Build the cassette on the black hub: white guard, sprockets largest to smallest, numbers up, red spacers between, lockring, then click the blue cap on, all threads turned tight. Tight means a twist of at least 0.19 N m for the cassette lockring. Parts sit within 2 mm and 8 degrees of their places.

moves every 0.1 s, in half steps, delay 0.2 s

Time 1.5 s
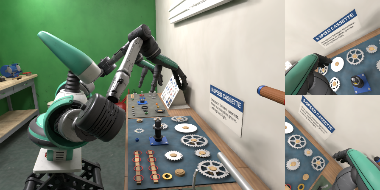C514 R519547447500600501596500528096t515488623i521606624m504606625r487607622l472604602e469548376 L507560526500600499404499472096t515512623i521394624m504394625r487393622l472396602e440540588

hold
R498494500 L498494500
R496484500e508496504 L498482500e510504498
R496468500500500498500e512488504 L496468498500500498500e516500497
R496456498e510472504 L496456498e512488494
R496446498e506462506 L496448498e508476490
R496444498e508460510 L496444500e508476488
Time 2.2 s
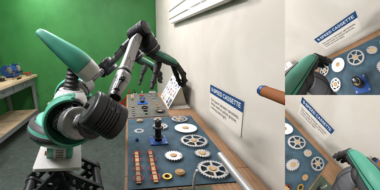C514 R519543447501600501596499528096t515488623i521606624m504606625r487607622l472604602e471547377 L507555526500600499404500472096t515512623i521394624m504394625r487393622l472396602e442540588

R500446500e508462510 L500446500e506474488
R502452502500500500500e504462506 L502452502e502470490
R502456502e498460504 L502456500e500468492
R500460500e498462502 L500460500e498470492
R500460500e500464504 L500460500e500472492
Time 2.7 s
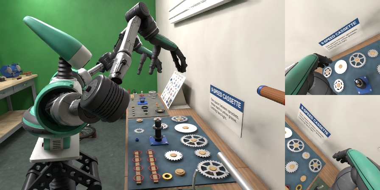C514 R519529447501600501596499528096t515488623i521606624m504606625r487607622l472604602e472537379 L506542526500600499404500472096t515512623i521394624m504394625r487393622l472396602e443533585

R500458500e500464504 L500458500e500470492
R502462500e500464504 L500462500e500472494
R500460500e500462504 L500460500e500470492
R500458502e500462504 L502460500e502470492
R500456502e502460506 L502454500e504470490
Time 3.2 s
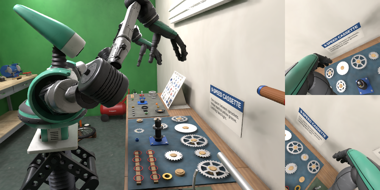C514 R519519447501600501596499528096t515488623i521606624m504606625r487607622l472604602e472528380 L506532526500600499404500472096t515512623i521394624m504394625r487393622l472396602e443525583

R502456500e502460506 L502454500e504472490
R504462500e502464504 L502462500e506478490
R502472500500500502500e502472502 L502476500500500502500e506486492
R502486502e504486504 L502486500e510500492
Re504500504 Le510510496
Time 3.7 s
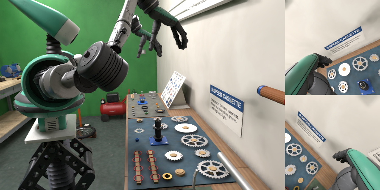C514 R519508447501600501596499528096t515488623i521606624m504606625r487607622l472604602e473518381 L507521526500600500404500472096t515512623i521394624m504394625r487393622l472396602e444518581

hold
L500498500
hold
hold
B500501499
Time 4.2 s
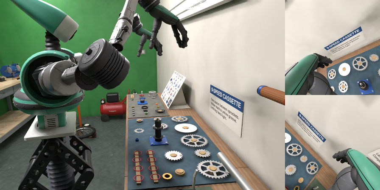C514 R520508447500600501596500528096t515488623i521606624m504606625r487607622l472604602e473517382 L507521526499600499404499472096t515512623i521394624m504394625r487393622l472396602e446519580

B504507496
B509517490
B516529484
B522540478
B528549473
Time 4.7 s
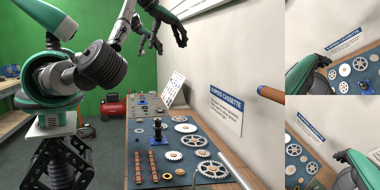C514 R519508448500600501597500526096t515488623i521606624m504606625r487607622l472604602e473516384 L508520527500600500403500474096t515512623i521394624m504394625r487393622l472396602e448519582

B532555469
B533558467
R502500498 B534558466
B532556467
B530551470
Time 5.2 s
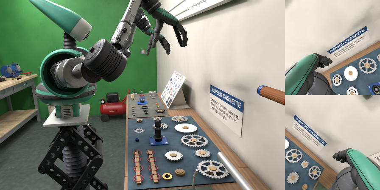C514 R524507467500600500599500516096t515488623i521606624m504606625r487607622l472604602e470516405 L521521547499600499401499484096t515512623i521394624m504394625r487393622l472396602e464519604

B525545474
B520536480
B513525486
B507512493
hold
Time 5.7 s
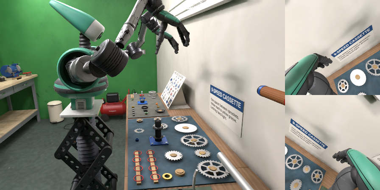C514 R529508482500600500600500507096t515488623i521606624m504606625r487607622l472604602e470517425 L534521562499600499400499493096t515512623i521394624m504394625r487393622l472396602e484519625

L494496488
hold
hold
hold
hold
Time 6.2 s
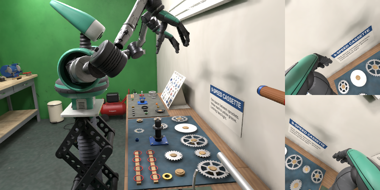C514 R529508480500600501600500506096t515488623i521606624m504606625r487607622l472604602e470516428 L534520560499600500400499494096t515512623i521394624m504394625r487393622l472396602e486519627

hold
hold
hold
Lm500503500
Li498500500m500520498r500513502l500503502
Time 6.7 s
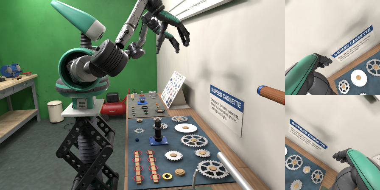C514 R529508482500600501600500506096t515488623i521606624m504606625r487607622l472604602e470516428 L534520562499600500400499494096t515512623i521394624m504394625r487393622l472396602e486519627

Li496500500m500547483r500540494l502524507
Li495500500m502554459r502560468l506556494
Lm502537455r503549450l507559464
Li498500500m502513470r502522455l504535454
Lr501504477l501506469
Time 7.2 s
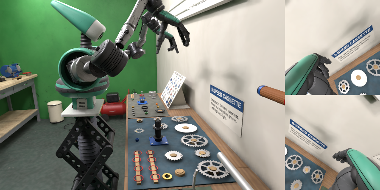C514 R529507482500600501600500506096t515488623i521606624m504606625r487607622l472604602e470516428 L534520562499600499400499494075t515512623i516395624m505450595r488450601l476442604e486519627

Lm500500496l500499487
Lr500500498
Rm500497500 Ll501500498
Ri498500500m500480498r500487501l500497502 Lr500499499l500500499
Ri496500500m501453483r500460494l502476507 Ll500500499
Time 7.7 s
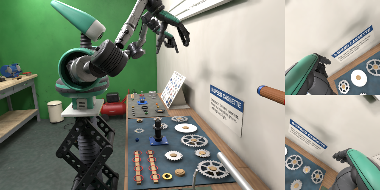C514 R529507482500600501600500506096t515488623i521606624m504606625r487607622l472604602e470516428 L534520562499600500400499494072t515512623i515394624m506456574r490460567l479461560e486519627

Ri495500500m502445459r502440468l506444494
Rm502463455r503452451l507441464
Ri498500500m501487469r502478456l504465454
Rr501496477l501494469
Rl500501487
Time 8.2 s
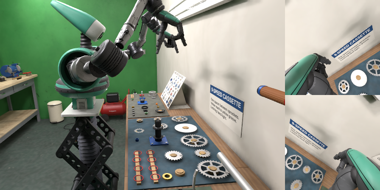C514 R529507482500600501600500506071t515488623i516604624m506544581r490541581l479539582e470516428 L534520562499600500400499494072t515512623i515394624m506456574r490460566l478461560e486519627

Rr500501497
Rl500500498 L500502500
Rr500500499l500500499 L504506500498502500500
L510516498494506502500e504520504
L516526497492510504500e506540500
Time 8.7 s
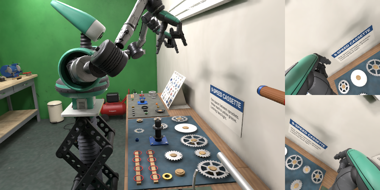C514 R529507482500600501600500506072t515488623i515606624m506544574r490541566l478539560e470516428 L534521562499600499400499494072t515512623i515394624m506456574r490460566l478461560e486519627

L522538497488512506500e506556502
L528546497486514504500e502564506
L532558501484514503500e500576504
L534566505480514503500e494586506
L536576511478512503500e486594508
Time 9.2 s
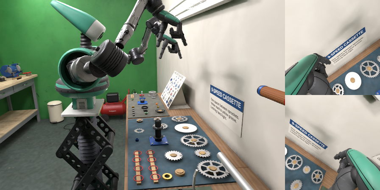C514 R529507482500600501600500506072t515488623i515606624m506544574r490540566l478539560e470516428 L540530561496599490400496504072t515512623i515394624m506456574r490460566l478461560e487529628

L537584519478510501500e478598507
L537590525480508501500e470602505
L533596533482506499500e462600505
L529600541484502498500e454596507
L525602547486498498500e448590506
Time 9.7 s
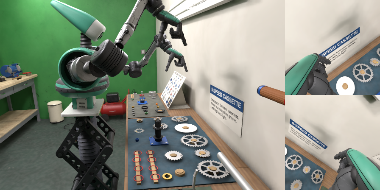C514 R529508482500600501600500506072t515488623i515606624m506544574r490540566l478539560e470516428 L549550564492596473401496514072t515512623i515394624m506456574r490460566l478461560e483553629

L518602553488496498500e444582504
L512598554492494498500e442572504
L506592554496494498500e444560504
L502582548498494498500e450550504
L499568544498494498500e456540503
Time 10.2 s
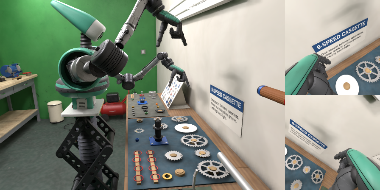C514 R529507482500600501600500506072t515488623i515606624m506544574r490540566l478539560e470516428 L554576577494593463401499512072t515512623i515394624m506456574r490460566l478461560e470574630

L497554534500494498500e464530501
L495536524e476518501
L498518512
L498506506
hold
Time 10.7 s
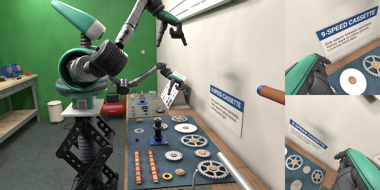C514 R529507482500600501600500506072t515488623i515606624m506544574r490540566l478539560e470516428 L553590586497593462400500508072t515512623i515394624m506456574r490460566l478461560e460584631

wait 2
R500500502
R498504506504500502500
R498508514512500504500
R495512522520502507500
R493514530526504509500e494508494
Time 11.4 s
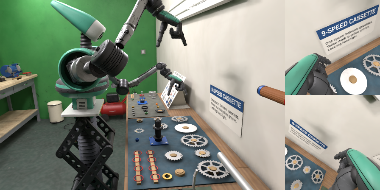C514 R529508482500600501600500506072t515488623i515606624m506544574r490540566l478539560e470517428 L553591586497593463400500508072t515512623i515394624m506456574r490460566l478461560e459584631

R491516538532506513500e490506492
R487518546539506519500e488508490
R482518553547508523500e488512490 L500500500
R476514559553512530500e486516488
R472510561559516538500e484516488
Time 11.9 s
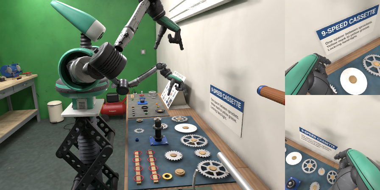C514 R527512491490596525600509503072t515488623i515606624m506544574r490540566l478539560e468519426 L553591586497593463400500508072t515512623i515394624m506456574r490460566l478461560e459584631

R468500563565520548500e484516488
R466490563568522558500e480516485
R466476559572526568500
R470466553576530578500
R477456543575534590500
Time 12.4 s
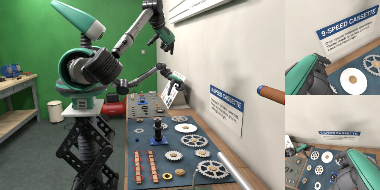C514 R519512509468562571590543503072t515488623i515606624m506544574r490540566l478539560e465522423 L553590586497593463400500508072t515512623i515394624m506456574r490460566l478461560e459584631

R487448530575534602500e473518483
R503442516576534614500e469514483
R520440503576532624500e471512483
R540442491578528632500
R560442490582522635500
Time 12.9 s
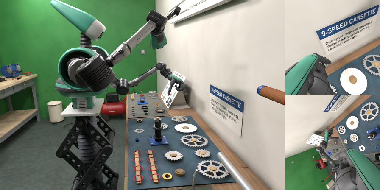C514 R515497520478478595536589529072t515488623i515606624m506544574r490540566l478539560e458527419 L553590586497593463400500508072t515512623i515394624m506456574r490460566l478461560e459583631

R576446498584518627500
R584458511581516613500e530530513
R586474517575514600500e547540523
R586494515569512592500e547550525
R584516507565512592500e547552531
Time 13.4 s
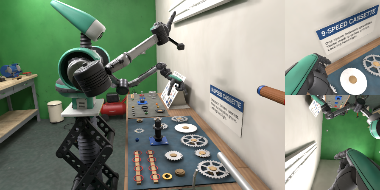C514 R533482518550435558462543582072t515488623i515606624m506544574r490540566l478539560e458532419 L553590586497593463400500508072t515512623i515394624m506456574r490460566l478461560e459584631

R582542503561512594500
R578570498557510596500
R574586494553512596500
R570604490549514594500e529576545
R562620486547516594500e522580551
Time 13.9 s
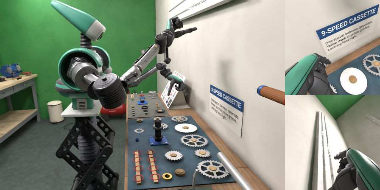C514 R556490518594476523469461587072t515488623i515606624m506544574r490540566l478539560e469545427 L553591586497593463400500508072t515512623i515394624m506456574r490460566l478461560e459584631

R557638482543518593500e516580553
R549650480541518593500e510572552
R537662483539520593500e504568550
R520664487537520591500e501560548
R504660490533522587500e497554546
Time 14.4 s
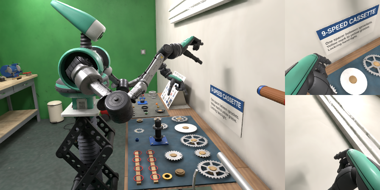C514 R571525514586548515529428563072t515488623i515606624m506544574r490540566l478539560e474563438 L553591586497593463400500508072t515512623i515394624m506456574r490460566l478461560e459584631

R490652496529520581500e495550542
R478636499526520575500e493542538
R470622503522518569500e493536536
R466602505518514561500e491530532
R466588507512512552500e491526528
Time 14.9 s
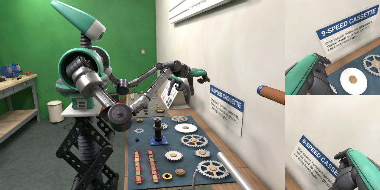C514 R569566513536590526583457534072t515488623i515606624m506544574r490540566l478539560e473577449 L553591586497593463400500508072t515512623i515394624m506456574r490460566l478461560e459584631

R468568505511510542500e493520522
R472552505507508532500e493516518
R480538503505506524500e496512512
R486522504503504516500e500506508
R494508502e500502504
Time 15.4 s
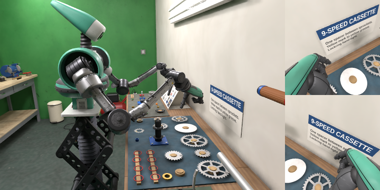C514 R559588515499594535597493521072t515488623i515606624m506544574r490540566l478539560e470584456 L553591586497593463400500508072t515512623i515394624m506456574r490460566l478461560e459584631

R498500500
hold
hold
R502506508t500504501i500497501 L504510498t500496501i500503501
R505516518t500509503i500491503m500500499r500500499l501500499 L508522494t500491503i500509503m500500499r500500499
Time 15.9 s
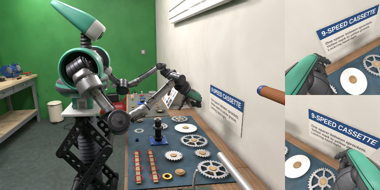C514 R557591515493593537598500520072t515488623i515606624m506544574r490540566l478539560e470584457 L553591586497593463400500508072t515512623i515394624m506456574r490460566l478461560e459584631

R509532536t500501500i500499500m501500500r500501500l501500500 L514544488t500499500i500501500m500501500r500501500
R512546552t500499500i500501500r500500501 L522562485t500501500i500499500r500501500
R516558569i500502499r500500501 L529580481i500498499m500500501r500500501
R518566575 L533590479500498500500r500499500
R520568579 L531596479
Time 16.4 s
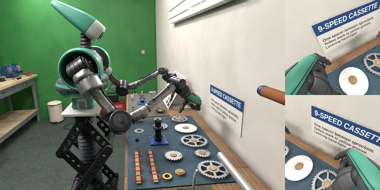C514 R559598523493593537598500520067t515491624i515603625m507544574r490540566l479539560e470586461 L557601583497593463400500509067t515509624i515397625m506457574r490460566l478461559e459586629

R520570579 L529594481
R518572575 L520586487
R516574569e513500542 L512576492
R512574550e513496522 L504556496
R507572530e506498514 L500536498
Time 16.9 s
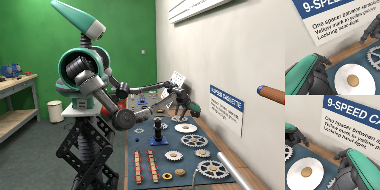C514 R564616543492593537598500520067t515491624i515602625m507544574r490540566l479539560e473589474 L563624579496593463400499508067t515509624i515398625m506456575r490460566l478461559e460589622

R502558512500500500500e500502506 L500516500
R500536504 L500504500
R500516498
hold
R500500498
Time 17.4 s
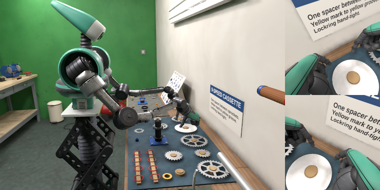C514 R565630548492593536598500520067t515491624i515602625m507544574r490540566l479539560e475588478 L563631579497593463400500508067t515509624i515398625m506456575r490460566l478461559e459590620

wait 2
R500512500 L498512502
R500528500 L496528504
R498544500 L496546506
R498548500 L498550504
R498542500 L498544502
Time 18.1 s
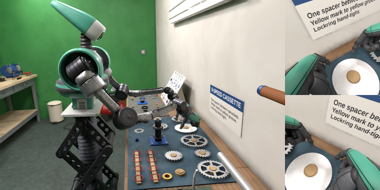C514 R565633548492593536598500520067t515491624i515602625m507544574r490540566l479539560e474589479 L563633579497593463400500508067t515509624i515398625m506456575r490460566l478461559e459591620

R500530500 L498530500
R500514500 L498514500
hold
Rt500501500 L500500500
Lt500499500
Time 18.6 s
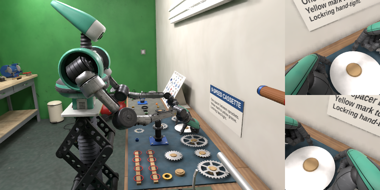C514 R565642548492593536598500520067t515490624i515602625m507544574r490540566l479539560e473589480 L563642580497593463400500508067t515509624i515398625m506456575r490460566l478461559e458592618

Rt500501500
Rt500508501i500491501 Lt500493501i500509501
Rt500513501i500486501 Lt500488501i500514501
Rt500515501i500486501 Lt500487500i500514500
Rt499513500i499488500 Lt499489500i500512500
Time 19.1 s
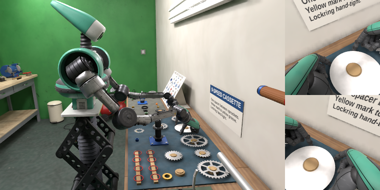C514 R565642548492593536598501520066t515491624i515600625m507544574r490540566l479539560e473589480 L563642580497593463400500508065t516508624i515401625m506456575r490460566l478461559e458592618

Rt499502500i500499500 Lt499500500i500501500
Rt499503501i500498501m500500498r500500498l500501498 Lt499498501i500502501m500500498r500500498l500499499
Rm500500497r500500497l500500497 Lm500500497r500500497l501499498
Rt499507500i500494500m500500497r500500497 Lt499494500i500506500m500500497r500500497l501500497
Rm500500497r500500497l500500498 Lm500500497r500500497l500500498
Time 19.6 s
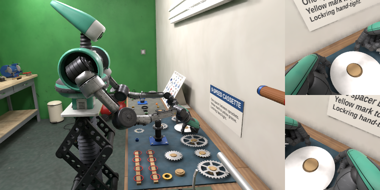C514 R565641548492593536598500520050t516501624i515588626m507544574r490540566l479539559e473589480 L563642580497593463400500507050t516499625i515412625m506456574r490459566l478461559e458592618

Lm500500497l500500498
Lr500499498
Rm500500498r500501499l500501499
R500506500 Lt500495500i501504500m500500499
R500502500 L500502498
R500500500 L500498498
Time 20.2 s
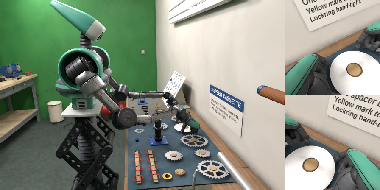C514 R565641548492593536598500520048t516502624i515586626m507544569r490541561l478540556e473589480 L563642580497593463400500507047t516497624i515415625m506456569r490459561l479460555e458592618

R500496500 L500496498t499494500i500504500
R500494500t500506501i500496500 L500492498
R500492500i500496500r500500499 L500490500t500495500i500505500
R500488502t501505500i501496500 L500488500t501496500i501505500
R500486502 L500486500t501496500i501505500
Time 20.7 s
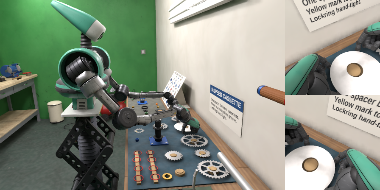C514 R565641548492593536598500520042t514506625i515583626m507544568r490541561l478540555e473590480 L563641580497593463400500507039t514491624i515419625m506456568r490459561l479460555e458592618

R500482502t501504500i500497500e504494492 L500482498t501496500i501504500
R500478500t501504500i500496500 L498478498t501495500i501504500
R500474500t501505500 L498478500i501504500
R498480500 L498482500t500496500i500505500
R500486502t502505500i501496500 L500486500t500496500
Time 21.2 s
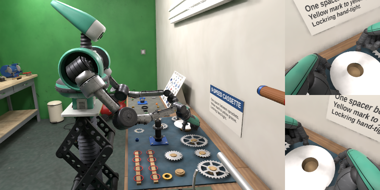C514 R565636548492593536598500520038t513509624i515579626m507544568r490541560l478540555e474589479 L563636580497593463400500507031t515486624i515425625m506456568r490459561l479460555e458591619

Rt502505500 Lt500496500i500504500
Rt501505500i500496499 Lt501496500i501504500
Rt501505500i500496499 Lt501496500
hold
R498498500 L498498498i500501500
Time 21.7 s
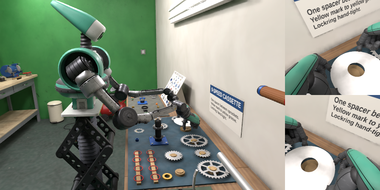C514 R565634548492593536598500520032t513513624i515575625m507544568r490541560l478540555e474588478 L563634580497593463400500507024t515482624i515429626m506456568r490459561l479460555e458591620

R494492496t502504500 L494494494m500500501r500500501
R488484492500500498500 L488486490t500499500i500500499m500500502l500500501
R478470485 L479472481r500501502
R469458477500500498500 L469458475500500498500m500500502l500500502
R459442467500500496500 L459444465498502496500t501498500i500502500
R449434460498502496500 L451434460498502496500t501497500i500503500l501500500
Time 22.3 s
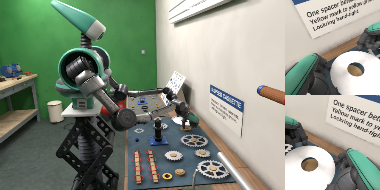C514 R563631546493593536598499520029t514515624i515575625m507544568r490541560l478540555e472589475 L561632579497593463400500507023t514480624i515428625m506456570r490459562l479460556e456592620

R447426458498502496500t501504500i500496500 L447428456500502496500t501497500m500500499r499499499
R445426458500500496500 L445428456500500496500m500500498l500500498
R443432454500500496500 L443434452500502496500t501499500i501501500
R437440452 L442440450498502496500t501500500m500499500
R432452448498500496500t502504500i501497500 L434452444498502496500m500500501l501500501
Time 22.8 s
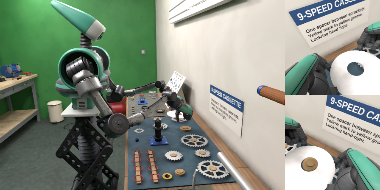C514 R552615537497593536598495519027t514516624i515573625m507544568r490541560l478540555e465591462 L549616569501593462400504508021t514479624i515429625m506457570r490459562l479460556e450594622

R428466444 L428466440t501500500i500500501m500500502r500500501
R424482440498500496500t501504500 L424484436500502496500t501500500
R424494438i500497500 L426494436500502496500m500500502r500501501l500500501
R426500442500500498500e420466425 L428500438500502496500i500501499r500501501l500500501
R432504448500500498500t501505500i500496500 L434502444l500500501
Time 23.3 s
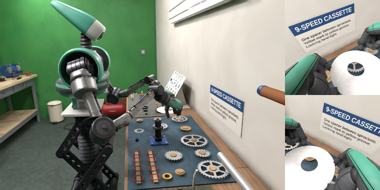C514 R535604523501593535598492518026t514517624i515572625m507544568r490541560l478540555e452589446 L533605555504592462401508509023t514480624i515427626m506457571r490459563l479460557e444598620

R445510460498500498500 L447510456498500498500r500500501
R461518473498498498500 L463520469498500498500m500500501
R480522487t502502500i501498500m500500501r500500501 L481524483
R492522496500500500500t502503500i501497500m500500502l501500501 L492522492t501499500
R498514500r500500502 L500514496t501498500i501502500m500500499
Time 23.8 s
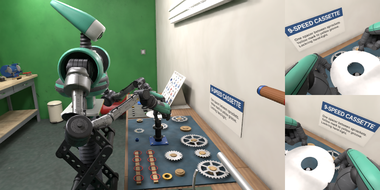C514 R521606511504594535598489518023t513519624i515571625m507544568r490541560l478540555e434581431 L519607543507592461401511509023t514480624i515428625m506457572r490460564l478461558e435601617

Rt501502500i500498500m500500502l500499501 Lr500500499
Rr500500502l500499501 Lm500500498l501500499
Rm499500502 L498500498i500501500
Rl500500501 Lt501499500
R500504502 L500504500m500500501
R500510504m500500501r500500501l500500501 L500510500t501500500i500500501l500500501
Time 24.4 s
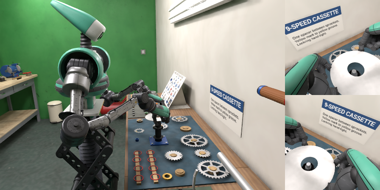C514 R520609510504594535598489518023t513519624i515571626m506543571r491541563l479539557e432580431 L518610542507592461401511509022t514479624i515428625m506457571r490460563l479461557e433601617

R502520506502500502500 L500518502502500502500r500500501
R502530508504500502500 L502526504504502502500
R500534506 L502530504i500501499m500500501
R500536504 L500534500502500500500
R500534504 L500534498
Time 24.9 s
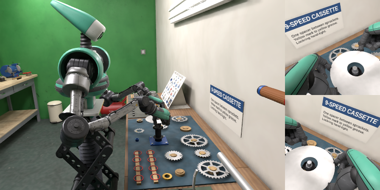C514 R520613511503593537598490518023t513519624i515571626m506543572r491541564l478539558e432582432 L518614543506593462401510510023t514480624i515427626m506457571r490460564l479461558e432601617

R500534502t502501500 L500534498
R500530502 L500532498
R498524502 L500526498t502498500i501502500
R498516502 L500516500m500500499r500500499l500500499
Lt502497500
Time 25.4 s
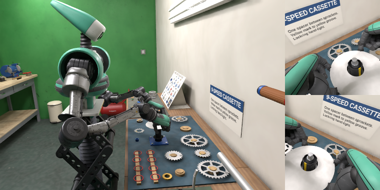C514 R520621511503593537598490518023t513519624i515571626m506543572r491541564l478539558e430584434 L518622543506593463401510510023t513480624i515427625m506457572r490460564l479461558e429602618

Lt501498500
Lt501499500i500501500
hold
R500500502 L500500498i500500501
R500502500 Lt501500500r500500501l501500501
R500502500502500500500 L500502496m500500501
R500504502 L500504498i501501499
R500504502 L502504498
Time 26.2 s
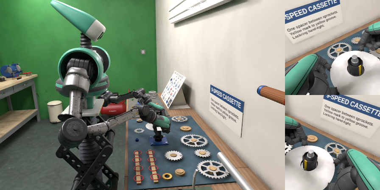C514 R520623511503593537598490518023t513519624i515571626m506543572r491541564l478539558e429584434 L518623544506593463401510510023t513479624i515427626m506457571r490460563l479461557e429602618

R500506502 L500504500
R498504502 L498504500
R498504502 Lt502497500i500503500
R498502502 L498504498t502496500i500504500m500499499r500500499l500500499
R498504500 L500504496m500499498r500499498l500500498
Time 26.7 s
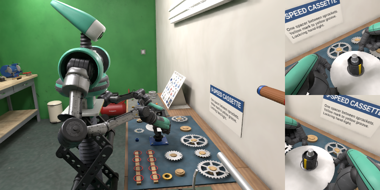C514 R520624511503593537598490518023t513519624i515571626m506543572r491541564l478539558e429584434 L518624543506593463401510510023t513480624i515427625m506457572r490460564l479461558e428602618

R500504500 L500504496t502498500i501502500
L502502496t502499500i501501500
R502502502 L502504498t501500500
R500502504 Lt502500500i500501500m500500501l500500501
R500502504 L500504500i499500500r500501501
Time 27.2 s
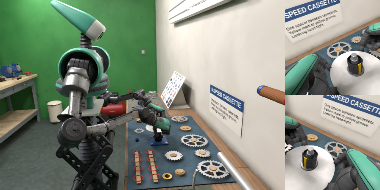C514 R520625511503593537598490518023t514519624i515571626m506543572r491541564l478539558e428584434 L518625543506593463401510510021t513478624i515429625m506456570r490459562l479461556e428602618

Lt502500500
R498504502 L498504498i501500500m500500501
Li501500500r500500501l501500501
Lm500500501
Rt501502500i500502500
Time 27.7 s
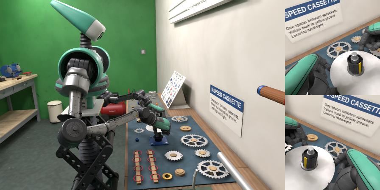C514 R520625511503593537598489518023t514519624i515571626m506543572r491541564l478539558e428584434 L518626543506593463401510510023t514480624i515428625m506456571r490460563l478461557e428602618

Lm500500501
hold
Rt501499500i500503500m500500501 Lt501502501i500498501r500500501
Rt502488502i500513502r500500501l500500501 Lt501513502i499487502m500500501l500500501
Rt501476501i500522501m500500502 Lt501524501i500479501m500500502r500500502
Rt502478500i501524498r500500501 Lt501524499i500478499l500500501
Rt501482497l501500501 L500500500502500500500t501517497i501484498l500500501
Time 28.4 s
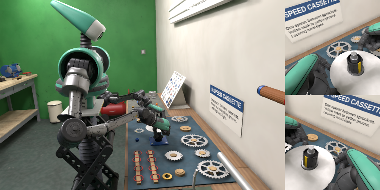C514 R520626511503593537598490518030t514516625i515578627m506543573r491541565l478539558e428584435 L518626543506593463401510510031t514484625i515422627m506456573r490460565l479461558e428602618

Rt500493498i500507498 Lt501507498
R502498494t500497499 L502498506
R504498486 L504498514
R507498480 L503498520
R507498476 L505498526t500499500
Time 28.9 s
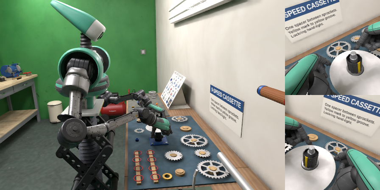C514 R520626511503593537598489518065t515491624i515600626m506543574r491541566l479539560e428584434 L518626543506593464401510510067t515509624i515400625m506456574r490460566l479461560e428602618

R507490474 L505490526
R507476474 L503474524
R507466480 L503466520
R504466484 L503464516
R502474490 L502476512
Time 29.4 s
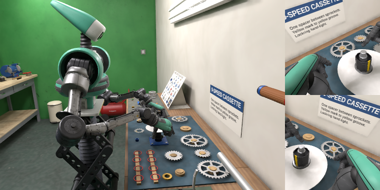C514 R522623505503593537598489518066t515491624i515601625m506543574r491541566l479539560e429580430 L519624549506593464401510510066t515508624i515400625m506456574r490460566l479461560e428600622

hold
R500496500
L500498498
hold
hold
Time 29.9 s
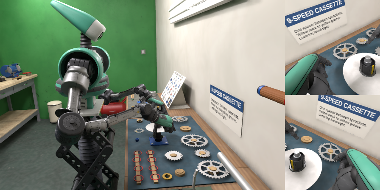C514 R522618503503593537598489518066t515491624i515601625m506543574r491541566l479539560e429577428 L520619552506593464401510510066t515508624i515400625m506456574r490460566l479461560e429599624

R500500500
Rt500499500i500503499
Rt500498500i500504499
Rt500497499i500504498
Ri500503499
hold
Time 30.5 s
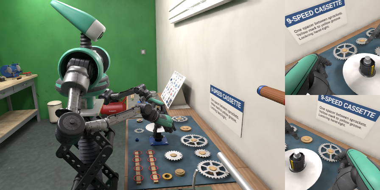C514 R522618503503593537598489518069t515490624i515603624m506543574r491541566l479539560e430577428 L520619552506593464401510510066t515508624i515400625m506456574r490460566l479461560e429599624

hold
hold
R510502504496494500500t500508502i500498501 L500494508504508500500
R522504509494488500500t500513502i500492502 L497488518508516498500
R540506515490480498500t500515500i500489502 L499480528512526496500
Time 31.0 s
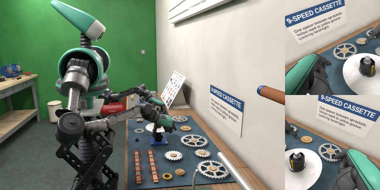C514 R522618503503593537598489518071t515488623i515605624m506543574r491541566l479539560e430577428 L520619551506593464401510510066t516508624i515399625m506456574r490460566l479461560e429599624

R553506522488472496500t500511496i500488500 L497474534516532497500
R561508524484466494500t500509490i500489494 L497470538518536497500
R563510524484466494500t501510485i500490489 L497472538518536497500
R563510526484466494500t501508490i501491488 L497472538516536497500
R563508526484466494500t500507500i501490495m500500499r500500499l500500499 L495470538516536497500
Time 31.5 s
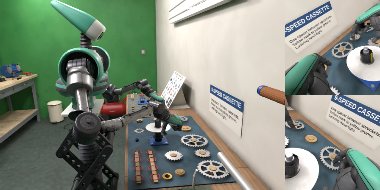C514 R534621507498596527591490540041t515509618i515586622m506543574r491541566l479539560e443579432 L519613560500597475407510536066t515508624i515399625m506456574r490460566l479461560e435594634

R561508526484466494500t500500498i500500498m500501500r500499500l499500500 L495470538518536497500
R561510524484466494500t500501497i500500499m500501500l499500500 L495472536518536497500
R561510524484466494500t500509495i501492497m500500498r499500498l500500498 L495472536518536497500
R561510524484468494500t500499498i500501497m500499500r499500500l501500500 L495472536516536497500
R559512524484468494500t500501500i500499499m500499500l501500500 L497476532514530496500
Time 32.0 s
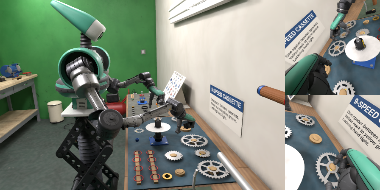C514 R550623513497599513574494567030t516516609i516579613m506544574r490540566l478539559e462580443 L517606570498600491423505564066t515508624i515399625m506456574r490460566l479461560e441584644

R555518524484468494500t500505498i501494495m500500498r500501498l500500499 L497484524510522498500
R543530519488474494500t500497500i500502498m500500501r500500501l500500501 L498492512506512500500
R532542513492484496500i499505499
R518544505496492498500
R508532502
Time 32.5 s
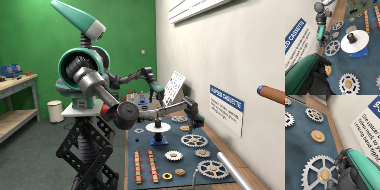C514 R563629519499600501554500584025t516519608i516575608m506543573r490540565l478539559e478578458 L517601576500600500438500578066t515508624i515399625m506456574r490460566l479461560e444578649

R500518500500500498500
hold
hold
hold
hold
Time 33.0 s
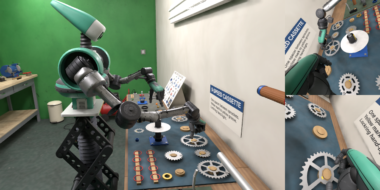C514 R565635519500600500552500585031t516515608i516579609m506543575r490540566l478539560e479578462 L517601576499600500437500578066t515508624i515399625m506456574r490460566l479461560e444578648

R500508500
R500518502
R500530502
R500534502
R500530502
R500520502
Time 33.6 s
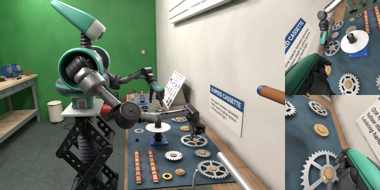C514 R565639519500600500552500585031t516515608i516579609m506543575r490540566l478539560e479579463 L517602576499600500437500578066t515508624i515399625m506456574r490460566l479461560e444578648

R500510500
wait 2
Rt499502500i500497500m500500499l500500499
Rt500504500i501495499m500500497r500500497l501500497
hold
Rm500500497r500500497l501501497
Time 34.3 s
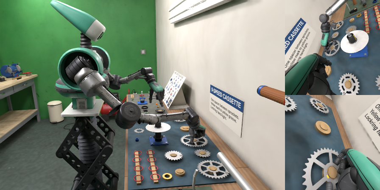C514 R565643519500600500552500585031t516515608i516579609m506543574r490540566l478539560e479580465 L517602576499600500437500578066t515508624i515399625m506456574r490460566l479461560e444578648

R498500500t500504499m500500497r500500497l501500497
R498496500m500500497l500500498
R500488500m500500497r500500497l500500498
R500480500
R500474500t501503500m500500497r500501498l500501498
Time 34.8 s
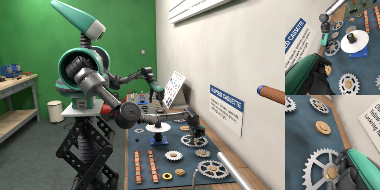C514 R565642519500600500552500585029t516516608i516578608m506543569r490540561l479539555e479580465 L517602576499600500437500578066t515508624i515399625m506456574r490460566l479461560e444578648

R500476500
R500480500
R500488500i500497499m500501499r500501499l500501499
hold
hold
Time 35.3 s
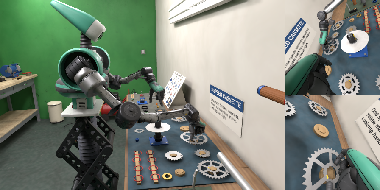C514 R565637519500600500552500585029t516516608i516578608m506543566r490541559l478540553e479579463 L517601576499600500437500578066t515508624i515399625m506456574r490460566l479461560e444578648

R498486500500502500500r500501499
R494468502500504500500
R486438502500510498500
R478414503498514498500
R468396505498518498500
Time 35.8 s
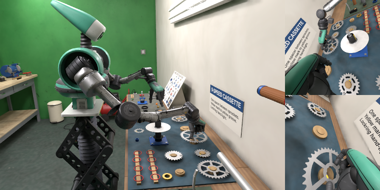C514 R564634520500600500553500585030t516516608i516578608m506544565r490542557l478541552e479579462 L517602576499600500437500578066t515508624i515399625m506456574r490460566l479461560e444578648

R456392507498520498500
R436406510498522498500
R414426513496524500500
R393456517498524500500
R383478516498522500500
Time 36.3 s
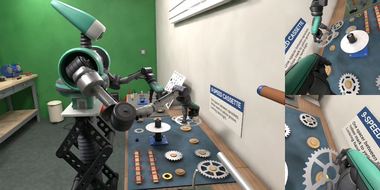C514 R555611521503600498566500575030t516516608i516578608m506544565r490542557l478541552e474576451 L517602576499600500437500578066t515508624i515399625m506456574r490460566l479461560e444578648

R379496518498520500500e455510467
R383502518498518500500
R401506515498514500500
R424508512498512500500
R454516507
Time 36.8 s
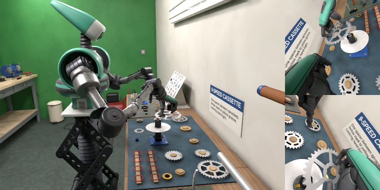C514 R527605525504600495579500561030t516516608i516578608m506544565r490542557l478541552e464578442 L517602576499600500437500578066t515508624i515399625m506456574r490460566l479461560e444578648

R478526503
R494530502
R498528500
R500516500
hold
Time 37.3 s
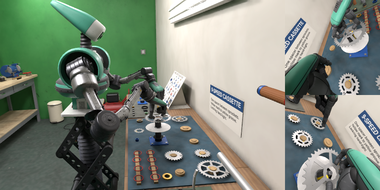C514 R516609526504600494583500557030t516516608i516578608m506544565r490542557l478541552e458581440 L517602576499600500437500578066t515508624i515399625m506456574r490460566l479461560e444578648

hold
hold
R498506502498502500500
R498510502
hold
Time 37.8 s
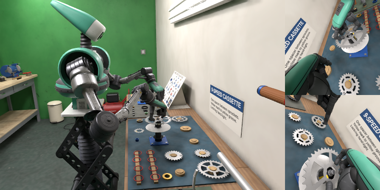C514 R516612526504600494582500557030t516516608i516578608m506544565r490542557l478541552e457581440 L517602576499600500437500578066t515508624i515399625m506456574r490460566l479461560e444578648

R502502498500498500500
hold
R500500496
R498498500500502500500
R498498502500504500500
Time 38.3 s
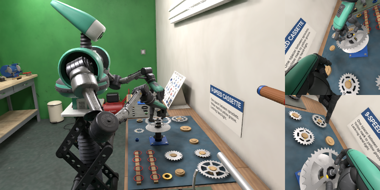C514 R516613526504600493582501557030t516516608i516577608m506544565r490542557l478541552e457582441 L517602576499600500437500578066t515508624i515399625m506456574r490460566l479461560e444578648

R498498502500504500500
R500500500
hold
R502500498
R500498498500498500500
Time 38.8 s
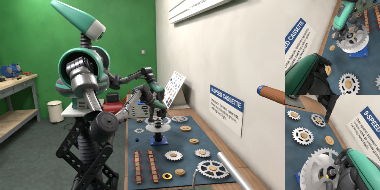C514 R516613526504600493584501555030t516516608i516578608m506544565r490542557l478541552e457582441 L517602576499600500437500578066t515508624i515399625m506456574r490460566l479461560e444578648

R498498500500496500500
R498500502500496500500
hold
R500500502
R502498500
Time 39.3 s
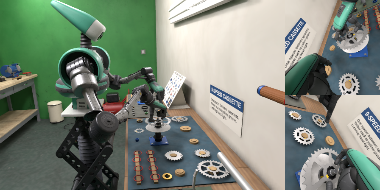C514 R516613526504600493582501557030t516516608i516578608m506544565r490542557l478541552e457582441 L517602576499600500437500578066t515508624i515399625m506456574r490460566l479461560e444578648

R500498498500504500500
R498498498
R498500500500504500500t499504498i500497499
R498502502
R500502502500500500500t500504498i500498499
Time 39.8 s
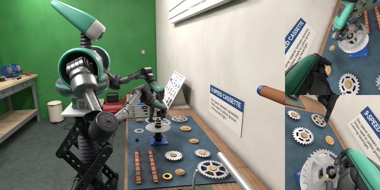C514 R516613526504600493584501555027t517518608i516575607m506544565r490542557l478541552e457582441 L517601576499600500437500578066t515508624i515399625m506456574r490460566l479461560e444578648

R502502502t501505498i501497499
Rt502502499i500501501m500500506r500499505l500498504
R502500502
R500500502m500500506
Rt501502499m500500505r500500502l501500502
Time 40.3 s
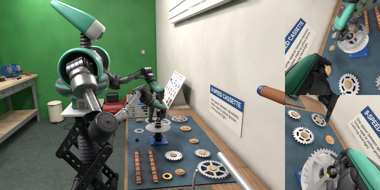C514 R515614526504600493584501555025t516518607i517573607m506544568r490541560l478540554e457582441 L517601576500600500437500578066t515508624i515399625m506456574r490460566l479461560e444578648

Rr500500502
R502498502t501503499r500500502l501500502
Rm500500501r500500502l500500502
Rt500497501i499505501r500500502
Rt498493506i498509507l500500502
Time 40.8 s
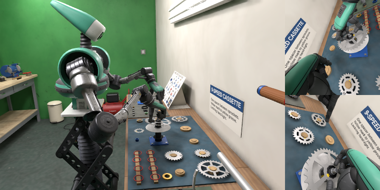C514 R515614526504600493584501555025t516519607i517574608m506544574r490541564l479539558e456582441 L517601576499600500437500578066t515508624i515399625m506456574r490460566l479461560e444578648

Rt497492507r500499501
Rt499495504
Rt500498502i500501501
hold
R498498500m500499500
R500494500
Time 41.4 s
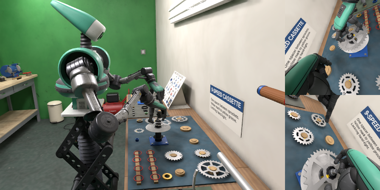C514 R516614526504600493584501555038t515510614i515583615m506544574r490540566l479539560e457582441 L517602576499600500437500578066t515508624i515399625m506456574r490460566l479461560e444578648

R500490500
R500488500
R498488500m500501500
hold
R500498500
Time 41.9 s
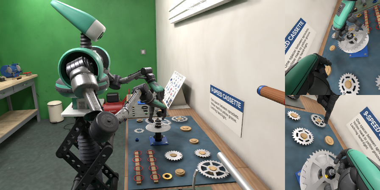C514 R516612526504600493584501555038t515511614i515583615m506543574r490540566l479539560e457582441 L517602576499600500437500578066t515508624i515399625m506456574r490460566l479461560e444578648

hold
hold
R500500500502490500500
R500500500502480502500
R500500498504472502500
R500498500506468502500
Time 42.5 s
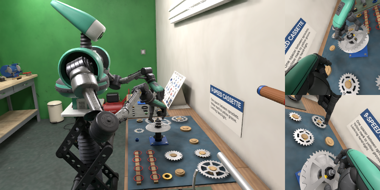C514 R516612526504600494581500558038t515511614i515583615m506544574r490540566l479539560e457582441 L517602576499600500437500578066t515508624i515399625m506456574r490460566l479461560e444578648

R502500500506466502500
R502500500506464502500
R502500500506464502500
R502500500506466502500
R502502498504470502500
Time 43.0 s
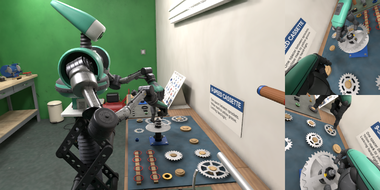C514 R516612527503600499561499579038t516510614i515583615m506544574r490540566l479539560e457577436 L517602576499600500437500578066t515508624i515399625m506456574r490460566l479461560e444578648

R504504498504478502500t497501499
R506508498502488500500t495501499
R506512498t493501499
R506514498
R506512496t491502499
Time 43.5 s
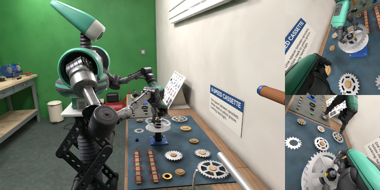C514 R515612527501600503545497589039t520509614i515583615m506544574r490540566l479539560e458574435 L517601576500600500437500578066t515508624i515399625m506456574r490460566l479461560e444578648

R508504496
R508498496t490503500
R508490496
R508486496500498500500t489503499
R508488496t489503499
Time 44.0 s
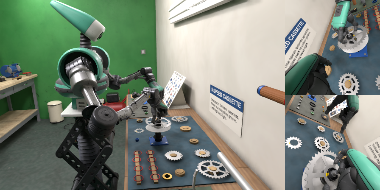C514 R515613527501600503545497589039t518509614i515583615m506544574r490540566l479539560e458575435 L516601576500600500437500578066t515508624i515399625m506456574r490460566l479461560e444578648

Rt496501499
Rt504499500
Rt506498501
hold
hold
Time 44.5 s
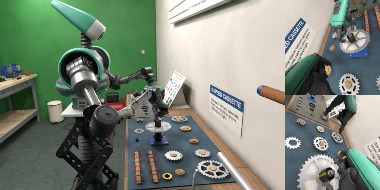C514 R516611527501600503545497589037t512512613i515583615m506544574r490540566l479539560e459574434 L517602576499600500437500578066t515508624i515399625m506456574r490460566l479461560e444578648

R500492500t501500500
R500484500
R500470500
R500460500
R500464500
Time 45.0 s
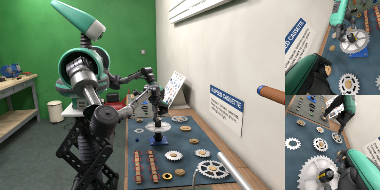C514 R516609527501600503545497589038t515511614i515583615m506544574r490540566l479539560e459574434 L517602576499600500437500578066t515508624i515399625m506456574r490460566l479461560e444578648

R500476500
R500488500
hold
hold
hold
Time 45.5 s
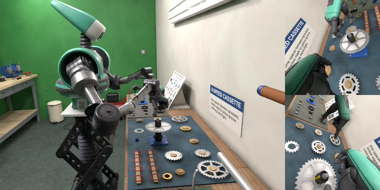C514 R516603527501600503545497589038t515511614i515583615m506544574r490540566l479539560e461572434 L517602576499600500437500578066t515508624i515399625m506456574r490460566l479461560e444578648

B498498500
B493491500
B486481500
B480473500
B475468499
B474466499
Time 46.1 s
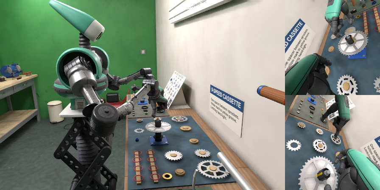C514 R513603523501600502545498589038t515511614i515583615m506544574r490540566l479539560e459572431 L514602572499600499437500578066t515508624i515399625m506456574r490460566l479461560e442578645

B476469500
B482475500
B488485500
hold
hold
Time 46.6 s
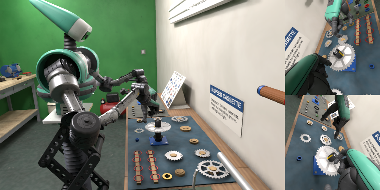C514 R502602505501600503545497589038t515511614i515583615m506544574r490540566l479539560e448572415 L502601554500600500438499578066t515508624i515399625m506456574r490460566l479461560e431578629

hold
hold
hold
hold
hold
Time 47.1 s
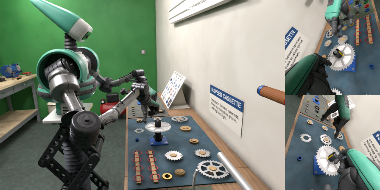C514 R502603506501600503545497589038t515511614i515583615m506544574r490540566l479539560e447572413 L503602555499600500438500578066t515508624i515399625m506456574r490460566l479461560e430578627

hold
hold
R500508492500506500500t501504494i501496494 L508500512
R501520480500512500500t500504500i500496500l500500499 L515498524
R497536466498522500500t501513498i502488498m500500497r500501498l500500498 L533498547
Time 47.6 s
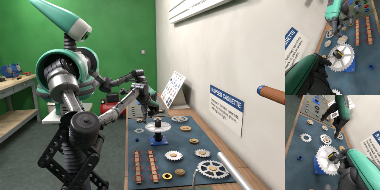C514 R502603506501600503545497589038t515511614i515583614m506544574r490540566l479539560e447572413 L503602555499600500438500578066t516508624i515399625m506456574r490460566l479461560e430578627

R489550458498530502500t500502497i500499497m500499500r499500500l501500500 L546500565
R477560457498538502500t500506498i501493497m500500499r500500499l501500499 L554500580
R463562463498540502500t501512497i502488496m500500497r500500497l500500497 L552500578
R447562472498540502500t500496501i500503500m500500501r500500501l500500501 L540498561500502498500
R439562478498538502500t500492497i499509498l500500502 L525498539
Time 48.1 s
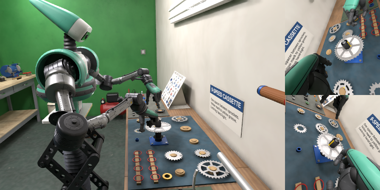C514 R499614496500600501565499576022t515521610i516573610m506544573r490540565l479539558e438571407 L513602569499600500438500578066t515508624i515399625m506456574r490460566l479461560e430575630

R446566484498532500500t500490498r500500502l500500502 L511500518
R460570489498522500500r500500501
R478560495500512500500
R492542498500504500500
R500522500
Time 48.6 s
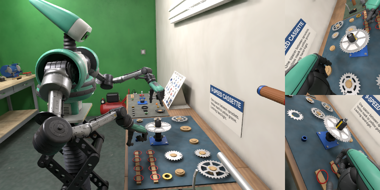C514 R486631492500600500583500556030t516516607i516578607m506543574r490540566l478539559e424572404 L517602577500600500438500579066t515508624i515399625m506456574r490460566l479461560e431573631

hold
hold
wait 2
R502508500
R502518500
R502530502
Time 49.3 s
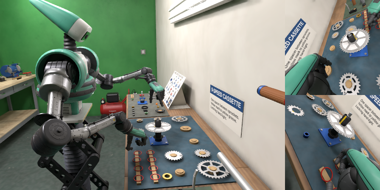C514 R486635492500600500583500555030t516516607i516578607m506543574r490540566l478539559e423574405 L517602577500600500438500579066t515508624i515399625m506456574r490460566l479461560e431573631

R502534502
R502530502
R500520500
hold
R500504500
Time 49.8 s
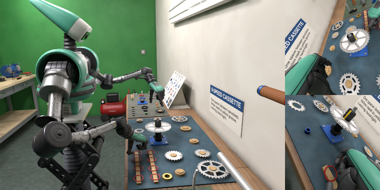C514 R487642492500600500583500555030t516516607i516578607m506543574r490540566l478539559e422577407 L517602577500600500438500579066t515508624i515399625m506456574r490460566l479461560e431573631

R500500500
hold
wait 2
Rt500502499i500497500
Rt500505499i500495500
hold
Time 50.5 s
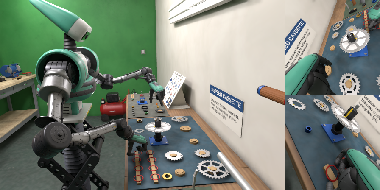C514 R487643492500600500583500555030t516516607i516578607m506543574r490540566l478539559e422578408 L517602577500600500438500579066t515508624i515399625m506456574r490460566l479461560e431573631

Rt501505500i501495500
hold
Rt500499500i500499500r500500499
Rt500502499i500497499m500500497r500500497l501500498
hold
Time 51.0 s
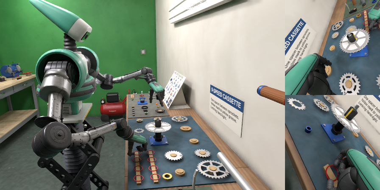C514 R487643492500600500583500555022t517521607i517572608m506543574r490540566l478539559e422578408 L517602577500600500438500579066t515508624i515399625m506456574r490460566l479461560e431573631

Rt500503499i500496499m500500497r500500497l501500497
Rt500504499i501495499m500500497r500500497
Rm500500497r500500497l500500498
R500496500m500500497r500500497l500500498
R500490500m500500497l500500498
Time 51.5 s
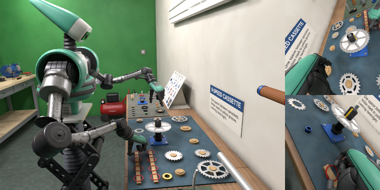C514 R487643492500600500583500555022t517521606i517572608m506543570r490540562l479539556e422578408 L517602577500600500438500579066t515508624i515399625m506456574r490460566l479461560e431573631

R500482500
R500478500m500501498r500501498l500501498
R500478500
R500480500
R500486500m500500499r499502499l500501499
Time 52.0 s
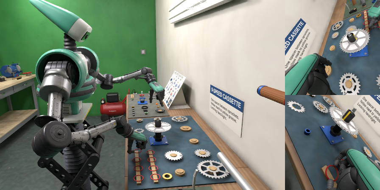C514 R486640492500600500583500555022t517521607i517572608m506544566r490540558l479540553e422577407 L517602577500600500438500579066t515508624i515399625m506456574r490460566l479461560e431573631

hold
hold
hold
R506488506500498500500
R512474514500496500500
R523448527500492500500
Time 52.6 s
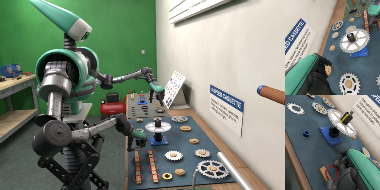C514 R487637492500600500583500555022t517521607i517572608m506544565r490542557l478541552e422576406 L517602577500600500438500579066t515508624i515399625m506456574r490460566l479461560e431573631

R533430539502490500500
R542414549502486498500
R548412556502484498500
R556418564502484498500
R564432572502484500500
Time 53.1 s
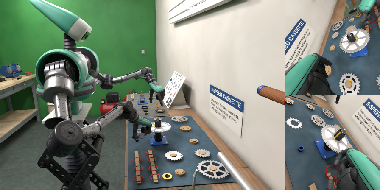C514 R494622501501600501578499562022t517521607i517572608m506544565r490542557l478541552e431578411 L517602577500600500438500579066t515508624i515399625m506456574r490460566l479461560e431573631

R570450580502484498500
R571466582502486498500
R564480574502488498500
R550488560502490498500
R531504535
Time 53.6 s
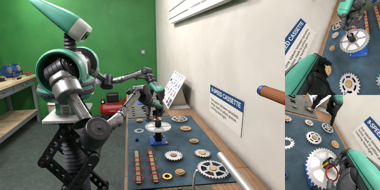C514 R511608520501600502569498572022t517521607i517572608m506544565r490542557l478541552e451583429 L517602577500600500438500579066t515508624i515399625m506456574r490460566l479461560e431573631

R515520516
R504530504
R500528500500500500500
R500518498
hold
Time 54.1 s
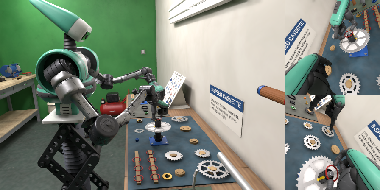C514 R517611527501600503566497575022t517521607i517572608m506544565r490542557l478541552e457584438 L517602577500600500438500579066t515508624i515399625m506456574r490460566l479461560e431573631

hold
hold
R500498502492500506500
R500500502486500512500
R500502504484500513500
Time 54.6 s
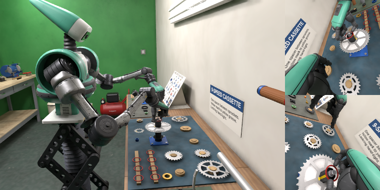C514 R517613527501600502566498575022t517521607i517572608m506544565r490542557l478541552e457584437 L517602577500600500438500579066t515508624i515399625m506456574r490460566l479461560e431573631

R500504502486500512500
R500504500
hold
R496502498
hold
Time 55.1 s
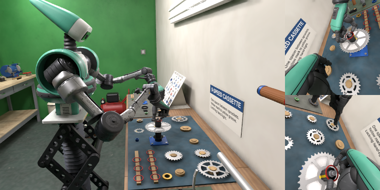C514 R516613527492599492566511574022t517521607i517572608m506544565r490542557l478541552e462582442 L517602577500600500438500579066t515508624i515399625m506456574r490460566l479461560e431573631

R498502496
R498502496
R498500496504500496500
R498500498508500492500
R498502498510500490500
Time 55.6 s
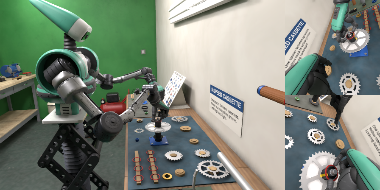C514 R516614526493599492566511574022t517521606i517572608m506544565r490542557l478541552e461583442 L517602577500600500438500579066t515508624i515399625m506456574r490460566l479461560e431573631

R498502500510500490500
R500500500510500492500
R500500500508500492500
hold
hold
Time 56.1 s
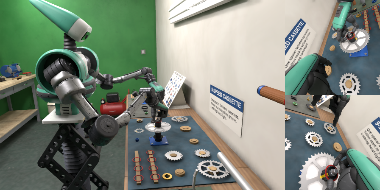C514 R516614527500600501567499575022t517521606i517572608m506544565r490542557l478541552e457584438 L517602577500600500438500579066t515508624i515399625m506456574r490460566l479461560e431573631

hold
Rt500502500i500497499
Rt500501500i500499500
Rt500499500i500501500
Rt500498500i500502500
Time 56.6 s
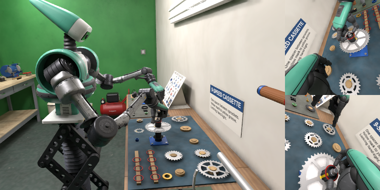C514 R516614527502600501567498575022t517521607i517572608m506544565r490542557l478541552e456585437 L517602577500600500438500579066t515508624i515399625m506456574r490460566l479461560e431573631

Rt500497500i500504500m500500501
Rt499496500i499505499m500499505r500500502l501498503
Rm500500506r501497504
Rm500500506r500498506l500499505
Rt500499500m500500504r500500504
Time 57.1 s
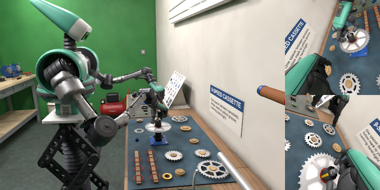C514 R516614527502600501566498575028t516517607i516577607m506543568r490542559l479540553e456585437 L517602577500600500438500579066t515508624i515399625m506456574r490460566l479461560e431573631

Rm500500503r500501503l500500504
R500494500m500500502r500500502l501500502
R500486500r500500502
R500470500l500500501
R498452500r500500501
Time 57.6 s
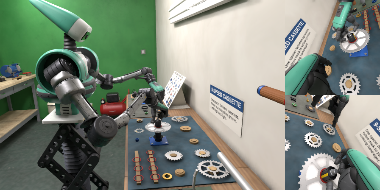C514 R516614527502600501566498575030t516516607i516578607m506544574r490541565l479539559e456585437 L517602577500600500438500579066t515508624i515399625m506456574r490460566l479461560e431573631

R500444500
R500452500
R500470500
R500486500l501500500
hold
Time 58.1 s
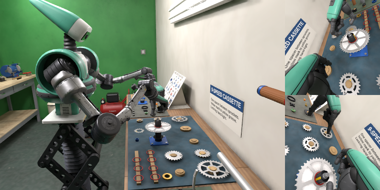C514 R516603527502600502566498575030t516516607i516578607m506544574r490541566l478539560e459582438 L517602577500600500438500579066t515508624i515399625m506456574r490460566l479461560e431573631

hold
R506502490500502500500t500499501i500501501
R515506478500508500500
R529512459500514500500t500499501i500501501
R540518443500522500500
R552524426500526502500
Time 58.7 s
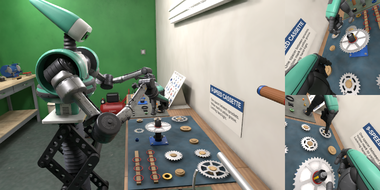C514 R517602525502600501568498573031t516515608i516579608m506544574r490541566l479539560e460582437 L517602577500600500438500579066t515508624i515399625m506456574r490460566l479461560e431573631

R559524418500530502500e485490466
R561526414500532500500
R561526414500532500500
R561528414500532500500
R563526412498534500500
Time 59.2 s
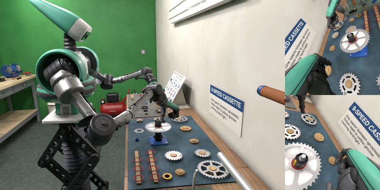C514 R530608507501600501583498556032t516515608i516579608m506544574r490541566l479539560e456580430 L517602577500600500438500579066t515508624i515399625m506456574r490460566l479461560e431573631

R561528412498532500500
R561526412498532500500
R561528412500532500500
R563526414500532500500
R561526414500532500500
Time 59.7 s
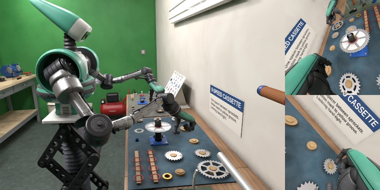C514 R546615484500600500595499530032t516515608i516579608m506544574r490541566l479539560e455579427 L517602577500600500438500579066t515508624i515399625m506456574r490460566l479461560e431573631

R563524414498532500500
R561528414498534500500
R559530418498532500500
R548542433498526500500
R533552455500518498500
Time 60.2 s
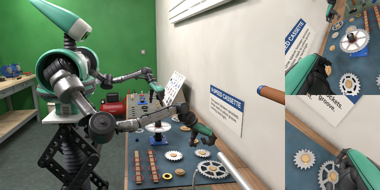C514 R561622462499600500600501502032t516515608i516579608m506544574r490541566l479539560e458577429 L517602577500600500438500579066t515508624i515399625m506456574r490460566l479461560e431573631

R517550477
R506536492
R502518502
hold
hold
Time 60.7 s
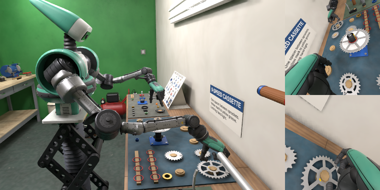C514 R569633452500600501599500488032t516515608i516579608m506544574r490541566l479539560e462577434 L517602577500600500438500579066t515508624i515399625m506456574r490460566l479461560e431573631

hold
R498510500
R498520500
R496532502
R496536502
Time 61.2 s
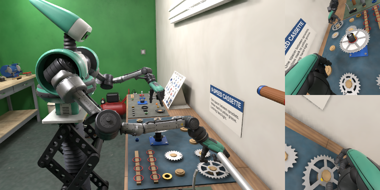C514 R569635452500600500599500489032t516515608i516579608m506544574r490541566l479539560e462578435 L517602577500600500438500579066t515508624i515399625m506456574r490460566l479461560e431573631

R496532502
R498520502
R500510500
hold
hold
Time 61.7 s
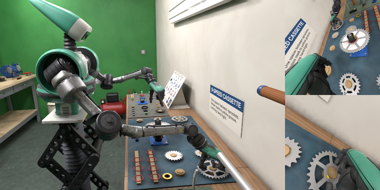C514 R568642452500600500599500489032t516515608i516579608m506544574r490541566l479539560e462579437 L517602577500600500438500579066t515508624i515399625m506456574r490460566l479461560e431573631

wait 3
R498500498
Ri499499501
hold
hold
Rt500502500i500497499
Rt500504500i501495499m500500497r500500497l500500497
hold
Rm500500497r500500497
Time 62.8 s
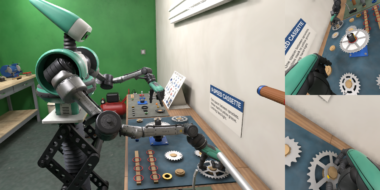C514 R568643452500600500599500489031t516515608i516578609m506544574r490541566l479539560e462579437 L517602577500600500438500579066t515508624i515399625m506456574r490460566l479461560e431573631

R500500500t500504499m500500497r500500497l501500498
R500494500i500497499m500500497l501501498
R500488500m500500497r500500497l500501498
R500480500m500500497r500500497l500500498
R500476500
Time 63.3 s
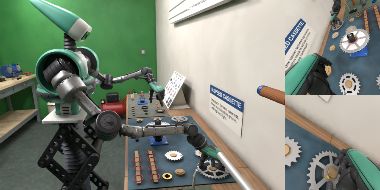C514 R568642452500600500599500489029t516516608i516578609m506544568r490540561l479540555e462579437 L517602577500600500438500579066t515508624i515399625m506456574r490460566l479461560e431573631

R500474500m500501498r500501498l500501498e502490488
R500480500e502492490
Re502496494
hold
hold
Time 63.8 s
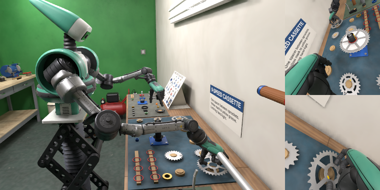C514 R568637452500600500599500489030t516516608i516578608m506545565r490541558l478541552e462578435 L517602577500600500438500579066t515508624i515399625m506456574r490460566l479461560e431573631

hold
hold
hold
R500498502
R500496502
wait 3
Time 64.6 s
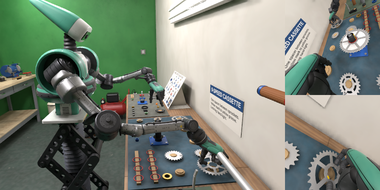C514 R568637452500600500599500489030t516516608i516578608m506545565r490541558l478541552e462578434 L517602577500600500438500579066t515508624i515399625m506456574r490460566l479461560e431573631

R494490508500498500500
R487480518498494500500
R475460535498488500500
R462444551498484500500
R454428563498480500500
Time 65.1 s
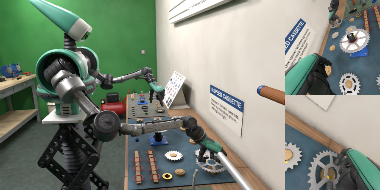C514 R567634454500600499600500491030t516516608i516578608m506545565r490541558l478541552e461578433 L517602577500600500438500579066t515508624i515399625m506456574r490460566l479461560e431573631

R450424570498478502500
R450420572498478502500
R448424574498478502500
R446430578498476502500
R441440584498474500500
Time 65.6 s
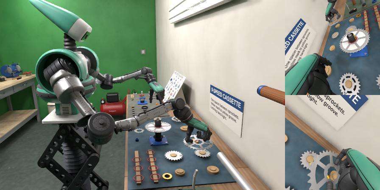C514 R555616471501600498600499509030t516516608i516578608m506545565r490541558l478541552e457578428 L517602577500600500438500579066t515508624i515399625m506456574r490460566l479461560e431573631

R437454590498474500500
R433468594498476502500e508502510
R433482596498476502500
R433492596498478500500
R433498596498478500500 L500498500
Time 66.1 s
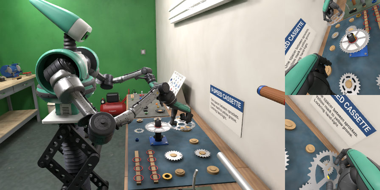C514 R540605493501600495596500529030t516516608i516578608m506545565r490541558l478541552e457578429 L517602577500600500438500579066t515508624i515399625m506456574r490460566l479461560e431573631

R433500596498478502500
R433500594498476502500
R435502592498478500500
R448504576498482500500
R460508557500486500500
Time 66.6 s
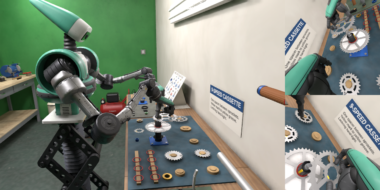C514 R523604517502600494588501548030t516516608i516578608m506545565r490541558l478541552e459582437 L517602577500600500438500579066t515508624i515399625m506456574r490460566l479461560e431573631

R477514531
R488522514
R498526502
R500526500
R500518500
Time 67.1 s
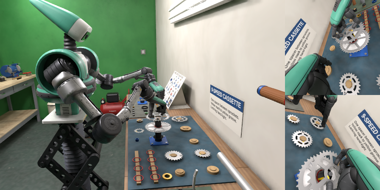C514 R515608527503600493584501555030t516516608i516578608m506545565r490541558l478541552e460585443 L517602577500600500438500579066t515508624i515399625m506456574r490460566l479461560e431573631

hold
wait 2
R500502498
R500506498498498500500
R500508498
R500506500
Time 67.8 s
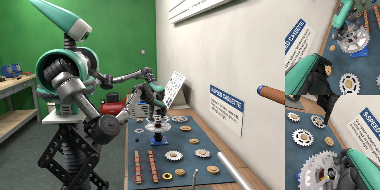C514 R516611527503600494584501555030t516516608i516578608m506545565r490541558l478541552e458586443 L517602577500600500438500579066t515508624i515399625m506456574r490460566l479461560e431573631

hold
R500500500500498500500
R500498498
R500498496
R498500500500502500500
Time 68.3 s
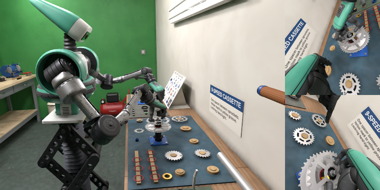C514 R516613527503600493583502556030t516516608i516578608m506545565r490541558l478541552e458586443 L517602577500600500438500579066t515508624i515399625m506456574r490460566l479461560e431573631

R498500502500504500500
R498500504500504500500
R502498502
R502500498
hold
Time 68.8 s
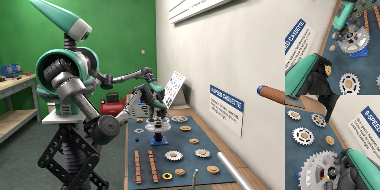C514 R516613527503600493584502554030t516516608i516578608m506545565r490541558l478541552e458586443 L517602577500600500438500579066t515508624i515399625m506456574r490460566l479461560e431573631

R498500496500498500500
R496500500500496500500
R498500502500496500500
hold
hold
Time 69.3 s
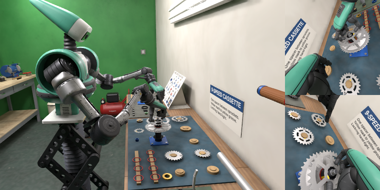C514 R516613527503600493583502555030t516516608i516578608m506545565r490541558l478541552e458586442 L517602577500600500438500579066t515508624i515399625m506456574r490460566l479461560e431573631

R502498500500502500500
R502498498500504500500t501503500i500497500m500500499r499501500
R500498496500504500500
R498500500
hold
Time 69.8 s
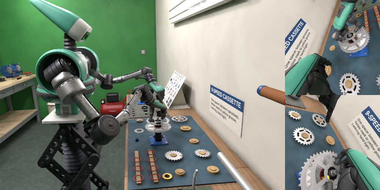C514 R516613527503600492583502555030t516516608i516577608m506545565r490541557l478541552e458586443 L517602577500600500438500579066t515508624i515399625m506456574r490460566l479461560e431573631

R500504502
R500504500500498500500
hold
Rt500503499
hold
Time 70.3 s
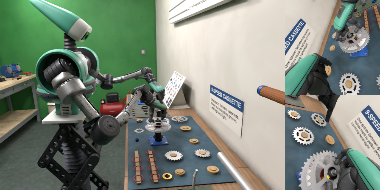C514 R516614527503600492584502555030t517516608i516577609m506545564r490542558l478541552e458586443 L517602576500600500438500579066t515508624i515399625m506456574r490460566l479461560e431573631

hold
R500500500t500502500i500499500
Rt500500501i500499500
Rt500499502i500501502
Rt500498503i500503503
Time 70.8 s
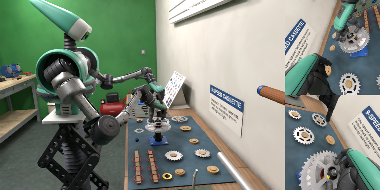C514 R516614527503600492584502555030t517516608i516578609m506545564r490542558l478541552e457586443 L517602577500600500438500579066t515508624i515399625m506456574r490460566l479461560e431573631

Rt499497504i499503504
Rt499497503i499503504m500499503r500500502l500500502
Rt499497503i499503503m500500506r500500504l500500503
Rt499497501i500502501m500500506r500499504l500500503
R500496500m500500506r500500503l501498503
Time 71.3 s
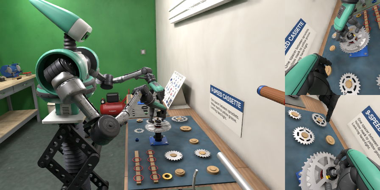C514 R516614527503600492584502555034t516513613i515581614m506544565r490542558l478541553e457586443 L517602577500600500438500579066t515508624i515399625m506456574r490460566l479461560e431573631

R500490500m500499504r500500502l501498503
R500484500r500500502l501499503
R500482498m500500501r500500502
R500484498
Rr500499501l500500501
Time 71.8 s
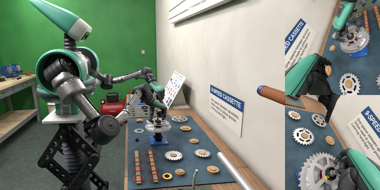C514 R516613527503600492584502555038t515510614i515583615m506543573r490541563l479539558e458586443 L517602577500600500438500579066t515508624i515399625m506456574r490460566l479461560e431573631

Rr500499501
hold
hold
R498500500502490500500r500500501
R498500500504480502500
R500500498506472502500
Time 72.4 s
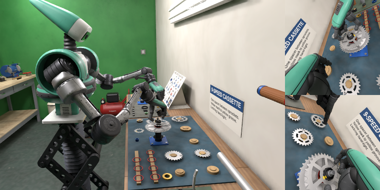C514 R516611527503600492584502555038t515510614i515583615m506544574r490540565l478539560e459585443 L517602577500600500438500579066t515508624i515399625m506456574r490460566l479461560e431573631

R500500500506466502500
R500502500506464500500e503484474
R500502500506464502500
R500502498506464502500
R498502498506464502500
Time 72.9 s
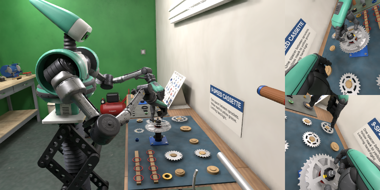C514 R516611527503600497568500574038t515510614i515583615m506544574r490540566l478539560e459583438 L517602576500600500438500579066t515508624i515399625m506456574r490460566l479461560e431573631

R498504498506472502500
R500506500504482502500
R500508500502490500500
R500512500
R498512500
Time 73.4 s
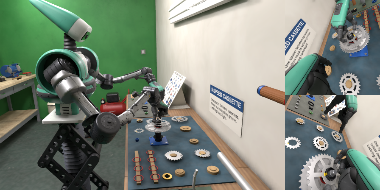C514 R515612527501600502546497589038t515510614i515583615m506544574r490540566l478539560e459581435 L517602576500600500438500579066t515508624i515399625m506456574r490460566l479461560e431573631

R500510500
R498498500m500500501
R498488500
R498480500
R500478500
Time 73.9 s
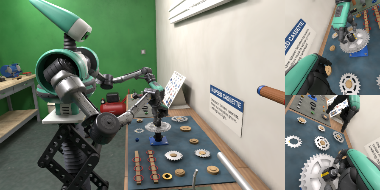C514 R516614527502600503544497590038t515510614i515583615m506544573r490540566l478539560e459581435 L517602576500600500438500579066t515508624i515399625m506456574r490460566l479461560e431573631

R500486500
hold
hold
R500486498t500503497i500498496
R494474492500502500500t500505498i500497500
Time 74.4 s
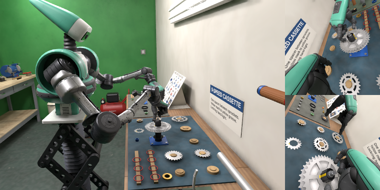C514 R515610527501600503545497590038t515510614i515583615m506544574r490540566l478539560e460580435 L517602577500600500438500579066t515508624i515399625m506456574r490460566l479461560e431573631

R479468465500510500500t501513498i502488498m500500498r500500498l501500498
R460474437500518502500t501503496i501497496m500499500r500499500l501500500
R447486414498524502500t500506499i501493497m500500499r500500499l500500499
R441502404498526502500t500494499i499505498m500500501r500500501l500500501
R439524402498528502500t500500501i500499499m500501500r500501500l500499500
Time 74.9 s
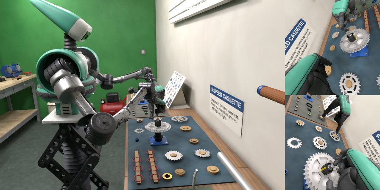C514 R510605519501600503552497585025t516519609i516575610m506543574r490540565l479539559e457579428 L517602577500600500438500579066t515508624i515399625m506456574r490460566l479461560e431573631

R443542406498528502500t501497497i500504497m500500501r500500501l500500501
R445556410498528502500t500498497
R447562414498528502500i500503499
R447564414498528502500
R449564418498526502500
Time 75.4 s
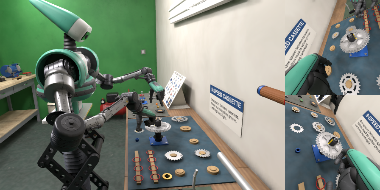C514 R496613495501600501571498570029t516516607i516578607m506543574r490540566l478539560e436571407 L517602576500600500438500579066t515508624i515399625m506456574r490460566l479461560e431573631

R456568433500522502500
R470572451500516502500
R483562473
R494544490
R500522498
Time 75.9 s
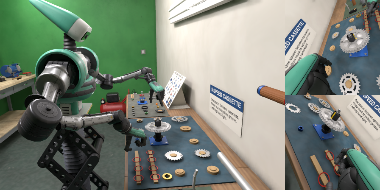C514 R485631478500600500583500555030t516516607i516578607m506543574r490540566l478539560e421556396 L517602576500600500438500579066t515508624i515399625m506456574r490460566l479461560e431573631

hold
R500500500
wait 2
R500508500
R502518498
R502530498
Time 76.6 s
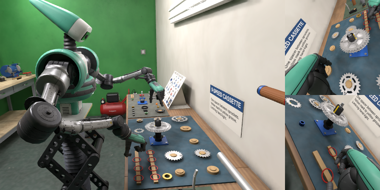C514 R485635477500600500583500555030t516516607i516578607m506543574r490540566l478539560e420558396 L517602576500600500438500579066t515508624i515399625m506456574r490460566l479461560e431573631

R502536496
R500530498
R502520498
R500510500
hold
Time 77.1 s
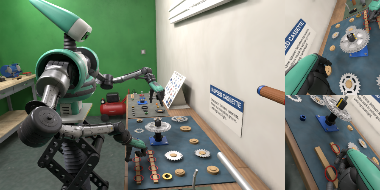C514 R485642476500600500583500555030t516516607i516578607m506543574r490540566l478539560e419562398 L517602576500600500438500579066t515508624i515399625m506456574r490460566l479461560e431573631

hold
hold
Rt501505499i501495500
hold
Rt501505500i501495500
Rt500503500i500496500
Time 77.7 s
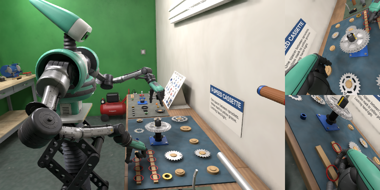C514 R485643476500600500583500555027t516518607i517576608m506543574r490540566l478539560e419563398 L517602577500600500438500579066t515508624i515399625m506456574r490460566l479461560e431573631

Rt500499500i500499500
Rt500501499i500497499m500500498r500500498l501500498
Rt500502499m500500497r500500497l501500497
Rt500503499i500496499m500500497r500500497
Rt500504499m500500497r500500497l501500497
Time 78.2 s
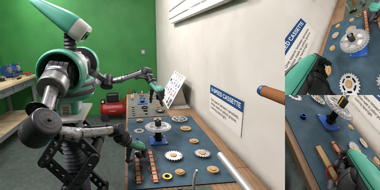C514 R485643476500600500583500555023t517520606i517572607m506544573r490540565l479539559e419563398 L517602577500600500438500579066t515508624i515399625m506456574r490460566l479461560e431573631

Ri501495499m500500497r500500497
R500498500m500500497r500500497l500500498
R500492500m500500497r500500497l500500498
R500486500
R500480500m500500497r500501498l500501498
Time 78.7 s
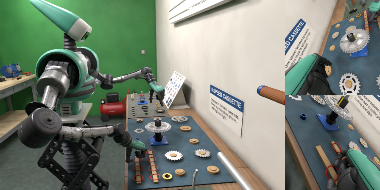C514 R485643476500600500583500555022t517521606i517572608m506544568r490540560l479539555e419563398 L517602576500600500438500579066t515508624i515399625m506456574r490460566l479461560e431573631

R500478500
R500478500
R500484500m500501499r500501499l500501499
R500490500
hold
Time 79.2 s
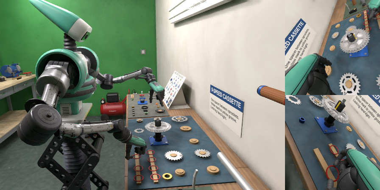C514 R485638476500600500583500555022t517521607i517572608m506544565r490541558l478540552e420560397 L517602577500600500438500579066t515508624i515399625m506456574r490460566l479461560e431573631

hold
hold
R506492510
R513480522500498500500
R525458541500494500500
R534442555500490500500
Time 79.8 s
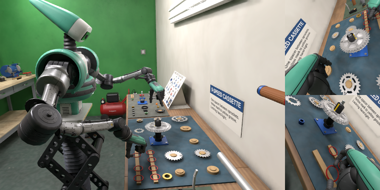C514 R486636478500600500583500555023t517521607i517572608m506545564r490541557l478541552e420560397 L517602576500600500438500579066t515508624i515399625m506456574r490460566l479461560e431573631

R542428569500488500500
R544424575500488500500
R546420577500486500500
R548422580500486500500
R549426582500488498500
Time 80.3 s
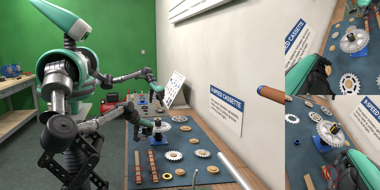C514 R495620493500600500578500563023t517521607i517572608m506545564r490541557l478541552e429571405 L517602576500600500438500579066t515508624i515399625m506456574r490460566l479461560e431573631

R551438586500488498500
R555458592500488498500
R557478596502488500500
R549496584502488500500
R538506563500492500500
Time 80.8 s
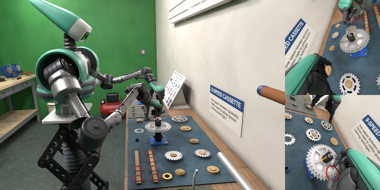C514 R509605515500600500570500571023t517521607i517572608m506545564r490541557l478541552e450581424 L517602576500600500438500579066t515508624i515399625m506456574r490460566l479461560e431573631

R523516537500496498500
R511524516
R504530504
R500528500
R498518498
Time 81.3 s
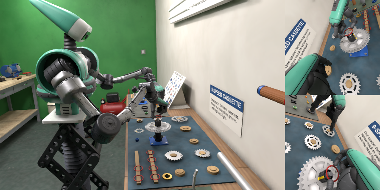C514 R516608527500600500566500575023t517521607i517572608m506545564r490541557l478541552e459582438 L517602577500600500438500579066t515508624i515399625m506456574r490460566l479461560e431573631

R500508498
Re502494494
hold
hold
hold
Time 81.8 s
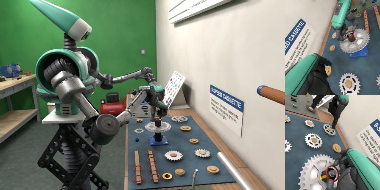C514 R516612527500600500566500575023t517521607i517572608m506545564r490541557l478541552e458583438 L517602577500600500438500579066t515508624i515399625m506456574r490460566l479461560e431573631

R500500502494500506500
R502502502486500512500
R504504504484500513500
R502506502486500510500
R500506500
R500504500498500502500
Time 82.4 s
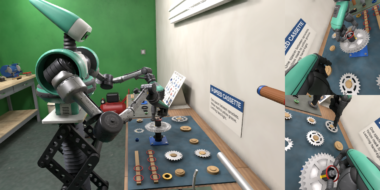C514 R516612527494600493566509574023t517521607i517572608m506545564r490542557l478541552e462581441 L517602576500600500438500579066t515508624i515399625m506456574r490460566l479461560e431573631

R498504498
R496502498
R496500496
R498500496
R498502496504500496500
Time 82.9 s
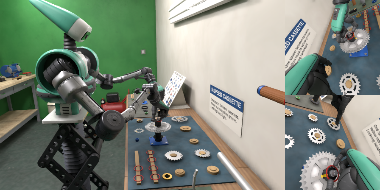C514 R515614527492599489566513574023t517521607i517572608m506545564r490542557l478541552e463581442 L517602576500600500438500579066t515508624i515399625m506456574r490460566l479461560e431573631

R498502496508500492500
R498502498510500490500
R498500498510500490500
R500500498510500490500
R500500500508500492500
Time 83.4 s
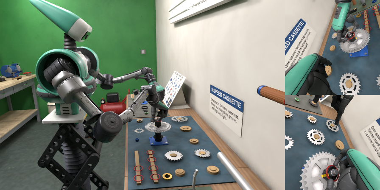C514 R515614527496600494566507575022t517521606i517573608m506545564r490542557l478541552e460582440 L517602577500600500438500579066t515508624i515399625m506456574r490460566l479461560e431573631

R500500500
R500500500502500498500
hold
hold
hold
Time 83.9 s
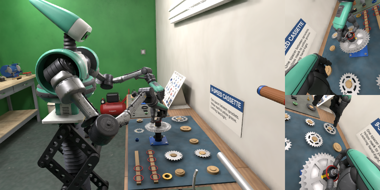C514 R516614527501600499566500575022t517521606i517572608m506545564r490542557l478541552e458583437 L517602576500600500438500579066t515508624i515399625m506456574r490460566l479461560e431573631

R500506500
R500510500
hold
R500502500
hold
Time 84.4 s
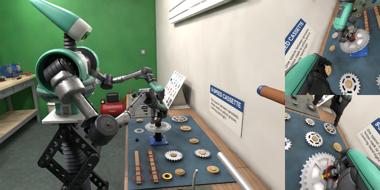C514 R516615527501600499566499575022t517521606i517572608m506545564r490542557l478541552e457584437 L517602577500600500438500579066t515508624i515399625m506456574r490460566l479461560e431573631

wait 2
Rt499502499i500496498r500501500
Rt500501500i500499500
Rt500499500i500501500r500499500
Rt500498500i500502500r500499500
Rt500497500i500503500
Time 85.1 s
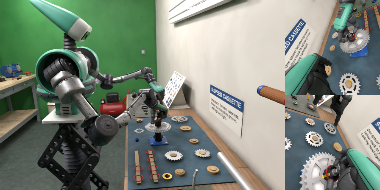C514 R516615527501600500566499575023t517521606i517572608m506545564r490542557l478541552e457584437 L517602577500600500438500579066t515508624i515399625m506456574r490460566l479461560e431573631

Rt500497500i500503500
Rt499497500i499504500
hold
Ri500502500
Rt500499500
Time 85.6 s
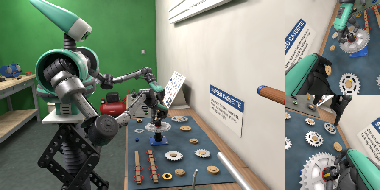C514 R516616527502600500566499575029t516517607i516577608m506545564r490541557l478541552e457584437 L517602577500600500438500579066t515508624i515399625m506456574r490460566l479461560e431573631

hold
R498490500
R498478500
R500454500m500500502r500500501l500500501
R500438500m500499505r500499504l500499504
R500440500m500500506l500499503
R500454500m500500506l501498503
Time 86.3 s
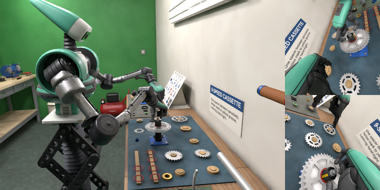C514 R515611527502600500566499575030t516516607i517578608m506545565r490541558l478541552e458583437 L517602577500600500438500579066t515508624i515399625m506456574r490460566l479461560e431573631

R500476500m500500505r500500502l501499503
Rl501499503
Rr500500502
Rr500500502l500500502
hold
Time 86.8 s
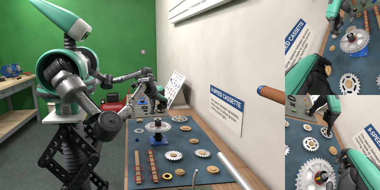C514 R516602527502600500566499575030t516516607i517578608m506544574r491540563l479539558e461580438 L517602577500600500438500579066t515508624i515399625m506456574r490460566l479461560e431573631

Rr499500502
Lt500501500i500497499
Lt500503500i500496499
Rr500500501 Lt500503499i500495498
hold
Lt500501500
hold
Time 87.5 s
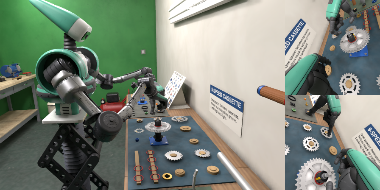C514 R516602527501600500566499575030t516516607i517578608m506544574r490540566l479539559e461580438 L517602577500600500438500579071t515512623i515396624m506456574r490460566l479461560e431573631

hold
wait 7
R500500498 L500500500t500498501i500502501
R494504488 L508504504500496500500t500492501i500513502
R489508476 L518510513500492500500t500487501i500518497
R480516451 L533520523500486500500t500488500i500514495
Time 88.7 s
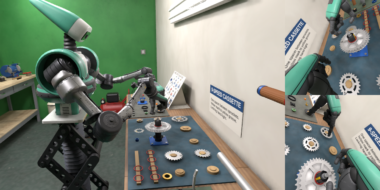C514 R516602527502600500566499575030t516516607i517578608m506544574r490540566l479539559e461580438 L517602577500600500438500579072t515512623i515394624m506456574r490460566l479461560e431573631

R472524429500502502500 L549528534500480500500t500490497i500510488
R463532409 L565536544500474500500t500490491i500505493
R459534401 L574540550500470500500t500489484i500504492
R457536399500502500500 L578544552500466500500t500491491i500503498
R457536401 L580546555500466498500t500489501i502513493m500500498r500500498l500500498
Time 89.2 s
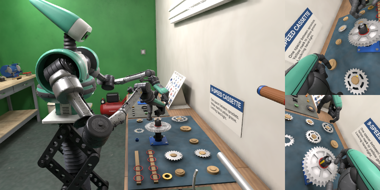C514 R510607513501600500567500574030t516516607i517578608m506544574r490540566l479539559e452580425 L527607583500600500428500569041t516493621i515418615m506456574r490460566l479461560e434575628

R459536401500502502500 L580544555500466498500t500501499i500501497m499500500r500501500l501500500
R459536399500502502500 L580544555500466498500t500499497i500501500r500500499
R459536399500504502500 L578546554502466498500t500504494i499494500m500500501r500500501l500500501
R457536399 L574550550502468498500
R457536401500502502500 L559556540502476498500
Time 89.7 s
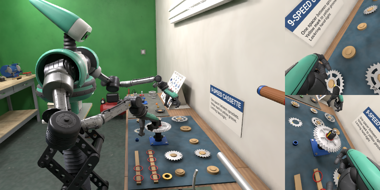C514 R499616487501600500568499573030t516516607i517578608m506544574r490540566l479539559e432565402 L547619597499600499411500546029t516483611i516424609m506456574r490460566l479461559e444576620

R459540403500502502500 L539562525502484498500
R469550419 L520552515
R476560439 L508536506
R485554468
R494540488 L500506498
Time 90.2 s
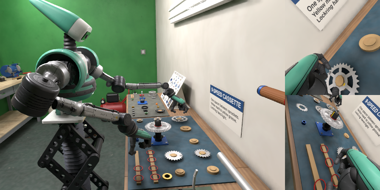C514 R490626463500600500570500571030t516516607i517578608m506544574r490540566l479539559e423535392 L559633606499600500404499529032t516485608i516421608m506456574r490460566l479461560e454575611

R500520500
hold
hold
hold
R500508500 L498508500
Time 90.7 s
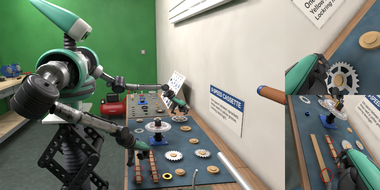C514 R488635459500600500570500572030t516516607i517578608m506544574r490540566l479539559e423538392 L559635606500600500404500529032t516485608i516421608m506456574r490460566l479461560e455575610

R500518500 L498520500
R500530498 L498532500
R500534498 L498534500
R500530500 L498530502
R500520500 L498520500
R500510500 L500508500
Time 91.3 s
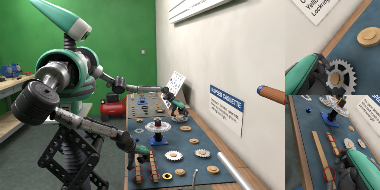C514 R488640459500600500570500571030t516516607i517578608m506544574r490540566l479539559e422543393 L559641606500600500404500529032t516485608i516421608m506456574r490460566l479461560e455576608

hold
hold
Li500501501
L500502500t499500501
hold
hold
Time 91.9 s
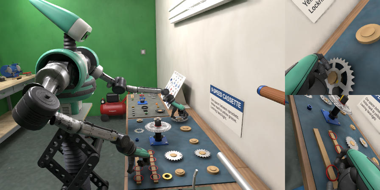C514 R488643459500600500570500572030t516516607i517578608m506544574r490540566l479539559e422546393 L559643606500600500404500529032t516485608i516421609m506456574r490460566l479461560e456576607

Rt500505500i500495500 Lt500497500i500502500m500500499r500500499
Lt501495499i501504499m500500497r500500497l500500497
Ll501500497
Rt501503500i500496500 Lm500500497r500500497
Rt500500499i500498499r500500499 Lm500500497r500500497l501499498
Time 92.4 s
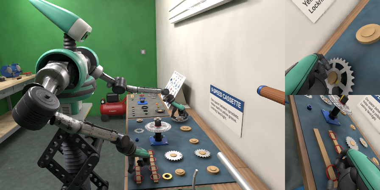C514 R488643459500600500570500572024t516520607i517574608m506544574r490540566l479539559e422546393 L559643606500600500404500529031t516484608i516422609m506456572r490460564l478461558e456576607

Rt500502499i501496498m500500497r500500497l500501498 Lm500500497r500500497l500500498
Rl501500497 Lm500500497r500500497l500500498
Rt501504499i501496499m500500497r500500497l501500497 Lm500500497l500500498
R500496500m500500497r500500497l501501498 L500500502
R500492500t500503499i500497500m500500497r500500497l500500498 L500496502m500499498r500499498l500499498
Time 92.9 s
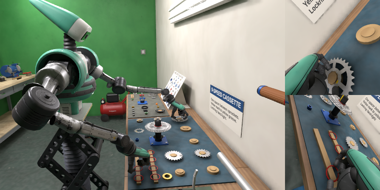C514 R488643459500600500570500572023t516520607i517572607m506544571r490540563l479539557e422546393 L559643606500600500404500529030t516484608i516422608m506456568r490460560l479460554e456576607

R502486500t500502499m500500497r500501498l500501498 L500488502
R500480500 L500480500
R500478500 L498476500m500500499r499498499l500499500
R498478500m500500501r500501500 L498476498
R500484500 L500482500
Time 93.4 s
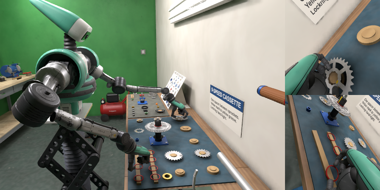C514 R488640459500600500570500571023t517521606i517572608m506544567r490541560l479541554e422544393 L559641606500600500404500529030t516483608i516422609m506455565r490459558l478459552e455576608

R500490500 L502488500
hold
L500498500
hold
R500500502 L498498498
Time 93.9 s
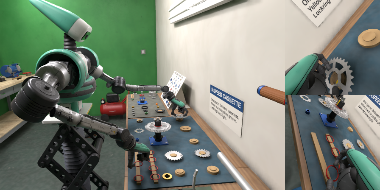C514 R488637459500600500570500571023t517521606i517572608m506544568r490541560l479541554e422540392 L559638606500600500404500529030t516483608i516422609m506455564r490458557l478459552e454576609

R504494508 L492492488
R509486518500498500500 L485486476
R521474537500496500500 L471474453500504498500
R530462553500494500500 L460464433502506498500
R540450567500492500500 L451454416
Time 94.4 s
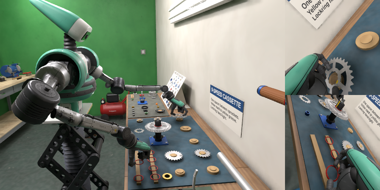C514 R489635461500600500569500572023t517521606i517572608m506544568r490541560l479541554e423541393 L557636603500600500404500529030t516483608i516422609m506455564r490458557l478459552e452577611

R544446575500490500500e527576525 L447450408502504500500
R548444580500490500500 L445448404502506500500
R548442578500490498500 L447448404504506500500
R554438568500490498500 L447448404502506498500
R563434548500490500500 L445448404502506498500
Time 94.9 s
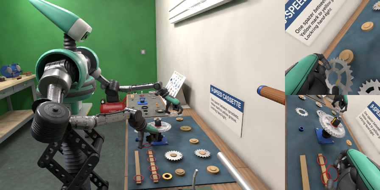C514 R500623479500600500564500577023t517521606i517572608m506544568r490541560l479541554e428558398 L545624581502600503406501534030t516483608i516422609m506455564r490458557l478459552e442582615

R570434514500488500500 L445450404502506500500
R571436482500488500500 L445456402502506500500
R563446456500490498500 L443462400502506500500
R554458448500492498500 L441466398504506500500
R537472455500494500500 L441470398504506500500
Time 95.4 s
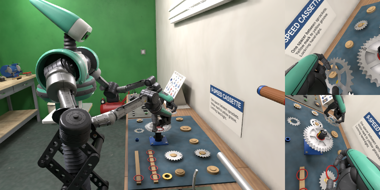C514 R516607485500600500556500583023t517521606i517572608m506544568r490541560l479541554e442567407 L531612557504600505408502538030t516483608i516422609m506455564r490458557l478459552e441585612

R523482473 L443476400502506498500
R510492488t499502499i501496498l500500501 L453484414502506498500e515508464
L462492435
L477504461502504500500
R498500500 L489518480
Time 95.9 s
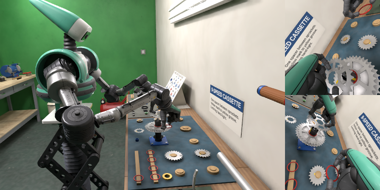C514 R523601477500600500553500585023t517521606i517572608m506544568r490541560l478541555e445565407 L518606533505600508410502543030t516483608i516422609m506455564r490458557l478459552e444589603

L496528494
L498528500
L500518502
hold
hold
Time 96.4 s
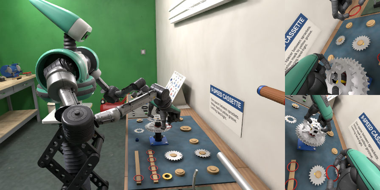C514 R523601477500600500553500585023t516521606i517573608m506544568r490541560l478541555e445565407 L515611529505600508410501544030t516483608i516422609m506455564r490458557l478459552e443590600

hold
L500502498
L500506496
L498508494
L498506496
L500504498502498500500
L500500498
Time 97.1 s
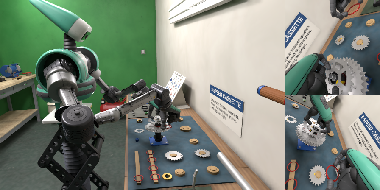C514 R523601477500600500553500585023t516521606i517573608m506544568r490541560l478541555e445565407 L515613528505600508410501544030t516483608i516422609m506455564r490458557l478459552e443591600

L500498498500498500500
L498498498
L498500500500502500500
L498500502500504500500
L500500502500504500500
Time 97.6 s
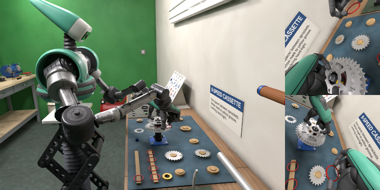C514 R523601477500600500553500585023t516521606i517573608m506544568r490541560l478541555e445565407 L515614528505600509410501543030t516483608i516422609m506455564r490458557l478459552e443591599

L502500500500504500500
L502500498500502500500
L500498498500498500500t501497499i499503499
L498500500500496500500
L498500502500496500500
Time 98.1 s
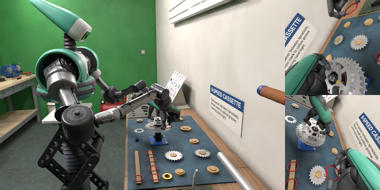C514 R523601477500600500553500585023t516521606i517573608m506544568r490541560l478541555e445565407 L515614528505600508411501546030t516484608i516423609m506455564r490458557l478459552e443591600

L500500502500496500500
hold
L502500498500500500500t500496498i500504498
L500500498500502500500
L498498498500504500500
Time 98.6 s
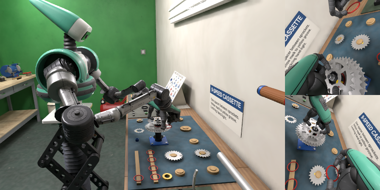C514 R523601477500600500553500585023t516521606i517573608m506544568r490541560l478541555e445565407 L515614528505600509410501543030t517484608i516422609m506455564r490458557l478459552e443591599

L498498498500504500500
L500498500500504500500
L502500502
L502502500500500500500
L502504498500496500500
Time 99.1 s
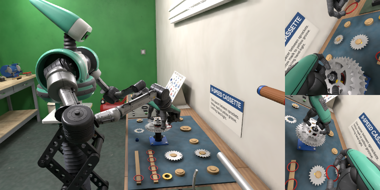C514 R523601477500600500553500585023t516521606i517573608m506544568r490541560l478541555e445565407 L515614528505600509411501545030t517483607i516421608m506455564r490458557l478459552e443591600

hold
R502500500
hold
hold
hold
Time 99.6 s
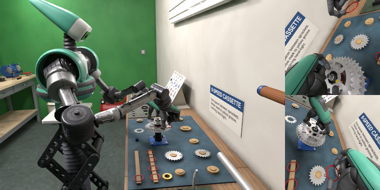C514 R523601477500600500553500585023t516521606i517573608m506544568r490541560l478541555e445565407 L515615528505600509410501544030t517483607i516421608m506455564r490458557l478459552e443591600

Lt500498500i500503500
Lt500501500i500501500
Li500499501
L500500500t500501500i499497503
Lt499502501i499496504
Lt499503503i499497505
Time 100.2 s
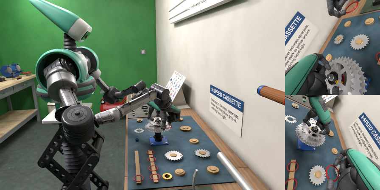C514 R523601477500600500553500585023t516521606i517573608m506544568r490541560l478541555e445565407 L515615528505600509410501544031t517484608i516421609m506455564r490458557l478459552e443591600

Lt499505506i500498504m500501504r500502502l500500502
Lt499504505m500500506r500501504l500500503
Lm500500506l501502505
Lm500500505r500500502l500501503
L500496500m500501504r500500502
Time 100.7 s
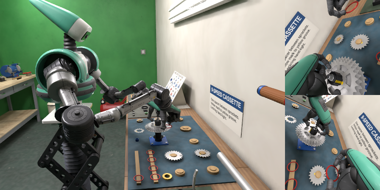C514 R523601477500600500553500585023t516521606i517573608m506544568r490541560l478541555e445565407 L515615528505600509410501544039t515490613i515417615m506456569r490459560l478459555e443591600

L500490500r500500502l500500502
L500486500r500500502
L500482500r500500502
L498486500r500500502l501501501
L498492500
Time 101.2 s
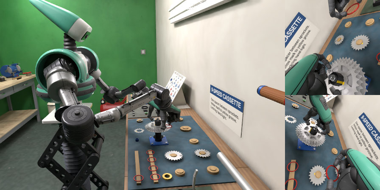C514 R523601477500600500553500585023t516521606i517573608m506544568r490541560l478541555e445565407 L515613528505600509410501544038t515490614i515417615m506457574r490459564l478460559e443591600

Lr500501501
Lr500501501
hold
R500500502 L500498500
R498500512 L500488500
R495502526500502500500 L500476504500502500500
R492502552502504498500 L501458520498506502500
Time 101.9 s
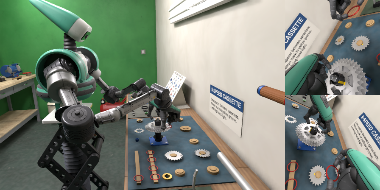C514 R523601477500600500553500585023t516521606i517573608m506544568r490541560l478541555e445565407 L515611528505600509410501544038t515490614i515417615m506457574r490460566l479461560e444590599

R490504576502508498500 L503448544498514502500
R485506598502510498500 L504456572498520502500
R485506608502510498500 L503474594496526504500
R485506612502510498500 L503490606496528506500
R485506610504512498500 L505498608496528506500
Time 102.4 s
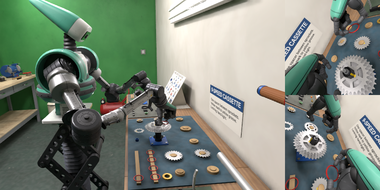C514 R520603494501600501557499582023t516521606i517573608m506544568r490541560l478541555e449570413 L516601538505600507415500553038t515490614i515417615m506457574r490460566l479461560e444587606

R483506606504512498500 L505504608496528506500
R485508600504510498500 L505504606494526504500
R488508580502508498500 L505502596496524504500
R492512558 L503502584496522504500
R495518532502504500500 L502502560498516504500
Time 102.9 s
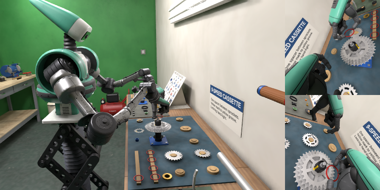C514 R517605521502600504565496576023t516521606i517573608m506544568r490541560l478541555e457579429 L517601565502600501430500572038t515490614i515417615m506457574r490460566l479461560e434579624

R498524514502502500500 L501502538498510502500
R498528502 L501500516
R500524498
R500516498
hold
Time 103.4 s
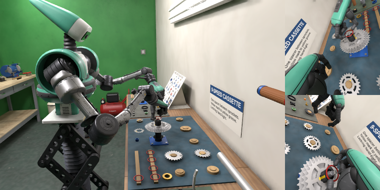C514 R516610527502600504566496575023t516521606i517573608m506544568r490541560l478541555e458582435 L517602577500600499438501579038t515490614i515417615m506457574r490460566l479461560e431575629

hold
hold
R500502502494500508500
R502504504487500518500
R504506506485500520500
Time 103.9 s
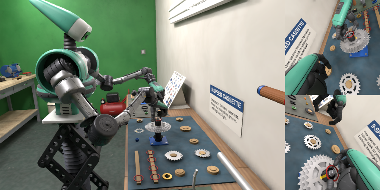C514 R516612527502600504566496575023t516521606i517573608m506544568r490541560l478541555e457583435 L517602577500600499438500578038t515490614i515417615m506457574r490460566l479461560e431575629

R504508504488500516500
R502508500492500510500
hold
R498500498
R496502498
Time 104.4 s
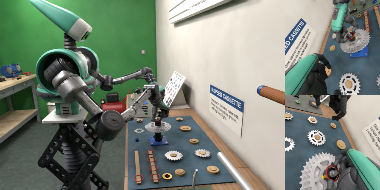C514 R516614527489599494566512574023t516521606i517573608m506544568r490541560l478541555e462581441 L517602577500600499438500578038t515490614i515417615m506457574r490460566l479461560e431575629

R496502496t501502500i500496499
R498500496500500498500
R498500496504500496500
R496502496508500492500
R496502498510500490500t500502499
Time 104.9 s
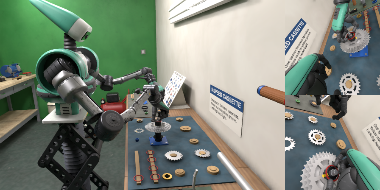C514 R515614527490599494566511574022t517521607i517572608m506544568r490541560l478541555e462581440 L517602577500600499438500578038t515490614i515417615m506457574r490460566l479461560e431575629

R496500498510500490500m500500499l501500499
R498502500510500492500t500503499i501495498r500500499
R500502500508500492500i501494498m500500498r500501498l500500498
Ri501495498
R498500500502500498500t500502500i501497499
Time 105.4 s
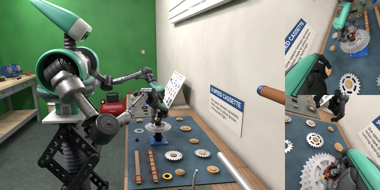C514 R516614527497600503566500575022t517521607i517573608m506544567r490541560l479541554e458583437 L517602576500600499438500578038t515490614i515417615m506457574r490460566l479461560e431575629

Rm500500501r500499501l500500501
hold
hold
Rt500501500i500498500
Rt501500500i499500500m500500499r500501499l500500499
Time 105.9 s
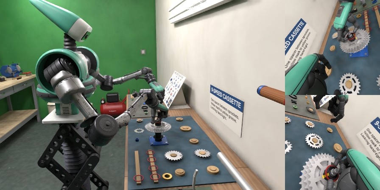C514 R516615527498600504566498575022t516521607i517572608m506544567r490541560l478541554e457583436 L517602576500600499438500578038t515490614i515417615m506457574r490460566l479461560e431575629

Rt500499500i500501500
Rt500498500i500502500
Rt499497500i500503500
Rt499496500i499505500m500499504r500498503l501499502
Rm500500506r500499505l501499504
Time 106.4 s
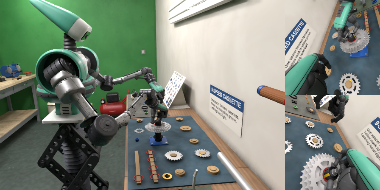C514 R515615527498600504566498575025t517519607i517574608m506544566r490542559l478541553e457583436 L517602576500600499438500578038t515490614i515417615m506457574r490460566l479461560e431575629

Rm500500506r500499505l500500503
Rm500500503r500500504l500500503
R500500500m500500503
R500496500m500500503
R500488500l500500501
R500470502
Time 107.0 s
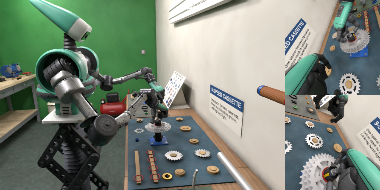C514 R516614527499600504566498575030t516516607i516578608m506543572r490541565l478540558e457583436 L517602576500600500438500578038t515490614i515417615m506457574r490460566l479461560e431575629

R500448500
R500442500
R500452500
R498470500l501499501
R500484500
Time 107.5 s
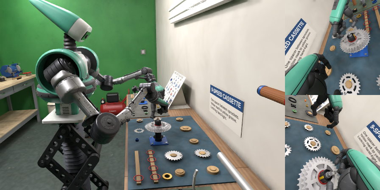C514 R516606527499600504566498575030t516516607i516578608m506543574r490541565l478540559e459581436 L517602577500600499438500578038t515490614i515417615m506457574r490460566l479461560e431575629

hold
hold
hold
R498504486 L498504492500492500500t500496495i500503495
R495508470 L498508486500482500500t500492499i501508499m500500499r500500499l500500499
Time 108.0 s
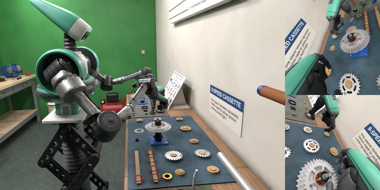C514 R516602527498600504566498575030t516516607i516578608m506543574r491541566l479539560e461580436 L517602576500600499438500578038t515490614i515417615m506457574r490460566l479461560e431575629

R488514442 L499514476500470500500t500499498i500501498m500500501r500499500l501500500
R483518417 L499516470500464500500t500496500i500504499m500499500
R481524395 L499518466500460500500t501488498i502511496m500500497r500500498l500500498
R480528387 L499516468500460500500t500500499i500499500m500499500r500501500l499500500
R478528385e431452408 L499518470500460500500t501496499i501503499m500500499r500500499l500500499
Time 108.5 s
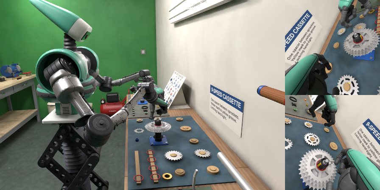C514 R513605514499600504566498575030t516516607i516578608m506543574r491541566l479539560e455579427 L517605572500600500423500563029t515484611i515423612m506456574r490459566l479461559e429577628

R478528387 L501518474500460500500t500507498i499493498m500500502r500500502l500500501
R473530389 L501520478500460500500
R467530391 L501518482500460500500r500500501
R459532393498502500500 L500518488500460500500t500502499
R455532395496504500500 L502518492500462498500
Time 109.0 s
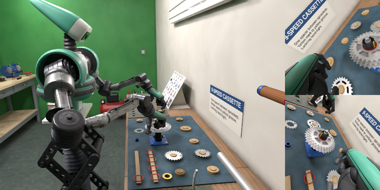C514 R507612485499600504567497575030t516516607i516578608m506543574r491541566l479539560e437567404 L517610565500600499405500533030t516484609i516422609m506456574r490460566l478461559e429584622

R453534396496504500500 L504520496502462500500
R451532398496504502500 L504520500502460500500
R451534398 L506520506500460500500
R453536398498504500500 L506522512500460500500
R463548411496504498500 L505522516500462500500
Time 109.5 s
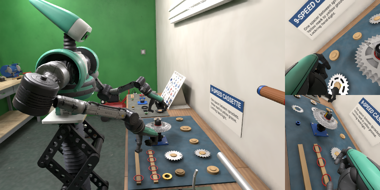C514 R496620458499600502569499573030t516516607i516578608m506543574r491541566l479539560e424536392 L518614564500600500400500498032t516485608i516421609m506456574r490460566l478461559e429589615

R472558433496504500500 L505520520500460500500
R483554463 L507520522500460500500
R493540484 L509520524500460500500
R498520498 L509522526502462500500
L507524528502462500500
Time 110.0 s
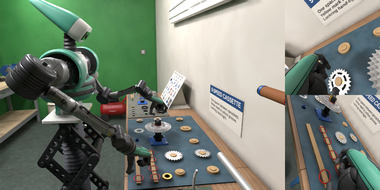C514 R488633441500600500570500571030t516516607i516578608m506543574r491541566l479539560e422524392 L519620568500600499407500464032t516485608i516421609m506456574r490460566l478461559e429593608

L505524524500460500500
R500500500 L505526522500462500500
L505536518500472500500
L505546516500482500500
L504546510
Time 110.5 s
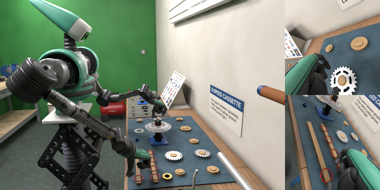C514 R488634441500600500570500571030t516516607i516578608m506543574r491541566l479539560e423526392 L521626575500600500423500436032t516485608i516421609m506456574r490460566l478461559e430596602

R500498500 L502536506
L500520502
hold
hold
R500508500 L500508498e502498504
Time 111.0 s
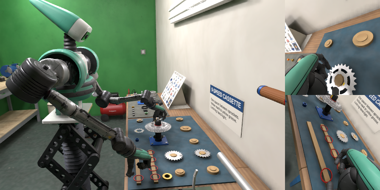C514 R488634441500600500570500571030t516516607i516578608m506543574r491541566l479539560e422527392 L522635577500600500427500432032t516485608i516421609m506456574r490460566l478461559e429597600

R500520500 L500520498
R498530502 L500530498
R498534502 L500536496
R500530500 L500530496
R500520500 L498520498
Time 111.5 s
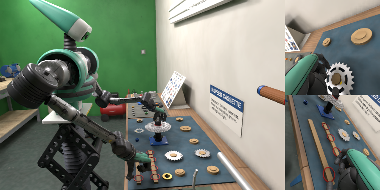C514 R488639441499600500570501571030t516516607i516578608m506543574r491541566l479539560e423530392 L522640576500600500427500432032t516485608i516421609m506456574r490460566l478461559e428597600

R500510498 L500508500
hold
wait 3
Lt501501501
R502498502
hold
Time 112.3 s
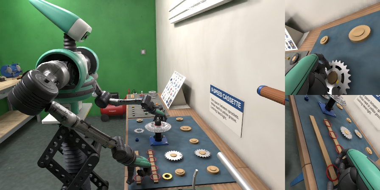C514 R488643441500600500570500571030t516516607i516578608m506543574r491541566l479539560e422535392 L522643576500600499427500432032t515485607i516421608m506456574r490460566l478461559e428598599

hold
R502500500
Lt501501502
hold
Rt501505500i501495500 Lt501495499i501505499
Lt500497500i500502500m500500499r500500499l501500500
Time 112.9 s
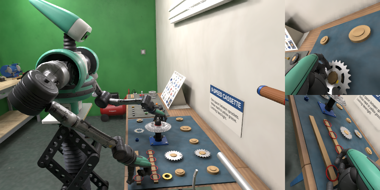C514 R488643441500600500570500571030t516516607i516578608m506543574r491541566l479539560e422535392 L522642576500600499427500432032t515485608i516421608m506456574r490460566l478461559e428598599

Ri501495500 Lt500496499i500504499m500500497r500500497l501500497
Rt500503500i500496500 L498506500
Rt500500499i500498499m500500499 Lm500500497r500500497
Rt500502499i500496499m500500497r499500498l500500498 Lm500500497r500500497l501500498
Rr500500497
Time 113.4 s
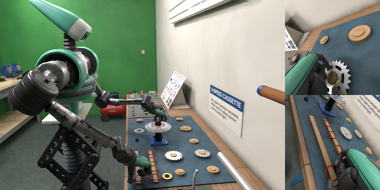C514 R488642441500600500570500571022t516521607i517572608m506543574r491541566l479539560e422535392 L522643576500600499427500432030t515484607i516422608m506456571r490460563l479461557e428598599

Rt500504499i500496499m500500497r500500497l501500497 Lm500500497r500500497l500499498
R500498500i501496499m500500497r500500497 L498502502
R500492500t501505499m500500497r500500497l501501497 L498498502m500500497r500499498l500499498
R500486500t500504499m500500497r500500497 L500492502
R500480500t500503499i500497499m500500497r500501498l500501498 L500482500t501496499i501505498m500499498r500499499l500499499
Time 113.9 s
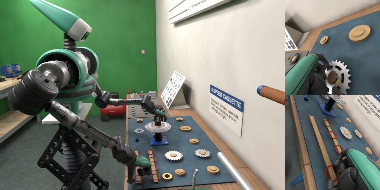C514 R488642441500600500570500571022t516521607i517572608m506543570r490540562l479539556e422535392 L522643576500600499427500432030t515484607i516422608m506456567r490460559l479460554e428598599

R500478502m500501499l499501499 L500474500
R500478500 L500474500r499499499
R500482500m500500501r499500501l500500501 L500482500
hold
hold
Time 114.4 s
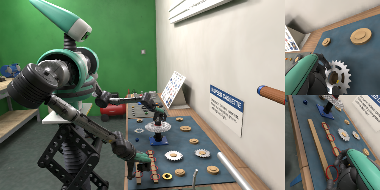C514 R488637441500600500570500571023t517521607i517572608m506544567r490541559l478540554e423530392 L522638576500600500427500432031t516484607i516422608m506455565r490459558l478459553e428598600

L500498500
hold
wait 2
R506494512 L500488498500506500500
R513486526500496500500 L498474494500512500500
R524476551500492500500 L498452492500522500500
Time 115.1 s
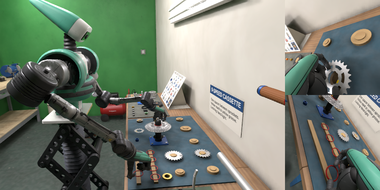C514 R488637441500600500570501571022t517521607i517572608m506544568r490541560l478540555e423529392 L522638576500600500427500432031t516484607i516422608m506455565r490458558l478459553e428598600

R536466571500490500500 L496436488500530500500e507484530
R545458587500490498500 L496424486500538500500
R549452596500488498500 L497422484500540502500
R551452600500488498500 L497424480500540502500
R551452598500488500500 L497432474500538502500
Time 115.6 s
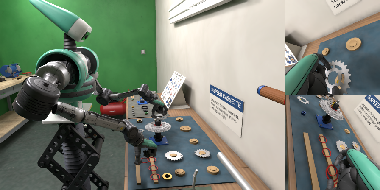C514 R496629458500600500565500576022t517521607i517572608m506544568r490541560l478540555e423539392 L521623573500600500413500451031t516484607i516422608m506455565r490458558l478459553e429595605

R551452596500488500500e557596548 L495442466500538500500
R553448592500488500500 L495450460500540500500
R560438572500488498500 L494460452500540500500
R565430544500488498500 L492470444498538502500
R562430496 L490478434498538502500
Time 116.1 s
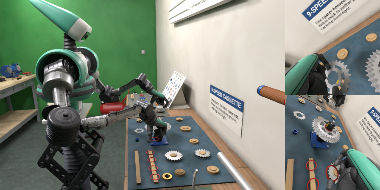C514 R510617482500600500556500583022t517521607i517572608m506544568r490541560l478540555e435564402 L520608565499600500401499484031t516484607i516422608m506455565r490458558l478459553e433591610

R553440460500496500500 L488488428500540502500
R536458447 L488494424500540500500
R519474461 L489500420500538500500
R507488480 L489500418498538500500
L488502422498538500500t499496499r500499499
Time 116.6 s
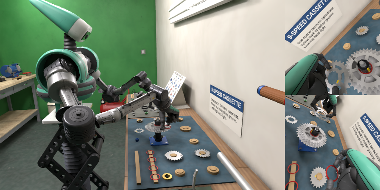C514 R523602478500600500552500585022t517521607i517572608m506544568r490541560l478540555e445565408 L518604547498600500402498518031t516484607i516422608m506455565r490458558l478459553e439590606

L490504434498534500500
L492508448500528502500
L495514468500516500500
L499522484
L498528496498500500500
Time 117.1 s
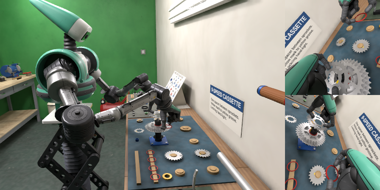C514 R523601477500600500552500585022t517521607i517572608m506544568r490541560l478540555e445564407 L515606530498600501411497546031t516484607i516422608m506455565r490458557l478459553e444590600

L498526500
L500516502
hold
hold
hold
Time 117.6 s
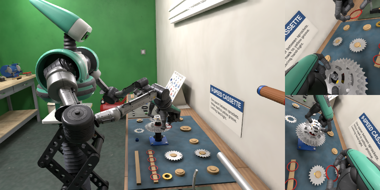C514 R523601477500600500552500585022t517521607i517572608m506544568r490541560l478540555e445564407 L515611529498600500411498546031t516484607i516422608m506455565r490458557l478459553e442591600

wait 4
L500504496498498502500
L500508494
L498510496498498502500
L498508498498498502500
L500504498498496500500
L500500496498496500500
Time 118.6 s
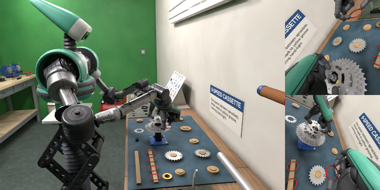C514 R523601477500600500552500585022t517521607i517572608m506544568r490541560l478540555e445564407 L515613528497600499411498545031t516484607i516422608m506455565r490458557l478459553e442592599

hold
L498500500
L498500502500502500500
L500500504500504500500
L502500502500504500500
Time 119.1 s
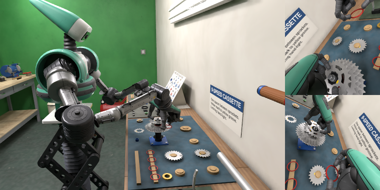C514 R523601477500600500552500585022t517521607i517572608m506544568r490541560l478540555e445564407 L515614528496600497410498543031t516484607i516422608m506455565r490458557l478459553e441592598

L502500500500504500500
L500498498
L500498498500498500500
L498500500
L498500502500496500500
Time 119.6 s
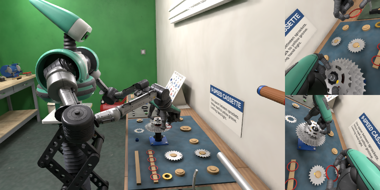C514 R523601477500600500552500585022t517521607i517572608m506544568r490541560l478540555e445564407 L515614528496600498411498546031t516484607i516422608m506455565r490458557l478459553e441592599

L500500502500496500500
hold
L502500498
L500500498500502500500
L498500498500504500500
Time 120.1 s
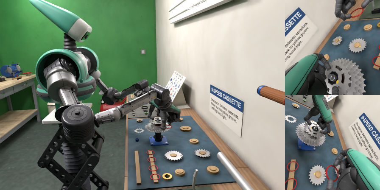C514 R523601477500600500552500585022t517521607i517572608m506544568r490541560l478540555e445564407 L515614528496600497410498543031t516484607i516422608m506455565r490458557l478459553e441592599

L498498500500504500500
L500498502
L500500502
hold
L500502500500498500500
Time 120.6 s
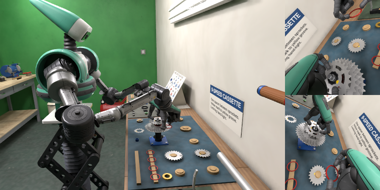C514 R523601477500600500552500585022t517521607i517572608m506544568r490541560l478540555e445564407 L515614528496600498411498545031t515484607i516422608m506455565r490458557l478459553e441592599

hold
hold
hold
L500502500
L500504500
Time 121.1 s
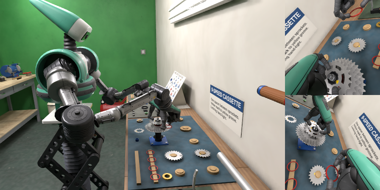C514 R523601477500600500552500585022t517521607i517572608m506544568r490541560l478540555e445564407 L515614528496600497410498544031t516484607i516422608m506455565r490458557l478459553e441592599

L500504500
hold
hold
hold
Lt500498499i500503499
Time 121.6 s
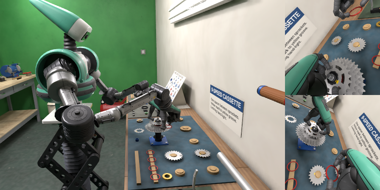C514 R523601477500600500552500585022t517521607i517572608m506544568r490541560l478540555e445564407 L515615528496600498410498545031t516484607i516422608m506455565r490458557l478459553e441593599

Lt500500499i500501500
L500496500t500500501i500500501
L500490500
L498484500t500501501i500499501m500501503r500500502l500500502
L498480500t500501500m500501505r500501504l500501504
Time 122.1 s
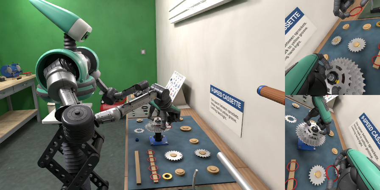C514 R523601477500600500552500585022t517521607i517572608m506544568r490541560l478540555e445564407 L515615528496600498410498544031t516484607i516422608m506455565r490458557l478459553e441592599

L500484500m500501507r500501503
Lm500500506r500500502
Lr500500502l500500502
Lm500500502
Lr500500502
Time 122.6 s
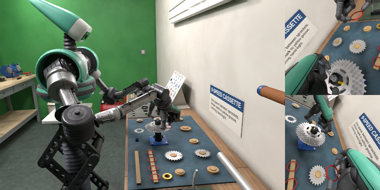C514 R523601477500600500552500585022t517521607i517572608m506544568r490541560l478540555e445564407 L515612528496600497410498544031t516485608i516421609m506457572r490459561l478460556e442592599

R498500502 L498498500r500500502l501500501
R498500512500502500500 L498488502r500500502
R495500526 L500478506
R492502554502506500500 L501472526502506498500r500501501l500501501
R490506576502508500500 L502472552502514498500r500501501
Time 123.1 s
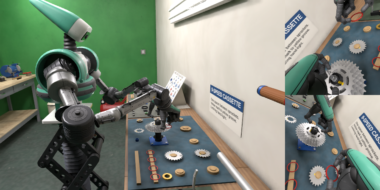C514 R523602478500600500553500585022t517521607i517572608m506544568r490541560l478540555e445564407 L515610528496600497410498544031t516485608i516421609m506457574r490459564l478460558e442592599

R487506598500510498500 L503478580500522498500e486476566
R485506608500510498500 L505486596500526498500e476470575
R483506612500510498500 L505490604500526498500r500500501l501500500e470468575
R483506610502510498500 L505488604500526498500e470468567
R483508606502512498500 L503490604500528498500
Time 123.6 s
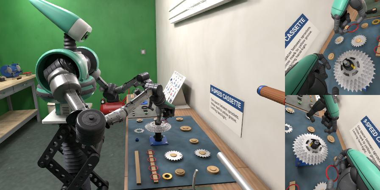C514 R520603500501600500559499581022t517521607i517572608m506544568r490541560l478540555e451571416 L516605545498600499418499558031t516485608i516421609m506457574r490460566l478461559e440587610

R487508600502510498500 L503490600500528498500
R490508580502508498500 L503490592502524498500
R492510558500506498500 L505490580502520500500
R493518532 L504494556500516500500
R498524514 L501496534500510500500
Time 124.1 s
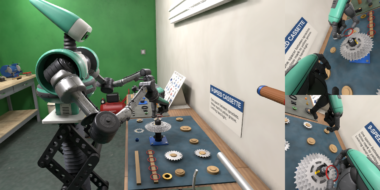C514 R517605524502600501566498575022t517521607i517572608m506544568r490541560l478540555e459579432 L517602570500600500433500575031t516485608i516421609m506457574r490460566l479461559e432579625

R498528502 L500498514
R500524498
R500516498
hold
hold
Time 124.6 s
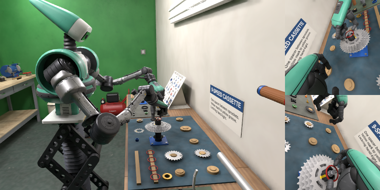C514 R516611527502600501566498575022t517521607i517572608m506544568r490541560l478540555e459581436 L517601576500600500438500578031t516485608i516421609m506457574r490460566l479461559e431576628

hold
R500502502494500506500
R502506504490500512500
R504508504488500514500
R504508504490500512500
R500506502
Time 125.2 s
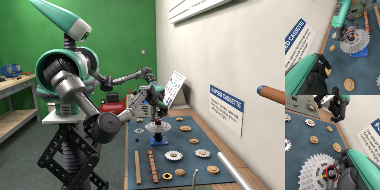C514 R516612527499600497566503575022t517521607i517572608m506544568r490541560l478540555e460581438 L517601576500600500438500578031t516485608i516421609m506457574r490460566l479461559e431576628

R498504500498500502500
hold
R496502496
R498502496
R498502496
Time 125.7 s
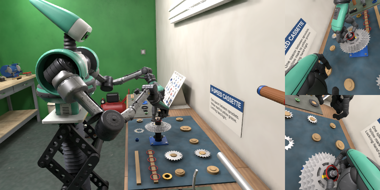C514 R516614527493599492566510575022t517521607i517572608m506544568r490541560l478540555e463580440 L517601576500600500438500578031t516485608i516421609m506457574r490460566l479461559e431576628

R498500496504500496500
R498500498508500492500
R498500498510500490500t499502500i501496499
R498500498512500490500
R498500500510500490500
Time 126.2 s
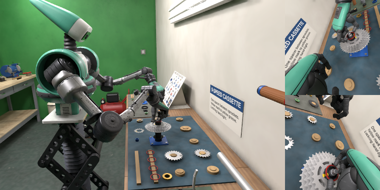C514 R516614527496600495566507575022t517521606i517573608m506544568r490541560l478540555e461581438 L517602577500600500438500578031t516485608i516421609m506457574r490460566l479461559e431576628

R500502500508500492500
hold
hold
hold
Rt500501499i500498499
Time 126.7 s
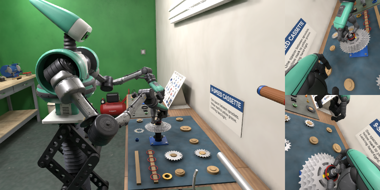C514 R516615527502600502566497575022t516521607i517572608m506544568r490541560l478540555e457583435 L517602576500600500438500578031t516485608i516421609m506457574r490460566l479461559e431576628

Rt500501500i500501500
Rt500499500
Rt500498500i500502500
Rt499495500i499505500m500500502r500500501l500500501
Rt500496500i499505500m500500504r500499503l500500502
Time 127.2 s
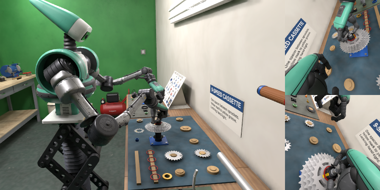C514 R516615527503600502566497575023t516520607i517573608m506544568r490541560l478540555e457583435 L517602576500600500438500578031t516485608i516421609m506457574r490460566l479461559e431576628

Rm500500505r500499504
Rm500500504l500500502
R498494500r500500502
R498486500m500500502r500500502l500500501
R500470502m500500502l501500501
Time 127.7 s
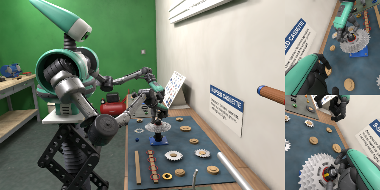C514 R516614527503600502566496575030t516516607i516578608m506543573r490540564l478540557e457583435 L517602576500600500438500578031t516485608i516421609m506457574r490460566l479461559e431576628

R500450500m500500501
R500442500
R500452500l500499501
R500470500
R500486500
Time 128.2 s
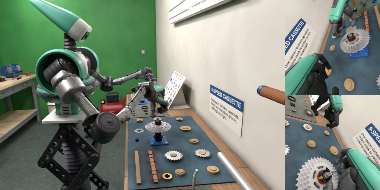C514 R516605527503600503566496575030t516516607i516578608m506543575r490540566l479540559e460581435 L517602576500600500438500578031t516485608i516421609m506457574r490460566l479461559e431576628

hold
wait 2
Rt501498504i500503505m500500504
Rt502491512i501512514m499503521
Rt500482516i502521516m498525542
Rt499478511i504522509m500549542
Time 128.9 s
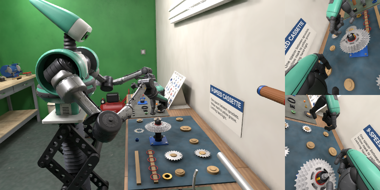C514 R516602527502600503566496575031t516515608i516579610m506543576r490540566l478539559e461579436 L517602576500600500438500578031t516485608i516421609m506457574r490460566l479461559e431576628

Rt499483504i506510502m501556525
Rt499490499i506505499m502534506
Rm501517500
hold
hold
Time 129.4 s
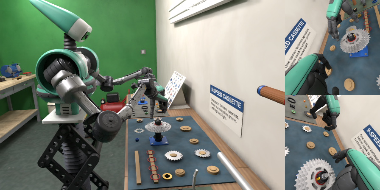C514 R516602527502600503566496575096t516489623i522604625m506600625r490540566l478539559e461579436 L517602576500600500438500578031t516485608i516421609m506457574r490460566l479461559e431576628

hold
hold
hold
R502504490500502500500t500502501i500498501m500499500
R507510476500504500500
R515520454500508500500
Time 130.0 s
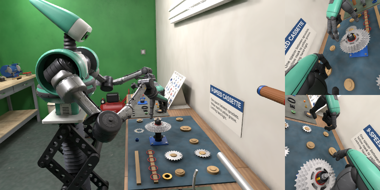C514 R516602527502600503566496575096t515488623i524606624m506606625r490540566l478539559e461579436 L517602576500600500438500578031t516485608i516421609m506457574r490460566l479461559e431576628

R522528435500512500500
R529536417500514502500
R531542409500516502500
R531544405498516502500e466484447
R531544405498518500500
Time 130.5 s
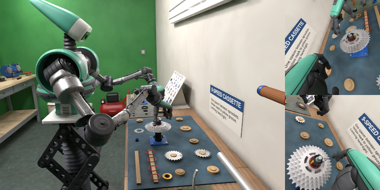C514 R521609512502600502573497569096t515490624i524604625m506605625r490540566l478539559e456579428 L517602576500600500438500578031t516485608i516421609m506457574r490460566l479461559e431576628

R533544405498518500500
R531548409500516500500
R526556427500512500500
R518564451500508500500
R509554474498504500500
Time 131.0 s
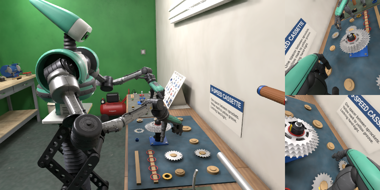C514 R529620488502600501582498557096t515490624i524604625m506605625r490540566l478539559e447576416 L517602576500600500438500578031t516485608i516421609m506457574r490460566l479461559e431576628

R502538492
R498518500
R498506502500500500500
hold
hold
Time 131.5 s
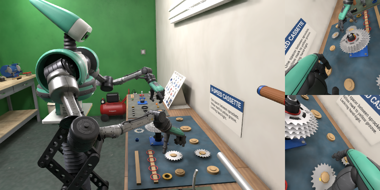C514 R530631483501600501583498555096t515490624i524604625m506605625r490540566l478539559e444577416 L517602576500600500438500578031t516485608i516421609m506457574r490460566l479461559e431576628

R500510498
R500522498
R500534498
R502538498
R500534500
R500524500
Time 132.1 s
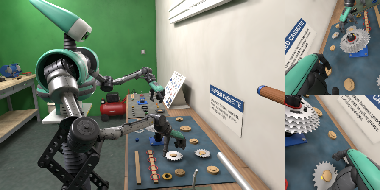C514 R531636483501600501583498555096t515490624i524604625m506605625r490540566l478539559e444578417 L517602576500600500438500578031t516485608i516421609m506457574r490460566l479461559e431576628

hold
hold
hold
R498500500t500503501i500497501m500497500
Rt500508501i500491501m500491500
Rt500502501i500495501m500499500
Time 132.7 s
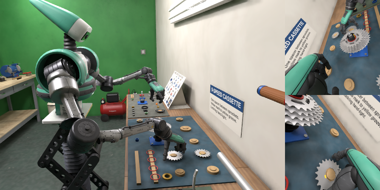C514 R531640483501600501583498555096t515490624i524604625m506605625r490540566l478539559e444580418 L517602576500600500438500578031t516485608i516421609m506457574r490460566l479461559e431576628

Rt500504501m500499500r500501498l501500499
Rt500504501i500501500m500499501r500500497l501500497
Ri500499500m500497500r500500497
Rr500500497
R500500500r500501498l500501498
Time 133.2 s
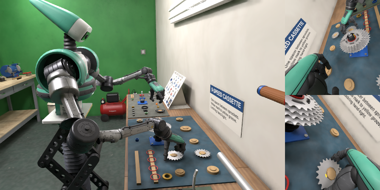C514 R530640483501600501583498555087t515497625i524598626m506599626r490540564l479539557e443580418 L517602576500600500438500578031t516485608i516421609m506457574r490460566l479461559e431576628

Rr500501498
hold
R500498500
R500494500
R500488500
R500482500
R500478500
R500478500
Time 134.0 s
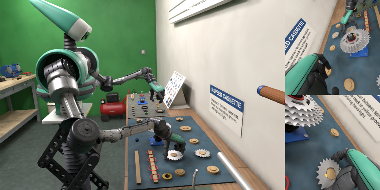C514 R530639483501600501583498555086t515497625i524598626m506599625r490541561l478540555e443579418 L517602576500600500438500578031t516485608i516421609m506457574r490460566l479461559e431576628

R500480500
R500488500
Rt500499498i500497499m500496500r500499505l500499505
R498498500
Rt500500499i500498500r500500504
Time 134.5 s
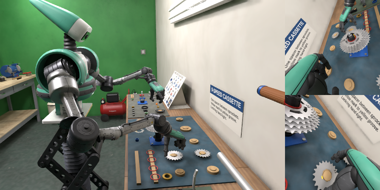C514 R531634483502600501583498555084t515499626i524597626m506598625r490541561l478540555e444578417 L517602576500600500438500578031t516485608i516421609m506457574r490460566l479461559e431576628

Rt500503500i500498500m500497500r500500501l501500500
Rt500495500i500506500m500506500l501500500
Rt500490499i500507500m500511500
R500500500
Ri500505499
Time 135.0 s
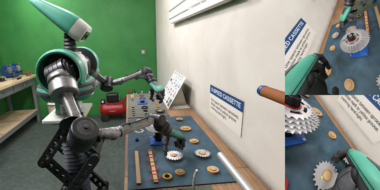C514 R530634483501600501583498555086t515496624i524598626m506598625r490540566l479539559e444578416 L517602576500600500438500578031t516485608i516421609m506457574r490460566l479461559e431576628

Rm500501500
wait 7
R500496500
R500490500
R500484502
R500482502
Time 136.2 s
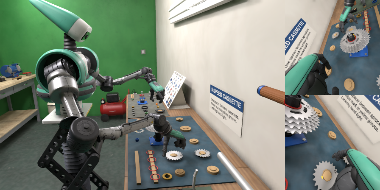C514 R530634483501600501583498555096t515490623i524605625m506605625r490540566l479539560e444578416 L517602576500600500438500578031t516485608i516421609m506457574r490460566l479461559e431576628

R502486500
hold
hold
hold
R500510500
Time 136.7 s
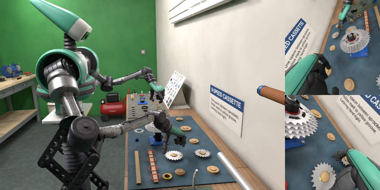C514 R531631483501600501583498555096t515490623i524605625m506605625r490540566l479539560e444577416 L517602576500600500438500578031t516485608i516421609m506457574r490460566l479461559e431576628

R500522500500498500500
R500534500500496500500
R500536502500494500500
R500532502
R500522502
R500512500
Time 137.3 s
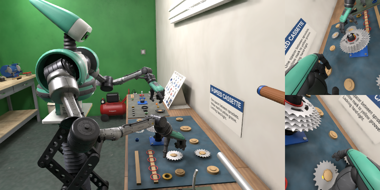C514 R531637483501600501582499557096t515490623i524605625m506605625r490540566l479539560e444579417 L517602576500600500438500578031t516485608i516421609m506457574r490460566l479461559e431576628

hold
hold
hold
Rt500509501i500492501m500495500
R500500498m500489500
Ri500494500m500495500
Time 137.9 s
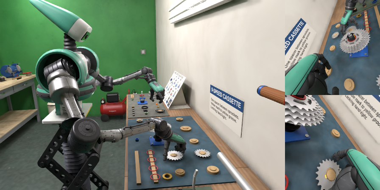C514 R531640483501600501582499558096t515490623i524604625m506604625r490540566l479539560e444580418 L517602576500600500438500578031t516485608i516421609m506457574r490460566l479461559e431576628

Rt499500500i500496500m500495500
Rt499504501i500499500m500499500
Rt500506501r500501498l500500498
Rt501508501m500499500r500500497
Rt501506501i500499501m500498500r500500497l500500497
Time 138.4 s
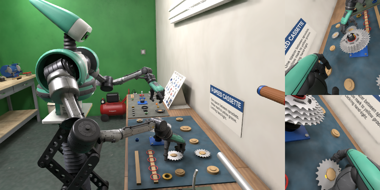C514 R531640483501600501582499558085t515496624i524596625m506597625r490540566l479539559e444580418 L517602576500600500438500578031t516485608i516421609m506457574r490460566l479461559e431576628

R500496500r500500497
R500492500i499498500r500501498l500501498
R500486500
R500480500t500505500r500501499
R500476500
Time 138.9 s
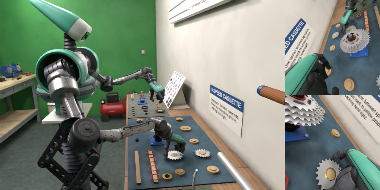C514 R531639483501600501582499558084t516497625i524596626m506597625r490541561l478540556e444579418 L517602576500600500438500578031t516485608i516421609m506457574r490460566l479461559e431576628

R500476500
R500482500
R500490500
hold
hold
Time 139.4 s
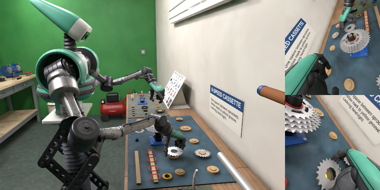C514 R531634483501600501582499558084t516498624i523596625m506597625r490541561l478540555e444578417 L517602576500600500438500578031t516485608i516421609m506457574r490460566l479461559e431576628

hold
R500486504
R498470506500498500500
R496440512500494500500
R491416518500492500500
R489398526500490498500t499504501i501498501
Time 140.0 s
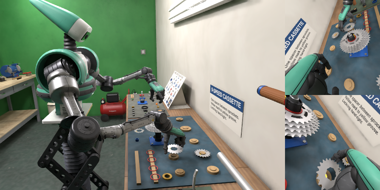C514 R531630484501600501581499558084t516498624i523596625m506597625r490541561l478540555e445577416 L517602576500600500438500578031t516485608i516421609m506457574r490460566l479461559e431576628

R487396538498490498500
R480406557498488500500
R472424579500488500500e541494527
R465454597500488500500
R463478605500490498500
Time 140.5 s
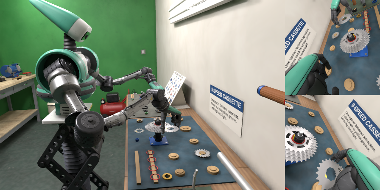C514 R527606494502600500575498566084t515498624i524596626m506597625r490541561l478540555e450573416 L517601576500600500438500578031t516485608i516421609m506457574r490460566l479461559e431576628

R461494609500490500500
R463500605500490500500
R469504589500490498500
R476508567500494498500
R485514540
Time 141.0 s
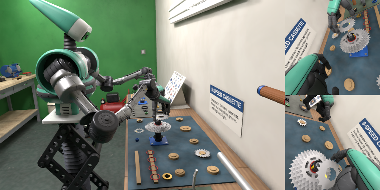C514 R518602520503600500569498572084t515498624i524596626m506597625r490541561l478540555e459577429 L517602576500600500438500578031t516485608i516421609m506457574r490460566l479461559e431576628

R493522518500498500500
R498528504t501505501i499498500
R500526500
R500518500
hold
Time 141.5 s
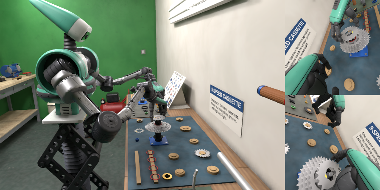C514 R515607527504600500567498574084t515498625i524596626m506597625r490541561l478540555e461580436 L517602576500600500438500578031t516485608i516421609m506457574r490460566l479461559e431576628

hold
hold
R498500498502502502500
R498504498502502504500
R498506498
R500506500500500502500
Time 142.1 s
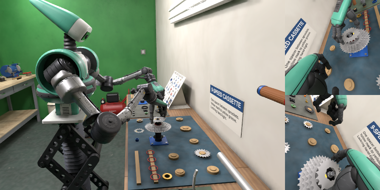C514 R515609527503600500568498574084t516498625i524596626m506597625r490541561l478540555e460581436 L517602576500600500438500578031t516485608i516421609m506457574r490460566l479461559e431576628

hold
R502500500500498500500
R502500498
R500500496
R498500498500502500500
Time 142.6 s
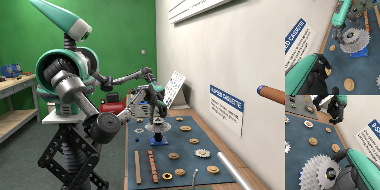C514 R515611527501600500568499574084t516498625i524596626m506597625r490541561l478540555e459581436 L517602576500600500438500578031t516485608i516421609m506457574r490460566l479461559e431576628

R496498502500504500500
R498500504500504500500
hold
R502500500
R502500498
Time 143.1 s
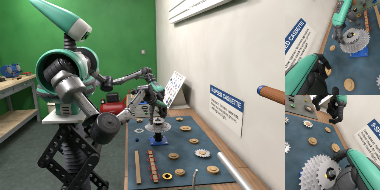C514 R515611527502600500569499573084t516498625i524596626m506597625r490541561l478540555e459581436 L517602576500600500438500578031t516485608i516421609m506457574r490460566l479461559e431576628

R500498498500498500500
R498500498500496500500
R498500500500496500500
R498500502
R500500502
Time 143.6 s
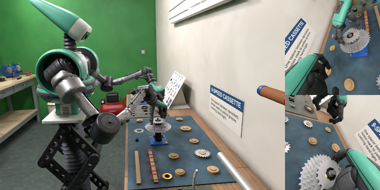C514 R515611527502600500568499573084t516498625i524596626m506597625r490541561l478540555e459581435 L517602576500600500438500578031t516485608i516421609m506457574r490460566l479461559e431576628

R502498500500502500500t499504500m500497500
R502500498500504500500
R498500498500504500500
hold
R498500500
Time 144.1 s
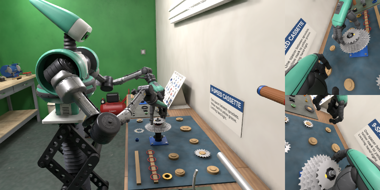C514 R515611527501600500568499573084t516497624i524596626m506597625r490541561l478540555e459581436 L517602576500600500438500578031t516485608i516421609m506457574r490460566l479461559e431576628

hold
R500500500500498500500
hold
R500500500
hold
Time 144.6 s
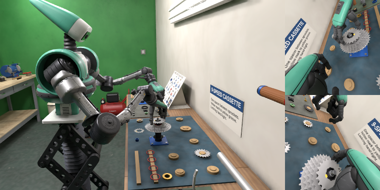C514 R515611527501600500569499573084t515498624i524596626m506597625r490541561l478540555e459581436 L517602576500600500438500578031t516485608i516421609m506457574r490460566l479461559e431576628

hold
R500500500
R500502500
hold
hold
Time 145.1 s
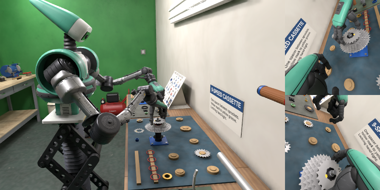C514 R515612527501600500568499573084t515498624i524596626m506597625r490541561l478540555e459581436 L517602576500600500438500578031t516485608i516421609m506457574r490460566l479461559e431576628

hold
R500504500
R500508500
R500512500
R500510500
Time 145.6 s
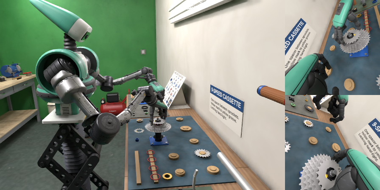C514 R515612527501600500568499573084t515498624i524596626m506597625r490541561l478540555e459581436 L517602576500600500438500578031t516485608i516421609m506457574r490460566l479461559e431576628

R500506500
Rt501504500
hold
hold
hold
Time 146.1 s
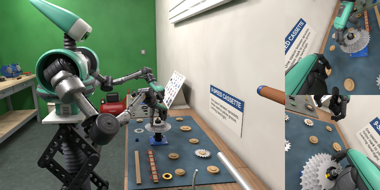C514 R515614527501600500568499573084t515498624i524596626m506597625r490541561l478540555e458582436 L517602576500600500438500578031t516485608i516421609m506457574r490460566l479461559e431576628

Rt500502501i500499500m500499500
Rt499500500i500499500m500501500
Rt500499500i500501500
Rt500499500i500502500m500502500
Rt500498500i500503500m500503500
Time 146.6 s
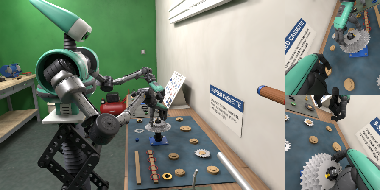C514 R515614527501600500568499573085t515496624i524596625m506598625r490541561l478540555e458582436 L517602576500600500438500578031t516485608i516421609m506457574r490460566l479461559e431576628

Rt500496500i500504500m500504500r500500501
Rt500495500i500503500r500500502l500500502
Rt500498500i500501500m500501500r500499503l500499503
Rr500499503
Rr500500502
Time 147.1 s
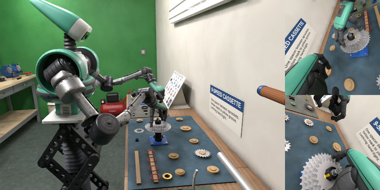C514 R515614527501600500568499573096t515491624i524602625m506602625r490541562l478540556e458582436 L517602576500600500438500578031t516485608i516421609m506457574r490460566l479461559e431576628

R498496500r500500502l501500501
R498486500l501500501
R500470498
R500450498
R500444500
R500452502
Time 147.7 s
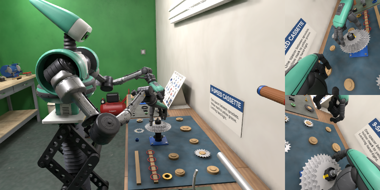C514 R515611527502600500568499573095t515492624i524601625m506602625r490540566l479539559e459581436 L517602576500600500438500578031t516485608i516421609m506457574r490460566l479461559e431576628

R500470500
hold
hold
hold
hold
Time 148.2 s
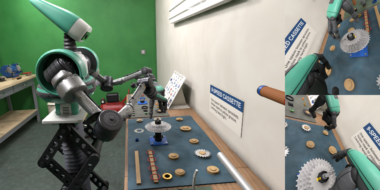C514 R515602527502600500568499573095t515492624i524601625m506602625r490540566l479539559e462579436 L517602576500600500438500578031t516485608i516421609m506457574r490460566l479461559e431576628

hold
Rm500499500
Rt500499500i498502499m499485499
Rt500498500i495503499m499461486
Rt500497499i493504498m500449464
Rt500497499i494503499m501462453
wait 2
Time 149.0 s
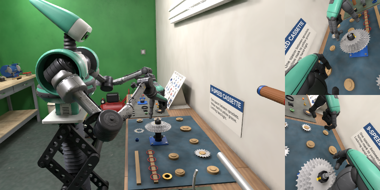C514 R515602527501600500568499573077t515490624i519604624m505560608r490540566l479539559e462579436 L517602576500600500438500578031t516485608i516421609m506457574r490460566l479461559e431576628

hold
Rm500500499
R496498494t500511502i500494502
R493498482t500516501i500489502
R485498460t500515498i500489501
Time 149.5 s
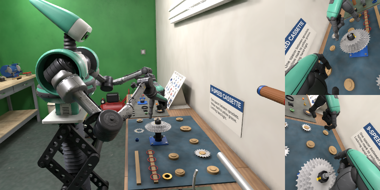C514 R515602527501600500568499573071t515488623i515606624m506543575r490540566l479539559e462579436 L517602576500600500438500578031t516485608i516421609m506457574r490460566l479461559e431576628

R476496433t500511492i500489497
R467498411500502502500t500511485i499489491
R461502397t500509486i500487484e439466404
R461520399t499504499i500493497m500500499e429460406
R467548411498502502500t500512497i501487497m500500497r500500498l500500498e426462420
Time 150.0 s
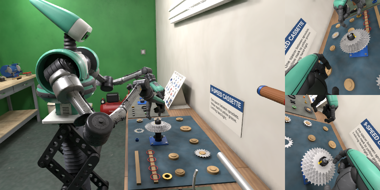C514 R510601512501600501569499572036t516512613i515584619m506543575r490540566l479539559e455577425 L517602576500600500438500578031t516485608i516421609m506457574r490460566l479461559e431576628

R474578433t500501497i500499494m500501500r499500500l500500501
R485600456t501505497i501494496m500500499r500500499l500500499
R491608476t501512497i502488496m500500497r500500498l500501498
R494602486500502502500t500496499i500504498m500500501r500500501l500500501
R496582492i499509497l500500502
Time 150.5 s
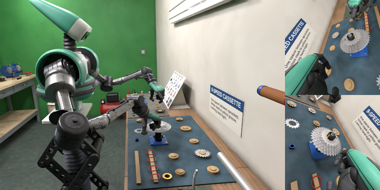C514 R503618494500600500570500572023t516521609i516573611m506544573r490540565l479539558e439570407 L517601576500600500438500578031t516485608i516421609m506457574r490460566l479461559e431576628

R500556496
R500532500m500500501
hold
R500502500
hold
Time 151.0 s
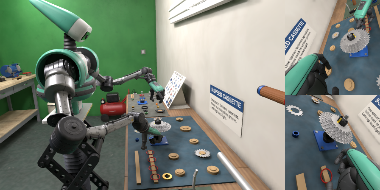C514 R502634492499600500570501571031t515516607i516578608m506544574r490540566l478539560e435574409 L517601576500600500438500578031t516485608i516421609m506457574r490460566l479461559e431576628

hold
R500508500
R500520500
R500532500
R500536498
R500532498
R500520500
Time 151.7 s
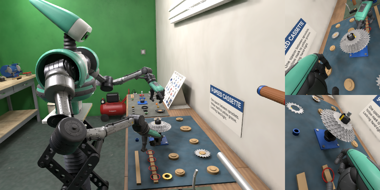C514 R503638492499600500570501571031t516515607i516579608m506544574r490540566l478539560e434576410 L517602576500600500438500578031t516485608i516421609m506457574r490460566l479461559e431576628

R500510500
hold
hold
hold
Rt501504499i501495500
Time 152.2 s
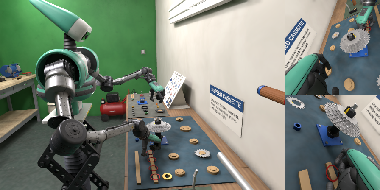C514 R503643492499600500570501571031t516515607i516579608m506544574r490540566l478539560e434577411 L517602576500600500438500578031t516485608i516421609m506457574r490460566l479461559e431576628

hold
Ri501495500
Rt500502500i500499500
Rt500502499i500498499m500500499r500500499l501500499
Rt500501500i500498500m500499500r500499500l501500500
Rt500499500i500499500
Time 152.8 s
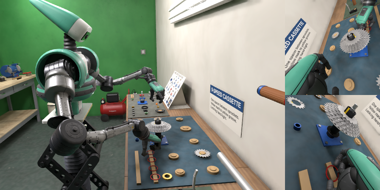C514 R503643492499600500570501571024t516520606i517573608m506544574r490540566l478539560e434577411 L517602576500600500438500578031t516485608i516421609m506457574r490460566l479461559e431576628

Rt500502500i500497500m500500499r500500499l500500499
Ri500497499m500500497r500500497l500500497
Rt500504499i500496499m500500497
Ri501495499m500500497r500500497l501500497
Rm500500497r500500497
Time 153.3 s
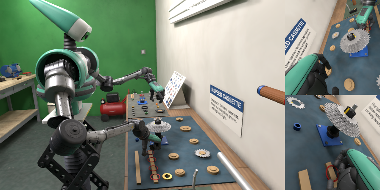C514 R503643492500600500570501571022t516520607i517572607m506543572r490540564l479539557e434577411 L517602576500600500438500578031t516485608i516421609m506457574r490460566l479461559e431576628

R498498500m500500497r500500497l500500498
R498492500t500504499m500500497r500501497l500500498
R500486500
R500480500m500500497l500501498
R500478500
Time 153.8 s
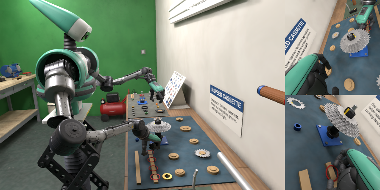C514 R502642492500600500570501571022t516520607i517572608m506543567r490540559l479540554e434577410 L517602576500600500438500578031t516485608i516421609m506457574r490460566l479461559e431576628

R500478500m500501498r500501499l500501499
R500482500
hold
R500498500r499501499
hold
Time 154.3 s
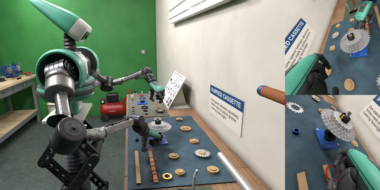C514 R502637492500600500570501571023t516520607i517572608m506544564r490541558l478541552e434575409 L517602576500600500438500578031t516485608i516421609m506457574r490460566l479461559e431576628

hold
R500486502
R502470506500498498500
R504442512
R507418518
R513402532500498498500
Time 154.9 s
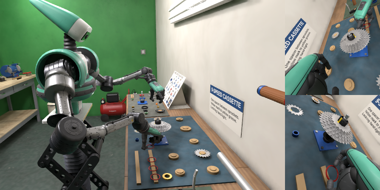C514 R503633493500600500570500572023t516520607i517572608m506544564r490542557l478541552e435575409 L517602576500600500438500578031t516485608i516421609m506457574r490460566l479461559e431576628

R516402549500496498500
R526416569500496498500
R531436585502496500500
R537458597502496498500
R539472601
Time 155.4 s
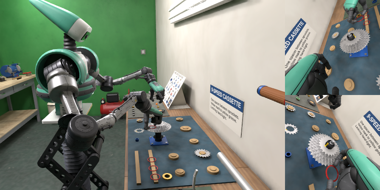C514 R507611505502600500568499573023t516520607i517572608m506544564r490542557l478541552e444575414 L517601576500600500438500578031t516485608i516421609m506457574r490460566l479461559e431576628

R533484587500498498500
R524494567500498498500
R515508538
R505520518
R502526504
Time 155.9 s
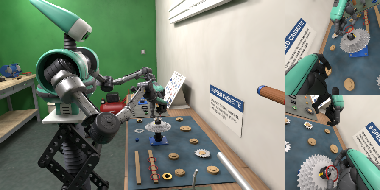C514 R515606526502600500566498575023t516520607i517572608m506544564r490542557l478541552e459580434 L517602577500600500438500578031t516485608i516421609m506457574r490460566l479461559e431576628

R500526500
R500518500
hold
hold
hold
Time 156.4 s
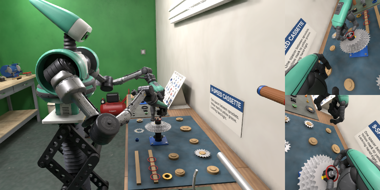C514 R516612527503600500566498575023t516520607i517572608m506544564r490542557l478541552e459582436 L517602576500600500438500578031t516485608i516421609m506457574r490460566l479461559e431576628

R502502500494500508500
R502504500489500518500
R504506502489500520500
R504508502492500516500
R502508500494500508500
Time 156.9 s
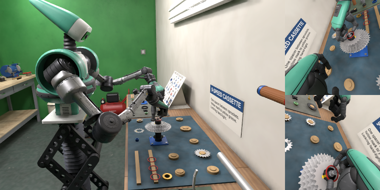C514 R516612527496600496566506575023t516520607i517572608m506544564r490542557l478541552e461581438 L517601576500600500438500578031t516485608i516421609m506457574r490460566l479461559e431576628

hold
R496502498
R496502498
R496502496
R498500494
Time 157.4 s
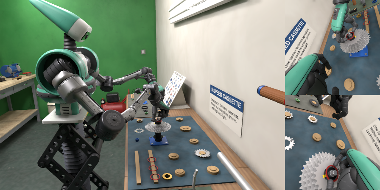C514 R516614527491599492566512574023t516520607i517572608m506544564r490542557l478541552e463581441 L517601576500600500438500578031t516485608i516421609m506457574r490460566l479461559e431576628

R498500496504500496500
R498502496508500492500
R498502496512500490500
R498502498512500490500
R498502498510500492500t501503499
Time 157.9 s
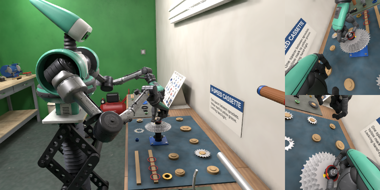C514 R516614527494600496566507575022t516521607i517572608m506544564r490542557l478541552e461581439 L517602577500600500438500578031t516485608i516421609m506457574r490460566l479461559e431576628

R498500500508500494500
R500500500504500496500
hold
Rt500502499i500496498m500500501
Rm500500502r500500501l500500501
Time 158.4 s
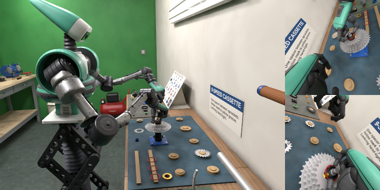C514 R516614527499600503566498575022t517521607i517572608m506544564r490542557l478541552e457583436 L517602576500600500438500578031t516485608i516421609m506457574r490460566l479461559e431576628

Rm500500502r500500502l501500502
Rt500501500i500498500m500500501r500500501l500500501
Rt500500501i500500501m500500499r500500499l500500499
Rt500499500i500501500
Rt500498500i500502500
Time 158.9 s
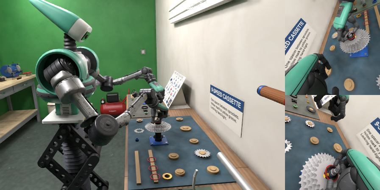C514 R516614527499600503566498575022t517521607i517572608m506544566r490542559l478541553e457583436 L517602576500600500438500578031t516485608i516421609m506457574r490460566l479461559e431576628

Rt499495500i499506499m500500502r500500502l500500502
Rm500499505r500499504l501499504
Rm500500506l500499503
Rm500500505r500500503l500500503
R498494500m500500504r500501503l500500502
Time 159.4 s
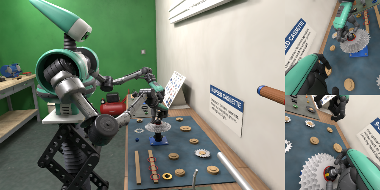C514 R516614527499600503566498575029t516516607i516578608m506543569r490541561l478540555e457583436 L517602576500600500438500578031t516485608i516421609m506457574r490460566l479461559e431576628

R498486500r500500502e506492496
R500470500r500500502l501500501e512486496
R500450500l501500501
R500442500
R500452500r500499501l500499501
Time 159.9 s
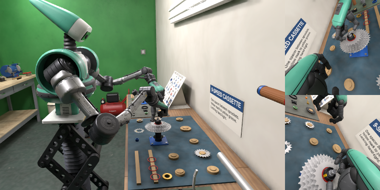C514 R516610527499600503566498575030t516516607i516578608m506543574r490541564l478540558e458582435 L517601576500600500438500578031t516485608i516421609m506457574r490460566l479461559e431576628

R500468500
Rr500499501
R500496500
hold
hold
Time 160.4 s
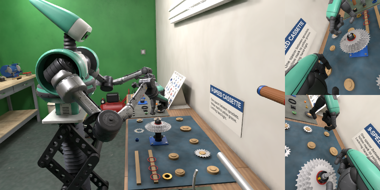C514 R516602527499600503566498575030t516516607i516578608m506543574r490540566l478539559e461579436 L517602576500600500438500578031t516485608i516421609m506457574r490460566l479461559e431576628

Rt500500501i500501502m500500501
Rt501496508i501506510m499501512
Rt502487515i502517516m498514535
Rt498478514i505522513m499537546
Rt498479507i506515506m501557535
Rt501487501i505505501m502546515
Rt500494499i503503499m501527501
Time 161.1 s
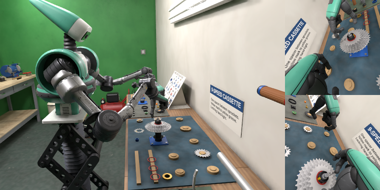C514 R516602527499600503566498575072t516497624i519601625m504568619r490540566l478539559e462579436 L517602576500600500438500578031t516485608i516421609m506457574r490460566l479461559e431576628

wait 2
Rm500501500
hold
Rt500503501i500499501m500499500
R506502494500502500500t500507501i500493501m500495500
R516506487
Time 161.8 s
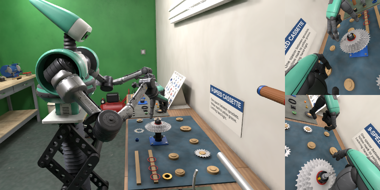C514 R516602527499600503566498575096t515488623i523606624m506607625r490540566l478539559e462579436 L517602576500600500438500578031t516485608i516421609m506457574r490460566l479461559e431576628

R535514471500504500500m500495500
R555522456500506500500t499503501i500498501
R574528440500508498500t499500500i501500500m500497500
R584532433498508498500 L500500500
R588534431498508498500
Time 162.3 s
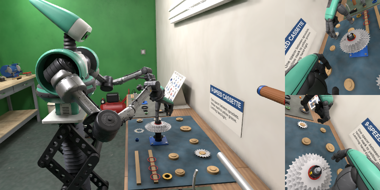C514 R524605520499600503569498573088t515496625i523598626m506600625r490540566l478539559e461578434 L517601576500600500438500578031t516485608i516421609m506457574r490460566l479461559e431576628

R590534429498508498500
R588534429498510498500
R588534429498510498500i499500500
R588534431500510498500
R588534429500508498500
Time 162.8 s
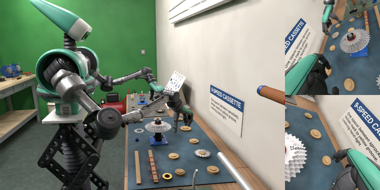C514 R547614502500600501574499567089t515495624i524599625m506599625r490540566l478539559e463576433 L517602576500600500438500578031t516485608i516421609m506457574r490460566l479461559e431576628

R580542436498508498500
R564556450498506498500
R539560471
R518548487500502498500
R504528498
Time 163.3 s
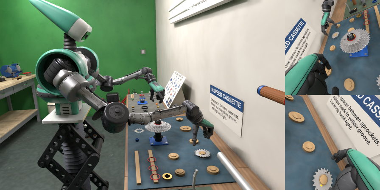C514 R566626487501600501578499563089t515495624i523599625m506599625r490540566l478539559e469573440 L517602576500600500438500578031t516485608i516421609m506457574r490460566l479461559e431576628

hold
hold
hold
R500502500
R498510500
R498520500
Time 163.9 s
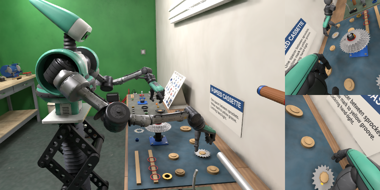C514 R567631486501600501578498562089t515495624i523599625m506599625r490540566l478539559e470573443 L517602576500600500438500578031t516485608i516421609m506457574r490460566l479461559e431576628

R496532500
R496538500
R496532500
R500520498
R500510498
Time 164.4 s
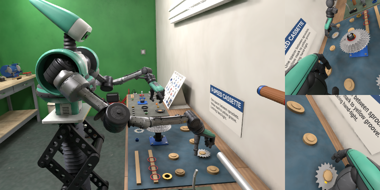C514 R566637486501600501578498562089t515495624i523599625m506599625r490540566l478539559e469575445 L517602576500600500438500578031t516485608i516421609m506457574r490460566l479461559e431576628

hold
hold
hold
Rt500506500i500494500m500494500
Rt500511500m500489500
R500500500t500505500i500494500m500495500
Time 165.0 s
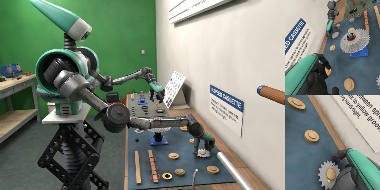C514 R566640486501600501578498562088t515495624i523598625m506598625r490540566l478539559e469575446 L517602576500600500438500578031t516485608i516421609m506457574r490460566l479461559e431576628

Rt500505500i500494500m501495500
Ri500497500m500498500r500500499l501500500
Rm500498500r500500497l501501498
Rt500506500i500498500m500497500
Rr500500497l500500497
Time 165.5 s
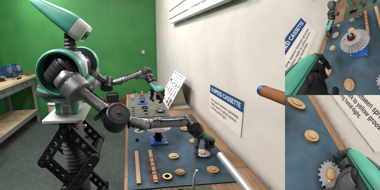C514 R566640486501600501578498562073t515503624i523590625m506591625r490540565l479539559e469575446 L517602576500600500438500578031t516485608i516421609m506457574r490460566l479461559e431576628

R500496500r500501498l500500498
R500492500r500501498
R500486500
R498480500
R498476500
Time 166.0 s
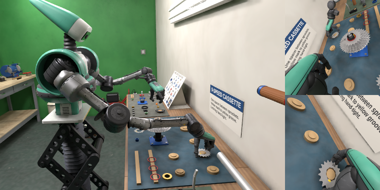C514 R566639486501600501578498562072t515503624i523590625m506591625r490541561l479540556e469575446 L517602576500600500438500578031t516485608i516421609m506457574r490460566l479461559e431576628

R500476498
R500482500
hold
hold
hold
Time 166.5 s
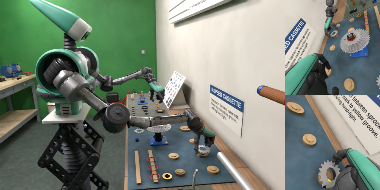C514 R566634486502600501578498562072t515503624i523590625m506591625r490541561l479540556e469575443 L517602576500600500438500578031t516485608i516421609m506457574r490460566l479461559e431576628

R496486502500504500500
R492470508500506500500
R484444513500512500500
R473422521500518500500e489492462
R461408531498524500500
R449408540498526500500
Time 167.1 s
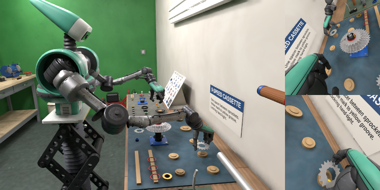C514 R565629487502600501581498559072t515503624i523590625m506591625r490541561l479540556e468575440 L517602576500600500438500578031t516485608i516421609m506457574r490460566l479461559e431576628

R434422554500528500500
R424440564500528500500
R414462571498528500500
R410476575498526500500t501505501m500496500l500500499
R408486577500526500500
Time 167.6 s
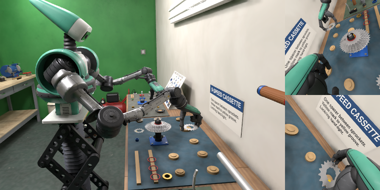C514 R551608498503600500592498539072t515503624i523590625m506591625r490541561l479540556e464575434 L517602576500600500438500578031t516485608i516421609m506457574r490460566l479461559e431576628

R407488579500526500500
R410490577498526500500
R414490573498524500500
R426494562500520502500
R442500548500516502500e503512542
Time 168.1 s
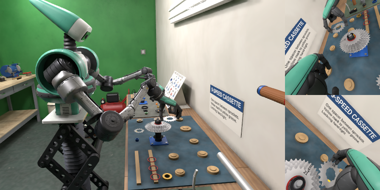C514 R528604517504600498599496516072t516503625i523590625m506590625r490541561l478540555e462582442 L517602576500600500438500578031t516485608i516421609m506457574r490460566l479461559e431576628

R467510529
R486520514
R494528504
R498528500
R500518500
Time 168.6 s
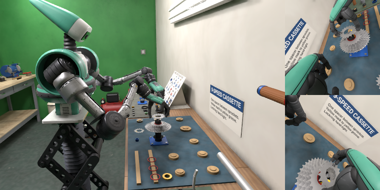C514 R516605527504600497600496505072t516503625i523590625m506590625r490541561l478540555e462585451 L517602577500600500438500578031t516485608i516421609m506457574r490460566l479461559e431576628

hold
hold
hold
R500504500498500502500
R500508500
R500508500498498502500
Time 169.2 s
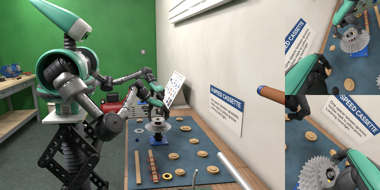C514 R516609528503600497600497505072t516503625i523590625m506590625r490541561l478540555e460586450 L517602577500600500438500578031t516485608i516421609m506457574r490460566l479461559e431576628

R500504498498496502500
hold
R498500498500500500500t499505500i500498501m500497500
R498500500
R498500502500504500500
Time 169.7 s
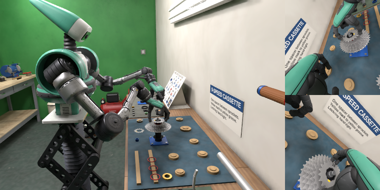C514 R516611527502600495600499507072t516503625i523590625m506590625r490541561l478540555e461586450 L517602577500600500438500578031t516485608i516421609m506457574r490460566l479461559e431576628

R500498502500504500500
R502500500500504500500
R502500498
R500500498500500500500
R498500498500496500500
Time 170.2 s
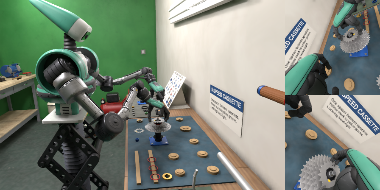C514 R516611527502600496600498504072t515503625i524590626m506590625r490541561l478540555e460586451 L517602577500600500438500578031t516485608i516421609m506457574r490460566l479461559e431576628

R498500500
R498500502500496500500
R500500502
R502500500
R502500498500502500500
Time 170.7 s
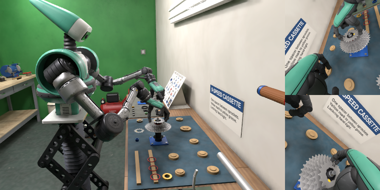C514 R515611527502600496600499506072t515503624i524590626m506590625r490541561l478540555e460586451 L517602576500600500438500578031t516485608i516421609m506457574r490460566l479461559e431576628

R500498498500504500500
R498498498500504500500
R498500500500504500500
R498500502
R500500502500500500500
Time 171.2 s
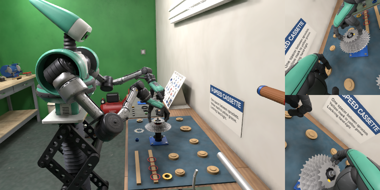C514 R516611527502600496600499505072t515503624i524590626m506590625r490541561l478540555e460586451 L517602577500600500438500578031t516485608i516421609m506457574r490460566l479461559e431576628

R500500500500496500500
hold
R500500498
Rt501506501
hold
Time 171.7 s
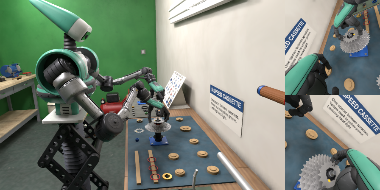C514 R515611527502600495600499505072t515503624i524590626m506590625r490541561l478540555e460587451 L517602576500600500438500578031t516485608i516421609m506457574r490460566l479461559e431576628

hold
R500496500
R500492500
R500488500
R500490500
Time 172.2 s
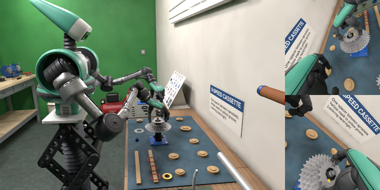C514 R516611527502600495600499505072t516503625i524590626m506590625r490541561l478540555e460587451 L517602576500600500438500578031t516485608i516421609m506457574r490460566l479461559e431576628

R500494500
hold
hold
hold
R498500500504500498500
R498502500508500498500
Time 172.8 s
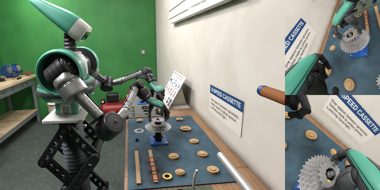C514 R516610527502600496600499505072t516503625i524590626m506590625r490541561l478540555e461586451 L517602576500600500438500578031t516485608i516421609m506457574r490460566l479461559e431576628

R498504498508500498500
R500504500506500498500
R500504498t499505500
R502502498502498500500
R500500498
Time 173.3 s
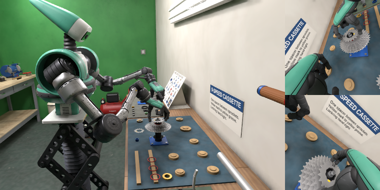C514 R515610527503600500600497505072t516503625i524590626m506590625r490541561l478540555e459587449 L517602576500600500438500578031t516485608i516421609m506457574r490460566l479461559e431576628

R498500498
R496500500500502500500
R498500502500504500500
R500498502500504500500
R502500502
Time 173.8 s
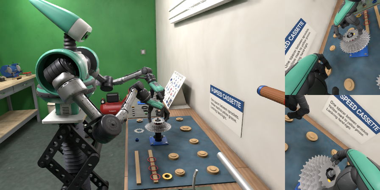C514 R515611527503600501600497506072t515503625i524590626m506590625r490541561l478540555e458587448 L517602576500600500438500578031t516485608i516421609m506457574r490460566l479461559e431576628

R502500498
hold
R498498498500498500500
R496500500500496500500
R498500502500496500500
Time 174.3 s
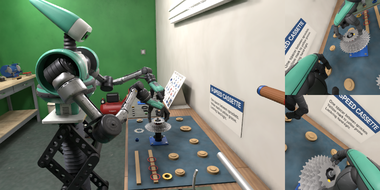C514 R516611527503600501600497504072t515503625i524590626m506590625r490541561l478540555e458588449 L517602577500600500438500578031t516485608i516421609m506457574r490460566l479461559e431576628

R502500502
hold
R502500498500502500500
R500500496500504500500
R498500498500504500500
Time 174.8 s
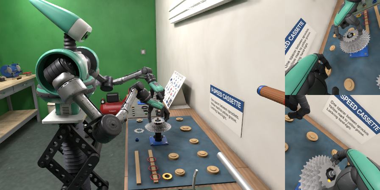C514 R516611527503600501600497506072t515503625i524590626m506590625r490541561l478540555e458587449 L517602576500600500438500578031t516485608i516421609m506457574r490460566l479461559e431576628

hold
R498500504
R500500502
R500500500500498500500t501506500
R500500498
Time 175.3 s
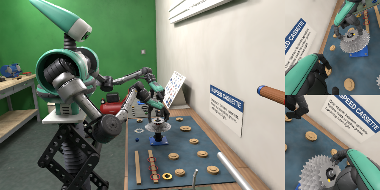C514 R515611527503600501600497504072t515503625i524590626m506590625r490541561l478540555e458588449 L517602577500600500438500578031t516485608i516421609m506457574r490460566l479461559e431576628

hold
hold
R500506500
R500512500
R500512500
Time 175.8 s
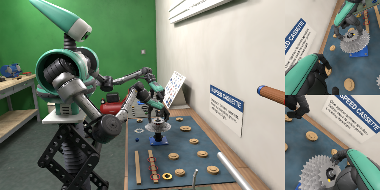C514 R515611527503600501600497505072t516503624i524590626m506590625r490541561l478540555e458588449 L517602576500600500438500578031t516485608i516421609m506457574r490460566l479461559e431576628

hold
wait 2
Rt500503500i500499500m500498500
Rt500499500i500499500m500499500
Ri500501500m500501500
Rt500499500i500502500m500502500
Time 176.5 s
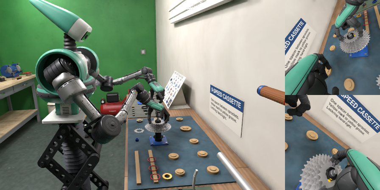C514 R516613527503600501600497505072t516503624i524590626m506590626r490541561l478540555e458588449 L517602576500600500438500578031t516485608i516421609m506457574r490460566l479461559e431576628

Rt500498500i500503500m500503500
Rt500497500i500503500m500503500
Rt500497500m500503500
Rt500498500
R500494500
R498486498i500501500r500500502l500500502e508492496
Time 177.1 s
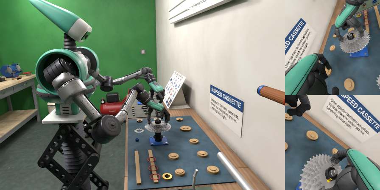C514 R516613527503600501600497505081t516499624i524594626m506595626r490541561l478540555e458588449 L517602576500600500438500578031t516485608i516421609m506457574r490460566l479461559e431576628

R498472500l500499504
R500456500i500501500r500500502
R500448500r500500502l501500502
R500456500r500500502l501500501
R500472500r500500502
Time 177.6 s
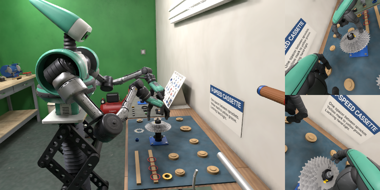C514 R515607527503600501600497505082t515498624i524595626m506595626r490541563l478539558e460586449 L517602576500600500438500578031t516485608i516421609m506457574r490460566l479461559e431576628

R500488498l500500501
R500496498
hold
Rr500499501
Ri500501500
Rt500499500i499502500m500494499
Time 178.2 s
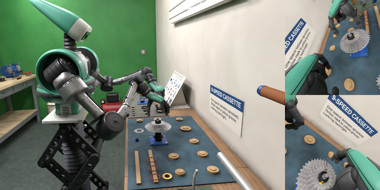C514 R515602527503600501600497505082t515498624i524595626m506595626r490540566l478539560e462585450 L517602576500600500438500578031t516485608i516421609m506457574r490460566l479461559e431576628

Rt500496500i496505499m499476492
Rt499493500i493508499m499456472
Rt500492499i493508498m500459458
Rt500494499m503477462
Rm501493479
Rm500499491
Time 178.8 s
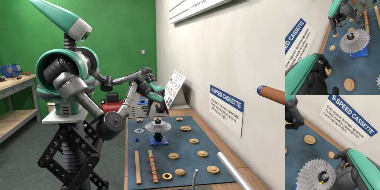C514 R515602527503600501600497505071t515489624i516605624m506547589r490540566l478539560e462585450 L517602576500600500438500578031t516485608i516421609m506457574r490460566l479461559e431576628

hold
hold
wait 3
R496496488500496500500t500508502i500491502
R493492472500490500500t500513502i500485502
R486486444498482500500t500514500i500484496
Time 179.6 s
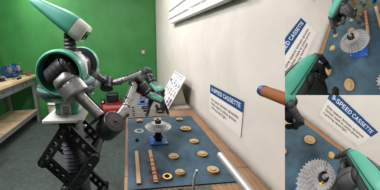C514 R515602527503600501600497505071t515488623i515605624m506544574r490540566l478539560e462585450 L517602577500600500438500578031t516485608i516421609m506457574r490460566l479461559e431576628

R481482419498474500500t500511496i500488491
R475482397500468502500t499509491i500489484
R473490389500462502500t500511484i499496493e440458368
R473510391498460502500t500508488i500497493
R475534399498460502500t500504492
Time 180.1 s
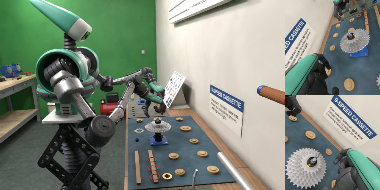C514 R511598509502600501597498525038t515509618i515580612m506544574r490540566l478539560e455583432 L517602577500600500438500578031t516485608i516421609m506457574r490460566l479461559e431576628

R477560411498460502500t500503500i501496499m500500499r500500499l500500499
R480580421498460502500t500500499i500500499m500499500l501500500
R482592429500462502500t500500499m500500501
R486596436500466502500i500501498m500500501
R490596450500472502500
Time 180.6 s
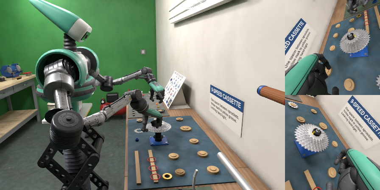C514 R505611485501600500582500557030t516516608i516578609m506543574r490540566l479539559e436568405 L517602576500600500438500578031t516485608i516421609m506457574r490460566l479461559e431576628

R493590466500480500500
R497570482500490500500
R496546494
R500522500
hold
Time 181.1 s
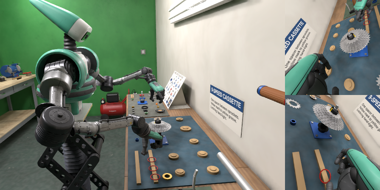C514 R503633476500600500570500571030t516516607i516578607m506544575r490540566l479539559e429563400 L517602576500600500438500578031t516485608i516421609m506457574r490460566l479461559e431576628

hold
hold
R500508500
R500520500
R502532500
R502536498
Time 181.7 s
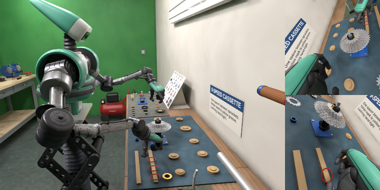C514 R503635476500600500570500571030t516516607i516578607m506544575r490540566l479539559e429564401 L517602576500600500438500578031t516485608i516421609m506457574r490460566l479461559e431576628

R502530500
R500520500
R500510500
hold
hold
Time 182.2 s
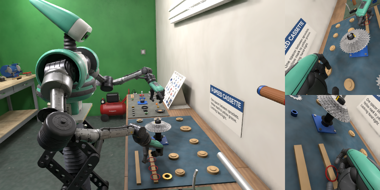C514 R503642476500600500570500571030t516516607i516578607m506544575r490540566l479539559e429568403 L517602576500600500438500578031t516485608i516421609m506457574r490460566l479461559e431576628

hold
Rt501504499i501495500
hold
Ri501495500
Rt500501500i500499500
Rt500503499i500498499m500500498r500501499l500500499
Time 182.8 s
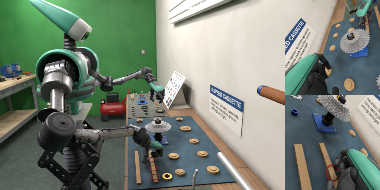C514 R503643475500600500570500571025t516519607i517574607m506544575r490540566l479539559e429568403 L517602576500600500438500578031t516485608i516421609m506457574r490460566l479461559e431576628

Rt500501500i500498500m500500499r500501500l499500500
Rt500499500i500499500r500500501
Rt500502500i500497500m500500499r500500499l500500499
Rt500503499i500497499m500500497r500500497l501501497
Rt501504499i501496499
Ri501495499m500500497r500500497l501501497
Rt500504499m500500497r500500497
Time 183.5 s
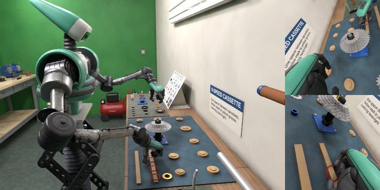C514 R503643475500600500570500571023t516520607i517572607m506544571r490540564l479540557e429568403 L517602576500600500438500578031t516485608i516421609m506457574r490460566l479461559e431576628

R500498500m500500497l500500498
R500492500m500500497r500500497l500500498
R500486500
R500480500m500500497r500501498l500501498
R500478500
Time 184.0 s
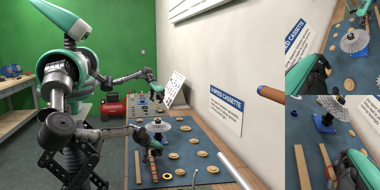C514 R503642475500600500570500571022t516520607i517572608m506544567r490540559l479540554e429568403 L517602576500600500438500578031t516485608i516421609m506457574r490460566l479461559e431576628

R500478500
R500482500m500501500r499501499
hold
hold
hold
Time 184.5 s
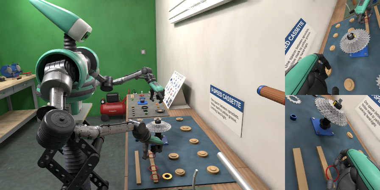C514 R503637475500600500570500571023t516520607i517572608m506544565r490542558l478541552e429566401 L517602576500600500438500578031t516485608i516421609m506457574r490460566l479461559e431576628

R500486504
R502470508
R503442516500498500500
R505420526
R511404544500498500500
R514404560500498500500
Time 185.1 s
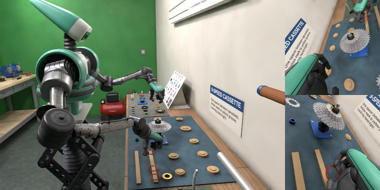C514 R504631477500600500570500572023t516520607i517572608m506545565r490542557l478541552e430564401 L517602576500600500438500578031t516485608i516421609m506457574r490460566l479461559e431576628

R520420579500496500500
R523440595
R527462607500498498500
R526476613500498498500
R526484615
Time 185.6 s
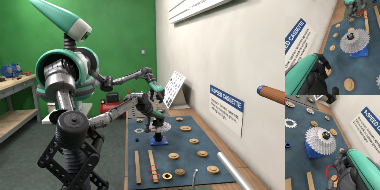C514 R508610494500600500568500573023t516520607i517572608m506545565r490542557l478541552e441571409 L517602576500600500438500578031t516485608i516421609m506457574r490460566l479461559e431576628

R525484611500498500500
R521490595500498498500
R518496573500498498500
R511508542
R505520520
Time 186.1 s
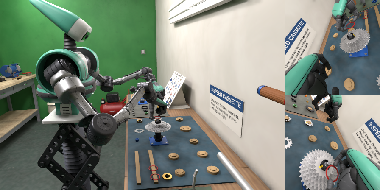C514 R514606521500600499567500574023t516520607i517572608m506545565r490542557l478541552e458580432 L517602577500600500438500578031t516485608i516421609m506457574r490460566l479461559e431576628

R502528506
R498528500
R498518500
hold
hold
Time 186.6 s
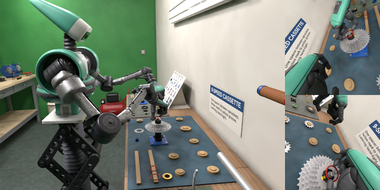C514 R516611527501600499566500575023t516520607i517572608m506545565r490542557l478541552e459582437 L517602576500600500438500578031t516485608i516421609m506457574r490460566l479461559e431576628

hold
R502500498492500506500
R502502498482500511500
R502504502480500513500
R502506502484500511500
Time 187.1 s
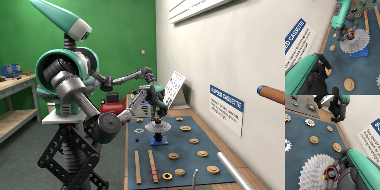C514 R516612527498600496566504575023t516520607i517572608m506545565r490542557l478541552e460582438 L517602576500600500438500578031t516485608i516421609m506457574r490460566l479461559e431576628

R502506500490500506500
R500504498
R498502498
R496502496
hold
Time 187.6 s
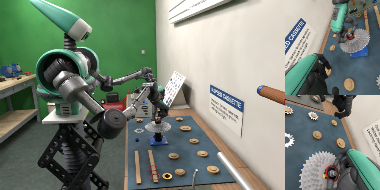C514 R516613527492599486566516574023t516520607i517572608m506545565r490542557l478541552e464580443 L517602577500600500438500578031t516485608i516421609m506457574r490460566l479461559e431576628

R498500494
R498502494504500498500
R496502496508500494500
R496502496512500490500
R498502498512500490500
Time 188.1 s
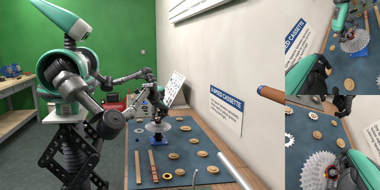C514 R516613527493599487566514574023t516521606i517573608m506545565r490542557l478541552e464580442 L517602577500600500438500578031t516485608i516421609m506457574r490460566l479461559e431576628

R498502498510500490500
R498500500508500492500
hold
hold
R500506500e502496496
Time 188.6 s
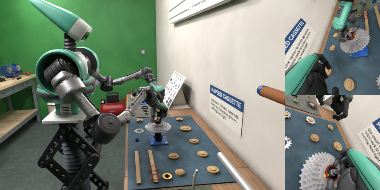C514 R516614527501600496567502575022t516521606i517572608m506545565r490542557l478541552e459582438 L517602576500600500438500578031t516485608i516421609m506457574r490460566l479461559e431576628

R500510500
R498508500
hold
hold
Rt501502500i501496498
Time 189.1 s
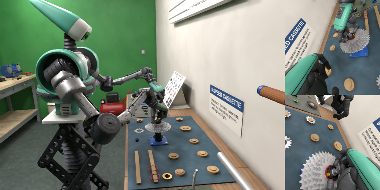C514 R516615527501600496566502575023t516521607i517572608m506545565r490542557l478541552e459582437 L517602576500600500438500578031t516485608i516421609m506457574r490460566l479461559e431576628

Rt500501500i500499500
Rt500499500i500501500
Rt500498500i500502500
R500500500t500497500i500503500
Rt500497500i500503500
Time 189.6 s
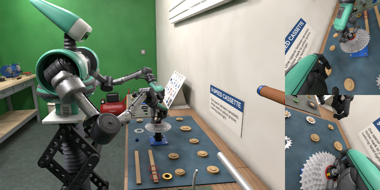C514 R516615527501600496566502575023t516521607i517573608m506545565r490542557l478541552e459582437 L517602576500600500438500578031t516485608i516421609m506457574r490460566l479461559e431576628

Rt499497500i499504500
hold
hold
Rt500499500
hold
R500490500
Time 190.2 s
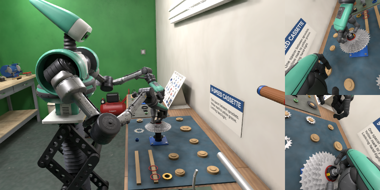C514 R516615527501600496566502575030t515516607i516578608m506545565r490542557l478541552e459582437 L517602576500600500438500578031t516485608i516421609m506457574r490460566l479461559e431576628

R500478500
R500454500m500499502r500499502l500499501
R498440500m500499505r500499504l500499504
R500440500m500499507
R500456500m500500506l500500502
R500476500i500500499m500500504r500500502l500500502
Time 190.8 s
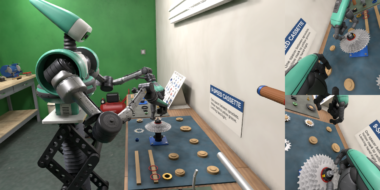C514 R516608527501600496566502575030t515516607i516578608m506544567r490541559l478540554e461580437 L517602576500600500438500578031t516485608i516421609m506457574r490460566l479461559e431576628

Rr500500502
Rt501500500m500500501r500500502
Rr500500502l501500502
Rr500500502
R502498494 L496502496500498500500t501495499i501505499
R503498480500498500500r500499501l500499501 L492508486500492500500t501490498i501511499
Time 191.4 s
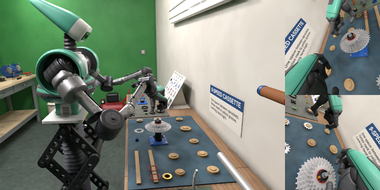C514 R515602527501600496566502575030t516516607i516578607m506543574r490541564l478540558e463579438 L517602576500600500438500578031t516485608i516421609m506457574r490460566l479461559e431576628

R505500456500496500500 L485518472500482500500t501490499i501510499
R510500428502492500500 L477528453500472500500t500497499
R513500404502490500500l501500500 L470534447500464500500t500501500i500502500
R515498388502488500500 L464538449500460500500i500501500
R516498384502488502500 L457540461500460498500t501498500
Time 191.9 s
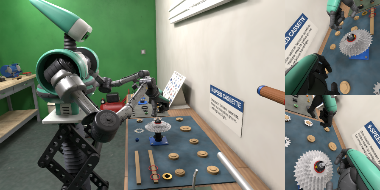C514 R517602516501600497563501577030t516516607i516578607m506544574r490540566l478539560e460577431 L514606570500600500427500569017t516476606i517432608m506457574r490460566l479461559e428579627

R518498384502488502500 L453540471500460498500t500499499i500502499
R517500388502490502500 L448540484500460500500t500495498i501506498m500500498r500500498l500500499
R515500394502490502500 L444540494500458500500t500499500i500501500m500500501r500501500l500500501
R513498414502492500500 L440540504500458500500t500496499i500503499m500500499r500500499l500500499
R508498440500494500500 L436542514500460500500t500500501i499497501m500500501r500500501l500500501e422512490
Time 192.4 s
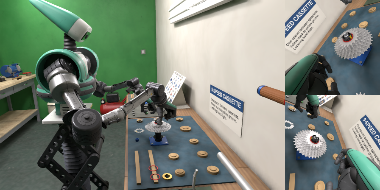C514 R521601488500600499556500583030t516516607i516578607m506544574r490540566l479539559e449570413 L502616562500600500408500539013t517473605i518436607m506457573r490460565l479461559e418585624

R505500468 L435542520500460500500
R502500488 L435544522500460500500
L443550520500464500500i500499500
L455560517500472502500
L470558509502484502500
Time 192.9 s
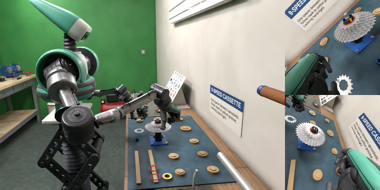C514 R523601477500600500552500585030t516516607i516578607m506544574r490540566l479539559e445565407 L486627566501600499400501505013t517473606i517433608m506457574r490460566l478461560e398588622

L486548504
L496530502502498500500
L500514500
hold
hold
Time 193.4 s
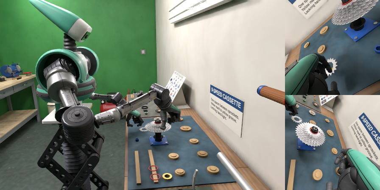C514 R523601477500600500553500585030t516516607i516578607m506544574r490540566l479539559e445565407 L480638567500600500400500494014t517473606i517433608m506457574r490460566l478461560e389588619

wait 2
L510498506498500502500
L524494513496498502500
L541490523492498504500
L551486530490498506500
R500500500 L547488527492498506500
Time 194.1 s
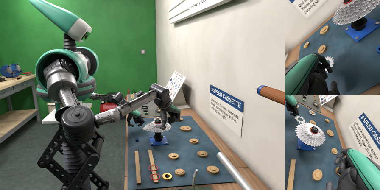C514 R523601477500600500553500585030t516516607i516578607m506544574r490540566l479539559e445565407 L482638568499600499400499494014t517473606i517433608m506457574r490460566l478461560e390588619

L533492519494498504500
L516496508
hold
hold
hold
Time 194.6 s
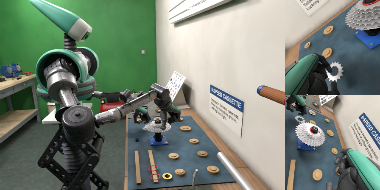C514 R523601477500600500553500585030t516516607i516578607m506544574r490540566l479539559e445565407 L492636574496600492400495492014t517473606i517433608m506457574r490460566l478461560e397589621

hold
L502512502502500498500
L504526502506502496500
L506540502510502494500
L508546502510502494500
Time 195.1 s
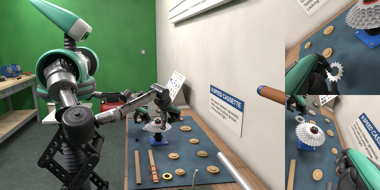C514 R523601477500600500553500585030t516516607i516578607m506544574r490540566l479539559e445565407 L492637574496600493400496492014t517473606i517433608m506457574r490460566l478461560e397589620

L506540502508502494500
L504526500
L502512500
hold
hold
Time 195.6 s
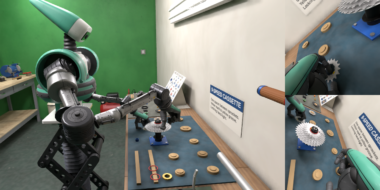C514 R523601477500600500553500585030t516516607i516578607m506544574r490540566l479539559e445565407 L494646574500600500400500494013t517473606i517433607m506457574r490460566l478461560e397591618

hold
Lt501498501i500502501
Lt501495501i500504501
Lt501495500
Li501505500
Li500505500
Lt500499500
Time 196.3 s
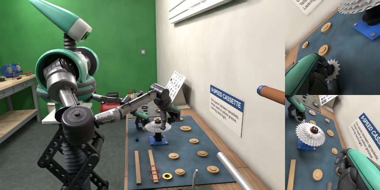C514 R523601477500600500553500585030t516516607i516578607m506544574r490540566l479539559e445565407 L494646574501600500400501494008t517469606i518437607m506457574r490460566l478461560e397591617

Lt500502500i500500501
Lt500499499i500502499m500500499r500500498l500500498
Lt501497499i501504499m500500497r500500497l501500497
Lt500497499m500500497r500500497
Lm500500497r500500497l501499497
L496500500m500500497r500500497
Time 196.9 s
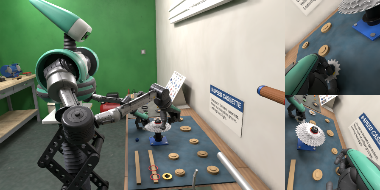C514 R523601477500600500553500585030t516516607i516578607m506544574r490540566l479539559e445565407 L494646574501600500400501494006t518468606i518439607m506457572r490460564l479461558e397591617

L496494500m500500497r500500497l500500498e504494508
L498486500m500500497r500500497l500500498
L500478500t500499499i500503499m500500497r500499498
L500476500m500499499l500499499
L500478500r500499500
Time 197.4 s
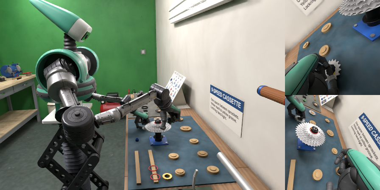C514 R523601477500600500553500585030t516516607i516578607m506544574r490540566l479539559e445565407 L494644574500600500400500494005t518468606i518439608m506457567r490460560l479460554e397590619

L500486500m500500501l500500501
Lm500500501r500499501
hold
hold
L510492500500502500500
L522482499500504500500
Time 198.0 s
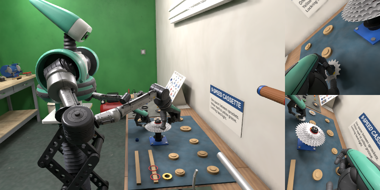C514 R523601477500600500553500585030t516516607i516578607m506544574r490540566l479539559e445565407 L494641574500600500400500494005t518468606i518439608m506456567r490458560l478460554e397590619

L544470495500510498500
L564464492498516496500
L586464491498522496500
L600470491498524496500
L608478489500524496500
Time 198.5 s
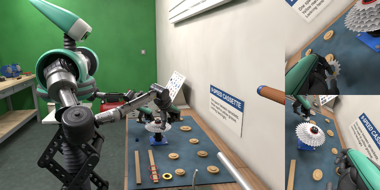C514 R523601477500600500553500585030t516516607i516578607m506544574r490540566l479539559e445565407 L502636574501600500400501500006t518468606i518439608m506456567r490458560l478460555e405590620

L610486489500524496500i501504498
L610492487498524494500i501504497
L610492489498522494500t500497499i501506497m500500499r500500499l500500499
L610492489498522494500
L610494489498522494500m500500498r499499498l500499498
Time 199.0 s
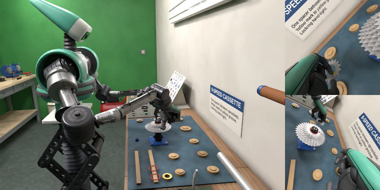C514 R523601477500600500553500585030t516516607i516578607m506544574r490540566l479539559e445565407 L529631571504600498402504521006t518468606i518439608m506456567r490458560l478460555e428590615

L600500489498522494500
L584504491500518496500t500496498
L552516496500512496500
L524522499
L504520500
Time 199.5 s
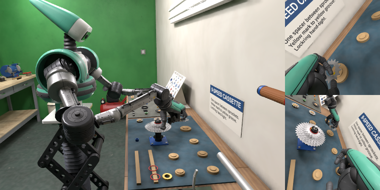C514 R523601477500600500553500585030t516516607i516578607m506544574r490540566l479539559e445565407 L555631569507600496408508539006t518468607i518440608m506456565r490457558l478459553e450583605

Lt500497498
Lt500498499i501504498m500500501l501501501
Lr500501501
Lm500500502r500501502l501501501
L498506502l500500501
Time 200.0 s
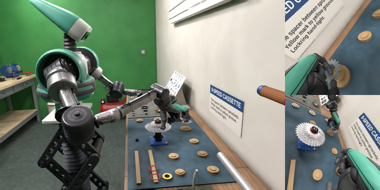C514 R523601477500600500553500585030t516516607i516578607m506544574r490540566l479539559e445565407 L558634568508600496409509541006t518468607i518440608m506456565r490457558l478459553e452583602

L498514500
L498528500
L498538496
L496540498
L498528498
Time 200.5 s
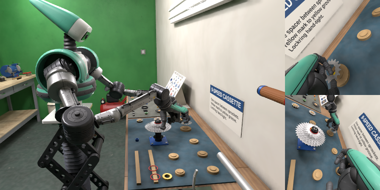C514 R523601477500600500553500585030t516516607i516578607m506544574r490540566l479539559e445565407 L558637568508600496409509541006t518468607i518440608m506456567r490458560l478460554e452583602

L498516500
L500512500
L498512500
hold
Lt499497498i500503500
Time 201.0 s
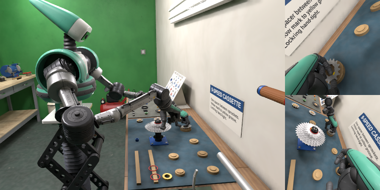C514 R523601477500600500553500585030t516516607i516578607m506544574r490540566l479539559e445565407 L557643568508600496409509541006t518469607i519440607m506456567r490458560l478460554e452584600

Ll501500500
L498510502t499496498m500500499r500500499
Lt500497498l500500499
Lt500499499i500501500l500500499
Lt500501500i500499500m500500501r500500501l500500501
Lt500502500r500500501l500500501
Lt500503500i500498500
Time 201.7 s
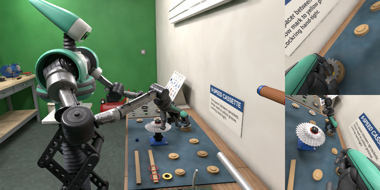C514 R523601477500600500553500585030t516516607i516578607m506544574r490540566l479539559e445565407 L557643568509600496409510541006t518469607i518440606m506456566r490458559l478460554e452584600

Lt500504501i500497501
Lt500506502i499493502m500500501r500500501
Lt499506501i498491502m500500504r500501503l500500502
Li498491503m500500505r500502503
Lt500500499i498492504m500500504r500501503
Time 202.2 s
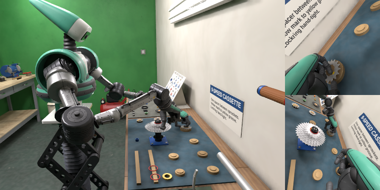C514 R523601477500600500553500585030t516516607i516578607m506544574r490540566l479539559e445565407 L557643568508600496409509541011t518473607i518437605m506456568r490459561l478460555e452584600

Li498493504m500500503r500500502l501500502
L500502500i498493504r500500502
L500496500t500499500r500500502
L500490500l500500501
L500482502i499497502
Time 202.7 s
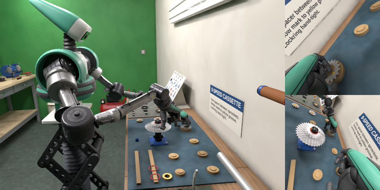C514 R523601477500600500553500585030t516516607i516578607m506544574r490540566l479539559e445565407 L557643568509600496409510541016t517474606i517431607m506456574r490460565l478460558e452584600

L500466502i500501500l500501501
L498452500i501504499
L498456500i501505498
L498468500
L500484500l501500500
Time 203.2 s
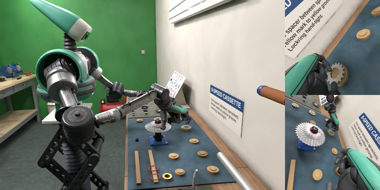C514 R523601477500600500553500585030t516516607i516578607m506544574r490540566l479539559e445565407 L557635568508600496409509541016t517474606i517430609m506456574r490460566l478461559e451584602

hold
L500498500
hold
hold
hold
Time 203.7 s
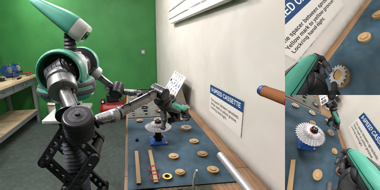C514 R523601477500600500553500585030t516516607i516578607m506544574r490540566l479539559e445565407 L557632568508600496409509541015t517473606i517432608m506456574r490460566l479461559e451583603

hold
Lt500503504i500496506m500500505
L500500500t501512514i500485515m499495523
Lt500526517i502472516m498472543
Lt499532511i504472509m498449542
Lt499524503i506481501m500451524
Lt498511499i505491498m503465506
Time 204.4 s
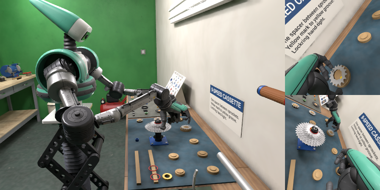C514 R523601477500600500553500585030t516516607i516578607m506544574r490540566l479539559e445565407 L557632568508600496409509541054t518493623i518408625m503441611r490460566l479461559e451583603

Lt498505499i503497499m502483500
hold
hold
R494508496500502500500 L504498498502494502500t500497501i500502500m500504500
R486518490500504500500 L510498494502486504500t500492501i500504500m500510500
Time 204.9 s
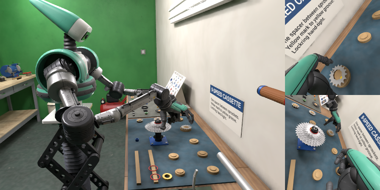C514 R523601477500600500553500585030t516516607i516578607m506544574r490540566l479539559e445565407 L557632568508600496409509541096t515512623i524396625m506394625r490460566l479461559e451583603

R475534477500508500500 L518496489502478506500t500491501i500503500m500511500
R465548465500512500500 L522496487502474508500i500499499m500505500
R453562455500516500500 L520496487504476508500t500496500m500503500
R446570448500518500500 L514496490504482506500
R444572446502520500500 L506498496502490502500t500496500i501493498m500502500
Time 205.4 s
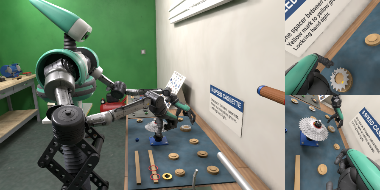C514 R518609471500600499558500581030t516516607i516578607m506544574r490540566l479539559e438563403 L561632566503600498404504526084t515503624i523405627m506404625r490460566l479461559e455582598

R446572450502520502500 L502498500t500487501i500498500m500507500r500500498l500500499
R457572461500514502500 Lt500501500i501497498m501500500r501500500l500500501
R473570475500508500500 Lt500504500r500500501l500500501
R488556488 Li500500498m500496500r500500501
R496536496 Li500503499
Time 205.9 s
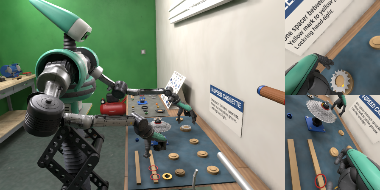C514 R505628459500600500569500572030t516516607i516578607m506544574r490540566l479539559e425552395 L562632565502600499402502520077t515497625i524403626m507408625r490460565l479461559e457581595

R500516498 Li500503500
hold
hold
hold
R500510500 L500510500
R500520498 L500520500500498500500
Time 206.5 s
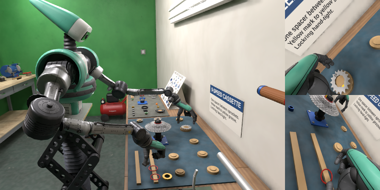C514 R504634458500600500570500571030t516516607i516578607m506544574r490540566l479539559e424555396 L562632565502600500402502520081t515500625i524405625m506405625r490460566l479461560e457581595

R500532498 L500530498
R500534498 L502534498500498500500
R500530498 L502530500500498500500
R500520498 L500520500
R498510500
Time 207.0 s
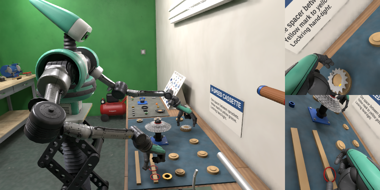C514 R504640458500600500570500571030t516516607i516578607m506544574r490540566l479539559e424558397 L562637565502600500402502519081t515500625i524405625m506405625r490460566l479461560e457582594

L500502500
hold
R500500500
hold
Rt500505499i500495500 Lt500496500i500506500m500506500
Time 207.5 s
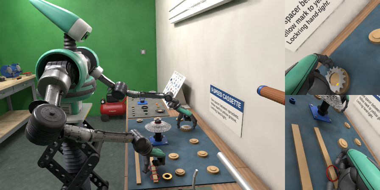C514 R504643458500600500570500571030t516516607i516578607m506544574r490540566l479539559e424560398 L562640565502600500402502519081t515500625i524405625m506405625r490460566l479461560e457582593

Lt500490500i500511500m500511500
Rt501505500i501495501 L500500498t500497500i500502500m500502500r500500499l500500499
Rt501503500i501497500 Lt500497500i500500501m500499500r500500497l500500498
Rt500499500i500499500 Lt500495500i500501500m500501500l500500497
Rt500500499i500498499m500500498r500501498l500500498 L500500500r500500497
Rt500501499m500500497r500500497 Lr500499498l501499498
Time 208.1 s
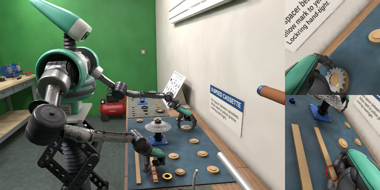C514 R504643458500600500570500571022t517521607i517573608m506544574r490540566l479539559e424560398 L562640565502600500402502519071t515496625i524411626m506411625r490460564l478461558e458582593

Rm500500497r500500497l500500497 Lr500499498l501499498
Rt500502500i501497500m500500497r500500497
Ri500497499r500501498l500501498 Ll500500499
Rm500500498
Ri500497499r500501499
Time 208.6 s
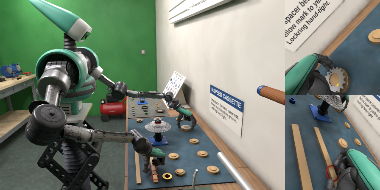C514 R504643458500600500570500571022t517521606i517573608m506544570r490540562l478539556e424560398 L562640565502600500402502519066t515495624i524414625m506413625r490459561l479460555e457582593

R500496500 L502498500
R500492500 L502492500
R500486500 L500486500
R500480500 L500480500t500495500i500502500m500502500
R500478500 L498480502t500496500m500503500
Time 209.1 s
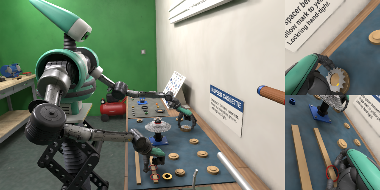C514 R504642458500600500570500571022t517521607i517572608m506544568r490541561l478540555e424560398 L563639565502600500402502519065t515493625i524414625m506413625r490459561l479460555e458582593

R500478500 L500478502i500503500m500503500
R500482500 L498484500t500499500i500501500m500501500r500501505l500501505
L500490500t500501500r500500502l500501502
Lr500500502l500500502
Lr500500502l500500502
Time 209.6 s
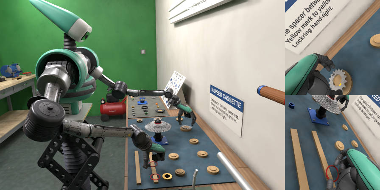C514 R504637458500600500570500571022t517521607i517572608m506544568r490541561l478540555e424556396 L562634565502600500402502519058t515489625i524416625m506416625r490460564l479461558e457581594

Lt500502500i500499500m500499500l500500502
Lt500507500i500493500m500493500
Lt500511500i500489500m500489500
hold
Li500496500m500496500
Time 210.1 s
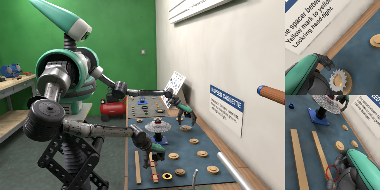C514 R504637458500600500570500571022t517521607i517572608m506544568r490541561l478540555e424556396 L563634565502600500402502519067t515494625i524412625m506412625r490460566l478461560e457581594

hold
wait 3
L500496500
L500490500
L502486502
L500486502
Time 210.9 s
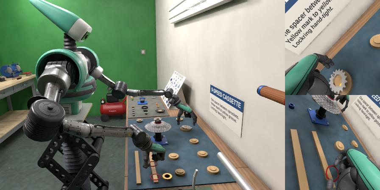C514 R504637458500600500570500571022t517521607i517572608m506544568r490541561l478540555e424556396 L563634565502600500402502519081t515501625i524405625m506406625r490460566l478461560e457581594

L500490502
hold
hold
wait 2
Lt500502500i498498500m499509499
Lt500505500i495494500m499528489
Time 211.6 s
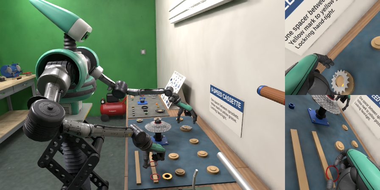C514 R504637458500600500570500571022t517521607i517572608m506544568r490541561l478540555e424556396 L563631565502600500402502519081t515501625i524405625m506406625r490460566l478461560e458581595

Lt500509499i493491499m499545468
Lt500509498i494492498m501538454
Lm501519464
Lm501504483
Lt500501500m500500495
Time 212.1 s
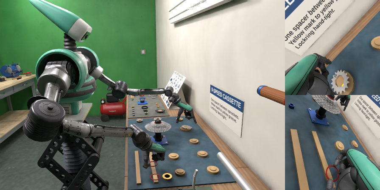C514 R504637458500600500570500571022t517521607i517572608m506544568r490541561l478540555e424556396 L563631565502600500402502519071t515511623i516395624m506455584r490460566l478461560e458581595

Lm500500498
Rt499502499
hold
R500496502 L498500502500500502500t500496501i499504501
R504488510500498500500 L490504506496502510500t500491501i499509501
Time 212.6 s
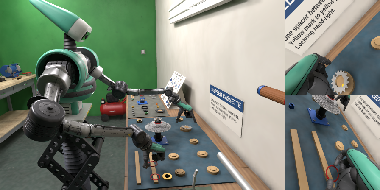C514 R504637458500600500570500571022t517521607i517572608m506544568r490541561l478540555e424556396 L563631565502600500402502519072t515513623i516396624m506456574r490460566l478461560e458581595

R507476522500496500500 L484510509492502516500t500488501i500512500
R513458542500492500500 L480514513491502520500t500488499i500507499
R518442561500490500500 L482512513491502518500t500489494i500504497
R524428573500488500500 Lt500488487i500506489
R530422573500486500500 L496502504t501489484i501511482
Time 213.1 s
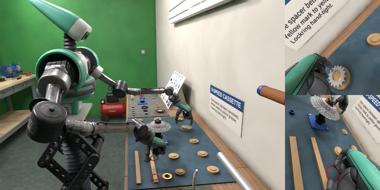C514 R506631464500600500567500574022t516521607i517572608m506544568r490541561l478540555e425558397 L559634567491599495402492520049t515497624i515410626m506456574r490460566l478461560e458580595

R538414559500484500500 Lt501490488i501510485
R549412540500484500500 Lt501488494i501510493
R556416514500486500500 Lt501490498i501510499
R552430496500488500500 Lt501497500i501505500
R540452487500490500500 Li501505500
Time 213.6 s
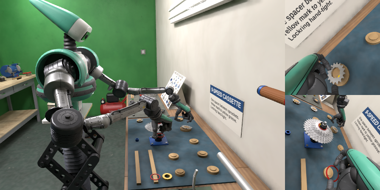C514 R515610478500600500557500582022t516521607i517572608m506544568r490541561l478540555e437566404 L558634568488599493403490520022t516478606i516426608m506456574r490460566l478461560e459580596

R524472489 Lt500501500
R510488494 Lt500499500i500502500
Lt499500500i500501500
Lt500498499i500503499m500500498r500500498l501500498
Lt500497500i499500500m500500501r499500500l501500500
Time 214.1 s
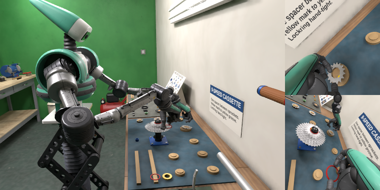C514 R523601476500600500553500585022t516521607i517572608m506544568r490541561l478540555e444566408 L558634568488599493403490520017t517476607i517433608m506456574r490460566l478461560e459580595

Lt500498499i500501499m500500499
L500506500t500499500i500499500m500500501r500500501
R500500500 L498516500
L496528498
L494536498
L494534498
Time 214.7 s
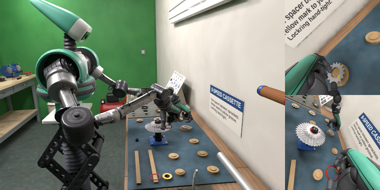C514 R523601476500600500553500585022t516521607i517572608m506544568r490541561l478540555e444566408 L558635568488599493403490520014t517474606i517433607m506457574r490460566l479461560e459580595

L496526500
L498512500
L498504500
hold
hold
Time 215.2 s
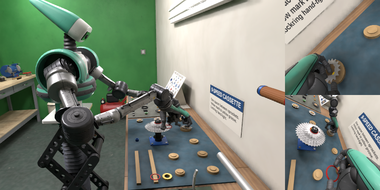C514 R523601476500600500553500585022t516521607i517572608m506544568r490541561l478540555e444566408 L557642567488599493403490521014t517474606i518434607m506457574r490460566l479461560e458581594

Lt501497500i500503501
Lt500495500i500504501
Lt500496500
Lt500497500i500505500
hold
Lt500498500i500503500
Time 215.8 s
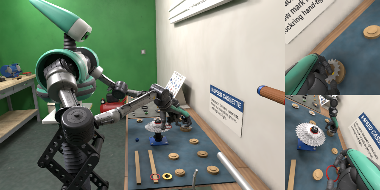C514 R523601476500600500553500585022t516521607i517572608m506544568r490541561l478540555e444566408 L557642567489599493403490520008t517470606i518436608m506457574r490460566l479461560e458581594

Lt500501500i500500501
Lt500500499i500502499m500500499r500500499l500500499
Lt501499499i501503499m500500497r500500497l500500497
Lt501497499i501504499m500500497
L500500500m500500497r500500497l501500497
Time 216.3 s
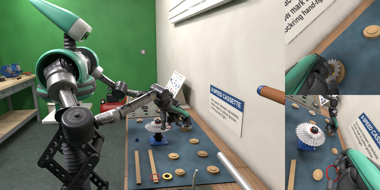C514 R523601476500600500553500585022t516521607i517572608m506544568r490541561l478540555e444566408 L557642567489599493403490520006t517469606i518439607m506457574r490460566l479461559e458581594

L500496500i500504499m500500497r500500497
L500490500t500496498m500500497r500500497l500500498
L500482500m500500497r500500497l500500498
L500476500
L498476500m500500497r500499498l500499498
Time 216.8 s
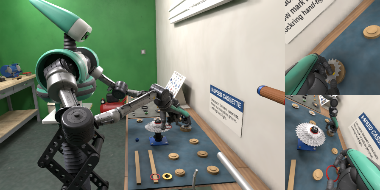C514 R523601476500600500553500585022t516521607i517572608m506544568r490541561l478540555e444566408 L557642567488599493403490520005t518468606i518440608m506457569r490460561l479461555e458581594

L498480500
L500488500
Li501505498m500499499r499499499l500499499
hold
hold
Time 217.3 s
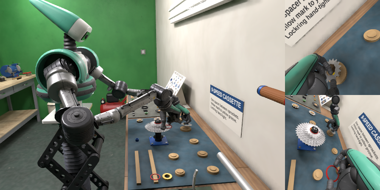C514 R523601476500600500553500585022t516521607i517572608m506544568r490541561l478540555e444566408 L557637567488599493403490520005t517468606i518440608m506457565r490459558l478460553e458581595

L500490500502502496500
L500482500504506492500
L500472502506510484500
L500470504509510480500
L500486502506508484500
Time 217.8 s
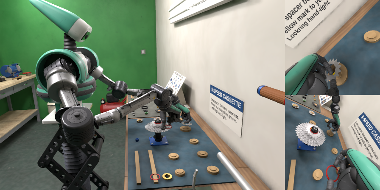C514 R523601476500600500553500585022t516521607i517572608m506544568r490541561l478540555e444566408 L557635567491599495403492522005t517468606i518440608m506456564r490459557l478459552e457581596

L498508502
L500512500
hold
hold
hold
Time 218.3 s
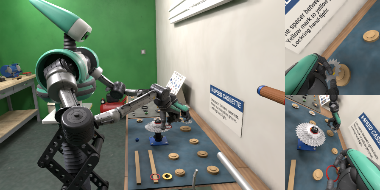C514 R523601476500600500553500585022t516521607i517572608m506544568r490541561l478540555e444566408 L557633568500600499404500527005t517468606i518440608m506456564r490459557l478459552e454583599

L498508500
L496520498
L494536496
L496542496
L496536498
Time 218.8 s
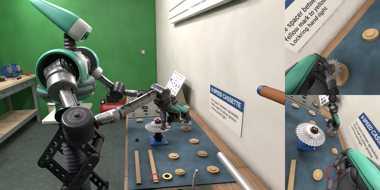C514 R523601476500600500553500585022t516521607i517572608m506544568r490541561l478540555e444566408 L557636568500600499404500527005t517468606i518440608m506456564r490459557l478459552e454583598

L498522500
L498512500
L500510500
hold
L498508500
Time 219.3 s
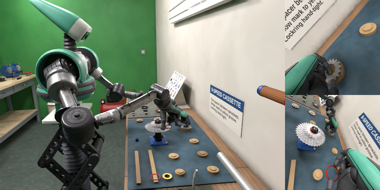C514 R523601476500600500553500585022t516521607i517572608m506544568r490541561l478540555e444566408 L557642567500600499404501527005t517468606i518440608m506456564r490459557l478459552e453585597

hold
hold
Lt500498499i500502499
Lt500500499i500500501
Lt500501500i500499500
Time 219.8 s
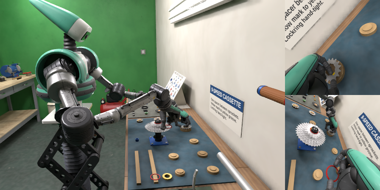C514 R523601476500600500553500585022t516521607i517572608m506544568r490541561l478540555e444566408 L557642567501600499404501527006t517468607i518440607m506456564r490459557l478459552e453585597

Lt500502500i500498500
Lt500503500i500497500
Lt500503500i500496501
Lt500504500i499492502m500501504r500500502l500501502
Li498491503m500500506r500500504l500500503
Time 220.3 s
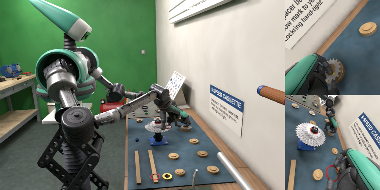C514 R523601476500600500553500585022t516521607i517572608m506544568r490541561l478540555e444566408 L557643567501600499404501527009t517471607i519439606m506456564r490459557l478459552e453585597

Li498491503m500501507r500501503l501502505
Li498493503m500500505r500500502l500500503
L500502500m500500504r500500502l500500502
L500498500i499494503r500500502l500500502
L500492502r500500502
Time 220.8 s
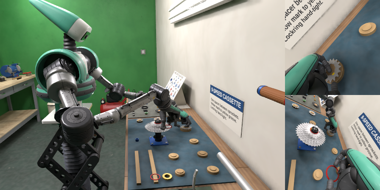C514 R523601476500600500553500585022t516521607i517572608m506544568r490541561l478540555e444566408 L556643567501600499404501527015t517474607i517433606m506457572r490459561l478460557e453585597

L500484502r500500502
L500472500i500500501r500500502l501500501
L500458500i501504499r500500502
L500454500t500499500i501505499l501501501
L500460502i500503499
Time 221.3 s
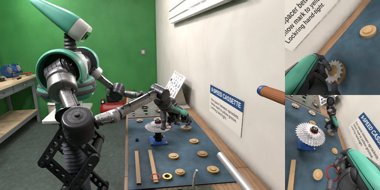C514 R523601476500600500553500585022t516521607i517572608m506544568r490541561l478540555e444566408 L556639567500600499404500527018t517474607i517428609m506456574r490459565l478460559e453585598

L500474500
Li500501499
hold
hold
hold
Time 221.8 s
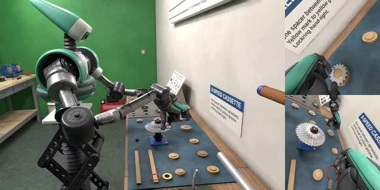C514 R523601476500600500553500585022t516521607i517572608m506544568r490541561l478540555e444566408 L557632567500600499404500527014t517473607i517432608m506456574r490459566l479461560e453583599

Lt500501501i500499502m500500501
Lt501507509i499491511m499499512
Lt500520516i500477517m498487534
Lt499530515i504469513m499456546
Lt500530506i507475504m501443535
Lt498518500m502455514
Lt498508498i503495499m502477501
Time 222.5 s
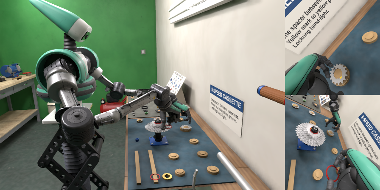C514 R523601476500600500553500585022t516521607i517572608m506544568r490541561l478540555e444566408 L557632567500600499404500527069t517499625i519402626m504429620r490459566l479461560e453583599

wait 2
Lm500499500
hold
Lt500498501i500501500m500501500
L502498500500498502500t500489502i500506501m500507500
L508498498498496504500i500508501m500512500
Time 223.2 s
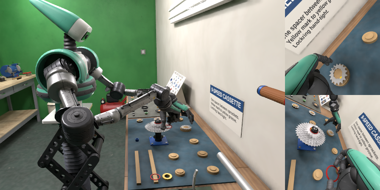C514 R523601476500600500553500585022t516521607i517572608m506544568r490541561l478540555e444566408 L557632567500600499404500527096t515512623i523394624m507394625r490459566l479461560e453583599

L520498495496494508500i500507501m500505500
L530498493494492514500i500506500m500505500
L532496493492492514500t500497500i500502500m500502500l500500499
L524498495494494510500t500500499i501501500l500499500
L512498496498496506500t500501500l501500500
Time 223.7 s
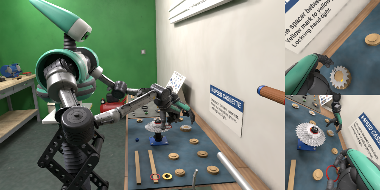C514 R523601477500600500553500585022t516521607i517572608m506544568r490541561l478540555e444566408 L560632566495600496403496523083t515501625i523404625m507403625r490459566l479461560e458580595

Li500501500l500500501
L500498500
hold
Lr500501500
L500502500500500498500l501500500
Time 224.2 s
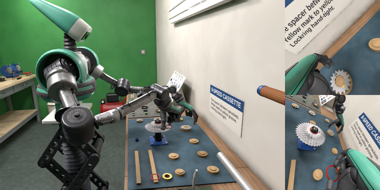C514 R523601476500600500553500585022t516521607i517572608m506544568r490541561l478540555e444566408 L563631565489599493403491520081t515501625i524406625m507405625r490459566l478461560e463576592

L498510500502502494500
L494520498504506488500
L492530496508508484500
L492534494509510482500
L496530494506506486500
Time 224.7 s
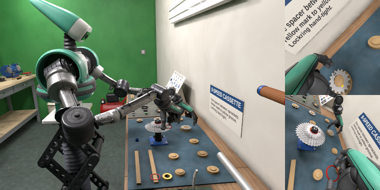C514 R523601476500600500553500585022t516521607i517572608m506544568r490541561l478540555e444566408 L563634565495600496403496523081t515501625i523406625m507405625r490460566l479461560e461578592

L498522498
hold
hold
hold
hold
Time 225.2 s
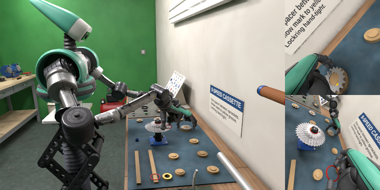C514 R523601476500600500553500585022t516521607i517572608m506544568r490541561l478540555e444566408 L562640565502600500403502526081t515501625i523406625m507405625r490460566l479461560e457582593

Lm500501500
Lt500495500i500506500m500506500
Lt500489500i500511500m500511500
Lt500498500i500501500m500501500l500500499
Lt500497500i500501500m500501500r500499498l500500498
Lt500496500i500501500m500501500r500500497l500500497
Lr500500497
Lm500502500r500500497l500500498
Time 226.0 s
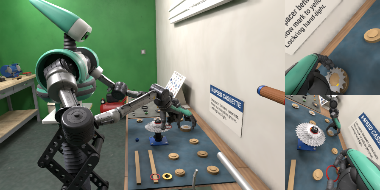C514 R523601476500600500553500585022t516521607i517572608m506544568r490541561l478540555e444566408 L562640565502600500403502526069t515495625i523412625m507411625r490460565l479461559e457582593

Lt500496500i500502500m500502500r500499498l500499498
hold
Lt500496500m500502500r500499499
L500498500
L500492500
L500486500
L500480500t500495500i500502500m500502500
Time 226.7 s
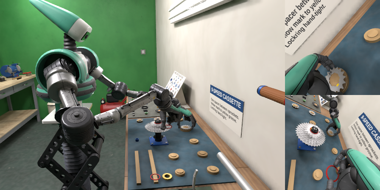C514 R523601476500600500553500585022t516521607i517572608m506544568r490541561l478540555e444566408 L562640565502600500403502526065t515494625i523415625m506414625r490459561l478460555e457582593

L500476502
L500476502
L500482500m500503499
hold
hold
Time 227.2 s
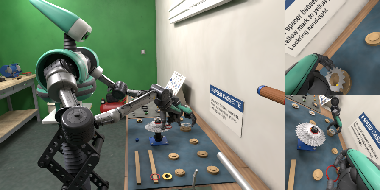C514 R523601476500600500553500585022t516521607i517572608m506544568r490541561l478540555e444566408 L562635565502600500403502526064t515493624i524415625m506414626r490459561l478460555e457582594

hold
L492490494
L480478485
L461460473e477512523
L445446460498498500500
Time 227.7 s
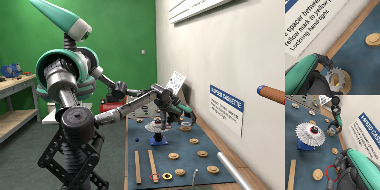C514 R523601476500600500553500585022t516521607i517572608m506544568r490541561l478540555e444566408 L562633564502600500403502526064t515493624i524415625m506414625r490459561l478460555e457582594

L434432450
L428426446498498500500
L424422444500498500500
L424424444500496502500
L422430440498496502500
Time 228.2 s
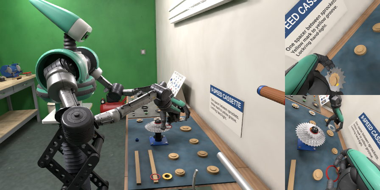C514 R523601476500600500553500585022t516521607i517572608m506544568r490541561l478540555e444566408 L548619554503600499403503525064t515493624i524415625m506414625r490459561l478460555e450586600

L418440437
L412460433500498500500
L412480433500498500500
L424498440
L441506454498498502500
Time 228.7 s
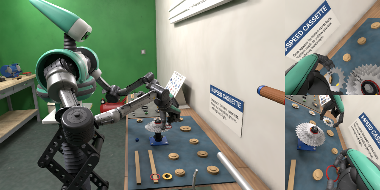C514 R523601476500600500553500585022t516521607i517572608m506544568r490541561l478540555e444566408 L529603539504600498403504522064t515493624i524415625m506414625r490459561l478460555e446589598

L465516473
L482524485
L494528496
L498528500
L500518500
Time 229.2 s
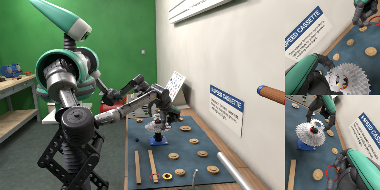C514 R523601476500600500553500585022t516521607i517572608m506544568r490541561l478540555e444566408 L516606528504600497402504521064t515493624i524415625m506414625r490459561l478460555e441594595

L500506500
L500500500
hold
hold
L500504498
L500506496502500500500
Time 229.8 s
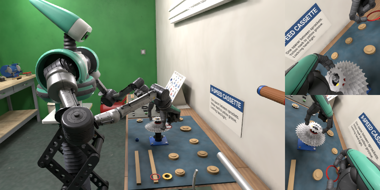C514 R523601476500600500553500585022t516521607i517572608m506544568r490541561l478540555e444566408 L515610528503600497402504521064t515493624i524415625m506414625r490459561l478460555e440594595

L500508496
L500506498
L500504498500498500500
L500502498500496500500
L498500498
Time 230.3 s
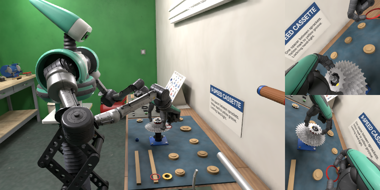C514 R523601476500600500553500585022t516521607i517572608m506544568r490541561l478540555e444566408 L515611528503600498402504521064t515493624i524415625m506414625r490459561l478460555e440594595

hold
L498500500500502500500
L498500502500504500500
L500500502500504500500
L502500500500504500500
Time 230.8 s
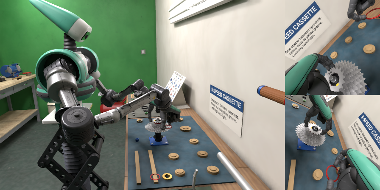C514 R523601476500600500553500585022t516521607i517572608m506544568r490541561l478540555e444566408 L515612527503600498402504520064t515493624i524415625m506414625r490459561l478460555e439595594

hold
L500498498500500500500
L498500500500496500500
L498500502500494500500
L500500502
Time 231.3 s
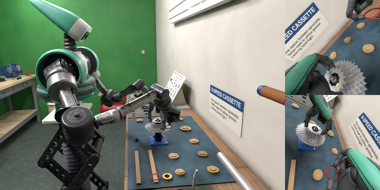C514 R523601476500600500553500585022t516521607i517572608m506544568r490541561l478540555e444566408 L515612527503600498402503522064t516493624i524415625m506414625r490459561l478460555e439595595

hold
L502500500
L502500498500502500500
L500500498500504500500
L498500500500504500500
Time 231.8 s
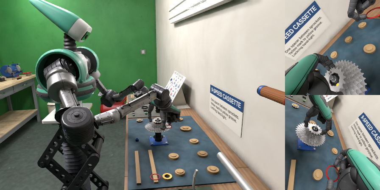C514 R523601476500600500553500585022t516521607i517572608m506544568r490541561l478540555e444566408 L515612527503600498402503519064t516494624i524415625m506414625r490459561l478460555e439595594

L498500502
L500500502
hold
L500502500500498500500
hold
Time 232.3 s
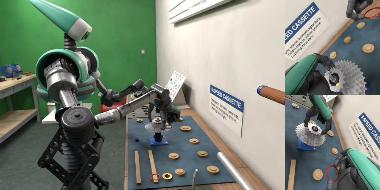C514 R523601476500600500553500585022t516521607i517572608m506544568r490541561l478540555e444566408 L515612527503600498402503522064t515494624i524415625m506414625r490459561l478460555e439595595

hold
hold
L500502500
hold
L500502500
hold
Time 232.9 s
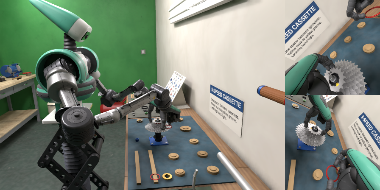C514 R523601476500600500553500585022t516521607i517572608m506544568r490541561l478540555e444566408 L515613527503600498402503521064t515494624i524415625m506414625r490459561l478460555e439595595

hold
Lt500498500i500501500m500501500
L500500500t501500500i500501500m500501500
Lt500501500i500499500m500499500
Lt500502500i500498500m500498500
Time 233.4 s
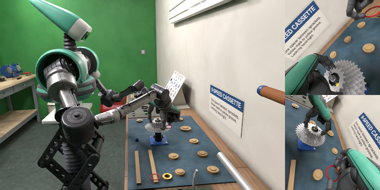C514 R523601476500600500553500585022t516521607i517572608m506544568r490541561l478540555e444566408 L515613527503600498402503521065t515494624i524415625m506414625r490459561l478460555e439595595

Lt500502500i500497500m500497500
Lt500503500i500496500m500497500
Lt500503500m500497500
Lt500501500i500497500m500497500r500500501l500500501
Lr500500502l500501502
Rt501502499 Ll501501503
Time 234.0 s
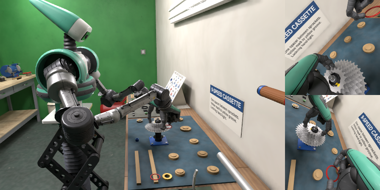C514 R523601476500600500553500585022t516521607i517572608m506544568r490541561l478540555e444566408 L515613527503600498402503521073t516498624i524410625m507410625r490459561l478460555e439595595

L500496500t499500500r500500502
L500488500r500500502
L500474500r500500502l500500501
L498458500l500500501
L498452500r500501501e522488499
L500460500r500501501
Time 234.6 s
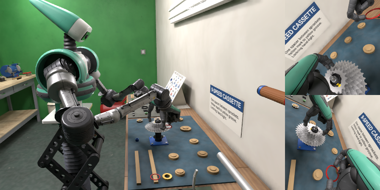C514 R523601476500600500553500585022t517521606i517572608m506544568r490541561l478540555e444566408 L515611527503600498402503521075t515498624i524409626m507409625r490459564l479461559e440595594

L500476502
L500488500
hold
hold
hold
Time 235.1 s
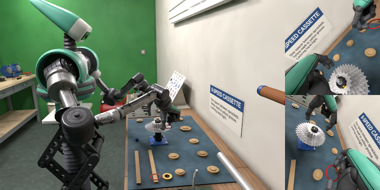C514 R523601476500600500553500585022t517521606i517572608m506544568r490541561l478540555e444566408 L515602527503600498402503521075t515498624i524409626m507409625r490460566l479461559e444593594

R498500512 L500500512500504500500
R495502528500502500500 L501498524500510500500
R492502554498504500500 L502498548500518500500
R490504578498508500500 L504498568500526502500
R487506598500510500500 L503500584502534502500
R485508608500510500500 L503500590502536502500
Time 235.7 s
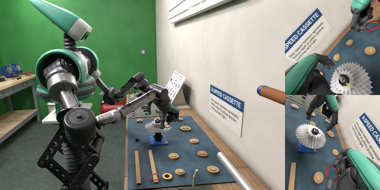C514 R522602482500600500554500584022t517521606i517572608m506544568r490541561l478540555e446568410 L516602532503600498404503527075t515498624i524409626m507409625r490460566l479461559e442592598

R485506610500510500500 L503500590502538502500
R483506610500512498500 L503498590502538502500
R485506608500512498500 L505496590502538500500
R485508602500510500500 L503498590500536500500
R487508582500508500500 L503498586500534502500
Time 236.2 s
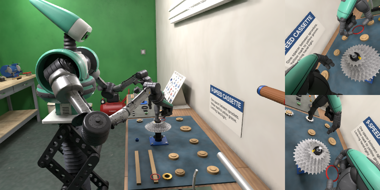C514 R518604508499600499561501579022t517521606i517572608m506544568r490541561l478540555e455576424 L516602554501600499417501555075t515498624i524409626m507409625r490460566l479461559e435585616

R490512558500506500500 L502498576502532502500
R495518530 L502496556502524500500
R498524512t499502499 L501498534500516500500
R500526502 L500500516
R500524500
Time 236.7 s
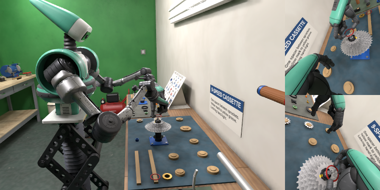C514 R516607526499600499566501575022t517521606i517572608m506544568r490541561l478540555e460581437 L517601574501600500435501576075t515498624i524409626m507409625r490460566l479461559e431578627

R500516500
hold
R500500500
hold
hold
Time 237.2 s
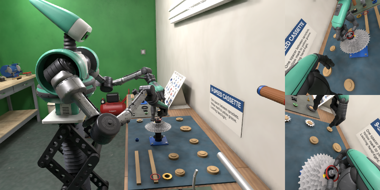C514 R516612527499600499566501575022t517521606i517573608m506544568r490541561l478540555e459582437 L517601576500600499438501578075t515498624i524409626m507409625r490460566l479461559e431577627

R500502500496500508500
R502504502489500518500
R504506504489500520500
R502508504492500516500
R500508502
R500504500
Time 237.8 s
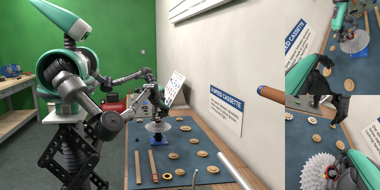C514 R516613527489599493566512574022t517521606i517573608m506544568r490541561l478540555e462581441 L517601576500600499438501578075t515498624i524409626m507409625r490460566l479461559e431577627

R498502498
R496500496
R496500496
hold
R498502496504500498500
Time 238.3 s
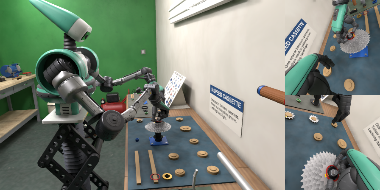C514 R515614527487599492565514574022t517521606i516573608m506544568r490541561l478540555e463581442 L517601576500600499438501578075t515498624i524409626m507409625r490460566l479461559e431577627

R496502496508500494500
R496502496510500490500
R496502498510500490500t499501500
R498502498510500490500
R500502500508500492500
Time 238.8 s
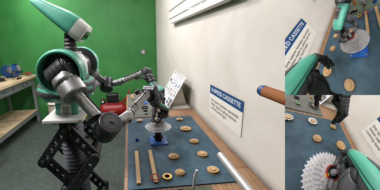C514 R515614527492600497566507575022t516522606i516574608m506544568r490541561l478540555e460582440 L517602576500600499438501578075t515498624i524409626m507409625r490460566l479461559e431577627

hold
hold
hold
Rt500501500i500498500
Rt500501500i500501500
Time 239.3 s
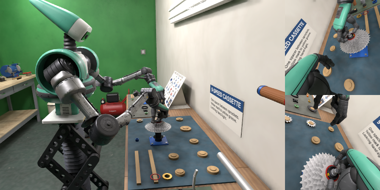C514 R515615527496600502566501575022t516521606i516573608m506544568r490541561l478540555e458583437 L517601576500600499438501578075t515498624i524409626m507409625r490460566l479461559e431577627

Rt500499500
Rt500498500i500502500
Rt499495501i499504500m500500502r500500501l500500501
Rt500496501m500500504r500499503l500500502
Rm500500504
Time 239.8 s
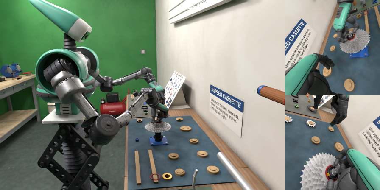C514 R515615527496600502566501575024t516520606i516574608m506544568r490541561l478540555e458583437 L517601576500600499438501578075t515498624i524409626m507409625r490460566l479461559e431577627

Rr500500502l500500502
R498500500m500500503r500500502
hold
R498496500m500500503l501499501
R498488500
R500470502m500501502
R502450500m500501500
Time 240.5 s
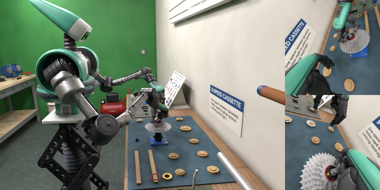C514 R515614527496600502566501575029t516517607i516577608m506543573r490540565l478540558e458583437 L517601576500600499438501578075t515498624i524409626m507409625r490460566l479461559e431577627

R500444500m500500499
R500452500r500500501
R500468500l500500501
hold
hold
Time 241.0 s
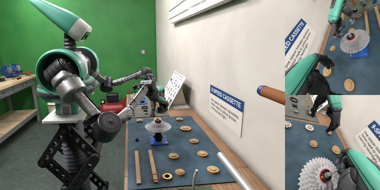C514 R515604527496600502566501575029t516517607i516577608m506544574r490540565l479539559e461581438 L517601576500600499438501578075t515498624i524409626m507409625r490460566l479461559e431577627

hold
R500502488t500499500i500501500 L502506510500498500500t500497500i500501500m500502500
R499506472 L503514522500496500500t500492500i500503500m500504500r500500498l500500499
R500512444 L507530544500490500500t500499500i500501500m500501500r500500501l500500501
R500518420 L508542562500486500500t500502500r500500501l500500501
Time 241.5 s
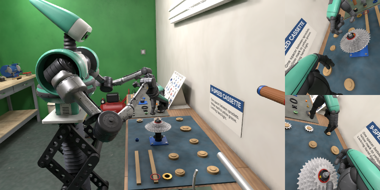C514 R515602525496600502566501575029t516516607i516578608m506543574r490540566l478539560e461580437 L517602578500600499437501578072t515496624i524409625m507410625r490460566l479461559e430577628

R501524400 L510552578500482500500i500499500
R501526392 L511558588500480498500
R501526388 L513562592498478498500
R499526390 L513564588498478498500
R495528390500502500500 L510568570500482500500
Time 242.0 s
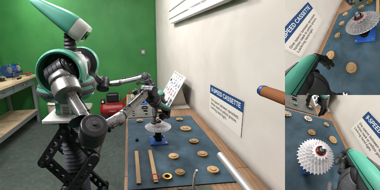C514 R516608503496600502566501575030t516516607i516578608m506543574r490540566l478539560e451578422 L520614596501600499427501568072t515496624i524410626m507410625r490460566l478461560e423577630

R489530390 L507572546502488500500
R483532389498502498500e440438436 L503558522
R479534391498502498500 L502540508
R475534393498504498500 L500518502
R473534395498504498500
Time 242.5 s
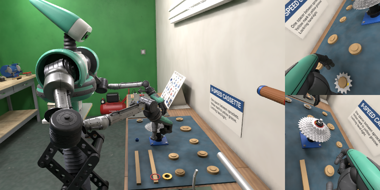C514 R513615475497600502567501574030t516516607i516578608m506543574r490540566l478539560e436567404 L521630609501600499420502560072t515497624i524410626m507410625r490460566l478461560e420580629

R471534395498504498500
R473538397498504498500
R479550415498504498500
R484560437
R491554468498502500500
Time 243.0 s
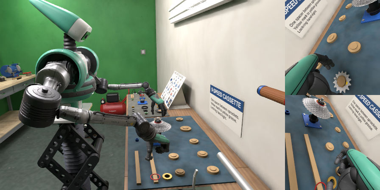C514 R507624448500600501570500572030t516516607i516578608m506543574r490540566l478539560e424545393 L521632609501600499420502560072t515497624i524410626m507410625r490460566l478461560e420580629

R496538488
R498520500
L500500500
R500500500
hold
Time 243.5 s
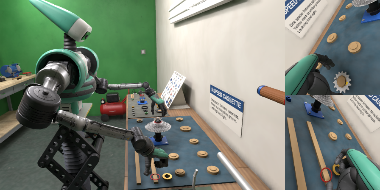C514 R505634442500600500570500571030t516516607i516578608m506543574r490540566l478539560e423545393 L521632609501600499420501560072t515497624i524410626m507410625r490460566l478461560e420580629

hold
R500508500 L498508498
R500518502 L496518498
R500530502 L494530498
R500534502 L494534496
R500530500 L494530496
R500520500 L496520498
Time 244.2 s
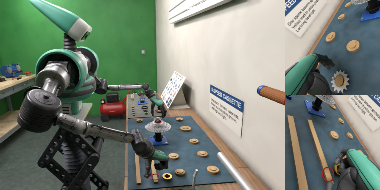C514 R505638442500600500570500571030t516516607i516578608m506543574r490540566l478539560e423549394 L521635609501600499420502560072t515497624i524410626m507410625r490460566l478461560e420581628

R500510500
L500504500
R500500500
hold
L500498500
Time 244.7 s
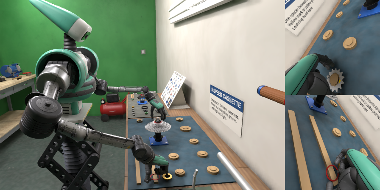C514 R505643442500600500570500571030t516516607i516578608m506543574r490540566l478539560e423553395 L520640608501600499420501560072t515497624i524410626m507410625r490460566l478461560e419582627

hold
hold
L500498500
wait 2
Rt501504499i501495500 Lt500495500i500505500m500506500
L498500502t500490500i500510500m500510500
Ri500495499 Lt500496500i500501500m500502500r500500499l501500499
Rt500501500i500499500 Li500501500m500501500r499500500l501500500
Rt500502499i500498499m500500498r500500498l500500498 Li500504500
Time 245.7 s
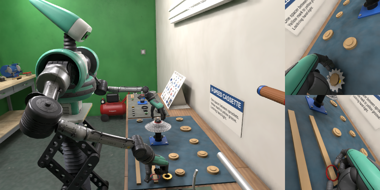C514 R505643442500600500570500571025t516519607i517574608m506543574r490540566l478539560e423553395 L520640608501600499420501560062t515492624i524415626m507416625r490460566l478461560e419582627

Rt500503500i500498500m500500501r499500500l501500500 Lt500496500i500504500m500503500r500500499l500500499
Rt500501500m500500501r500500499l501500500 Lr500500497l500500498
Ri500498500m500500498r500500498l500500499 Lt500501500m500503500r501500500l501500500
Rt500502499i500496499r500500497l500500497 Lt500497500i500503500m500502500
Rm500500497r500500497 Lm500501500r500499499l500500499
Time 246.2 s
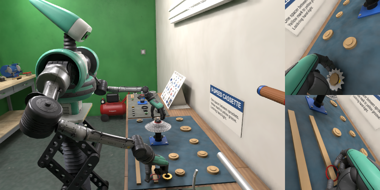C514 R505642442500600500570500571022t516521607i517572608m506543574r490540565l479539559e423553395 L520640608501600499420501560057t515490624i524418626m507417625r490460564l479461558e419582627

Rm500500497r500501498l500501498 Lt501495500r500500497l500500498
Rr500501498 Lt501495500m500501500l500500497
R500498500 L500498500m500502500r500499498
R500492500 L500492500t500495500l500499498
R500486500 L500486500r499499498
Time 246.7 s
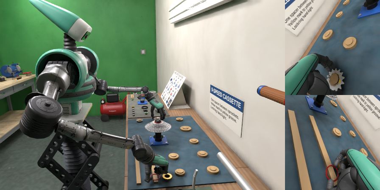C514 R505642442500600500570500571022t517521607i517572608m506544569r490541561l478540556e423553395 L520640608501600499420501560057t515490625i524419626m507418625r490460563l479461557e419582627

R500480500 L500480500
R500478500 L500478500
R500476500 L500476500
R500482500 L500482500
hold
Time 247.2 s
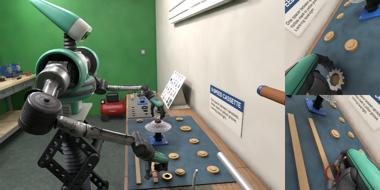C514 R505638442500600499570500571022t517521607i517572608m506543569r490541561l478540556e423550394 L520636608501600499420501560056t515490625i524419626m507418625r490459561l478460555e419581628

hold
hold
R504490508500498500500 L500486494
R509478520500496500500 L498470488
R521456541500492500500 L497442476500502498500
R528440557500488500500 L495422464
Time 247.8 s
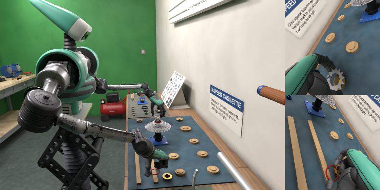C514 R506636443500600500570500572022t517521607i517572608m506543569r490541561l478540556e423548394 L520632608501600499420502560056t515490625i524419626m507418625r490459560l478460555e419581629

R538426569500486500500 L496408446
R540422575500486500500 L496410432500502500500
R542418577500486500500 L495424414
R540418577500486500500 L493442400500504498500
R538422573502486500500 L492462388
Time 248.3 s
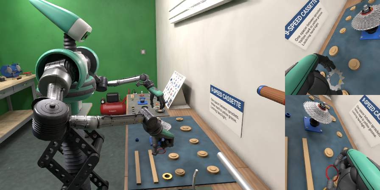C514 R514619459500600500562500578022t517521607i517572608m506543569r490541561l478540556e428556397 L519613595503600500421502561056t515490625i524419626m507418625r490459560l478460555e420577631

R534430567502486500500 L492476384
R526450549500490500500 L492486380500502500500
R517468531500494498500 L492490380500502498500
R508484514 L492490380500502498500
L492488382500502498500
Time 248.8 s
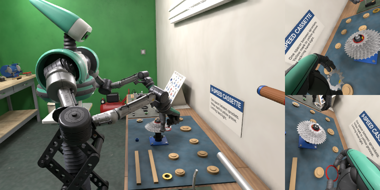C514 R522603475500600500553501585022t517521607i517572608m506543569r490541561l478540556e443565406 L518605566503600500422503562056t515490625i524419626m507418625r490459560l478460555e429581625

L492488382500504498500e546528431
L492490386
L493496402498502498500
L494498424
L495510456
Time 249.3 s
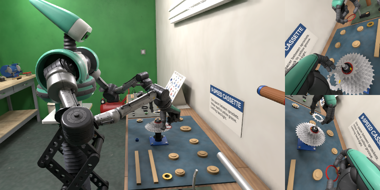C514 R523601476500600500553500585022t517521607i517572608m506543569r490541561l478540556e444566407 L516603536504600500423503564056t515490625i524419626m507418625r490459560l478460555e440588609

L497520480
L498528494
L500528498
L500518500
hold
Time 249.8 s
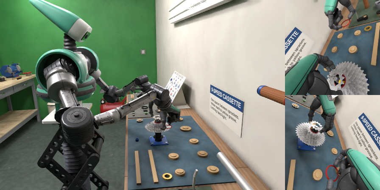C514 R523601476500600500553500585022t517521607i517572608m506543569r490541561l478540556e444566407 L515607528505600499424504564056t515490625i524419626m507418625r490459560l478460555e443590602

hold
L500504500502500500500
L502508498502500502500
L502510498
L500508498
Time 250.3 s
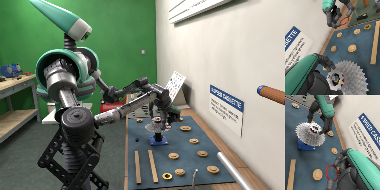C514 R523601476500600500553500585022t517521607i517572608m506543569r490541561l478540556e444566407 L515609528505600500424504564056t515490625i524419626m507418625r490459560l478460555e442591602

L500506498
L500502498500498500500
L498500498
L496500500
L498500502500502500500
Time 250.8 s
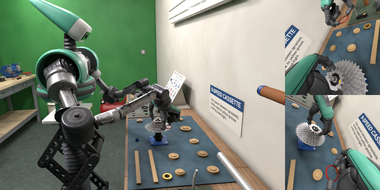C514 R523601476500600500553500585022t517521607i517572608m506543569r490541561l478540556e444566407 L515611527504600500423503564056t515490625i524419626m507418625r490459560l478460555e442591602

L500500504500504500500
L502500502500504500500
L502500498500504500500
hold
L498500498500498500500
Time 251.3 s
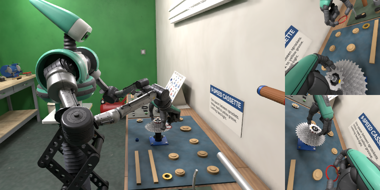C514 R523601476500600500553500585022t517521607i517572608m506543569r490541561l478540556e444566407 L515611528504600500424503565056t515490625i524419626m507418625r490459560l478460555e441591602

L498500500500496500500
L498500502500496500500
L502500502500496500500
Li499503500m500501500
L502500498t500495500i500503500m500502500
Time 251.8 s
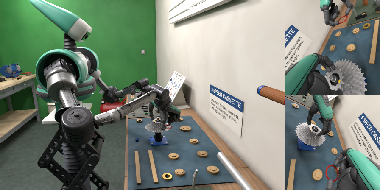C514 R523601476500600500553500585022t517521607i517572608m506543569r490541561l478540556e444566407 L515611528504600500423503564054t515489625i524420626m506420625r490459560l478460555e441591602

L500500496500502500500
L500500498500504500500m500501500
L498500500500506500500
L500500502t501496500
L502502502
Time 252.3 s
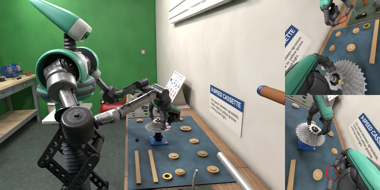C514 R523601476500600500553500585022t517521607i517572608m506543569r490541561l478540556e444566407 L515611527504600500424503565052t515489625i524422626m506421625r490459560l478460555e441591602

L502502500500498500500t500498500i500500499r500500501l501500501
Lm500499500
L500502498500498500500i500499500r500500502
Lt500496500i500500501m499500500
Lm500501500r501500500
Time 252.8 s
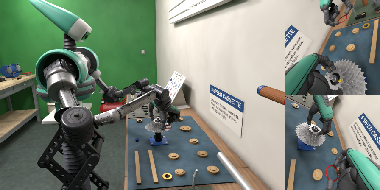C514 R523601476501600500553500585022t517521607i517572608m506543569r490541561l478540556e444566407 L515611528504600500424503565052t515489625i524422625m506421625r490459562l479460556e441591602

Lt500495500i500502500m500502500r500500499
Ll500500499
Li499500500m500500499
Lt500499500i500496500m500496500r500500502l500500501
Lt500504499i500491500m500493500l500501503
L502502500t500505500i500490500m500492501l500501504
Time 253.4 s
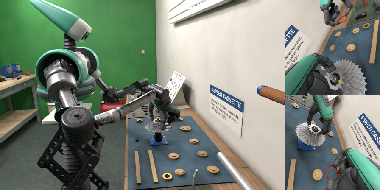C514 R523601476501600500553500585022t517521607i517572608m506543569r490541561l478540556e444566407 L515611528504600500424503565052t515489625i524423625m506421625r490459561l479460555e441591602

Lt500505500i500493500m500495500r500500502
Lt500502500i500497500r500500502
hold
Lr500501501
L500496500
L500488500
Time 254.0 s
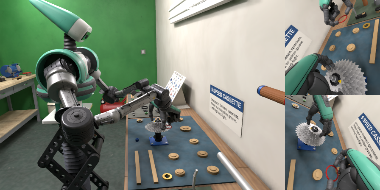C514 R523601476500600500553500585022t517521607i517572608m506543569r490541561l478540556e444566407 L515612527504600500424503565067t515494624i524412626m506412625r490459565l478461560e441591602

L500476500
L498462500
L498458500
L500464500
L500478500
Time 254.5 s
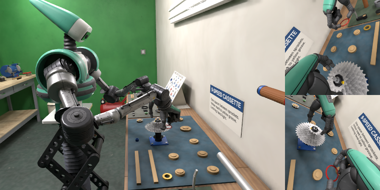C514 R523601476500600500553500585022t517521607i517572608m506543569r490541561l478540556e444566407 L515606527504600500424503565067t515494624i524412626m506412625r490460566l478461560e443590602

hold
L500496500
hold
hold
R498500512 L500500512
R495502528500502500500 L501500530500504502500
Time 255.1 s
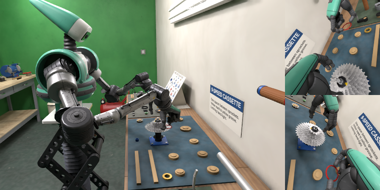C514 R523601476500600500553500585022t517521607i517572608m506543569r490541561l478540556e444566407 L515602527504600500424503565067t515494624i524412626m506412625r490460566l478461560e445589601

R492502554498506500500 L502498558500508502500
R490504578498508500500 L503498582500510502500
R487506598500510500500 L505498600500512502500
R485508608500510498500 L505500612500512504500
R485506610500510498500 L506498614500512504500
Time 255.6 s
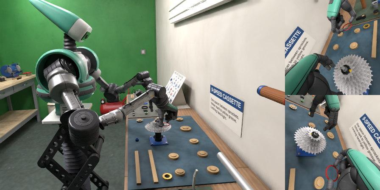C514 R521602488500600499556500583022t517521607i517572608m506543569r490541561l478540556e447569411 L516602540503600500427502569067t515494624i524412626m506412625r490460566l478461560e442587608

R483506610498510498500 L504498614500514504500
R485506606498512498500 L505496606500514502500
R485506602500510498500 L505498594500512502500
R487508582500508500500 L504498568502508502500
R490512556500506500500 L501500542
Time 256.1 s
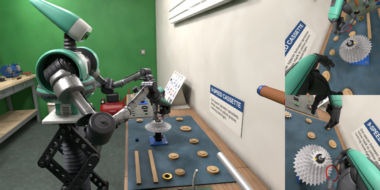C514 R517604516501600498564501577022t517521607i517572608m506543569r490541561l478540556e457578427 L517601568501600499436501577067t515494624i524412626m506412625r490460566l478461560e433580624

R495518530 L499500520
R498524512
R500526502 L500498500500500500500
R500526500
hold
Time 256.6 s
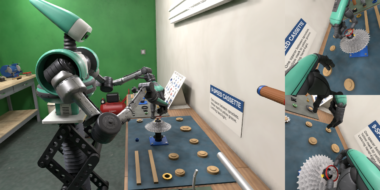C514 R516609526501600498566501575022t517521607i517572608m506543569r490541561l478540556e460582437 L517601576500600500438500578067t515494624i524412626m506412625r490460566l478461560e431577627

R500506500
hold
hold
R500502502500500506500
R500504504498500512500
R502506504498500512500
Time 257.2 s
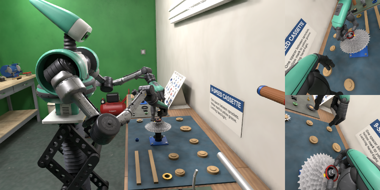C514 R516612526501600498566501575022t517521607i517572608m506543569r490541561l478540556e459583437 L517601576500600500438500578067t515494624i524412626m506412625r490460566l478461560e431577627

R502508502498500510500
R500506500 L500500500
R500502500
R498502500
R496502500
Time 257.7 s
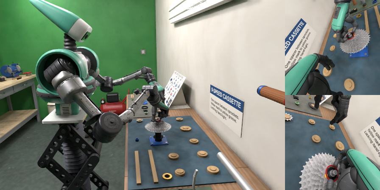C514 R516613527493600497566507575022t517521607i517572608m506543569r490541561l478540556e461582440 L517601576500600500438500578067t515494624i524412626m506412625r490460566l478461560e431577627

R498502498e500496494
Re500494492
R498500498502502498500
R498500498504502496500
R498500498506500494500
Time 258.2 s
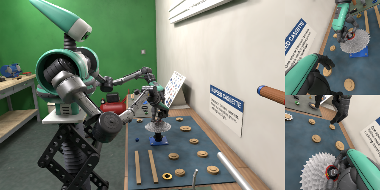C514 R516614527493600497566507575022t516521606i517572608m506543569r490541561l478540556e461582439 L517601576500600500438500578067t515494624i524412626m506412625r490460566l478461560e431577627

R498500498506500494500
R500500500506500496500
R500500500504500496500
hold
hold
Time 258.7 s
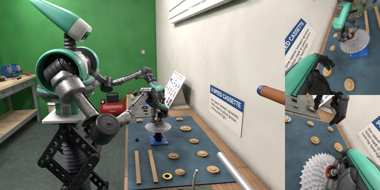C514 R516614527497600502567501575022t516521606i516572608m506543569r490541561l478540556e458583437 L517601576500600500438500578067t515494624i524412626m506412625r490460566l478461560e431577627

hold
Rt500501500i501498499
Rt499500500i500499500
Rt500499500i500501500
Rt500498500i500502500
Rt500497500i499504500
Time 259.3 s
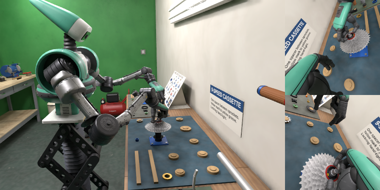C514 R516614527498600502566500575022t516521607i517572608m506543569r490541561l478540556e458583436 L517601576500600500438500578067t515494624i524412626m506412625r490460566l478461560e431577627

Rt499496501i499505500m500500503r500500502l500500502
Rm500500504l501499503
Rt500498500m500500504r500500502
Rr500500502l501499502
Rr500500502
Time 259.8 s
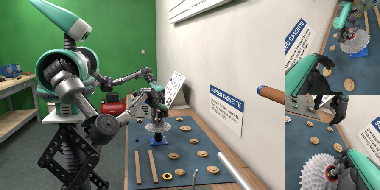C514 R516614527498600502566500575030t515516607i516578608m506543572r490541563l479540558e458583436 L517601576500600500438500578067t515494624i524412626m506412625r490460566l478461560e431577627

R500496500m500500501r500500502l500500501
R500486500
R500470500
R500450500r500499501
R500444500
R500452500
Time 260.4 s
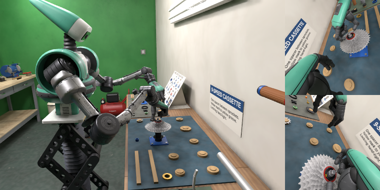C514 R516610527498600502566500575030t516516607i516578608m506543574r490541566l479539560e459582436 L517601576500600500438500578067t515494624i524412626m506412625r490460566l478461560e431577627

R498472500
R498486500
hold
hold
hold
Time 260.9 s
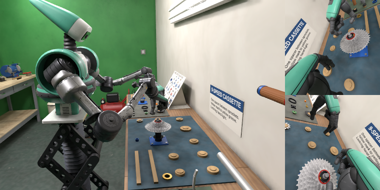C514 R515602527498600502566500575030t516516607i516578608m506543574r490540566l479539560e461580437 L517601576500600500438500578067t515494624i524412626m506412625r490460566l478461560e431577627

Lt500501500m500501500
Lt500505500i498495500m499511498
Lt500511500i495488500m499533481
Lt500515499i494485499m499539463
Lt500513499i494489498m500528459
Lm500509473
Lm501503490
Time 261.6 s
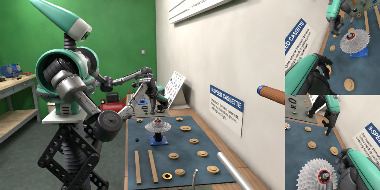C514 R515602527498600502566500575030t516516607i516578608m506543574r490540566l479539560e461580437 L517601576500600500438500578068t515507624i518397625m505451596r490460566l478461560e431577627

Lm501501494
hold
R502500494 L498502502500496500500t500491501i499505501m500500497
R503500480500498500500 L492506508500490500500t500485501i499511501
R505500456500496500500 L483514517500480500500t500486499i500512501
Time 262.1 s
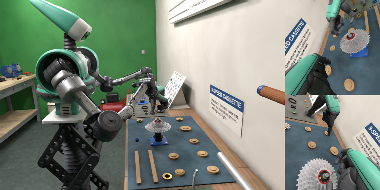C514 R515602527498600502566500575030t516516607i516578608m506543574r490540566l479539560e461580437 L517601576500600500438500578071t515511623i515395624m506457575r490460566l478461560e431577627

R508498428500492500500 L475520525500470500500t500489493i500513494
R513498404498490498500 L471522529500464500500t500489486i500513487
R515498390498488498500 L471524529500462500500t501489490i500511491e444502514
R516500384498488498500 L471524529500462500500t501487498i502513497m500500498r500500498l501500498e444504510
R518500382498488500500 L471524531500462500500t500499496i500501495m500499500r500500501l501500500
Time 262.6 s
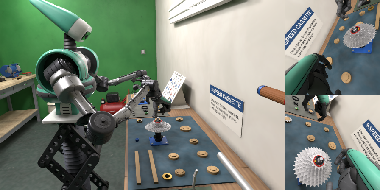C514 R518602511499600501562499578030t516516607i516578608m506543574r490540566l479539560e457577427 L512605582500600500422500562036t515488614i515418616m506457574r490460566l478461560e422577631

R516500386498490500500 L471524531500462500500t497502495r500500501
R515498394498490500500 L471524531500462500500t499505496m500500501l500500501
R511500414498492500500 L471524531500462502500i500498499
R510500440498494500500 L471524531500462500500
R505500468 L471526533502462500500
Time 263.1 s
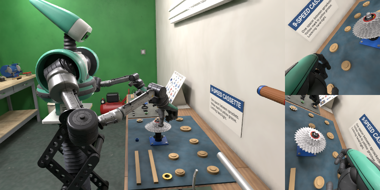C514 R522601482500600500554500584030t516516607i516578608m506543574r490540566l479539560e447569411 L505612590501600500406501533032t514485609i515421610m506456574r490460566l479461560e407578633

R502498488 L471526533502462500500
L471524533500462502500
L471524531500462502500
L471524529500462500500
L471526531502462500500
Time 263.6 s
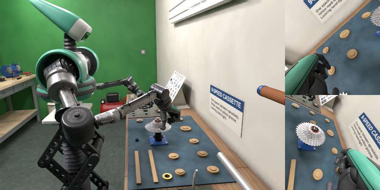C514 R523601476500600500553500585030t516516607i516578608m506543574r490540566l479539560e444566407 L497618598500600499400500500033t515486609i515420610m506456574r490460566l479461560e395580629

L473526529502464500500
L477528527500464500500
L479536523500468502500
L481546519500478502500
L488548512502488500500
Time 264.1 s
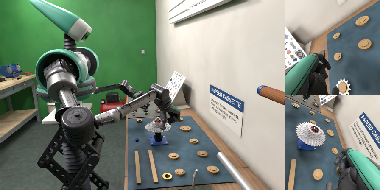C514 R523601476500600500553500585030t516516607i516578608m506543574r490540566l479539560e444566408 L490625605501600499405500468033t515486609i515420610m506456574r490460566l479461560e386585622

L494542506
L498526502
L500512500
hold
hold
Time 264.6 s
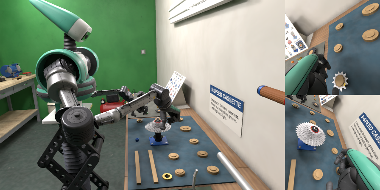C514 R523601476500600500553500585030t516516607i516578608m506543574r490540566l479539560e444566408 L488634607500600500408500460033t515486609i515420610m506456574r490460566l479461560e382587617

hold
L498508498
L498520498
L496532496
L498536496
L498532498
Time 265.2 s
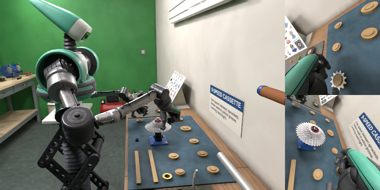C514 R523601476500600500553500585030t516516607i516578608m506543574r490540566l479539560e444566408 L488637607500600500408500461033t515486609i515420610m506456574r490460566l479461560e382587616

L500520500
L500510500
hold
hold
hold
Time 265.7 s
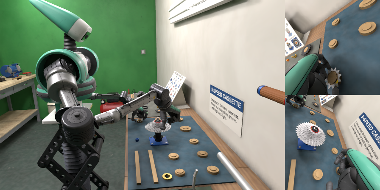C514 R523601476500600500553500585030t516516607i516578608m506543574r490540566l479539560e444566408 L487643607500600500408500461033t515486609i515420610m506456574r490460566l479461560e382589614

Lt501495498i501505498
hold
Lt501500500i499500500
Lt500498501i500501501m500500498r500500499l500500499
Lt499497500i500503500m500500497r500500497l501500497
Lt500496500m500500497
Lm500500497r500500497l501500497
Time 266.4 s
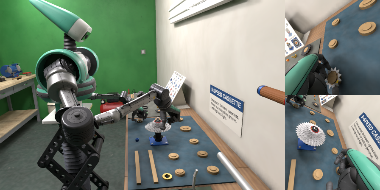C514 R523601476500600500553500585030t516516607i516578608m506543574r490540566l479539560e444566408 L487643606500600500408500461031t516485608i516422609m506456574r490460566l479461559e382589614

Lm500500497r500500497
L500498500m500500497r500500497l500500498
L500494500m500500497r500500497l500500498
L500488500
L500480500m500500497r500499498l500499498
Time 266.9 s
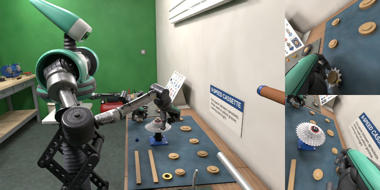C514 R523601476500600500553500585030t516516607i516578608m506543574r490540566l479539560e444566408 L487643606500600500408500461029t516483608i516423609m506456569r490460561l479461555e382589614

L500476500t500498499
L500478500m500499498l500499499
L498484500r499499499l500499499
hold
L500496500r500498499
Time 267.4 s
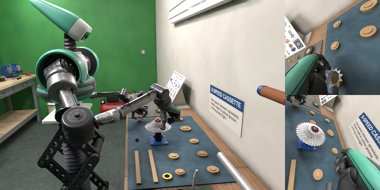C514 R523601476500600500553500585030t516516607i516578608m506543574r490540566l479539560e444566408 L487638606500600501408501460029t516483608i516423609m506456565r490459558l479460553e381588615

hold
hold
L504494490498504500500
L509484476498508500500
L515468454498516500500
L522456435498524500500
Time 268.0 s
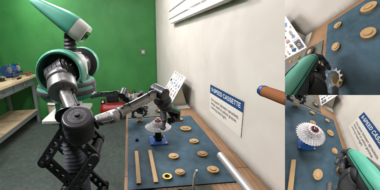C514 R523601476500600500553500585030t516516607i516578608m506543574r490540566l479539560e444566408 L488637606500600500408500461029t515483608i516423609m506455564r490457557l478459552e382588616

L531444419498530500500e553504518
L533438411498532500500
L533436407498532500500
L533436405496534500500
L533436405496534500500
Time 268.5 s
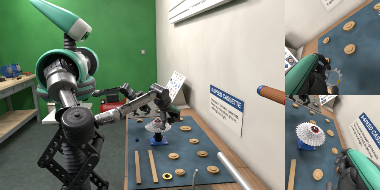C514 R523601476500600500553500585030t516516607i516578608m506543574r490540566l479539560e444566408 L494626589500600499402500481029t515483608i516423609m506455564r490457557l478459552e392589619

L533436405496534500500
L533442403496534500500
L535448401496534500500
L537460397496534500500
L539472393496534500500
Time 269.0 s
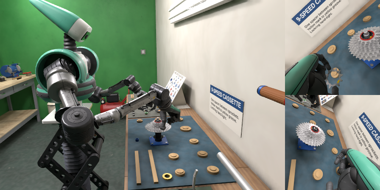C514 R523601476500600500553500585030t516516607i516578608m506543574r490540566l479539560e444566408 L502610565499600496401500510029t515483608i516423609m506455564r490457557l478459552e414593615

L539488391496534500500
L537498397496532500500
L529504415498526500500
L522508437498520500500
L513516462
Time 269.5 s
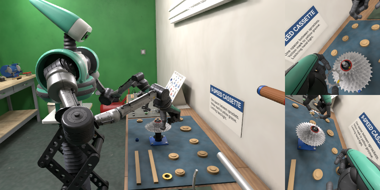C514 R523601476500600500553500585030t516516607i516578608m506543574r490540566l479539560e444566408 L512604538497600494408499539029t515483608i516423609m506455564r490457557l478459552e436594602

L507524482
L502528496498500498500
L500528500
L500518502
hold
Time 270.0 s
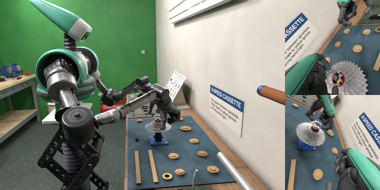C514 R523601476500600500553500585030t516516607i516578608m506543574r490540566l479539560e444566408 L515609529496600494412500547029t515483608i516423609m506455564r490457557l478459552e440594596

hold
hold
L500500500494500506500
L500500498488502510500
L500504498488502510500
L500508498490500506500
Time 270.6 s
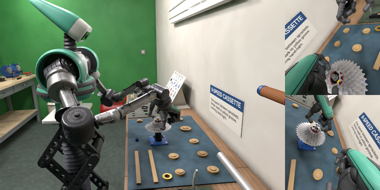C514 R523601476500600500553500585030t516516607i516578608m506543574r490540566l479539560e444566408 L515611529496600492412500547029t515483608i516423609m506455564r490457557l478459552e438595597

L500508498
hold
hold
hold
hold
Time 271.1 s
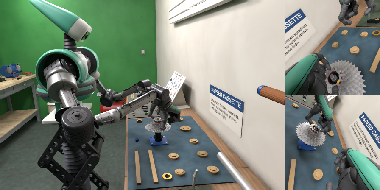C514 R523601476500600500553500585030t516516607i516578608m506543574r490540566l479539560e444566408 L515613528491598485412499547029t515483608i516423609m506455564r490457557l478459552e437595596

L500504502
L500506502
L500506502500498500500
L500502498500496500500t499498500
L498500498
L496500498500500500500
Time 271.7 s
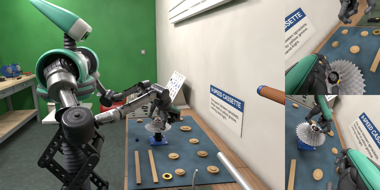C514 R523601476500600500553500585030t516516607i516578608m506543574r490540566l479539560e444566408 L515614528491599485412499547029t515483608i516423609m506455564r490457557l478459552e437595596

L498500502500502500500
L500500502500504500500t501498500
L502500502500504500500
L502500500500504500500
hold
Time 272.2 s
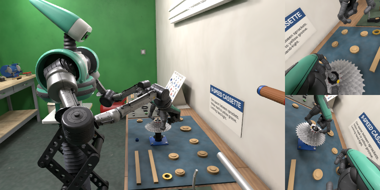C514 R523601476500600500553500585030t516516607i516578608m506543574r490540566l479539560e444566408 L515614528491598485412499548029t515483608i516423609m506455564r490457557l478459552e437595596

L498500498500500500500
L498500500500496500500
L498500502
L500500502500496500500
L502500502
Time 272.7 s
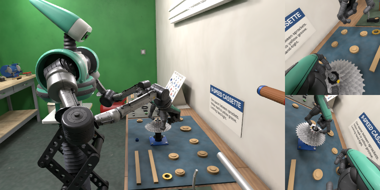C514 R523601476500600500553500585030t516516607i516578608m506543574r490540566l479539560e444566408 L515614528491598485412499547029t515483609i516423609m506455564r490457557l478459552e437595596

L502500500
L500500498500502500500
L498500498500504500500
L498500500500504500500
L498500502500504500500
L500502504
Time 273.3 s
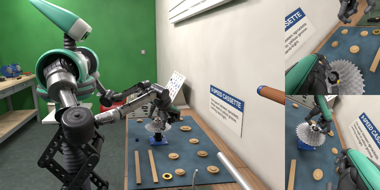C514 R523601476500600500553500585030t516516607i516578608m506543574r490540566l479539560e444566408 L515614528491599485412499547029t515483609i516423609m506455564r490457557l478459552e437595596

L500502502500498500500
L500502500
hold
hold
Lt499498499
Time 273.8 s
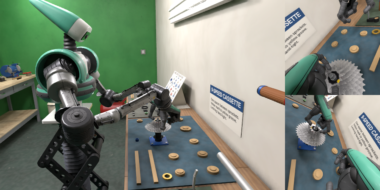C514 R523601476500600500553500585030t516516607i516578608m506543574r490540566l479539560e444566408 L515614528491599485412499548029t516483608i516423609m506455564r490457557l478459552e437595597

Lt499499500i500501500
Lt500500501i500500501
L500496500
L500488500
L500472500
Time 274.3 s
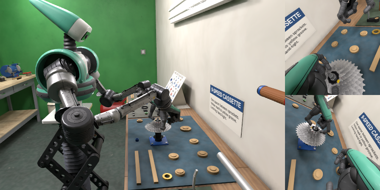C514 R523601476500600500553500585030t516516607i516578608m506543574r490540566l479539560e444566408 L515614528491599485412499548029t515483609i516423609m506455564r490457557l478459552e437595597

L500452500
L500444500t500501500i500499500m500501504r500501502l500501502
L500452500t500502500i500498500m500500506l500501504
L498470500t500503500m500500506r500503504l500501503
Lm500500505r500501506l501502503
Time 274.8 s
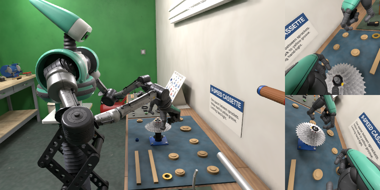C514 R523601476500600500553500585030t516516607i516578608m506543574r490540566l479539560e444566408 L515605528491599485412499548029t515483609i516422610m506456567r490458558l478460553e440594596

Li500499500m500501504l501501503
L500500500
Lr500500502l500500502
L500500500502498500500t500498498i500502498m500500501l500500502
L500498498504492498500t501496497i501505498
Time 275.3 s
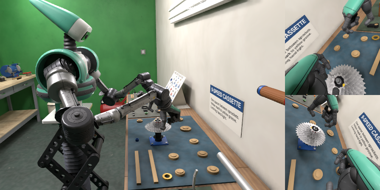C514 R523601476500600500553500585030t516516607i516578608m506543574r490540566l479539560e444566408 L515602528491599485412499548033t516486609i516421610m506457574r490459565l479461558e442593596

L500498498508484496500t501496498
L498500498514478494500t500497499i500504499
L498500498516474493500i500501499
L498500496516472491500t500496499i500503499m500500497r500500498l500499498
L498504496514474492500t501499500i500500501m501500500r499500500l500499500
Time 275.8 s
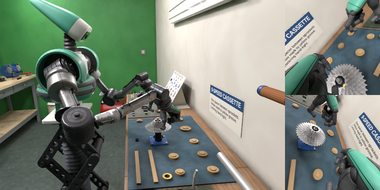C514 R523601476500600500553500585030t516516607i516578608m506543574r490540566l479539560e444566408 L515602528495600492407498537025t516481607i516426607m506457574r490460566l479461560e442593595

L498516498510484496500t500499500i500502500m500500499l501500500
L500528500i500501500m500500501r500500501l500500501
L500534500i500502500
L500534502t501500500i500500501m500500501
L500530500t501500500i500499500
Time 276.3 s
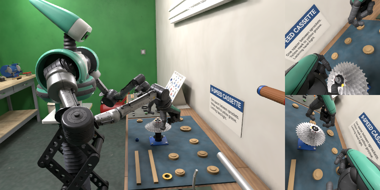C514 R523601476500600500553500585030t516516607i516578608m506543574r490540566l479539560e444566408 L515606528500600500403500523022t516479606i517428607m506457573r490460566l479461559e442594592

L500524500
L500516500
L500512500
hold
L502502498
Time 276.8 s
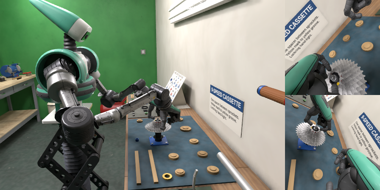C514 R523601476500600500553500585030t516516607i516578608m506543574r490540566l479539560e444566408 L515613528500600500403500523022t517479606i517427607m506457574r490460566l478461560e439595593

L502500500
L500502500
L496502502
L494502502
hold
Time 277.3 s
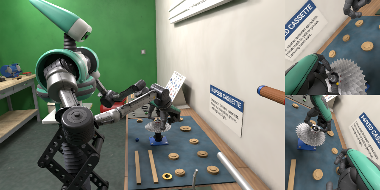C514 R523601476500600500553500585030t516516607i516578608m506543574r490540566l479539560e444566408 L515613528500600500403500523022t517479606i517427607m506457574r490460566l478461560e439595593

L500502500
L504502498
Li500500501
hold
L502500500
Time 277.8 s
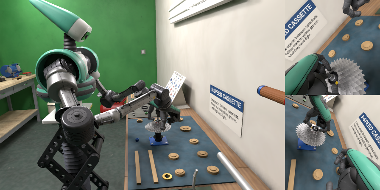C514 R523601476500600500553500585030t516516607i516578608m506543574r490540566l479539560e444566408 L515614528500600500403500523022t517479606i517427607m506457574r490460566l478461560e438596593

hold
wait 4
L500502500
Li500499500
hold
hold
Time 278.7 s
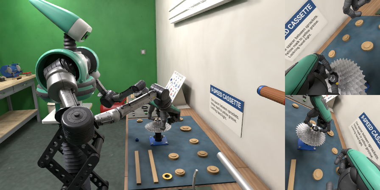C514 R523601476500600500553500585030t516516607i516578608m506543574r490540566l479539560e444566408 L516614528500600500403500523022t517479606i517428608m506457574r490460566l478461560e439596593

Lt499505501i498494500
Li498493500
Lt498504500i498493500
Lt499502500i499498500
L498496502t499502500i500501500
L498484502t500501500i500502500
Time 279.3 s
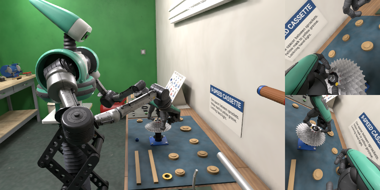C514 R523601476500600500553500585030t516516607i516578608m506543574r490540566l479539560e444566408 L516614528500600500403500523029t516483607i516421607m506457574r490460566l478461560e439596593

L498468500
L500450500t501499500
L498448500
L498456500
L498474500
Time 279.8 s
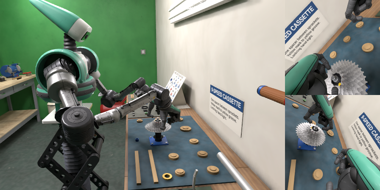C514 R523601476500600500553500585030t516516607i516578608m506543574r490540566l479539560e444566408 L515609528500600500403500523030t515484607i516422607m506457574r490460566l478461560e441595592

hold
hold
hold
Rt500500501i500501502m500500501
Rt501496508i501507510m499501512 L500498500
Rt502487515i502517516m498515535
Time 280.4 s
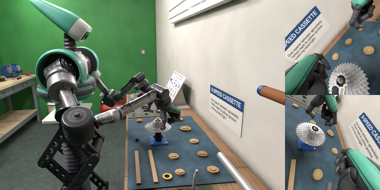C514 R523601476500600500553500585030t516516607i516578608m506543574r490540566l479539560e444566408 L515603528500600500403500523029t516483607i516422607m506457574r490460566l478461560e443594591

Rt498478514i505522512m499537545
Rt499478507i506514505m501557534 L500500500
Rt499487501i505505501m502545515
Rt500494499i503504500m502527502
hold
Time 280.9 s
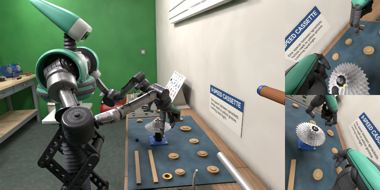C514 R523601476500600500553500585090t516491624i521602625m505590625r490540566l479539560e444566408 L515602528500600500403500523029t516483607i516422607m506457574r490460566l478461560e443594591

hold
Rm500501500
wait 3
R498506490500496500500t499508502i500495502m500497500 L500500510500504500500
R497514478500492500500t499513502i500489502m500492500 L501498524500510498500
R493528456502486500500t500516501i500487501m500488500 L503498546500518500500
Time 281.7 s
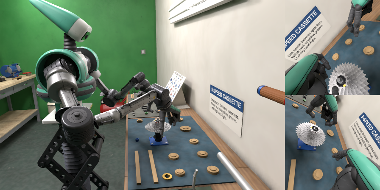C514 R523601476500600500553500585096t516488623i523606624m507607626r490540566l479539560e444566408 L515602528500600500403500523029t516483607i516422607m506457574r490460566l478461560e443594591

R490540438502482500500t500511500i500490500m500489500 L502498564500526500500
R487550420500476498500t500509500i500492499m500488500 L503500580500532500500
R485556413500472498500t500505500i500491500m500488500 L503500588500534500500
R485560407502470500500t500507500i501500500m500499500 L503498592500536500500
R487564412502472500500t501520498i500494500m500494499r500501498l500500498 L503498592500536500500
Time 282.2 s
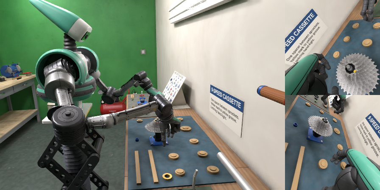C514 R521611462501600501539499592066t515508625i523588626m507589626r490540566l479539560e439564404 L516602543500600500410500543029t516483607i516422607m506457574r490460566l478461560e439592602

R490568430500478500500t500501500i500497500m500496500r500501500l501500500 L505498592500536500500
R491570454498486500500t501510498i499491499m499489498r500500499l500500499 L505498590500536502500
R495558478498492500500t499491500i500500499m500499500r500500501l500500501 L503498584500534502500
R498538492i500501500 L502498576500530500500
R500518500m500504501 L500498556500522500500
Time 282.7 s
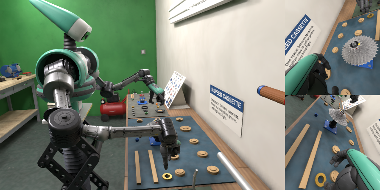C514 R517628444500600502521498598044t516520624i523579625m506579624r490540565l479539559e435566403 L517602566500600500427500569029t516483607i516422607m506457574r490460566l478461560e433585619

L501498536500514500500
L501498516500508500500
hold
hold
R502510498
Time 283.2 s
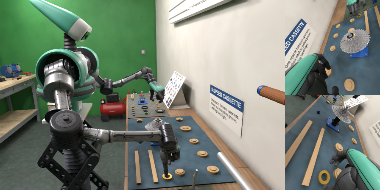C514 R517631444501600501520498598056t515511624i523582626m506582625r490540566l479539560e436568405 L517601576500600499438501579029t516483607i516422607m506457574r490460566l478461560e431581624

R502522498
R502534500
R500540500
R500534498
R500524500
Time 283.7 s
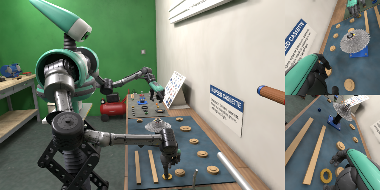C514 R518636444501600501520499598056t515511624i523582626m506582625r490540566l479539560e436569406 L517601576500600500438501578029t516483607i516422607m506457574r490460566l478461560e431581624

hold
hold
hold
Rt500504500i500497500m500497500
Rt500510500i500492500m500492500
Rt500513500i500488500m500488500
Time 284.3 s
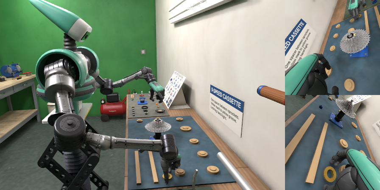C514 R518640444501600501520499598056t515511624i523582626m506582625r490540566l479539560e437572408 L517601576500600500438501578029t516483607i516422607m506457574r490460566l478461560e431581624

Rt500501500i500499500m500499500
Rt501505499i500498499m500498499r500500499l500500499
Rt501507499i500497499m500497499r500500497l501500497
Rt501508499i500495499
Rt500504500r500500497l501501497
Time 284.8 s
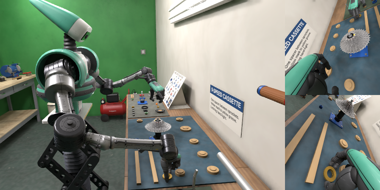C514 R518640444501600501520499598039t515520624i523574625m506575625r490540566l479539559e437572408 L517601576500600500438500578029t516483607i516422607m506457574r490460566l478461560e431581624

Rt500505500r500500497
Rt500506499r500500497l500500498
Ri500496500m500497500r500500497l500500498
R500496500t500507499r500500497l500500498
R500490500m500496499l500501498
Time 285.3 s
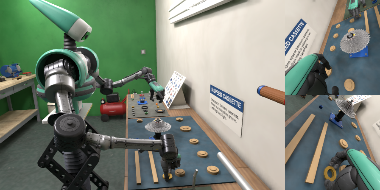C514 R518640444501600501520499598034t515523624i524572625m506572625r490540561l479540555e437572408 L517601576500600500438500578029t516483607i516422607m506457574r490460566l478461560e431581624

R500482500t501507499i499495500m500495499r500501498
R500478500t501508498i499495499l500501499
R498476500l500501499
R498480500t501509498r499501499l500501499
R500488500
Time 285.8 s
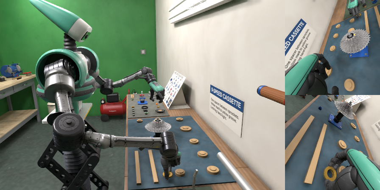C514 R518637444501600501520499598033t515523624i524571626m506571625r491541558l479541552e436571407 L517601576500600500438500578029t516483607i516422607m506457574r490460566l478461560e431581624

R500494500l500500499
Rt500510498r500501499
hold
Rr500501499
R500494502t501510498i499495499m500495498
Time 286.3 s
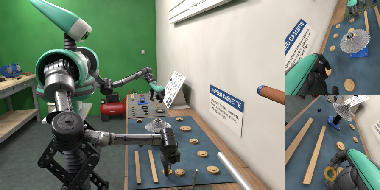C514 R518634444501600501520499598033t515523624i524571625m506571625r490542557l478542551e436569406 L517601576500600500438500578029t516483607i516422607m506457574r490460566l478461560e431581624

R500484508
R499462520500502500500
R499438536e500476486
R498422552500502500500e504472486
R498416568500502500500
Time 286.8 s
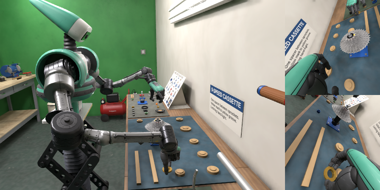C514 R518631446501600501520499598033t515523624i523571625m506571625r490543556l478542551e436568405 L517601576500600500438500578029t516483607i516422607m506457574r490460566l478461560e431581624

R495424582502504500500
R495436594
R497452604502504500500
R497464610
R496474614500502500500
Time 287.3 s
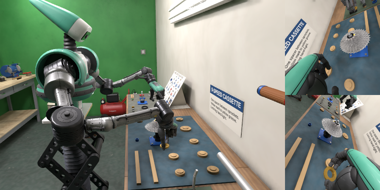C514 R517612463501600501523498597033t515523624i523571625m506571625r490543556l478542551e439564404 L517601576500600500438500578029t516483607i516422607m506457574r490460566l478461560e431581624

R496478614500502498500
R496478614500504498500
R496478614
R496478614502504498500
R496478614
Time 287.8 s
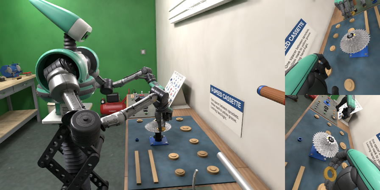C514 R516606492501600501525499597033t515523624i523571625m506571625r490543556l478542551e449571414 L517601576500600500438500578029t516483607i516422607m506457574r490460566l478461560e431581624

R497480610500502500500
R497482602500502500500
R498490578
R497504548502502498500
R497512520
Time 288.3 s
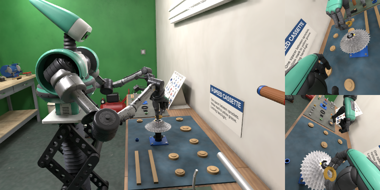C514 R516601520501600501528499596033t515523624i523571625m506571625r490543556l478542551e462576432 L517601576500600500438500578029t516483607i516422607m506457574r490460566l478461560e431581624

hold
R500502500
hold
hold
hold
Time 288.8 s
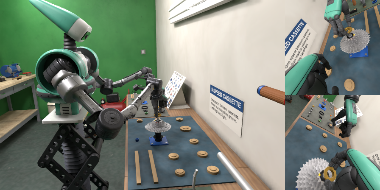C514 R515602526502600501528498596033t515523624i523571625m506571625r490543556l478542551e463577436 L517601576500600500438500578029t516483607i516422607m506457574r490460566l478461560e431581624

R500502498502500502500
R502506498502500506500
R502516498
R500522500502500502500
R498522500
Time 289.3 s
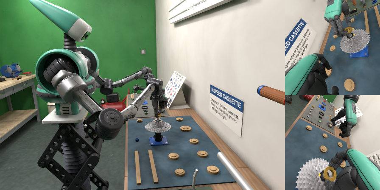C514 R515602526500600502528498596033t515523624i523571625m506571625r490543556l478542551e463577436 L517601576500600500438501578029t516483607i516422607m506457574r490460566l478461560e431581624

R500518500
R500510500
hold
hold
R500500502498500504500
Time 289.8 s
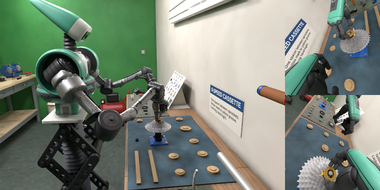C514 R515607526499600503528497596033t515523624i523571625m506571625r490543556l478542551e462579436 L517601576500600500438501578029t516483607i516422607m506457574r490460566l478461560e431581624

R498502502498500506500
R498504502498500504500
R498504500498500502500
R500504500
R502502502
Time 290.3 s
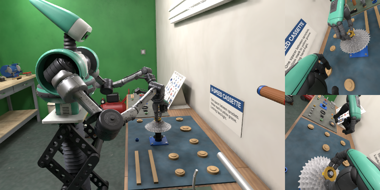C514 R515608527497600502529499596033t515523624i523571625m506571625r490543556l478542551e463579437 L517601576500600500438500578029t516483607i516422607m506457574r490460566l478461560e431581624

R502500500
R502498498
R500498498
hold
R500500500
hold
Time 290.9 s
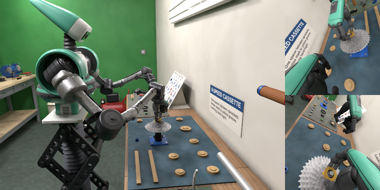C514 R515608527496600501528500596032t516524624i523570625m506571625r490543556l478542551e463579438 L517601576500600500438501578029t516483607i516422607m506457574r490460566l478461560e431581624

R502500500
hold
R502500498
R500500498
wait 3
R500500500500516500500
R500500500500532500500
R500500500500540500500
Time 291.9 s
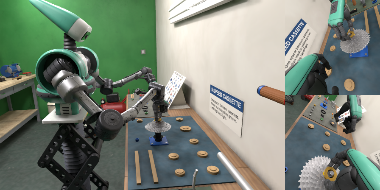C514 R515608527497600501529500596032t516524624i524570625m506571625r490543556l478542551e463579438 L517601576500600500438501578029t516483607i516422607m506457574r490460566l478461560e431581624

R500500498500540500500
R500500498502540500500
R500500498500540500500
R500500498500540500500
R500500498500540500500t499509498m500495499
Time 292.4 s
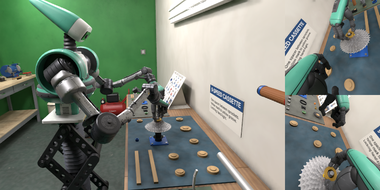C514 R515609527497600503560499580032t515524624i524571625m506572625r490543556l478542551e459581436 L517601576500600500438501578029t516483607i516422607m506457574r490460566l478461560e431581624

R500500498500540500500
R500498498500538500500e498510512
R502500498500538500500
R500500498500540500500
R500500498500540500500
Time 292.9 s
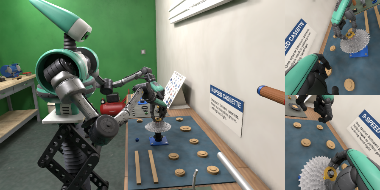C514 R515609527498600504583499555032t515524624i524571625m506572625r490543556l478542551e457585439 L517602576500600500438501578029t516483607i516422607m506457574r490460566l478461560e431581624

R500500498500540502500
R500500498498540502500
R500500496498538500500
R500500496500524500500
hold
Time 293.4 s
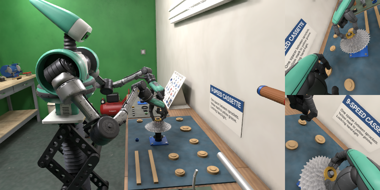C514 R515609527499600504597500523033t515524624i524571625m506572625r490543556l478542551e456588445 L517601576500600500438501578029t516483607i516422607m506457574r490460566l478461560e431581624

hold
R500494498494500498500t500507499i500496499m500496499
R500490500490492496500t500502500i500499500m500499500
R500492500492458496500t500499500i500501500m500501500
R500496500498418498500m500502500e508470438
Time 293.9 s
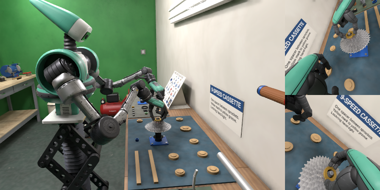C514 R515608527501600502599499516033t515524624i524571625m506572625r490543556l478542551e456589448 L517601576500600500438501578029t516483607i516422607m506457574r490460566l478461560e431581624

R500500498500398498500t499498500i500503500m500503500
R500500498500392500500t499497500i500503500m500503500 L500500498
R500500500500392500500t499495500i500505500m500504500r500499501l500499501
R500498500502392500500t500495500r500499502
R500500500502392500500r500498506l501498505
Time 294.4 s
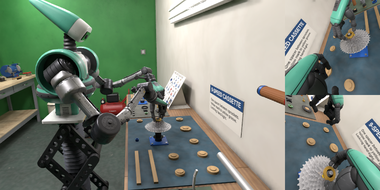C514 R515608526501600500563499578039t515521624i524574625m506575625r490543556l478542551e459582437 L517601576500600500438500578029t516483607i516422607m506457574r490460566l478461560e431581624

R500498502502392500500r500499504l501499504
R500498502502392502500
R502498502502392502500r500498503l501499503
R502500502502392502500r500498503
R500500502502394500500r500499503
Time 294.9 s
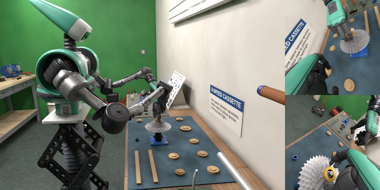C514 R515608526500600501475499597046t515517624i524577625m506578625r490541561l478540555e469573441 L517601576500600500438500578029t516483607i516422607m506457574r490460566l478461560e431581624

R498498502500394500500l500500502e543448591
R498500502500400500500r500501501e541430583
R500498500500434500500r500501501
Rr500501501
R500500498
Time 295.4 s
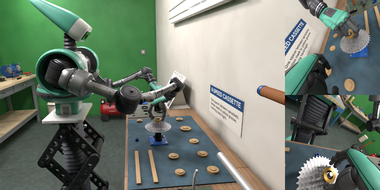C514 R515608527498600501409497541046t515517624i524577625m506578625r490540565l479539559e480562462 L517601576500600500438500578029t516483607i516422607m506457574r490460566l478461560e431581624

hold
hold
Rt500505500i500495500m500495500e504492498
R502502502
Ri500495500m500495500
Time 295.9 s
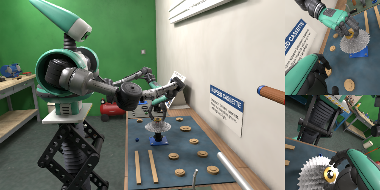C514 R515608527498600501407497537046t515517624i524577625m506577625r490540566l479539559e481559464 L517602576500600500438500578029t516483607i516422607m506457574r490460566l478461560e431581624

R500500500500506500500t500500501i500496500m500496500e502496490
R498500498500540500500t500503500i499499500m500499500e498504452
R498500498500578500500t500508499i499498500m500498499r500500498l500501498
R498500498500602500500t501511497i499497499m500497498r500500497l501500497
R498500498500608500500t501509498i499496499r500500497l501500497
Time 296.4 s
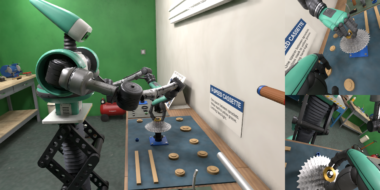C514 R516608527498600501415498553036t515521625i524571625m506571625r490540566l479539559e482558461 L517602576500600499438501578029t516483607i516422607m506457574r490460566l478461560e431581624

R498498500502606500500t502511498i499493499m500493499r500500497l501501497
R498498500502606500500r500500497l500500498
R498498500502606500500r500500497l500500498
R498500500502606500500r500500497l500500498
R498500500500606500500
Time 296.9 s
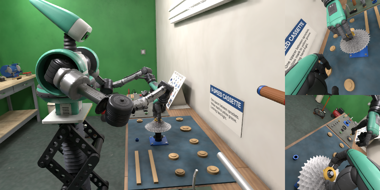C514 R516608527500600501491499600033t514523624i524570625m507571625r490540561l479539555e473564437 L517602576500600499438501578029t516483607i516422607m506457574r490460566l478461560e431581624

R498500500500606500500t502510498r500501498l500501498e476524487
R498500500500606500500
R498500500500608500500t502509499m499494498
R500500500500608500500i500495499r499501499l500501499
R500498500498608500500t503508499
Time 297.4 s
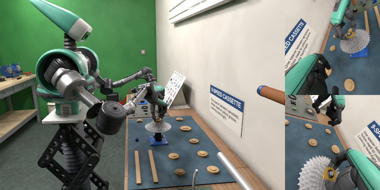C514 R516608527501600502573498568033t514523624i524570626m507571626r490541557l479540552e466569430 L517602576500600500438500578029t516483607i516422607m506457574r490460566l478461560e431581624

R500500500498608500500t503507499m500496499r500501499l500501499e521524585
R500500500498602500500t502506499i499496499r500502499
R498498500496566500500t501505499i499497499m500497499r500501500l500500501
R498498500496528500500m500496499r500500501
R498500498
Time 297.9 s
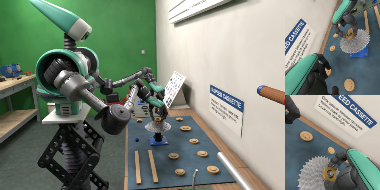C514 R516608527502600501599498485033t515522625i524570625m506571625r490543556l478542551e468577446 L517602576500600500438500578029t516483607i516422607m506457574r490460566l478461560e431581624

Rr500500501
Rt501507498i499495499m500495498
R500498500t500503499i500497499m500497499
R500494500t499500500i500499500m500500501
R498492500500478500500t500499500i500501500m500501500
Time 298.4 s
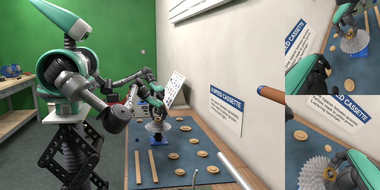C514 R516608527502600500598498480033t516523624i524571625m506571625r490542558l478542552e469578450 L517602576500600500438500578029t516483607i516422607m506457574r490460566l478461560e431581624

R498494498500440500500t500498500i500502500m500502500e498478440
R498498496500408500500t500497500i500503500m500503499
R498500496500396500500t500496500i500505500m500504500r500499501l500499501
R500500498500394500500t500495500i500505500m500504500r500500503l501499504
R500500500500392500500t500497500m500503500r500500504l500500503
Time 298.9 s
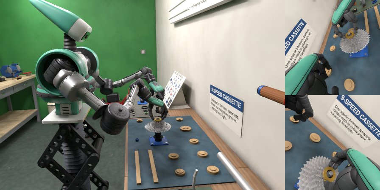C514 R515607527502600500597498524039t515520624i524573625m506574625r490542558l478541552e468574441 L517601576500600500438501578029t516483607i516422607m506457574r490460566l478461560e431581624

R500500500502392500500r500500504l500500503
R500500498502394500500
R502500498502394500500r500500502l500500502
R504498500502394500500r500500502
R504498500502394500500
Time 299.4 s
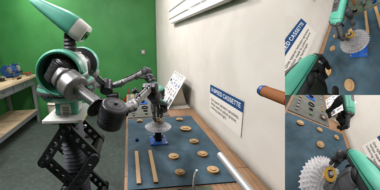C514 R515608527501600501539499592046t515516624i524577625m506578625r490542563l478541556e468565429 L517602576500600500438501578029t516483607i516422607m506457574r490460566l478461560e431581624

R502498500502394500500r500499501l501500501
R502498502500394500500r500499501
R500500502500394500500l500499501
R500500500500392500500r500499501l500499501
R500500500498392500500
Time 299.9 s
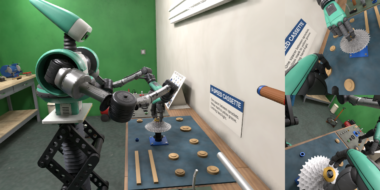C514 R516607527499600502450498586046t515516624i524577625m506578625r490541565l479541558e476562442 L517601576500600500438500578029t516483607i516422607m506457574r490460566l478461560e431581624

R500498500498416500500
R500498500498456500500l501499501
hold
hold
hold
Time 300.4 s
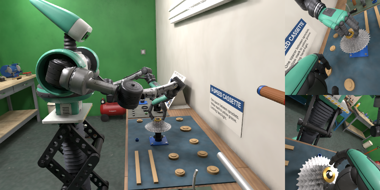C514 R515607527497600501407497537046t515516624i524577625m506578625r490540566l479539560e482557463 L517602576500600500438501578029t516483607i516422607m506457574r490460566l478461560e431581624

R500502500t500503500i500497500m500497500
R502504502t500505500i500495500m500495500
Rm500495500
R500502500500506500500t500504500i500495500m500495500e500496490
R498500498500540498500t500503500e495508454
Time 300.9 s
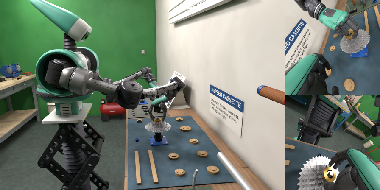C514 R516608527498600501407498537039t515519624i524574625m506574625r490540566l479539560e482557464 L517602576500600500438501578029t516483607i516422607m506457574r490460566l478461560e431581624

R500500498500578500500t500501500i499500500m500499500
R498500498502602500500t501505499i499499500m500498499r500500499l500500498
R498500498502608500500t502510498i499497499m500496498r500500497l500500497
R496498498502608500500t502511498i500495499l501500497e459518399
R498498500502608500500t501510498i499494499m500493498r500500497l501501497
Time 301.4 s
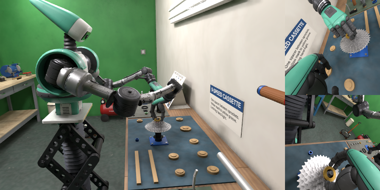C514 R516608527499600501439499579035t515522624i524572625m506571625r490540565l479539559e479560451 L517602576500600500438501578029t516483607i516422607m506457574r490460566l478461560e431581624

R498498500502606500500i499494499r500500497
R498498500502606500500r500500497l500500498
R498498500502604500500t502510498r500500497l500500498
R498498502502602500500
R498498502500604500500r500501497l500501498
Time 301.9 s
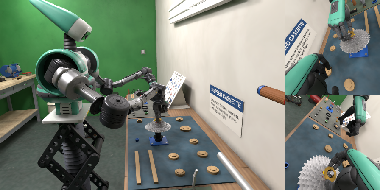C514 R516608527501600501527499596033t514523624i524571625m506571625r490540561l479539555e470563430 L517602576500600499438501578029t516483607i516422607m506457574r490460566l478461560e431581624

R500498502500606500500
R500498500500608500500
R500498500500608500500r499501499l500501499e512536568
R502498500498608500500
R502498500498602500500
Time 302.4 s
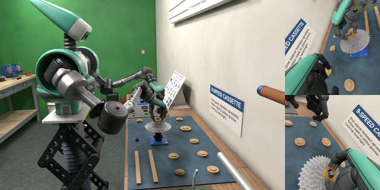C514 R516609527501600502593498538033t515523624i524571625m506571625r491541557l479540552e467570433 L517602576500600500438500578029t516483607i516422607m506457574r490460566l478461560e431581624

R500498500498570500500r500501499l500501499
R498498500498532500500
hold
Rt502506499i500497499m500496499r500501499
R500498500498500500500t502507499r500501500
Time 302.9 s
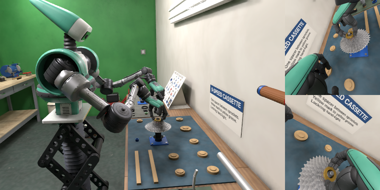C514 R516608527502600500598498480033t515523624i524570625m506571625r490542556l478542551e469576449 L517602576500600500438500578029t516483607i516422607m506457574r490460566l478461560e431581624

Rt501508499i499496499m500495499
Rt501507499
Ri499497500m499496499
Rt501506499m500497499
R498494500t500502500i500499500m500499500
R498490500500496500500t500499500i500500499m501500500
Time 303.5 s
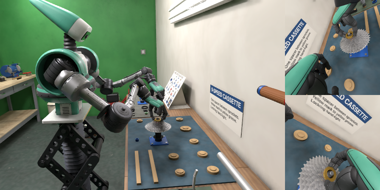C514 R516608527502600500598498480033t515522624i524571625m506571625r490543556l478542551e470576450 L517602576500600500438500578029t516483607i516422607m506457574r490460566l478461560e431581624

R498492500500464500500t500499500i500501500m500501500
R498498498500424500500t500498500i500502500m500502500e496474426
R498500496500400500500t500497500i500503500m500503500
R498500496500394500500t500495500i500505500m500506500r500500501l500500501
R498500498502392500500r500499502l500498503
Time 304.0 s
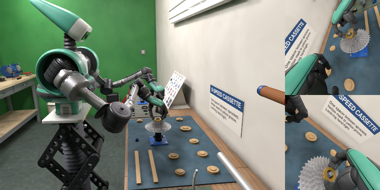C514 R516607527502600500599498513037t515521624i524572625m506573626r490543556l478542551e470574444 L517602576500600499438501578029t516483607i516422607m506457574r490460566l478461560e431581624

R500500500502392500500i500503500r500498506l501497504
R500500498502394500500r500499504l500499503
R502500498502394500500l500500502
R502500498502394500500r500500502l500500502
R502498500502394500500
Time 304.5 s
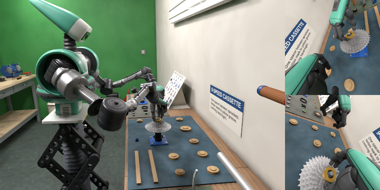C514 R515608527501600500549499587046t515517624i524577625m506578626r490541561l478540555e468565429 L517601576500600500438501578029t516483607i516422607m506457574r490460566l478461560e431581624

R502498500502394500500r500500502l500500502
R502500500502392500500r500500502
R502498502500392500500r500500502l501500502
R500498502500394500500r500500502
R500498500500394500500
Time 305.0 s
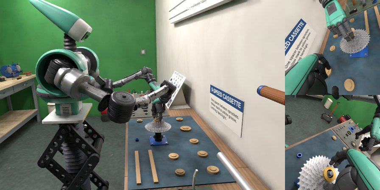C514 R516608527500600502459498591046t515516624i524577625m506578626r490541564l478540558e475562439 L517602576500600500438500578029t516483607i516422607m506457574r490460566l478461560e431581624

R502500498498398500500r500499501l500499501e529464605
R500500500498430500500
R500500500498470500500
hold
hold
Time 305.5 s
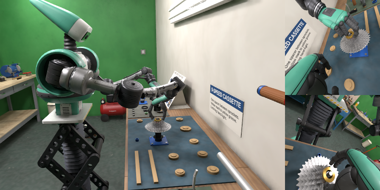C514 R515607527498600502407497537046t515516624i524577625m506578626r490540566l478539560e483556462 L517602576500600500438500578029t516483607i516422607m506457574r490460566l478461560e431581624

hold
hold
hold
R502500500
hold
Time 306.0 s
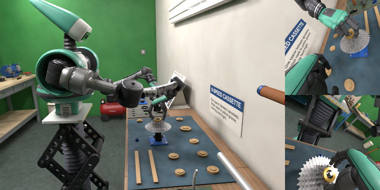C514 R516607527498600501407498537046t515516624i524577625m506578626r490540566l478539560e483556463 L517602576500600500438500578029t516483607i516422607m506457574r490460566l478461560e431581624

hold
hold
R498502500t500505500i500496500m500494499
hold
R500502500i500496500m500495500
R500500500500506500500t500504500i500496500m500496500
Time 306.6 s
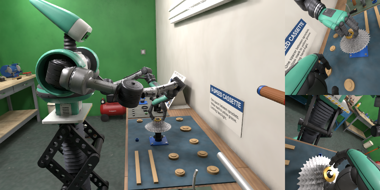C514 R516608527498600501407498537041t515519624i524575625m506575625r490540566l478539560e483556463 L517602576500600500438501578029t516483607i516422607m506457574r490460566l478461560e431581624

R500500500500540500500t500501500i500501500m499500500
R500502500500578500500t500504499i500499500m500498499r500500499l501500499
R498500498500602500500t501508499i499497500m500497499r500500497l501500497e471526393
R496498498502608500500t501510498i499496499m500496499
R494498498502608500500t503511498i499494499m500495499r500500497l501500497
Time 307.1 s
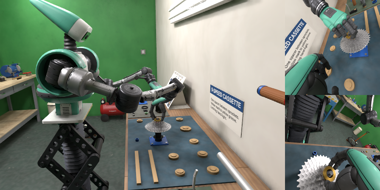C514 R516608527499600501425498567035t514522624i524572625m506571625r490540565l479539559e481558456 L517602576500600499438501578029t516483607i516422607m506457574r490460566l478461560e431581624

R494500500502606500500i500494499m500494499r500500497
R494500502502604500500r500500497l501501498
R494500502502604500500r500500497l500500498
R494500502502602502500r500500497l500500498
R494500502502602502500
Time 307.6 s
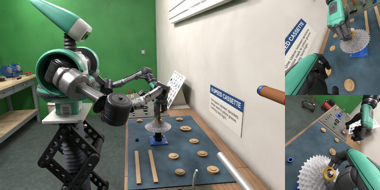C514 R516608527501600501508499600032t513523624i524571625m506570625r490540561l480539555e472562433 L517602576500600500438501578029t516483607i516422607m506457574r490460566l478461560e431581624

R494500504502602500500t504510498r500501498l500501498
R496500504500606500500
R496498504500608500500e508534548
R498498504500608500500t505510498r499501499l500501499
R500498504500606498500
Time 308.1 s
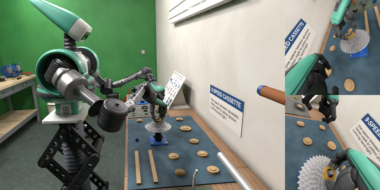C514 R516608526501600501583499556032t513524624i524571625m506570625r491541557l479540552e468566430 L517602576500600500438500578029t516483607i516422607m506457574r490460566l478461560e431581624

R500498506500604498500
R498498506500576498500r500502499l500501500
R500498504498536500500
hold
hold
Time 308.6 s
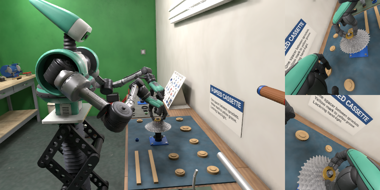C514 R515608527502600500598498481032t514523624i524571625m506570625r490542556l478542551e470575448 L517601576500600500438500578029t516483607i516422607m506457574r490460566l478461560e431581624

R500496504t503509498i499496499e506492500
R502492504500494500500t501504500i500498500m500498500
R502494504500458500500t500499500i500501500m500501500
R500498502500420500500t500498500m500502500
R498502498500398500500t500497500i500504500m500503500
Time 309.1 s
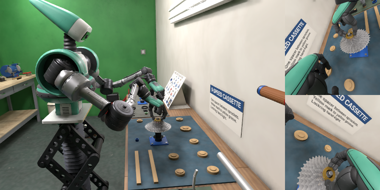C514 R516607527502600500599498484031t514524624i524570625m506569625r490543556l478542551e471574449 L517601576500600500438500578029t516483607i516422607m506457574r490460566l478461560e431581624

R498500496500394500500t500497500i500503500m500503500e485462417
R498498498502394500500t500495500i500505500m500505500
R500498500502394500500m500505500r500500503l500500503
R500500500502396500500r500499504l501498505
R502500500502398500500r500498507l500499503
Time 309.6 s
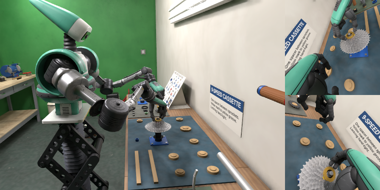C514 R515608527501600500576499565042t514518624i524576625m506575625r490543556l478542551e469566431 L517601576500600500438501578029t516483607i516422607m506457574r490460566l478461560e431581624

R502500498502398500500t501499500l500498504
R504498500502398500500r500500503l500499504
R504498500502396500500r500500502l501499503
R502498502500394500500
R500498502500394500500r500499501l501500501
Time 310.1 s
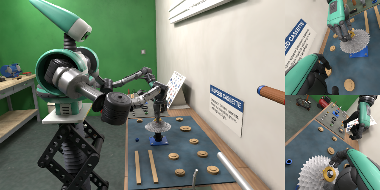C514 R516608527500600501497499600046t515516624i524577625m506577625r490541564l478539558e472561431 L517601576500600500438500578029t516483607i516422607m506457574r490460566l478461560e431581624

R502498502500394500500r500499501l500500501
R502500500500394500500
R500500500498396500500r500500501
R500498500498426500500
R500498500498466500500
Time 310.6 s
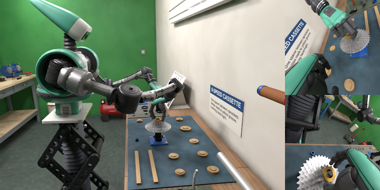C514 R516608527498600502418497558046t515516624i524577625m506577625r490540566l479539560e481558453 L517602576500600500438500578029t516483607i516422607m506457574r490460566l478461560e431581624

hold
hold
hold
hold
R500502500t500501500i500498500m500498500
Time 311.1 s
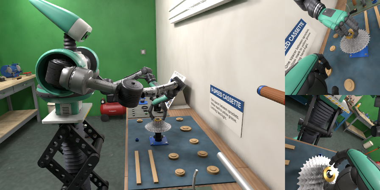C514 R516607527498600501407498537046t515516624i524577625m506577625r490540566l479539560e483555464 L517601576500600500438500578029t516483607i516422607m506457574r490460566l478461560e431581624

R498504500t500504500i500495500m500495500
R498504500
R498502500500506500500t500504500i500495500m500495500e500496490
R500500500500540500500t500503500m500496500e495506454
R500500498500578500500t500499500i499500500m501500500
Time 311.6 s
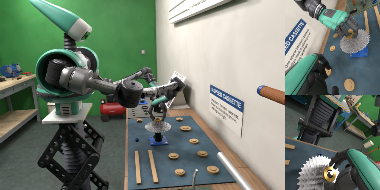C514 R516608527498600501407498537038t515520624i524572625m506573625r490540566l479539560e483556464 L517602576500600500438501578029t516483607i516422607m506457574r490460566l478461560e431581624

R498500498500602500500t500503500i499498500m500499500r500500499l500500499
R498498498502608500500t501507499i499496499m500496499r500500497l501500497
R498500498502608500500t501510498i500495499m499494498e461512399
R498500500502606500500r500500497l501501497
R498500500502604500500t502510498i500493499m500494498r500500497
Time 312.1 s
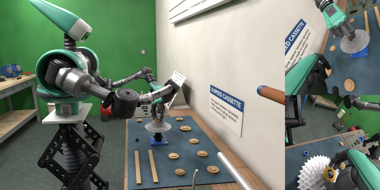C514 R516608527499600501455499589034t514522624i523570625m506571625r490540564l479539558e478560445 L517601576500600500438501578029t516483607i516422607m506457574r490460566l478461560e431581624

R496500502502604500500i499493499r500500497l500500498
R496498502502602500500r500500497l500500498e469520465
R496498502502602500500t503510499r500500497l500500498
R498500502500604500500
R498498502500606500500r500501498l500501498
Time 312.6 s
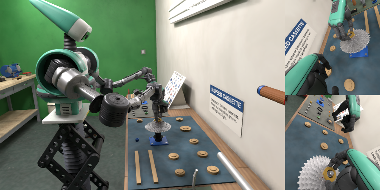C514 R516609527500600501542499591033t513522624i524570625m506570625r490540560l479540554e470561428 L517602576500600500438500578029t516483607i516422607m506457574r490460566l478461560e431581624

R498498502500606498500
R500498502500608498500
R500500502500608500500t504510498r499501499l500501499e515536585
R500498502500606500500e519524593
R500498502498574498500
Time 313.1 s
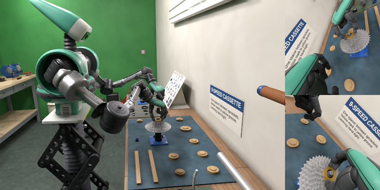C514 R516608527501600501597499522033t514522624i524570626m506570625r490541557l479541552e469571436 L517602576500600500438500578029t516483607i516422607m506457574r490460566l478461560e431581624

R500498502498536498500t503509498m500495499r500501499
hold
hold
hold
R500496502t502506499i499496499m500497499
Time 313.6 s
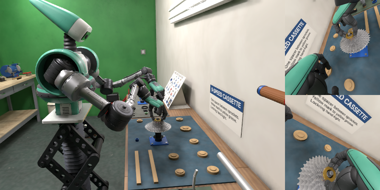C514 R516608527502600500598498480033t515522624i524570626m506570625r490542556l478542551e471574449 L517602576500600500438500578029t516483607i516422607m506457574r490460566l478461560e431581624

R500492502500494500500t500501500i500499500m500499500
R500492502500458500500t500499500i500501500m500501500
R500496500498420500500t500498500i500502500m500502500
R498502498500398500500t500497500i500504500m500503500e487466412
R498502496500394500500t500495500i500506500m500505500r500499502l500499501
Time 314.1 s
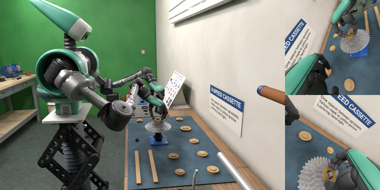C514 R516607527502600500600498498033t515522624i524570625m506570625r490542556l478542551e471573447 L517602576500600499438501578029t516483607i516422607m506457574r490460566l478461560e431581624

R498500498502394500500i500506500m500506500r500499504l501498503
R498500498502394500500l501498506
R500498498502396500500r500499506
R502500498502398500500l500500502
R504500500502398500500r500499504l500500502
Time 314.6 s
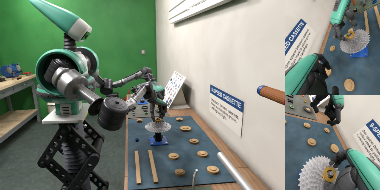C514 R515608527501600500563499578046t515517624i524577626m506577625r490541560l479539556e469565429 L517601576500600500438501578029t516483607i516422607m506457574r490460566l478461560e431581624

R504498500502398500500r500500502
R502498500502396500500r500500502l500500502
R500498500500396500500
R500500502500394500500
R502498502500394500500
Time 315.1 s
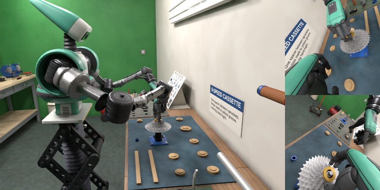C514 R516608527500600502478498598046t515516624i524578626m506578625r490540566l478539559e474560434 L517601576500600500438500578029t516483607i516422607m506457574r490460566l478461560e431581624

R502500500500392500500
R500500500498396500500
R500498500498426500500e518472579
R500498500498466500500
hold
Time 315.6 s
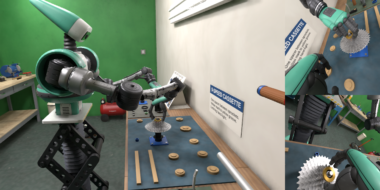C514 R516608527498600502410497543046t515516624i524578626m506578625r490540566l478539559e482557459 L517602576500600500438500578029t516483607i516422607m506457574r490460566l478461560e431581624

hold
hold
hold
R500504500t500501500i500498500m500498500
Rt500505500i500495500m500495500
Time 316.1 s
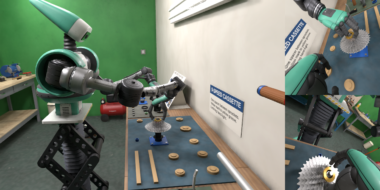C514 R516607527498600501407498537046t515516624i524578626m506578625r490540566l478539559e483555464 L517601576500600500438500578029t516483607i516422607m506457574r490460566l478461560e431581624

R498504498i500495500m500495500
R498502500500506500500t500504500i500495500m500495500
R500500500500542500500t500503500i500496500m500496500
R500500500500580500500t501501500i500499500m500499500
R498500498500602500500t501505499i500498499m500499499r500500498l501500499e473524391
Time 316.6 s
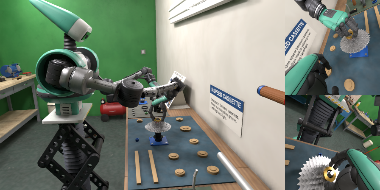C514 R516608527498600501408498540036t515520624i524572626m506572625r490540566l478539559e483555463 L517602576500600500438501578029t516483607i516422607m506457574r490460566l478461560e431581624

R498500498502606500500t501509498i499495498m500496498r500500497l501500497
R498500498502606500500t501509498i499495499m500495498r500500497
R498498500502606500500t502509499i499494500m500494499r500500497l501500498
R498498500500606500500r500500497l500500498
R496500500502604500500i499494499r500500497l500500498
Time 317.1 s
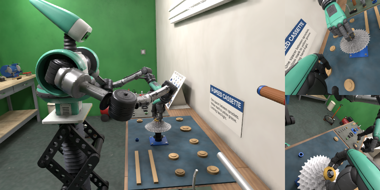C514 R516609527499600501472499596033t514523624i524571625m506571625r490540563l479539556e476560440 L517602576500600500438501578029t516483607i516422607m506457574r490460566l478461560e431581624

R496500502502602500500t503510498m500494498r500500497l500500498e469516465
R496500502502600500500
R498500502500602500500t504509498r500501497l500501498
R498500502500606500500
R498500502500608498500
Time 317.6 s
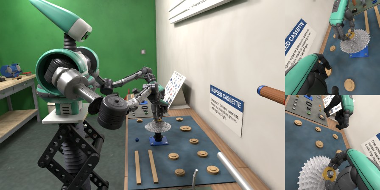C514 R516608527500600502557498582032t513523624i523570626m506571625r490540559l479540554e469563428 L517601576500600500438500578029t516483607i516422607m506457574r490460566l478461560e431581624

R500500502500608498500t504509499r499501499l500501499
R500498502498608500500e517534585
R500498502498606500500e523522593
R500498502498574500500t503510498r500502499
R498500502498534500500
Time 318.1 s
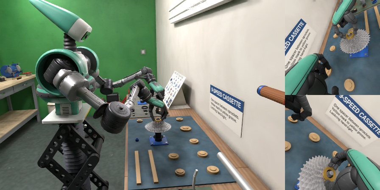C514 R516608527501600501600499504032t515523624i523570625m506570625r490542557l478541552e469572440 L517601576500600500438500578029t516483607i516422607m506457574r490460566l478461560e431581624

R498500502498508500500
hold
hold
R500496502t502505499i500497499m500497499
R500494502500494500500t500501500i500499500m500499500
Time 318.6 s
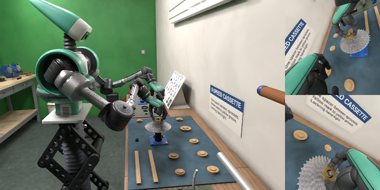C514 R516608527502600500598498480032t515523624i523570625m506570625r490543556l478541551e471574449 L517601576500600500438500578029t516483607i516422607m506457574r490460566l478461560e431581624

R500494502500460500500t500499500i500501500m500501500
R500498500500420500500t500498500i500503500m500502500
R498500498500398500500t500497500i500504500m500503500e487466410
R498500496500394500500t500494500i500507500m500507500r500498503l500499502
R498500498500394500500r500497504l501497503
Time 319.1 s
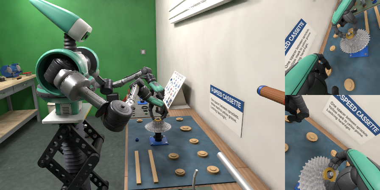C514 R516608527502600500599498516034t515522624i524572625m506571625r490543556l478541551e471572443 L517602576500600499438501578029t516483607i516422607m506457574r490460566l478461560e431581624

R500500498502394500500r500498507l501498505
R502498498502396500500
R502498498502398500500r500499503l500500503
R504498500502398500500r500500502
R504498500502398500500r500500502l500500502
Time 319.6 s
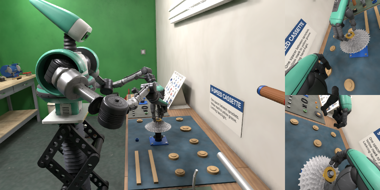C514 R515608527501600500548499588046t514517624i524578625m506578625r490540563l479539557e469563428 L517601576500600500438501578029t516483607i516422607m506457574r490460566l478461560e431581624

R504498500502396500500r500500502
R502500500502394500500
R500498502502394500500r500500501
R500498502500394500500l501500501
R500500500498394500500
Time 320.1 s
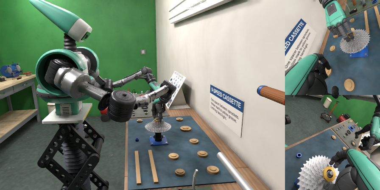C514 R516608527499600502461498592046t515517624i524578625m506578625r490540566l478539559e475561438 L517602576500600500438500578029t516483607i516422607m506457574r490460566l478461560e431581624

R502500500498396500500e529464609
R502498500498426500500
R500498500498466500500
hold
R500500496
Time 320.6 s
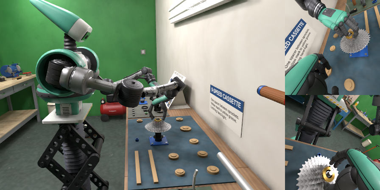C514 R516607527497600501407497538046t515517624i524578625m506578625r490540566l479539560e483555462 L517602576500600500438500578029t516483607i516422607m506457574r490460566l478461560e431581624

hold
hold
R500502502t500501500i500499500m500499501
R500504500t500505500i500495500m500496501
hold
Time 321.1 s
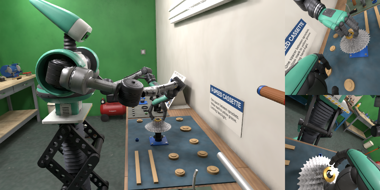C514 R516608527498600501407498537046t515517624i524578625m506578625r490540566l479539560e483554463 L517602576500600500438500578029t516483607i516422607m506457574r490460566l478461560e431581624

R500500498500506498500t500504500i500495500m500495500
R500500500500540498500t500503500i500496500m500495500
R498500500500578500500t501500500i500499500m500499500
R498500498502602500500t501505499i500498499m500498499r500500499l500500499e471526393
R498500498502608500500t501509498i499496499m500496498r500500497l500500497
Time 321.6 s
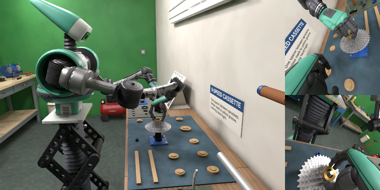C514 R516608527499600500415499552036t514521624i524572625m506572626r490540566l479539560e483556460 L517602576500600499438501578029t516483607i516422607m506457574r490460566l478461560e431581624

R498500498502608500500t501510498i499495499m500495498
R496500500502606500500i499494499m500494498r500500497l501500497
R496500502502604500500t503509499r500500497
R496502502502602500500r500500497l501501498
R496502502502602500500t503504500i500498500m500498500r500500497l500500498e471516463
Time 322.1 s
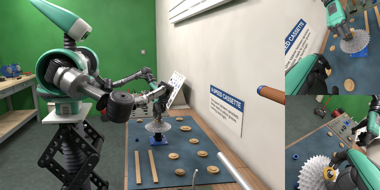C514 R516608527500600501490499600032t513524623i523570625m506570624r490540563l479539556e474561436 L517602576500600500438501578029t516483607i516422607m506457574r490460566l478461560e431581624

R496502502502602500500t503505499r500501498l500501498
R498502502502604500500
R498500502500606500500
R498500504500606500500
R500500504500608500500
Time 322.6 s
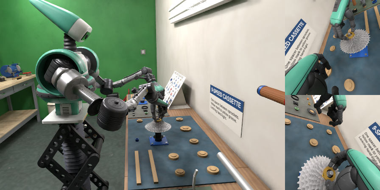C514 R516608527501600501571498570032t514524624i524571625m506570625r490541559l479540553e468564428 L517601576500600500438500578029t516483607i516422607m506457574r490460566l478461560e431581624

R500502504500608500500i499496499m500496499r499501500l500500501e517534585
R502502502498606500500
R500500502498574500500t503506500e516512571
R500500502498536500500m500498500
hold
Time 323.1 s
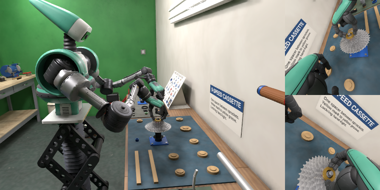C514 R516608527502600501599499487031t514523624i523569625m506570625r490541559l478540554e470573445 L517601576500600500438500578029t516483607i516422607m506457574r490460566l478461560e431581624

hold
Rt504506499i500499500
Rt502503499
R500498502t500501500i500499500m500499500
R500496500498484500500t500499500i500501500m500501500
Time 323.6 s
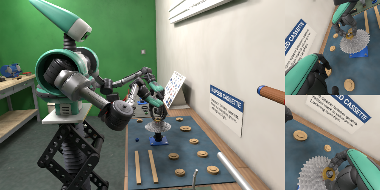C514 R516608527502600500598498480030t514524624i523569625m506570625r490541560l478540554e472574449 L517601576500600500438500578029t516483607i516422607m506457574r490460566l478461560e431581624

R500498500500446500500t500498500i500502500m500502500
R500500500500412500500t500497500i500503500m500503500
R498500498500396500500t500497500i500503500m500503500e485464411
R498500498500392498500t500494500i500506500m500506500r500500502l500500502
R498498498502392498500r500499504l500499503
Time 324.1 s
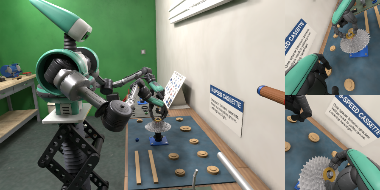C514 R516608527501600500598499521035t514521624i523571625m506572625r490541560l478540554e470571441 L517602576500600499438501578029t516483607i516422607m506457574r490460566l478461560e431581624

R500500498502394500500t501496500r500499505l500499504
R502498498502396500500i500502500l501499503
R504498500502398500500r500500502
R504498500502400500500r500500501
R502498500502398500500l500500501
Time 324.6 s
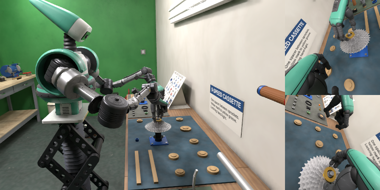C514 R515608527501600501543499590046t515516624i523577625m506577625r490540565l479539559e469562428 L517602576500600500438501578029t516483607i516422607m506457574r490460566l478461560e431581624

R502498500500396500500r500500501
R502498500500394500500
R502498502500394500500
R502500502500394500500
R502500500500394500500
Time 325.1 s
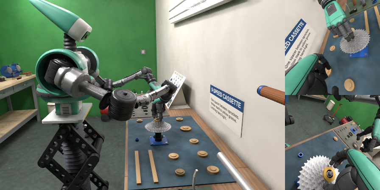C514 R516608527499600502456498590047t515516624i523577625m506577625r490540566l478539560e476560440 L517601576500600500438500578029t516483607i516422607m506457574r490460566l478461560e431581624

R500498500500402500500
R500498500498438500500
hold
R500500496498496498500
hold
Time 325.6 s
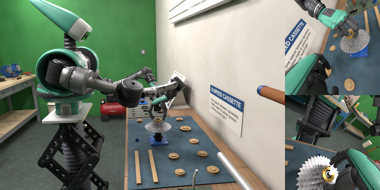C514 R516607527497600501407497537047t515516624i523577625m506577625r490540566l478539560e483555463 L517602576500600500438500578029t516483607i516422607m506457574r490460566l478461560e431581624

hold
R500502500t500501500
R500504502t500505500i500496501m500495500
R498508500
Rt500505500i500496500m500495500
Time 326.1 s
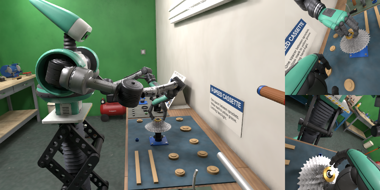C514 R516608527498600501407498537046t515516624i523577625m506577625r490540566l478539560e483555463 L517602576500600500438500578029t516483607i516422607m506457574r490460566l478461560e431581624

R500502498500506500500t500504500i500495500m500496500e502496490
R500500500500542500500t500501500i500499500m500499500e497506456
R500500500500580500500t501504499i500498499m500499499r500500499l501500499
R498502498500602500500t501509499i500496499m500497499r500500497l501500497
R498502498502606500500t501510498i500494499m500496499
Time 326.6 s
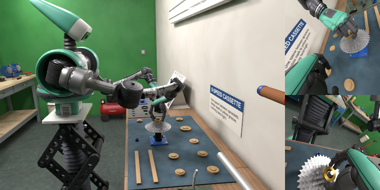C514 R516609527498600501415498553036t515521624i523572626m506571625r490540566l478539560e483556460 L517602576500600499438501578029t516483607i516422607m506457574r490460566l478461560e431581624

R498500498502606500500t502510498i499494499m500493499r500500497l501500497e461514401
R498500500502606500500i499494499r500500497l501501497
R496502500502606500500
R496502500502604500500i499494499r500500497l500500498
R496502500502602500500t504510498l500500498e471518465
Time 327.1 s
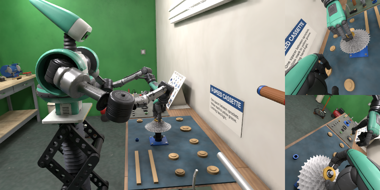C514 R516609527500600501490499599033t513523624i524570625m506571625r490540561l479540555e474560436 L517601576500600500438501578029t516483607i516422607m506457574r490460566l478461560e431581624

R496500502500602500500r500501497l500500498
R496500502500604500500
R498500502500606500500r500501498l500501499
R498500502500606500500
R498500502500608500500
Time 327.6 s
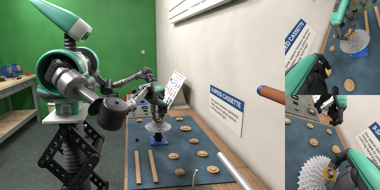C514 R516609527501600501571498570032t514523624i524570625m506571625r490541558l479540552e468564428 L517602576500600500438500578029t516483607i516422607m506457574r490460566l478461560e431581624

R500500502500608500500t505510499i499494499r500501499l500501499e515536585
R500500502500606500500e519524593
R498500502498574500500
R498500504498534500500r499501499
Rt504508498i499495499m500496498
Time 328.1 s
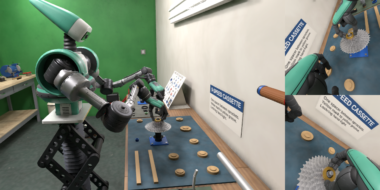C514 R516609527502600501599498487033t515523624i523570625m506570625r490542556l478542551e470573445 L517601576500600500438500578029t516483607i516422607m506457574r490460566l478461560e431581624

Rt504505499i500497499m500497499r500501500
Rt504506499i500496499m500496499r500500501l501500501
R500498502t502504500i500497500m500497500l500500501
R500496502t500501500i499499500m500499500r500500499l499500500
R500496502500488500500t500499500i499501500m500501500r500500499l500500499
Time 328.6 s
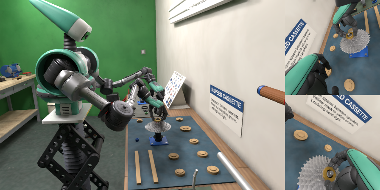C514 R516609527502600500598498480033t514522624i524570625m506571625r490543557l478542551e471574449 L517601576500600500438500578029t516483607i516422607m506457574r490460566l478461560e431581624

R500496502500452500500t500499500i500502500m500502500
R498498500500420500500t500498500i500502500
R498500498500406498500t500497500i500503500m500502500e489468418
R498500496500404498500t500495500i500505500m500505500r500499502l501499502
R500500498500404500500t501496500r500499504l501498505
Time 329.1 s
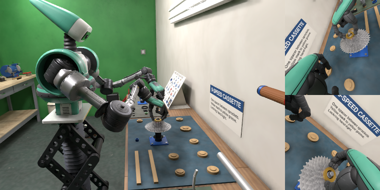C514 R516608527502600500598498517037t514520624i523573625m506573626r490542556l478542551e470572442 L517602576500600499438501578029t516483607i516422607m506457574r490460566l478461560e431581624

R500500498500404500500l500499504
R502500500502404500500r500499506l500499502
R502498500502418500500l501498503
R502496500504452500500r500499505
R502498498502482500500r500500502l501499502
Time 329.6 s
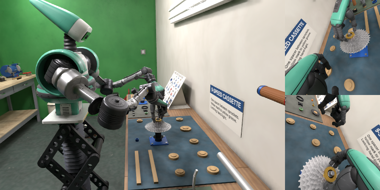C514 R515609527501600501554499584046t515516624i523577626m506578626r490541562l478540555e469563428 L517601576500600500438501578029t516483607i516422607m506457574r490460566l478461560e431581624

R500500498r500500502l500500501
Rr500500501l500501501
hold
Rl500501501
Rt500505500i500495500m500495500
R500502500t500510500i500490500m500489500l500500501
R500504498t500504500i500498500m500498500
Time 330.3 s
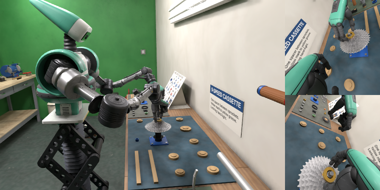C514 R516608527501600502542498591046t515516624i523577626m506578626r490540566l479539559e469562428 L517601576500600500438500578029t516483607i516422607m506457574r490460566l478461560e431581624

Rt501515497i499494499m500494498r500500498l500500499
Rt503530490i499487496m499488494r500500497l501500497
Rt504541483i498480494m499480492r500500497
R502500502500512500500t503538484i498481494r500500497l501501497
R502502502500544500500t504540482i498479493m500480492r500500497
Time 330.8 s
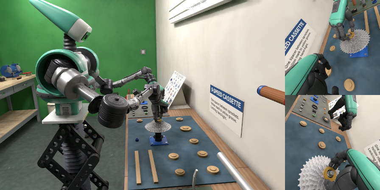C514 R515609527501600502542498591032t516524624i523570625m506571625r490540564l479539558e469562428 L517601576500600500438501578029t516483607i516422607m506457574r490460566l478461560e431581624

R502508500500572500500t503535485i498484495m500481493r500500497l500500498
R502508500500584500500t504532486i498486495m499482493r500500497l500500498
R502508500500588502500t505527489i497489496m499485494l500500498e503528534
R504508498500590502500t506521493i498493498m499488496r500501497l500501498e508528548
R504506496500578500500t507516496i498496499m499490498l500501498
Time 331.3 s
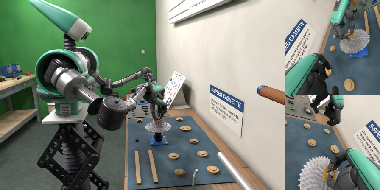C514 R515608527502600502574498567022t511530623i524564624m507570625r490540560l479540554e468565429 L517601576500600500438501578029t516483607i516422607m506457574r490460566l478461560e431581624

R504506494498546500500t508512497i498497499m499492498
Rt509509498i499499500m499493499r499501499l500501499
R504508490498506502500t508507499i499499500m498494499
Rt508507499r500501499
hold
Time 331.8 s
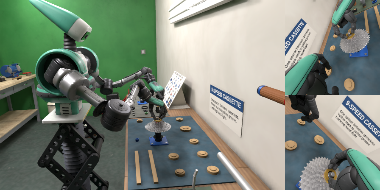C514 R515608528503600501597497525021t507531622i524564624m508570625r490541557l478541551e470570438 L517602577500600499438501578029t516483607i516422607m506457574r490460566l478461560e431581624

R502506496t505504499i500501500m499496499r500501501l500500501
R502504496498500500500t504495501i500507501m500502500r500498503l501498503
R502504496500476500500t503487501i500512501m500507500r500499505l501497505
R500504498500442500500t503486501i500512501m500508500r500499504l501498506
R498506498500422502500t502484501r500500503
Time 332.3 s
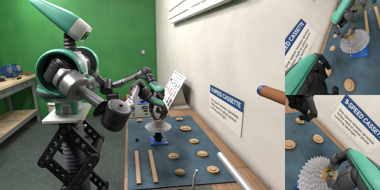C514 R516608527502600500597498524023t513530623i523566625m506569625r490541558l478541552e470569437 L517601576500600500438501578029t516483607i516422607m506457574r490460566l478461560e431581624

R498504498500418500500t501487501r500500502l500500503
R502498500502442498500t500497501r500500502
R502496502502472498500t499502500r500500502
Rr500500502
R500498500t500502500r500500502
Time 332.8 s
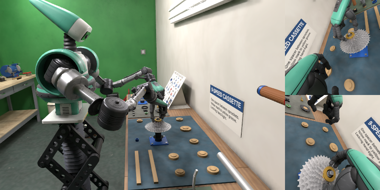C514 R516608527502600501570498571050t516512624i523577626m506577625r490540563l479539559e468564429 L517601576500600500438500578029t516483607i516422607m506457574r490460566l478461560e431581624

hold
hold
hold
R498500500
hold
hold
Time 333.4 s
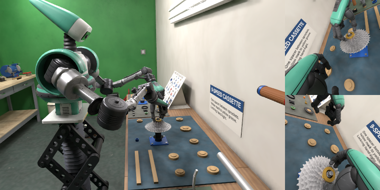C514 R516608527502600502568498574047t515516624i523578626m506577625r490540566l479539559e468564428 L517601576500600500438500578029t516483607i516422607m506457574r490460566l478461560e431581624

hold
Rt500504500i500495500m500496500
R500502498t500510500i500490500m500490500
Rt500504500i500498500m500498500
Rt501518496i499492498m500492498r500500498l500501499
Rt503532489i498485495m500486494r500500497l501500497
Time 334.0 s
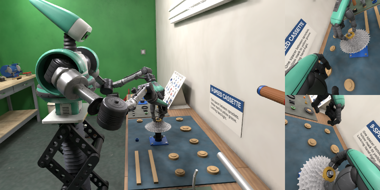C514 R516609527502600502568498574035t515521625i523571626m506571625r490540566l479539559e468564428 L517601576500600500438500578029t516483607i516422607m506457574r490460566l478461560e431581624

R500500500500506500500t504541483i498479494m499481493l501500497
R500502502500532502500t504537485i498482495m499484494r500500497l501501497e504506510
R500506502500562502500i499484496m499483494r500500497l500500498
R500506500500582500500t506532486i498484495m500483493r500500497l500500498
R502506498498582500500t508528488i498488496m500485494r500500497l500500498
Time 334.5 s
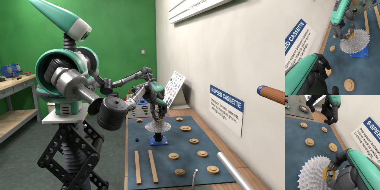C514 R515608527501600502577498564023t511530623i523566624m506569624r490540562l479540556e468564429 L517601576500600500438500578029t516483607i516422607m506457574r490460566l478461560e431581624

R502506496498556502500t509521492i498492497m500488496l500501498
R502506492498526502500t511515496i498496499m499491498r500501497l500501498
Rt512511498i498498500m499493499l500501498
Rt511508499i498499500m499495499
Rt509506499i498500499m499495499r499501499l500501499
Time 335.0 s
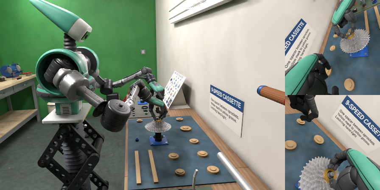C514 R515608528503600501597497525021t505531622i525564624m507569624r491541557l479540552e470570437 L517602577500600499438501578029t516483607i516422607m506457574r490460566l478461560e431581624

R502508494t508504499i499500499m499496499r499501500l500501500
Rt505497501i500504501m499501500r500500503l501499502
Rt504489502i500509501m500506500r500499508l501498504
Rt504486502i500511501m500508500l501498507
Rt504484502i500511501
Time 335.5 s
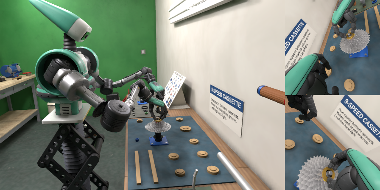C514 R516608527502600500597498524023t512530622i523566624m506570625r490541559l479541553e470570437 L517601576500600500438500579029t516483607i516422607m506457574r490460566l478461560e431581624

Rt504483502i500504500r500500502
Rt503486501r500500502l500500502
Rt500498500
R500496500t499503500
R500494500t499505500
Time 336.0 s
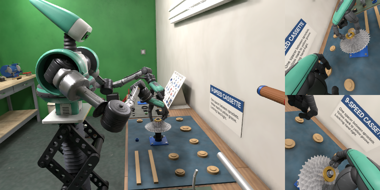C514 R516609527502600500597498523052t516511625i523578625m506578625r490541566l479539559e470570438 L517602576500600500438501578029t516483607i516422607m506457574r490460566l478461560e431581624

R500492500
R500492500
hold
hold
hold
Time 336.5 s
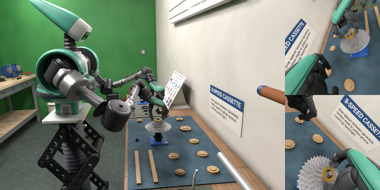C514 R516607527502600500597498523047t515516625i523578625m506578625r490541566l479539560e470570438 L517601576500600500438501578029t516483607i516422607m506457574r490460566l478461560e431581624

R500498500
R500496502500494500500
R498498502500468500500e499484474
R498502500500438500500
R500504498500420500500
R502502498502420500500
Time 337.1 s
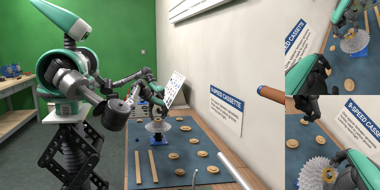C514 R515607527502600500593498537047t515516625i523578625m506578625r490541566l479539560e470569436 L517602576500600500438501578029t516483607i516422607m506457574r490460566l478461560e431581624

R502502498502446500500
R500504498
hold
hold
hold
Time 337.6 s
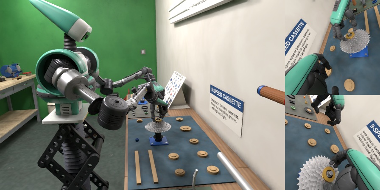C514 R516608527501600501568498574047t515516625i523578625m506578625r490541566l479539560e469564428 L517601576500600500438500578029t516483607i516422607m506457574r490460566l478461560e431581624

hold
R500500500t500506499i500495500m500495500
R500502502t500511499i500489500m500489500
Rt500504500i500495500m500495500
Rt500509498i500497499m500497499r500500499l500500499
Rt502526492i499491497m500491496r500500497l500500497
R500500500500506500500t504539485i498483495m499483493
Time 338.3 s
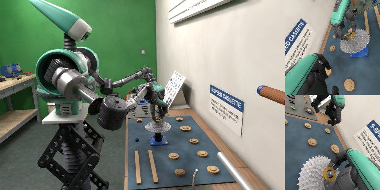C514 R516609527501600501568498573035t515521624i523571625m506571625r490541566l479539560e469564428 L517601576500600500438500578029t516483607i516422607m506457574r490460566l478461560e431581624

R500500500500532500500r500500497l501501497
R500506502500562500500t504528489i499489497m500486495r500500497
R502506502500582500500t506528488r500500497l501501498e507528542
R502506500500582500500i498489497r500500497l500500498
R504504496500556500500t511523491i498493498m499488496l500500498
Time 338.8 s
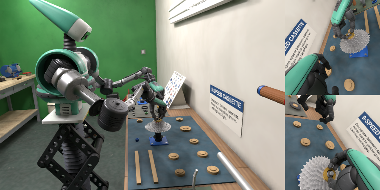C514 R515608527502600501585498553022t508531622i524565624m507570624r490541561l479540556e469566431 L517601576500600500438501578029t516483607i516422607m506457574r490460566l478461560e431581624

Rt512518494i498496499m498491497r500501497l500500498
Rt512514496i498498499m498492498l500501498
Rt512511497i498499499m499494498r500501498l500501498
R504506494498504502500t511509498i498499500m499495499
R502506496t510509498i499499500r499501499l500501499
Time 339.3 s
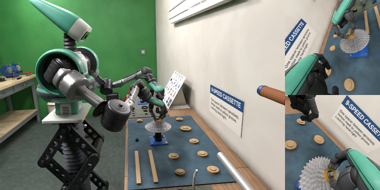C514 R515608528503600501597497525021t505531622i524565624m507570624r490541558l479541552e470570437 L517601576500600500438501578029t516483607i516422607m506457574r490460566l478461560e431581624

Rt509514496i499496499m499493498
Rt508511497i499498499m499494498r500501500
Rt507501500i500503500m500500499r500499504l501498502
Rt507490502i500509501m500506500l501498506
Rt506485503i501511502m500508502r500498507l501498508
Rt506483503i501510502m500507502r500499505
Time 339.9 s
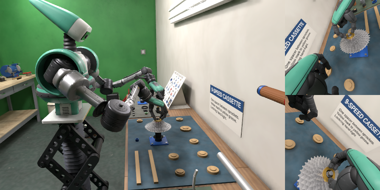C514 R516608527502600500597498524023t509531622i523567624m506570624r490541559l479540552e470570437 L517601576500600500438501578029t516483607i516422607m506457574r490460566l478461560e431581624

Rt506483502i500504500r500500504l500500502
Rt502492501r500500502l500500501
Rt499500500
R500498500t498503500
R500496500
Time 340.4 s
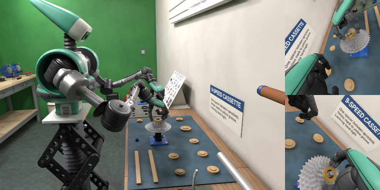C514 R516609527502600500597498523051t516512625i523578625m506578626r490540566l479539559e470570438 L517602576500600500438501578029t516483607i516422607m506457574r490460566l478461560e431581624

R500492500t500502500
R500490500
hold
hold
hold
R500502500500468500500
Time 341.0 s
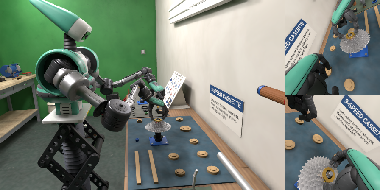C514 R516607527502600500597498523047t515516625i523578625m506578626r490540566l479539560e470569438 L517601576500600500438501578029t516483607i516422607m506457574r490460566l478461560e431581624

R500502500500434500500
R500502498500416500500
R500502496502420500500
R500504498502448498500e499476474
R500504500
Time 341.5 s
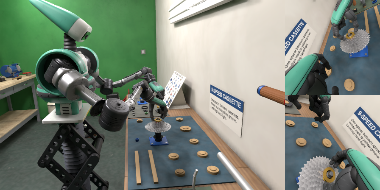C514 R516608527501600500583499556047t515516625i523578625m506578626r490540566l479539560e469566431 L517601576500600500438501578029t516483607i516422607m506457574r490460566l478461560e431581624

R500504502500496500500
R498502500
hold
hold
hold
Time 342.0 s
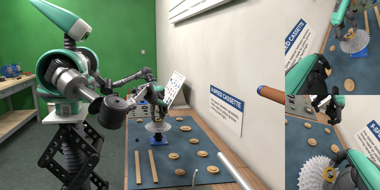C514 R516609527502600501568498573047t515516625i523578625m506578626r490540566l479539560e469563428 L517602576500600500438501578029t516483607i516422607m506457574r490460566l478461560e431581624

R500500500t500505500i500495501m500494500
Ri500490501
R500502500t500505500i500495500m500494500
Rt500505499i500495499m500499499
Rt500505499i500498499
R500500498500504500500t500507498i500496499m500494498
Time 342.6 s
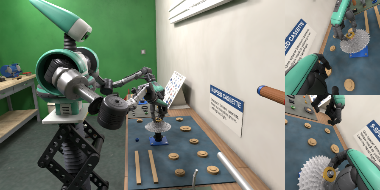C514 R516609527502600501568498573038t515520625i523571626m506574626r490540566l479539560e469563428 L517602576500600500438501578029t516483607i516422607m506457574r490460566l478461560e431581624

R500500500500532500500t502523494i499487497m499486496r500500498l500500498
R500500500500564500500t504537486i498480494m499479492r500500497
R498500502500582500500t506541483i497477493m499476491r500500497l501500497
R500500500500580500500i496478493r500500497
R502502498500554500500t509534487i496481494m500478492r500500497l501501497
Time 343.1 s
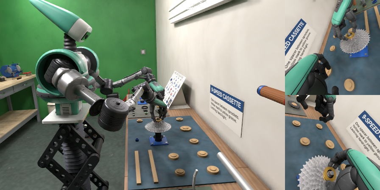C514 R516609527502600501586498552034t510523623i526571625m506575626r490540563l479539558e469566431 L517602576500600500438500578029t516483607i516422607m506457574r490460566l478461560e431581624

R502506496t507523493i497488497m500486496r500500497
Rt508514496i497493498m499489497r500500497l500500498
Rt508506500i498498500m499494499r500501497l500500498
R502508494t507500501i498501500m500497500l500500498
Rt507499501i499502500m500498500r500500499
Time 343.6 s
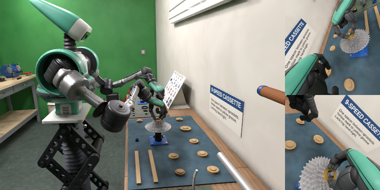C514 R515608528503600501597497524021t508530622i525563625m506569625r490540559l479540554e470570438 L517601576500600500438501578029t516483607i516422607m506457574r490460566l478461560e431581624

Rt506494501i499506500m500502500r500500502l500500502
Rt505488502i500511501m500507501r500499504l500499504
Rt504487501i500512501m500509500r500500507
Rt504485502i500509501
Rt503483502i500503500l500500502
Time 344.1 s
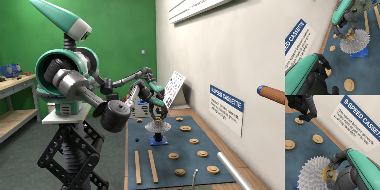C514 R516608527503600501597497523030t513528623i524572625m507573625r490540561l478539556e470570438 L517601576500600500438501578029t516483607i516422607m506457574r490460566l478461560e431581624

Rt504482502r500500502
Rt504481502l501500502
Rt501496500l501500502
Rt499504500
R500496500t498507500
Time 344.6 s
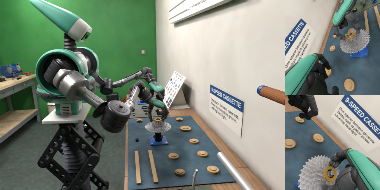C514 R516609527502600500597498523054t517509625i524577625m507578625r490540566l479539559e470571438 L517602576500600500438501578029t516483607i516422607m506457574r490460566l478461560e431581624

R500494500
R500492500
R500490500
R500492500
R500494500
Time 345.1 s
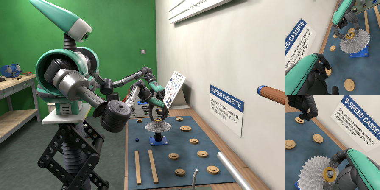C514 R516608527502600501597498523047t515516625i524577625m507578625r490540566l479539560e470570438 L517601576500600500438501578029t516483607i516422607m506457574r490460566l478461560e431581624

hold
hold
hold
R500500500500464500500t500505500i500495500m500496501e497482472
R498500498500426500500
R500498496500404500500t500505500i500495500m500495500
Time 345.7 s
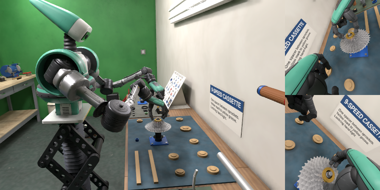C514 R516607527502600501597498523047t515516625i524577625m507578625r490540566l479539560e470570438 L517601576500600500438500578029t516483607i516422607m506457574r490460566l478461560e431581624

R500498496500402500500t500505500i500495500m500494500
R500496498502402500500t500504499i500498500m500497499
R500496502502410500500t501516496i499492498m499492497r500500498l500501498
R502500502502442498500t502525493i498488497m499487496r500500497l500500497
R500506502502476500500t502520494r500500497l501500497
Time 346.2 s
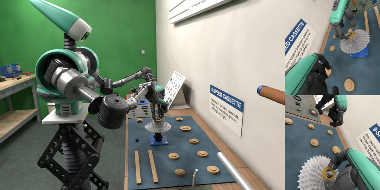C514 R515607526501600501555499583032t515523624i524570625m507571626r490540566l479539560e469562428 L517601576500600500438500578029t516483607i516422607m506457574r490460566l478461560e431581624

R500510498t499488503i501506502m500505502r500500502l500500502
R500514502t498483504r500500502l500500502
R500518502500500500500t498481504i502511502
R500524500498504500500t498481504i501509502r500500501l500500501
R500528496498522502500t498481503i500503500
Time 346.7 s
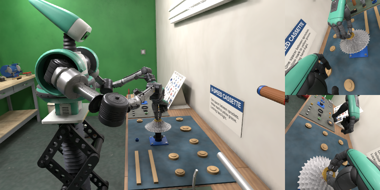C514 R515607527501600502532497595015t516535622i523563624m506566624r490540565l479539559e470561428 L517601576500600500438500578029t516483607i516422607m506457574r490460566l478461560e431581624

R498530494498544502500t498480503i500499500
R498532492500556502500t499480503
R496532492500560502500t500480503
R496532494500560502500t501480503i500499500e490524506
R496532496500560502500t502480503
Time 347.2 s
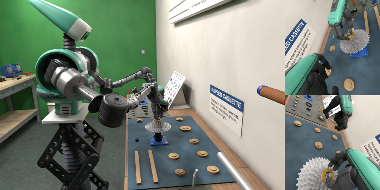C514 R516607528502600502553497585025t513529623i524570625m506569625r490540566l479539560e469562428 L517601576500600500438501578029t516483607i516422607m506457574r490460566l478461560e431581624

R498516498502560500500t502496500
R498514496500560502500t501510499m501499501
R500514494498560502500t501513499
R502514494498558502500t500511499i499502501
R502514494498540502500t501512498i499496499m499496499r500500499l500500499
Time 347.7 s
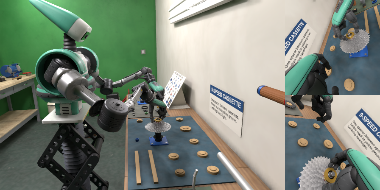C514 R515609528503600502587497549041t515514626i524568625m506571625r490540566l479539560e468568432 L517601576500600500438501578029t516483607i516422607m506457574r490460566l478461560e431581624

Rt502512498i499494499m499495499r500500497l500500498
Rt502510498i500496499m498496499l500500497
Rt501509498i500495499m499494499r500500497
Rt501510498i499495499m499494499r500500497l501501498
R500512492t500505500i499498500m500497500r500500499l500500499
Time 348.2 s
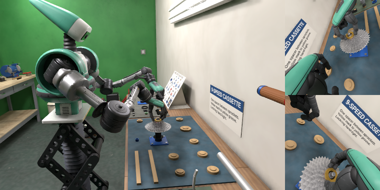C514 R516609528503600501597497525033t514522624i524567625m507571625r491540564l479539558e469571438 L517601576500600499438501578029t516483607i516422607m506457574r490460566l478461560e431581624

R500504492t500499500i500501500m500501500r500500502l500500501
R500500492i500501500r500500502
R502494492t500498500i500501500m500501500
R502490494t500497500i499502500m500502500
R500490496t500496500i499502500m500503500
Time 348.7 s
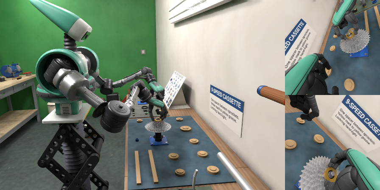C514 R515609528502600501597498524035t515521624i525569625m507573625r491540564l479539557e469571438 L517602576500600499438501578029t516483607i516422607m506457574r490460566l478461560e431581624

R498492498t500496500i499508500m500504500r500500501l500500501
Ri500507500r500500502
Rm499501500l500500502
Ri500501500
hold
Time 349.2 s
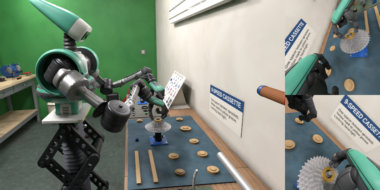C514 R516607527502600501597498523046t515516624i524577625m507577625r491540565l478539558e470570438 L517601576500600500438501578029t516483607i516422607m506457574r490460566l478461560e431581624

R500500500t500504500i500497500m500497500
R500506500t500506500i500495500m500495500
R500510500i500495500m500495500e502498500
R500512500t500504500i500495500m500495500
Rt500504500i500495500m500495500
R498504500t501500500i500499500m500499500
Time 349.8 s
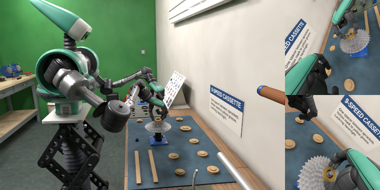C514 R516608527502600500597498523036t515521624i524572625m506572625r491540566l478539559e470570438 L517602576500600500438500578029t516483607i516422607m506457574r490460566l478461560e431581624

R498504500t502516496i499493498m500493498r499500499l501500499
R498506500t503530490i498486496m500487495r499500497l501500497
Rt503533488i498484495m499484494r500500497
R500506502t503531489i498485496m499486495r500500497l501500497
R500508502t503530490r500500497
Rt503528490i499487496m500488496l500500498
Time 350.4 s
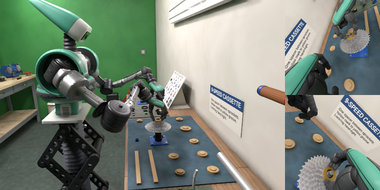C514 R516609527502600501597497523031t515524624i524570625m506570624r490540563l479539557e470570438 L517601576500600500438501578029t516483607i516422607m506457574r490460566l478461560e431581624

Rt503525492i499488497m501490497r500500497l500500498
Rt502522493i499490497m501491497l500500498
Rt502521494i499490498m500492498r500501497l500501498
Rt501520494i499491498l500501498
R498508502500508502500
R500508502500524502500r500501499l500501499
R500508500500536502500t502523493i498489497m500490497
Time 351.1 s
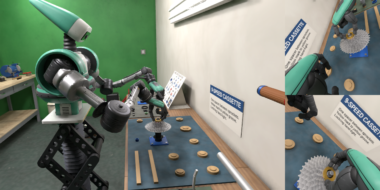C514 R516609527503600501597497523032t515523624i524570625m506570624r490540557l478540552e470570438 L517601576500600500438501578029t516483607i516422607m506457574r490460566l478461560e431581624

R500508500500542500500t504526492i498488497m500489496r499502499
R500508500498542500500t506526492
R500510498498542502500t509526492m500488496
R500510498500534502500t511525493m500489496e505508532
R500508498500520502500t513524494i498490498m500489497
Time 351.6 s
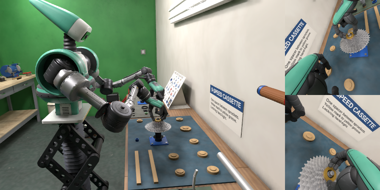C514 R516609527503600500600497495030t508525623i524569625m506570624r490542556l478541551e470574445 L517601576500600500438501578029t516483607i516422607m506457574r490460566l478461560e431581624

Rt515519496i498492499m500492498
Rt517519496
Rt516517496i498493498
Rt512513498i498495499m499494499
R500508500t503504500i499498500m500498500
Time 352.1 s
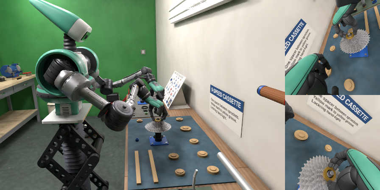C514 R516609527502600500598498481030t508525623i525569625m507570625r490542556l478541551e471574449 L517601576500600500438501578029t516483607i516422607m506457574r490460566l478461560e431581624

R500504500t499500500i500499500m500501500
R500502500t499499500i500501500
R498500500500502500500t500499500i500502500m500502500
R498496500t501498500i500503500m500503500
R498494500t502494500i500506500m500506500r500499501l500499501
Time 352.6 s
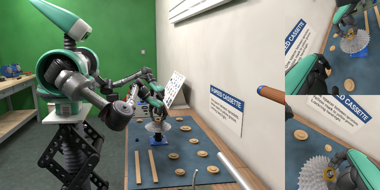C514 R516609527502600500598498480033t506523623i525570625m507571625r490542556l478541551e471574449 L517602576500600500438501578029t516483607i516422607m506457574r490460566l478461560e431581624

R500490500t505493500i499506500m500506500r501497503l500499504
R500492500t506495501m500503500r500499506l500499503
R500494500t505498501r500499505l501499506
Rl501499504
Rt502501500r500500502l501499503
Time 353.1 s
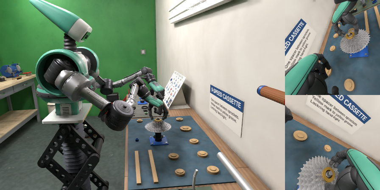C514 R516607527502600500598498480047t512516624i524577625m507578625r490540561l478540555e472574449 L517601576500600500438501578029t516483607i516422607m506457574r490460566l478461560e431581624

Rr500500502
Rr500500502l500500501
Rr500500502l500500501 Lt500501501i500500502
Lt502504508i499494510
Lt502514515i499483516
Lt499522514i500478513
Rr500500501 Lt498521507
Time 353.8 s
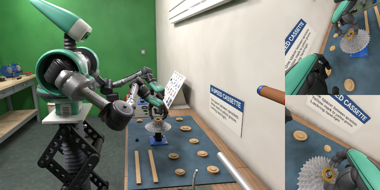C514 R516607527502600500598498480046t515516624i524578625m507578625r490540565l478539559e472574449 L517601576500600500438501578032t516485610i515420612m506457574r490460566l478461560e431581624

Lt501513501i501491499
Lt499505500i500496499
Lt499503499
hold
Lt499501500
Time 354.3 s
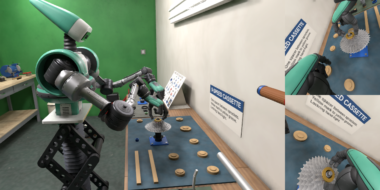C514 R515607527502600500598498480046t515516624i524578625m507578625r490540566l479539559e472574449 L517601576500600500438501578070t517510623i515395624m506457574r490460566l478461560e431581624

R500494500 L494502496t499490502i500505502
R500482500 L486506486t500484502i500511502
R500474492500494500500 L471512469t500485501i500511501
R503472478500484500500 L452518446t500490500i500512500
R505478460500474500500 L434524430t500490500i500511500
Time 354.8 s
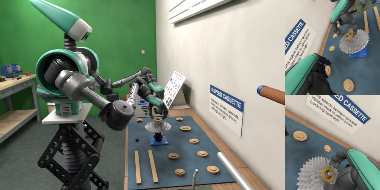C514 R516606527502600500598498480046t515516624i524578625m507578625r490540566l479539559e472574449 L516602575500600500438500578059t515502625i515400625m506457574r490460566l478461560e430582624

R506488450500468500500 L425526418t500487500i500512500
R508496444500464500500 L423530416t500489500i500511500
R508500444500462500500 L425532414t500491500i500511500
R508500446500462502500e468470421 L430534420504500496500t500497499i500505499
R506500446498462502500 L438536426508502490500t501483496i502519496m500500498r500500498l501500498
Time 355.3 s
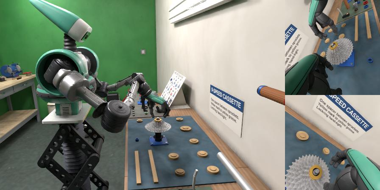C514 R517602517502600500600498502046t515516624i524578625m507578625r490540566l479539559e469570435 L500608558500600500438500579031t515484625i515420626m506457574r490460566l478461560e422586623

R508498446500462500500 L446538432515504480500t500499500i500502500m500499500r500500501l501500500
R508500446500462500500 L452540434519506473500t501491499i501509499m500500499r500500499l500500499e467528467
R508500444500462500500 L458540439521508469500t500507501i499493501m500500501r500500501l500500501
R508500444500462502500 L462542441523508469500i499495501
R508500446500462502500 L472548451521508471500
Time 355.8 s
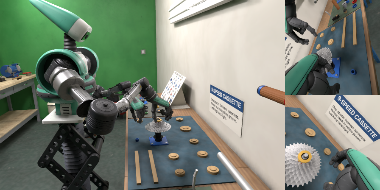C514 R519602504501600500594499535046t515516624i524578625m507578625r490540566l479539559e460562417 L486618540512599509440500580014t515473624i516433625m506456573r490460566l479461559e414592616

R508500446500462500500 L483556463517506477500
R508498446500462500500 L497558482510504484500
R510500444500464500500 L506546496
R510500446500464500500 L510530504
R508500446500462502500
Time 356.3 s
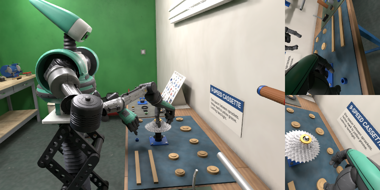C514 R521602490501600500577500564046t515516624i524578625m507578625r490540566l479539559e451555406 L480630529534591523445500584022t515479624i515428625m506456574r490460566l479461560e407597609

R507500452500466502500
R505498464500474500500
R503500478498484500500
hold
R500500498500498500500
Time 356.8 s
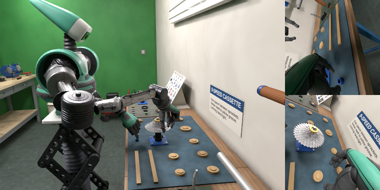C514 R523601478500600500555500583046t515516624i524578625m507578625r490540566l479539559e447551402 L481634529535591523445500584022t515479624i515428625m506456574r490460566l479461560e407597609

hold
R500500500
hold
hold
hold
R500498502
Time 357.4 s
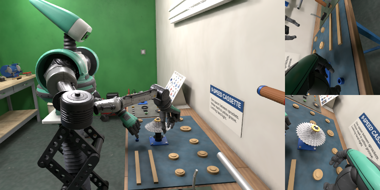C514 R523602476500600500552500585046t515516624i524578625m507578625r490540566l479539559e447551402 L481634529535591523445500584022t515479624i515428625m506456574r490460566l479461560e407597609

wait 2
R500500500
hold
L500502502
L502510504
L506520506
L508528506
L510534508
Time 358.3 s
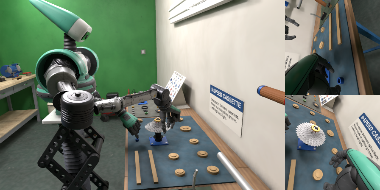C514 R523601476500600500552500585046t515516624i524578625m507578625r490540566l479539559e447551402 L481635530535591523445500584022t515479624i515428625m506456574r490460566l479461560e407597610

L508530506
L506520504
L504510502
hold
Lt500499501
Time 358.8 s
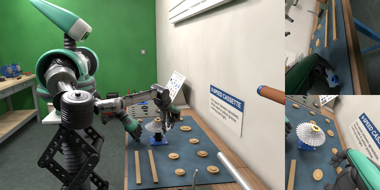C514 R523601476500600500552500585046t515516624i524578625m507578625r490540566l479539559e447551402 L483641531535591523445500584022t515479624i515428625m506456574r490460566l479461560e407597610

hold
hold
L500502504
L498500504t502499500i500499500
L498500504t502500500
L498500502
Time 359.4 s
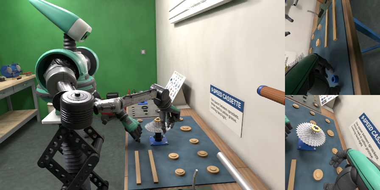C514 R523601476500600500552500585046t515516624i524578625m507578625r490540566l479539559e447551402 L483641531535591523445500584021t514478625i515428625m506456574r490460566l479461560e407597610

hold
Lt502502500
Lt502502500
Lt501494500i500505500
Lt500488500i500511500
Lt500489500i500512500
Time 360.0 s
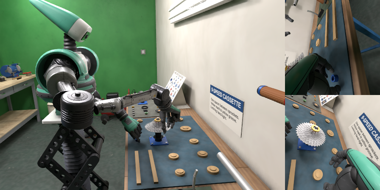C514 R523601476500600500552500585046t515516624i524578625m507578625r490540566l479539559e447551402 L483641531535591523445500584021t515478624i515428625m506456574r490460566l479461560e406596610

Lt501495499i500505499r500500499l500500499
Lt501495499i501505499m500500497r500500497l500500497
hold
Lm500500497r500500497l501500497
Lm500500497l500499498
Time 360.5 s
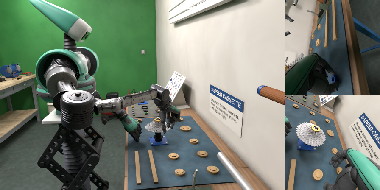C514 R523601476500600500552500585046t515516624i524578625m507578625r490540566l479539559e447551402 L483641532535591523445500584007t515468624i516438625m506456572r490460564l478461558e406596610

L500496500r500499498
L500490500m500500498
L500482500
L498472500
L496466498
L494468496
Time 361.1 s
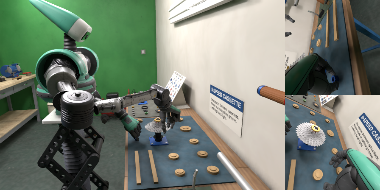C514 R523601476500600500552500585046t515516624i524578625m507578625r490540566l479539559e447551402 L483639531535591523445500584006t515468624i516438626m506456569r490459561l478460555e406596611

L496476498
hold
L500496500
hold
hold
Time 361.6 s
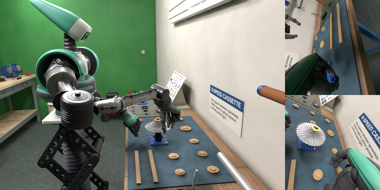C514 R523601476500600500552500585046t515516624i524578625m507578625r490540566l479539559e447551402 L482633531535591523445500584006t515468624i516438626m506456568r490459561l478460555e407596611

L502488500
L508472498
L518444499
L530422497
L548410494
L566412492
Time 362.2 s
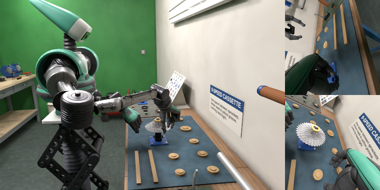C514 R523601476500600500552500585046t515516624i524578625m507578625r490540566l479539559e447551402 L485625531535591523445500584006t515468624i516438626m506456568r490459561l478460555e410597610

L582424491500500500500
L594436491
L596448491
L586458491
L560480494t501494499i500505499
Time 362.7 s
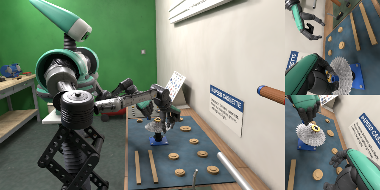C514 R523601476500600500552500585046t515516624i524578625m507578625r490540566l479539559e447551402 L504606529535591523445500584006t515468624i516438626m506456568r490459561l478460555e429597601

L534500497t501493498i500506498m500500499r500500499l501500499
L514508500t501493498i500507498m500500498r500499498
Lt501495499i501505499
Lm500500499
L500500500500500498500m500500501r499500501
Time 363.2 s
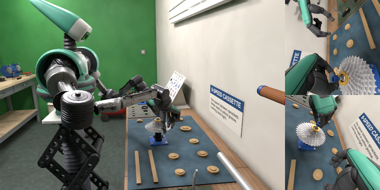C514 R523601476500600500552500585046t515516624i524578625m507578625r490540566l479539559e447551402 L515603528535591523445500584006t515467624i515438625m507456567r490458560l479460554e439594596

hold
hold
L498504498498500500500
L498508498
L498510498
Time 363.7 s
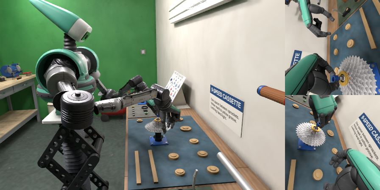C514 R523601476500600500552500585046t515516624i524578625m507578625r490540566l479539559e447551402 L516604528536591523445501584006t515468625i516438626m507456568r490458560l479460554e439594596

L500508498
L500504498
L500502496
L498502498
L498502500
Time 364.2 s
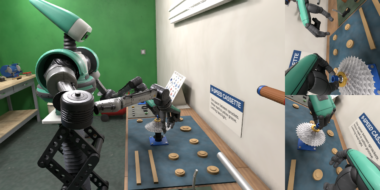C514 R523601476500600500552500585046t515516624i524578625m507578625r490540566l479539559e447551402 L515605527536591522445501584006t514468625i516438626m507456568r490458560l479460554e438595596

L498502502t502494498
L500502502t502493498i501506498m500500499r500500499
L502502500t502493498i501507498
L502502498t502493498i501508497m500500498r500500498l500499499
L498502498i501508498r500499498
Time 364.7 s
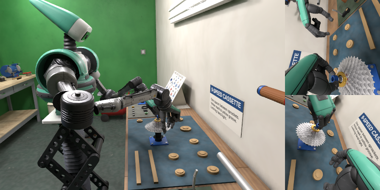C514 R523601476500600500552500585046t515516624i524578625m507578625r490540566l479539559e447551402 L515605527536591522445501584005t514467624i516438626m507456567r490458560l479460554e438595596

Lt502492498l500499499
L498504500m500499499l500500499
L498504502
L500504502
hold
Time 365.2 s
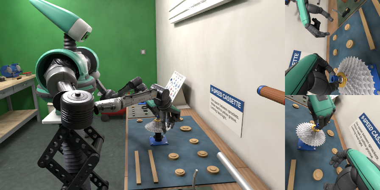C514 R523601476500600500552500585046t515516624i524578625m507578625r490540566l479539559e447551402 L515606527536591522445502584006t514467624i516439626m507455565r490458558l478459553e438595596

L500504500
hold
hold
L500500500
L500498500
L500494500
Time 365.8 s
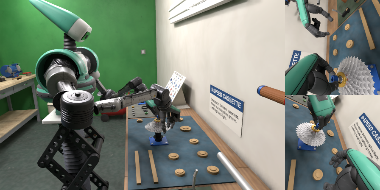C514 R523601476500600500552500585046t515516624i524578625m507578625r490540566l479539559e447551402 L515606527536591522445502584006t514467624i516438626m507455565r490458558l478459552e438595596

L500492500
L500492500t502495499i500505499
Lm500501501r500501501l501500501
Lm500501502r500501502l501501502
Lt501495499m500501502
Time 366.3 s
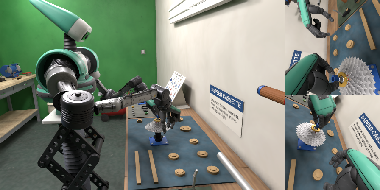C514 R523601476500600500552500585046t515516624i524578625m507578625r490540566l479539559e447551402 L515604527536591522445501584006t515467624i515438626m507455565r490458558l478459552e439595596

Lm500500502
L500500502500500498500
L500502502500500496500
L500504502500500494500
L500506502
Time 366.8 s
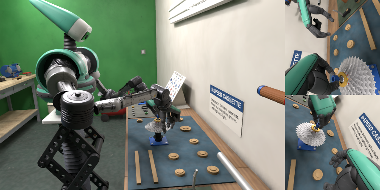C514 R523601476500600500552500585046t515516624i524578625m507578625r490540566l479539559e447551402 L515604527537590522445502584006t516467625i515438626m507456568r490459560l479460554e438595596

L498506500500500496500
hold
L498502498t500496499r500500501
L498502498
L498502500
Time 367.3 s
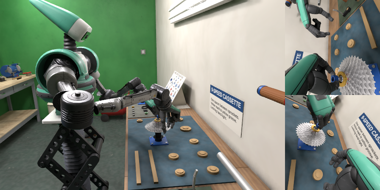C514 R523601476500600500552500585046t515516624i524578625m507578625r490540566l479539559e447551402 L515605527540589522445504584006t516467624i515438626m507456568r490459560l479460554e437595597

L500502502
hold
L502502500
L502502498
L498502498t501495499i501506498
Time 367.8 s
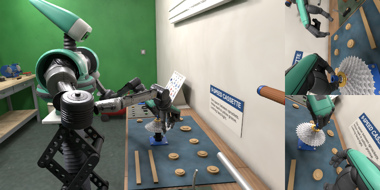C514 R523601476500600500552500585046t515516624i524578625m507578625r490540566l479539559e447551402 L515605527540589522445504584006t515467624i515438626m507456568r490459561l479460554e437595597

L498502500t501494499i501507498r500500499
L498504504t501493498m500500499
Lt501492498i501507498m500500498r500499498l500499499
L500504502i501508498l500499498
L502504500t502494498m500500498r500499498
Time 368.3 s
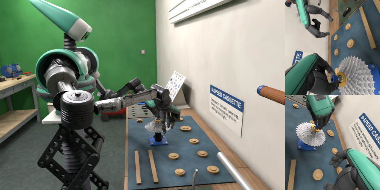C514 R523601476500600500552500585046t515516624i524578625m507578625r490540566l479539559e447551402 L515606527540589522445504584005t514467624i515438626m507456567r490459560l479460554e436595597

hold
hold
hold
L500500500
L500496500
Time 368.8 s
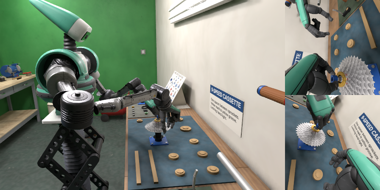C514 R523601476500600500552500585046t515516624i524578625m507578625r490540566l479539559e447551402 L515606527540589522445504584005t514467624i515438626m507456565r490457558l478459552e436595597

L500492500
L500490500t501494499i501507498
Lt501496499i501505498m500500501r500500501
Lm500500502r500501501l501501501
Lr500501502l501501502
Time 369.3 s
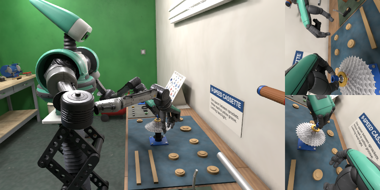C514 R523601476500600500552500585046t515516624i524578625m507578625r490540566l479539559e447551402 L515605527539589522445503584006t515468624i515439626m507456565r490457558l478459552e437595597

Lm499500502
hold
L500502500500500502500
L500508500502500502500
L500508500504500502500
L500506498
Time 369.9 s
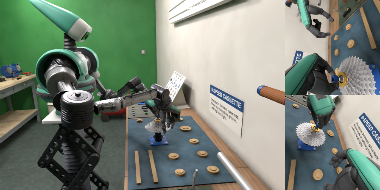C514 R523601476500600500552500585046t515516624i524578625m507578625r490540566l479539559e447551402 L515605527539589522445503584006t515468624i516439625m506456568r490458560l479460554e437595597

hold
L498502500
L498502502
L500502504
L502502502t501494499i501506499
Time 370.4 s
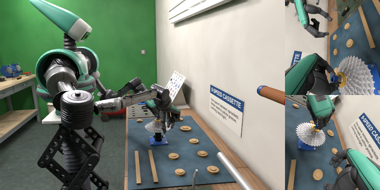C514 R523601476500600500552500585046t515516624i524578625m507578625r490540566l479539559e447551402 L515606527538589524445501584006t515468624i516438625m506456568r490458560l479460554e438595596

L502504500m500500499
Lr500500499
L498502498i500507498l500499499
L498502500t502492498m500500499
L500504502r500499499l500499499
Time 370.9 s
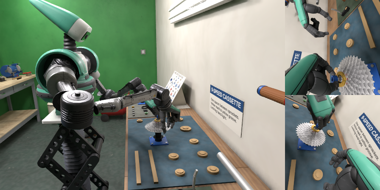C514 R523601476500600500552500585046t515516624i524578625m507578625r490540566l479539559e447551402 L515606527538589524445501584006t514468624i516439626m506456567r490458560l479460554e438595597

Li501507498m500499498r499499498l500500499
hold
L500504500
hold
hold
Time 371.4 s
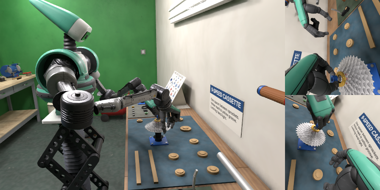C514 R523601476500600500552500585046t515516624i524578625m507578625r490540566l479539559e447551402 L515606527538589524445501584006t514467624i515439625m506455565r490458558l478459553e437595597

L500500500
L500496500
L500494500
L500492500t502494498i501506498
Lt501495499i500504499m500501501r500500501
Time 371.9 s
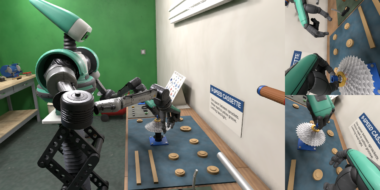C514 R523601476500600500552500585046t515516624i524578625m507578625r490540566l479539559e447551402 L515606527538589524445501584006t515467624i515439625m506455565r490458558l478459553e438595597

L500496500m500501502r500501502l501500501
Lm500501502l501500502
Li501505499m500500502
hold
L500500500498500496500
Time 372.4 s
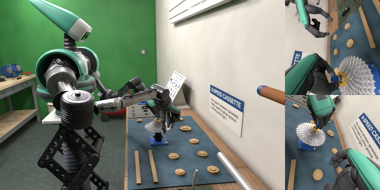C514 R523601476500600500552500585046t515516624i524578625m507578625r490540566l479539559e447551402 L515605527538589524445501584006t515468624i515438626m506456566r490458560l479459554e438595596

L498500500498500488500
L496500500497500480500
L496500500497500478500
L498500502497500482500
hold
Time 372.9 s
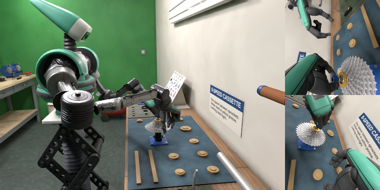C514 R523601476500600500552500585046t515516624i524578625m507578625r490540566l479539559e447551402 L515605527546586522446508584006t515467624i516438626m506456567r490459560l479459554e435596598

hold
hold
L502504500502500506500
L502506500504500510500
L504504500502500510500
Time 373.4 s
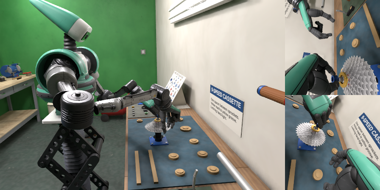C514 R523601476500600500552500585046t515516624i524578625m507578625r490540566l479539559e447551402 L515605527551583521446512584006t515468624i516438626m506456567r490459560l479459554e432596600

L502504500502500506500
hold
L498504498500500502500
hold
L496504500
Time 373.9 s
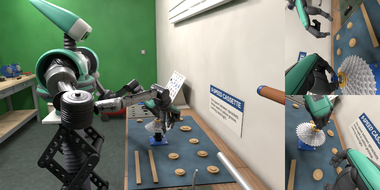C514 R523601476500600500552500585046t515516624i524578625m507578625r490540566l479539559e447551402 L515606527546586523446507584006t515467624i516438626m506456567r490459560l479459554e434596599

L498502504t501496499
L502502504i501506498r500500501
Lt501495499i501507498
L504502498i500506498
L500502496r500500499
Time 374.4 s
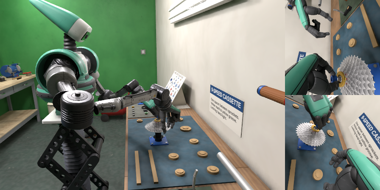C514 R523601476500600500552500585046t515516624i524578625m507578625r490540566l479539559e447551402 L515606527546586523446507584006t515468624i516438626m506456567r490459560l479459554e434596599

L498502498t502493498i501506498m500500499l500500499
L498502502t502492498i501506498r500500498
Li501507498m500500498r500499498l500500499
L500504502l500500499
L500504500
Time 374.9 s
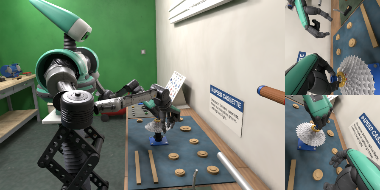C514 R523601476500600500552500585046t515516624i524578625m507578625r490540566l479539559e447551402 L515606527546586523446507584006t514467624i516439625m506456567r490458559l478459554e434596599

Lm500500499r500500499
hold
hold
L502500498
L500496498
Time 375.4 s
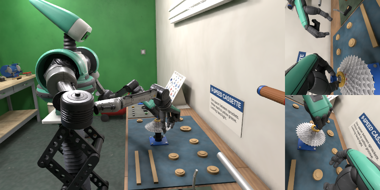C514 R523601476500600500552500585046t515516624i524578625m507578625r490540566l479539559e447551402 L515607527546586523446507584005t514467624i515439625m506456565r490458558l478459553e434596599

L500492500
L500490500
Lt501494499i501505499
Lt500495499i500504499m500500501r500500501l501500501
Lm500500502r500501502
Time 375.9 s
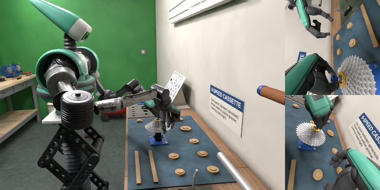C514 R523601476500600500552500585046t515516624i524578625m507578625r490540566l479539559e447551402 L515605527546586523446507584006t515468624i515439625m506456565r490458558l478459553e434596599

hold
Li501505499m500500502l500500501
L498500500
L492500500
L490502500
hold
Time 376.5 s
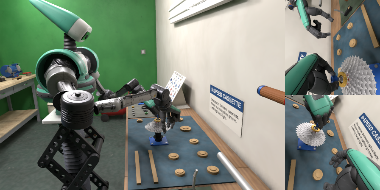C514 R523601476500600500552500585046t515516624i524578625m507578625r490540566l479539559e447551402 L515605527546586522446507584006t515468625i516438626m507456567r490459560l478459554e434596599

hold
hold
L500500500500500494500
L500500500500500490500
L498502500500500490500
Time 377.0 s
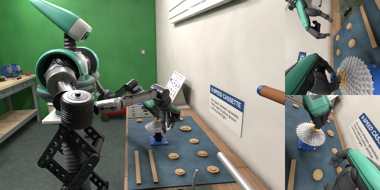C514 R523601476500600500552500585046t515516624i524578625m507578625r490540566l479539559e447551402 L514605527546586523446507584006t515468625i516438626m507456567r490459560l478459554e434596599

L498504500
hold
hold
L500500500
hold
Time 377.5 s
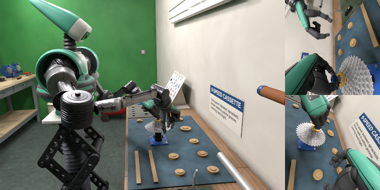C514 R523601476500600500552500585046t515516624i524578625m507578625r490540566l479539559e447551402 L514606527551583523446510584006t515468625i516438626m507456567r490459560l478459554e431596600

L500500502
hold
L500500500
L500500498
L500502498
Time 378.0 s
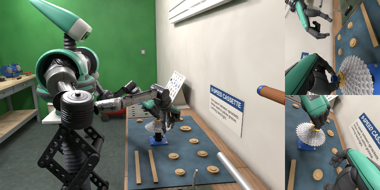C514 R523601476500600500552500585046t515516624i524578625m507578625r490540566l479539559e447551402 L514606527551583523446510584006t515468625i516438626m507456567r490459560l478459554e431596600

hold
L498500502
L498500502
hold
L500502500
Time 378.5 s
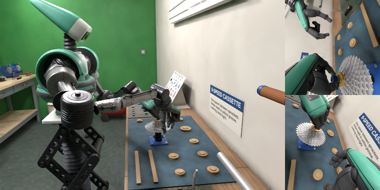C514 R523601476500600500552500585046t515516624i524578625m507578625r490540566l479539559e447551402 L514606527551583523446510584006t515468625i516438626m507456567r490459560l478459554e431597600

hold
hold
hold
L500502500
L500506500
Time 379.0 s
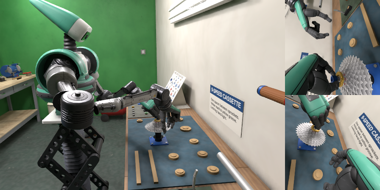C514 R523601476500600500552500585046t515516624i524578625m507578625r490540566l479539559e447551402 L514607527551583523446510584006t515468625i516438626m507456567r490459560l478459554e431597600

L500510500
L500510500
hold
hold
L504508502500500500500t504494499i501506498
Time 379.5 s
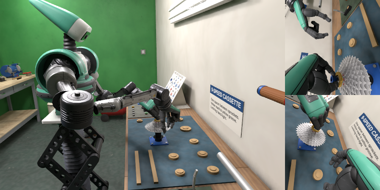C514 R523601476500600500552500585046t515516624i524578625m507578625r490540566l479539559e447551402 L513608527551583523446510584006t513467624i516438626m507456567r490459560l478459554e431597600

Li501507498
Lt504493498m500500499r500499499l501500499
Lt502496499i500504499
Lt500501500i500500501m500500501r500501500l500500501
Li500499500m500500501r500501501l500500501
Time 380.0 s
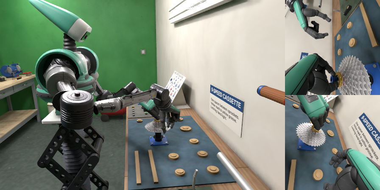C514 R523601476500600500552500585046t515516624i524578625m507578625r490540566l479539559e447551402 L514608527551583523446510584005t513467624i516438625m507456567r490458559l478459554e430597600

Lt500502500i500499499
Lt501503500i500498499
L502506502t501504501i500497500
Lt502506501i500497500
Lt502507501
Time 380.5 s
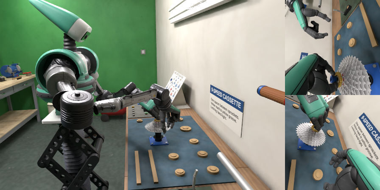C514 R523601476500600500552500585046t515516624i524578625m507578625r490540566l479539559e447551402 L514608527551583523446510584008t511468624i516436625m507456568r490459560l478459555e430597600

Lt503508501
Lt503508501
L502498502t503509501
L500488502
L502480504498500506500t502505501m500500501r500500501
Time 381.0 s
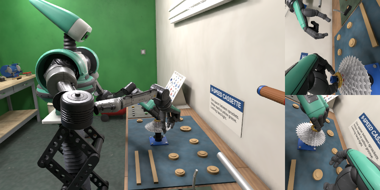C514 R523601476500600500552500585046t515516624i524578625m507578625r490540566l479539559e447551402 L514608527551583523446510584011t511470623i516433625m507456568r490459560l478459555e430597600

L504480504494500516500t501498500m500500502r500500502l500500502
L506484502489502526500t500496500i499500500r500499503
L506490502487502532500t500496500m500500502r500499503
L506492502485502534500t500498500m500500502r500500502l500500502
L506494504485502536500m500500502r500500502
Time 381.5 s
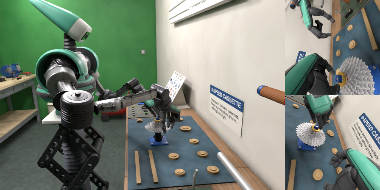C514 R523601476500600500552500585046t515516624i524578625m507578625r490540566l479539559e447551402 L514605527540590518446508583016t514475624i515433625m507456569r490459562l478459556e434596599

L506494504485502536500m500500502
L508494504485502534500m500500502r500501501
L506494502487502532500m499500502r500501501l501501501
L504494502487502528500m499500502
L504496502491502520500
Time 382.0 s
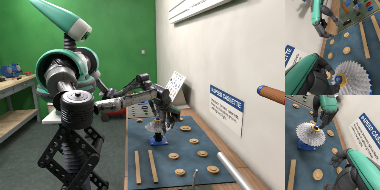C514 R523601476500600500552500585046t515516624i524578625m507578625r490540566l479539559e447551402 L515604528512599505445502584014t515473624i515433625m507457572r490459565l478460558e441593596

Lm500500501r500500501l500501501
hold
L498500500500500500500
hold
Lt500497500i500503500
Lt500495500i500505500
Lt500495500
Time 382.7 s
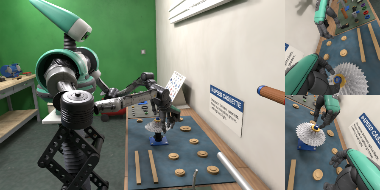C514 R523601476500600500552500585046t515516624i524578625m507578625r490540566l479539559e447551402 L515603528500600500446500584014t515473624i515433625m506457574r490460566l478461560e445592594

L500500500t500495500i500505500
Lt500495500i500505500
Lt500495500i500505500
Lt500495500i501506500
Lt500495500i501506500
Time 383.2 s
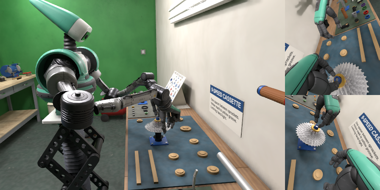C514 R523601476500600500552500585046t515516624i524578625m507578625r490540566l479539559e447551402 L515603528500600500446500584003t515466625i515440626m506457574r490460566l478461560e445592594

Lt500495500i501506500
Lt500495500i500505500
L500500500t501489496i502512496m500500499r500500499l501500499
Lt503475489i505526488m500500497r500500497l501499498
Lt502482492i503519492l501499497
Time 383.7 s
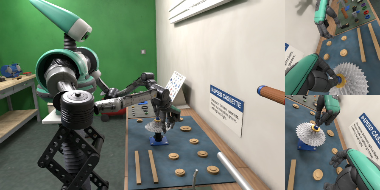C514 R523601476500600500552500585046t515516624i524578625m507578625r490540566l479539559e447551402 L515603528500600500446500584000t515460625i516447626m506457574r490460566l478461560e445592594

L500502500t501492497i501509497m500500497r500500497
Lt501498499i500503499m500500497r500500497l501500497
Lm500500497r500500497l500500498
L500500500m500500497r500500497l500500498
Lt501496498i501502499r499499498l500499499
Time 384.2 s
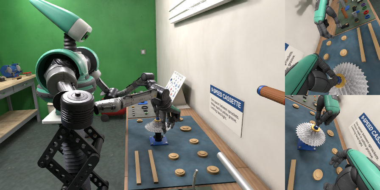C514 R523601476500600500552500585046t515516624i524578625m507578625r490540566l479539559e447551402 L515604528500600500446500584000t514460624i517449625m506457569r490460562l479460556e444592594

L500502500m500499500r499499500
L500508500t500496499i500501500m500500502r500500501l500500501
L500512500m500500503r500500502l500501502
L500516500r500500502
L498522502t501488496i501507497
L500528502t503476490i504519491m500500499
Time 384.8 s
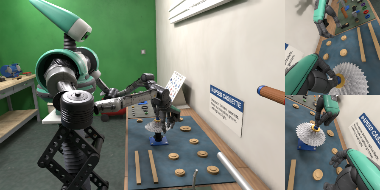C514 R523601476500600500552500585046t515516624i524578625m507578625r490540566l479539559e447551402 L515605527501600500446501584000t514461625i518450625m506456570r490459561l478460556e444592594

L500534502t503480492i503515493r500500499l500499499
L502538504t508457475i509537473m500500498r500499498
L500544504t508456474m500500497r500500497l501499498
Lt508455474i509536474r500500497l501499498
Lm500500497r500499497l500499498
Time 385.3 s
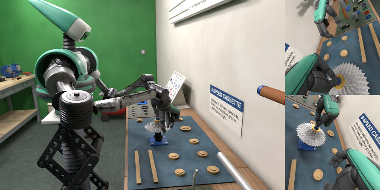C514 R522601476500600500552500585046t515516624i524578625m507578625r490540566l479539559e447551402 L515605527502600498446503584000t513461625i517454624m506456568r490459561l478460555e443593594

Lt509455474m500500497l500500498
Li508535475r500499498l500500498
Lm500499498
L500544506r500499498l500499499
hold
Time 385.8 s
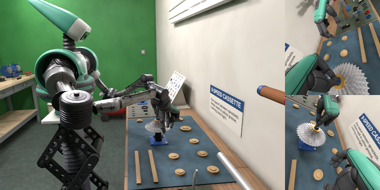C514 R522601476500600500552500585046t515516624i524578625m507578625r490540566l479539559e447551402 L515605527502600498446503584000t511460624i518455623m506456564r490458557l478459552e443593594

L500540506
L500534506
L500524506
L500512504
L500502504
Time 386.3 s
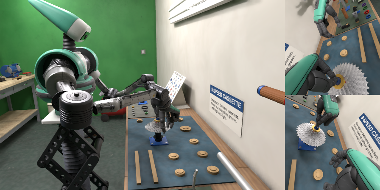C514 R522601476500600500552500585046t515516624i524578625m507578625r490540566l479539559e447551402 L515605527502600499446502584000t510460624i518456623m506455563r490457556l478458551e443593594

L500496504t511460478i507531478
L500492502t510465482i506527482r499500501
Li503513490m500500501l501501501
Lt507508504i497482508m500500502r500501502l501501502
L500500498t511475486i504515489l501501501
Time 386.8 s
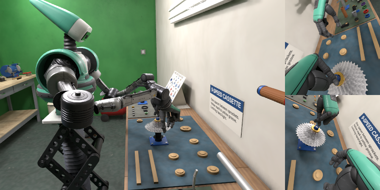C514 R523601477500600500552500585046t515516624i524578625m507578625r490540566l479539559e447551402 L515604528500600500446500584000t508447620i520467617m506455563r490457556l478458551e444592594

Lt511472484i505520486m500501501r501500500
Lt511471482i505521484r500499499l500500499
Lt511474483i505518486m500501500
Lt506513505i497481508m500502504r500501503l500501502
L500500502t508491495i502502499m500501500r500500499l500499500
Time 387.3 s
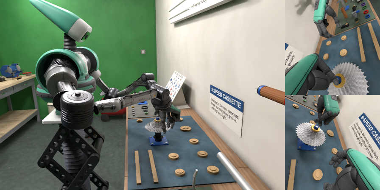C514 R523601476500600500552500585046t515516624i524578625m507578625r490540566l479539559e447551402 L515604528500600500446500584000t508444618i520468617m506454563r490457557l478459552e444592594

Lt507496498i501499501m501499498r499499498l500499498
Lt506503501i500493503m501499497r499499497l500499498
L498500500t505509504i500487505r500499498l500499499
Lm500501501r500500501l501500501
Ll500501501
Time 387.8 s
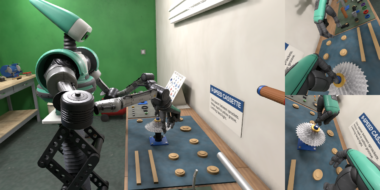C514 R523601476500600500552500585046t515516624i524578625m507578625r490540566l479539559e447551402 L515604528500600500446500584000t510447619i520461621m507454562r490457556l478458551e444592594

Lt503511504i500489504m500499503r500502504l500500502
Lt503520504i499480505m500501506r500501504l501502504
Lt503526504i499473505m500503509r500502507l501502506
Lt503521502i499479502m499501508r500501503l500501503
Lt501510500m499500505r500500502l500500502
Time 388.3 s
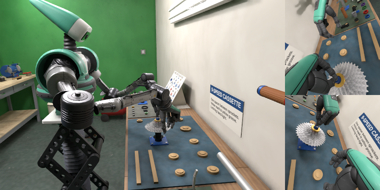C514 R523601476500600500552500585046t515516624i524578625m507578625r490540566l479539559e447551402 L515604528500600500446500584000t511462623i519445625m507455568r490458560l478460554e444592594

Lt501503500i499497499r500500502l500500502
Li498500500m500500501
Lt501499500i498501500r500500502
Lt501499500r500500501l501500501
hold
Lt501499501i499501500
L500500500
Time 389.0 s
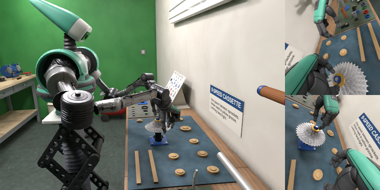C514 R523601476500600500552500585046t515516624i524578625m507578625r490540566l479539559e447551402 L515604528500600500446500584017t513475624i516431626m506456574r490459566l479461559e444592594

L500506500t501499500
L500512500i499500500
L500514500
L500514500
hold
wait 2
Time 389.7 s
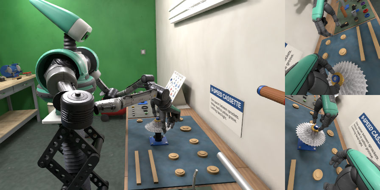C514 R523601476500600500552500585046t515516624i524578625m507578625r490540566l479539559e447551402 L515607528500600500446500584016t514474624i515431626m506456574r490459566l479461559e443593594

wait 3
L500498498
hold
hold
L500500500
hold
Lt501498500i500504499
Lt501496500i500506500
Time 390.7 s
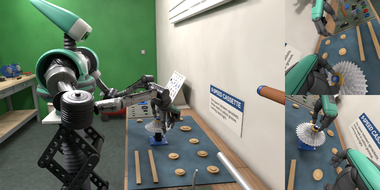C514 R523601476500600500552500585046t515516624i524578625m507578625r490540566l479539559e447551402 L515607528500600500446500584016t514474624i515431626m506456574r490459566l479461559e443593594

hold
Lt500496500i500504500
Lt500497500
Lt500501500i500502499
Lt500499500i501505499m500500498r500500499l500500499
Lm500500497r500500498l500500498
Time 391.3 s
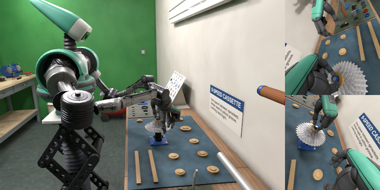C514 R523601476500600500552500585046t515516624i524578625m507578625r490540566l479539559e447551402 L515607528500600500446500584009t515470624i515437626m506456574r490459566l479461559e443593594

Li500505499m500500497r500500497l500500497
Lt500498499i500505499m500500497
Lr500500498
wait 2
L500498502
L498496502
L498494502
L500494502m500500499
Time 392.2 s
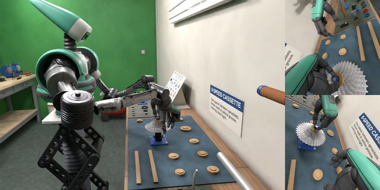C514 R523601476500600500552500585046t515516624i524578625m507578625r490540566l479539559e447551402 L515607528500600500446500584008t515469624i515438626m506456570r490459562l479460556e443593594

L500494500
hold
hold
hold
Lt500499500i501503499
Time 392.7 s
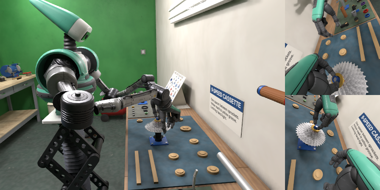C514 R523601476500600500552500585046t515516624i524578625m507578625r490540566l479539559e447551402 L515606527500600500446500584007t515469624i515439626m506456569r490459562l479460556e444593594

Lt500499500i500501500
Lt500501500i500499500
Lt500502500i499498500
Lt500503500i500498500
Lt500503500i499497500
Lt500506500i500493500m500500501r500500501l500500501
Lt500511500i500488499m500500502r500500502l500500502
Lt500516501i500485500m500500502
Lt500515501i500486500m500500502r500500502l500500502
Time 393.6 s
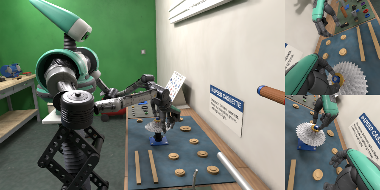C514 R523601476500600500552500585046t515516624i524578625m507578625r490540566l479539559e447551402 L515606528500600500446500584014t515473624i515434626m506456569r490459562l478460556e444593594

Lt500509500m500500503r500500502
hold
Lr500500501
Lm500500501
L500498502
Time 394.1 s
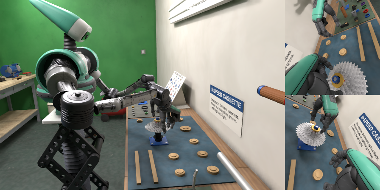C514 R523601476500600500552500585046t515516624i524578625m507578625r490540566l479539559e447551402 L515606528500600500446500584040t515491624i515416626m506456574r490460565l478461559e444593594

L500488504l501500501
L498478510
L493468534500498500500
L488466562500494500500e485498530
L485466586500494500500e477498543
L481468599500494500500e470494551
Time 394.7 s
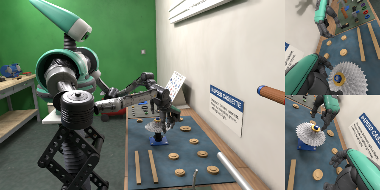C514 R523601476500600500552500585046t515516624i524578625m507578625r490540566l479539559e447551402 L514602530500600500446500584040t515491624i515416626m506456574r490460566l479461560e444592596

L481468605500494502500e468490555
L483468602500494502500
L483472594502494502500
L485474584502494500500
L488482562
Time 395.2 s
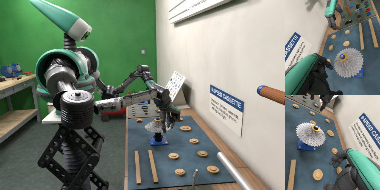C514 R523601477500600500552500585046t515516624i524578625m507578625r490540566l479539559e447551402 L510594554500600499441501581040t515491624i515416626m506456574r490460566l479461560e436590608

L493488540500498500500
L497494518
hold
hold
hold
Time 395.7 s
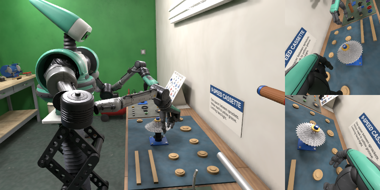C514 R523601477500600500552500585046t515516624i524578625m507578625r490540566l479539559e447551402 L508590568501600500438501579040t515491624i515416626m506456574r490460566l479461560e431588615

hold
hold
hold
hold
hold
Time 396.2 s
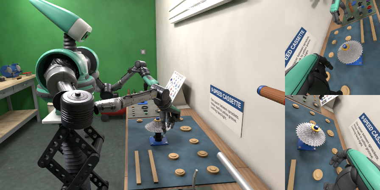C514 R523601476500600500552500585046t515516624i524578625m507578625r490540566l479539559e447551402 L508590568500600500438500579040t515491624i515416626m506456574r490460566l479461560e432588615

hold
hold
hold
hold
hold
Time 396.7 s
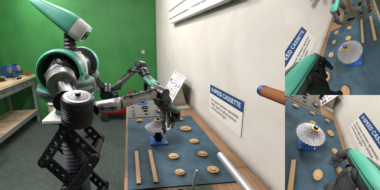C514 R523601476500600500552500585046t515516624i524578625m507578625r490540566l479539559e447551402 L508590568500600500438500579040t515491624i515416626m506456574r490460566l479461560e432588615

done
